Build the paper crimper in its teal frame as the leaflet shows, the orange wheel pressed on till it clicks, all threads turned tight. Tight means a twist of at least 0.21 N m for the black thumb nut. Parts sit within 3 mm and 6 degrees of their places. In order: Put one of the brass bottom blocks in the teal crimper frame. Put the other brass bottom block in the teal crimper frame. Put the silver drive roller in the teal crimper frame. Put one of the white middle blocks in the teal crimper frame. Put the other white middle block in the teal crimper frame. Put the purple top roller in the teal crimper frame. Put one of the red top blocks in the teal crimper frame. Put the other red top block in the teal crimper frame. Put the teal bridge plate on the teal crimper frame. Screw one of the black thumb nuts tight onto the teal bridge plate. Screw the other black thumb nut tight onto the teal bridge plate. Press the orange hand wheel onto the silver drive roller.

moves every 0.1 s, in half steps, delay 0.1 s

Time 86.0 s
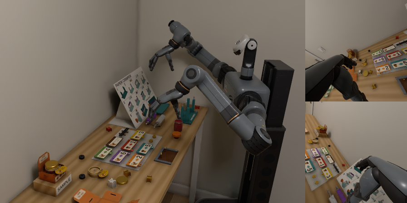C523 R522629672500600500400500500096t517487622i529606624m506607625r482607621e579618747 L521645551499600500600501501096t517513622i529394623m506393625r482393621e608652514

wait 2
Rr501490501
Rr504458495
Rr505436468
Rr504447448
Rr501474453
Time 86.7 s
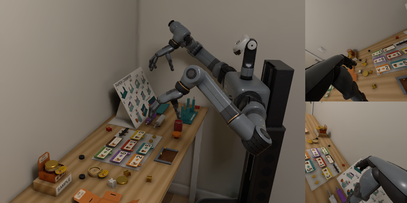C523 R522629672500600500400500500096t517487622i529606624m506607625r486566615e579618747 L521645551499600500600501501096t517513622i529394623m506393625r482393621e608652514

Rr500496474
Rr500500492
Rr500500497
R500496500 L500496500
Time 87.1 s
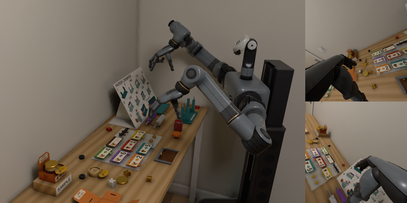C523 R522629672500600500400500500096t517487622i529606624m506607625r487540568e579618747 L521645551499600500600501501096t517513622i529394623m506393625r482393621e608652514

R500484500e500484500 L500484500e500484500
R500468500e500468500 L500468500e500468500
R502456501e500458500 L502456501e500458500
R502448501e499454497 L502448501e497452501
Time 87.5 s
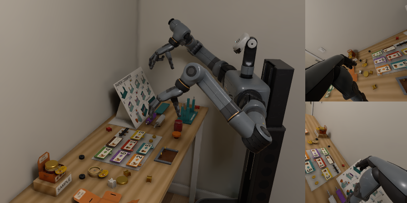C523 R522625672500600500400500499096t517487622i529606624m506607625r487540567e578615747 L521642551499600500600501501096t517513622i529394623m506393625r482393621e608649514

R500450500e499456497 L500450500e498452499
R500458500e498460499 L500458500e500458500
R500460500e500460500 L500460500e500460500
R500462500e502460501 L500462500e500462500
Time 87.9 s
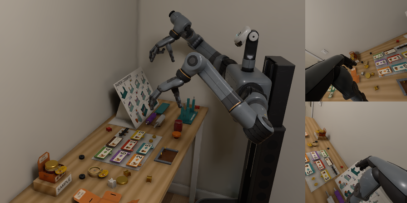C523 R522614672500600500400500499096t517487622i529606624m506607625r487540567e578603746 L521630551499600500600501501096t517513622i529394623m506393625r482393621e607636514

R502462501e500462500 L500464500e500464500
R502462501e500460500 L500462500e500462500
R500458500e500458500 L500458500e500458500
R500458500e500458500 L500458500e500458500
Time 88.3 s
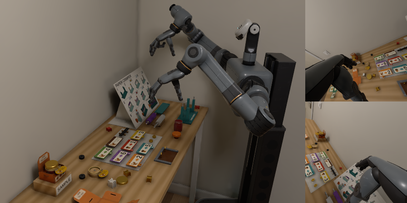C523 R522607672500600500400500499096t517487622i529606624m506607625r487540567e578597746 L521623551499600500600501501096t517513622i529394623m506393625r482393621e607630514

R500466500e501460503 L500466500e503464499
R500482500e503472504 L500482500e504478500
hold
hold
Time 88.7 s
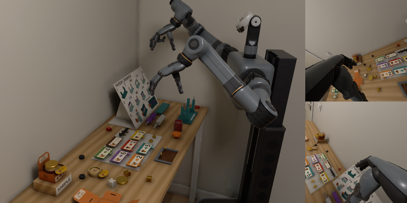C523 R522600672500600500400500500096t517487622i529606624m506607625r487540567e579589747 L521616551499600500600501501096t517513622i529394623m506393625r482393621e608623513

L500498500
hold
hold
B500500502
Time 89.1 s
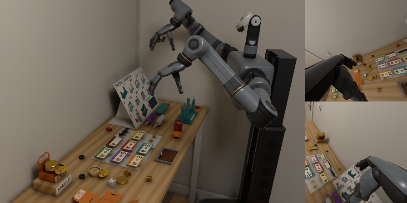C523 R522600672500600500400500500096t517487622i529606624m506607625r487540567e579589747 L521616551499600500600501501096t517513622i529394623m506393625r482393621e608623513

B501500507
B503500515
B505500525
R497500496 L499500497 B506500533
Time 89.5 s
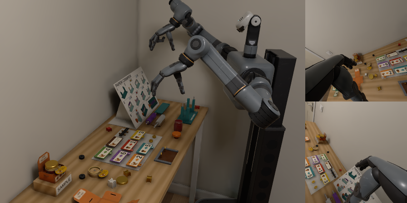C523 R521600669500600500400500497096t517487622i529606624m506607625r487540567e576589746 L523616548499600500600501503096t517513622i529394623m506393625r482393621e610623513

L500500496 B507500541
B508500547
B510501553
R501500498 B511501559
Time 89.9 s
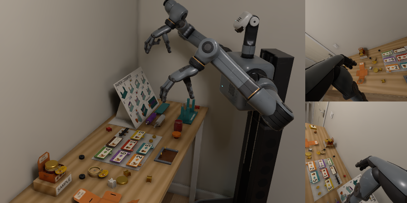C523 R515600653500600500401500484096t517487622i529606624m506607625r487540567e561589737 L532616533499600500599501516096t517513622i529394623m506393625r482393621e622623510

R499500497 L501500498 B512501565
B513501569
B514501574
B515501578
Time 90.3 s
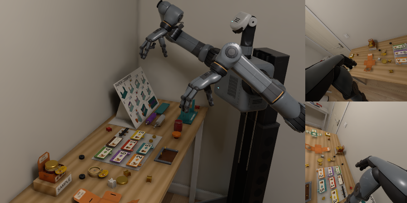C523 R509600627500600500406500465096t517487622i529606623m506607625r487540567e539589719 L550616513499600500594501535096t517513622i529394623m506393625r482393621e641623507

B515501581
B515501583
B515501585
R503498499 L503500499 B516501586
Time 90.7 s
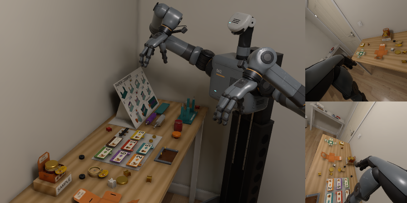C523 R510600594500600500417500444096t517487622i529606623m506607625r487540567e517589691 L576616493500600500583501556096t517513622i529394623m506393625r482393621e666623510

B516501585
B516501584
B515501582
B515501580
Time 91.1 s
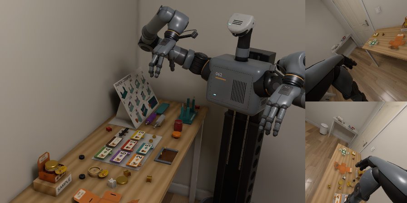C523 R519600561500600500434500425096t517487622i529606623m506607625r487540567e502589657 L609616479500600500566501575096t517513622i529394623m506393625r482393621e692623518

B514501576
B513501572
L499500502 B512501567
B512501562
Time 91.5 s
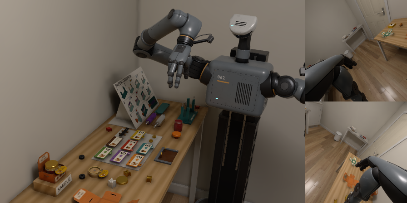C523 R534600534500600500452500412096t517487622i529606624m506607625r487540567e496589623 L639616475500600500548501588096t517513622i529394623m506393625r482393621e712623532

R498500504 B511501555
B509501548
L497498501 B507501541
B506501534
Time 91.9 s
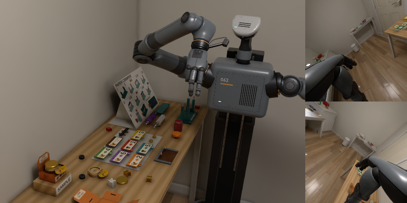C523 R548600517500600500467500406096t517487622i529606623m506607625r487540567e496589598 L661616476500600500533501594096t517513622i529394623m506393625r482393621e725623544

B505501527
B504501519
R497500501 L498500499 B502501510
L496500500 B502501502
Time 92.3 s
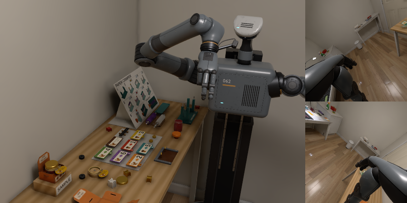C523 R555600511500600500474500403096t517487622i529606624m506607625r487540567e498589586 L671616478500600499526501597096t517513622i529394623m506393625r482393621e730623552

B507501495
B515500489
B525500480
B534500472
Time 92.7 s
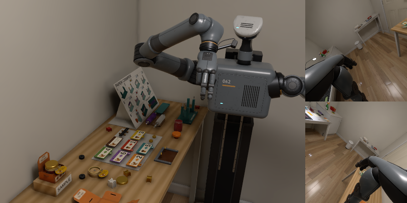C523 R553599509500600499473499404096t517487622i529606624m506607625r487540567e497589583 L668615474500600499527501596096t517513622i529394623m506393625r482393621e729623548

R494504490 L495504488 B542499467
R494504495 B549498461
B556498456
B561497454
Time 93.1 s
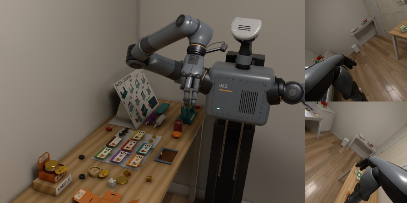C523 R534600495500600500463500407096t517487622i529606624m506607625r487540567e486589575 L646616447500600499537501593096t517513622i529394623m506393625r482393621e713623514

R496500498 L496500498 B565497452
B568496450
B570496450
B570496449
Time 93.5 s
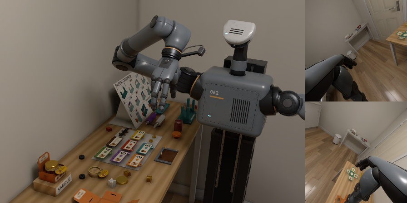C523 R512600482500600500451500413096t517487622i529606623m506607625r487540567e476589569 L616616421499600499548501587096t517513622i529394623m506393625r482393621e695623484

B570496452
B568496453
B565496456
B560497460
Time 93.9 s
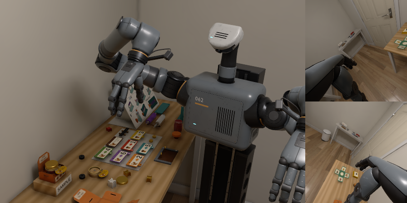C523 R482600471500600500439500421096t517487622i529606624m506607625r487540567e460589562 L577616395500600500561500579096t517513622i529394623m506393625r482393621e664623445

B554497466
B548498470
B540498474
R504498505 L504498505 B532498480
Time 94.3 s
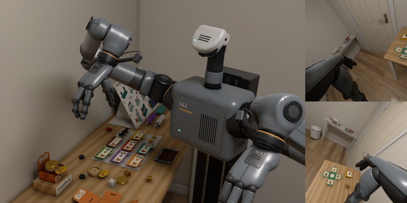C523 R460600465500600500431500428096t517487622i529606623m506607625r487540567e447589558 L546616380500600500569500572096t517513622i529394623m506393625r482393621e637622419

B523499485
R507498504 L507496504 B515499493
B506499497
B500499494
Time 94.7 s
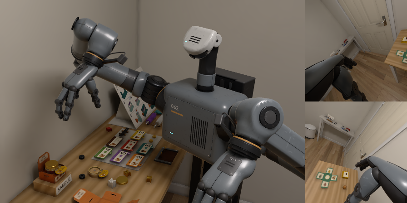C523 R451600463500600500428500431096t517487622i529606623m506607625r487540567e441589556 L534616374500600500572500570096t517513622i529394623m506393625r482393621e624623408

B496499486
B495499475
R495500504 L495500504 B494499465
B493499457
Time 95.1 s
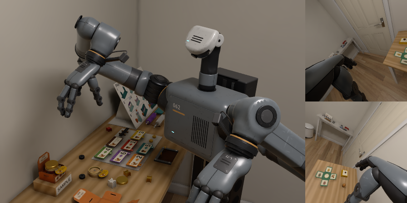C523 R451600468500600500425500433096t517487622i529606623m506607625r487540567e443589560 L530616377499600500574501567096t517513622i529394623m506393625r482393621e621623407

B492499451
B490500445
L502498501 B489500439
R503498504 B487500432
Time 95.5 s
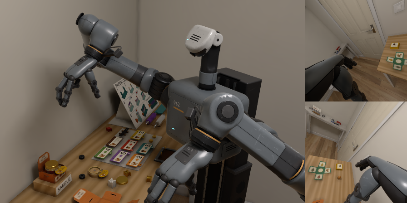C523 R446600487500600500417500445096t517487622i529606623m506607625r487540567e451589578 L512616385500600500583500556096t517513622i529394623m506393625r482393621e608623402

B486500426
L498500504 B485500420
B485500416
B484501412
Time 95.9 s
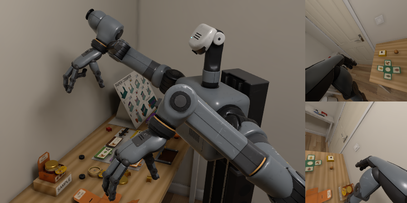C523 R446600516500600500407500463096t517487622i529606623m506607625r487540567e468589602 L489616403499600500593501537096t517513622i529394623m506393625r482393621e587622399

B484501410
R502500501 B484501408
B483501409
B483501410
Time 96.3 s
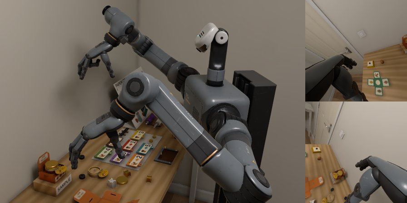C523 R453600549500600500401500487096t517487622i529606623m506607625r487540567e496589627 L466616429499600500599501513096t517513622i529394623m506393625r482393621e561622401

B483501411
R503498499 B484501413
B485501417
B486501421
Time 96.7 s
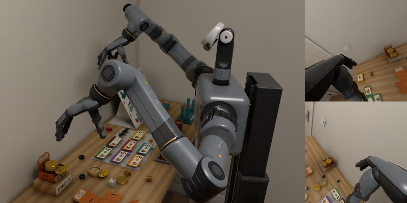C523 R467600579500600500401500511096t517487622i529606623m506607625r487540567e528589644 L451616459499600500599501489096t517513622i529394623m506393625r482393621e536622409

B486501427
B487501433
B488501440
B490501447
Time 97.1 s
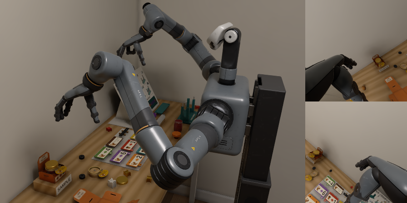C523 R484600600500600500405500531096t517487622i529606623m506607625r487540567e559589652 L445616486499600500595501469096t517513622i529394623m506393625r482393621e517622421

R499500497 L499500497 B491500455
R496500498 B493500464
B495500473
L499500497 B496500481
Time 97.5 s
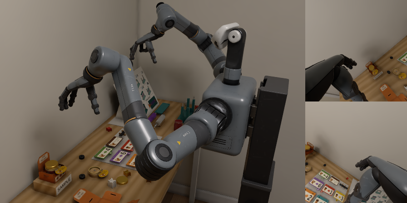C523 R497600611500600500410500543096t517487622i529606623m506607625r487540567e579589654 L443616503499600500591501458096t517513622i529394623m506393625r482393621e506622430

R497500496 L499500497 B498500491
L500500496
hold
hold
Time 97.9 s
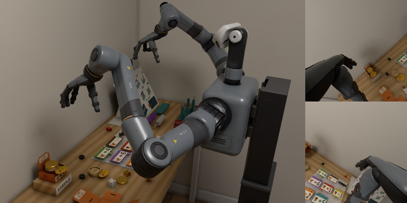C523 R500600613500600500411500545096t517487622i529606623m506607625r487540567e584589654 L443616506499600500589501455096t517513622i529394623m506393625r482393621e503623433

hold
hold
hold
hold
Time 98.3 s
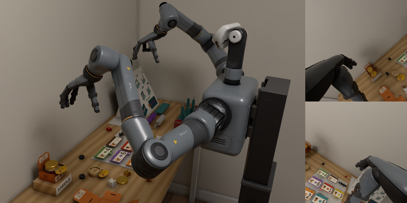C523 R499600613500600500411500545096t517487622i529606623m506607625r487540567e583589654 L443616506499600500589501455096t517513622i529394623m506393625r482393621e504623433

hold
hold
R499502497498500499500
R498506490495500502500
R494514481488502501500
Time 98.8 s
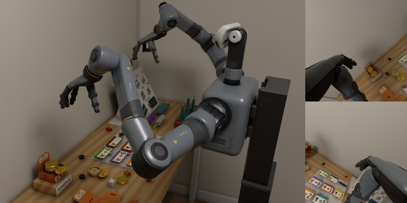C523 R499600613500600499411500545096t517487622i529606623m506607625r487540567e583589654 L443616506499600500590501455096t517513622i529394623m506393625r482393621e504623433

R492520471481502502500
R490526459474502502500
R490530450466504501500
R489532438458508499500e491520504
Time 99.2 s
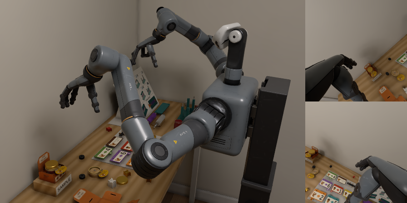C523 R497605605499599484411506546096t517487622i529606623m506607625r487540567e582592655 L443616506499600500590501455096t517513622i529394623m506393625r482393621e504623433

R491534430450510497500e491522504
R494534420445512494500e490528506
R497532413436516490500
R502526409429520481500
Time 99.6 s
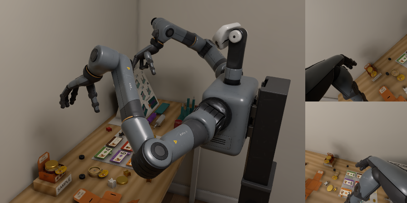C523 R495612588499586449416527547096t517487622i529606623m506607625r487540567e579597656 L443616506499600500590501455096t517513622i529394623m506393625r482393621e504623433

R505516411422524476500
R507508412417530469500
R508498414412534457500e495552506
R508488423407536448500e495554502
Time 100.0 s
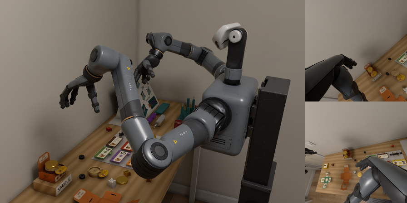C523 R496613567498544410434567534096t517487622i529606623m506607625r487540567e576607657 L443616506499600500590501455096t517513622i529394623m506393625r482393621e504623433

R503480437404538437500e498560504
R498476452401538427500
R491476469400538415500
R483478485397536407500
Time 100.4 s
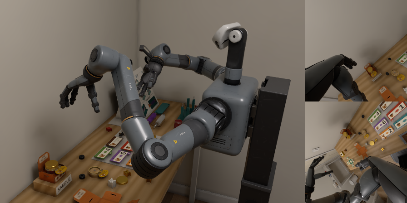C523 R496607554475480405481597485096t517487622i529606623m506607625r487540567e576619657 L443616506499600500590501455096t517513622i529394623m506393625r482393621e504623433

R468482497394536401500
R449492508396536404500
R435506516402538414500
R429522524410538422500
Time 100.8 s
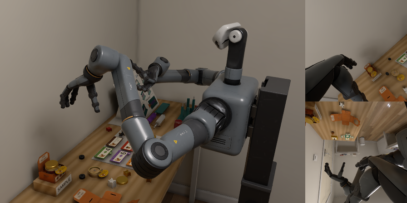C523 R486603555428456446526555420096t517487622i529606623m506607625r487540567e576634655 L443616506499600500590501455096t517513622i529394623m506393625r482393621e504623433

R433540531412538426500
R441560532413538424500
R450578533416536423500e499572463
R460594529418536424500e501566462
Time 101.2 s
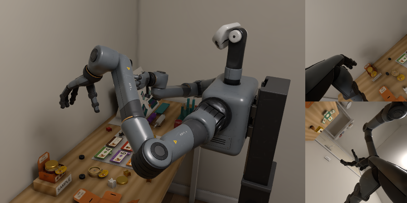C523 R471614563401487492511482402096t517487622i529606623m506607625r487540567e575650649 L443616506499600500590501455096t517513622i529394623m506393625r482393621e504623433

R472606524421536426500e505562460
R487612516425536428500e507558456
R501616507431534429500e508554457
R516616499436534431500e508550457
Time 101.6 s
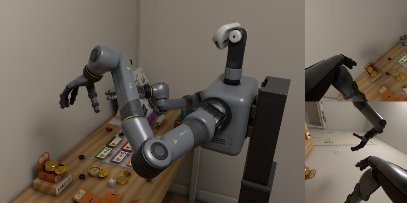C523 R466638568410542508464437431096t517487622i529606623m506607625r487540567e576663641 L443616506500600500590501455096t517513622i529394623m506393625r482393621e504623433

R526612493443534435500e508546457
R535604489448534440500e510542458
R542594483455532443500e509536460
R546584481462530447500e508532462
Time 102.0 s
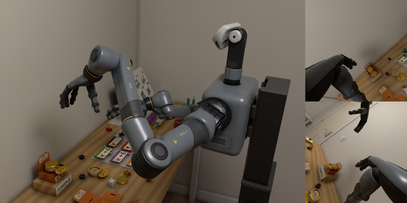C523 R473663567441581500422444472096t517487622i529606623m506607625r487540567e579673632 L443616506500600500590501455096t517513622i529394623m506393625r482393621e504623433

R549576480466528451500e509528464
R549564478471526456500e509524469
R547552479477522461500e506520471
R543544482483520467500e505518473
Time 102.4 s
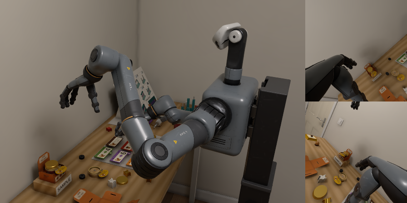C523 R484679562471595487404471500096t517487622i529606623m506607625r487540567e581680624 L443616506499600500590501455096t517513622i529394623m506393625r482393621e504623433

R538536483485516472500e505514478
R531526487490512477500e505510482
R525518490493510483500e503506486
R516512495495508488500
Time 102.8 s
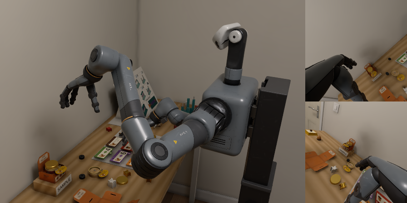C523 R492687558488597480401490513096t517487622i529606623m506607625r487540567e583683619 L443616506499600500590501455096t517513622i529394623m506393625r482393621e504623433

R508506497
R503502499499500497500
hold
hold
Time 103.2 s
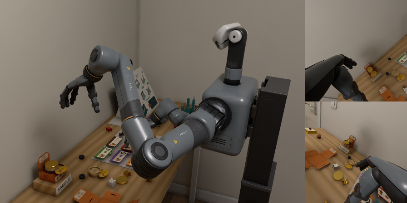C523 R494688557492597478401495516096t517487622i529606623m506607625r487540567e583684618 L443616506499600500590501455096t517513622i529394623m506393625r482393621e504623433

R499502497t500504501i500497501m500496500
R498506495t500509502i499491501m500491500
R498512490t500511501i499489501m500488500
R500516487t500512501i499488500m500488500
R502518483t500512500i499489500m500488500
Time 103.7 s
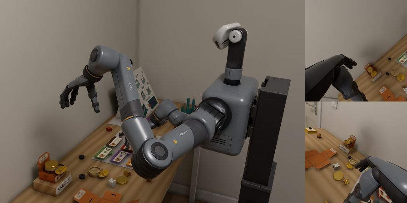C523 R494689556492597478401495516087t517495624i528597625m506599625r487540567e583684617 L443616506499600500590501455096t517513622i529394623m506393625r482393621e504623433

R502520483t500512500i499488500m500488500
R506522483t500512500i499488500m500488500
R510520485t500512500i499489500m500488500
R511520488t500511500i499488500m500488500
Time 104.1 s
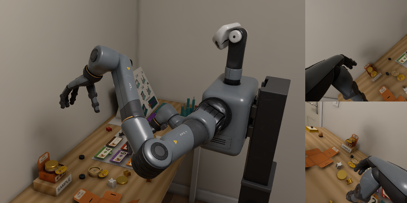C523 R494694553492597478401495515058t517509624i527583625m506584625r487540567e584685616 L443616506499600500590501455096t517513622i529394623m506393625r482393621e504623433

R513520488t500509500i500495500m500495500
R516522490t500502500i499495500m500495500
R517522493t500502500m500497500
R518520496t500502499i500497499m500498499
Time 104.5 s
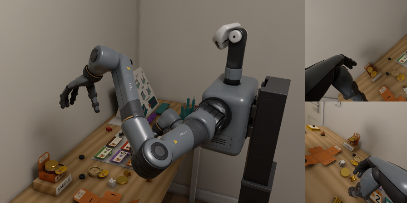C523 R497698550491597478401495515038t517520624i526574625m506574625r487540567e587686615 L443616506499600500590501455096t517513622i529394623m506393625r482393621e504623433

R518520496t501520495i499490497m500491497r500500498
R518522496t500501500i500499500m500499500r500500499
R517522497t501513497i499494499m500493498r500500498
R519520498t499492502i500505502m500504502r500500501
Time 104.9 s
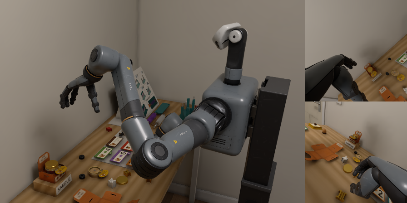C523 R501703549491597478401495516020t518531621i525566623m506568623r487540566e591687615 L443616506499600500590501455096t517513622i529394623m506393625r482393621e504623433

R520520497m500503501
R517518497e516498508
R516518499i500502500
R512514499
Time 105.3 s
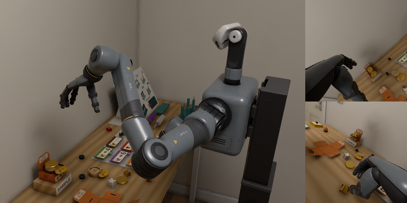C523 R505707548492597478401495516030t517524623i526571625m506571624r487540567e595687616 L443616506499600500590501455096t517513622i529394623m506393625r482393621e504623433

R507508499
R504504500
R502502501
hold
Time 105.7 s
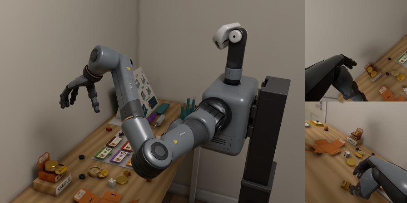C523 R507709548492597478401495516032t516523623i526571625m506571624r487540567e598686617 L443616506499600500590501455096t517513622i529394623m506393625r482393621e504623433

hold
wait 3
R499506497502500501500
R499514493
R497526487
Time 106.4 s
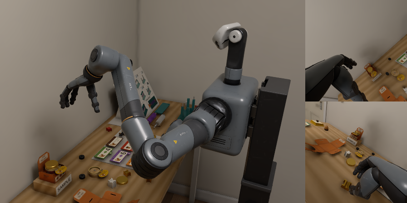C523 R507710548491597479401494515032t516523623i526571625m506571624r487540567e598687617 L443616506499600500590501455096t517513622i529394623m506393625r482393621e504623433

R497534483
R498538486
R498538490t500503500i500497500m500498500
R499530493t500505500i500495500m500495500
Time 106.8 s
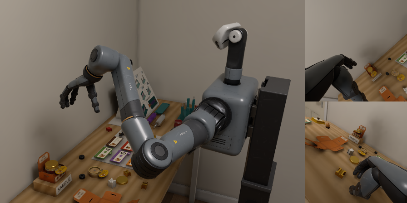C523 R506718545491597479401495515031t516523623i526571625m506571624r487540567e598688614 L443616506499600500590501455096t517513622i529394623m506393625r482393621e504623433

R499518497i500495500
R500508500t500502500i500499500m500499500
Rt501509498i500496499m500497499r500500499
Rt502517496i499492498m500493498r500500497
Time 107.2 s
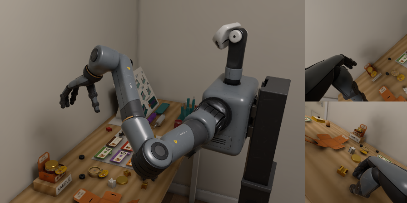C523 R506720545491597479401494515024t517527623i525567625m506567624r487540567e598688613 L443616506499600500590501455096t517513622i529394623m506393625r482393621e504623433

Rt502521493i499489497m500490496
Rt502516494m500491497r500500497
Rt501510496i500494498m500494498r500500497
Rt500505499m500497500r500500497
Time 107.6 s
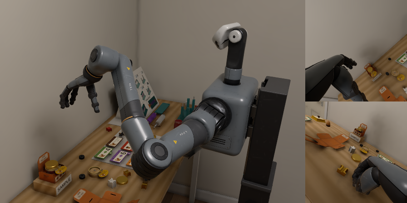C523 R506721545491597479401494515000t519546618i525558622m506558621r487540563e599688614 L443616506500600500590501455096t517513622i529394623m506393625r482393621e504623433

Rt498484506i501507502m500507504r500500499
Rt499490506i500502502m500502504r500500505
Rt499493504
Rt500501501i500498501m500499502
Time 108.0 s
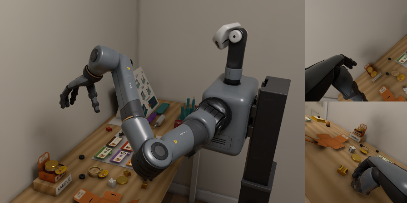C523 R506720545491597479401494516006t517537623i525561624m506557623r487540565e599688614 L443616506499600500590501455096t517513622i529394623m506393625r482393621e504623433

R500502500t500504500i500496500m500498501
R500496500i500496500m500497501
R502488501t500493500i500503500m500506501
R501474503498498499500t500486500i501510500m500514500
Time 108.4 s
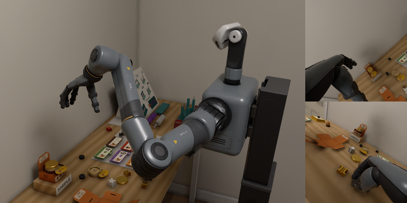C523 R506720545491597479401495516000t517540623i524557624m506555624r487540567e598688614 L443616506499600500590501455096t517513622i529394623m506393625r482393621e504623433

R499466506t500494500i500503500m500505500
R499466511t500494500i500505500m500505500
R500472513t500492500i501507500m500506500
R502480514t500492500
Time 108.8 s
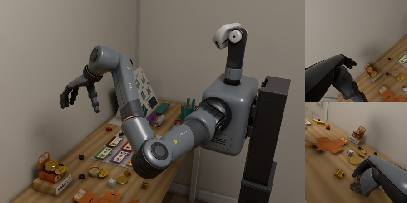C523 R506713546492597478401495515017t517530623i525564624m506564624r487540567e598687614 L443616506499600500590501455096t517513622i529394623m506393625r482393621e504623433

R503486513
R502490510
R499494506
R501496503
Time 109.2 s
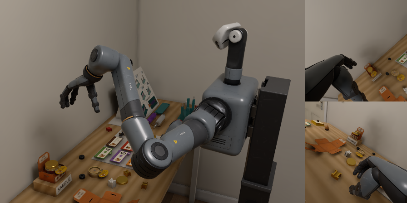C523 R506710549492597478401495515031t517523623i526571624m506571624r487540567e598687616 L443616506499600500590501455096t517513622i529394623m506393625r482393621e504623433

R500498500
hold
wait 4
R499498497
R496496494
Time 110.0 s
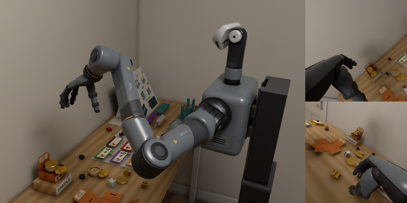C523 R506710549492597478401495515032t517523623i526571624m506571624r487540567e598687616 L443616506499600500590501455096t517513622i529394623m506393625r482393621e504623433

R492494489500502500500
R488494487
R486494484500502500500
R485492481500504500500
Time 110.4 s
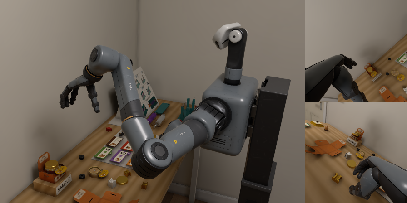C523 R504709547492597478401495516032t517523623i526571624m506571624r487540567e596687614 L443616506499600500590501455096t517513622i529394623m506393625r482393621e504623433

R489494478e475504483
R490498477500504500500e479502485
R491500478500504500500
R496500478502504501500
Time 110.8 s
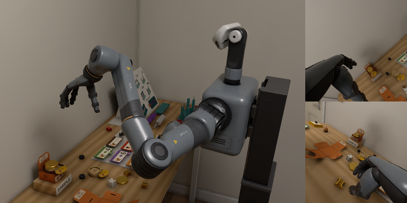C523 R501708542491597479402495519032t517523623i526571624m506571624r487540567e591688610 L443616506499600500590501455096t517513622i529394623m506393625r482393621e504623433

R500504478500506500500
R503506481
R505506487500502500500
R504506493
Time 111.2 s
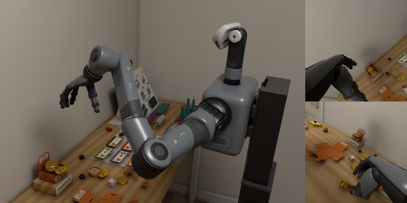C523 R501709537491597479402495522032t517523623i526571624m506571624r487540567e589689606 L443616506499600500590501455096t517513622i529394623m506393625r482393621e504623433

R504504497500502500500
hold
hold
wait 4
R499506497
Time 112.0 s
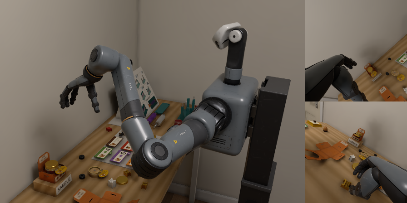C523 R502710537490597479403495523032t517523623i526571624m506571624r487540567e590690605 L443616506499600500590501455096t517513622i529394623m506393625r482393621e504623433

R497514492
R496524487499500502500
R496532482
R497538485
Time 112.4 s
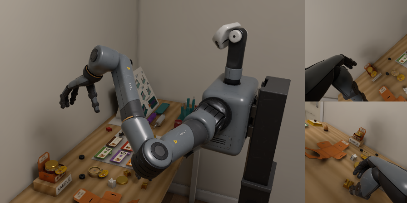C523 R501714535490597479403494523032t517523623i526571624m506571624r487540567e590690604 L443616506499600500590501455096t517513622i529394623m506393625r482393621e504623433

R498536490t500502500i500498500m500498500
R498528495t500505500i500496500m500495500
R499518497i500496500
Rt499500500i500501500m500501500
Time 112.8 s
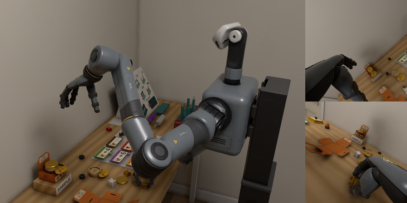C523 R501720533490597479403494523026t517526623i525569625m506568624r487540567e590690603 L443616506499600500590501455096t517513622i529394623m506393625r482393621e504623433

Rt500506499i500497499m500498499r500500499
R500506500t501514496i499493498m500494498r500500497
R500504500t502521494i499489498m500490497
Ri499491498r500500497
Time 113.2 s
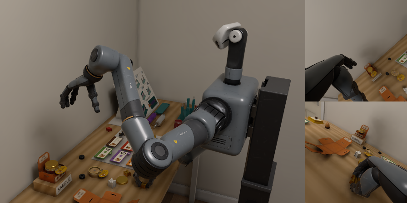C523 R500721533489597479403494523017t517532622i525565624m506566623r487540565e591690602 L443616506499600500590501455096t517513622i529394623m506393625r482393621e504623433

Ri499491498m500491498r500500497
Rt502516495i499490497r500500497
Rm500491497r500500497
Rt502517494i499489497m500490497r500500497
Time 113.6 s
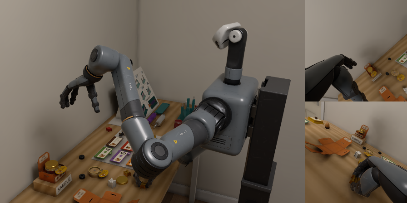C523 R500721533489597479403494523016t517532622i525565624m506565623r487540561e590690602 L443616506499600500590501455096t517513622i529394623m506393625r482393621e504623433

R502502501
R502492501i499490497m500491497r500501498
R500478504e491498504
R489454517500504500500t502515496i499492498m500493498r500501498e484498505
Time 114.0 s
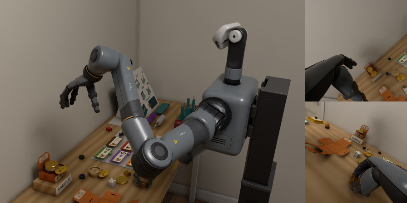C523 R501720533490597479403494523015t517532622i525564624m506564624r487541558e591690602 L443616506499600500590501455096t517513622i529394623m506393625r482393621e504623433

R479440536500510500500t501511497i499493498m500494498r500501498e482496504
R465444563500518500500t502513496
R454454589500526500500t502515495i499492498m500493497r500501499
R453468609501530498500t502518494i499491497m500492497
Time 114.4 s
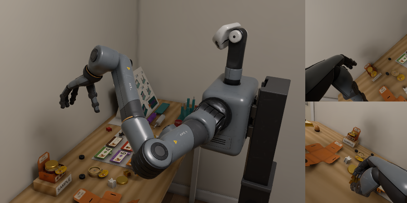C523 R495708543487597480405494532016t517532623i525564624m506564624r487542556e587690604 L443616506499600500590501455096t517513622i529394623m506393625r482393621e504623433

R454480620501532498500i499490497m500491497e496492525
R462486627502532501500t502519494i499489497m500490497e501492530
R468484628502532501500e505492530
R479484629500532500500e507492526
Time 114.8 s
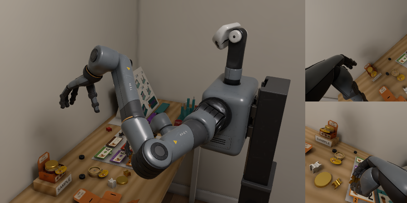C523 R486704569484597484415495553015t517532623i525564624m506564624r486543556e587688609 L443616506499600500590501455096t517513622i529394623m506393625r482393621e504623433

R485484630500532500500e509492527
R495484632502532501500e513492527
R502484632502532501500e516492526
R512484630503532499500e519492525
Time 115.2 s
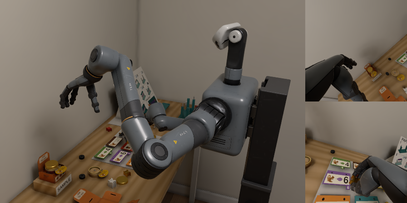C523 R483700597480597488430495571015t517532623i525564624m506564624r486543556e589686614 L443616506499600500590501455096t517513622i529394623m506393625r482393621e504623433

R521484630501532498500e520490526
R529484627500532500500e526490524
R537484625502532501500e528492524
R547484623503532499500e532492521
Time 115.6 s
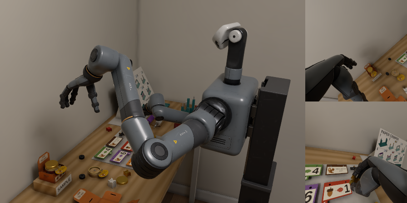C523 R488697625478597492449495586015t517532623i525564624m506564624r486543556e594685620 L443616506499600500590501455096t517513622i529394623m506393625r482393621e504623433

R553484620503532499500e533492519
R562484615500532500500e537492516
R569484612500532500500e539492516
R578484607501532498500e541490512
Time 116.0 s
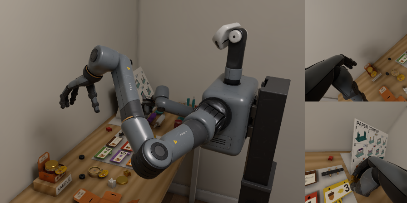C523 R500693651477597498470495595015t517532623i525564624m506564624r486543556e601683624 L443616506500600500590501455096t517513622i529394623m506393625r482393621e504623433

R583484601501532498500e543492508
R590482596503532499500e545492505
R596484590503532499500e546492501
R602484582500532500500e548492498
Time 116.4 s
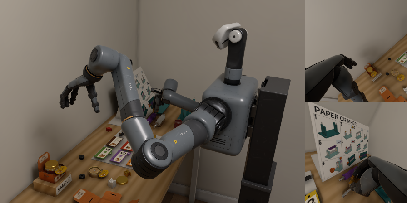C523 R518690672478597504493495600015t517532623i525564624m506564624r486543556e611681626 L443616506500600500590501455096t517513622i529394623m506393625r482393621e504623433

R607484575500532500500
R611482568501532498500
R615484561501532498500
R612490553501530498500
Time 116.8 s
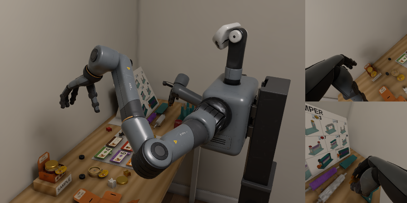C523 R541686689479597509517495598015t517532623i525564624m506564624r486543556e621680624 L443616506500600500590501455096t517513622i529394623m506393625r482393621e504623433

R604496542501528498500e545494483
R579500529501522498500
R552504518501514498500
R525504508
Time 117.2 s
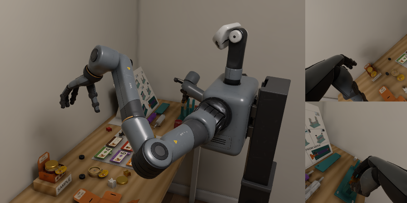C523 R562685697481597513535495594015t517532623i525564624m506564624r486543556e630679620 L443616506499600500590501455096t517513622i529394623m506393625r482393621e504623433

R508502502500502500500
hold
hold
hold
hold
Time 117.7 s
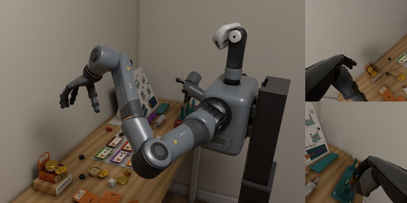C523 R563686698481597513536495593015t517532623i525564624m506564624r486543556e631679620 L443616506499600500590501455096t517513622i529394623m506393625r482393621e504623433

hold
R498500499501500498500t503520493m500490495
R497504501
R497508501501500498500
R497510501501500498500
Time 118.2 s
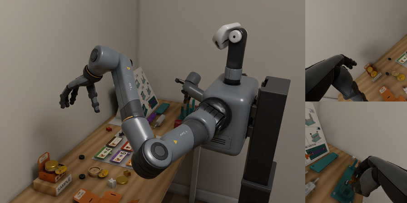C523 R563686698482597513536494593015t517531623i525564624m506563624r486543556e631679620 L443616506499600500590501455096t517513622i529394623m506393625r482393621e504623433

R498510499
R500510500
R500510500
R500510500
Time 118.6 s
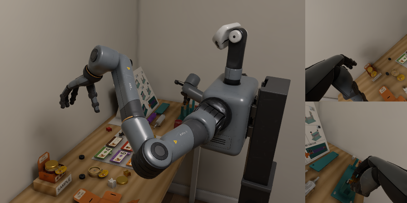C523 R562689698483598514536493593015t517531623i525564624m506563624r486543556e631679619 L443616506499600500590501455096t517513622i529394623m506393625r482393621e504623433

R502512501
R503512499
R501510498
R498510499
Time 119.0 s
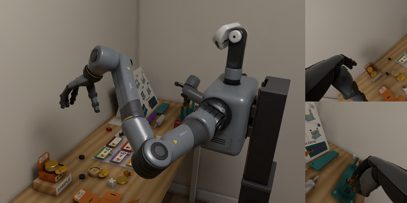C523 R563692698483598514536493593015t517531623i525564624m506563624r486543556e631679618 L443616506499600500590501455096t517513622i529394623m506393625r482393621e504623433

R500510500
R500510500
R500512500
R500512500
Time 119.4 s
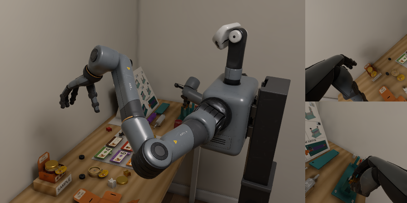C523 R563694698483598514536493593015t517531623i525564624m506563624r486543556e631680617 L443616506499600500590501455096t517513622i529394623m506393625r482393621e504623433

R500510500
R500510500
R500506500
hold
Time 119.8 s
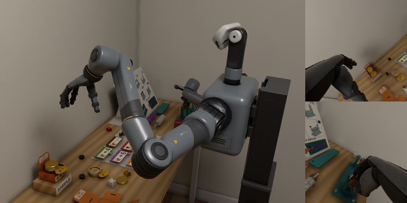C523 R563696698483598514536493593015t517531623i525564624m506563624r486543556e632680616 L443616506499600500590501455096t517513622i529394623m506393625r482393621e504623433

hold
R500506500
R500512500e507496499
R498520499
R499528497
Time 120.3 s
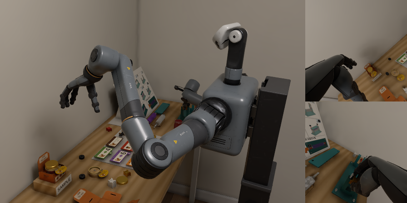C523 R563697698483598514536493593015t517531623i525564624m506563624r486543556e632680616 L443616506499600500590501455096t517513622i529394623m506393625r482393621e504623433

R501538498
R500540500
R500536500
R501532498
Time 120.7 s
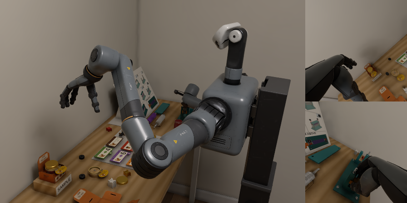C523 R563705698483598514536493593015t517532623i525564624m506564624r486543556e633681614 L443616506499600500590501455096t517513622i529394623m506393625r482393621e504623433

R500524500
R500516500
R498508499
hold
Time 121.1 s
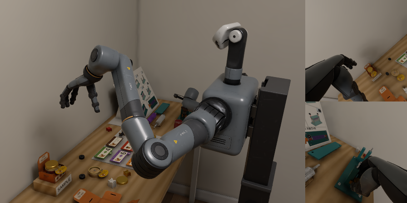C523 R563710698483598514536493593015t517532623i525564624m506564624r486543556e633681612 L443616506499600500590501455096t517513622i529394623m506393625r482393621e504623433

hold
hold
Rt501510497i500495498m500495498
Rt500501500i500499500m500499500
Rt500499500i500501500m500501500
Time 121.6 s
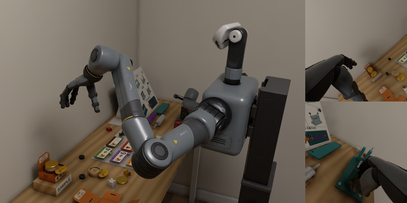C523 R563710698483598514536493593017t517531623i525564624m506564624r486543556e633681612 L443616506499600500590501455096t517513622i529394623m506393625r482393621e504623433

Rt500498500i500502500m500501500
Rt500498500i500502500m500502500
Rt500497500i500503500m500502500
Rm500503500
Rt500497500m500501500r500499502
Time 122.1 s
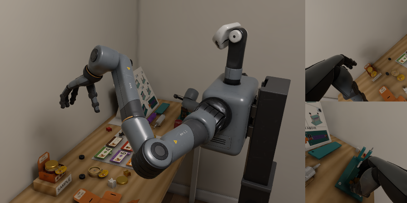C523 R562710698483598514536493593021t517529623i525567625m506567624r486543556e633681612 L443616506499600500590501455096t517513622i529394623m506393625r482393621e504623433

Rr500499505
Rt500498500r500499505
Rt500498500i500501500m500501500r500499505
Rr500499505
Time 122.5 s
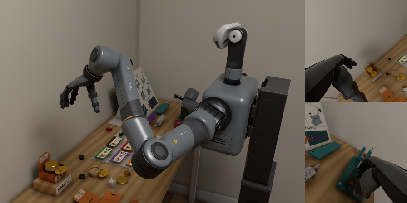C523 R562710698483598514536493593026t517526623i525569625m506568624r487541560e633681612 L443616506499600500590501455096t517513622i529394623m506393625r482393621e504623433

R500494500r500499505
R500486500m500501500
R500468500r500500502e503494511
R500444500e502492519
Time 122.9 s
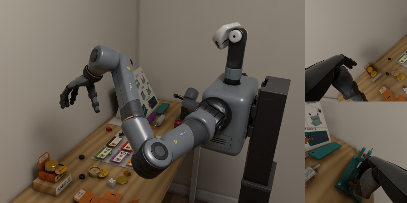C523 R563709698483598514536493593028t517525623i526570625m506569624r487540566e633681613 L443616506499600500590501455096t517513622i529394623m506393625r482393621e504623433

R498424499e494492524
R492412498500498500500e487492529
R476418490500494500500t500494500i501506500m500506500e478492534
R449438476498490499500e467496533
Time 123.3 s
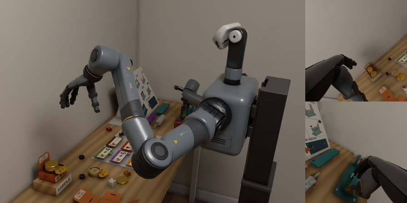C523 R562694698482597514535493593028t517525623i526570625m506569624r487540566e632679617 L443616506499600500590501455096t517513622i529394623m506393625r482393621e504623433

R420464459498484499500e458500530
R399490444498478499500i500501500e452504523
R389508432498476499500e450508515
R388516425498476499500e446510508
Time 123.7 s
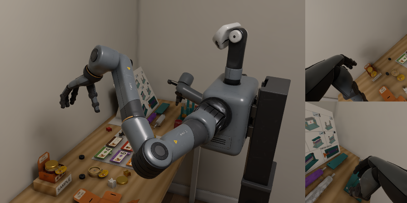C523 R547686689482598511525494597040t516519623i526575625m506575624r487540566e623679624 L443616506499600500590501455096t517513622i529394623m506393625r482393621e504623433

R392520418497476501500e446512504
R397520411497476501500e446512499
R402520407497476501500e446512495
R409520402497476501500e446510491
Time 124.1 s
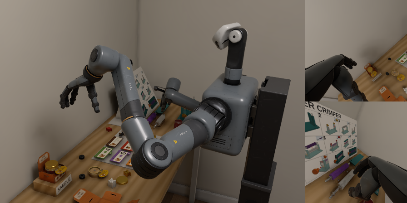C523 R523690672481598507507495600040t516519623i526575625m506575624r487540566e612682625 L443616506499600500590501455096t517513622i529394623m506393625r482393621e504623433

R414518395497476501500e448512487
R419518391498476499500e448510482
R427518388498476499500e448510478
R433520385497476501500e452510475
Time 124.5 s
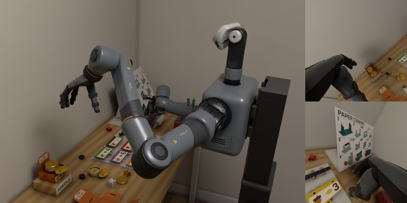C523 R505694649481598502490496599040t516519623i526575625m506575624r487540566e600684622 L443616506499600500590501455096t517513622i529394623m506393625r482393621e504623433

R440520380497476501500e454510472
R445518375498476499500e456508468
R452518374498478499500e457506465
R460518372498478499500e460506464
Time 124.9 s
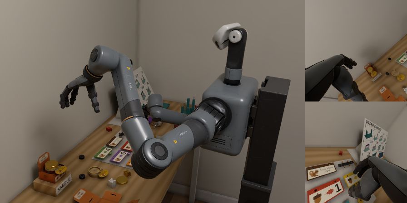C523 R491698623482598498473497596040t516519623i526575625m506575624r487540566e589686616 L443616506499600500590501455096t517513622i529394623m506393625r482393621e504623433

R468518369497476501500e465506462
R474518367497476501500e469506459
R481520367496476498500e470504458
R488518366496476498500e471502456
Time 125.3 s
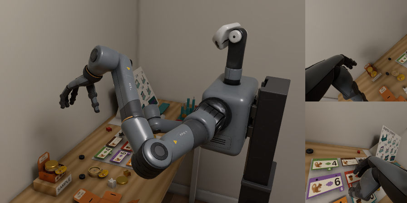C523 R484702595483598494457498590040t516519623i526575625m506575624r487540566e581687608 L443616506499600500590501455096t517513622i529394623m506393625r482393621e504623433

R495518369498476499500
R500520377498478499500
R506520397498482499500
R505514428498486499500
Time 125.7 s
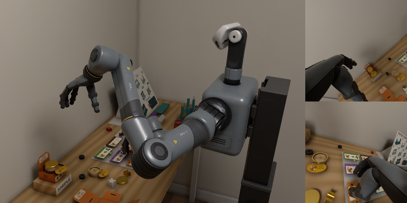C523 R482707567486599491442499582040t516519623i526575625m506575624r487540566e576687598 L443616506499600500590501455096t517513622i529394623m506393625r482393621e504623433

R505510460498492499500
R503504486
R501502498
hold
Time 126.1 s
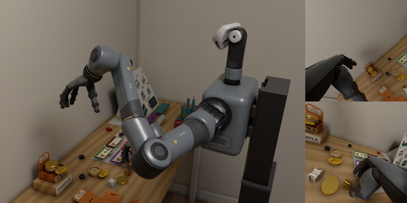C523 R483709556487599489437500578040t516519623i526575625m506575624r487540566e575688594 L443616506499600500590501455096t517513622i529394623m506393625r482393621e504623433

R500500500
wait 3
R498506499
R495514497500498500500
R492524494
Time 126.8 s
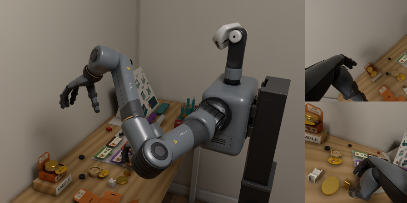C523 R483710556487599489437500578040t516519623i526575625m506575624r487540566e575688594 L443616506499600500590501455096t517513622i529394623m506393625r482393621e504623433

R490534493e495498504
R490538493
R494536495t500503500i500497500m500498500
R496526495t500505500i500495500m500492500
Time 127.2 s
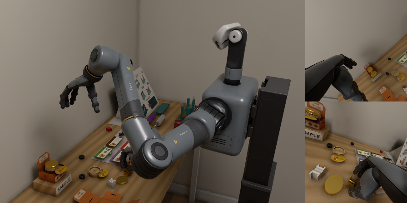C523 R481716555487599489436500577040t516519623i526575625m506575624r487540566e574687594 L443616506499600500590501455096t517513622i529394623m506393625r482393621e504623433

R498516499i500495500m500490500
R500508500t500504500i500495500m500495500
Rt500503500i500495500m500496500
Rt500503500
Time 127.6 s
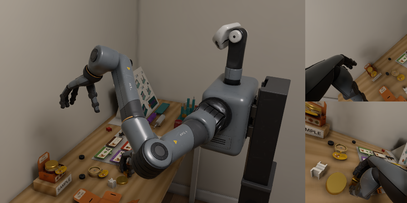C523 R480720554487599489436500577028t517523623i526569625m506567624r487540566e575687594 L443616506499600500590501455096t517513622i529394623m506393625r482393621e504623433

R502502501500500500500t500503500i500495500m500496500
Rt500503500i499495500m500496500
Rt500504500i500499500m500495500
Rt501503500i500497499m500499500
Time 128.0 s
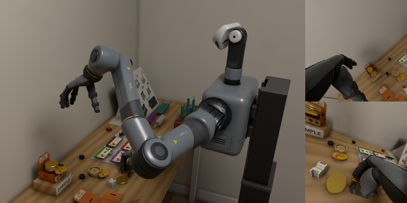C523 R480720555486598489436500577023t517525623i525565625m506565624r487540566e575687594 L443616506499600500590501455096t517513622i529394623m506393625r482393621e504623433

Rt501512497i500494498m500496498r500500498
Rt502520494i499489496m500493496r500500497
Rt502522493i499489496m500491496
R500502500i499488496m500490496r500500497
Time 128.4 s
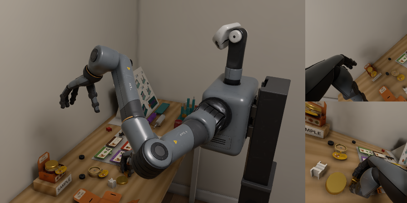C523 R481720555487598489436500577020t516528623i525564624m506564624r487540564e575688594 L443616506499600500590501455096t517513622i529394623m506393625r482393621e504623433

Ri499488497r500500497
hold
Rr500500497
R500500500
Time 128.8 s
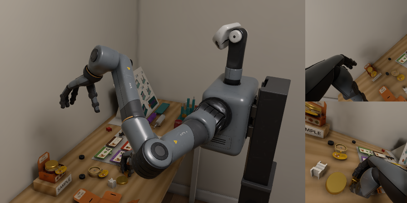C523 R481720555487598489436500577019t516528623i525564625m506564624r487540561e575687594 L443616506499600500590501455096t517513622i529394623m506393625r482393621e504623433

R500492500
R504480500m500491497r500501498
R514460494
R527450487
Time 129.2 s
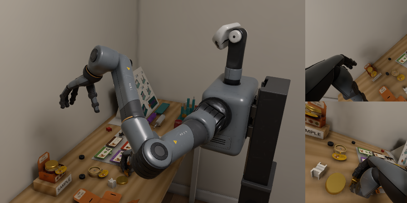C523 R481718554487599489436500577019t516528623i525564625m506564624r487541559e575688594 L443616506500600500590501455096t517513622i529394623m506393625r482393621e504623433

R546454476r500501498
R561468468e524508497
R567496465
R563522469
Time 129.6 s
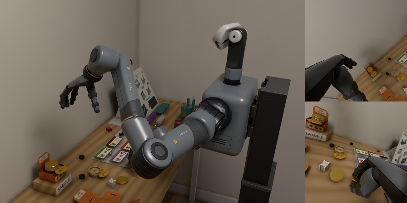C523 R492709549486598489436500577019t516528623i525564625m506564624r487542557e578689592 L443616506500600500590501455096t517513622i529394623m506393625r482393621e504623433

R545532478500500500500
R525528486
R510518494
hold
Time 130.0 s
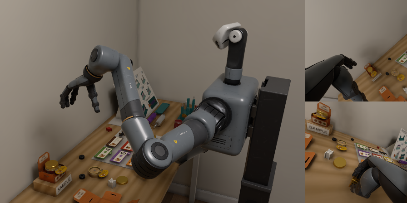C523 R500716545486598489436500577019t516528623i525564625m506564624r487542556e585691592 L443616506499600500590501455096t517513622i529394623m506393625r482393621e504623433

hold
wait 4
R501502498
R503506499501500503500
R502508501
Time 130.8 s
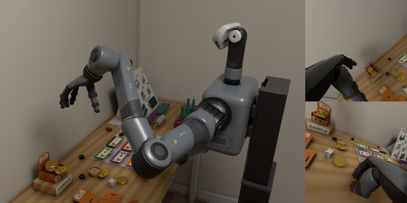C523 R500716545486598489436500577019t516528623i525564625m506564624r487542556e585691592 L443616506499600500590501455096t517513622i529394623m506393625r482393621e504623433

R502510501501500503500
R500510500501498503500
R500512500
R500512500
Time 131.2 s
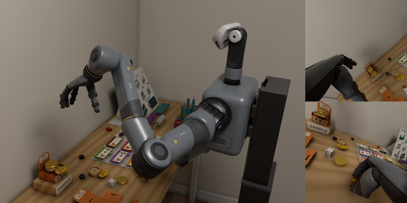C523 R500718545484598490436498577019t516528623i525564625m506564624r487542556e586691593 L443616506499600500590501455096t517513622i529394623m506393625r482393621e504623433

R500510500
R500510500
R502508501
R502506501
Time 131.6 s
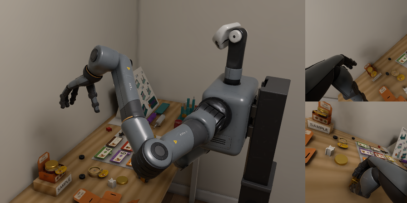C523 R500720544484598490436498576019t516528623i525564625m506564624r487542556e586691593 L443616506499600500590501455096t517513622i529394623m506393625r482393621e504623433

R500500500
hold
hold
hold
hold
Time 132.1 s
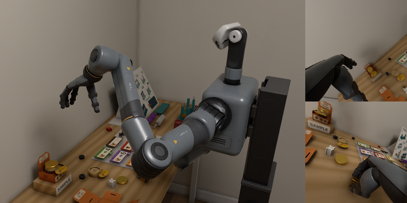C523 R500720544484598490436498576019t516528623i525564625m506564624r487542556e587691593 L443616506499600500590501455096t517513622i529394623m506393625r482393621e504623433

hold
Rt502511497i499494498m500495498
R502500501t500501500i500499500m500499500
Rt500499500i500501500m500501500
Rt500499500i500502500m500502500
Rt500499500i500502500m500503500
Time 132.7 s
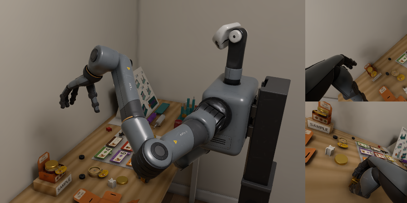C523 R500720545484598490436498576022t516526623i525565625m506565624r487542556e587691593 L443616506499600500590501455096t517513622i529394623m506393625r482393621e504623433

Rt500498500i500503500m500503500
Rt500495500i501506500m500506500r500499504
Rt500494500m500507500r500499505
Rt501497500m500507500r500500507
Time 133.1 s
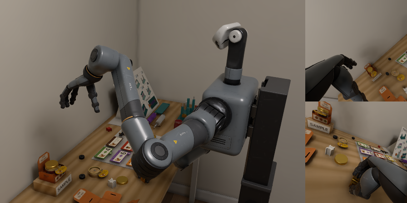C523 R500720545484598490436498576030t516523623i526570625m506569624r487541558e587691593 L443616506499600500590501455096t517513622i529394623m506393625r482393621e504623433

Rt501500500r500499506
Rt500498500i500503499m500506500r500499505
Ri500503500m500505501
Rm500503501
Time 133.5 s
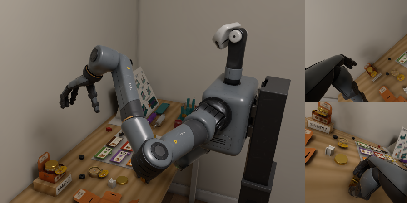C523 R500720545484598490436498576039t517520623i526574625m506577624r487540566e587691593 L443616506499600500590501455096t517513622i529394623m506393625r482393621e504623433

Rt500499500m500500501r500500501
R500496500
R500492500m500499500
R497478501500498500500m500498500
R496460500500492500500
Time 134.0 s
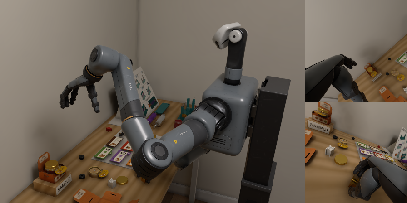C523 R500719545484598490435498576040t517519623i526575625m506577625r487540567e586691593 L443616506499600500590501455096t517513622i529394623m506393625r482393621e504623433

R493450501499482502500t500504501i500496500m500495500
R488452501499468502500t501506499i500496499m500498499r500500499
R484464501500454500500t500501500i500497500m500498500r500500501
R481480502499446502500t500504499i500496499m500497499r500500499e487486561
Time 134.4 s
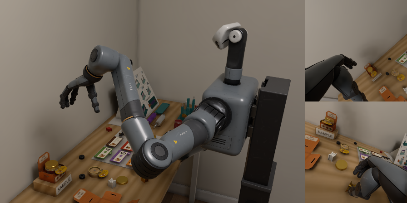C523 R499710544485598487426497567034t517521624i526572625m506573625r487540567e585690596 L443616506499600500590501455096t517513622i529394623m506393625r482393621e504623433

R483492503499444502500t501511498i499493499m500493499r500500498e491482570
R487498503499442502500t500502500i500499500m500499500r500500499e497480568
R490500502499442502500t500497501i500503501r500500501e498478566
R495500502497442501500e496474565
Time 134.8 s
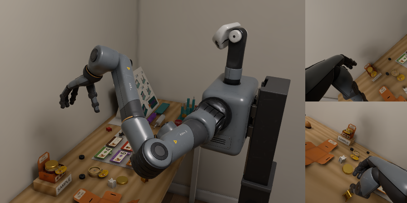C523 R496708545491598483405497532022t518529622i525567624m506568624r487540565e583687609 L443616506499600500590501455096t517513622i529394623m506393625r482393621e504623433

R496500503497442501500i500502500
R498500504497442501500
R502502505497442501500
R505500507497442501500
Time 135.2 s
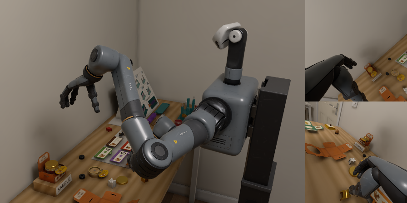C523 R495708545498598479401496489032t517523624i526571625m506571624r487540567e581681622 L443616506499600500590501455096t517513622i529394623m506393625r482393621e504623433

R509502509497444501500
R511506510497446501500
R509508509498456499500e475450544
R507508508498468499500e478462529
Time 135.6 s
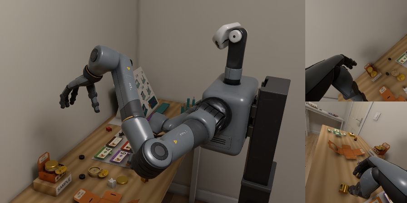C523 R497708547507598479416494446032t517523624i526571625m506571624r487540567e575668636 L443616506499600500590501455096t517513622i529394623m506393625r482393621e504623433

R504506505498482499500
hold
hold
hold
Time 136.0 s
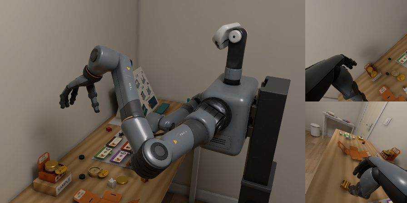C523 R498709547510597479423494437032t517523624i526571625m506571624r487540567e574666638 L443616506499600500590501455096t517513622i529394623m506393625r482393621e504623433

hold
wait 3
R504508497
R507516495501498498500
R512526490
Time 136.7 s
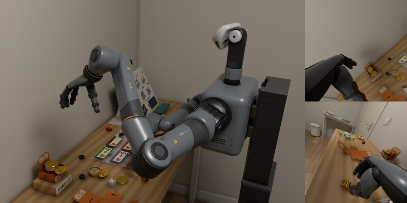C523 R498710547510597479423495437032t517523624i526571625m506571624r487540567e574666637 L443616506499600500590501455096t517513622i529394623m506393625r482393621e504623433

R512534486
R511538488
R509536491t500504500i500498500m500498500
R505528494t500505500i500495500m500495500
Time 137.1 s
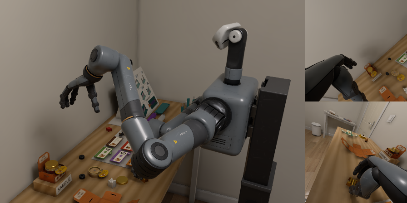C523 R501717545511597480423495436032t517523624i526571625m506571624r487540567e575669635 L443616506499600500590501455096t517513622i529394623m506393625r482393621e504623433

R502520496t500505500
Ri500499500m500499500
R502506501t500510498i500497499m500497499r500500498
Rt501518495i499493498m500493498r500500497
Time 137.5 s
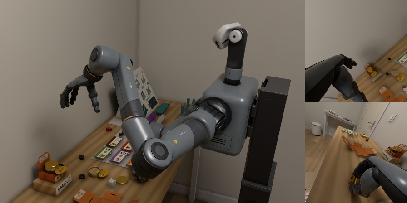C523 R501720544510597480423495436024t517527624i525567625m506567624r487540567e576670634 L443616506499600500590501455096t517513622i529394623m506393625r482393621e504623433

Rt502523492i499490497m500490496
Rt502518494i499490497m500491497r500500497
Rm500491497r500500497
Ri499490497
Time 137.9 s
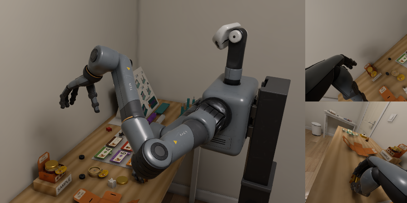C523 R501720544510597480423495436016t517533622i525565624m506565623r487540563e576671634 L443616506499600500590501455096t517513622i529394623m506393625r482393621e504623433

Rr500500497
hold
R501498503
R501486503r500501497
R496466512500504500500t502514495i499492498m500493498
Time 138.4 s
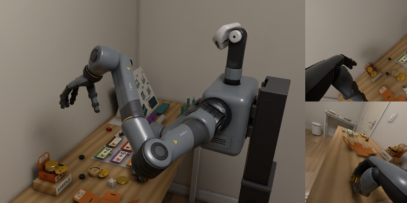C523 R501720544511597480423495436016t517533623i525565624m506565623r487540560e576671634 L443616506499600500590501455096t517513622i529394623m506393625r482393621e504623433

R490444529500512500500t502511497i499493499m500495499
R482442558501524498500r500501499
R472450585500536500500t502513496i499492498m500493498
R468466610500544500500t502516495i499491497m500492497r500501499
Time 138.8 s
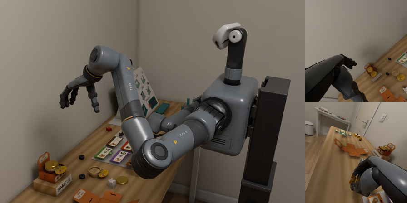C523 R497708555507597478414495450016t517532623i525565625m506565624r487542557e580667639 L443616506499600500590501455096t517513622i529394623m506393625r482393621e504623433

R470478624500548500500t502518494i499490497m500491497
R475484631500548500500m500492497
R483488635500548500500t502520494i499489497m500490497
R490488634501550498500
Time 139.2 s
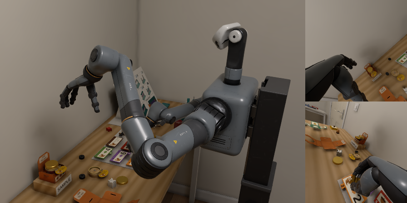C523 R492704579500597477402495479016t517532623i525565624m506565624r486542556e590664644 L443616506500600500589501455096t517513622i529394623m506393625r482393621e504623433

R497488633503548499500
R503488634502548501500e553474518
R510488633502548501500
R517486633502546501500
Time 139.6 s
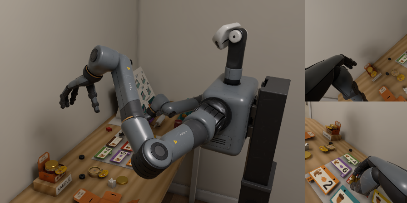C523 R491702608492597478401495515015t517532623i525564624m506564624r486542556e602660648 L443616506500600500590501455096t517513622i529394623m506393625r482393621e504623433

R523488631501544498500
R529488632501546498500
R534488630503546499500
R543488627502544501500
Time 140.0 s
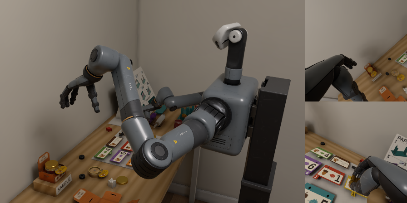C523 R496699637486597482412496547015t517532623i525564624m506564624r486542556e613655650 L443616506500600500590501455096t517513622i529394623m506393625r482393621e504623433

R548486626502544501500e546468503
R554486622501544498500e541466503
R558486620501544498500e538470499
R564488616501544498500e540474496
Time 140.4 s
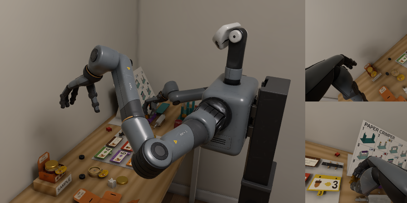C523 R506696664481597488432496573015t517532623i525564624m506564624r486542556e623648651 L443616506499600500590501455096t517513622i529394623m506393625r482393621e504623433

R570488613502544501500e539474495
R576488611503544499500
R582486607501542498500
R587486603501542498500
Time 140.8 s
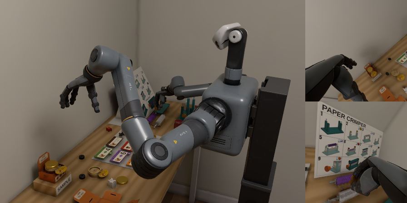C523 R522693688478597495458495591015t517532623i525564624m506564624r486542556e631642650 L443616506499600500590501455096t517513622i529394623m506393625r482393621e504623433

R591486598503544499500
R594486593503544499500e529486488
R598486589500544500500e526486489
R603486584501544498500e524492488
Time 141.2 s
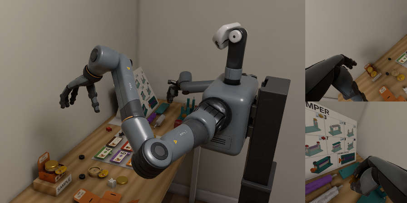C523 R541690709478597503489495599015t517532623i525564624m506564624r486542556e638639647 L443616506500600500590501455096t517513622i529394623m506393625r482393621e504623433

R608488578501544498500e522498487
R608488571501542498500e520498488
R605488563501540498500e517498489
R589490550501534498500e514498491
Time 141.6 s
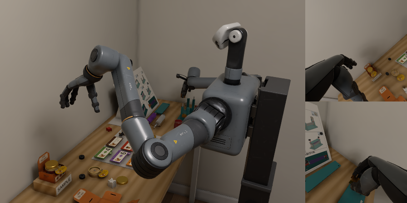C523 R564687726480597509521495598015t517532623i525564624m506564624r486542556e643638644 L443616506499600500590501455096t517513622i529394623m506393625r482393621e504623433

R563492535501524498500
R537496519501514498500
R514498507
hold
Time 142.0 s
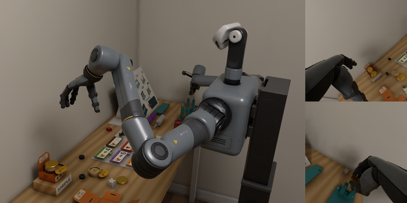C523 R576686733482597513536495593015t517532623i525564624m506564624r486542556e645638643 L443616506499600500590501455096t517513622i529394623m506393625r482393621e504623433

hold
Rt503520493m500490496
hold
hold
hold
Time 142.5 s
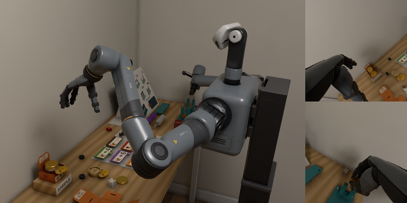C523 R576686733482598513536494593015t517532623i525564624m506564624r486542556e645638643 L443616506499600500590501455096t517513622i529394623m506393625r482393621e504623433

R501500498
R499504497500502500500
R500508496
R500508496
R499510497498500499500
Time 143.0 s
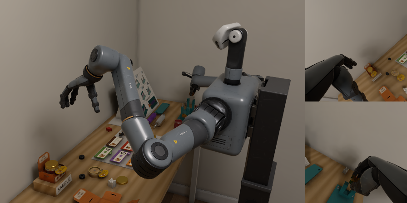C523 R576687733482598513536494593015t517532623i525564624m506564624r486542556e645638643 L443616506499600500590501455096t517513622i529394623m506393625r482393621e504623433

R500510500
R500510500
R500510500
R500512500
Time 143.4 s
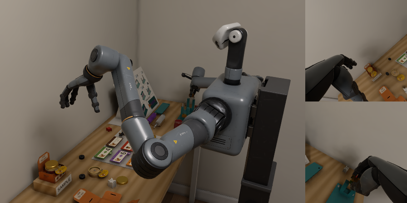C523 R576689732483598512536495593015t517532623i525564624m506564624r486542556e645639643 L443616506499600500590501455096t517513622i529394623m506393625r482393621e504623433

R501512498
R499512497
R500510500
R500510500
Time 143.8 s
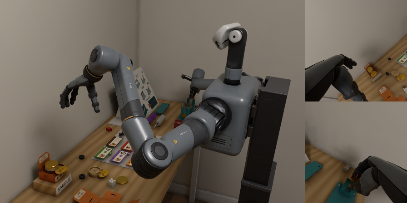C523 R576692732482598512536495593015t517532623i525564624m506564624r486542556e645640643 L443616506499600500590501455096t517513622i529394623m506393625r482393621e504623433

R500510500
R500512500
R501512498
R501510498
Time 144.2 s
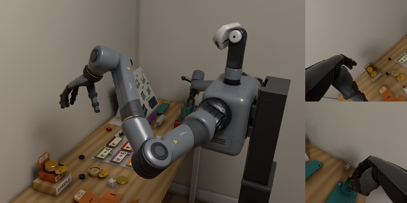C523 R576694732483598512537495593015t517532623i525564624m506564624r486542556e644641643 L443616506499600500590501455096t517513622i529394623m506393625r482393621e504623433

R498512499
R498506499
hold
hold
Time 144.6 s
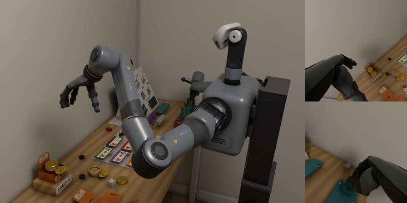C523 R576696732482598512537495593015t517532623i525564624m506564624r486542556e644642643 L443616506499600500590501455096t517513622i529394623m506393625r482393621e504623433

R498504499e499496502
R498512499e500498500
R499522497
R499530497
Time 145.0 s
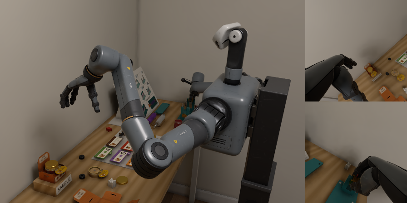C523 R576698732482598512536495593015t517532623i525564625m506564624r486542556e644642643 L443616506499600500590501455096t517513622i529394623m506393625r482393621e504623433

R498536499
R499540497
R499538497
R499534497
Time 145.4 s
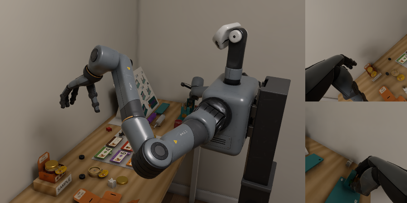C523 R576706732482598512537495593015t517532623i525564625m506564624r486542556e642646642 L443616506499600500589501455096t517513622i529394623m506393625r482393621e504623433

R499526497
R499516497
R499508497
Rt504519493m500489495
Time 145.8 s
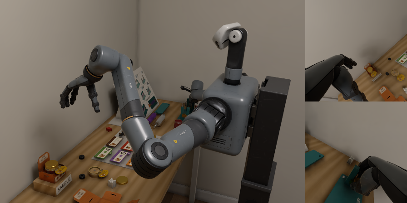C523 R576710733482598512537495593015t517533623i525564625m506565624r486542556e641648642 L443616506499600500590501455096t517513622i529394623m506393625r482393621e504623433

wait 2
Rt501510497i500494498m500494498
Rt499500500i500499500m500500501
Rt500499500i500501500m500501500
Rt500498500i500501500m500501500
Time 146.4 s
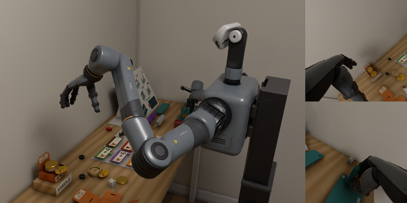C523 R576710732482598512536495593017t517532623i525565625m506565625r486542556e641648642 L443616506499600500590501455096t517513622i529394623m506393625r482393621e504623433

Rt500498500i500502500m500502499
Rt500497500i500502500m500502500
Rt500495500i500504500m500504500r500499504
Rt500495500m500503500r500498506
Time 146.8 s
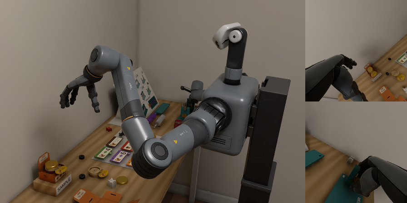C523 R576710732482598512536495593022t517530623i525568625m506568625r486542556e641648642 L443616506499600500590501455096t517513622i529394623m506393625r482393621e504623433

R500500500i500501500m500501500r500498508
Ri500499500m500499500
Rt500499500m500499500r500500504
Rr500500503
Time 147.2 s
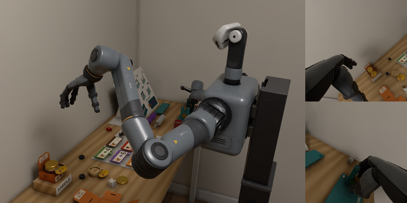C523 R576710732482598512536495593028t517525623i526570625m506570625r487540564e641648642 L443616506499600500590501455096t517513622i529394623m506393625r482393621e504623433

R500494500
R500486500
R500466500e509478505
R500442500e512466506
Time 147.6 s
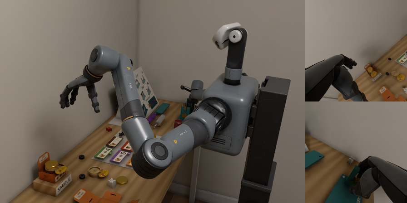C523 R576709732482598512537495593028t517524623i526569625m506570625r487540567e642648642 L443616506499600500590501455096t517513622i529394623m506393625r482393621e504623433

R500422500e516462504
R497414496500496500500e514464503
R486424488501486498500t500494500i501505500m500505500e515466501
R469446477502474496500i501506500m500506500
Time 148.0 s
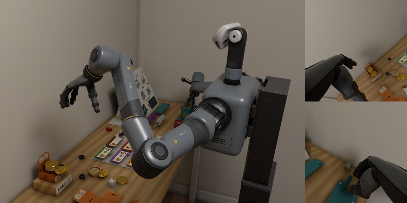C523 R575694732482598512535495593028t517524623i526569625m506570625r487540567e645640643 L443616506500600500590501455096t517513622i529394623m506393625r482393621e504623433

R451472464503462495500t500494500
R439494453504450493500
R431506447506442492500
R430508444508440493500e504486500
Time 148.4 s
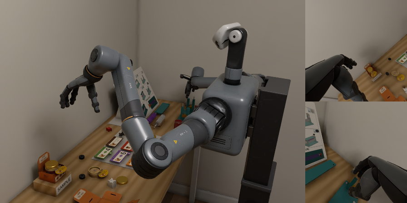C523 R566687724483598510509492599040t516518623i526575625m506575625r487540567e647636642 L443616506499600500590501455096t517513622i529394623m506393625r482393621e504623433

R430512444508440493500e499478506
R430518444507440495500
R430524444508440497500
R430530444508440497500
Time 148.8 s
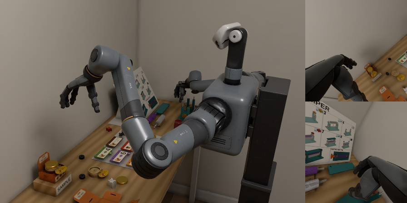C523 R551690712485598509465486593041t516518623i526575625m506576625r487540567e647633643 L443616506499600500590501455096t517513622i529394623m506393625r482393621e504623433

R428538443510440498500
R428542443509440500500
R432542445508442502500
R436540449510444503500
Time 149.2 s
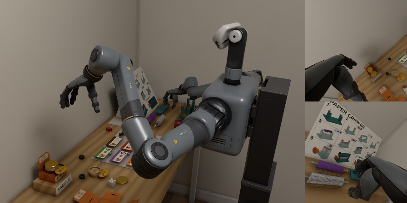C523 R534698698483598509425481563041t516518623i526575625m506576625r487540567e641632647 L443616506499600500590501455096t517513622i529394623m506393625r482393621e504623433

R446534457508454502500
R462524469505466503500
R477514484504480502500
hold
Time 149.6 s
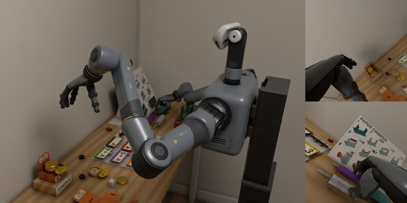C523 R524704691479597509410478538041t516518623i526575625m506576625r487540567e636632650 L443616506499600500590501455096t517513622i529394623m506393625r482393621e504623433

hold
hold
R500500500
Re506522492
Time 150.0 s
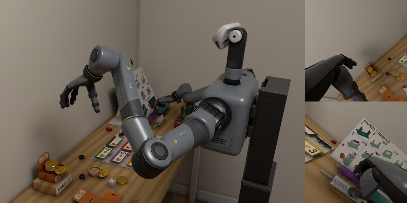C523 R523705690479597508409477535041t516518623i526575625m506576625r487540567e635633651 L443616506499600500590501455096t517513622i529394623m506393625r482393621e504623433

Re511544483
Re512558477
R501500498e509564473
Re505570469
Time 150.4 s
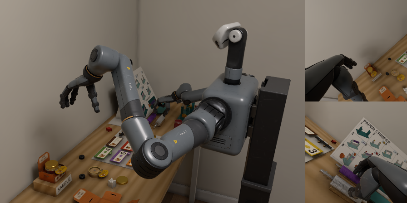C523 R523705690478597508409477535041t516518623i526575625m506576625r487540567e637640648 L443616506499600500590501455096t517513622i529394623m506393625r482393621e504623433

Re499576463
Re491582457
R500500500498500499500e483582455
Re474580451
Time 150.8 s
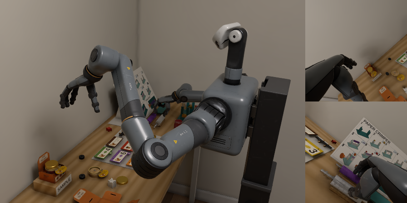C523 R523705690478597508409477535041t516518623i526575625m506576625r487540567e636661637 L443616506499600500590501455096t517513622i529394623m506393625r482393621e504623433

Re466578449
R498500499e462568451
R499502497e475540469
hold
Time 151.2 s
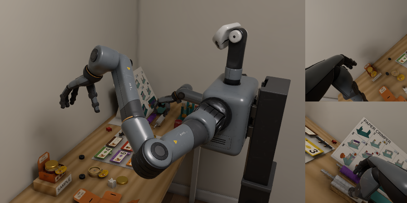C523 R523705690478597508409477535041t516518623i526575625m506576625r487540567e630672629 L443616506499600500590501455096t517513622i529394623m506393625r482393621e504623433

hold
hold
hold
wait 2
R502506501
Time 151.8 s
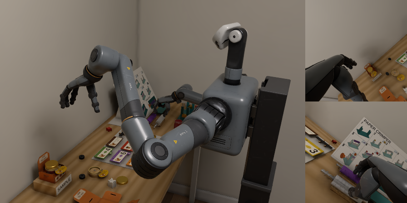C523 R523705690479597508409477535041t516518623i526575625m506576625r487540567e629674628 L443616506499600500590501455096t517513622i529394623m506393625r482393621e504623433

R504514502500498500500
R504526502
R504534502
R502538501
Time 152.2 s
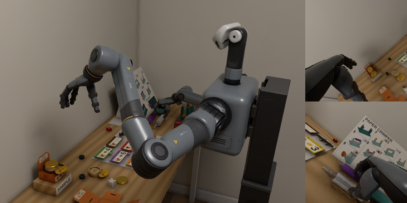C523 R524709690479597508409477535041t516518623i526575625m506576625r487540567e629674628 L443616506499600500590501455096t517513622i529394623m506393625r482393621e504623433

R501534503t500504500i500497500m500497500
R499524502502498501500t500506500i499494500m500495500
R498516499m500495500
R500508500500500500500i500498499m500498499
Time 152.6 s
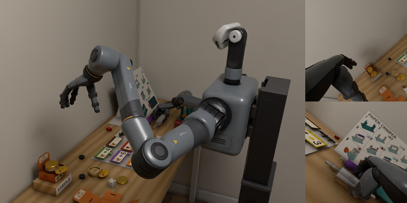C523 R524716690478597508409477534032t517522624i526570625m506571625r487540567e628675626 L443616506499600500590501455096t517513622i529394623m506393625r482393621e504623433

Rt501513497i500494498m500494498r500500498
R500500500t502523493i499489497m500490496r500500497
Rt503531489i499486496m500486495
Rt503529490r500500497
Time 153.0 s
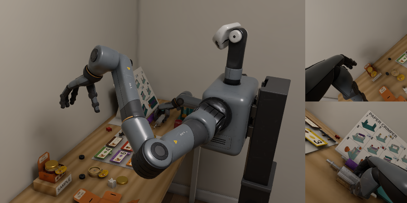C523 R524716690479597508409477534025t517526623i525568624m506568623r487540565e628675626 L443616506499600500590501455096t517513622i529394623m506393625r482393621e504623433

Rt504529490i499485496m500487496r500500497
hold
Rr500500497
Rm500487495
hold
R500498500r500501497
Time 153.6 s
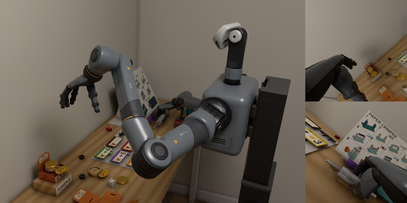C523 R524716690478597508409477534025t516526623i525568624m506568624r487540560e628676626 L443616506499600500590501455096t517513622i529394623m506393625r482393621e504623433

R500488500
R501474503
R513454509
R528434515r500501499
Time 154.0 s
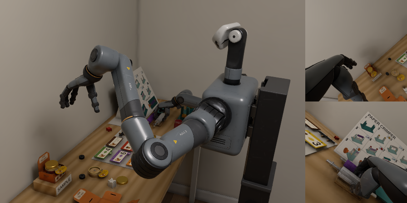C523 R524713691479597508409477534025t516526623i525568624m506568624r487541557e629675627 L443616506500600500590501455096t517513622i529394623m506393625r482393621e504623433

R552422526
R571418536500502500500
R585420546e546462508
R590422548
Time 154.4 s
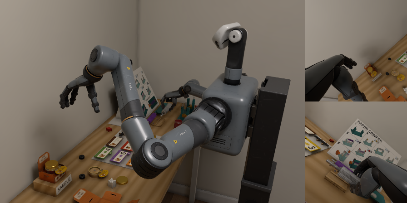C523 R536697697479597508409477535025t516526623i525568624m506568624r487542556e636668630 L443616506500600500590501455096t517513622i529394623m506393625r482393621e504623433

R597432552
R601446554
R601470554
R592492549
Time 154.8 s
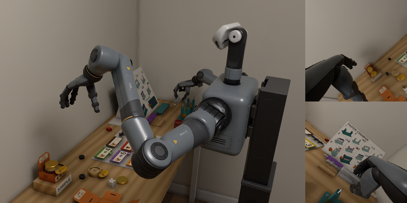C523 R557684708478597508409477535025t516526623i525568624m506568624r486542556e645661630 L443616506500600500589501455096t517513622i529394623m506393625r482393621e504623433

R568508537
R544512525
R521508511
hold
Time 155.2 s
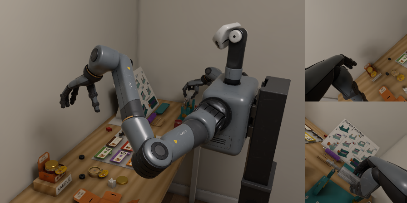C523 R570686716479597508409477535025t516526623i525568624m506568624r487542556e647659629 L443616506499600500589501455096t517513622i529394623m506393625r482393621e504623433

hold
hold
hold
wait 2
R499504497
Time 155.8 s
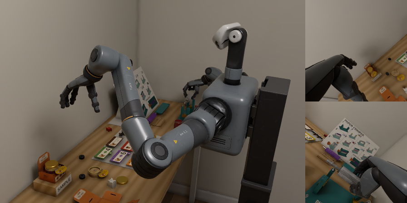C523 R570686716479597508409477535025t516526623i525568624m506568624r487542556e647659629 L443616506499600500590501455096t517513622i529394623m506393625r482393621e504623433

R499512497
R499524497498500499500
R501536498
R501544498500498500500
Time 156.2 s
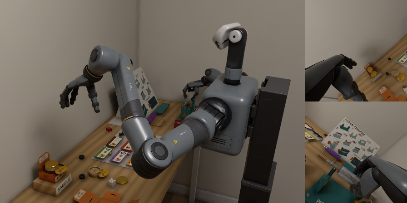C523 R570689715479597508409478535025t516526623i525568624m506568624r487542556e647660629 L443616506499600500590501455096t517513622i529394623m506393625r482393621e504623433

R501546498
R498546499
R501544498
R501532498
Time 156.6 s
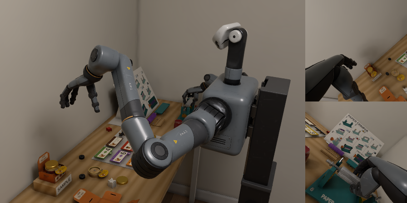C523 R570699715479597507409478534025t516526623i525568624m506568624r487542556e645663628 L443616506499600500590501455096t517513622i529394623m506393625r482393621e504623433

R500522500
R500508500
hold
hold
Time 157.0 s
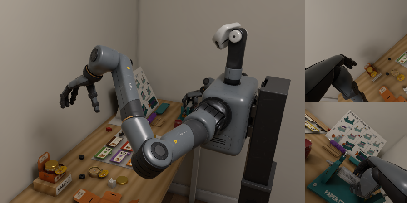C523 R570705715479597508409478534025t516526623i525568624m506568624r486542556e644665627 L443616506499600500590501455096t517513622i529394623m506393625r482393621e504623433

R501498498
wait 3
R500498500
R500502500497498501500
R500504500
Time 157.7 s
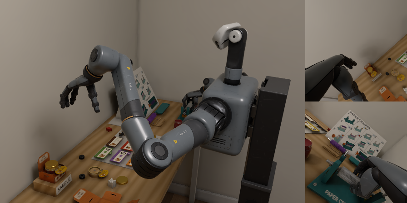C523 R570705715479597507409478534025t516526623i525568624m506568624r486542556e644665627 L443616506499600500590501455096t517513622i529394623m506393625r482393621e504623433

R501506498
R501508498
R501508498
R500508500
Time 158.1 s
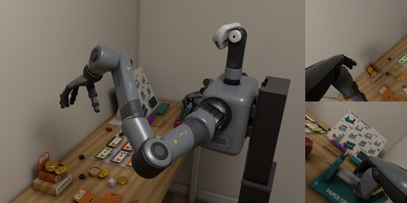C523 R570707715479597506408478534025t516526623i525568624m506568624r487542556e643665627 L443616506499600500590501455096t517513622i529394623m506393625r482393621e504623433

R500508500
R501508498
R501508498
hold
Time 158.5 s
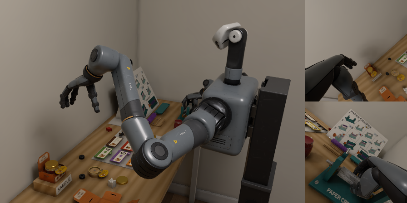C523 R570708715478597507409477534025t516527623i525568624m506568624r486542556e643666627 L443616506499600500590501455096t517513622i529394623m506393625r482393621e504623433

R500498500
hold
hold
hold
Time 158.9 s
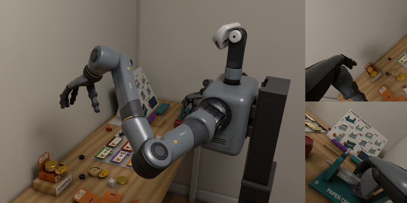C523 R570708715479597506408478534025t516526623i525568624m506568624r486542556e643666627 L443616506499600500590501455096t517513622i529394623m506393625r482393621e504623433

hold
hold
R500502500t503521494i499489497m500491497
Rt501506499i500497499m500497499
R501500498t500499500i500501500m500501500
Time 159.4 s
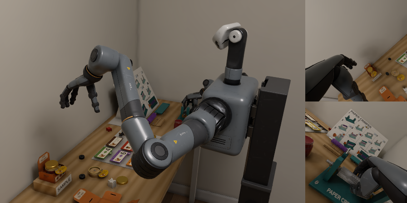C523 R570708715479597506408478534025t516526623i525568624m506568624r486542556e643666627 L443616506499600500590501455096t517513622i529394623m506393625r482393621e504623433

Rt500499500i500502500m500501500
Rt500499500i500502500m500502500
Rt500498500i500502500m500502500
Rt500498500i500502500m500502500
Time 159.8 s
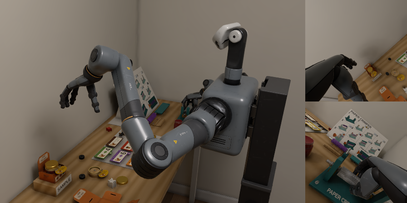C523 R570708715479597506409478534029t516524623i526570624m506570624r486542556e643666627 L443616506499600500590501455096t517513622i529394623m506393625r482393621e504623433

hold
Rt500496500i500503500m500503500r500499503
Rt500496500m500503500r500498506
Rr500498507
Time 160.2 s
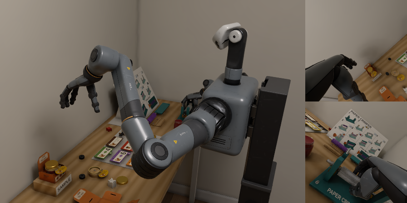C523 R570708715479597506408478534033t516522623i526572624m506572624r487542557e643666627 L443616506499600500590501455096t517513622i529394623m506393625r482393621e504623433

Ri500501500r500499506
R500498500r500500505
R500492500
R502480501
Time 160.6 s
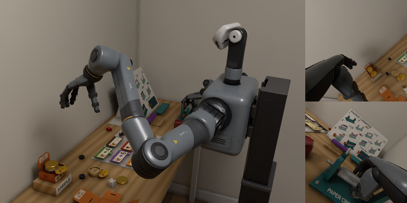C523 R570708715479597506409478534039t516519623i526574624m506574624r487540565e643665627 L443616506499600500590501455096t517513622i529394623m506393625r482393621e504623433

R502456501
R500436500
R497422501
R498420499
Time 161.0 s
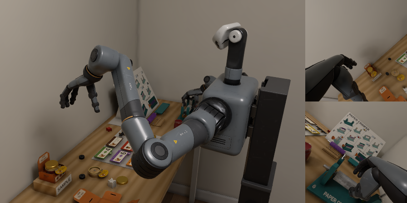C523 R570700715479597507409478534039t516519623i526574624m506574624r487540566e645663628 L443616506499600500590501455096t517513622i529394623m506393625r482393621e504623433

R500436500
R502460501
R499482502
R499494502
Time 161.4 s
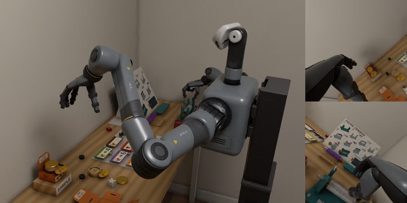C523 R570686715479597506408478533039t516519623i526574624m506574624r487540566e647659630 L443616506499600500590501455096t517513622i529394623m506393625r482393621e504623433

hold
hold
B502500501
B511500508
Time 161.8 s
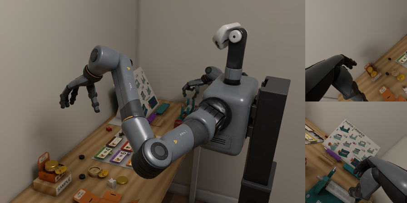C523 R570686715479597506408478534039t516519623i526574624m506574624r487540566e646659630 L443616506499600500590501455096t517513622i529394623m506393625r482393621e504623433

B526500520
L492504503 B539501531
R485504503 B544502535
B538501529
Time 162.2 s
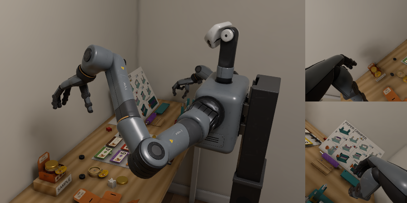C523 R548686719478597505407477528039t516519623i526574624m506574624r487540566e633659636 L435615502499600500592501461096t517513622i529394623m506393625r482393621e500623433

B523501515
R515496497
hold
hold
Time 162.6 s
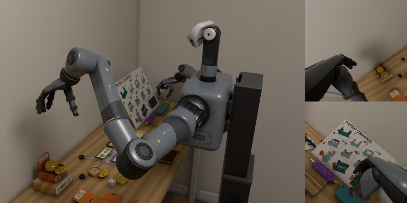C523 R530686720479598504405479524039t516519623i526575624m506575624r487540567e616659644 L426617498500600500594500465096t517513622i529394623m506393625r482393621e496623432

hold
R490502502
hold
hold
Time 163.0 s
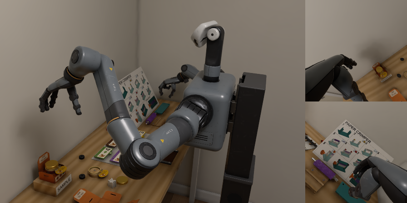C523 R532686720478598504405478524039t516519623i526575624m506575624r487540567e618659643 L427617499500600500594500465096t517513622i529394623m506393625r482393621e496623432

hold
hold
hold
R485502486498496499500
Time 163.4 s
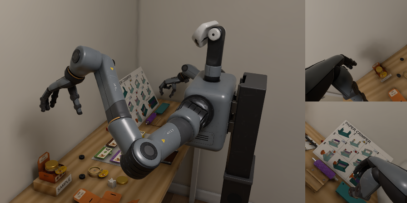C523 R533686720478597504406478524039t516519623i526575624m506575624r487540567e618659643 L429616499499600500594501465096t517513622i529394623m506393625r482393621e496623432

R472504468498494499500t501508499i500497500m500497500r500500499
R454506445499488497500t501502500i500499500m500499500r500500501
R438508423497484496500t501505500i500498500m500498500r500500499
R427510406496480498500t501516497i499492499m500492498r500500498
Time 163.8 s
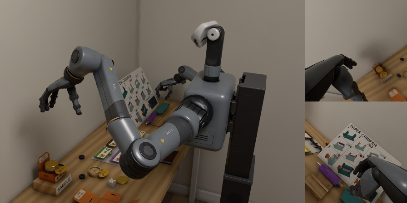C523 R524687709480598501403480516034t517523623i526573624m506573624r487540567e617660643 L428616499499600500594501465096t517513622i529394623m506393625r482393621e496623432

R423512400496480498500t500501500i500500501m500499500r500500501
R423512395496480495500t501511498i500494499m500494499r500500499
R427510393496480495500t499491502i500503501m500503502r500500502
R430510390497478496500i500501500m500502501
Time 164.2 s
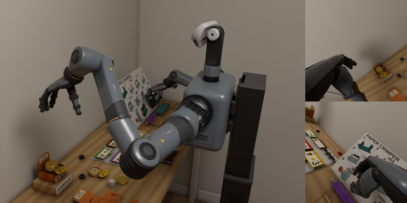C523 R509689689483598496402483504021t518531622i525569624m506568623r487540566e615662643 L428616499499600500594501465096t517513622i529394623m506393625r482393621e496623432

R431512388497478496500r500500501
R434512388496480498500
R437512387496480498500
R440512384497480496500
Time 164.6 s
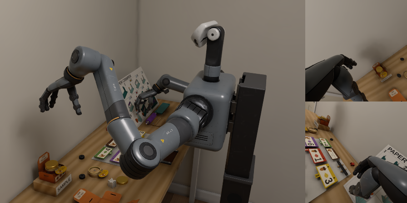C523 R495692665486599492402485489031t516523624i526571625m506571625r487540567e610664645 L428616499499600500594501465096t517513622i529394623m506393625r482393621e496623432

R443510383497480496500
R446510382497480496500
R448510381497480496500
R452512379497480496500
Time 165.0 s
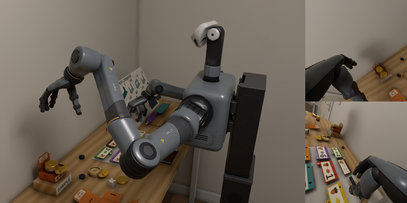C523 R483695640491599489404489475031t516523624i526571625m506571625r487540567e600667647 L428616499499600500594501465096t517513622i529394623m506393625r482393621e496623432

R453512377497480496500
R457512377498480495500
R460510376498478495500
R464510374497478496500
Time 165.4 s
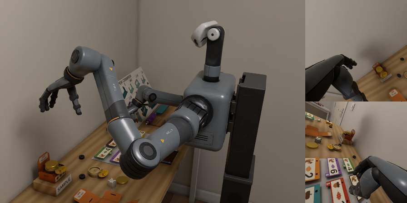C523 R474698613497599487408492461031t516523624i526571625m506571625r487540567e585671647 L428616499499600500594501465096t517513622i529394623m506393625r482393621e496623432

R466510373497480496500e423528467
R469512372499480497500e422526460
R472510371499480497500e421520457
R476510371498480495500e423516454
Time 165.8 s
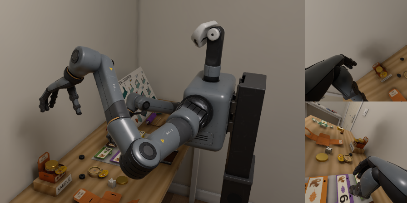C523 R467700586502599486415495447031t516523624i526571625m506571625r487540567e568677641 L428616499499600500594501465096t517513622i529394623m506393625r482393621e496623432

R480512373498480495500
R483512372500478496500
R487510372500478496500
R489510377499480497500
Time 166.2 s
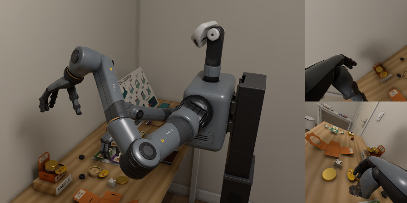C523 R463703558509599487425498434031t516523624i526571625m506571625r487540567e550679630 L428616499499600500594501465096t517513622i529394623m506393625r482393621e496623432

R492510388499482497500
R495508417499486497500
R499504445500490500500
R499502475500496500500
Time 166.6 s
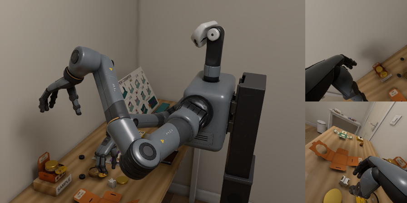C523 R462705536513599489434500425031t516523624i526571625m506571625r487540567e537678617 L428616498499600500594501465096t517513622i529394623m506393625r482393621e496623432

hold
hold
hold
R500500500
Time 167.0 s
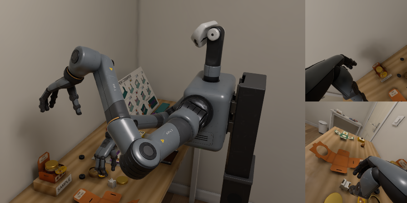C523 R461705535513599489434500425031t516523624i526571625m506571625r487540567e536678616 L428616499499600500594501465096t517513622i529394623m506393625r482393621e496623432

hold
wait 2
R505506498
R509514496
R513524493
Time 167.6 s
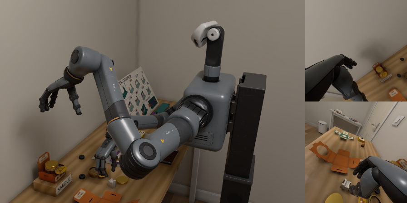C523 R462706535513598489434500425031t516523624i526571625m506571625r487540567e537678616 L428616499499600500594501465096t517513622i529394623m506393625r482393621e496623432

R514532491
R514538491
R510536494t500505500i500498500m500497500e510504503
R506530496i500495500m500495500e505500507
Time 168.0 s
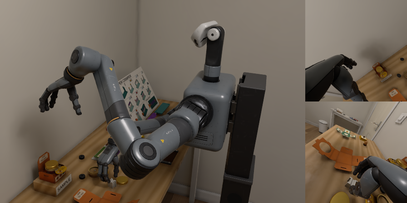C523 R465713533513598489434500425031t516523624i526571625m506571625r487540567e539680615 L428616499499600500594501465096t517513622i529394623m506393625r482393621e496623432

R501520498m500495500
R500510500t501505499i500499500m500499500
Rt501512497i500496499m500496498r500500498
Rt501500500i500499500m500499500r500500499
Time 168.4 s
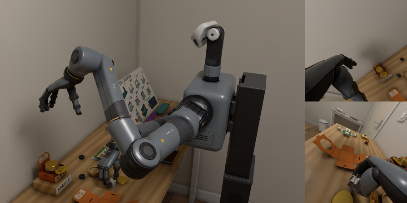C523 R465717533513598489434500425021t517529623i525567625m506567625r487540567e540680616 L428616499499600500594501465096t517513622i529394623m506393625r482393621e496623432

Rt500497500i500501500m500500501
Rt500504499i500497499m500497499
Rt501516495i499492498m500492497r500500498
Rt502523493i499489497m500489496r500500497
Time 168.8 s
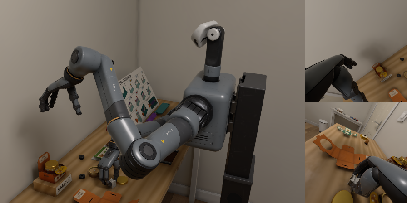C523 R465717533513598489434500425018t517530623i525566624m506565624r487540566e540680616 L428616499499600500594501465096t517513622i529394623m506393625r482393621e496623432

Rt502520493m500490496
Ri499489497r500500497
Rm500490496r500500497
hold
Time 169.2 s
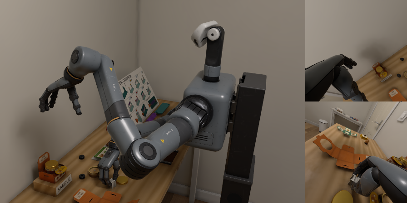C523 R465717533513598489434500425015t517533623i525565624m506564624r487540562e540680616 L428616499499600500594501465096t517513622i529394623m506393625r482393621e496623432

Rr500500497
R500498500
R500488500
R500472504499502502500r500501498
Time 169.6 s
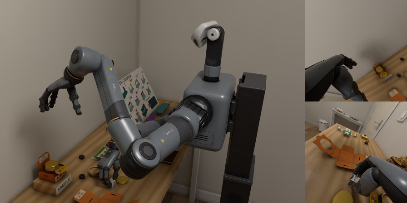C523 R465716533513598489434500425015t517533623i525565624m506564624r487540559e540680616 L428616499499600500594501465096t517513622i529394623m506393625r482393621e496623432

R494454521499508502500
R488442545500516500500
R478446578499526497500r500501499
R474458603499536497500
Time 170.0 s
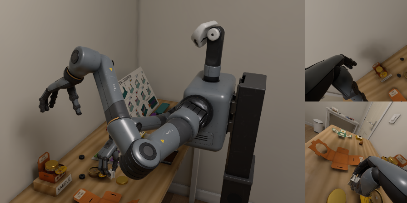C523 R463706539511599487428499431015t517533623i525565624m506564624r487541557e540679619 L428616498499600500594501465096t517513622i529394623m506393625r482393621e496623432

R475472624500542500500
R479480633500544500500
R486484637501544498500
R491484635501544498500
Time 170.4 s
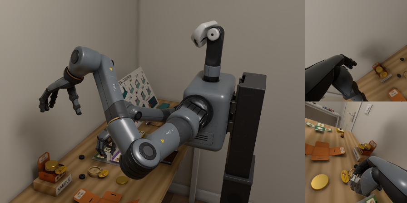C523 R458700570507598483408500460015t517533623i525565624m506564624r487542557e551679630 L428616499499600500594501465096t517513622i529394623m506393625r482393621e496623432

R498486636500544500500
R504486637502544501500
R511486636503542499500
R518486635501542498500
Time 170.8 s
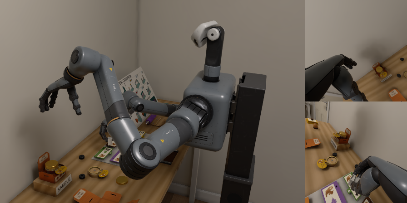C523 R458697595502598482401499488015t517533623i525565624m506564624r487542557e560678636 L428616499499600500594501465096t517513622i529394623m506393625r482393621e496623432

R525486634500542500500
R531484633500542500500
R536486631501542498500
R542486629501542498500
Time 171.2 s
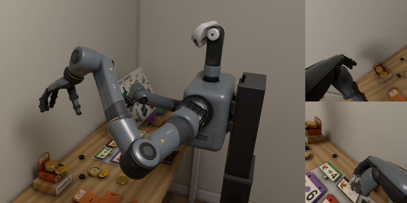C523 R463693624496598481402500519015t517533623i525565624m506564624r487542557e572677641 L428616499499600500594501465096t517513622i529394623m506393625r482393621e496623432

R550486627503542499500
R555484625503542499500
R560486620501540498500
R565488619501540498500
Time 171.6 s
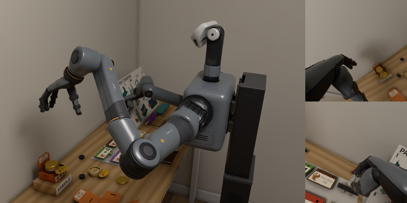C523 R474690651491598484412500548015t517533623i525565624m506564624r487542557e584675643 L428616499499600500594501465096t517513622i529394623m506393625r482393621e496623432

R571492615501540498500
R578494612500542500500
R584496608501542498500
R587496606501542498500
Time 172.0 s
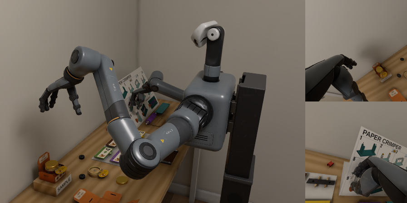C523 R492688679487598487434501575015t517533623i525565624m506564624r487542557e596673642 L428616499499600500594501465096t517513622i529394623m506393625r482393621e496623432

R590494600501542498500
R595496596501540498500
R599494591501540498500
R606494588501542498500
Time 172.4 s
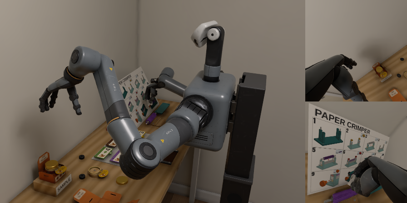C523 R509687698484598491456501590015t517533623i525565624m506564624r487542557e602673640 L428616499499600500594501465096t517513622i529394623m506393625r482393621e496623432

R611496582501542498500
R612496575501542498500
R616494568501542498500
R620494564501542498500
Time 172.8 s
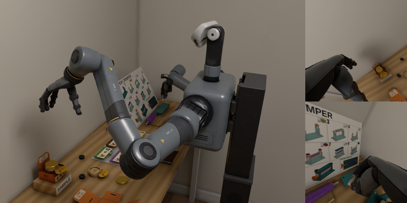C523 R536685717482598497489501599015t517533623i525565624m506564624r487542557e610672636 L428616499499600500594501465096t517513622i529394623m506393625r482393621e496623432

R623494558501542498500e527492487
R624496552501544498500e526492489
R621496544501542498500e522494489
R611494537501538498500e518496491
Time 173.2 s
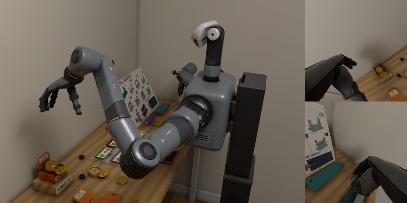C523 R562684729482598503521501598015t517533623i525565624m506564624r487542557e615671633 L428616499499600500594501465096t517513622i529394623m506393625r482393621e496623432

R586494526501530498500
R555496515501520498500
R526498507t503519493i499488496r500501500
R508500502
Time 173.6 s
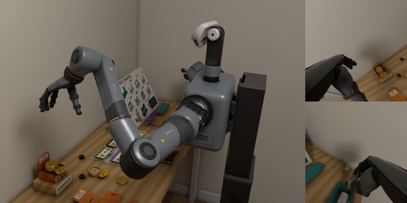C523 R576683733483598506536501593015t517533623i525565624m506564624r486542557e617670633 L428616499499600500594501465096t517513622i529394623m506393625r482393621e496623432

hold
hold
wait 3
R501502498504500502500
R501504498508496506500m500491497
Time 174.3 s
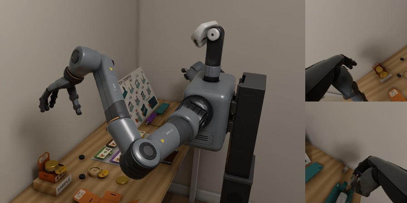C523 R576683733484598506536500593015t517533623i525565624m506564624r486543557e617670633 L428616499499600500594501465096t517513622i529394623m506393625r482393621e496623432

R504508497508496506500
R503508499505498503500
R500510500
R498512499
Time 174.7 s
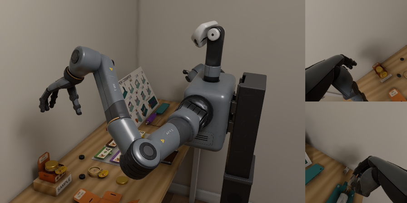C523 R576685733481598510534497594015t517533623i525565624m506564624r486543557e618672629 L428616498499600500594501465096t517513622i529394623m506393625r482393621e496623432

R500512500
R500510500
R500510500
R500510500
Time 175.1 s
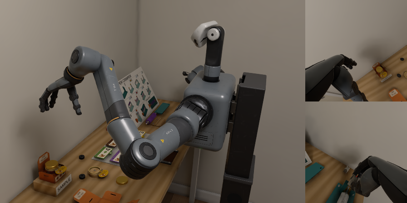C523 R576687733481598510534497594015t517533623i525565624m506564624r486543557e617672628 L428616499499600500594501465096t517513622i529394623m506393625r482393621e496623432

R500510500
R500510500
R500510500
R501510498
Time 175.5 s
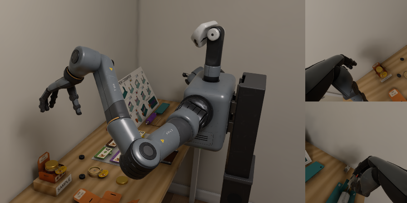C523 R576690733481598510534497594015t517533623i525565624m506564624r486543557e617673628 L428616499499600500594501465096t517513622i529394623m506393625r482393621e496623432

R501510498
R500510500
R500510500
R500508500
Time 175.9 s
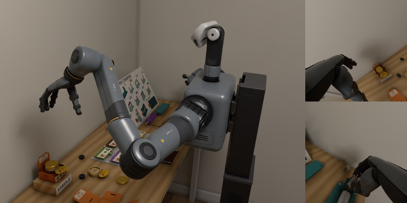C523 R576692733481598510534497594015t517533623i525565624m506564624r486543557e617674627 L428616499499600500594501465096t517513622i529394623m506393625r482393621e496623432

R500506500
hold
hold
hold
R500504500
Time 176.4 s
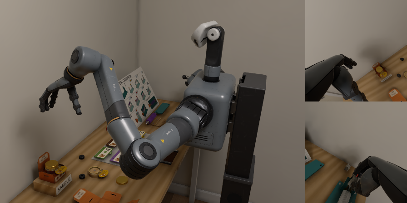C523 R576693733481598510534497594015t517533623i525565624m506564624r486543557e617674626 L428616499499600500594501465096t517513622i529394623m506393625r482393621e496623432

R500512500
R500522500
R499528502
R501532503
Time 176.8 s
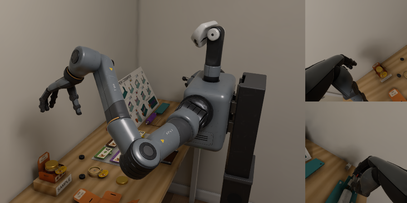C523 R576696733481598510534497594015t517533623i525565624m506564624r486543557e617675626 L428616499499600500594501465096t517513622i529394623m506393625r482393621e496623432

R502530501
R502524501
R499516502
R499508502e504496500
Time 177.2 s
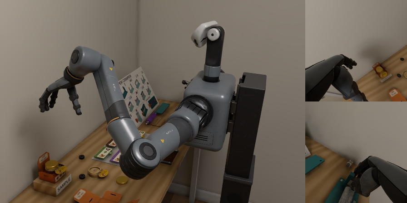C523 R576702733480598510534497594015t517532623i525564624m506564624r486543557e616676624 L428616498499600500594501465096t517513622i529394623m506393625r482393621e496623432

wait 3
Rt502510497i500494498m500496498
Rt501500500i500499500m500499500
Rt500499500i500501500m500501500
Rt500499500i500502500m500502500
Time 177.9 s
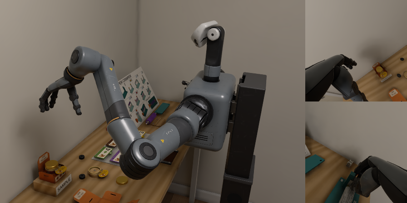C523 R576702733480598510534497594018t517531623i525565624m506565624r486543557e616675624 L428616499499600500594501465096t517513622i529394623m506393625r482393621e496623432

Rt500499500
hold
Rt500496500i500503500m500503500
Ri500501500
R500500500t500495500
hold
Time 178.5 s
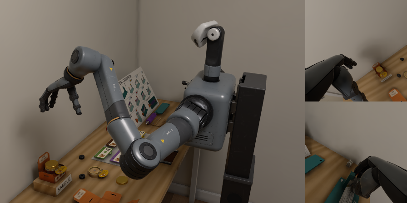C523 R576702733480598510534497594023t517529622i525568624m506569624r486543557e616675624 L428616499499600500594501465096t517513622i529394623m506393625r482393621e496623432

R500496500
R500490500
R500472500r500499502
R500450500500498500500t500499501i500501500r500498506
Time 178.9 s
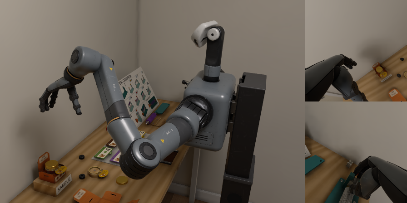C523 R576701733481598510534497594026t517526623i525568624m506569624r486543557e616675625 L428616499499600500594501465096t517513622i529394623m506393625r482393621e496623432

R500438504499494497500t500498501i500502500m500501500r500497507
R501436512500486496500i500503501r500498506
R498452521500474491500t500498500m500502500r500499504
R497474532502462487500r500500503
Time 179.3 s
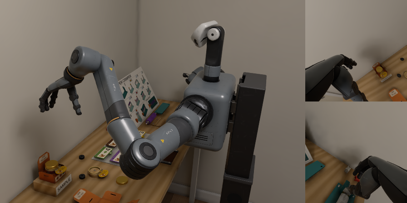C523 R576688735482598509527496596029t517524623i526570625m506570624r487540564e618672629 L428616498499600500594501465096t517513622i529394623m506393625r482393621e496623432

R496496538503452486500t500499500
R495512540504446484500
R495524540506444483500
R496532538510444485500
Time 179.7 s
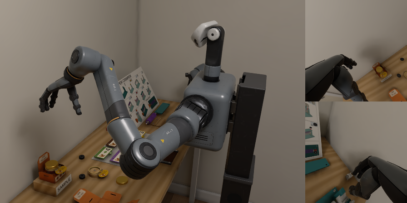C523 R575688743492599506490493599032t517523623i526571625m506571624r487540566e620665635 L428616499499600500594501465096t517513622i529394623m506393625r482393621e496623432

R496538538512444486500
R498540539513444488500
R498540539514444489500
R497540537516444490500
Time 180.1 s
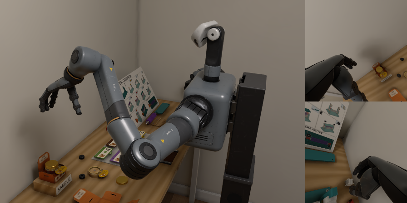C523 R575696751498599512450488586032t517523623i526571625m506571624r487540566e621659641 L428616499499600500594501465096t517513622i529394623m506393625r482393621e496623432

R498540535515446492500
R496538534514450494500
R497530528513458496500
R497522519511468497500
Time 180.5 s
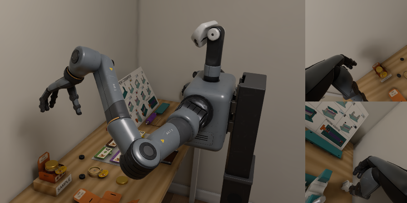C523 R574704759497597523421484559032t517523623i526571625m506571624r487540566e615655648 L428616499499600500594501465096t517513622i529394623m506393625r482393621e496623432

R499512511508480497500
hold
hold
hold
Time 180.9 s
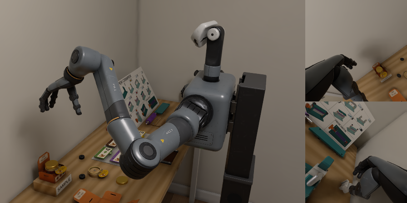C523 R574706762495596527414482549032t517523623i526571625m506571624r487540566e610654652 L428616499499600500594501465096t517513622i529394623m506393625r482393621e496623432

hold
hold
Re481520497
Re466534496
R498502499e461534498
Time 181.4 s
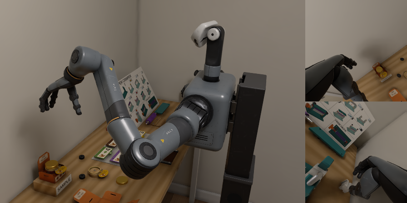C523 R574706762496596527414483549032t517523623i526571625m506571624r487540566e608655652 L428616499499600500594501465096t517513622i529394623m506393625r482393621e496623432

R498502499498500499500e462526499
Re477516502
hold
hold
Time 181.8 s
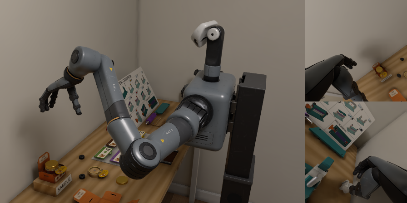C523 R574706762496596526414483549032t517523623i526571625m506571624r487540566e601661651 L428616499499600500594501465096t517513622i529394623m506393625r482393621e496623432

hold
hold
hold
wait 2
R502508501
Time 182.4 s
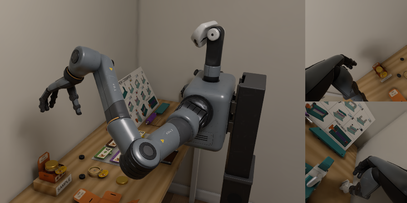C523 R574706762496596526414483549032t517523623i526571625m506571624r487540566e601661651 L428616499499600500594501465096t517513622i529394623m506393625r482393621e496623432

R504520502
R504534502502500501500
R504542502t500503500i500496499m500498500
R502538501t500505500i500495499m500495500
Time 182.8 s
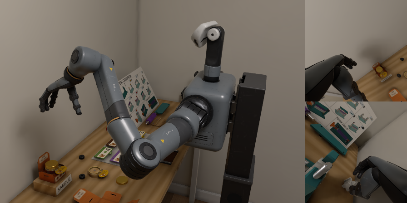C523 R575713762495596527415482549031t517523623i526570625m506571624r487540566e599661652 L428616499499600500594501465096t517513622i529394623m506393625r482393621e496623432

R499524502i500496500
R499510502t500501500i500499500m500499500
Rt501508498i500496499m500497499r500500499
Rt500501500i500499500m500499500r500500501
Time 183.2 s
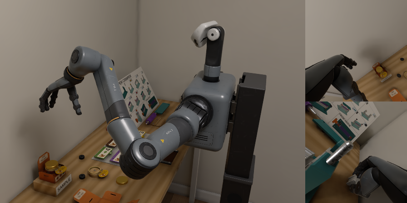C523 R575716762495596527415482549023t517527623i525566625m506567624r487540566e597661653 L428616499499600500594501465096t517513622i529394623m506393625r482393621e496623432

Rt500508498i500496499m500496499r500500498
Rt501514496i499493498m500493498r500500497
Rt502520493i499490497m500490496
Rr500500497
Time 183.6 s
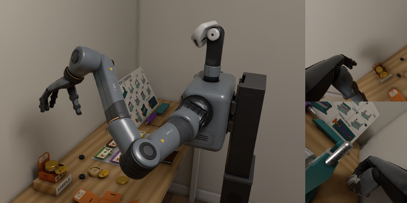C523 R575716762495596527415482549017t517531622i525564624m506565624r487540564e597661653 L428616499499600500594501465096t517513622i529394623m506393625r482393621e496623432

Rt502519494i499489497m500490496r500500497
Rt502518494
Rr500500497
R500498500i499490497m500491497
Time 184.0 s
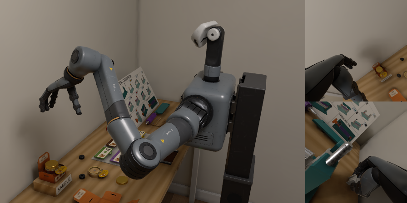C523 R575716762495596527415482549016t517531622i525563624m506564623r487540561e597661653 L428616499499600500594501465096t517513622i529394623m506393625r482393621e496623432

R500488500500502500500r500501497
R500474496500504500500
R499452484500510500500
R496432469500520500500r500501499
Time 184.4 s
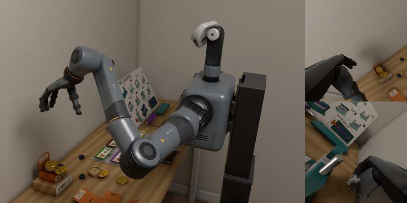C523 R574712762496596527416482551016t517531623i525563624m506564624r487541558e599662651 L428616499499600500594501465096t517513622i529394623m506393625r482393621e496623432

R489420447500534500500
R484416431500544500500e533550427
R480420420500550500500e511552429
R478430415498556499500e493550436
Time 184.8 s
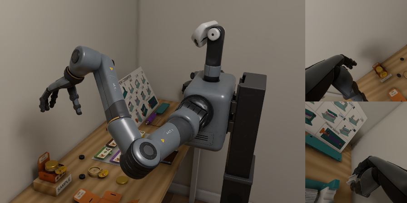C523 R572695750503596527432482571016t517531623i525563624m506564624r487542557e608671638 L428616499499600500594501465096t517513622i529394623m506393625r482393621e496623432

R479448410498558499500e478550442
R479466410501558498500
R479478410499560497500
R477484409498560499500
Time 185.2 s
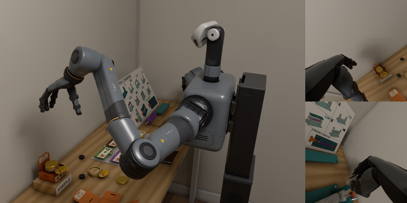C523 R568685730514596524467482593016t517531623i525563624m506564624r487542557e605681625 L428616499499600500594501465096t517513622i529394623m506393625r482393621e496623432

R477486409498558499500
R477488409498558499500
R478492412498556499500
R480496420498552499500
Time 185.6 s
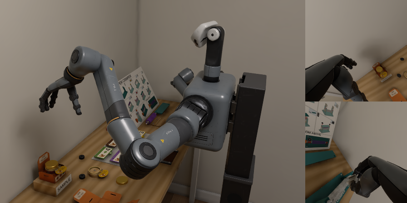C523 R564682711521596516509482598016t517531623i525563624m506564624r487542557e595688616 L428616499499600500594501465096t517513622i529394623m506393625r482393621e496623432

R483502437496542498500
R489506456496528498500
R494506477496514498500
R497504492
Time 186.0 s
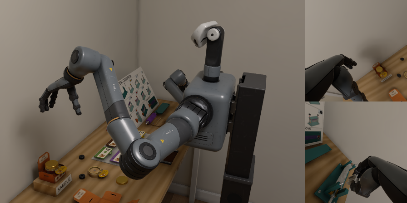C523 R562682698525596509535482592016t517531623i525563624m506564624r487542557e587691612 L428616499499600500594501465096t517513622i529394623m506393625r482393621e496623432

hold
R499502502498500499500
hold
hold
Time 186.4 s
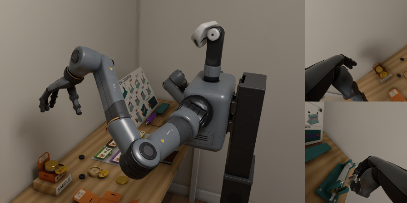C523 R562683698525596508536483592016t517531623i525563624m506564624r487542557e586691612 L428616499499600500594501465096t517513622i529394623m506393625r482393621e496623432

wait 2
R500504500497498501500
R502508501496498503500
R504510502496498503500
R504510502495498502500
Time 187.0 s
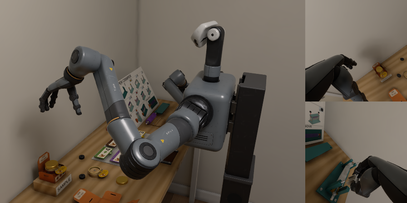C523 R562684698524597507535485592016t517531623i525563624m506564624r487542557e586691612 L428616499499600500594501465096t517513622i529394623m506393625r482393621e496623432

R502510501e506498501
R500510500
R500510500
R500510500
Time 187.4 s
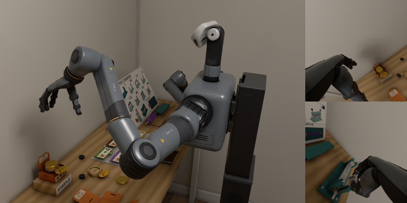C523 R562686698524597505534487593016t517531623i525563624m506564624r487542557e587691612 L428616499499600500594501465096t517513622i529394623m506393625r482393621e496623432

R500510500
R500512500
R500512500
R500512500
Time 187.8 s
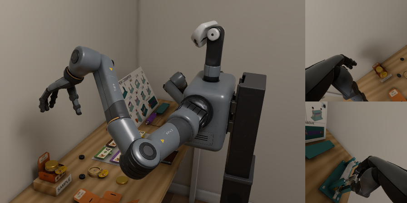C523 R562688698524597505534487593016t517531623i525563624m506564624r487542557e587691611 L428616499499600500594501465096t517513622i529394623m506393625r482393621e496623432

R500510500
R500510500
R500510500
R500510500
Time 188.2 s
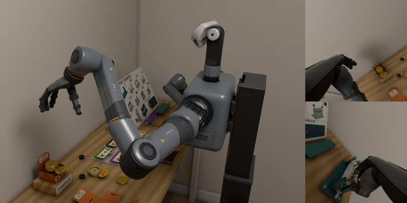C523 R562691698524597505534487593016t517531623i525563624m506564624r487542557e588691609 L428616499499600500594501465096t517513622i529394623m506393625r482393621e496623432

R500510500
R500512500
R500510500
R500508500
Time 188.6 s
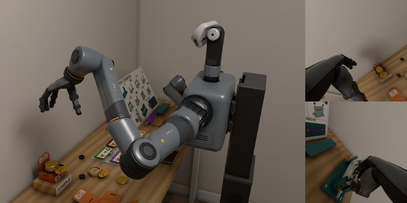C523 R562693698524597505534487593016t517531623i525563624m506564624r487542557e588691608 L428616499499600500594501465096t517513622i529394623m506393625r482393621e496623432

hold
hold
hold
R500504500
R501512498
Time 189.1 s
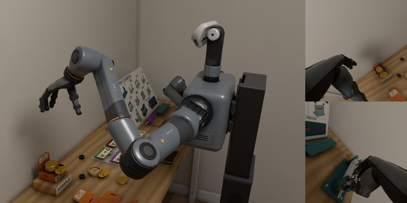C523 R562694698524597505534487593016t517531623i525563624m506564624r487542557e588691608 L428616499499600500594501465096t517513622i529394623m506393625r482393621e496623432

R501522498
R499528497
R499530497e523496494
R499530497e538492501
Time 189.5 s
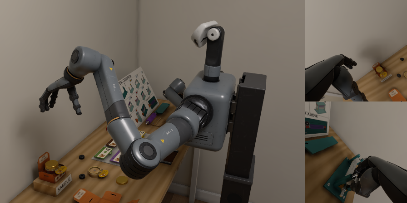C523 R562698698524597505534487593016t517531622i525563624m506564624r487542557e589691605 L428616499499600500594501465096t517513622i529394623m506393625r482393621e496623432

R499526497e534492504
R499516497e523496503
R499508497e513498502
hold
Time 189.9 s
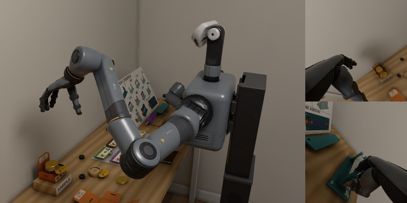C523 R562703698524597505534487593015t517532622i525564624m506564624r487542557e595690606 L428616499499600500594501465096t517513622i529394623m506393625r482393621e496623432

hold
hold
R500500500500500500500
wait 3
Rt502511497i500494499m500494498r500501500
R499500497t500502500i500499500m500499500r500501500e509498505
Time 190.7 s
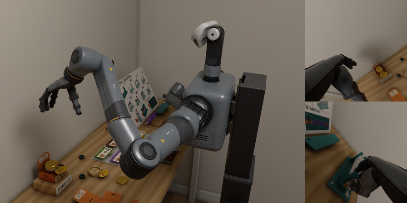C523 R562703698524597505534487593016t517532622i525564624m506564624r487542557e596690606 L428616499499600500594501465096t517513622i529394623m506393625r482393621e496623432

Rt500499500i500501500m500501500r500499500e512496506
Rt500498500i500501500m500501500r500499500
Rt500498500i500501500m500501500
Rt500497500i500502500m500502500
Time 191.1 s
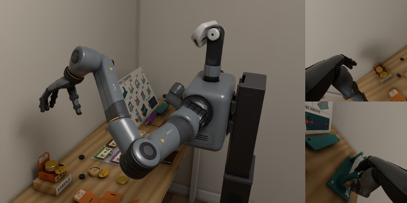C523 R562703698524597505534487593019t517530623i525566625m506566625r487542557e598689607 L428616499499600500594501465096t517513622i529394623m506393625r482393621e496623432

Ri500503500m500502500
Ri500502499m500502499
hold
Rt500499500r500500501
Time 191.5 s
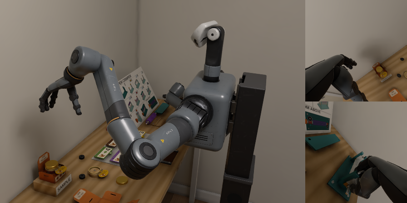C523 R562703698524597505534487593024t517527623i525568624m506569624r487542557e598689607 L428616499499600500594501465096t517513622i529394623m506393625r482393621e496623432

R500498500t500498500i500501500r500499505
R500492500t500497501i500501501m500500501r500498506
R500478500r500499506
R499456502r500500505
R496440503499496502500t500497500i500502500m500502500
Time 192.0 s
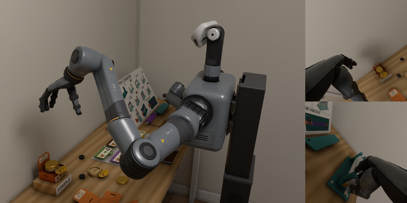C523 R562701698524597505534487593028t517525623i526570625m506569625r487540563e597689608 L428616499499600500594501465096t517513622i529394623m506393625r482393621e496623432

R487436507499490502500
R474448511499480502500t500496500i500503500m500504500r500500501
R453476517500466504500t500495500i500505500m500505500r500500501e504492522
R440500521501454507500
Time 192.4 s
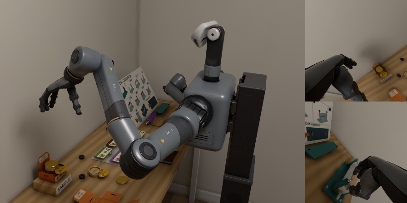C523 R559689699522597507527487595033t517522624i526572625m506571625r487540566e595689614 L428616499499600500594501465096t517513622i529394623m506393625r482393621e496623432

R431516521500448509500
R428526517500444509500
R427530512500442509500
R427530506498442508500
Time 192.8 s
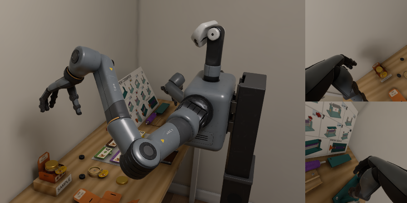C523 R545691704514598513491488599041t517518624i526576625m506575625r487540567e597687616 L428616499499600500594501465096t517513622i529394623m506393625r482393621e496623432

R430528500497442510500
R433528495497442510500
R436528490495442509500
R438528484494442508500e521484524
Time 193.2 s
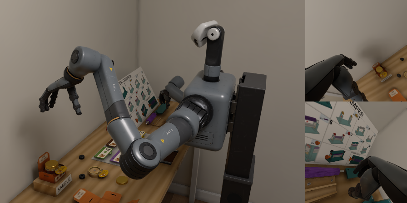C523 R529697704502599515451488587041t517518624i526576625m506575625r487540567e600686618 L428616499499600500594501465096t517513622i529394623m506393625r482393621e496623432

R441526479494442508500
R447524477494444508500
R453524474495446506500
R461520475495452506500
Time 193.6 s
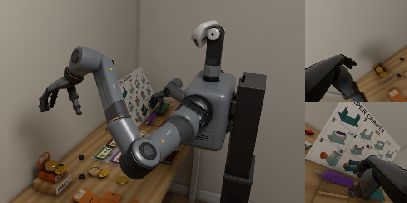C523 R516702700493599510421488560041t517518624i526576625m506575625r487540567e603682624 L428616499499600500594501465096t517513622i529394623m506393625r482393621e496623432

R473516482495466504500
R483508489496480503500
R492504494497490501500
hold
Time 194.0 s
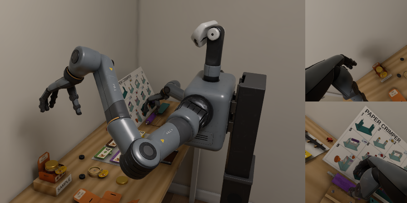C523 R510705695488599504408488537041t517518624i526576625m506575625r487540567e604680629 L428616499499600500594501465096t517513622i529394623m506393625r482393621e496623432

hold
hold
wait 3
R502508501
R504516500
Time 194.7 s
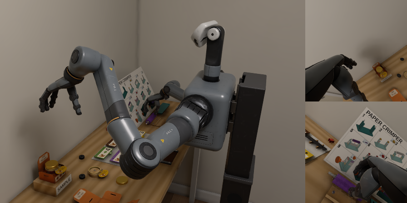C523 R509706695488599504407488536041t517518624i526576625m506575625r487540567e604679629 L428616499499600500594501465096t517513622i529394623m506393625r482393621e496623432

R504524500501500498500
R504532502
R503536504
R502534501t500504500i500497500m500497500
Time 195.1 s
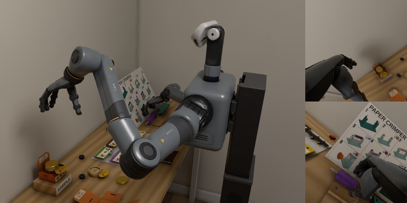C523 R510712696489599504407488536041t517518624i526576625m506575625r487540567e604680627 L428616499499600500594501465096t517513622i529394623m506393625r482393621e496623432

R500526500502502501500t500506500i500495500m500495500
R498518499m500495500
R500508500500500500500t500501500i500499500m500499500
Rt501508498i500496499m500496498r500500499
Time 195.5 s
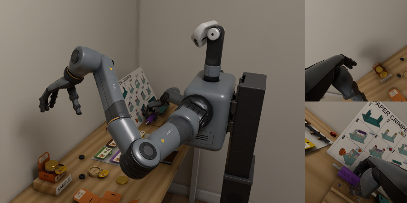C523 R510717696489599505408488536031t517523624i526571625m506571625r487540567e604681626 L428616499499600500594501465096t517513622i529394623m506393625r482393621e496623432

Rt502519495i499491498m500491497r500500497
Rt502522494i499489498m500489497
Rt503528490i499486496m500486495r500500497
Ri499486496m500486495r500500497
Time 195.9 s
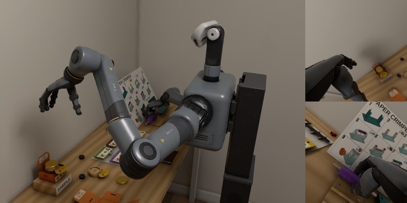C523 R510717696489599504407488536025t517528623i526569624m506569624r487540564e604681626 L428616499499600500594501465096t517513622i529394623m506393625r482393621e496623432

Rt503528490i499484496m500484495r500500497
Rm500484494r500500497
Rr500500497
hold
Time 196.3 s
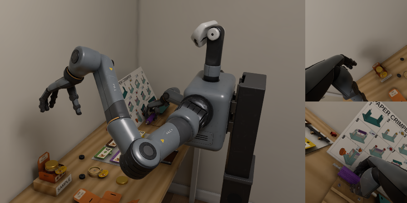C523 R510717696489599505407488536025t517528623i526569624m506569624r487540560e604681626 L428616499499600500594501465096t517513622i529394623m506393625r482393621e496623432

R500498500t504529489r500501497
R500490500
R502476501
R512460504
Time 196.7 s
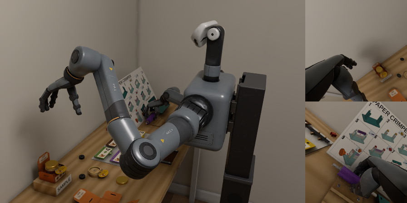C523 R510715696489599504407488536024t517528623i525569625m506569624r487541557e604681626 L428616499499600500594501465096t517513622i529394623m506393625r482393621e496623432

R527448509r500502499
R553440516
R575440525
R595442530
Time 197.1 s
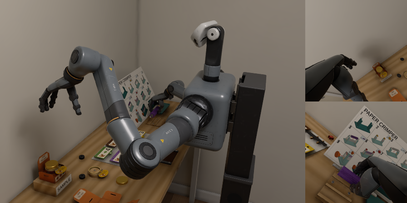C523 R518704698489599505407488536024t517528623i525569625m506569624r486543556e608678628 L428616499500600500594501465096t517513622i529394623m506393625r482393621e496623432

R603444535
R608446535e543474495
R607448537
R607450537
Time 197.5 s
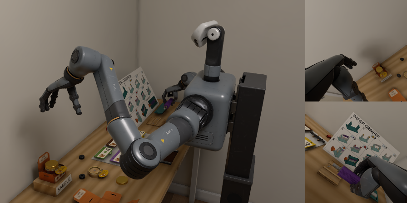C523 R540693706488599505407488536024t517528623i525569625m506569624r486543556e619672628 L428616499499600500594501465096t517513622i529394623m506393625r482393621e496623432

R606454534
R601472531
R588488530
R565502522
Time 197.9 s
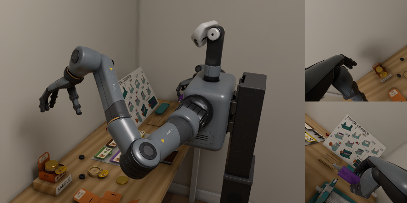C523 R562685713489599505407488536024t517528623i525569625m506569624r486543556e625667627 L428616499499600500594501465096t517513622i529394623m506393625r482393621e496623432

R543510513
R521510506
hold
R500498500
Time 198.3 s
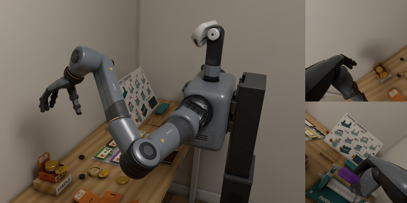C523 R570687716489599504407488536024t517528623i525569625m506569624r486543556e627665626 L428616499499600500594501465096t517513622i529394623m506393625r482393621e496623432

hold
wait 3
R501504498
R501510498
R501520498
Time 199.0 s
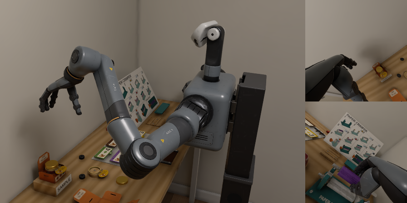C523 R570688715489599505407488536024t517528623i525569625m506569624r486543556e627665626 L428616499499600500594501465096t517513622i529394623m506393625r482393621e496623432

R499528497499498502500
R499532497
R500534500
R500526500
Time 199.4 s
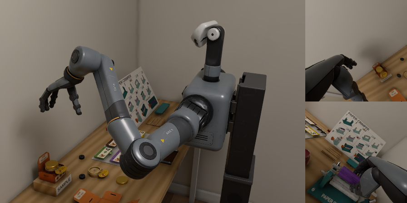C523 R570693715488599504407488535024t517528623i525569625m506569624r486543556e626667625 L428616499499600500594501465096t517513622i529394623m506393625r482393621e496623432

R501516498
R501508498
hold
hold
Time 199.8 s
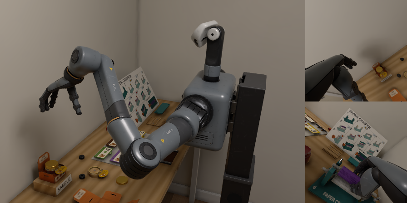C523 R570697715488599504407488535024t517528623i525569625m506569624r486543556e626668624 L428616499499600500594501465096t517513622i529394623m506393625r482393621e496623432

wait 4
R500500500
R500502500
R500506500
R500508500
R500510500
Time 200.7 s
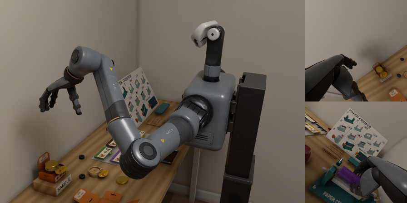C523 R570698715488599504407488535024t517528623i525569625m506569624r486543556e626668624 L428616499499600500594501465096t517513622i529394623m506393625r482393621e496623432

R500510500
R500510500
R500508500
R501508498
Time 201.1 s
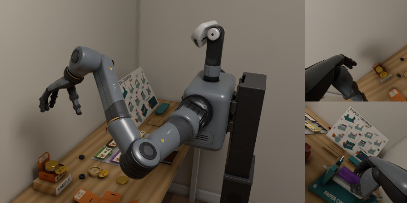C523 R570700715488599504407488535024t517528623i525569625m506569624r486543556e625669624 L428616499499600500594501465096t517513622i529394623m506393625r482393621e496623432

R501508498
R501508498498500499500
R500500500500500500500
R500500500500500500500
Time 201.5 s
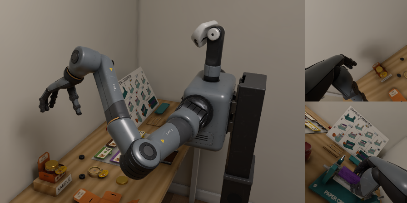C523 R570701715488599504407487535024t517528623i526569625m506569624r486543556e625669624 L428616498499600500594501465096t517513622i529394623m506393625r482393621e496623432

R500500500
hold
hold
hold
Rt503524492i499487496m500487495
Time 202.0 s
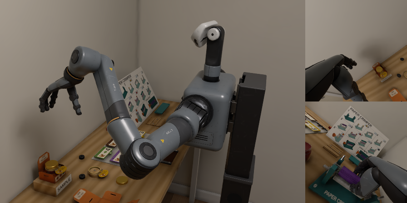C523 R570701715488599504407487535024t517528623i526569625m506569624r486543556e625669623 L428616499499600500594501465096t517513622i529394623m506393625r482393621e496623432

R500500500498500499500t501510498i500494499m500494499
Rt500499500i500501500m500501500
Rt500499500
Rt500499500i500502500m500502500
Rt500499500i500502500
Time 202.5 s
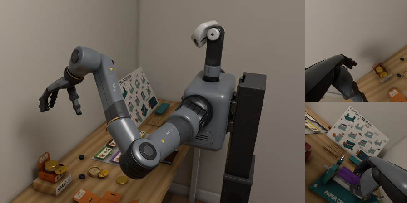C523 R570701715489599504407488535028t517525623i526570625m506570625r486543556e625669624 L428616499499600500594501465096t517513622i529394623m506393625r482393621e496623432

Rm500502500
Rt500493500i500505500m500506500r500499503
Rt500494500i500503500m500505500r500499505
Rm500502500r500499505
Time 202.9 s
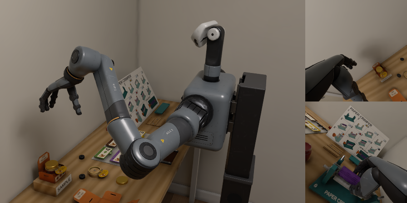C523 R570701715489599503407488535032t517524623i526573625m506573625r486543557e625669624 L428616499499600500594501465096t517513622i529394623m506393625r482393621e496623432

Rr500499505
R500494500r500499505
R500486500r500499504
R498468499r500499503
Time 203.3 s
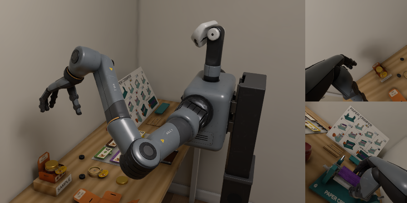C523 R570700715488599503407488535039t517519623i526575625m506575625r487541563e625669624 L428616499499600500594501465096t517513622i529394623m506393625r482393621e496623432

R496448500500502500500r500499502
R479438496500504500500
R455438486501508498500
R424452477499512497500
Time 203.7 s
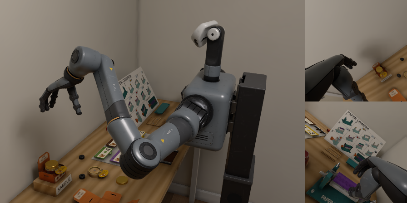C523 R568691715489599504408488537039t517519623i526575625m506575625r487540566e626667625 L428616499499600500594501465096t517513622i529394623m506393625r482393621e496623432

R397466468497518496500
R381476461497520496500
R376480457500520496500
R376482452499522497500
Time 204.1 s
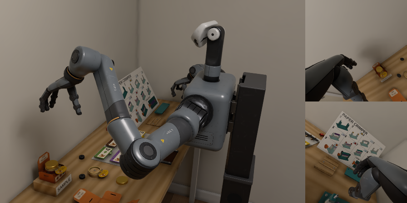C523 R548683708492600504412491548039t517519623i526575625m506575625r487540567e623668629 L428616499499600500594501465096t517513622i529394623m506393625r482393621e496623432

R378482449497522496500
R381482443497522496500
R382482442499520497500
R382482437498520499500
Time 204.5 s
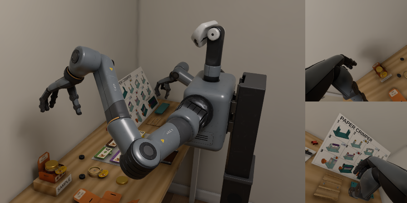C523 R522679697496600503421495561039t517519623i526575625m506575625r487540567e613669637 L428616499499600500594501465096t517513622i529394623m506393625r482393621e496623432

R384480436496522498500
R386480433497522496500
R387482431497522496500
R394484430496520498500
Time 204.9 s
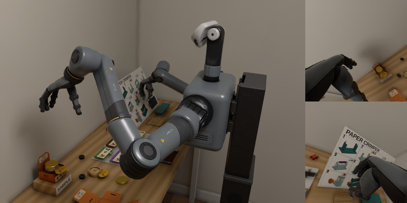C523 R498675683498600502432497573039t517519623i526575625m506575625r487540567e594669647 L428616499499600500594501465096t517513622i529394623m506393625r482393621e496623432

R404484433496520498500
R425486446496516498500
R449490463498510499500
R474496480
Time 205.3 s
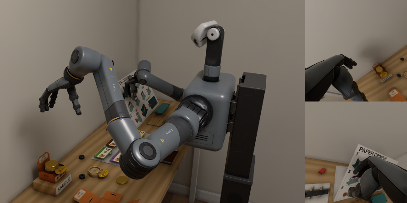C523 R477671670501600500443500582039t517519623i526575625m506575625r487540567e571668650 L428616499499600500594501465096t517513622i529394623m506393625r482393621e496623432

hold
hold
hold
hold
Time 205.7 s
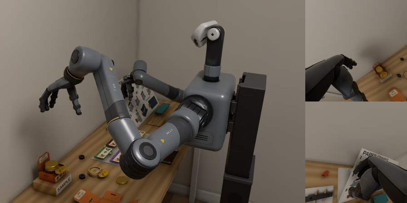C523 R474671667501600500445500583039t517519623i526575625m506575625r487540567e567668650 L428616499499600500594501465096t517513622i529394623m506393625r482393621e496623432

B494500508
B484500524
R504498497 L506498496 B475499541
R508494493 B475499549
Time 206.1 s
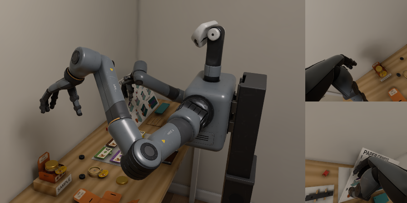C523 R475672666501600500444501583039t517519623i526575625m506575625r487540567e568668649 L430617497500600500594500466096t517513622i529394623m506393625r482393621e500623430

B483499539
L496502498
R489508508
L484504514
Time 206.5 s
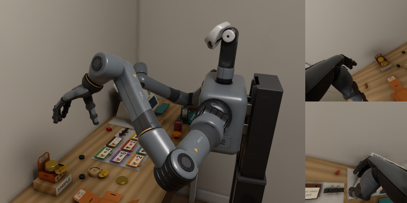C523 R471670650500600500436500576039t517519623i526575625m506575625r487540567e564668645 L445615477499600501597502476096t517513622i529394623m506393625r482393621e518623421

L498500508
hold
hold
hold
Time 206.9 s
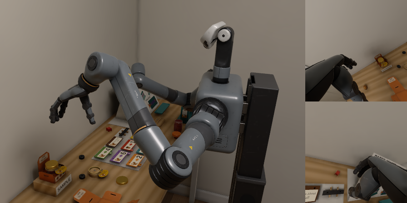C523 R471671653501600500436501577039t517519623i526575625m506575625r487540567e564668645 L442616481499600500597501475096t517513622i529394623m506393625r482393621e517623421

R496504503
hold
hold
R492510503
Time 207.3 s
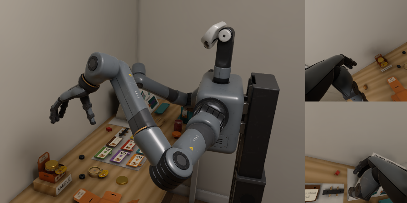C523 R470671653501600500436501577039t517519623i526575625m506575625r487540567e565668645 L442616480500600500597500475096t517513622i529394623m506393625r482393621e517623421

R478528509
R458554517
R444574525
R435590530
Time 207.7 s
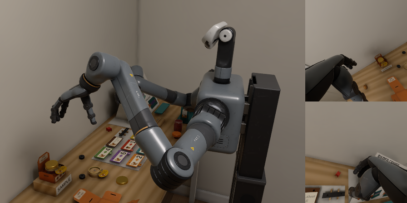C523 R464679655501600500436501577039t517519623i526575625m506575625r487540567e562669643 L442616480499600500597501475096t517513622i529394623m506393625r482393621e517623421

R435598530
R444598525501500503500
R454592519
R470572514
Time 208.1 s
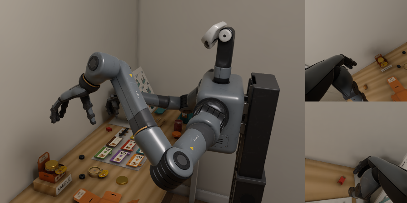C523 R453697661501600499436501577039t517519623i526575625m506575625r487540567e557670640 L442616480499600500597501475096t517513622i529394623m506393625r482393621e517623421

R483550507
R494524504
hold
hold
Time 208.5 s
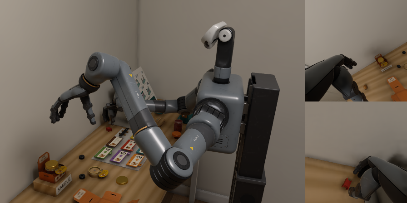C523 R448708663500600500436501577039t517519623i526575625m506575625r487540567e554671638 L442616480499600500597501475096t517513622i529394623m506393625r482393621e517623421

hold
hold
R500500500
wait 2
R498506499
R497514496
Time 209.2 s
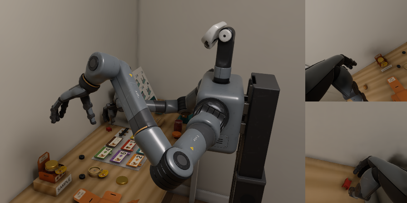C523 R448708663500600500436500577039t517519623i526575625m506575625r487540567e554671638 L442616480499600500597501475096t517513622i529394623m506393625r482393621e517623421

R496524495
R496534495e499502497
R496536498502500501500
R498534499t500502501i500497500m500497500
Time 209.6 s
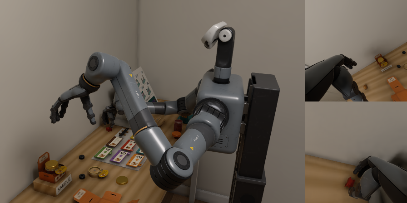C523 R447713662500600500436500577039t517519623i526575625m506575625r487540567e554672637 L442616480499600500597501475096t517513622i529394623m506393625r482393621e517623421

R499526497t500504501i499495500m500495500
R501518498t500504500i499495500m500495500
Rt500505500i499494500m500495500
Rt500505500i500495500m500495500
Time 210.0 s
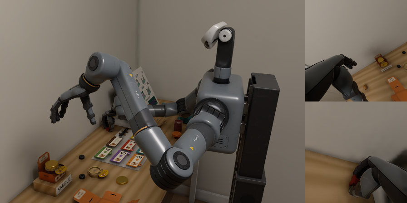C523 R447719662500600500436500577032t517522624i526571625m506571625r487540567e554673636 L442616480499600500597501475096t517513622i529394623m506393625r482393621e517623421

Rm500496500
Rt500505500i499494500m500495500
Rt500505500i499494500m500495500
Rt500506500i500499500m500497500
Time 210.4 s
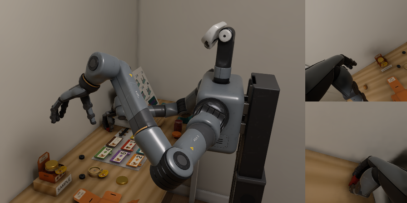C523 R447719662500600500436500577023t517526624i525566625m506566625r487540567e554673636 L442616480499600500597501475096t517513622i529394623m506393625r482393621e517623421

Rt501510497i500496498m500497498r500500499
Rt502519494i499492497m500493496r500500497
Rt503525491i499487496m500489495
Rt503523492i499487496r500500497
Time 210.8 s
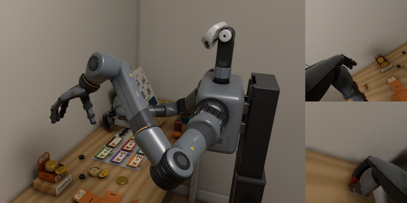C523 R447719662500600500436500577020t517528624i525565625m506565624r487540565e554673636 L442616480499600500597501475096t517513622i529394623m506393625r482393621e517623421

R500500500i499486496m500488496r500500497
Rr500500497
Rr500500497
hold
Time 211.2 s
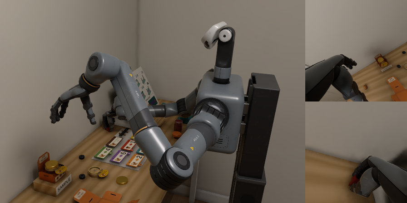C523 R447719662500600500436500577019t517529623i525565625m506564625r487540562e554673636 L442616480499600500597501475096t517513622i529394623m506393625r482393621e517623421

R500494500t503523492m500489495r500501497
R500486500
R498472495500502500500
R495456484500508500500r500501498
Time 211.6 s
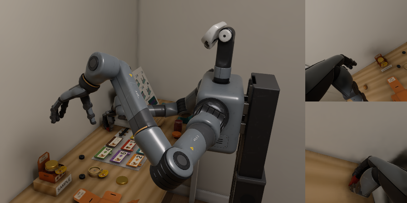C523 R447717662500600500436500577019t517528623i525564625m506564624r487541558e554672636 L442616480499600500597501475096t517513622i529394623m506393625r482393621e517623421

R491450469500520500500
R486456452500530500500
R481470436501538498500
R479492426499544497500
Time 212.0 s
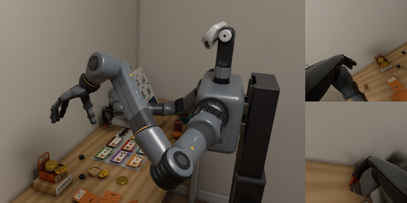C523 R445709656499600500447499585019t517528623i525564625m506564624r487542557e549672633 L443616480499600500597501475096t517513622i529394623m506393625r482393621e517623421

R479510426500544500500
R483526437500538500500
R488534453501528498500
R492532471501518498500
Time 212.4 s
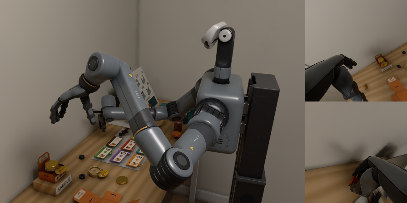C523 R441710641500600500475500597019t517528623i525564625m506564624r487542557e538673621 L442616480499600500597501475096t517513622i529394623m506393625r482393621e517623421

R497522485500510500500
R499512493
hold
hold
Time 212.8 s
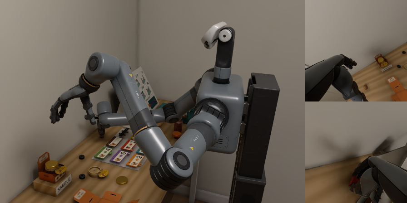C523 R440715637500600500484500599019t517528623i525564625m506564624r487542557e535672616 L442616480499600500597501475096t517513622i529394623m506393625r482393621e517623421

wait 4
R502500501
R502504501502500501500
R500508500504500502500
R500510500
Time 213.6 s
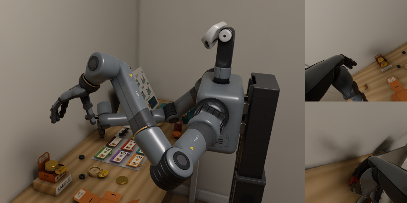C523 R440716637500600500484500599019t517528623i525564625m506564624r487542557e535673616 L442616480499600500597501475096t517513622i529394623m506393625r482393621e517623421

R500510500502500501500
R500510500502500501500
R501510498e502500505
R501510498e502498505
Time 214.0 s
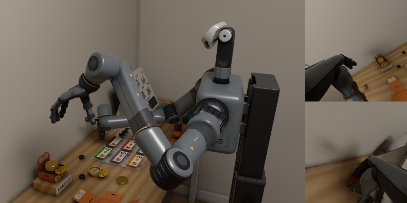C523 R440718637499600502484498599019t517528623i525564625m506564624r487542557e535673616 L442616480499600500597501475096t517513622i529394623m506393625r482393621e517623421

R500508500
R501508503
R500510500
R500510500
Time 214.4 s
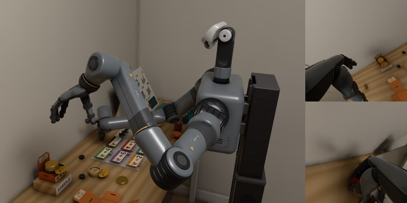C523 R440720637499600502484498599019t517528623i525564625m506564624r487542557e535673616 L442616480499600500597501475096t517513622i529394623m506393625r482393621e517623421

R502500501
hold
R499500502
hold
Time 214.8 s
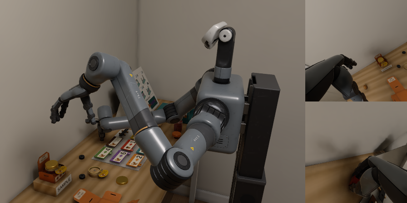C523 R440720637499600502484498599019t516528623i525564625m506564624r487542557e536673616 L442616480499600500597501475096t517513622i529394623m506393625r482393621e517623421

hold
hold
Rt501512497i499493498m500495498
Rt500501500i500499500m500499500
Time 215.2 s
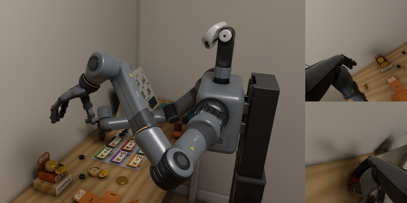C523 R440720637499600502484498599019t516528623i525564625m506564624r487542557e535673616 L442616480499600500597501475096t517513622i529394623m506393625r482393621e517623421

Rt500499500i500501500m500501500
Rt500499500i500502500m500502500
Rt500499500i500502500m500502500
Rt500498500i500503500m500503500
Rt501495500i500505500m500504500r500499504
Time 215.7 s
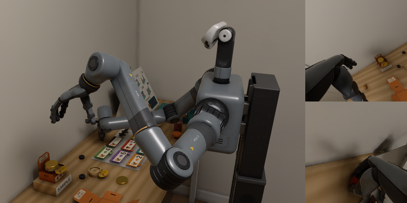C523 R440720637499600502484498599024t516526624i525567625m506567625r487542557e535673616 L442616480499600500597501475096t517513622i529394623m506393625r482393621e517623421

Rt501494500m500504500r500498506
Rr500499508
hold
Rt500494500i500504500m500505500r500500504
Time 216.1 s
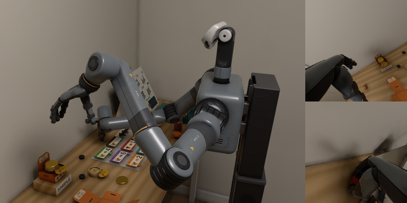C523 R440720637499600502484498599033t517521624i526571625m506571625r487540563e535673616 L442616480499600500597501475096t517513622i529394623m506393625r482393621e517623421

Rt500494500m500504500
Rt500494500
Rr500500501
R500496500t500501500
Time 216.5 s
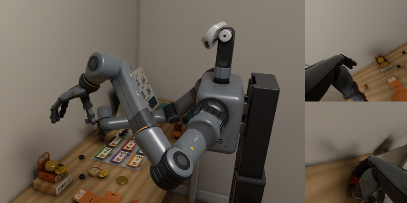C523 R440720637499600502484498599043t517515623i526575625m506575625r487540566e535673616 L442616480499600500597501475096t517513622i529394623m506393625r482393621e517623421

R500490500
R502478501502498501500t500504500
R502462501499492502500
R502454501499482502500t500505500i500496500m500496500
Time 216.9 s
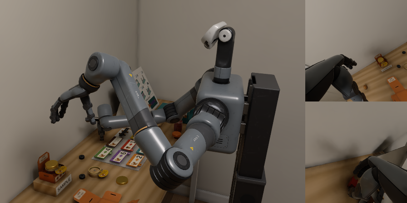C523 R440716637499600503483497598041t517517624i526575625m506575625r487540567e536673617 L442616480499600500597501475096t517513622i529394623m506393625r482393621e517623421

R499452502499468502500t500502500i500497500m500498500
R500464504499456502500t500509499i499494499m500495499r500500499
R501482503497448501500t499500500i500498500m500499500r500500501
R501494503497444501500t500508499i500495499m500495499r500500499
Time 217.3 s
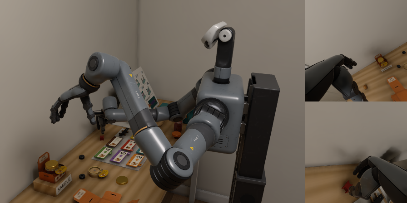C523 R440708637497600501458498591031t517523623i526570625m506571624r487540566e541674623 L442616480499600500597501475096t517513622i529394623m506393625r482393621e517623421

R500498504497444501500t500499500i500501500m500501500r500500501e542496546
R500500504497444501500m500501500
R501500503497442501500
R501500503496442503500
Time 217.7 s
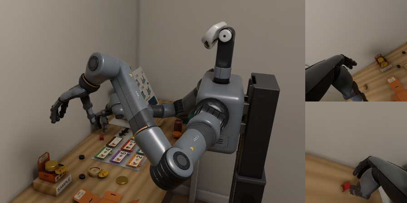C523 R440708637497600499424499565030t517524623i526570625m506571624r487540567e549673632 L442616480499600500597501475096t517513622i529394623m506393625r482393621e517623421

R500500504496442503500
R500500504497442501500
R500500504496444498500
R500500504496446500500
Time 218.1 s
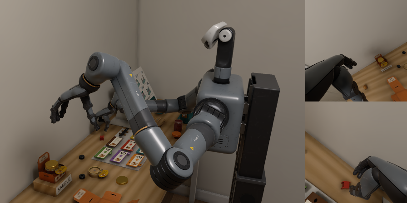C523 R440708638498600496404499527031t517523623i526571625m506571624r487540567e554670639 L442616480499600500597501475096t517513622i529394623m506393625r482393621e517623421

R498500504497448501500
R499502502498456499500
R502502501498468499500
R500502500498482499500
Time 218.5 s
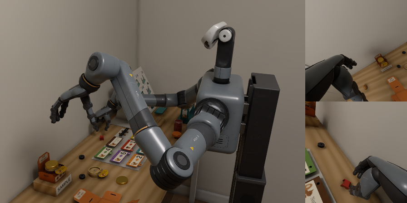C523 R440708638500600494400500493031t517523623i526571625m506571624r487540567e554664644 L442616480499600500597501475096t517513622i529394623m506393625r482393621e517623421

hold
R500500500500498500500
hold
hold
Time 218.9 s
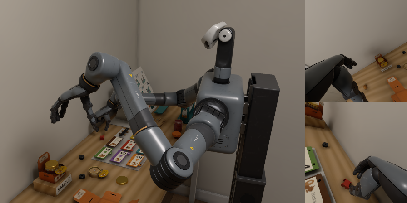C523 R440708638500600494401499487031t517523623i526571625m506571624r487540567e553663645 L442616480499600500597501475096t517513622i529394623m506393625r482393621e517623421

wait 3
R501506498
R503514495
R503526490
R502534487498498499500
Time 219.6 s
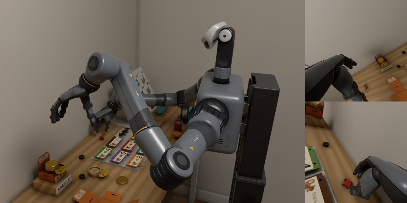C523 R440710638500600493401499487031t517523623i526571625m506571624r487540567e553664645 L442616480499600500597501475096t517513622i529394623m506393625r482393621e517623421

R501538489
R501536494t500502500i500497500m500498500
R502526496t500504500i500495500m500495500
R501516498
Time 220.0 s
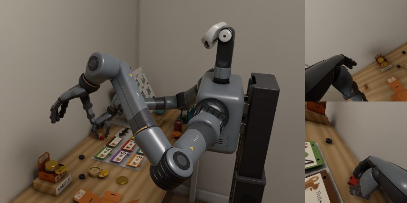C523 R440718636501600493401500486030t517524623i526569625m506570624r487540567e553666642 L442616480499600500597501475096t517513622i529394623m506393625r482393621e517623421

R500508500t500503500m500496500
Rm500499500r500500499
Rt501509499i500495499m500496499r500500497
Rt500503500i500497500m500497500r500500499
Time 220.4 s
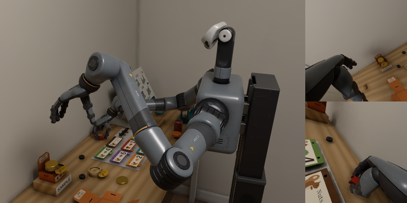C523 R440719636501600493401500486022t517527623i525566625m506566624r487540567e553667642 L442616480499600500597501475096t517513622i529394623m506393625r482393621e517623421

Rt500503500i500496500m500496500r500500501
Rt500503499i500498499m500498499r500500501
Rt501513496i500494498m500495498r500500498
Rt502522493i499491497m500492496
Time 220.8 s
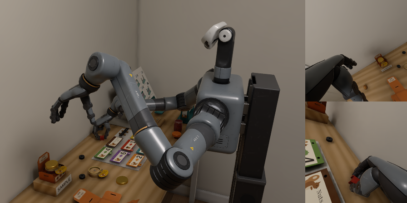C523 R440719636501600493401500486017t517530623i525563624m506564624r487540566e553667642 L442616480499600500597501475096t517513622i529394623m506393625r482393621e517623421

Rt502521493i499490497m500491496r500500497
Rt502521493i499489497m500490496r500500497
Ri499488496r500500497
Rr500500497
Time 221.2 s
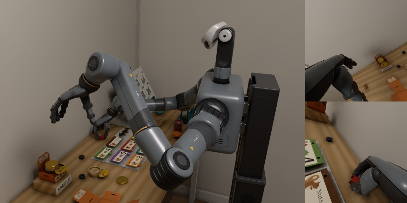C523 R440719636501600493401500486015t517531623i525563624m506564624r487540563e553667642 L442616480499600500597501475096t517513622i529394623m506393625r482393621e517623421

Rr500500497
hold
R500498500t503521493i499489497r500501497
R500486500
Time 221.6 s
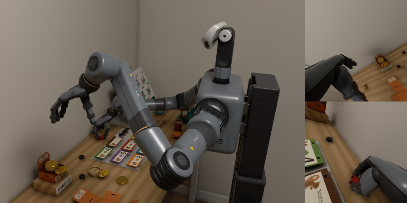C523 R440719636501600493401500486015t516531623i525563624m506563624r487540559e553667642 L442616480499600500597501475096t517513622i529394623m506393625r482393621e517623421

R502472501
R508452506500502500500r500501499
R518438514500508500500
R539428529501518498500
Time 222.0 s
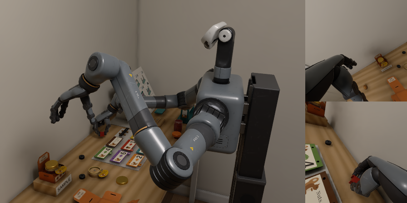C523 R441712637501600493401500488015t517531623i525563625m506563624r487542557e554665644 L442616480499600500597501475096t517513622i529394623m506393625r482393621e517623421

R562428545501528498500e566480538
R582428560500536500500e585478539
R595430569500540500500e595480533
R602436573500544500500
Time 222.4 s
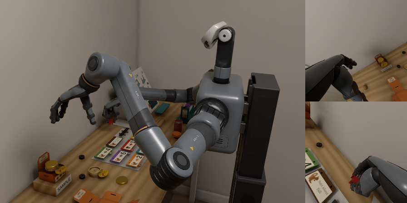C523 R456696647499600493400499509015t517531623i525563625m506563624r487542557e567662651 L442616480500600500597501475096t517513622i529394623m506393625r482393621e517623421

R604442573499546497500
R605456576499546497500
R609470581501548498500
R614484581501550498500
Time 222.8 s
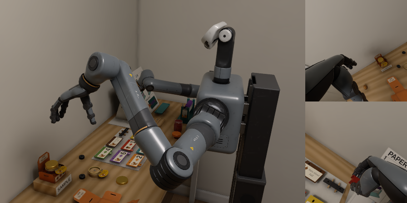C523 R478685662497600494409499542015t517531623i525563625m506563624r487542557e588657655 L442616480499600500597501475096t517513622i529394623m506393625r482393621e517623421

R615492582501550498500
R616496584501552498500
R616496584501552498500
R617496583499550497500
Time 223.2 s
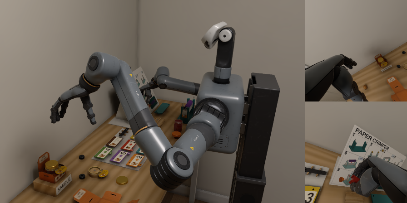C523 R502683680494600496430499572015t517531623i525563625m506563624r487542557e607657650 L442616480499600500597501475096t517513622i529394623m506393625r482393621e517623421

R617498583499550497500
R616498584501552498500
R617498583501552498500
R617498583501552498500
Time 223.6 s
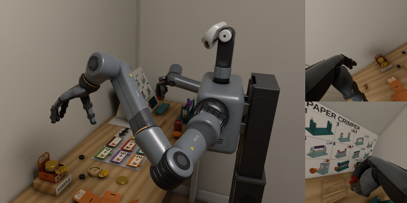C523 R526681697493600498461499592015t517531623i525563625m506563624r487542557e619659642 L442616480499600500597501475096t517513622i529394623m506393625r482393621e517623421

R617498583501552498500
R617498583499552497500e518496487
R617498583499552497500e513494493
R615498582501550498500e507494499
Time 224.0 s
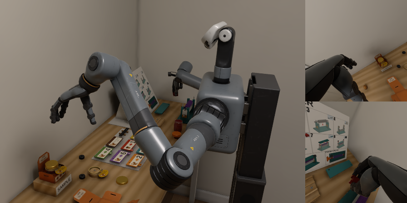C523 R553680717493600500502500600015t517531623i525563625m506563624r487542557e624659637 L442616480499600500597501475096t517513622i529394623m506393625r482393621e517623421

R613502578501548498500e503496504
R597510565501542498500e497496505
R573518551500532500500e495500504
R543522531500520500500
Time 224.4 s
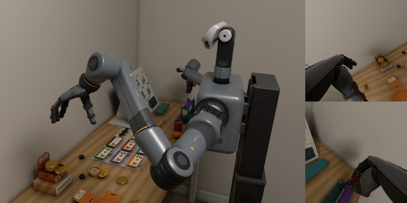C523 R571681730493600502529500596015t517531623i525563625m506563624r487542557e625658638 L442616480499600500597501475096t517513622i529394623m506393625r482393621e517623421

R520522513501510498500
R507514504
Rt504520493i499488496r500501499
hold
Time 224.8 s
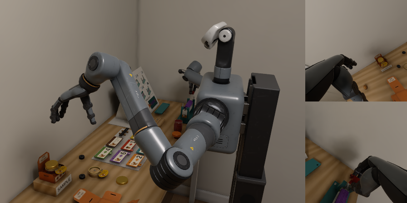C523 R575684733494600503536500593015t517531623i525563625m506563624r487542557e624659638 L442616480499600500597501475096t517513622i529394623m506393625r482393621e517623421

hold
hold
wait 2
R501502498
R501504498501498503500
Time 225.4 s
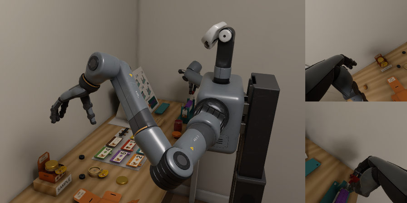C523 R575684733494600503536499593015t518531623i525563625m506563624r486543556e624659638 L442616480499600500597501475096t517513622i529394623m506393625r482393621e517623421

R500508500503498504500
R502510501504498505500
R503512499504496505500
R501512498503496504500
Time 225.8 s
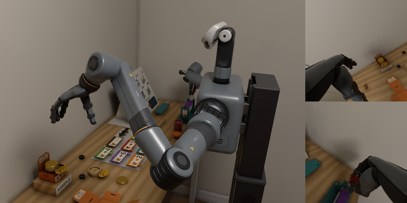C523 R576686733492600504535499594015t518531623i525563625m506563624r486543556e625660636 L442616480499600500597501475096t517513622i529394623m506393625r482393621e517623421

R501510498501498503500
R500510500
R500512500
R500512500
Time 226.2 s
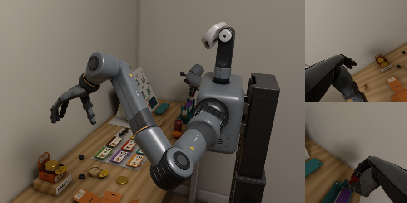C523 R576688733490599505533498594015t518531623i525563625m506563624r486543556e625661634 L442616480499600500597501475096t517513622i529394623m506393625r482393621e517623421

R500512500
R500510500
R500510500t502521493m500491497
R500510500
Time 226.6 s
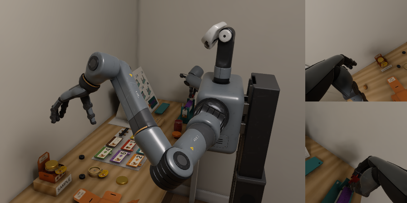C523 R576691733490599505533498594015t518531623i525563625m506563624r486543556e625662634 L442616480499600500597501475096t517513622i529394623m506393625r482393621e517623421

R500512500
R500512500
R501512498
R501512498
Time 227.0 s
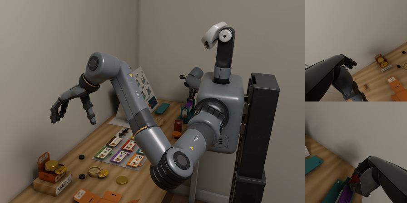C523 R576693733490599505533498594015t517531623i525563625m506563624r486543556e625663633 L442616480499600500597501475096t517513622i529394623m506393625r482393621e517623421

R500512500
R500512500
R500516500
R500520500
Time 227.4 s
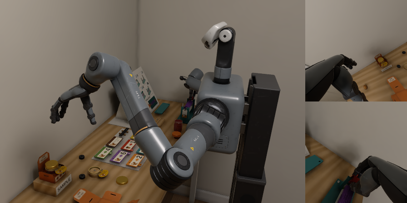C523 R576694733490599506533498594015t517532623i525563625m506563624r486543556e625663633 L443616480499600500597501475096t517513622i529394623m506393625r482393621e517623421

R499502502
hold
hold
hold
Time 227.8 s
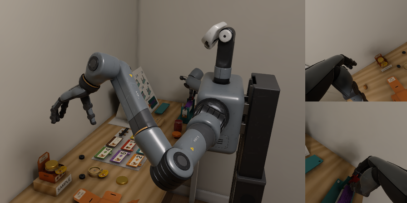C523 R576694733490599505533498594015t517532623i525564625m506564625r486543556e625663633 L442616480499600500597501475096t517513622i529394623m506393625r482393621e517623421

hold
hold
hold
R501502498t501512497i499492498m500494498
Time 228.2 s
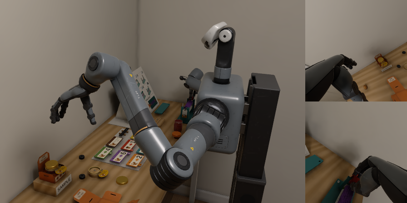C523 R576694733490599505533498594015t517532623i525564625m506564625r486543556e625663633 L442616480499600500597501475096t517513622i529394623m506393625r482393621e517623421

Rt500502500i500499500m500499500
R503502499t500499500i500501500m500501500
R503500499t500499500i500501500m500501500
R503494499t500498500i500502500m500502500
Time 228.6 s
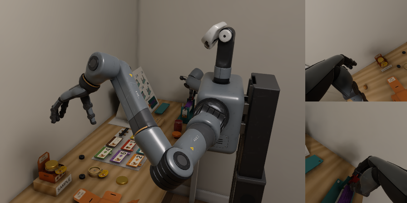C523 R576694733490599506533498594018t517531623i525565625m506565625r486543556e625663633 L442616480499600500597501475096t517513622i529394623m506393625r482393621e517623421

R502482501t500497500i500502500m500502500
R503462504t500495500i500504500m500504500r500499503
R509448509501498498500t500497500i500501499m500501499r500498506
R522464527505490496500t500495500i500503499m500504499r500497506
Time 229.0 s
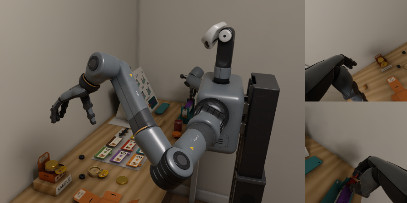C523 R576691733490599505533498594023t517528623i525568625m506567625r486543556e625662633 L442616480499600500597501475096t517513622i529394623m506393625r482393621e517623421

R536494543506484492500r500498506
R548540556510480489500i500503500r500499505e510486503
R552576560512478490500r500500504
R544592550509482491500
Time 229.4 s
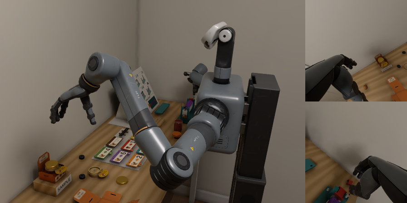C523 R585691743495599510521491597031t517523623i526571624m506571624r487540565e627659635 L442616480499600500597501475096t517513622i529394623m506393625r482393621e517623421

R532588534507486495500
R517566520506492496500
R505542507
R500520500
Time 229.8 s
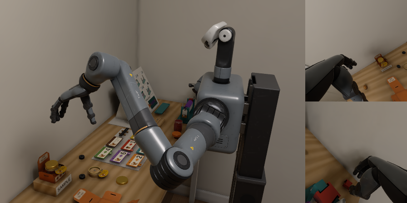C523 R591706750498599514512487598032t517523623i526571624m506571624r487540566e624661635 L442616480499600500597501475096t517513622i529394623m506393625r482393621e517623421

hold
hold
hold
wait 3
R501504503
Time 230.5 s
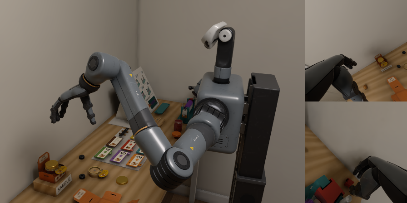C523 R591709750498599514512486598032t517523623i526571624m506571624r487540566e624662635 L442616480499600500597501475096t517513622i529394623m506393625r482393621e517623421

R502512505500498500500
R500524509
R499532511
R500534509
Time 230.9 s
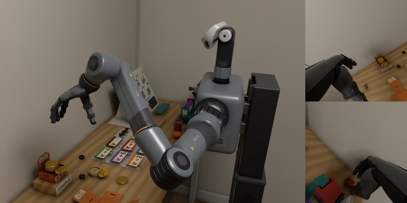C523 R591711751498599514511486598032t517523623i526571624m506571624r487540566e622663636 L442616480499600500597501475096t517513622i529394623m506393625r482393621e517623421

R501532507t500502500i500498500m500498500
R503526504t500505500i500496500m500496500
R499516502m500496500
R500508500i500496500m500496500
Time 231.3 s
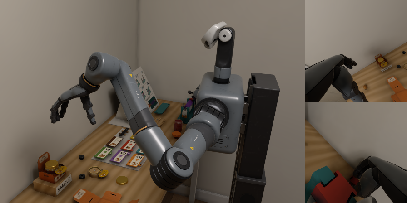C523 R591719753498599514511486598027t517526623i526569624m506569624r487540566e619665637 L442616480499600500597501475096t517513622i529394623m506393625r482393621e517623421

Rt500504500i500499500m500498500
Rt501511497i500496499m500495498r500500497
Rt501518495i499492498m500492497
Rt502521493i499489497m500490496r500500497
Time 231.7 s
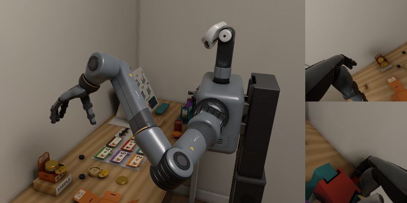C523 R591719753498599514511486598019t517530623i525566624m506566624r487540566e619665637 L442616480499600500597501475096t517513622i529394623m506393625r482393621e517623421

Rt502518494r500500497
Rt502518494i499489497m500490497r500500497
hold
Rr500500497
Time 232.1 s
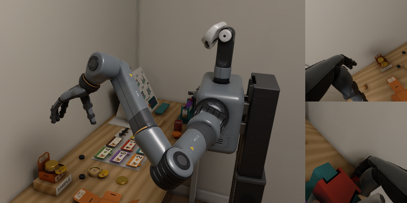C523 R591719753498599514511486598016t517532623i525565624m506564623r487540562e619665637 L442616480499600500597501475096t517513622i529394623m506393625r482393621e517623421

Rt502519493
hold
R500498500r500501498
R500488500
R499474497
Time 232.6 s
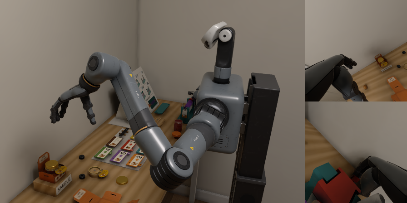C523 R591719753498599514511486598015t517532623i525564624m506564624r487541558e619665637 L442616480499600500597501475096t517513622i529394623m506393625r482393621e517623421

R494448490r500501499e525482499
R489426481500502500500
R482404469500504500500
R476394454498506499500
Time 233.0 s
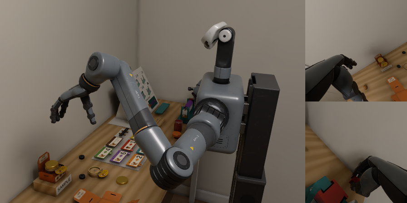C523 R590709751498599515512486598015t517532623i525564624m506564624r487542557e623662636 L442616480499600500597501475096t517513622i529394623m506393625r482393621e517623421

R468400439498508499500
R461414426500510500500e525492481
R453440411500512500500e519502476
R446464398498514499500e511512474
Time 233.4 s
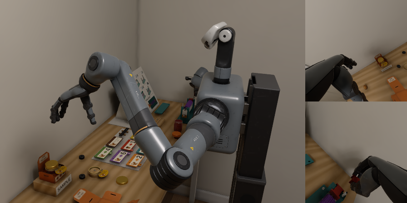C523 R583688738499599515517485597015t517532623i525564624m506564624r487542557e630659632 L442616480499600500597501475096t517513622i529394623m506393625r482393621e517623421

R442486389497516501500e503520472
R438498385497516501500e497524476
R439504390498514499500e492524480
R446508400498512499500e488522487
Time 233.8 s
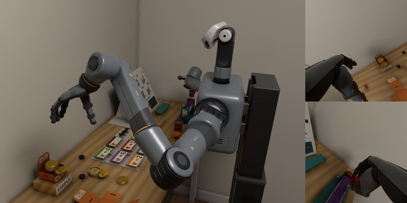C523 R572683715501599515528486595015t517532623i525564624m506564624r487542557e631663626 L442616480499600500597501475096t517513622i529394623m506393625r482393621e517623421

R460510425497510501500e488516492
R474508451497506501500
R488506476498504499500
hold
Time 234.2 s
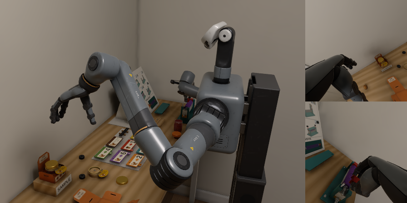C523 R563685698502599514535486593015t517532623i525564624m506564624r487542557e629667623 L442616480499600500597501475096t517513622i529394623m506393625r482393621e517623421

hold
hold
hold
hold
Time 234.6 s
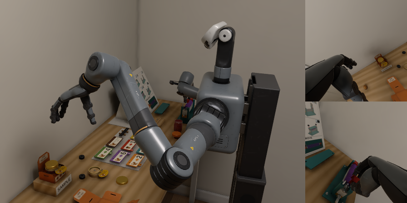C523 R563685698502599514535486593015t517532623i525564624m506564624r487542557e629667623 L442616480499600500597501475096t517513622i529394623m506393625r482393621e517623421

hold
R498502499
R497504501497498501500
R496508500497496501500
R496510500497496501500
R496510498497496501500
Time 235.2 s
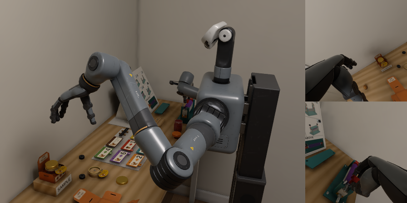C523 R562686698502599513534487593015t517532623i525564624m506564624r487542557e629667623 L442616480499600500597501475096t517513622i529394623m506393625r482393621e517623421

R498510499
R500510500
R500510500
R500510500
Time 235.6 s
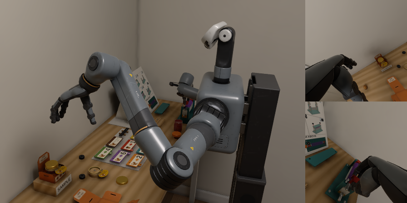C523 R562688698501599512532489594015t517532623i525564624m506564624r487542557e629667623 L442616480499600500597501475096t517513622i529394623m506393625r482393621e517623421

R500510500
R500512500
R500512500
R500510500
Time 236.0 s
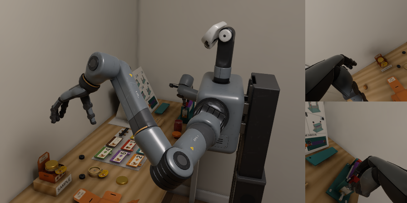C523 R562691698501599512532489594015t517532623i525564624m506564624r487542557e629668622 L442616480499600500597501475096t517513622i529394623m506393625r482393621e517623421

R500510500
R500512500
R501512498
R501510498
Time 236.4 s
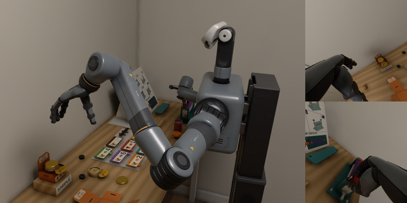C523 R562693698501599512532488594015t517532623i525564624m506564624r487542557e629668621 L442616480499600500597501475096t517513622i529394623m506393625r482393621e517623421

R500510500
R500512500
R500514500
R500512500
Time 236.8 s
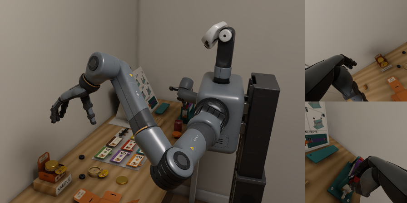C523 R562696698501599512532488594015t517532623i525565624m506564624r487542557e629669620 L442616480499600500597501475096t517513622i529394623m506393625r482393621e517623421

R500512500e504496500
R500516500e504498500
R499502502500500500500e498502499
R500500500497500501500
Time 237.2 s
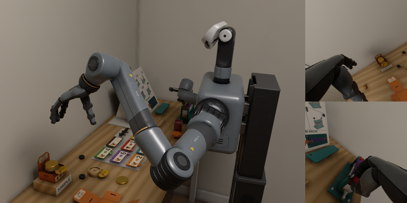C523 R562696698501599513532487594015t517532623i525564624m506564624r487542557e629668621 L443616480499600500597501475096t517513622i529394623m506393625r482393621e517623421

hold
R500502500
Rt503519494r500501500
hold
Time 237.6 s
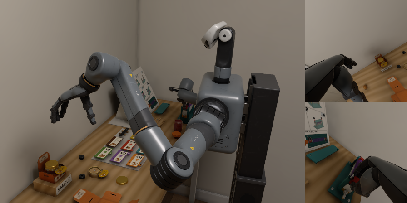C523 R562696698501599512532488594015t517532623i525564624m506564624r487542557e629669620 L442616480499600500597501475096t517513622i529394623m506393625r482393621e517623421

Rt502514496i499492498m500493497
R501502498t501505498i500497499m500498499
R501502498498500499500t500500499i500501500m500501500r500499500
R503502499t500499500i500501500
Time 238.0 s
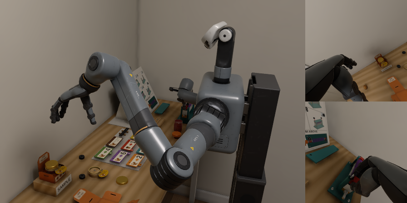C523 R562696698501599512532488594016t517532623i525565624m506564624r486543557e629669620 L442616480499600500597501475096t517513622i529394623m506393625r482393621e517623421

R503500499t500499500i500502500m500501500
R503494499t500498500i500502500m500502500
R502486501t500498500i500503500m500503500
R497468505500496500500t500498500
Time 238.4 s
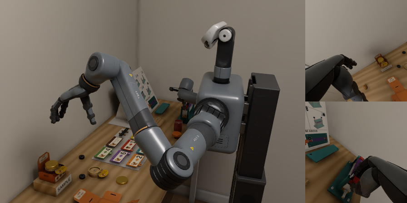C523 R562695697501599512532489594020t517530623i525567624m506566624r487542557e629668620 L442616480499600500597501475096t517513622i529394623m506393625r482393621e517623421

R492456512500490500500t500496500i500502500m500503500r500499504
R484456523497476501500t500490501i501508501m500508501r500499505
R476464535496464500500t500485501i501513501m500513501r500499505
R467480546496454500500t500483501i501515501m500515501r500500506e505474530
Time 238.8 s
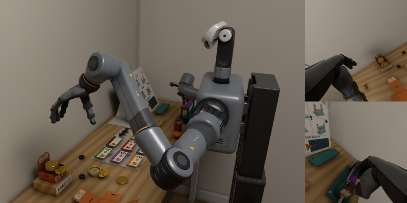C523 R560687701500599510520490597033t517523623i526573625m506572624r487541561e629666625 L442616480499600500597501475096t517513622i529394623m506393625r482393621e517623421

R464498553496446500500i501510500m500511500r500499505e505472530
R462514557496442500500e502474528
R460526556496442500500r500500502e495478531
R460534556497442501500e489478535
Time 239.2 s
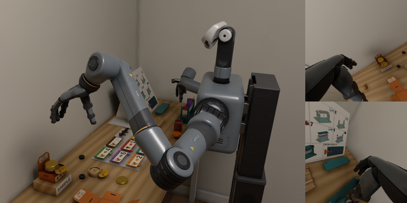C523 R552687712498600506481494598060t517509624i527585625m506585625r487540566e629660632 L442616480499600500597501475096t517513622i529394623m506393625r482393621e517623421

R460542556497442501500
R458546555496442498500
R458548555496442498500
R458546555496440498500
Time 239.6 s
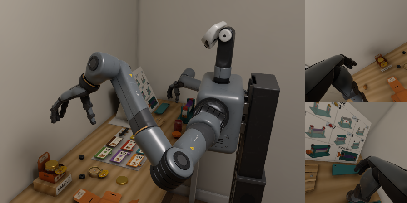C523 R543696724497600502442497581061t517508624i527585625m506586625r487540567e622654642 L442616480499600500597501475096t517513622i529394623m506393625r482393621e517623421

R461546554498442499500
R462544552499446497500
R465540547499450497500
R471528535500462500500
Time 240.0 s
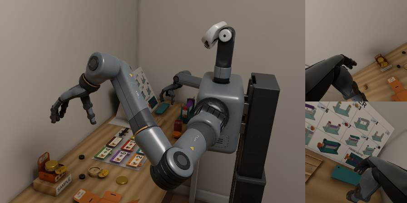C523 R535704734499600499416500554061t517508624i527585625m506586625r487540567e611651651 L442616480499600500597501475096t517513622i529394623m506393625r482393621e517623421

R482518522500474500500
R493508510501486498500
hold
hold
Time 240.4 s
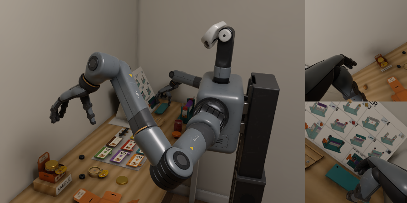C523 R531708739500600499407500536061t517508624i527585625m506586625r487540567e598650657 L442616480499600500597501475096t517513622i529394623m506393625r482393621e517623421

hold
R500502500
hold
hold
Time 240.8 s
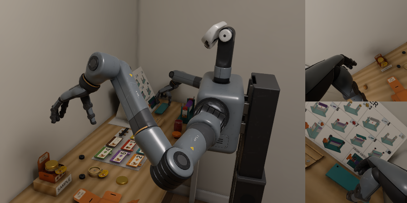C523 R531708739500600499407501536061t517508624i527585625m506586625r487540567e598650657 L442616480499600500597501475096t517513622i529394623m506393625r482393621e517623421

hold
R497508501
R495520502
R494534504502500501500
R493542505t500502500i500498500m500497500
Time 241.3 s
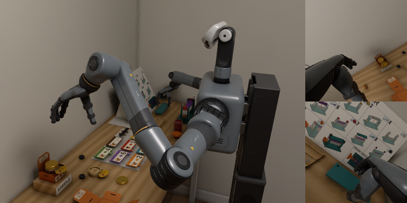C523 R530710739500600499407501536061t517508624i527585625m506586625r487540567e596651657 L442616480499600500597501475096t517513622i529394623m506393625r482393621e517623421

R494538504t500504500i500496500m500495500
R497524501m500495500
R500512500t500504500i500496500m500496500
Ri500499500m500498500
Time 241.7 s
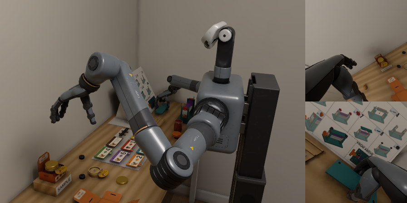C523 R529718740500600500407500536054t517511624i527582625m506581625r487540567e592653656 L442616480499600500597501475096t517513622i529394623m506393625r482393621e517623421

Rt501512499i500494500m500494499r500500498
Rt502524495i499489498m500488497r500500497
Rt502532493i499484498m500484496
Rt502530493r500500497
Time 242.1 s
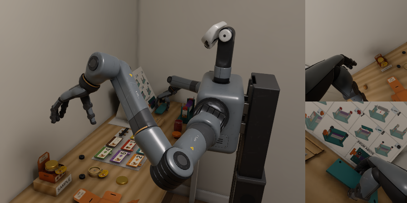C523 R529718740500600500407500536048t517515624i527580625m506580624r487540565e592653656 L442616480499600500597501475096t517513622i529394623m506393625r482393621e517623421

Rt502532492i499482497m500481495r500500497
hold
Rt503533492r500500497
hold
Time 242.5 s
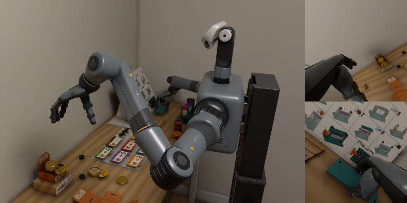C523 R529718740500600500407500536048t516515624i526579625m506579624r487540561e592654656 L442616480499600500597501475096t517513622i529394623m506393625r482393621e517623421

R501498498
R501490498m500483495r500501497
R503478499
R512458495
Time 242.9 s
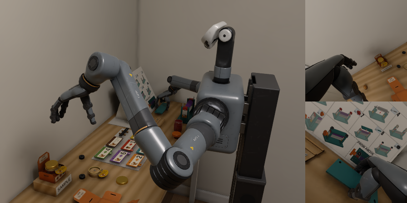C523 R529717740500600500407500536048t516515624i526579625m506579624r487541558e592653656 L442616480499600500597501475096t517513622i529394623m506393625r482393621e517623421

R526442484
R546428472t504533491r500501499
R562422462500502500500
R575424455
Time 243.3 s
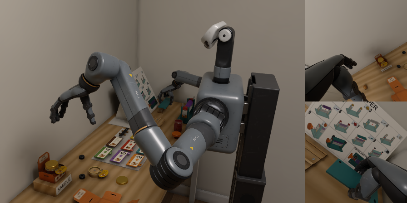C523 R536705736500600500407500536048t516515624i526579625m506579624r487542557e604650655 L442616480500600500597500475096t517513622i529394623m506393625r482393621e517623421

R582428450
R586434447
R588442446
R585460449
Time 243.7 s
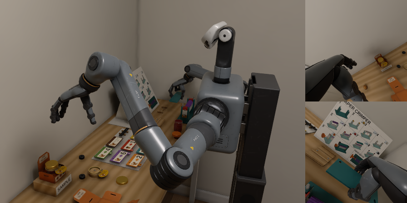C523 R553690725500600501407500536048t516515623i526579625m506579624r486542556e625645646 L442616480499600500597501475096t517513622i529394623m506393625r482393621e517623421

R577478454
R558496465e541498456
R540506475
R520506488
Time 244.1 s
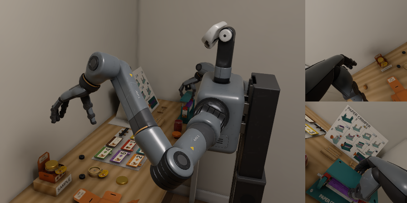C523 R568687716500600500407500536048t516515623i526579625m506579624r486542556e637645634 L443616480499600500597501475096t517513622i529394623m506393625r482393621e517623421

hold
hold
hold
hold
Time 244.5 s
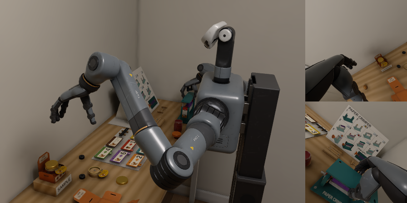C523 R569688715500600500407500536048t516515623i526579625m506579624r486542556e638645632 L442616480499600500597501475096t517513622i529394623m506393625r482393621e517623421

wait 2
R500500500
R498502499
R499504497500498500500
R499506497
R499506497
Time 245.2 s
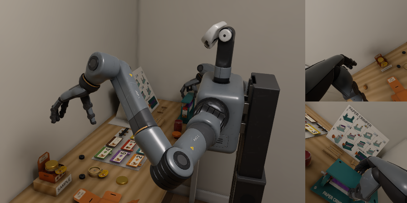C523 R569688715500600500407500536048t516515623i526579625m506579624r486542556e638645633 L442616480499600500597501475096t517513622i529394623m506393625r482393621e517623421

R499506497
R501506498
R500508500
R500508500
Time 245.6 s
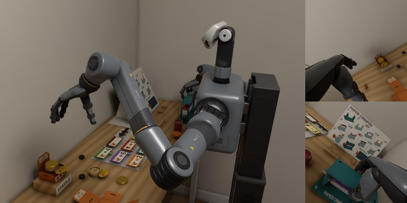C523 R569690715500600500406500535048t516515623i526579625m506579624r486542556e638646632 L442616480499600500597501475096t517513622i529394623m506393625r482393621e517623421

R500508500
R501508498
R501506498
hold
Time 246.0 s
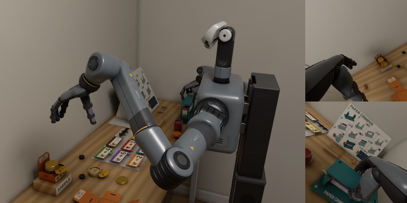C523 R569692715500600500407500535048t516515623i526579625m506579624r486542556e638647632 L442616480499600500597501475096t517513622i529394623m506393625r482393621e517623421

R500500500
hold
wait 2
R498502499
R498506499
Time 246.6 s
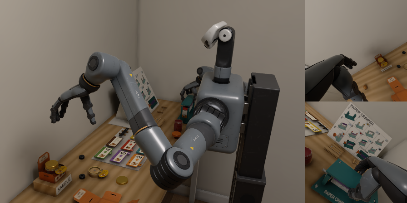C523 R569693715500600500407500535048t516515623i526579625m506579624r486542556e638647632 L442616480499600500597501475096t517513622i529394623m506393625r482393621e517623421

R501510498
R501514498
R500512500
R500508500
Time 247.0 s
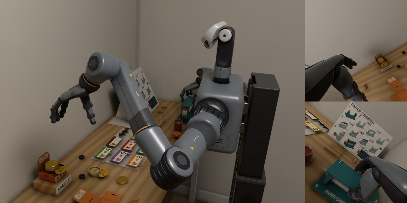C523 R569695715500600500407500535048t516515623i526579625m506579624r486542556e638648632 L442616480499600500597501475096t517513622i529394623m506393625r482393621e517623421

Rt505533492
hold
hold
hold
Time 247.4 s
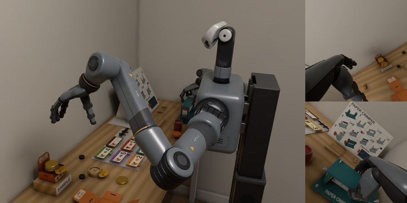C523 R569696715500600500407500535048t517515624i526579625m506579624r486542556e637648632 L442616480499600500597501475096t517513622i529394623m506393625r482393621e517623421

hold
hold
hold
hold
hold
hold
hold
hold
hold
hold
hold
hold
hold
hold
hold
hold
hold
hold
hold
Rt503533492m500483496
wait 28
R500498500
hold
hold
hold
R502502501t501522496i499489498m500488497
Rt500505500i500497500m500497500
R502502501t500499500i500501500m500501500
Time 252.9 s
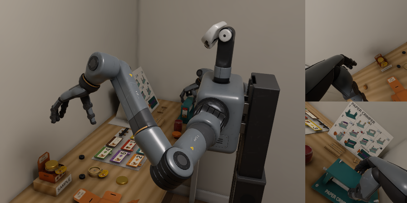C523 R569696715500600500406500535048t517514624i526579625m506579624r486542556e637648632 L442616480499600500597501475096t517513622i529394623m506393625r482393621e517623421

Rt500499500i500502500m500501500
Rt500499500i500502500m500502500
R502500501t500498500i500502500m500502500
R502488501t500493500i501506500m500507500r500499502
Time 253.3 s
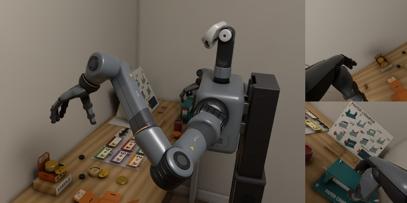C523 R569696715500600500407500535053t517512624i527582625m506582625r486542556e637648632 L442616480499600500597501475096t517513622i529394623m506393625r482393621e517623421

R498472499t500503500i500497500m500497500r500498510
R483458489500498500500t501508500
R465452476500494500500t501520498i499489499m500489498r500499504
R438462455500492500500t500502500i500498500m500498500r500500503
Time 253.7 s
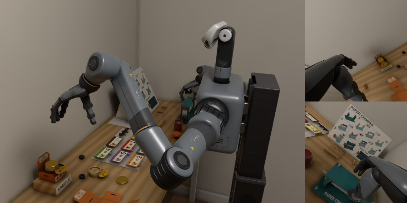C523 R566688713500600500406500534044t517518624i526578625m506579624r487540565e638646632 L443616480499600500597501475096t517513622i529394623m506393625r482393621e517623421

R415476438500490500500t500502500i500495500m500495500
R398492427500486500500t500502500m500498500r500500502
R391504424500486500500t501517497i499491499m500492498r500500498e485498520
R390512421499486502500t500499500i500499500m500499500r500500501
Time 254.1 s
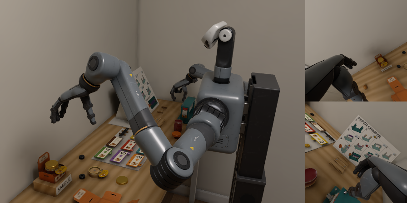C523 R548686700501600500404501526036t517521623i526574625m506575624r487540567e637646634 L442616480499600500597501475096t517513622i529394623m506393625r482393621e517623421

R391516419499486502500t500509498i500494499m500494499r500500499
R393518418499486502500t499492501i500502500m500502501r500500501
R392518418500486500500m500501501
R393518416500486500500
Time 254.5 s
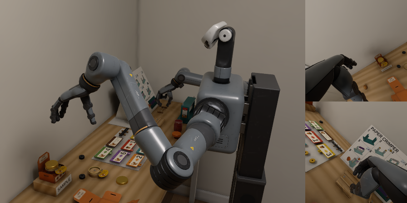C523 R522690680501600500401501515031t517524623i526571624m506572624r487540566e628647642 L443616480499600500597501475096t517513622i529394623m506393625r482393621e517623421

R393518416501486503500
R395518415501486503500
R395518415499486502500
R396518413499486502500
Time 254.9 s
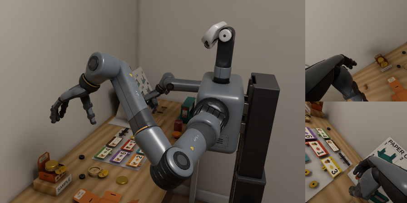C523 R503693664501600500400501506035t516521623i526573624m506573625r487540566e618648649 L442616480499600500597501475096t517513622i529394623m506393625r482393621e517623421

R394518412499486502500
R395518410499486502500
R398520410499486502500
R399520408499486502500
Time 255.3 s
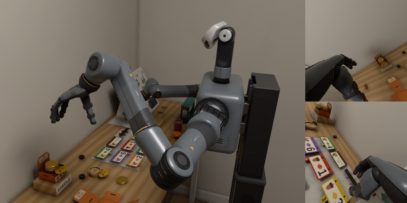C523 R481697645501600500400501496035t516521623i526573624m506573625r487540566e597653655 L442616480499600500597501475096t517513622i529394623m506393625r482393621e517623421

R399518408499486502500
R398518405499486502500
R398518405500486500500
R401520404500486500500
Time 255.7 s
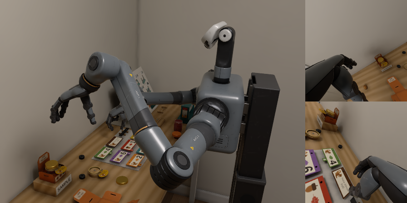C523 R459701626500600500401500486035t516521623i526573624m506573625r487540566e573662652 L442616480499600500597501475096t517513622i529394623m506393625r482393621e517623421

R403520403499486502500
R404518402499486502500
R404518402499486502500
R409520406499486502500
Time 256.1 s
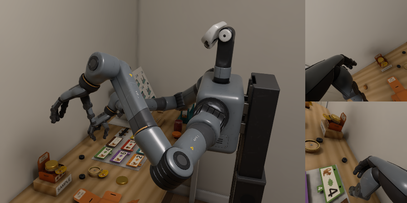C523 R439705605501600500403501476035t516521623i526573624m506573625r487540566e550666641 L442616480499600500597501475096t517513622i529394623m506393625r482393621e517623421

R419520413499486502500
R438516432499490502500
R460512455499494502500
R481508479
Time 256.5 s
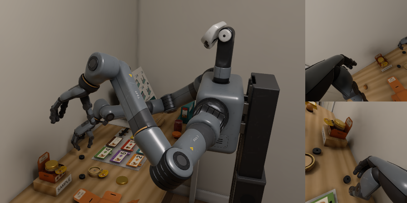C523 R422709588501600500405501468035t516521623i526573624m506573625r487540566e530663625 L442616480499600500597501475096t517513622i529394623m506393625r482393621e517623421

hold
R500500500
hold
hold
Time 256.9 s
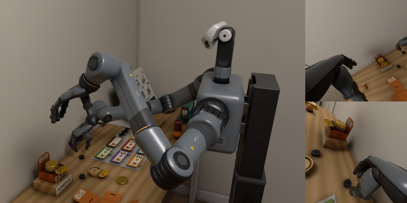C523 R422709588500600500405500468035t516521623i526573624m506573625r487540566e529663624 L442616480499600500597501475096t517513622i529394623m506393625r482393621e517623421

hold
hold
hold
R501510498
R502522496
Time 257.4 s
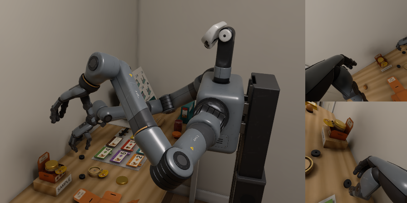C523 R422709588500600500405500468035t516521623i526573624m506573625r487540566e529663624 L442616480499600500597501475096t517513622i529394623m506393625r482393621e517623421

R504536493502500501500
R504542493t500502501i500499501m500497500
R503538495t500504501i500497501m500495500
R500526500t500505500i500496500m500495500
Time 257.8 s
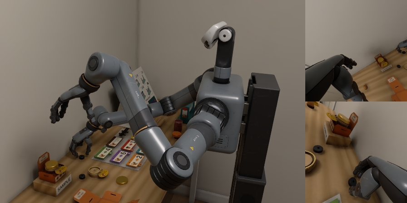C523 R422717586500600500405500468034t517522624i526572625m506572625r487540566e530665622 L442616480499600500597501475096t517513622i529394623m506393625r482393621e517623421

R500514500t500505500i499494500m500495500
Rt501505499i500497499m500498499
Rt500501500i500498500m500498500
Rt500504499i500498499m500498499
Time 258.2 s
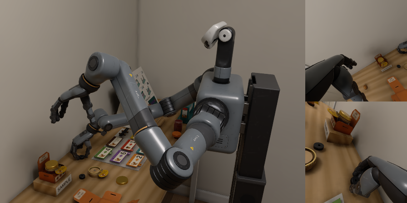C523 R422720586500600500405500468023t517527623i525567624m506567624r487540566e530666621 L442616480499600500597501475096t517513622i529394623m506393625r482393621e517623421

Rt501509498i500495499m500495499r500500498
Rt501515496i499493498m500492497r500500497
hold
Ri499493498r500500497
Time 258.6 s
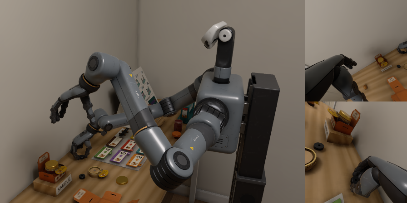C523 R422720586500600500405500468020t517529623i525566624m506566624r487540564e530666621 L442616480499600500597501475096t517513622i529394623m506393625r482393621e517623421

Rm500492498r500500497
hold
Rr500500497
hold
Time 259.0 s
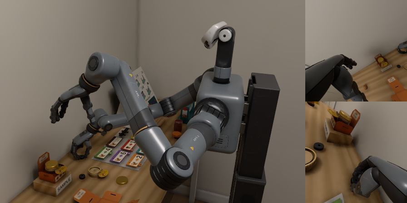C523 R422720586500600500405500468020t516529623i525565624m506565625r487540561e530666621 L442616480499600500597501475096t517513622i529394623m506393625r482393621e517623421

R502498501
R502488501m500493497r500501498
R503474504
R515454514
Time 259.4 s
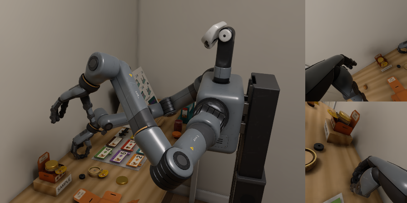C523 R422718586500600500405500468020t516529623i525565624m506565625r487541559e530666621 L442616480499600500597501475096t517513622i529394623m506393625r482393621e517623421

R532444530r500501499
R556446549501502498500
R578456567501504498500
R594468580498504499500
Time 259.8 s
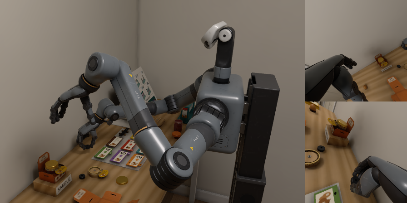C523 R431707594500600501405500469020t516529623i525565624m506565624r487542557e536666629 L442616480500600500597501475096t517513622i529394623m506393625r482393621e517623421

R600478585498504499500
R602482586
R604482587501504498500
R604482587
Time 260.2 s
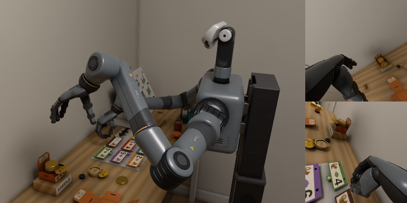C523 R452702612499600501404499471020t516529623i525565624m506565624r487542557e557666644 L442616480499600500597501475096t517513622i529394623m506393625r482393621e517623421

R604482587499504497500
R604482587499504497500e615444543
R604482587499504497500e616438532
R604482587499504497500
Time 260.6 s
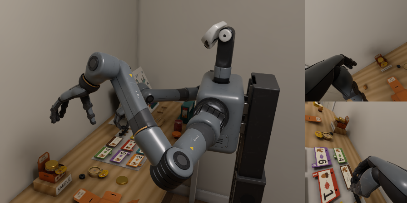C523 R474698630500600501403500474020t516529623i525565624m506565624r487542557e582658655 L442616480499600500597501475096t517513622i529394623m506393625r482393621e517623421

R604482587
R604482587500504500500
R604482587500504500500e602460476
R605482590501504498500e592478464
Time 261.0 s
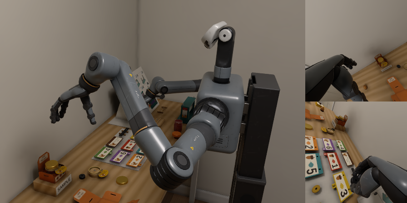C523 R496694648499600500403499476020t516529623i525565624m506565624r487542557e606645656 L442616480499600500597501475096t517513622i529394623m506393625r482393621e517623421

R605482590501504498500
R605482590499504497500
R606482591499506497500
R607482589
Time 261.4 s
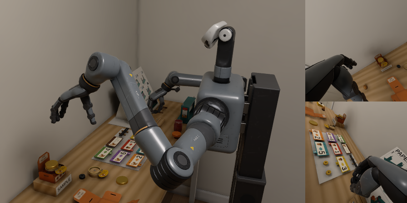C523 R520689669500600500402500479020t516529623i525565624m506565624r487542557e627642645 L442616480499600500597501475096t517513622i529394623m506393625r482393621e517623421

R606482588501504498500
R606482588501504498500
R606484588498504499500
R599486582498504499500
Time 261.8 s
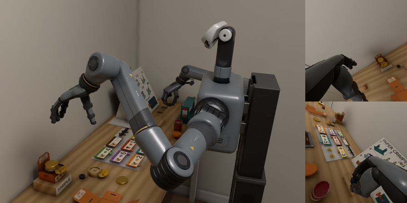C523 R540686685500600501402500481020t516529623i525565624m506565624r487542557e634642639 L442616480499600500597501475096t517513622i529394623m506393625r482393621e517623421

R590492575501504498500
R569498558501504498500
R546500537
R522500518
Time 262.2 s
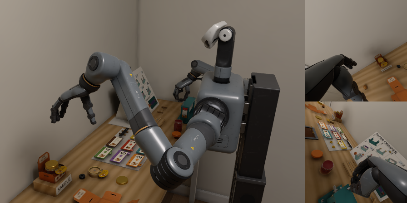C523 R556684699500600500401500484020t516529623i525565624m506565624r487542557e636643637 L443616480499600500597501475096t517513622i529394623m506393625r482393621e517623421

hold
R500500500
Rt503514496r500501499
hold
hold
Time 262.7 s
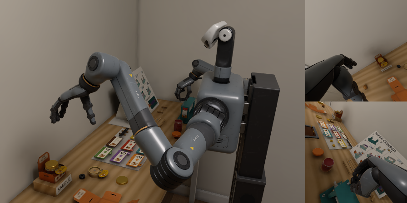C523 R558684700501600501401501484020t517529623i525565624m506565624r487542557e636643637 L442616480499600500597501475096t517513622i529394623m506393625r482393621e517623421

hold
R500502500
R501504498502500501500
R502508496504500502500e508498493
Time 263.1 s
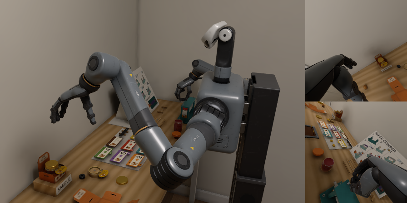C523 R558685700501600501401501484019t518529623i525565624m506565624r486543556e636643637 L442616480499600500597501475096t517513622i529394623m506393625r482393621e517623421

R503510495504500502500
R505510496504500502500t501513496m500493497
R504510497503500504500
R502510496503500504500
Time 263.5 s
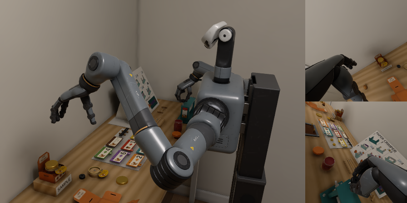C523 R559686699499600503401500484019t517529623i525565624m506565624r486543556e637643635 L442616480499600500597501475096t517513622i529394623m506393625r482393621e517623421

R501510498
R500512500
R500512500
R500510500
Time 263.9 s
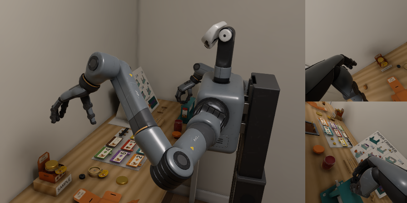C523 R559689699498600504401498484020t517529623i525565624m506565624r486543556e637644634 L442616480499600500597501475096t517513622i529394623m506393625r482393621e517623421

R500510500
R500510500
R500510500
R500508500
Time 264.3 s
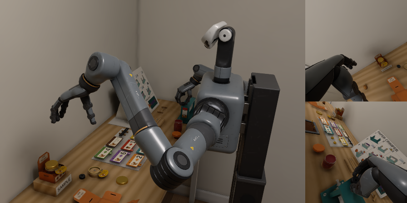C523 R559691699498600504401498484020t517529623i525565624m506565624r486543556e637645634 L442616480499600500597501475096t517513622i529394623m506393625r482393621e517623421

R500500500
hold
hold
hold
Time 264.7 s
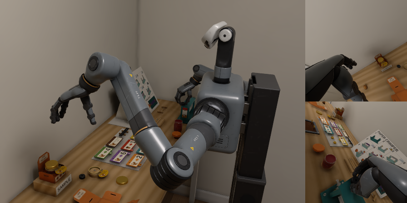C523 R558691699498600504401499484020t517529623i525565624m506565624r486543556e637645634 L442616480499600500597501475096t517513622i529394623m506393625r482393621e517623421

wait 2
Rt500511497i500495499m500494498
R502500501t500504499i500498500m500498499
Rt500499500i500501500m500501500
Ri500501500m500501500
Rt500498500i500502500m500501500
Rt500498500m500501500
hold
Rm500501500
hold
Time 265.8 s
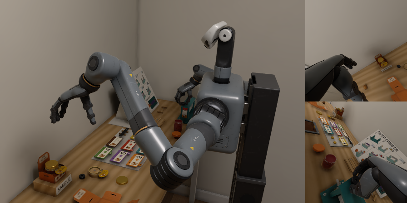C523 R559691699498600504401498484026t517525623i525568624m506568624r486543556e637645634 L442616480499600500597501475096t517513622i529394623m506393625r482393621e517623421

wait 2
R500502500496500498500
R499504497491500495500
R500502482
R505500469
R516500486i500499500
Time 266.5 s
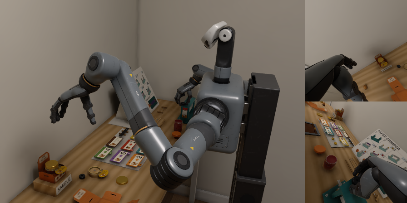C523 R559692698500600500401500484026t517525623i525568624m506568624r486543556e637645635 L442616480499600500597501475096t517513622i529394623m506393625r482393621e517623421

R527498518
R526500542m500497499
R519502555m500491497
R509504552i500497499m500487496
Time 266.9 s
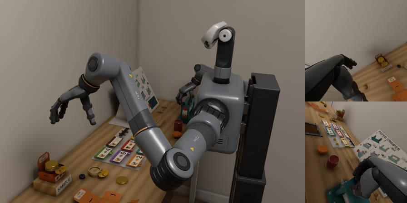C523 R561691698499600500401499483032t517525623i526570625m506578626r486543556e637645634 L442616479499600500597501475096t517513622i529394623m506393625r482393621e517623421

R503506542i499488498m500488496 L505496507
R492506520499502497500i499484497m500497500 L505496507
R479502498i499484497m500502501
R467500476i499487497
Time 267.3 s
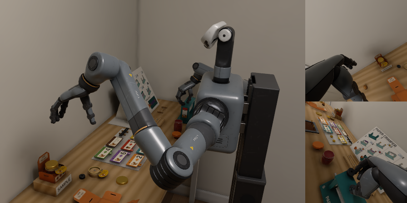C523 R561692706500600500401500484027t517525623i526573625m506564622r486543556e633645639 L442616481499600500597501475096t517513622i529394623m506393625r482393621e517623421

R462498460e508496493 L499500493
R471498451e516496486 L501500494
R483498451i500501501e519500481 L503500495
R492500453t505508499i500506501e521500477
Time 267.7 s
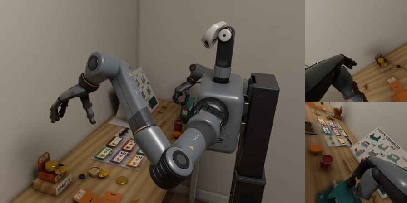C523 R555692699501600500401501485031t513516624i525560622m506567624r486543556e636644637 L442616481499600500597501474096t517513622i529394623m506393625r482393621e516623421

R500500464t506513499i501507502e518502478
R514498485t504513498 L496504495
R529500504t501504500i500503501m500502501r500499502 L498502499
R537500524t499498501i500502501r500498506
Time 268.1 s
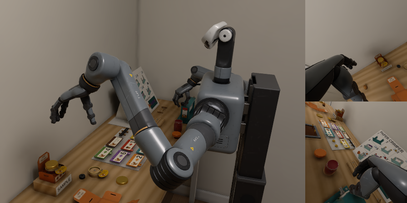C523 R556692693501600500401501484024t518527623i525567624m506567624r486543556e638644634 L442616480499600500597501475096t517513622i529394623m506393625r482393621e517623421

R539502538t498496501i500502501r500497507 L503498504
R529500544i500502500m500501500r500498506 L500498504
R520502549t499498500i500501500r500500504
R512504547m500491498 L500500504
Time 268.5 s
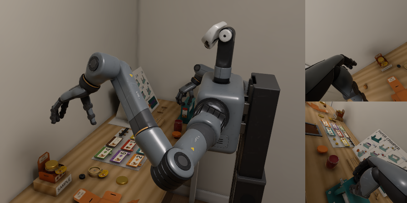C523 R561691699500600499401499483034t517525623i526573625m506578626r487540563e637645635 L442616479499600500597501475096t517513622i529394623m506393625r482393621e517623421

R502504539i499489499m500492498 L503496508
R489504521i499485498m500498499
R476504499i499484498
R465500476i499488498m500502501e503496499
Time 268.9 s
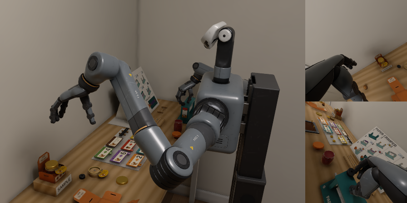C523 R561692706500600499401500484031t517524623i526575625m506568624r487541565e633644639 L442616481499600500597501475096t517513622i529394623m506393625r482393621e517622421

R462498460i499492498e508496493 L501502494
R468500452e514498485
R482500452i500503501 L502500496
R493500456t505507500i501506502 L502500496
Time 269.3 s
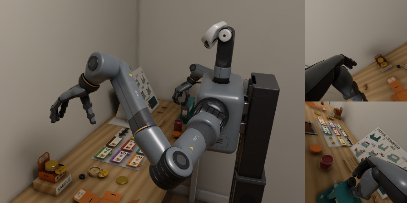C523 R555692700501600500401501485032t513517624i525563623m506570625r487541565e634644638 L442616481499600500597501475096t517513622i529394623m506393625r482393621e517623421

R503500463t506512500i501506502
R515500483t504512499
R529500504t501505499i500502500
R537500524t499500500r500500501
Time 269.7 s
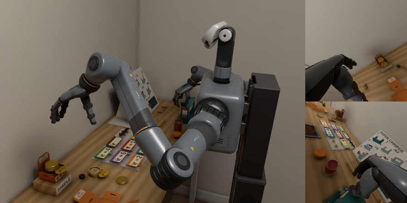C523 R556692693501600500401501484028t518525624i525569625m506570625r487541565e638644634 L442616480499600500597501475096t517513622i529394623m506393625r482393621e517623421

R540500536t498497500 L502498505
R529500544
R517502549m500493498
R509504548m500489497 L501498503
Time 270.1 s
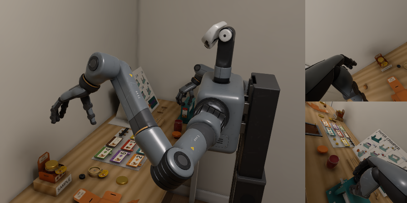C523 R562691699500600499401499483035t517524623i526573625m506579627r487541566e637644635 L442616480499600500597501475096t517513622i529394623m506393625r482393621e517623421

R502504539i499489499m500491497 L505496507
R490504520i499486498m500498499 L505496507
R476502499i499485498m500501501
R465500476i499489498m500503501e502496501
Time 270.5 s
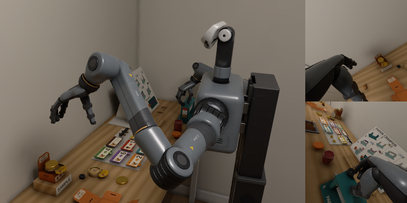C523 R561692706500600499401500484031t517523623i526575625m506567623r487541566e633644639 L442616481499600500597501475096t517513622i529394623m506393625r482393621e517623421

R462498460i499492498m500502501e508496493 L498500495
R470498453i500497499e514500485 L501500494
R481500454t501501500i500503501e517502480
R493500456i501506502 L504500497
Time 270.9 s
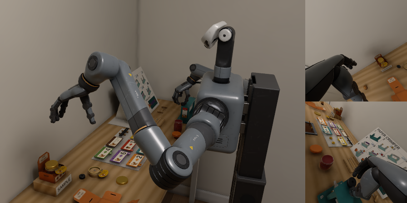C523 R555692700501600500401501484033t513517624i525563623m506570625r487541566e634644638 L442616481499600500597501475096t517513622i529394623m506393625r482393621e517623421

R503500463t505512500
R515500483t504512499 L496504495
R529500504t501505500i500502500
R537500524t499500500i500501500 L501498503
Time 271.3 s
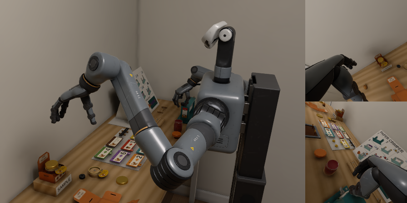C523 R556692693501600500401501484028t518524624i526569625m506570625r487541566e638644634 L442616480499600500597501475096t517513622i529394623m506393625r482393621e517623421

R540502536t499497500 L502498505
R529500544
R519500550 L499500502
R509502548m500489498 L500498504
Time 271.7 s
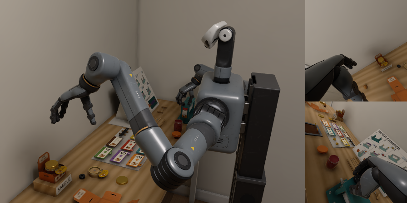C523 R562691699500600499401499483035t517524624i526573625m506579626r487541566e637644635 L442616479499600500597501475096t517513622i529394623m506393625r482393621e517623421

R501504538i499489499m500491498 L504496509
R490504520i499485498m500498499 L505496507
R476502499i499485498m500501500e495492509
R465500476i499489497
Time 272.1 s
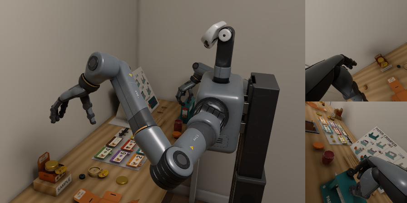C523 R561692706500600499401500484031t517523623i526575625m506568624r487541566e633644639 L442616481499600500597501475096t517513622i529394623m506393625r482393621e517622421

R462500460i499493498 L499502493
R470500453m500501500
R482498452t500501500i500503501 L504500497
R493500456t504508500i501506502
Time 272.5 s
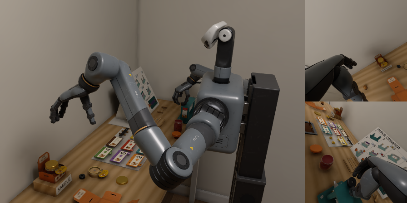C523 R555692700501600500401501484033t514517624i525564623m506570624r487541566e634644638 L442616481499600500597501475096t517513622i529394623m506393625r482393621e517623421

R502500465t504512499 L498500495
R515498483t503512499 L496502495
R529500504t501505499
R537500524t500499500i500501500
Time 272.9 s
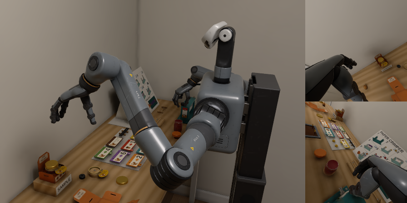C523 R556692693501600500401501484028t517525623i526569625m506570624r487541566e638644634 L442616480499600500597501475096t517513622i529394623m506393625r482393621e517623421

R542502537 L502498505
R529500544
R517500549m500493499
R509502548t499499500m500489498 L500500504
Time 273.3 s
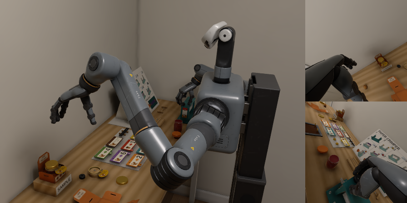C523 R562691699500600499401499483035t517524623i526573625m506579626r487541566e637644635 L442616480499600500597501475096t517513622i529394623m506393625r482393621e517623421

R502504539i499489499m500491498
R490504520i499485498m500498499e487494516
R478502500i499485498m500501500e494496508 L504496502
R478500491i499488498e498496504
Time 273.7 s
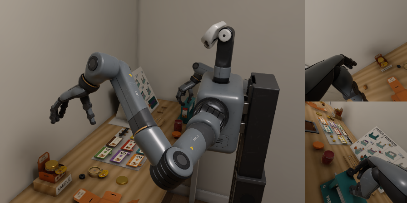C523 R561692706500600499401500484031t517524623i526575625m506567624r487541566e633644639 L442616481499600500597501475096t517513622i529394623m506393625r482393621e517623421

R486500493m500502501 L498502495
L500500496
R498498499i500499499
R497498496i500501500 L504498497
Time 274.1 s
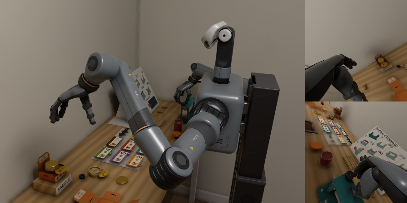C523 R558692705501600500401501484027t517523623i525564624m506570625r487541566e633643640 L442616481499600500597501475096t517513622i529394623m506393625r482393621e517623421

R484500483i500502500
R474500467i500503501
R475498456i500504501
R484498452i500504501
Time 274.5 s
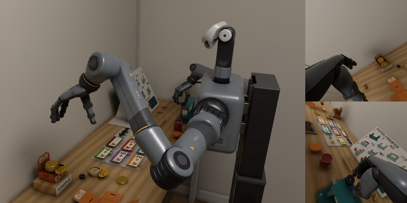C523 R555692702501600500401501484029t516522623i525566624m506570625r487541566e633644639 L442616480499600500597501475096t517513622i529394623m506393625r482393621e517623421

R496500455t506508500
R506500462t507514500
R517498484t505514499
R529500504t501506500
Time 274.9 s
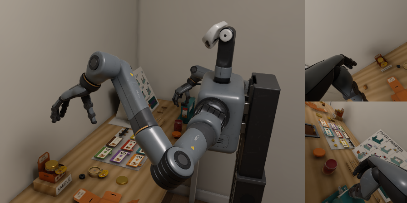C523 R555692694500600500401500484033t517521624i526570625m506570625r487541566e637644634 L443616480499600500597501475096t517513622i529394623m506393625r482393621e517623421

R539500525500500500500t499500500 L502500505
R539502538t498497500
R526500545t499497500e488492519
R520500549m500493498e483492525
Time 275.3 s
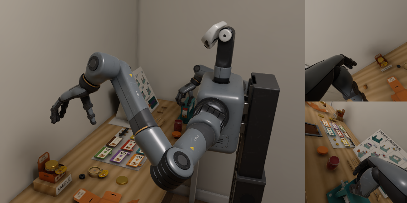C523 R561692697500600500401500484031t517525624i526570625m506576626r487541566e638644633 L443616480499600500597501475096t517513622i529394623m506393625r482393621e517623421

R511502548m500489497e481494524
R501504538i499488499m500491498e482496522 L504496506
R488504519i499484498m500498500 L505496507
R476502499i499485498m500501501
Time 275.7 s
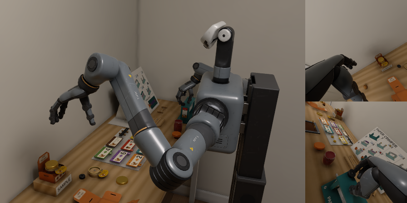C523 R561691706500600500401500484034t517523624i526579626m506568624r487541566e634643639 L442616480500600500597500475096t517513622i529394623m506393625r482393621e517623421

R465500476i499488498m500503501
R462500460i499492498 L498500495
R468500452i500497499m500501500 L500500496
R479500453i500504501 L502500496
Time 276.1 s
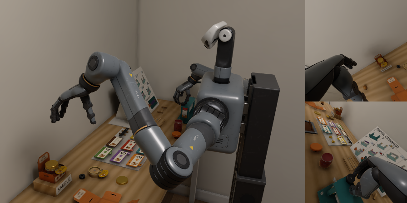C523 R556692702501600500401501484027t517523624i525564624m506570625r487541566e634643639 L442616481499600500597501475096t517513622i529394623m506393625r482393621e516623421

R493500456t503507500i501507502 L502500496
R503498463t505513499
R515498483t503513499 L496502495
R529500504t501505499
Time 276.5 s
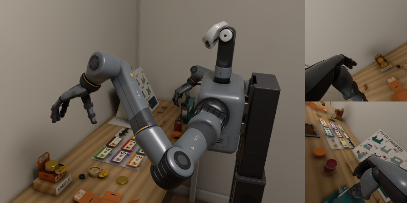C523 R555692694501600500401501484032t516521624i525569625m506570625r487541566e637644634 L443616480499600500597501475096t517513622i529394623m506393625r482393621e517623421

R537502524t500499500e504494497
R542502537t499497500e499492506 L504498506
R531500545
R520500549
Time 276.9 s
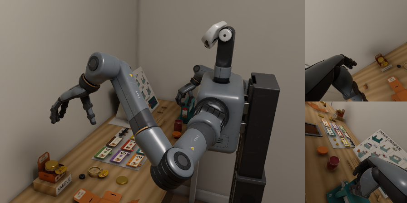C523 R561692697500600500401500484031t517525623i526569625m506576626r487541566e638643634 L443616480499600500597501475096t517513622i529394623m506393625r482393621e517623421

R509502548m500489498 L498498504
R501504541i499489498m500490497 L503496508
R488504523i499485498m500497499
R475502501i499485497m500501500 L504498505
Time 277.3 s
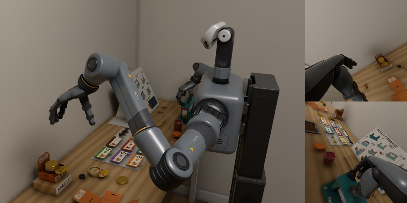C523 R561692706500600500401500484032t517523623i526577625m506568624r487541566e633643639 L442616480500600500597500475096t517513622i529394623m506393625r482393621e517623421

R465498476i499488498 L501500498
R462498460 L499502493
R470500453
R482500452i500503500e518496482 L502500496
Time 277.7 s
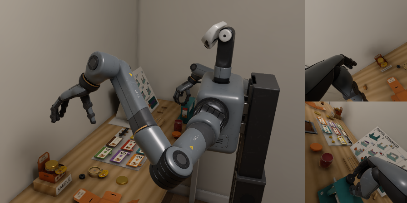C523 R555692701501600501401501484030t515520624i525564623m506569624r487541566e634644638 L442616481499600500597501475096t517513622i529394623m506393625r482393621e516623421

R493500456t505507500i501506501 L504498497
R504498462t507512500
R515498479t506514499i500504501 L496504494
R529500501t502506499
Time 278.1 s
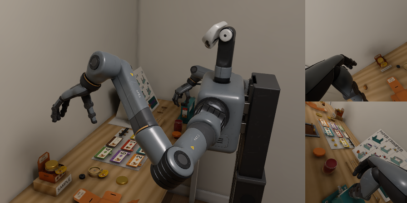C523 R555692694501600500401501484032t516520624i525568624m506569624r487541566e638643635 L443616481499600500597501475096t517513622i529394623m506393625r482393621e517623421

R536502525t499500500
R538502540t499497500 L502498505
R530500547 L500498504
R520500549
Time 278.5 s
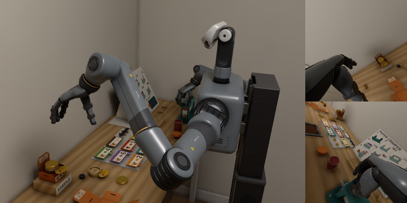C523 R561692697500600500401500484031t517525623i526570624m506575626r487541566e638644634 L443616480499600500597501475096t517513622i529394623m506393625r482393621e517623421

R509500548m500489498 L500500504
R500504543i499490499m500490498
R488504528i499485499 L505494512
R476504503i499484498m500501500
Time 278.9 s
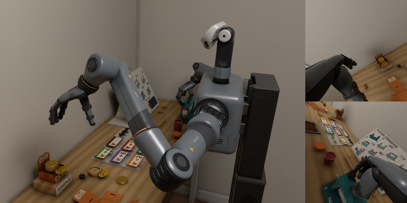C523 R561691705500600500401500483034t517524623i527580625m506569624r487541566e634643639 L442617479500600500597500475096t517513622i529394623m506393625r482393621e517623421

R467498476i499488498e502494501
R463498458 L500502491
R468498452 L500502491
R479500453i500503500
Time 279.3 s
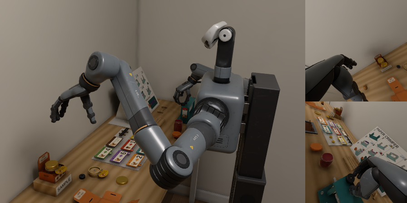C523 R556692702501600500401501484027t517523623i525564624m506570624r487541566e634643639 L442616481499600500597501475096t517513622i529394623m506393625r482393621e517623421

R493502456t504507500i501506501
R504500462t507513500 L500502496
R515498479t506515499i500504501
R529498501t503508499e508510484 L497502496
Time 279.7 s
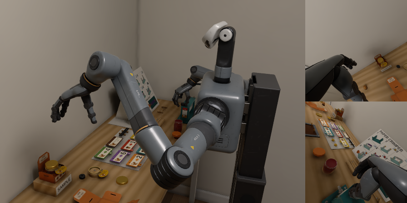C523 R555692694501600500401501484033t516520624i525568624m506570624r487541566e638643635 L443616481499600500597501475096t517513622i529394623m506393625r482393621e517623421

R537500524t500501500e496524491
R541502539t498497500e488520501 L501496507
R528502546
R519502550 L499500502
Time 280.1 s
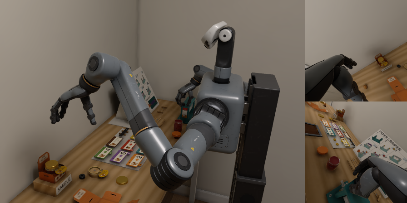C523 R561692697500600500401500484030t518526623i526570625m506576626r487541566e637647633 L443616480499600500597501475096t517513622i529394623m506393625r482393621e517623421

R509502548m500490498 L500500504
R501502546i499491499m500489497
R488506528i499486499m500495499 L505496512
R476504503i499485498m500500501
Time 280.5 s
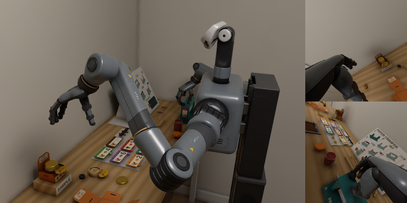C523 R561692706500600500401500483032t517524623i526578625m506568624r487541566e632646639 L442616480500600500597500475096t517513622i529394623m506393625r482393621e517622421

R467498476i499489498m500502501
R462498460i499493498 L499502493
R468500452 L499500493
R479500453i500503501
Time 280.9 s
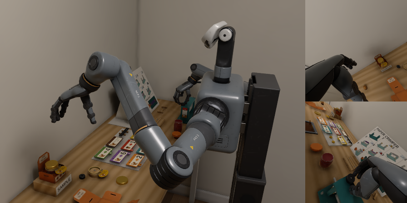C523 R556692702501600500401501484027t516523623i525565623m506569625r487541566e632647638 L442616481499600500597501475096t517513622i529394623m506393625r482393621e517623421

R494500454t505506500i500506501e523498478 L501500498
R503498459t509508500i500504501m500499500 L501502494
R505498478t506514499i500499500m500497499
R506500501t502511499i500496500m500496499r500500498
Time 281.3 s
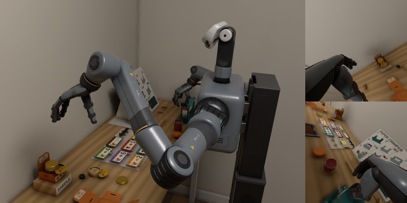C523 R555692694501600500401501484034t515518624i525568624m506570625r487541566e637647634 L443616481499600500597501475096t517513622i529394623m506393625r482393621e517623421

R513502522t501506499i500498500m500498499r500500499 L498500504
R519502532t500500501i500503500m500502500 L500498509
R517500529t498494501i501506501m500505501r500499502
R511500522
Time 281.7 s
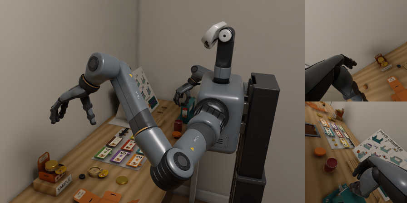C523 R558692697501600500401501484024t520527623i525567624m506568624r487541565e635647635 L443616480499600500597501475096t517513622i529394623m506393625r482393621e517623421

R503500511t497495500i500503500
Rt499498500
Rt500499500
hold
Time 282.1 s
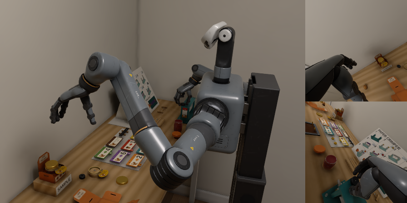C523 R558692699501600500401501484033t516521624i526571625m506571625r487540567e635647635 L442616480499600500597501475096t517513622i529394623m506393625r482393621e517623421

Rt500503500i500499500m500498500
Rt500506500i500496500m500495500
Rm500495500
Rt500505500i500496500m500495500
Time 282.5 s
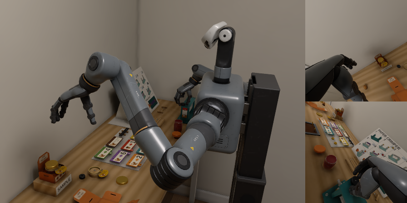C523 R559692699501600500401501484029t517524624i526570624m506570625r487540567e635647635 L442616480499600500597501475096t517513622i529394623m506393625r482393621e517623421

Rt500504500i500496500m500495500
Rt500499500i500496500m500499500
Ri500496500
Rt501509498i500497499m500495498
R502500501t503528491i499489496m500486494r500500498
Rt505538484i499483493m500481491r500500497
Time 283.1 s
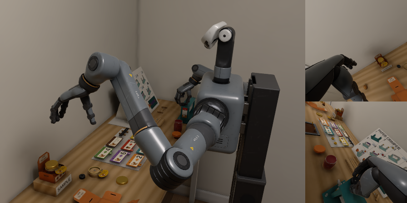C523 R558692699501600500401501484022t517527624i525565625m506566625r487540567e635647635 L442616480499600500597501475096t517513622i529394623m506393625r482393621e517623421

R502500501500502500500t504535485
R500500500500516500500i499483494m500481492r500500497
R500498500500532500500t505534485r500500497
R500498500502542501500t506538481i498480493m500479490r500500497
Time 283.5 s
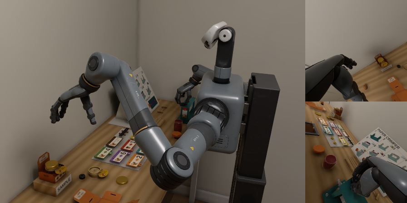C523 R559692699501600500401501489018t516530623i525564624m506565624r487540564e636647634 L442616480499600500597501475096t517513622i529394623m506393625r482393621e517623421

R501500503502544501500t509542478i498478492m500476488r500500497
R501500503500544500500t511546474i498476490m500474486r500500497
R501500503500544500500e507524470
R501500503500544500500r500501498
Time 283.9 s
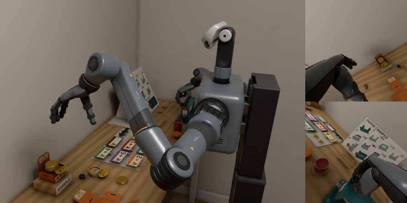C523 R559692699500600500402500519017t513531623i525564624m506565625r487540560e640648628 L442616480499600500597501475096t517513622i529394623m506393625r482393621e517623421

R501500503501544498500e502524474
R503500504501544498500
R502500505500544500500i498477490m500473486r500501499
R502500505500536500500
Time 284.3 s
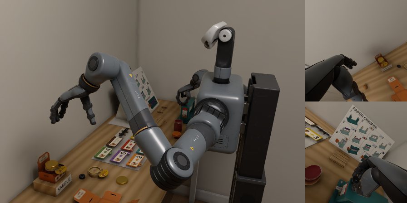C523 R558692699500600500412500548017t512530623i525563624m506565625r487541558e640653623 L442616480499600500597501475096t517513622i529394623m506393625r482393621e517623421

R504500505503524499500t514546473r500501499
R504500505501518498500
R504500505501516498500
R504500505500516500500
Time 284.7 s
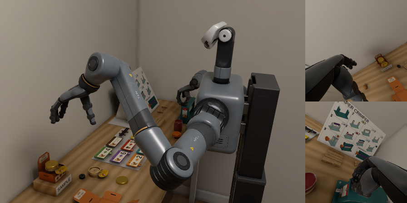C523 R558692699500600500423500564017t513530623i525563624m506565625r487542557e640656620 L442616480499600500597501475096t517513622i529394623m506393625r482393621e517623421

R503500504500518500500
R503500504501526498500
R504500502501538498500
R505500503501544498500
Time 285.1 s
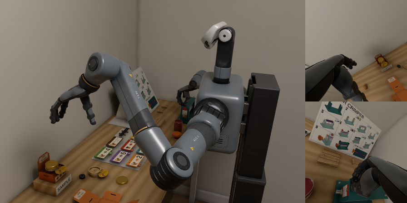C523 R558692699500600500433500574017t515530623i525563624m506565625r487542557e639658619 L442616480499600500597501475096t517513622i529394623m506393625r482393621e517623421

R505500503500544500500t513546473r500501499
R505500503500534500500
R505500503499524497500
R505500503499518497500
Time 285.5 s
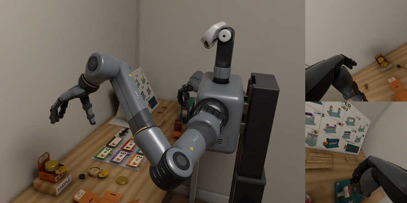C523 R558692699499600501456499590017t514530623i525563624m506565625r486543556e636663618 L442616480500600500597501475096t517513622i529394623m506393625r482393621e517623421

R505500503500518500500
R505500503500518500500
R505500503499516497500
R506500501499516497500
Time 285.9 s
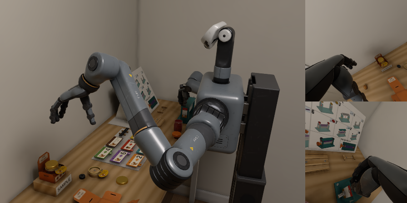C523 R558692699499600501468499595017t514530623i525563624m506565625r486543556e634665618 L442616480499600500597501475096t517513622i529394623m506393625r482393621e517623421

R506500501501518498500
R506500501500518500500
R506500501498518499500t514546473
R506500501499518497500e492502507
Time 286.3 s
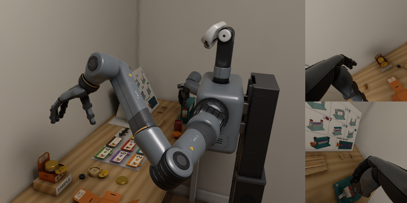C523 R558692699499600501476499597017t514530623i525563624m506565625r486543556e632667618 L442616480500600500597501475096t517513622i529394623m506393625r482393621e517623421

R506500501499518497500
R504500500500516500500
R504500500500516500500
R504500500499518497500
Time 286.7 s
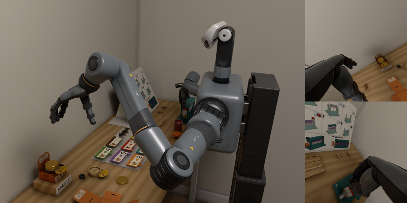C523 R558692699499600501487499599017t516530623i525564624m506564625r486543556e631667619 L442616480499600500597501475096t517513622i529394623m506393625r482393621e517623421

R506500501499518497500
R502500501500498500500
hold
hold
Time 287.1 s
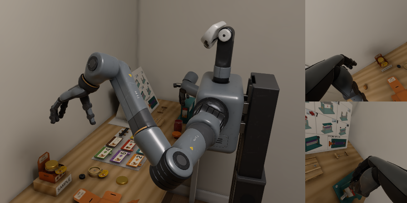C523 R557692699500600501492499600015t521531623i525562624m506564625r486543556e629668620 L442616480500600500597500475096t517513622i529394623m506393625r482393621e517623421

hold
Rt505544474
hold
R505498498500508500500
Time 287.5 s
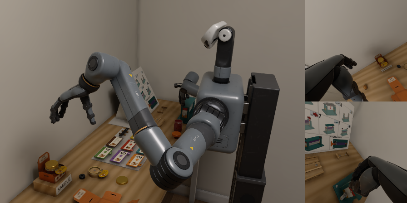C523 R558692699499600501490499600015t522531623i525562624m506564625r486543556e630668619 L442616480499600500597501475096t517513622i529394623m506393625r482393621e517623421

R504498497500516500500t504544474m500474485
R504498497498520499500
R505498498498522499500
R505498498500522500500
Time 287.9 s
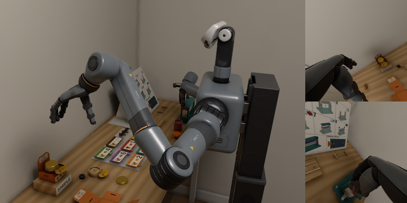C523 R557692699499600501500499600016t520531623i525562624m506565625r486543556e627670620 L442616480499600500597501475096t517513622i529394623m506393625r482393621e517623421

R505498498501520498500t506544475i498479491
R505498498499514497500
R507498499498508499500
hold
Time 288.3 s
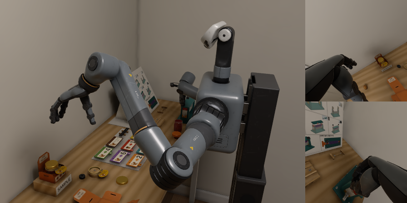C523 R557692699499600501510499599016t517532623i525562624m506567625r486543556e625671621 L442616480500600500597501475096t517513622i529394623m506393625r482393621e517623421

hold
R503498499500500500500
hold
Rt508544475m500471484
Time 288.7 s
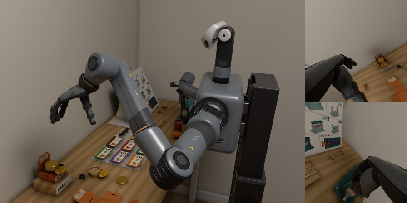C523 R557692699498600501510499599016t517531623i525561624m506566625r486543556e625672621 L442616480499600500597501475096t517513622i529394623m506393625r482393621e517623421

hold
R501500498500500500500
hold
hold
hold
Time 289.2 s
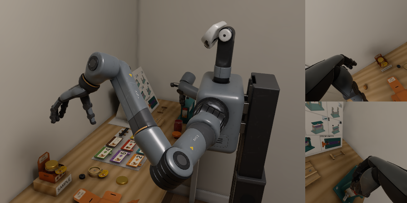C523 R557692699498600502509498600016t517531623i525561624m506566625r486543556e625672621 L442616480499600500597501475096t517513622i529394623m506393625r482393621e517623421

R500500500500500500500
hold
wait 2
Rt507539480i499484493m500474487
R504498500498504499500t502518495i499493498m500488496
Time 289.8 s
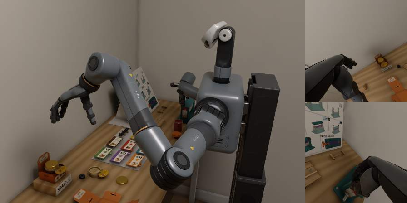C523 R557692699498600502509498600016t517531623i525561624m506566625r486543556e625672621 L442616480499600500597501475096t517513622i529394623m506393625r482393621e517623421

R507498499496506498500t500499500i500501500m500500501
Ri500501500m500501500
R506500496t500499500i500501500m500502500
R508500497t500499499i500501499m500502499
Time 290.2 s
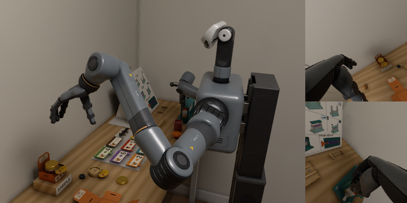C523 R557692699499600501511499599020t516529623i525563624m506568626r486543556e624672621 L442616480500600500597501475096t517513622i529394623m506393625r482393621e517623421

Rt500496499i500503499m500504499r500500501 L502498501
Rt500492500i501507500m500505499r500499505
Rt500494501i501508501m500503500
R501500498500502500500t500497501i501507501m500499500r500499505
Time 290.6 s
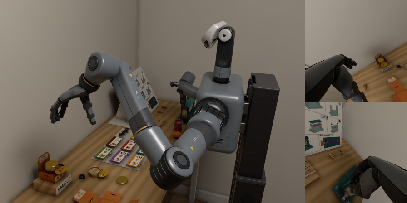C523 R558692699499600501511500599028t516525623i525568624m506572625r486543557e625672621 L442616480499600500597501475096t517513622i529394623m506393625r482393621e517623421

Rt500499501i500503501m500499500r500499505
R497500501i500499500r500499505 L499502497
Rr500499504
R498494499
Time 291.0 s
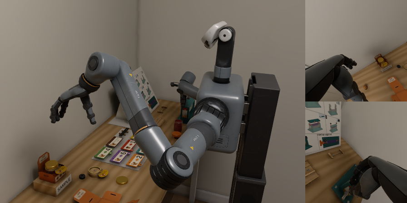C523 R558692699499600501512500599034t516521624i526573625m506572625r487541565e625672621 L442616480499600500597501475096t517513622i529394623m506393625r482393621e517623421

R498484499500498500500t501499500i500501500m500501500 L502498501
R482474495500496500500i500501500
R460470491500494500500
R429478481500488500500
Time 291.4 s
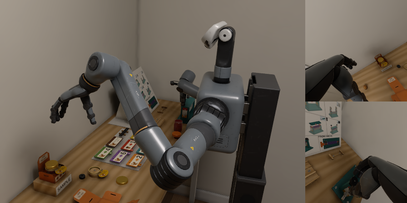C523 R557689699499600501511500599035t517521624i526573625m506573625r487540566e624672623 L443616480499600500597501475096t517513622i529394623m506393625r482393621e517623421

R398490470500484500500e455500544
R381502459500482500500
R375512454500480500500
R376516448498480499500
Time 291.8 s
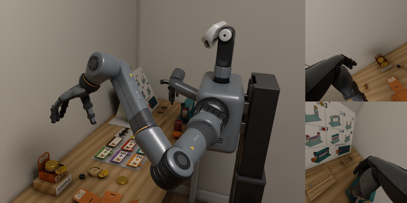C523 R537686693499600501501499600036t517520624i526573625m506573625r487540566e614672631 L442616480499600500597501475096t517513622i529394623m506393625r482393621e517623421

R377516442500480500500
R383516435499480502500e427508523 L499500502
R385516430499480502500e425506520
R388516425499482502500e420508511
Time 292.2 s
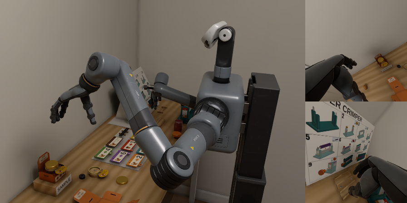C523 R508690678500600500484500599036t517520624i526573625m506573625r487540566e594674639 L442616480499600500597501475096t517513622i529394623m506393625r482393621e517623421

R391514419499482502500e416510502
R394514412500482500500e415510495
R398516410500482500500e416508488
R401516404499482502500e418506480 L501500498
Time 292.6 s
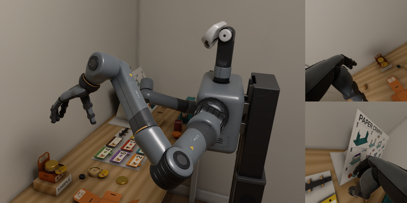C523 R488693663500600501473499596036t517520624i526573625m506573625r487540566e580676639 L442616480499600500597501475096t517513622i529394623m506393625r482393621e517623421

R407514401499482502500
R413514397499482502500 L501500498
R415516394497482501500
R420516389499482502500
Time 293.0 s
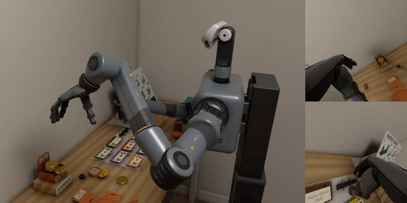C523 R465697639500600501459500591036t517520624i526573625m506573625r487540566e558677631 L442616480499600500597501475096t517513622i529394623m506393625r482393621e517623421

R425514387499482502500e431496460
R431514384500484500500e432492456
R437514382500484500500e436490449
R441514378499484502500
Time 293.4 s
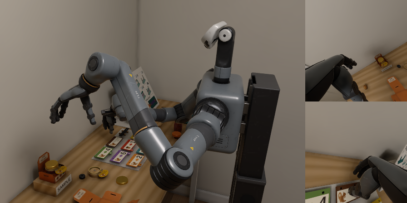C523 R451700618500600500450500586036t517520624i526573625m506573625r487540566e546676624 L442616480499600500597501475096t517513622i529394623m506393625r482393621e517623421

R447516376497482501500
R452514374497482501500e447484441
R456514372499482502500e442466459
R463514371499484502500e440456463
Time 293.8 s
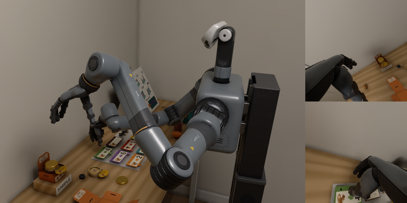C523 R439703591501600500439500579036t517520624i526573625m506573625r487540566e534674611 L442616480499600500597501475096t517513622i529394623m506393625r482393621e517623421

R469514372500484500500e450464445
R474516375500484500500e461474426
R481516380499484502500e472478423
R488512406497488501500e480476443
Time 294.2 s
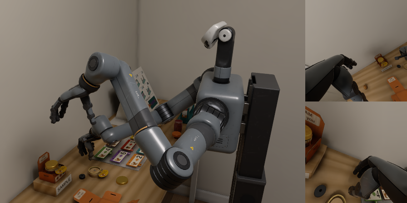C523 R431707561501600501429500570036t517520624i526573625m506573625r487540566e521664594 L442616480499600500597501475096t517513622i529394623m506393625r482393621e517623421

R493508436497492501500e481476468
R498506470e488486487
R499502493500498500500 L500500504
hold
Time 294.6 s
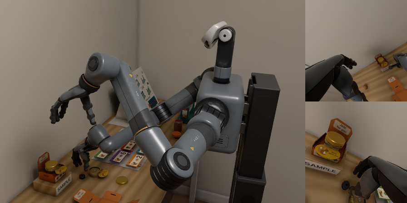C523 R430709549500600500426500567036t517520624i526573625m506573625r487540566e519661590 L442616480499600500597501475096t517513622i529394623m506393625r482393621e517623421

hold
hold
R500500500 L501498498
hold
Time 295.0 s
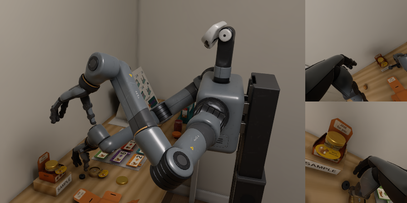C523 R430709549500600500425500566036t517520624i526573625m506573625r487540566e519661590 L442616480499600500597501475096t517513622i529394623m506393625r482393621e517623421

hold
R502506496
R501514494e498494504
R500524491499498502500e492492503
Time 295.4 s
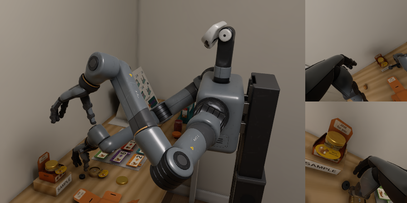C523 R430709548500600500425500566036t517520624i526573625m506573625r487540566e519661589 L442616480499600500597501475096t517513622i529394623m506393625r482393621e517623421

R500532491e493490501
R500536491e492490498
R501534494t500504500i500497500m500497500e492490498
R501526498t500507500i500495500m500495500e494492499
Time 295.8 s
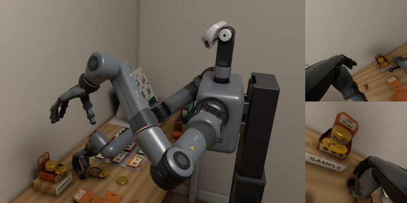C523 R430716546500600500425500566036t517520624i526573625m506573625r487540566e517659589 L442616480499600500597501475096t517513622i529394623m506393625r482393621e517623421

R500516500m500495500e496492500
R499508502t500501500i500498500m500498500
Rt500505498i500498499m500497499
Rt500501500i500498500m500498500
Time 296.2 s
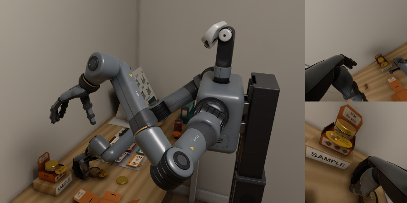C523 R430720546500600500425500566025t517526624i525569625m506568625r487540566e517657589 L442616480499600500597501475096t517513622i529394623m506393625r482393621e517623421

Rt500504499m500498499
Rt500508498i500496499m500496498r500500498
Rt501511497i500496499m500495498r500500497
Rt500508498i500497499m500496499
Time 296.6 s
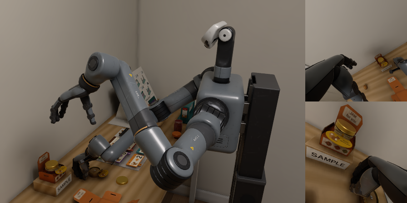C523 R430720546500600500425500566022t517528623i525567624m506567624r487541566e517657589 L442616480499600500597501475096t517513622i529394623m506393625r482393621e517623421

Rt501508498i500497499m500496499r500500497
Ri500496499r500500497
Rt501509498m500495499
R500498500i500495499r500500497
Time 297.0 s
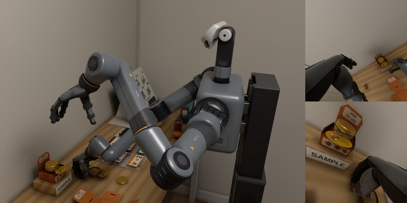C523 R430720546500600500425500566020t517530623i525566624m506567624r487541561e517657589 L442616480499600500597501475096t517513622i529394623m506393625r482393621e517623421

R500488500
R500476500
R500458500t500510498m500494498r500501498
R502444501
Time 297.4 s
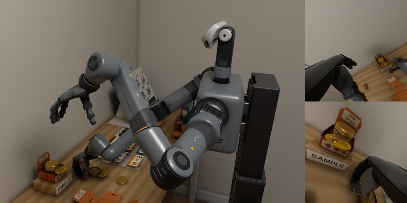C523 R430717546500600500425500566020t517530623i525566624m506567624r487541559e516657591 L442616480499600500597501475096t517513622i529394623m506393625r482393621e517623421

R502446501
R500458500t501510497r500501499
R500476500r500501499
R500492500
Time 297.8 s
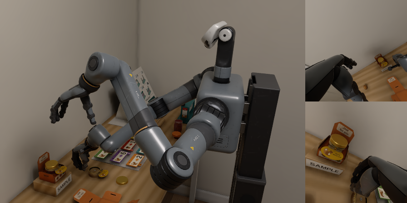C523 R430707546500600500425500566020t517530623i525566624m506567624r487542558e515655593 L442616480499600500597501475096t517513622i529394623m506393625r482393621e517623421

Rt501511497
hold
Ri500495499m500493498 B499500499
Rt501512497i500494499 B496500491
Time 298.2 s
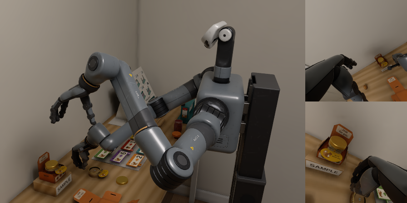C523 R430706546500600500425500566020t517530623i525566624m506567624r486542557e515655593 L442616480499600500597501475096t517513622i529394623m506393625r482393621e517623421

B489500476
R502498501m500493497 L504498502 B481501457
R504496505t501513496 L506498505 B473502439
B468503426
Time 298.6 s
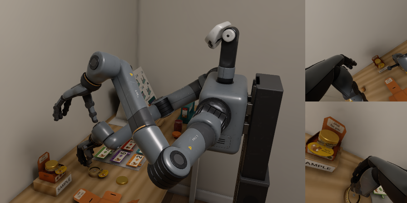C523 R436706554500600500429500570020t517530623i525566624m506566624r486542557e521655595 L444617487500600501595500469096t517513622i529394623m506393625r482393621e516623423

R504498505 L504496505 B465503420
L501498503 B465504419
R500500500 B466504423
B470503432
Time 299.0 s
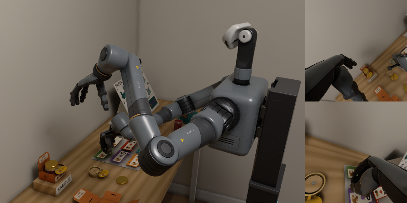C523 R458706581500600500446500584019t517530623i525566624m506566624r486542557e549655602 L452616515499600500586501449096t517513622i529394623m506393625r482393621e508622435

L499500497 B475503446
R499500497 B482502461
R496502498 L496502498 B489502479
R495502497 L496502498
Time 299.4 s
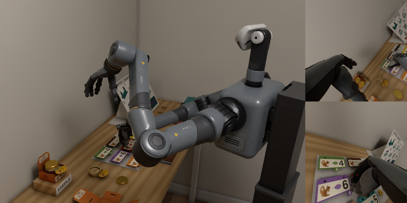C523 R476706596499600500459500591019t517530623i525566624m506566624r486542557e571655604 L460616531499600500578501437096t517513622i529394623m506393625r482393621e503622446

R495502497 L496502495
hold
hold
hold
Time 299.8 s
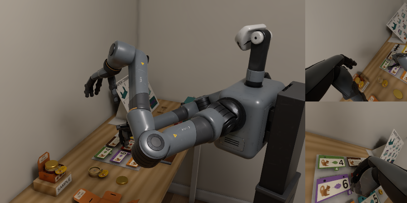C523 R475706596500600500459500591019t517530623i525566624m506566624r486542557e572655603 L459616530500600500578501437096t517513622i529394623m506393625r482393621e503623446

hold
hold
hold
R511496514500498500500 B500500500
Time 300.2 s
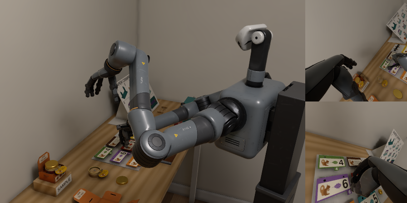C523 R475706596500600500459500591019t517530623i525566624m506566624r486542557e572655603 L460616530500600500578501437096t517513622i529394623m506393625r482393621e504623446

R526492533500496500500
R546488559500494500500
R561484578500490500500
R571482595500488500500e582506589
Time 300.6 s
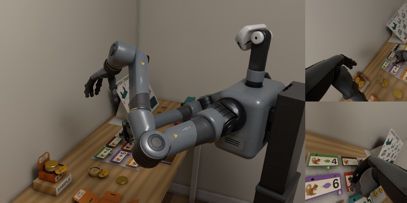C523 R484703607499600500454499589019t517530623i525566624m506566624r486542557e582658615 L460616530500600501578501437096t517513622i529394623m506393625r482393621e504623446

R577480600498488499500e590498587
R580478602499488497500e597494579
R579478601501488498500e598488568
R578478603500488500500e600482560
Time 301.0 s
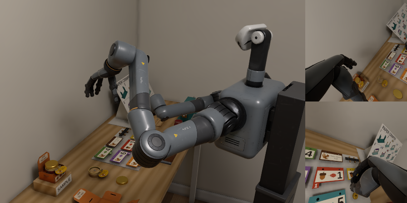C523 R499699626500600500447500585019t517530623i525566624m506566624r486542557e597657629 L460616530500600501578501437096t517513622i529394623m506393625r482393621e504623446

R578478603498486499500e601476552
R579478601498486499500e600470542
R578478603500488500500e597464534
R578478603500488500500e594458528
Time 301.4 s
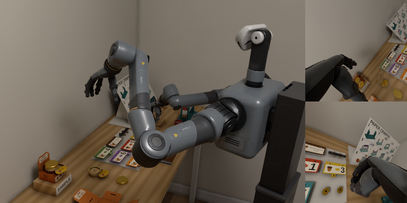C523 R515695647499600500439500579019t517530623i525566624m506566624r486542557e619652640 L460616530500600500578501437096t517513622i529394623m506393625r482393621e503623446

R579478601501488498500e590452521
R579478601501488498500
R579478601500488500500
R579478604500488500500
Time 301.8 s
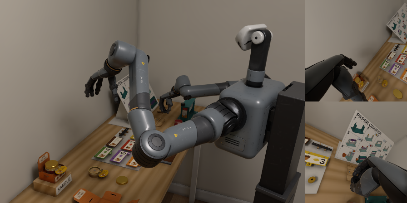C523 R532690669500600500431500573019t517530623i525566624m506566624r486542557e638643645 L460616530500600501578501437096t517513622i529394623m506393625r482393621e504623446

R579478604500488500500
R579480601500488500500
R579482601500488500500
R580488602500488500500e531454496
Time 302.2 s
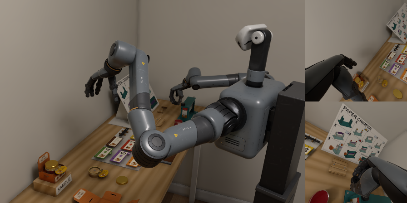C523 R549685691500600500425500566019t517530623i525566624m506566624r486542557e652632645 L460616530500600501578501437096t517513622i529394623m506393625r482393621e504623446

R579492604500486500500
R579498604500486500500
R579500601500488500500
R575504595501488498500
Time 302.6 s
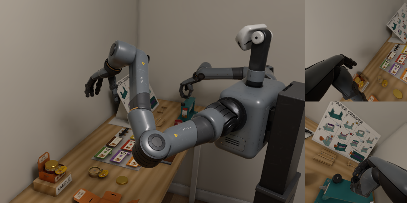C523 R566684713500600500419500559019t517530623i525566624m506566624r486542557e656625644 L460616530500600501578501437096t517513622i529394623m506393625r482393621e504623446

R566506586501488498500
R550508564500490500500
R533506541500494500500
R517504520
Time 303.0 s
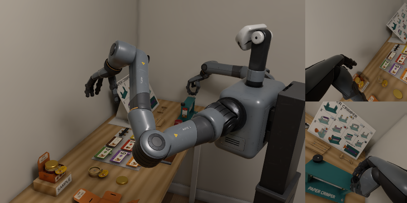C523 R579685730499600499415500552019t517530623i525566624m506566624r486542557e652628646 L460616530500600500578501437096t517513622i529394623m506393625r482393621e504623446

hold
hold
hold
hold
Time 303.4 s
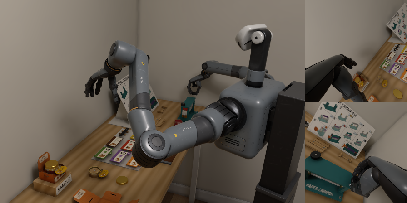C523 R580685731500600500415500552019t517530623i525566624m506566624r486542557e650629646 L460616530500600500578501437096t517513622i529394623m506393625r482393621e504623446

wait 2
R501502498
R504504497501500503500
R505506498
R507506499500500504500
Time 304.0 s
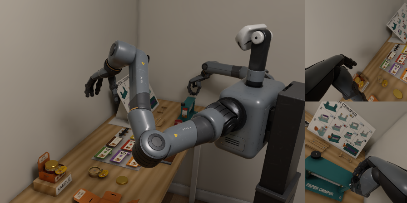C523 R580686731499600500415499552019t517530623i525566624m506566624r486542557e650629646 L460616530500600500578501437096t517513622i529394623m506393625r482393621e504623446

R505510498500500504500
R505510498
R501510498
R500510500
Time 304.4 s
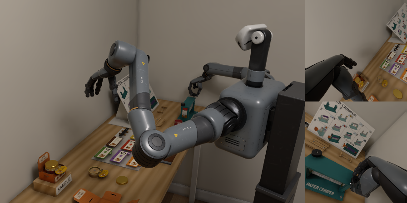C523 R582688731497600500415497552019t517530623i525566624m506566624r486542557e652629645 L460616530500600500578501437096t517513622i529394623m506393625r482393621e504623446

R500512500
R500512500
R500512500
R500508500
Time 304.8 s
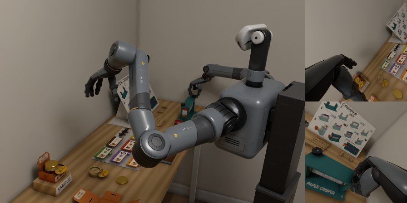C523 R581690731497600500415497552019t517530623i525566624m506566624r486542557e651631645 L460616530500600500578501437096t517513622i529394623m506393625r482393621e504623446

R500508500
R500500500
hold
hold
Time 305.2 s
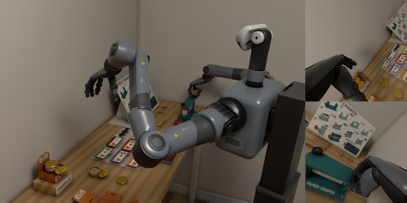C523 R581690731497600501415497552019t517530623i525566624m506566624r486542557e651631645 L460616530500600501578501437096t517513622i529394623m506393625r482393621e504623446

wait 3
Rt501507498i500496499m500496499
Rt500501500i500499500m500499500
Rt500499500i500501500m500501500
Rt500499500i500502500m500502500
Rt500498500i500503500m500502500
Rm500502500
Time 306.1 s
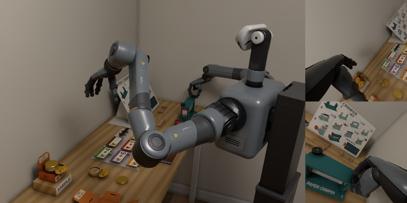C523 R581691731497600500415497552025t517527623i526569625m506569624r486542557e651631645 L460616530500600500578501437096t517513622i529394623m506393625r482393621e504623446

Rt500498500m500502500
Rt500498500m500501500r500499501
Rt500498500r500499505
Rt500498500
R500500500i500501500r500499505
R499504502500500496500r500499505
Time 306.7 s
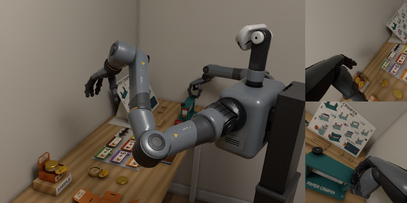C523 R581691731497600500415497552028t517525623i526569625m506570624r487541561e651631645 L460616530500600500578501437096t517513622i529394623m506393625r482393621e504623446

R492506494499500493500t500499500r500499505
R481504479
R490500475
R522500489
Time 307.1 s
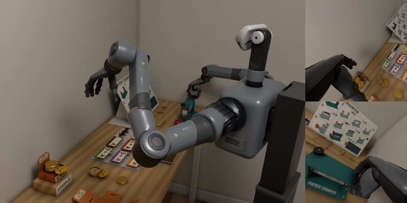C523 R580691729500600500415500552029t517524623i526570625m506570624r487540566e651631645 L460616530500600500578501437096t517513622i529394623m506393625r482393621e504623446

R543500508
R549502523
R545502530m500491498
R536504534m500489498 L504498502
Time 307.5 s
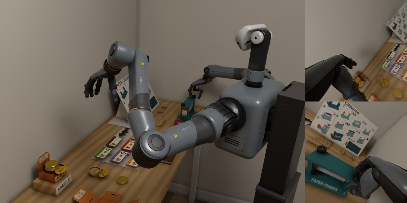C523 R584691729499600500414499551036t517524623i526575625m506578626r487540567e654630645 L459616530500600500578501437096t517513622i529394623m506393625r482393621e504623445

R520504531i499488499m500492498 L505496503
R495504522i499485498m500499500 L505496503
R469502511i499487498m500502500
R449498499m500503501 L499502497
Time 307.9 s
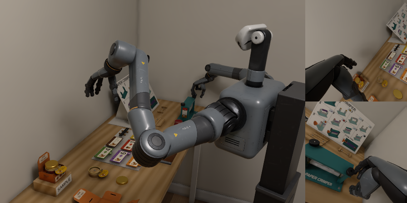C523 R588691736499600500415500552029t517524623i526571625m506567624r487540567e648632646 L460616531499600500578501437096t517513622i529394623m506393625r482393621e503623446

R442498486i500501500 L496502495
R445500476i500504501 L498500495
R457500469502498501500t502503500i500505501
R471500465t506510500 L501500498
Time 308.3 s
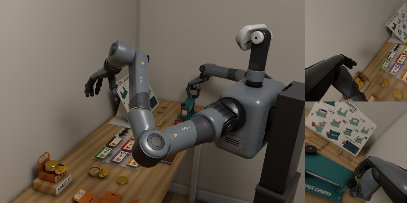C523 R579691734501600500415501552037t511515624i525567624m506570625r487540567e644633647 L460616531500600500578501437096t517513622i529394623m506393625r482393621e503623446

R489500469t506514500 L495504497
R511500479t504512499e534484495
R535502489t502505499e534482495 L499500502
R557500502t500501500 L504496505
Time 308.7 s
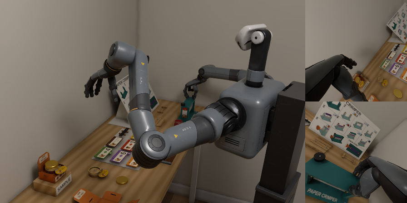C523 R575691727500600501414500551028t518525624i526570625m506570625r487540567e650631646 L459616529500600500578500437096t517513622i529394623m506393625r482393621e504623445

R559500512t499497500
R553500523t498497500 L503500504
R545504530498502499500m500492498
R535504533i499494499m500489497 L501500503
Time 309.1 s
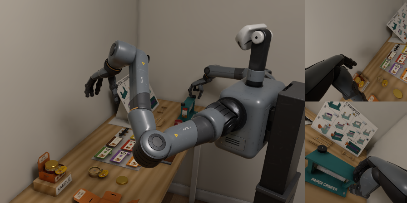C523 R584691729499600501414499550036t518525623i526576625m506578626r487540567e654629645 L460616530500600500578501437096t517513622i529394623m506393625r482393621e504623445

R518504531i499487499m500493498 L505496503
R495504522i499484499m500499500
R469502511i499486498
R447498498m500502501 L498500495
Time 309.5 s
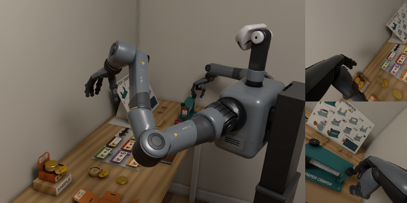C523 R588692736499600500415499552029t517524623i526571625m506568624r487540567e649632646 L460616531499600500578501437096t517513622i529394623m506393625r482393621e503622446

R439498487i500502500 L495502493
R439498473i500505501 L497502492
R457498469500498500500t502502500i500506501
R469500464t506509500
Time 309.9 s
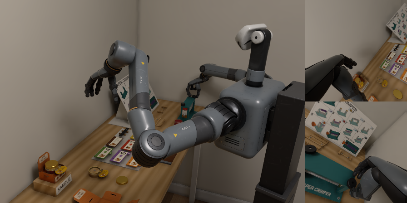C523 R579691734501600500415500552036t511515623i525567624m506570625r487540567e644633647 L460616530500600500578501437096t517513622i529394623m506393625r482393621e503623446

R487500469t507514500
R513500480t504513499
R537500490t502505500e540478491 L499500502
R555500501499502502500t500502500 L504498505
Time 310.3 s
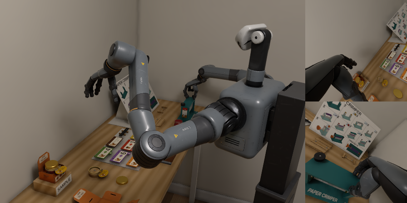C523 R575691728500600501414500551029t518524624i526570625m506570625r487540567e649632646 L459616529500600500578500437096t517513622i529394623m506393625r482393621e504623445

R559500512t499498500
R553500523t498497500 L501498503
R545504530m500492498
R535504533i499494499m500489497 L503500504
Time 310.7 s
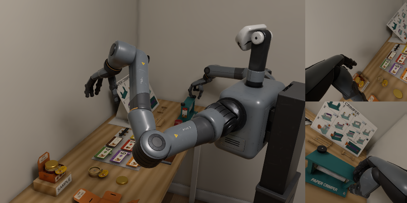C523 R584691729498600500414498551035t518525624i526576625m506578627r487540567e654629645 L460616530500600500578501437096t517513622i529394623m506393625r482393621e504623445

R518504531i499487499m500492498
R496504525i499484498m500499500
R469502511i499487498m500502501
R445498497i500496499 L498500495
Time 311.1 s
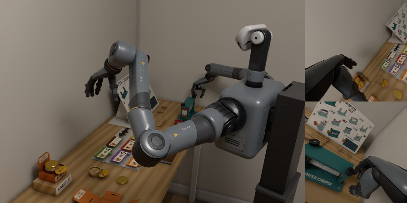C523 R588691736499600500415499552029t517523624i526570625m506567624r487540567e649632646 L460616531499600500578501437096t517513622i529394623m506393625r482393621e503623446

R440498485i500503501 L495502493
R445500476 L497502492
R457500469
R469500464t506510500
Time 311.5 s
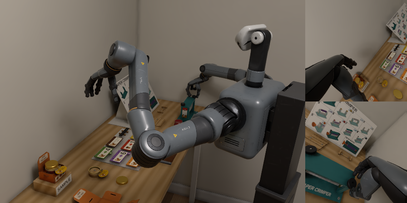C523 R579691734500600500415500552037t511515624i525568625m506570625r487540567e644633647 L460616530500600501578501437096t517513622i529394623m506393625r482393621e503623446

R489500469t507515499i500501500
R513500480t504512499 L494502499
R537500490t502505499 L499500502
R555500501t500501500 L504498505
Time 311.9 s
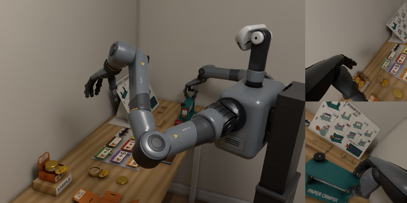C523 R575691727500600500414500552029t518524624i526570625m506570625r487540567e650632646 L459616529500600500578501437096t517513622i529394623m506393625r482393621e504623446

R558500514t499497500
R552502522t498497500 L501500503
R545504530m500492498 L498500504
R536504534t499499500m500489497
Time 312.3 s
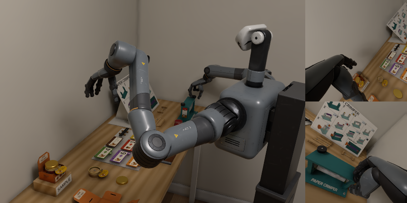C523 R584691729498600500414498551036t518524623i526575625m506578627r487540567e654630645 L460616530500600500578501437096t517513622i529394623m506393625r482393621e504623445

R518504530499502497500i499488499 L507496504
R495504522i499485498m500499500
R469502511i499487498m500502501 L503498499
R447498498i500495499e467500508 L496500494
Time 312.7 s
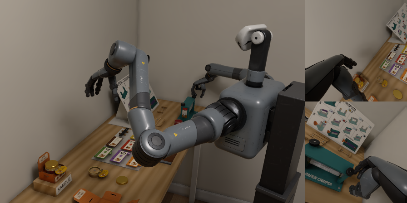C523 R588691736499600500415499552029t517523623i526571625m506568624r487540567e649632646 L460616531499600500578501437096t517513622i529394623m506393625r482393621e503622446

R439498487i500502500 L495502493
R439498473500498500500i500505501 L499502493
R457500469
R471500465t506510500
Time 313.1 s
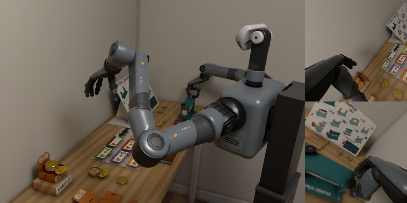C523 R578691734501600500415501552037t512515624i525568624m506570625r487540567e644632647 L460616530500600500578501437096t517513622i529394623m506393625r482393621e503623446

R488500471t506514499 L496500500
R513502480t504512499 L494502499
R537500490t501504500 L499500502
R556500500t499499500 L504498505
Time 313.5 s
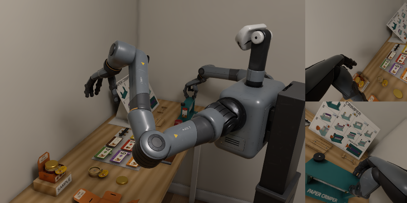C523 R576691727500600500414500551027t518527623i526570625m506570625r487540567e651631645 L459616529500600500578500437096t517513622i529394623m506393625r482393621e504623445

R559500512t498497500
R552502522 L501500503
R544504532m500491498
R534504535m500489497 L501500503
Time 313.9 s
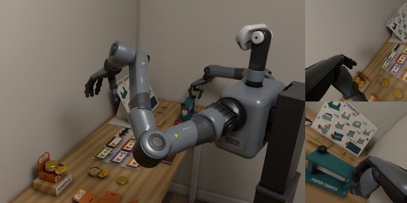C523 R584691729499600500414499550036t517524623i526575625m506579626r487540567e654630645 L460616530500600500578501437096t517513622i529394623m506393625r482393621e504623445

R519504532i499488499m500492498 L507496504
R495504522i499485498m500499499
R480502512i499487498m500502501
R479498502i500496499 L498502495
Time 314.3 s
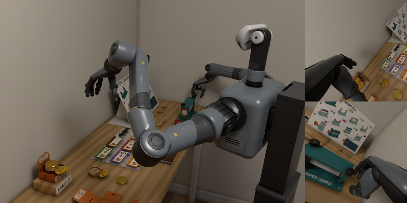C523 R588692736499600500414500552027t517524623i525568624m506568624r487540567e647632646 L461616531499600500578501437096t517513622i529394623m506393625r482393621e503622446

R485498499i500502501 L495502493
R489500499i500504501 L499500493
R496500500i500504501
hold
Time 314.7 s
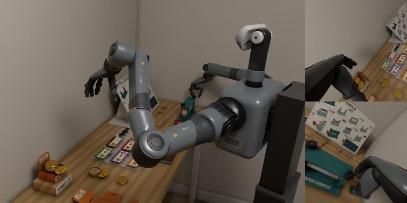C523 R584691736500600500414500552028t517524623i525568625m506570625r487540567e645633647 L460616530500600501578501437096t517513622i529394623m506393625r482393621e504623446

hold
R503500499
L499500502
R484500496
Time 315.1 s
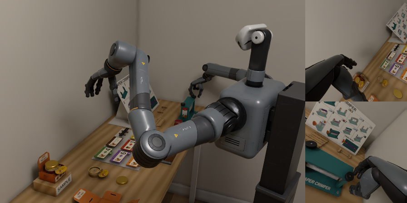C523 R584691736500600500414500551029t517524623i526570625m506570625r487540567e645633647 L460616530500600500578501437096t517513622i529394623m506393625r482393621e504623446

R462498492
R447500480
R444500465e503498499
R460500459i500503500e517494497 L495504493
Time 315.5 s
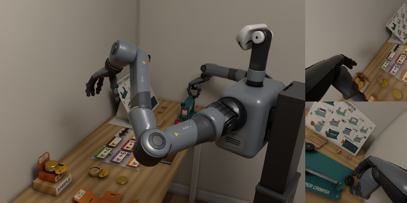C523 R579691735500600500415500552035t512518623i525569625m506570625r487540567e644633647 L461616531499600500578501437096t517513622i529394623m506393625r482393621e503623446

R474500459t507510500i500502500e527492496 L496502495
R498500472t507514500e531490496 L496502498
R526502484t503506500i500499500e538486492 L499500502
R547500497t500501500i500499500 L503498504
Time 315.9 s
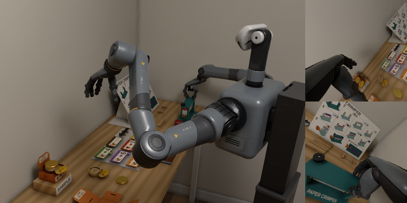C523 R574691728500600500414500551030t517523624i526571625m506570625r487540567e649631646 L460616529500600501578501437096t517513622i529394623m506393625r482393621e504623445

R557500507t499498500 L504496505
R554500517
R550502526t499499500 L499502502
R540504532499502497500t499499500m500489498
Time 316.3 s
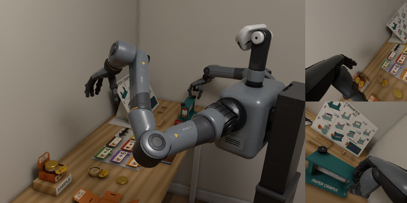C523 R583691729499600500414499551035t518524624i526573625m506579627r487540567e654629645 L460616530500600500578501437096t517513622i529394623m506393625r482393621e504623446

R527504534i499490499m500489497 L505498503
R508506529i499485499m500496499
R482504518i499485498m500501500
R455500504i499490498 L499500497
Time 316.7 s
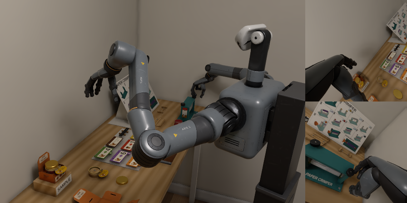C523 R588691735500600500414500552030t517524624i526573625m506567624r487540567e649631646 L460616531500600500578501437096t517513622i529394623m506393625r482393621e503623446

R439498491i500500499 L495502493
R438498480i500504501 L496502491
R451498473
R465500467501498503500t504507500i500503501
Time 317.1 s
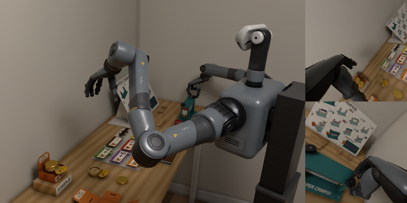C523 R579691735501600500415501552034t513517624i525567624m506570624r487540567e644633647 L460616530500600500578501437096t517513622i529394623m506393625r482393621e503623446

R479500467t506514499 L498500499
R500500473t505515499
R524500483t502507499e538480492
R545500496 L504498502
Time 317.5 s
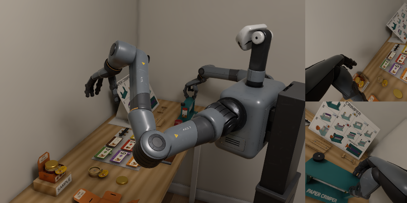C523 R575691728500600501414500551030t517523624i526570625m506570624r487540567e649632646 L460616530500600500578501437096t517513622i529394623m506393625r482393621e504623446

R559500508t500499500 L506498505
R556500518t499497500
R552502526498502499500 L498500504
R540504532m500490498
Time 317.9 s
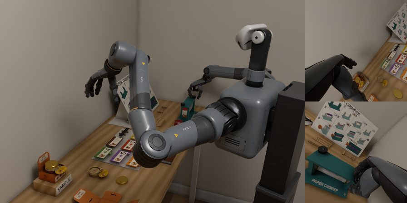C523 R583691729499600501414499550033t518525623i526572625m506578626r487540567e654629645 L460616530500600500578501437096t517513622i529394623m506393625r482393621e504623445

R529504535i499492498m500490497 L505496503
R510504530i499486498 L509496505
R485502520i499485498m500500501
R459500506i499489498m500502501 L501500498
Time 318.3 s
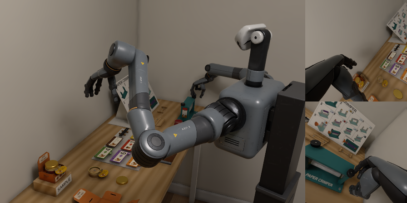C523 R588691735499600500414499552031t517524623i526575625m506568624r487540567e649631646 L460616531500600500578501437096t517513622i529394623m506393625r482393621e503622446

R438498493i500498500 L496502491
R438498480i500503501 L496502491
R451498473i500505501 L499500493
R464500466
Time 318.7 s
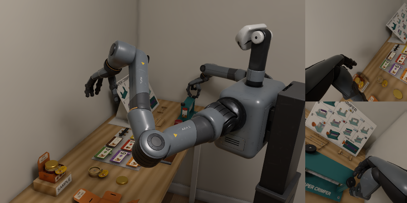C523 R579691735500600500415500552034t513518624i525567624m506570625r487540567e644633647 L460616530500600500578501437096t517513622i529394623m506393625r482393621e503623446

R478500464t507512500
R497498471t508516499
R523498482t503509499
R546500494500500500500t500502500 L501498503
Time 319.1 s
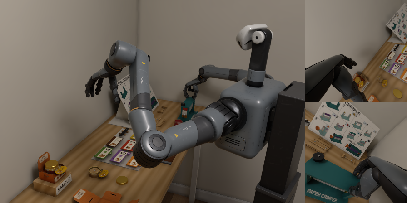C523 R575691728500600500414500552030t517523624i526570624m506570624r487540567e649632646 L460616529500600500578501437096t517513622i529394623m506393625r482393621e504623446

R559500508t498497500e531482491 L506496505
R557500520e515486497 L504498506
R552502526
R540504532m500490498 L499500502
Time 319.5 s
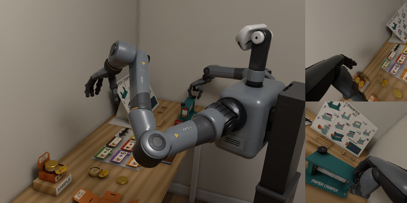C523 R583691729499600500414499551034t517524623i526572625m506578626r487540567e654629645 L460616530499600500578501437096t517513622i529394623m506393625r482393621e504623445

R531504536i499492499m500489497 L505498503
R511504531i499487499
R488504523i499485498m500499500
R459502506i499489499m500502501
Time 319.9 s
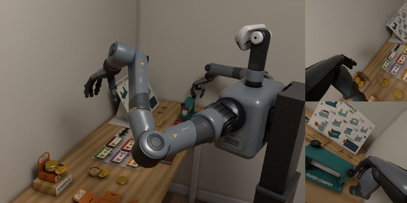C523 R588691735499600500414499551031t517523623i526575625m506567623r487540567e649631646 L460616531500600500578501437096t517513622i529394623m506393625r482393621e503623446

R437498490i500498500m500503501 L495502493
R437496479i500503501 L494502490
R448498471 L499500493
R464500466i500504500 L502498496
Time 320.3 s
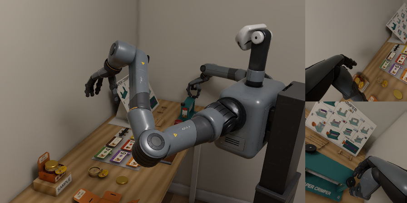C523 R579691735500600500415500552033t512518623i525566624m506570624r487540567e644632647 L460616531500600500578501437096t517513622i529394623m506393625r482393621e503623446

R476500463t509512500i500502500 L499500497
R496498469t510515500
R521498481t505511499
R545500496t500501500 L501500503
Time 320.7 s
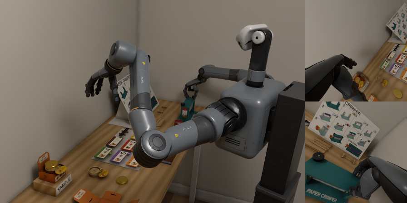C523 R575691728500600500414500551030t518523623i526570625m506570624r487540567e649631646 L460616529500600500578501437096t517513622i529394623m506393625r482393621e504623446

R561502509t498498500 L508496506
R562502520 L505496507
R553502527t498498500 L500500504
R539502533m500490498
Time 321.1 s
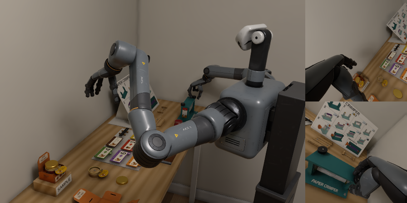C523 R583691729499600500414499551034t518525623i526572625m506579626r487540567e654630645 L460616530499600500578501437096t517513622i529394623m506393625r482393621e504623445

R533502541i500495499m500488497 L504498505
R514504534i499488499m500490498
R489504521i499486498m500498500
R460502504i499489499m500502501
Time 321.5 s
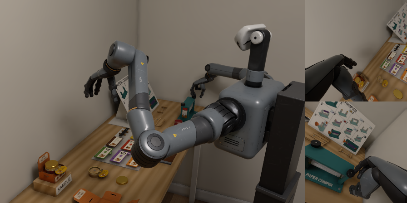C523 R588692736499600500414500552029t517524623i526572625m506567624r487540567e648632646 L460616532499600500578501437096t517513622i529394623m506393625r482393621e503622446

R436498490i500499500 L494502490
R434498480i500503500e482498504 L493504487
R443498471500498500500m500501500 L498502490
R464500466t505506500i500503500
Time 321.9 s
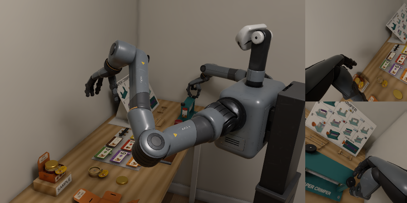C523 R579691735500600500415500552033t512518623i525567624m506569625r487540567e644632647 L460616531500600500578501437096t517513622i529394623m506393625r482393621e503623446

R475500465t508512500m500501500
R487498478t509515500
R506498496t505510499i500502500m500502500
R527502509t501501499m500501500 L498500504
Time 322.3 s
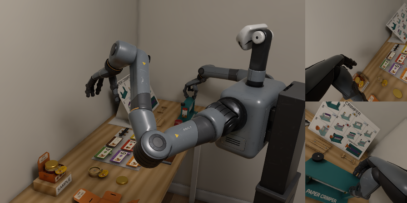C523 R574691729500600500414500551030t517523624i526570624m506570624r487540567e647632646 L460616529499600500578501437096t517513622i529394623m506393625r482393621e504623445

R542502515500502500500t498497500m500501500 L505496507
R538500513t498495500 L505496507
R527498509t497496500
R512500504t498498500 L497502501
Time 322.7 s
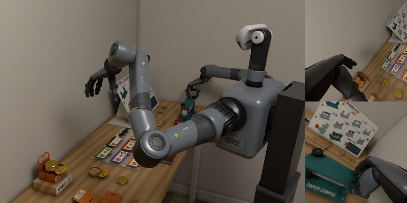C523 R581691731500600500414500552032t518523623i526571624m506571624r487540567e650631646 L460616530499600500578501437096t517513622i529394623m506393625r482393621e504623446

hold
R498500499
R496500500 L502498496
Rt500501500
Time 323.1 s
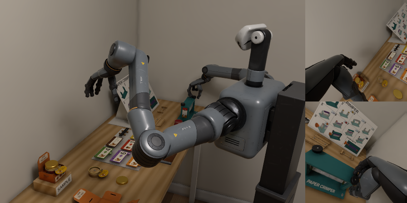C523 R582691731500600500415500552033t517521623i526572624m506571624r487540567e650631646 L460616530500600500578501437096t517513622i529394623m506393625r482393621e503623446

hold
Rt500502500i500499500m500498500
Rt500505500i500497500m500495500
hold
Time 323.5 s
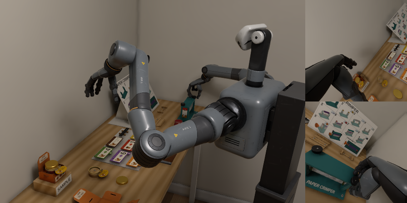C523 R581691731500600500415500552030t517523623i526571624m506570624r487540567e650631646 L460616530500600500578501437096t517513622i529394623m506393625r482393621e504623446

Rt500504500i500497500m500495500 L500500500
Rt500504500i500497500m500495500
Rt500499500i500497500m500498500
Ri500497501m500501500
R501500498i500497501
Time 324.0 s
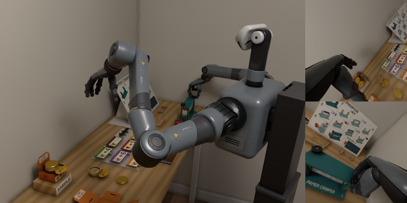C523 R581691731500600500414500552024t517526624i525567624m506566625r487540567e650631646 L460616530500600500578501437096t517513622i529394623m506393625r482393621e504623446

Ri500496500
Rt502517496i499493498m500491497r500500499
Rt504535486i499483493m500482492r500500497
Rt505542480i498479491m500478490
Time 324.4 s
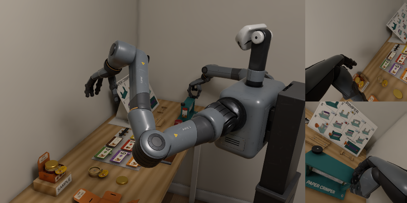C523 R581691731500600500414500552020t517528623i525565625m506565624r487540566e650631646 L460616530500600500578501437096t517513622i529394623m506393625r482393621e504623446

R502500501500502500500t504535485i499483493m500482492r500500497
R502498501500516500500t504532486i499485494r500500497
R501498503500532500500t505536483i499482493m500480491r500500497
R501498503500542500500r500500497
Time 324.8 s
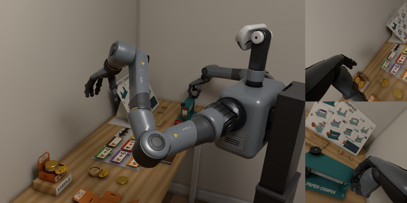C523 R581692731500600500419500558018t516530623i525563624m506565624r487540562e651631645 L460616530500600500578501437096t517513622i529394623m506393625r482393621e504623446

R502498501500544500500t505533486i499484494m500482492r500500497
R504498502502544501500t507537483i499482493m500480491
R503498504502544501500t509540479i498480492m500478489r500501497
R504498502500544500500t511544475i498478490m500476487
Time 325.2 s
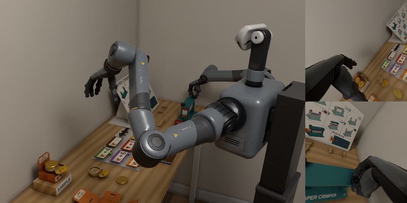C523 R581692731499600500441499581018t513530623i525563624m506565624r487540559e654629645 L460616530500600500578501437096t517513622i529394623m506393625r482393621e504623446

R504498502501544498500
R504498502501544498500m500475487r500501499e492502503
R504498502500544500500r500502499
R505498503500544500500
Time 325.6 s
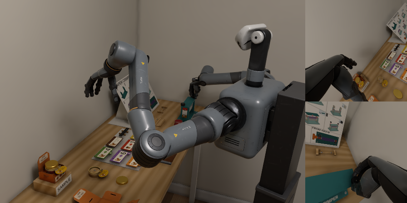C523 R580692731500600500472500596017t513530622i525563624m506565624r487542557e653630645 L460616530500600500578501437096t517513622i529394623m506393625r482393621e504623446

R505498503500546500500
R506498501501546498500
R506498501499544497500
R506498501498544499500
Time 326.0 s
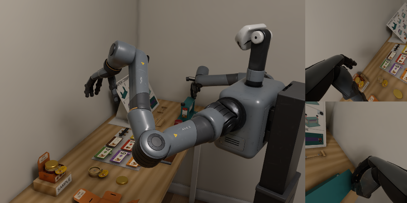C523 R580692731500600501500499600017t513530622i525563624m506565624r486543556e650632645 L460616530500600500578501437096t517513622i529394623m506393625r482393621e504623446

R506498501500546500500t512544475i498478491
R505498498500546500500
R505498498499546497500
R505498498499544497500
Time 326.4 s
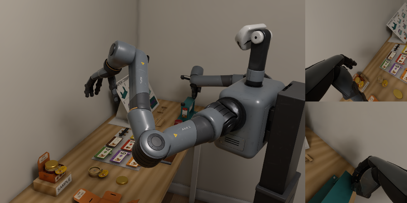C523 R580692731499600501536500593017t514530622i525564624m506565624r486543556e641637646 L460616530500600500578501437096t517513622i529394623m506393625r482393621e504623446

R505498498498544499500
R506498496498546499500e452506502
R506498496498546499500t513544475
R506496496499546497500
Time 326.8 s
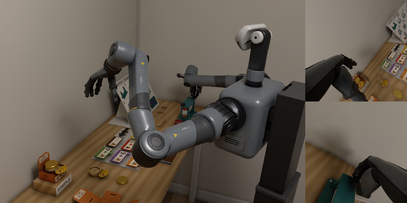C523 R580692732499600501560500580017t513531622i525563624m506565624r486543556e633638647 L460616530500600500578501437096t517513622i529394623m506393625r482393621e504623446

R507496495499544497500
R505498494498530499500
hold
R502496496500494500500t518544475
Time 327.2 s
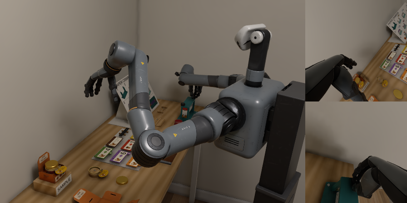C523 R580692732500600501576500564017t510531622i525563624m506565624r486543556e623639646 L459616531500600500578500437096t517513622i529394623m506393625r482393621e504623446

hold
hold
Rt518545474
hold
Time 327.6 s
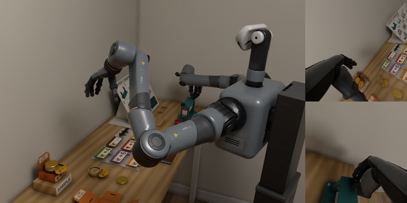C523 R580692732500600501573499568017t511530622i525563624m506565624r486543556e625639646 L460616530500600500578501437096t517513622i529394623m506393625r482393621e503623446

Rt512527490i499488496m500485494
Rt501503500i500499500m500498500
Rt500499500i500501500m500501500
Rt500499500i500502500m500501500
Rt501499499m500502499
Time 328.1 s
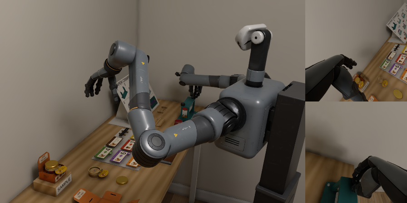C523 R581691732500600501574499567021t510528623i525564624m506567625r486543556e624639647 L460616530500600500578501437096t517513622i529394623m506393625r482393621e503623446

R502498496t501499500i500502500m500502500
Rt503492500i501507500m500507500r500499503
Rt504493501i501509500m500505500r500499505
Rt504495501i501507500m500503500r500499505
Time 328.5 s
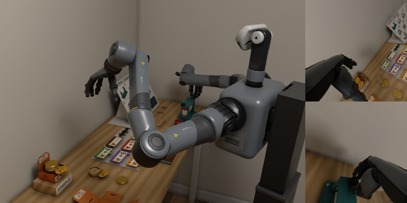C523 R581691732500600501574499567026t512525623i525568624m506569625r486543557e624639647 L460616530500600500578501437096t517513622i529394623m506393625r482393621e503623446

Rt503499501i500501500r500499505
Rt502501500r500499505
R500496500r500499504
R500488500r500499503
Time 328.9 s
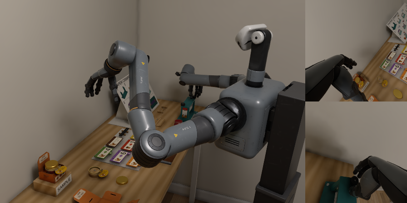C523 R581691732500600501574500567035t516521624i526573624m506572625r487541563e624639647 L460616530500600500578501437096t517513622i529394623m506393625r482393621e503623446

R500478500r500499502
R500472500
R500472500
R500478500
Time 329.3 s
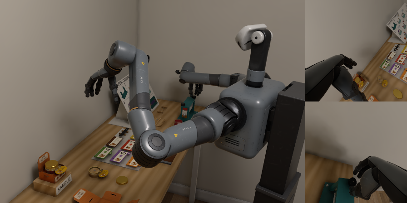C523 R581687732500600501574500567034t516522623i526572624m506572625r487540566e625638647 L460616530500600500578501437096t517513622i529394623m506393625r482393621e503623446

hold
hold
R500500500
hold
Rt500499501i500501501m500499500
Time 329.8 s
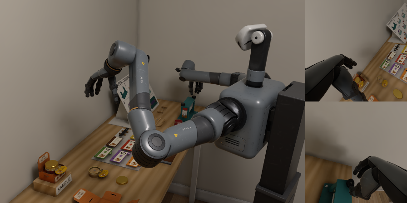C523 R581685732500600501574500567034t516521623i526572624m506572625r487540567e625637647 L460616530500600500578501437096t517513622i529394623m506393625r482393621e504623446

Rt500493502i501508502m500493497
Rt500481502i502520502m500478481
Rt501472499i503528499m500472461
Rt501473497i503524497m500479459
Rm500493471
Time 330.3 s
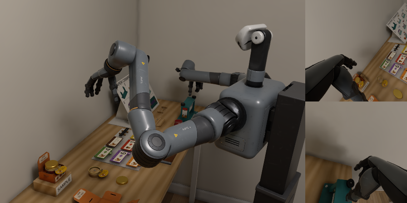C523 R581685732500600501574500567054t517500625i528596626m506546597r487540567e625637647 L460616530500600500578501437096t517513622i529394623m506393625r482393621e504623446

Rm500500487
Rm500501494
Ri500501500m500500497
R497500492501500503500t500504501i499491501
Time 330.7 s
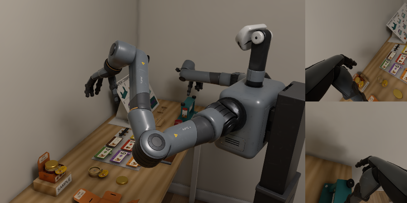C523 R581685732500600501574500567070t517488622i529605624m506544576r487540567e625637647 L460616530500600500578501437096t517513622i529394623m506393625r482393621e504623446

R494500472506496505500t500509501i499485501
R486500444510492512500t500510501i499485501
R479502410513488518500t500512501i499490500
R472504384518484523500t500511500
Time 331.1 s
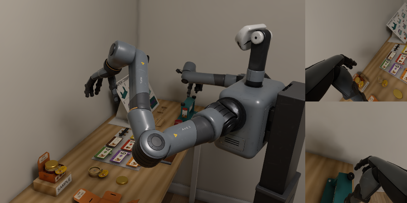C523 R577685720492599507571501571052t517498623i527589625m506544575r487540567e639639646 L460616530500600500578500437096t517513622i529394623m506393625r482393621e503623446

R468510369519480525500t500512501i499489500m500500499r500500499
R465516363517478529500t500501500i500499500m500501500r500501500
R464520365516480531500t500504500i500497500m500500501r500501500e569526466
R465524367514480530500t499499500i500504500m500500501r500500501
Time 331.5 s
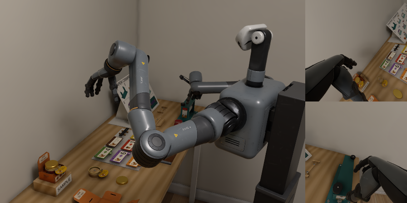C523 R571687696473595517560502580041t517506624i527583625m506544575r487540566e653642642 L460616530500600500578501437096t517513622i529394623m506393625r482393621e503623446

R466534370511478531500
R466546373511478531500
R466556377510480530500e527542464
R466560382510480530500e521544464
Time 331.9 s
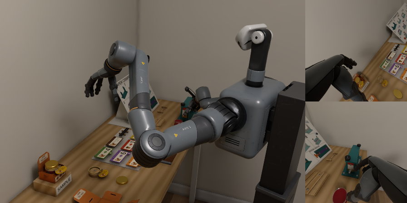C523 R563695668451585520546506588042t516506624i527586625m506544575r487540567e664649634 L460616530500600500578501437096t517513622i529394623m506393625r482393621e504623446

R469562390508480529500e519566445
R474556406505484525500e520580425
R483544433503488517500e517568428
R491526460502492510500e511538452
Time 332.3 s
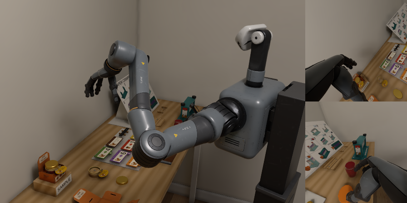C523 R556707647433573517533509594042t516506624i527586625m506544575r487540567e668663623 L460616530500600500578501437096t517513622i529394623m506393625r482393621e503623446

R497512485e506516479
hold
hold
hold
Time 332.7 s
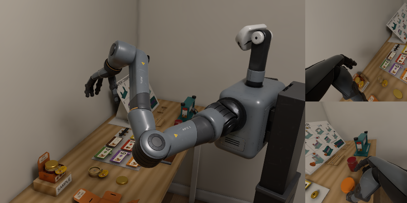C523 R555709643431571515531509595042t516506624i527586625m506544575r487540567e669668616 L460616530500600500578501437096t517513622i529394623m506393625r482393621e503623446

hold
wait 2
R496506500
R493514501
R486522502
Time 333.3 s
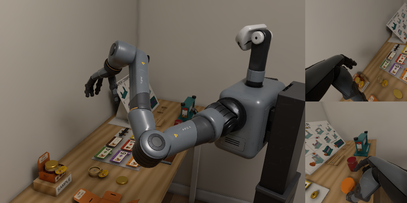C523 R554710643431571515531509595042t516506624i527586625m506544575r487540567e668669616 L460616530500600500578501437096t517513622i529394623m506393625r482393621e503623446

R479526502
R476528503
R478526504i500498500
R482520504t501505500i500496500
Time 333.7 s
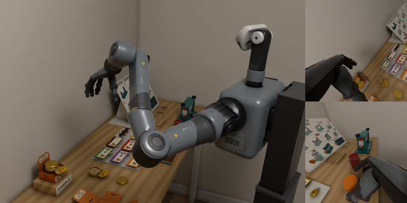C523 R551715644431571515531509595042t516506624i527586625m506544575r487540567e664672615 L460616530500600500578501437096t517513622i529394623m506393625r482393621e503623446

R489512503t501509500i500496500
R495504502i499495500
Rt500506500i500495500
Rt500500499i500495500
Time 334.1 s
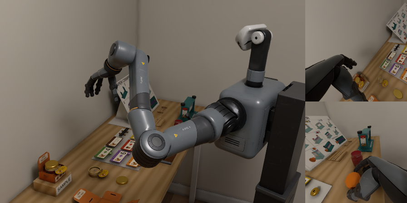C523 R548718645431571516531509595033t517513624i527582625m506544575r487540567e662673615 L460616530500600500578501437096t517513622i529394623m506393625r482393621e503623446

Rt499500500i500500499
Rt501515498i499482497m500500498r500500498
Rt503535491i497465489m500500497r500500497
Rt506549481i496453479
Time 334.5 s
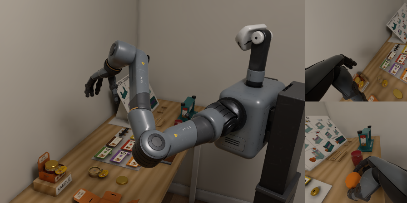C523 R548718645431571515531509595029t516515624i526577625m506544574r487540566e661673615 L460616530500600500578501437096t517513622i529394623m506393625r482393621e503623446

Rm500500497r500500497
Rt509551479i496451476m500500497r500500497
Rt510549479m500500497r500500497
Rm500500497r500500497
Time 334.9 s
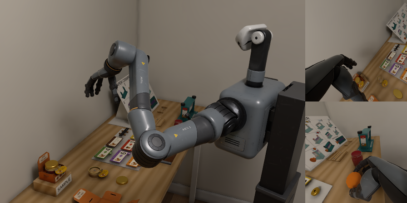C523 R548717645431571515531509595026t513518623i526577624m506544571r487540563e662673615 L460616530500600500578501437096t517513622i529394623m506393625r482393621e503623446

hold
R502500501t511545481i495447475m500500497r500500497
R502490501e501492507
R502476501499498497500t512545481m500500497r500501498e502488514
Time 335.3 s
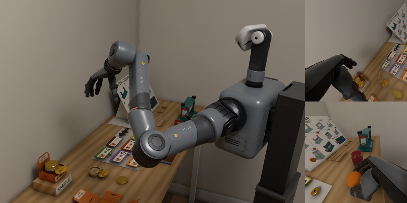C523 R548717645431571515531510595024t512521623i527579624m506544568r487540560e662673615 L460616530500600500578501437096t517513622i529394623m506393625r482393621e504623446

R503454504498494490500e502482523
R509440505498490479500i496446474m500500497r500501499e500474531
R518442509499482466500e496460543
R523454516501476454500t512545480m500501498r500501499
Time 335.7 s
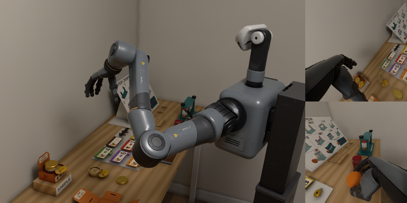C523 R549709645436576512528508596025t513520623i527579624m506544565r487541558e662669620 L460616530500600500578501437096t517513622i529394623m506393625r482393621e503623446

R530470524506474449500
R533480533510474449500
R533486541517472450500
R533486546522470453500
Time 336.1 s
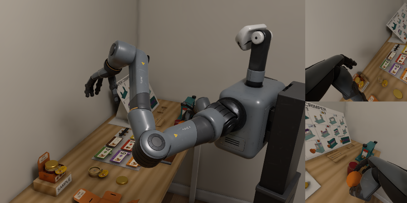C523 R556703650465593507511497599025t515520623i527580624m506545563r487542557e661660629 L460616530500600500578501437096t517513622i529394623m506393625r482393621e503623446

R530488551527470456500e500448531
R524490555532470460500e500452527
R516492557535468466500e499460520
R510498555538466470500t512545481e500468513
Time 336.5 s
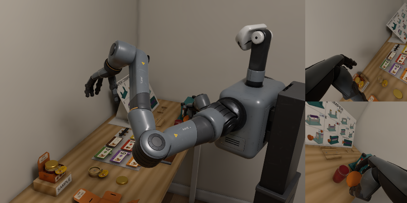C523 R564700661494597521485478596025t515521623i527580624m506545563r486542557e660649636 L460616530500600500578501437096t517513622i529394623m506393625r482393621e504623446

R501506550541466474500
R494512546541466476500
R484516539542464479500
R479520532544462484500
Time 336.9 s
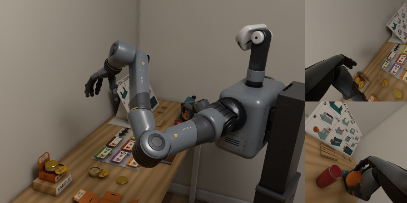C523 R564701673505587549456458579026t518520623i527580624m506545563r486542557e660645638 L460616530500600500578501437096t517513622i529394623m506393625r482393621e504623446

R476528521541464490500
R475534514538466492500
R477532506530472495500
R484526501519482498500
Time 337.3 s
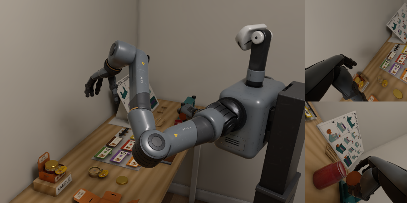C523 R559705680497567574434443549026t519520623i527580624m506545563r486542557e658647638 L460616530500600500578501437096t517513622i529394623m506393625r482393621e504623446

R493514501509492500500
hold
R500500500500498500500t507545480
hold
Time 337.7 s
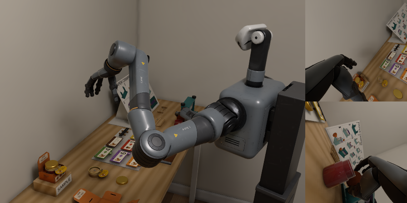C523 R557709680491560579429440538026t519520623i527580624m506545563r486542557e656650637 L460616530500600500578501437096t517513622i529394623m506393625r482393621e504623446

hold
hold
hold
R502500501
R505500503500502500500
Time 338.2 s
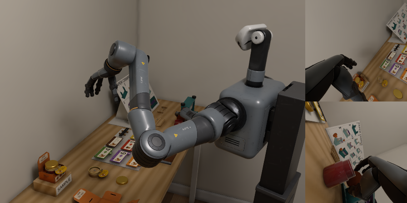C523 R557709680491560579429440537026t518520623i527580624m506545563r486542557e657649637 L460616530500600500578501437096t517513622i529394623m506393625r482393621e504623446

R507500504502502501500
R509502505503502499500
R509504505
R508502506
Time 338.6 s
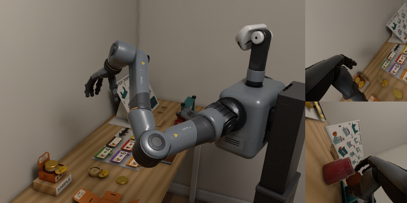C523 R558709681492560580429440538026t518520623i527580624m506545563r486542557e657649637 L460616530500600500578501437096t517513622i529394623m506393625r482393621e504623446

R507500508
R504500509
R503500511t507545480
R503500511
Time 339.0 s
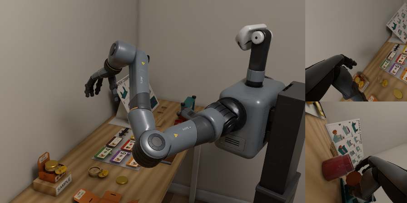C523 R560709683492560580429440538026t518520623i527580624m506545563r486542557e658649637 L460616530500600500578501437096t517513622i529394623m506393625r482393621e504623446

R503500511e497492505
R505500512
R506498514
R505500512
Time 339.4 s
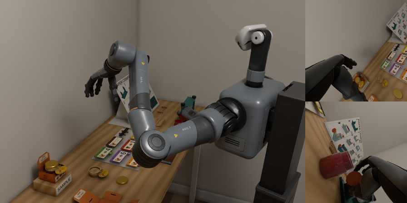C523 R561710686492560580429440538026t517520623i527580624m506545563r486542557e658647638 L460616530500600500578501437096t517513622i529394623m506393625r482393621e504623446

R506498510
R504498509
R504498509
R504498509
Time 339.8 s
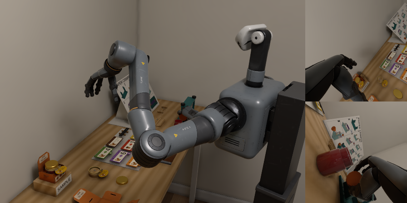C523 R561710687492560580429440538026t517520623i527580624m506545563r486542557e658647638 L460616530500600500578501437096t517513622i529394623m506393625r482393621e504623446

R504498509
R500500500
hold
hold
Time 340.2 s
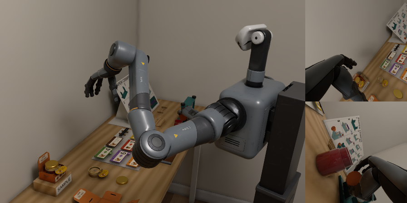C523 R561710687492560580429440538026t518520623i527580624m506545563r486542557e658647638 L460616530500600500578501437096t517513622i529394623m506393625r482393621e504623446

hold
hold
hold
R503498504
R504498506
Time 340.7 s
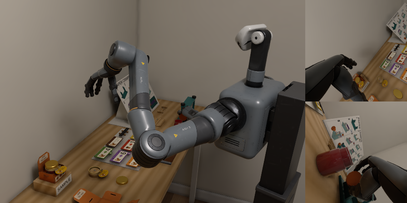C523 R561710687492560580429440538026t518520623i527580624m506545563r486542557e658647638 L460616530500600500578501437096t517513622i529394623m506393625r482393621e503623446

R506498510
R508500515
R510500521
R512500524503502499500
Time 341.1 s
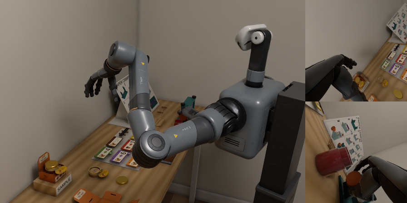C523 R561709688492560580429440537026t518520623i527580624m506545563r486542557e658646638 L460616530500600501578501437096t517513622i529394623m506393625r482393621e504623446

R513500527
R512500529
R513500527t502546479i495447476 L503498508
hold
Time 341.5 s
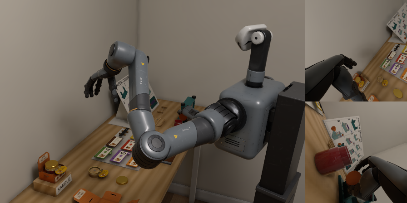C523 R562709688491560580428440537026t520520623i527580624m506545563r486542557e658646638 L460616529500600501578501437096t517513622i529394623m506393625r482393621e504623446

hold
hold
R511498522
R508498515
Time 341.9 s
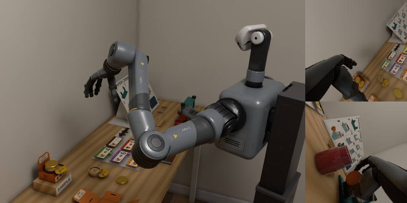C523 R562710688491560580429440537026t519521623i527581624m506545563r486542557e658646638 L459616529500600501578501437096t517513622i529394623m506393625r482393621e504623446

R504498506
R499498497
R497498492
R499496488 L504500497
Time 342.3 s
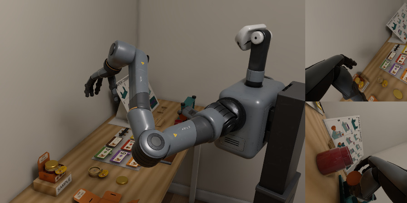C523 R562710688493559580429440538025t516521623i527581624m506545563r486542557e658647638 L460616531500600500578501437096t517513622i529394623m506393625r482393621e503623446

R497496489t507544480 L501500494
L502498492
R498494490
Rt509544481 L502500496
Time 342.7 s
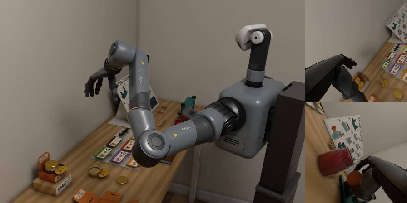C523 R561710687494559580430440539024t515522622i527581624m506545563r486542557e658648637 L460616530500600500578501437096t517513622i529394623m506393625r482393621e503623446

R501498498500500500500 B500500500
hold
hold
hold
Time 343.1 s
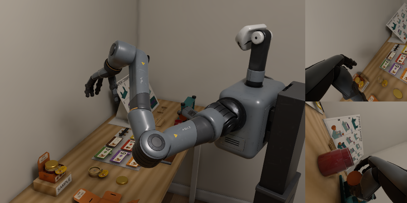C523 R561710687494560580430441539024t515522622i527581624m506545563r486542557e658648637 L460616530500600500578501437096t517513622i529394623m506393625r482393621e503623446

R500500500500500500500t510544480
hold
hold
hold
Rt510543482i496447478
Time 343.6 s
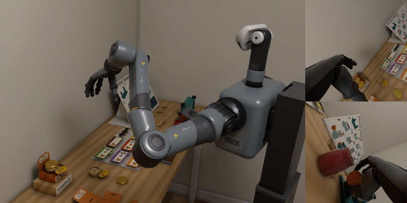C523 R561710687494560580430441539025t516522622i527581624m506545563r486542557e658649637 L460616530500600500578501437096t517513622i529394623m506393625r482393621e503623446

R501496498500498500500t505522494i498472494
R500494496502496501500t499500500i500500501
R499496493t499500500i500501500
Rt499500500i500502500
Rt500500499i500502499
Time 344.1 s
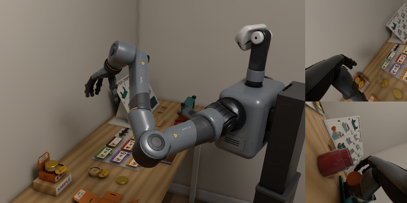C523 R561710687493559580429440538028t515519623i527583625m506545563r486542557e658648637 L460616530500600500578501437096t517513622i529394623m506393625r482393621e503623446

Rt500498499i500503499
R500498500t501488500i501509500m500499505r500499504
Rt502480500i501511501m500500506r500498506
Rt502486501i501507501m500500506r500498507
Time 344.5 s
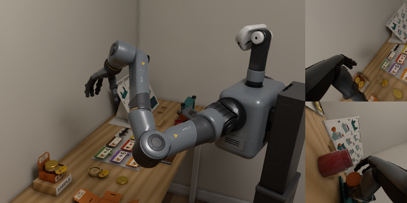C523 R561709686493559580429440538037t515513623i527589624m506544565r487542559e658648637 L460616530500600500578501437096t517513622i529394623m506393625r482393621e503623446

Rt501494500i500501500m500500506r500499506
Ri500497500m500500505
Rt500502500i500496500m500499505
Ri500496500r500500501
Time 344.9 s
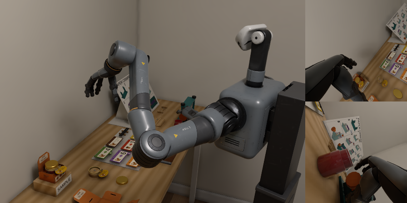C523 R561709686493559580429440538049t517502623i528593625m506544572r487540565e658648637 L460616530500600500578501437096t517513622i529394623m506393625r482393621e503623446

Rr500500501
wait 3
R497498501
hold
hold
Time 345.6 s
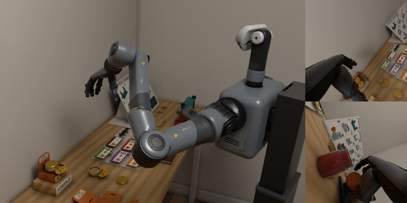C523 R561709686493559580429440538046t517503623i527589625m506544575r487540567e658648638 L460616530500600500578501437096t517513622i529394623m506393625r482393621e503623446

R501496498
R500492496
R500480487
R501466476
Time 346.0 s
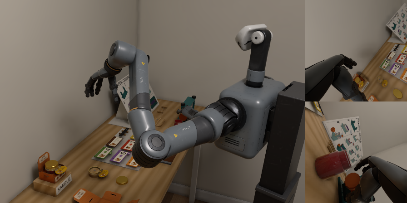C523 R561708686493559580429440538046t517503623i527589625m506544575r487540567e658648638 L460616530500600500578501437096t517513622i529394623m506393625r482393621e503623446

R503448463
R504434453
R505428446
R506432449e516466504
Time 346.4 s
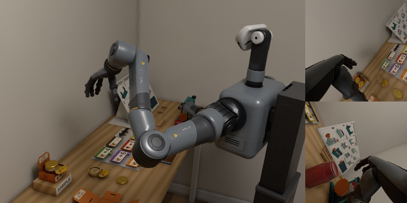C523 R561696677492559580429440538046t517503623i527589625m506544575r487540567e662643638 L460616530500600500578501437096t517513622i529394623m506393625r482393621e503623446

R503442459e508468506
R501460471
R501478485
hold
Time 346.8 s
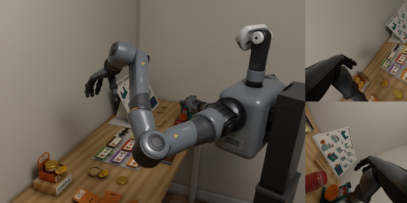C523 R562685669492559580429440538046t517503623i527589625m506544575r487540567e664637639 L460616530500600500578501437096t517513622i529394623m506393625r482393621e503623446

hold
hold
hold
hold
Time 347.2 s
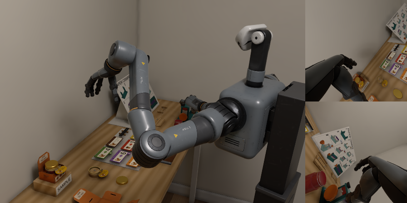C523 R562685669493559580429440538046t517503623i527589625m506544575r487540567e665636639 L460616530500600500578501437096t517513622i529394623m506393625r482393621e503623446

hold
hold
hold
hold
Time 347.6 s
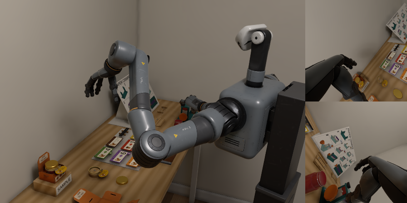C523 R562685669493559580429440538046t517503623i527589625m506544575r487540567e665636639 L460616530500600500578501437096t517513622i529394623m506393625r482393621e503623446

done
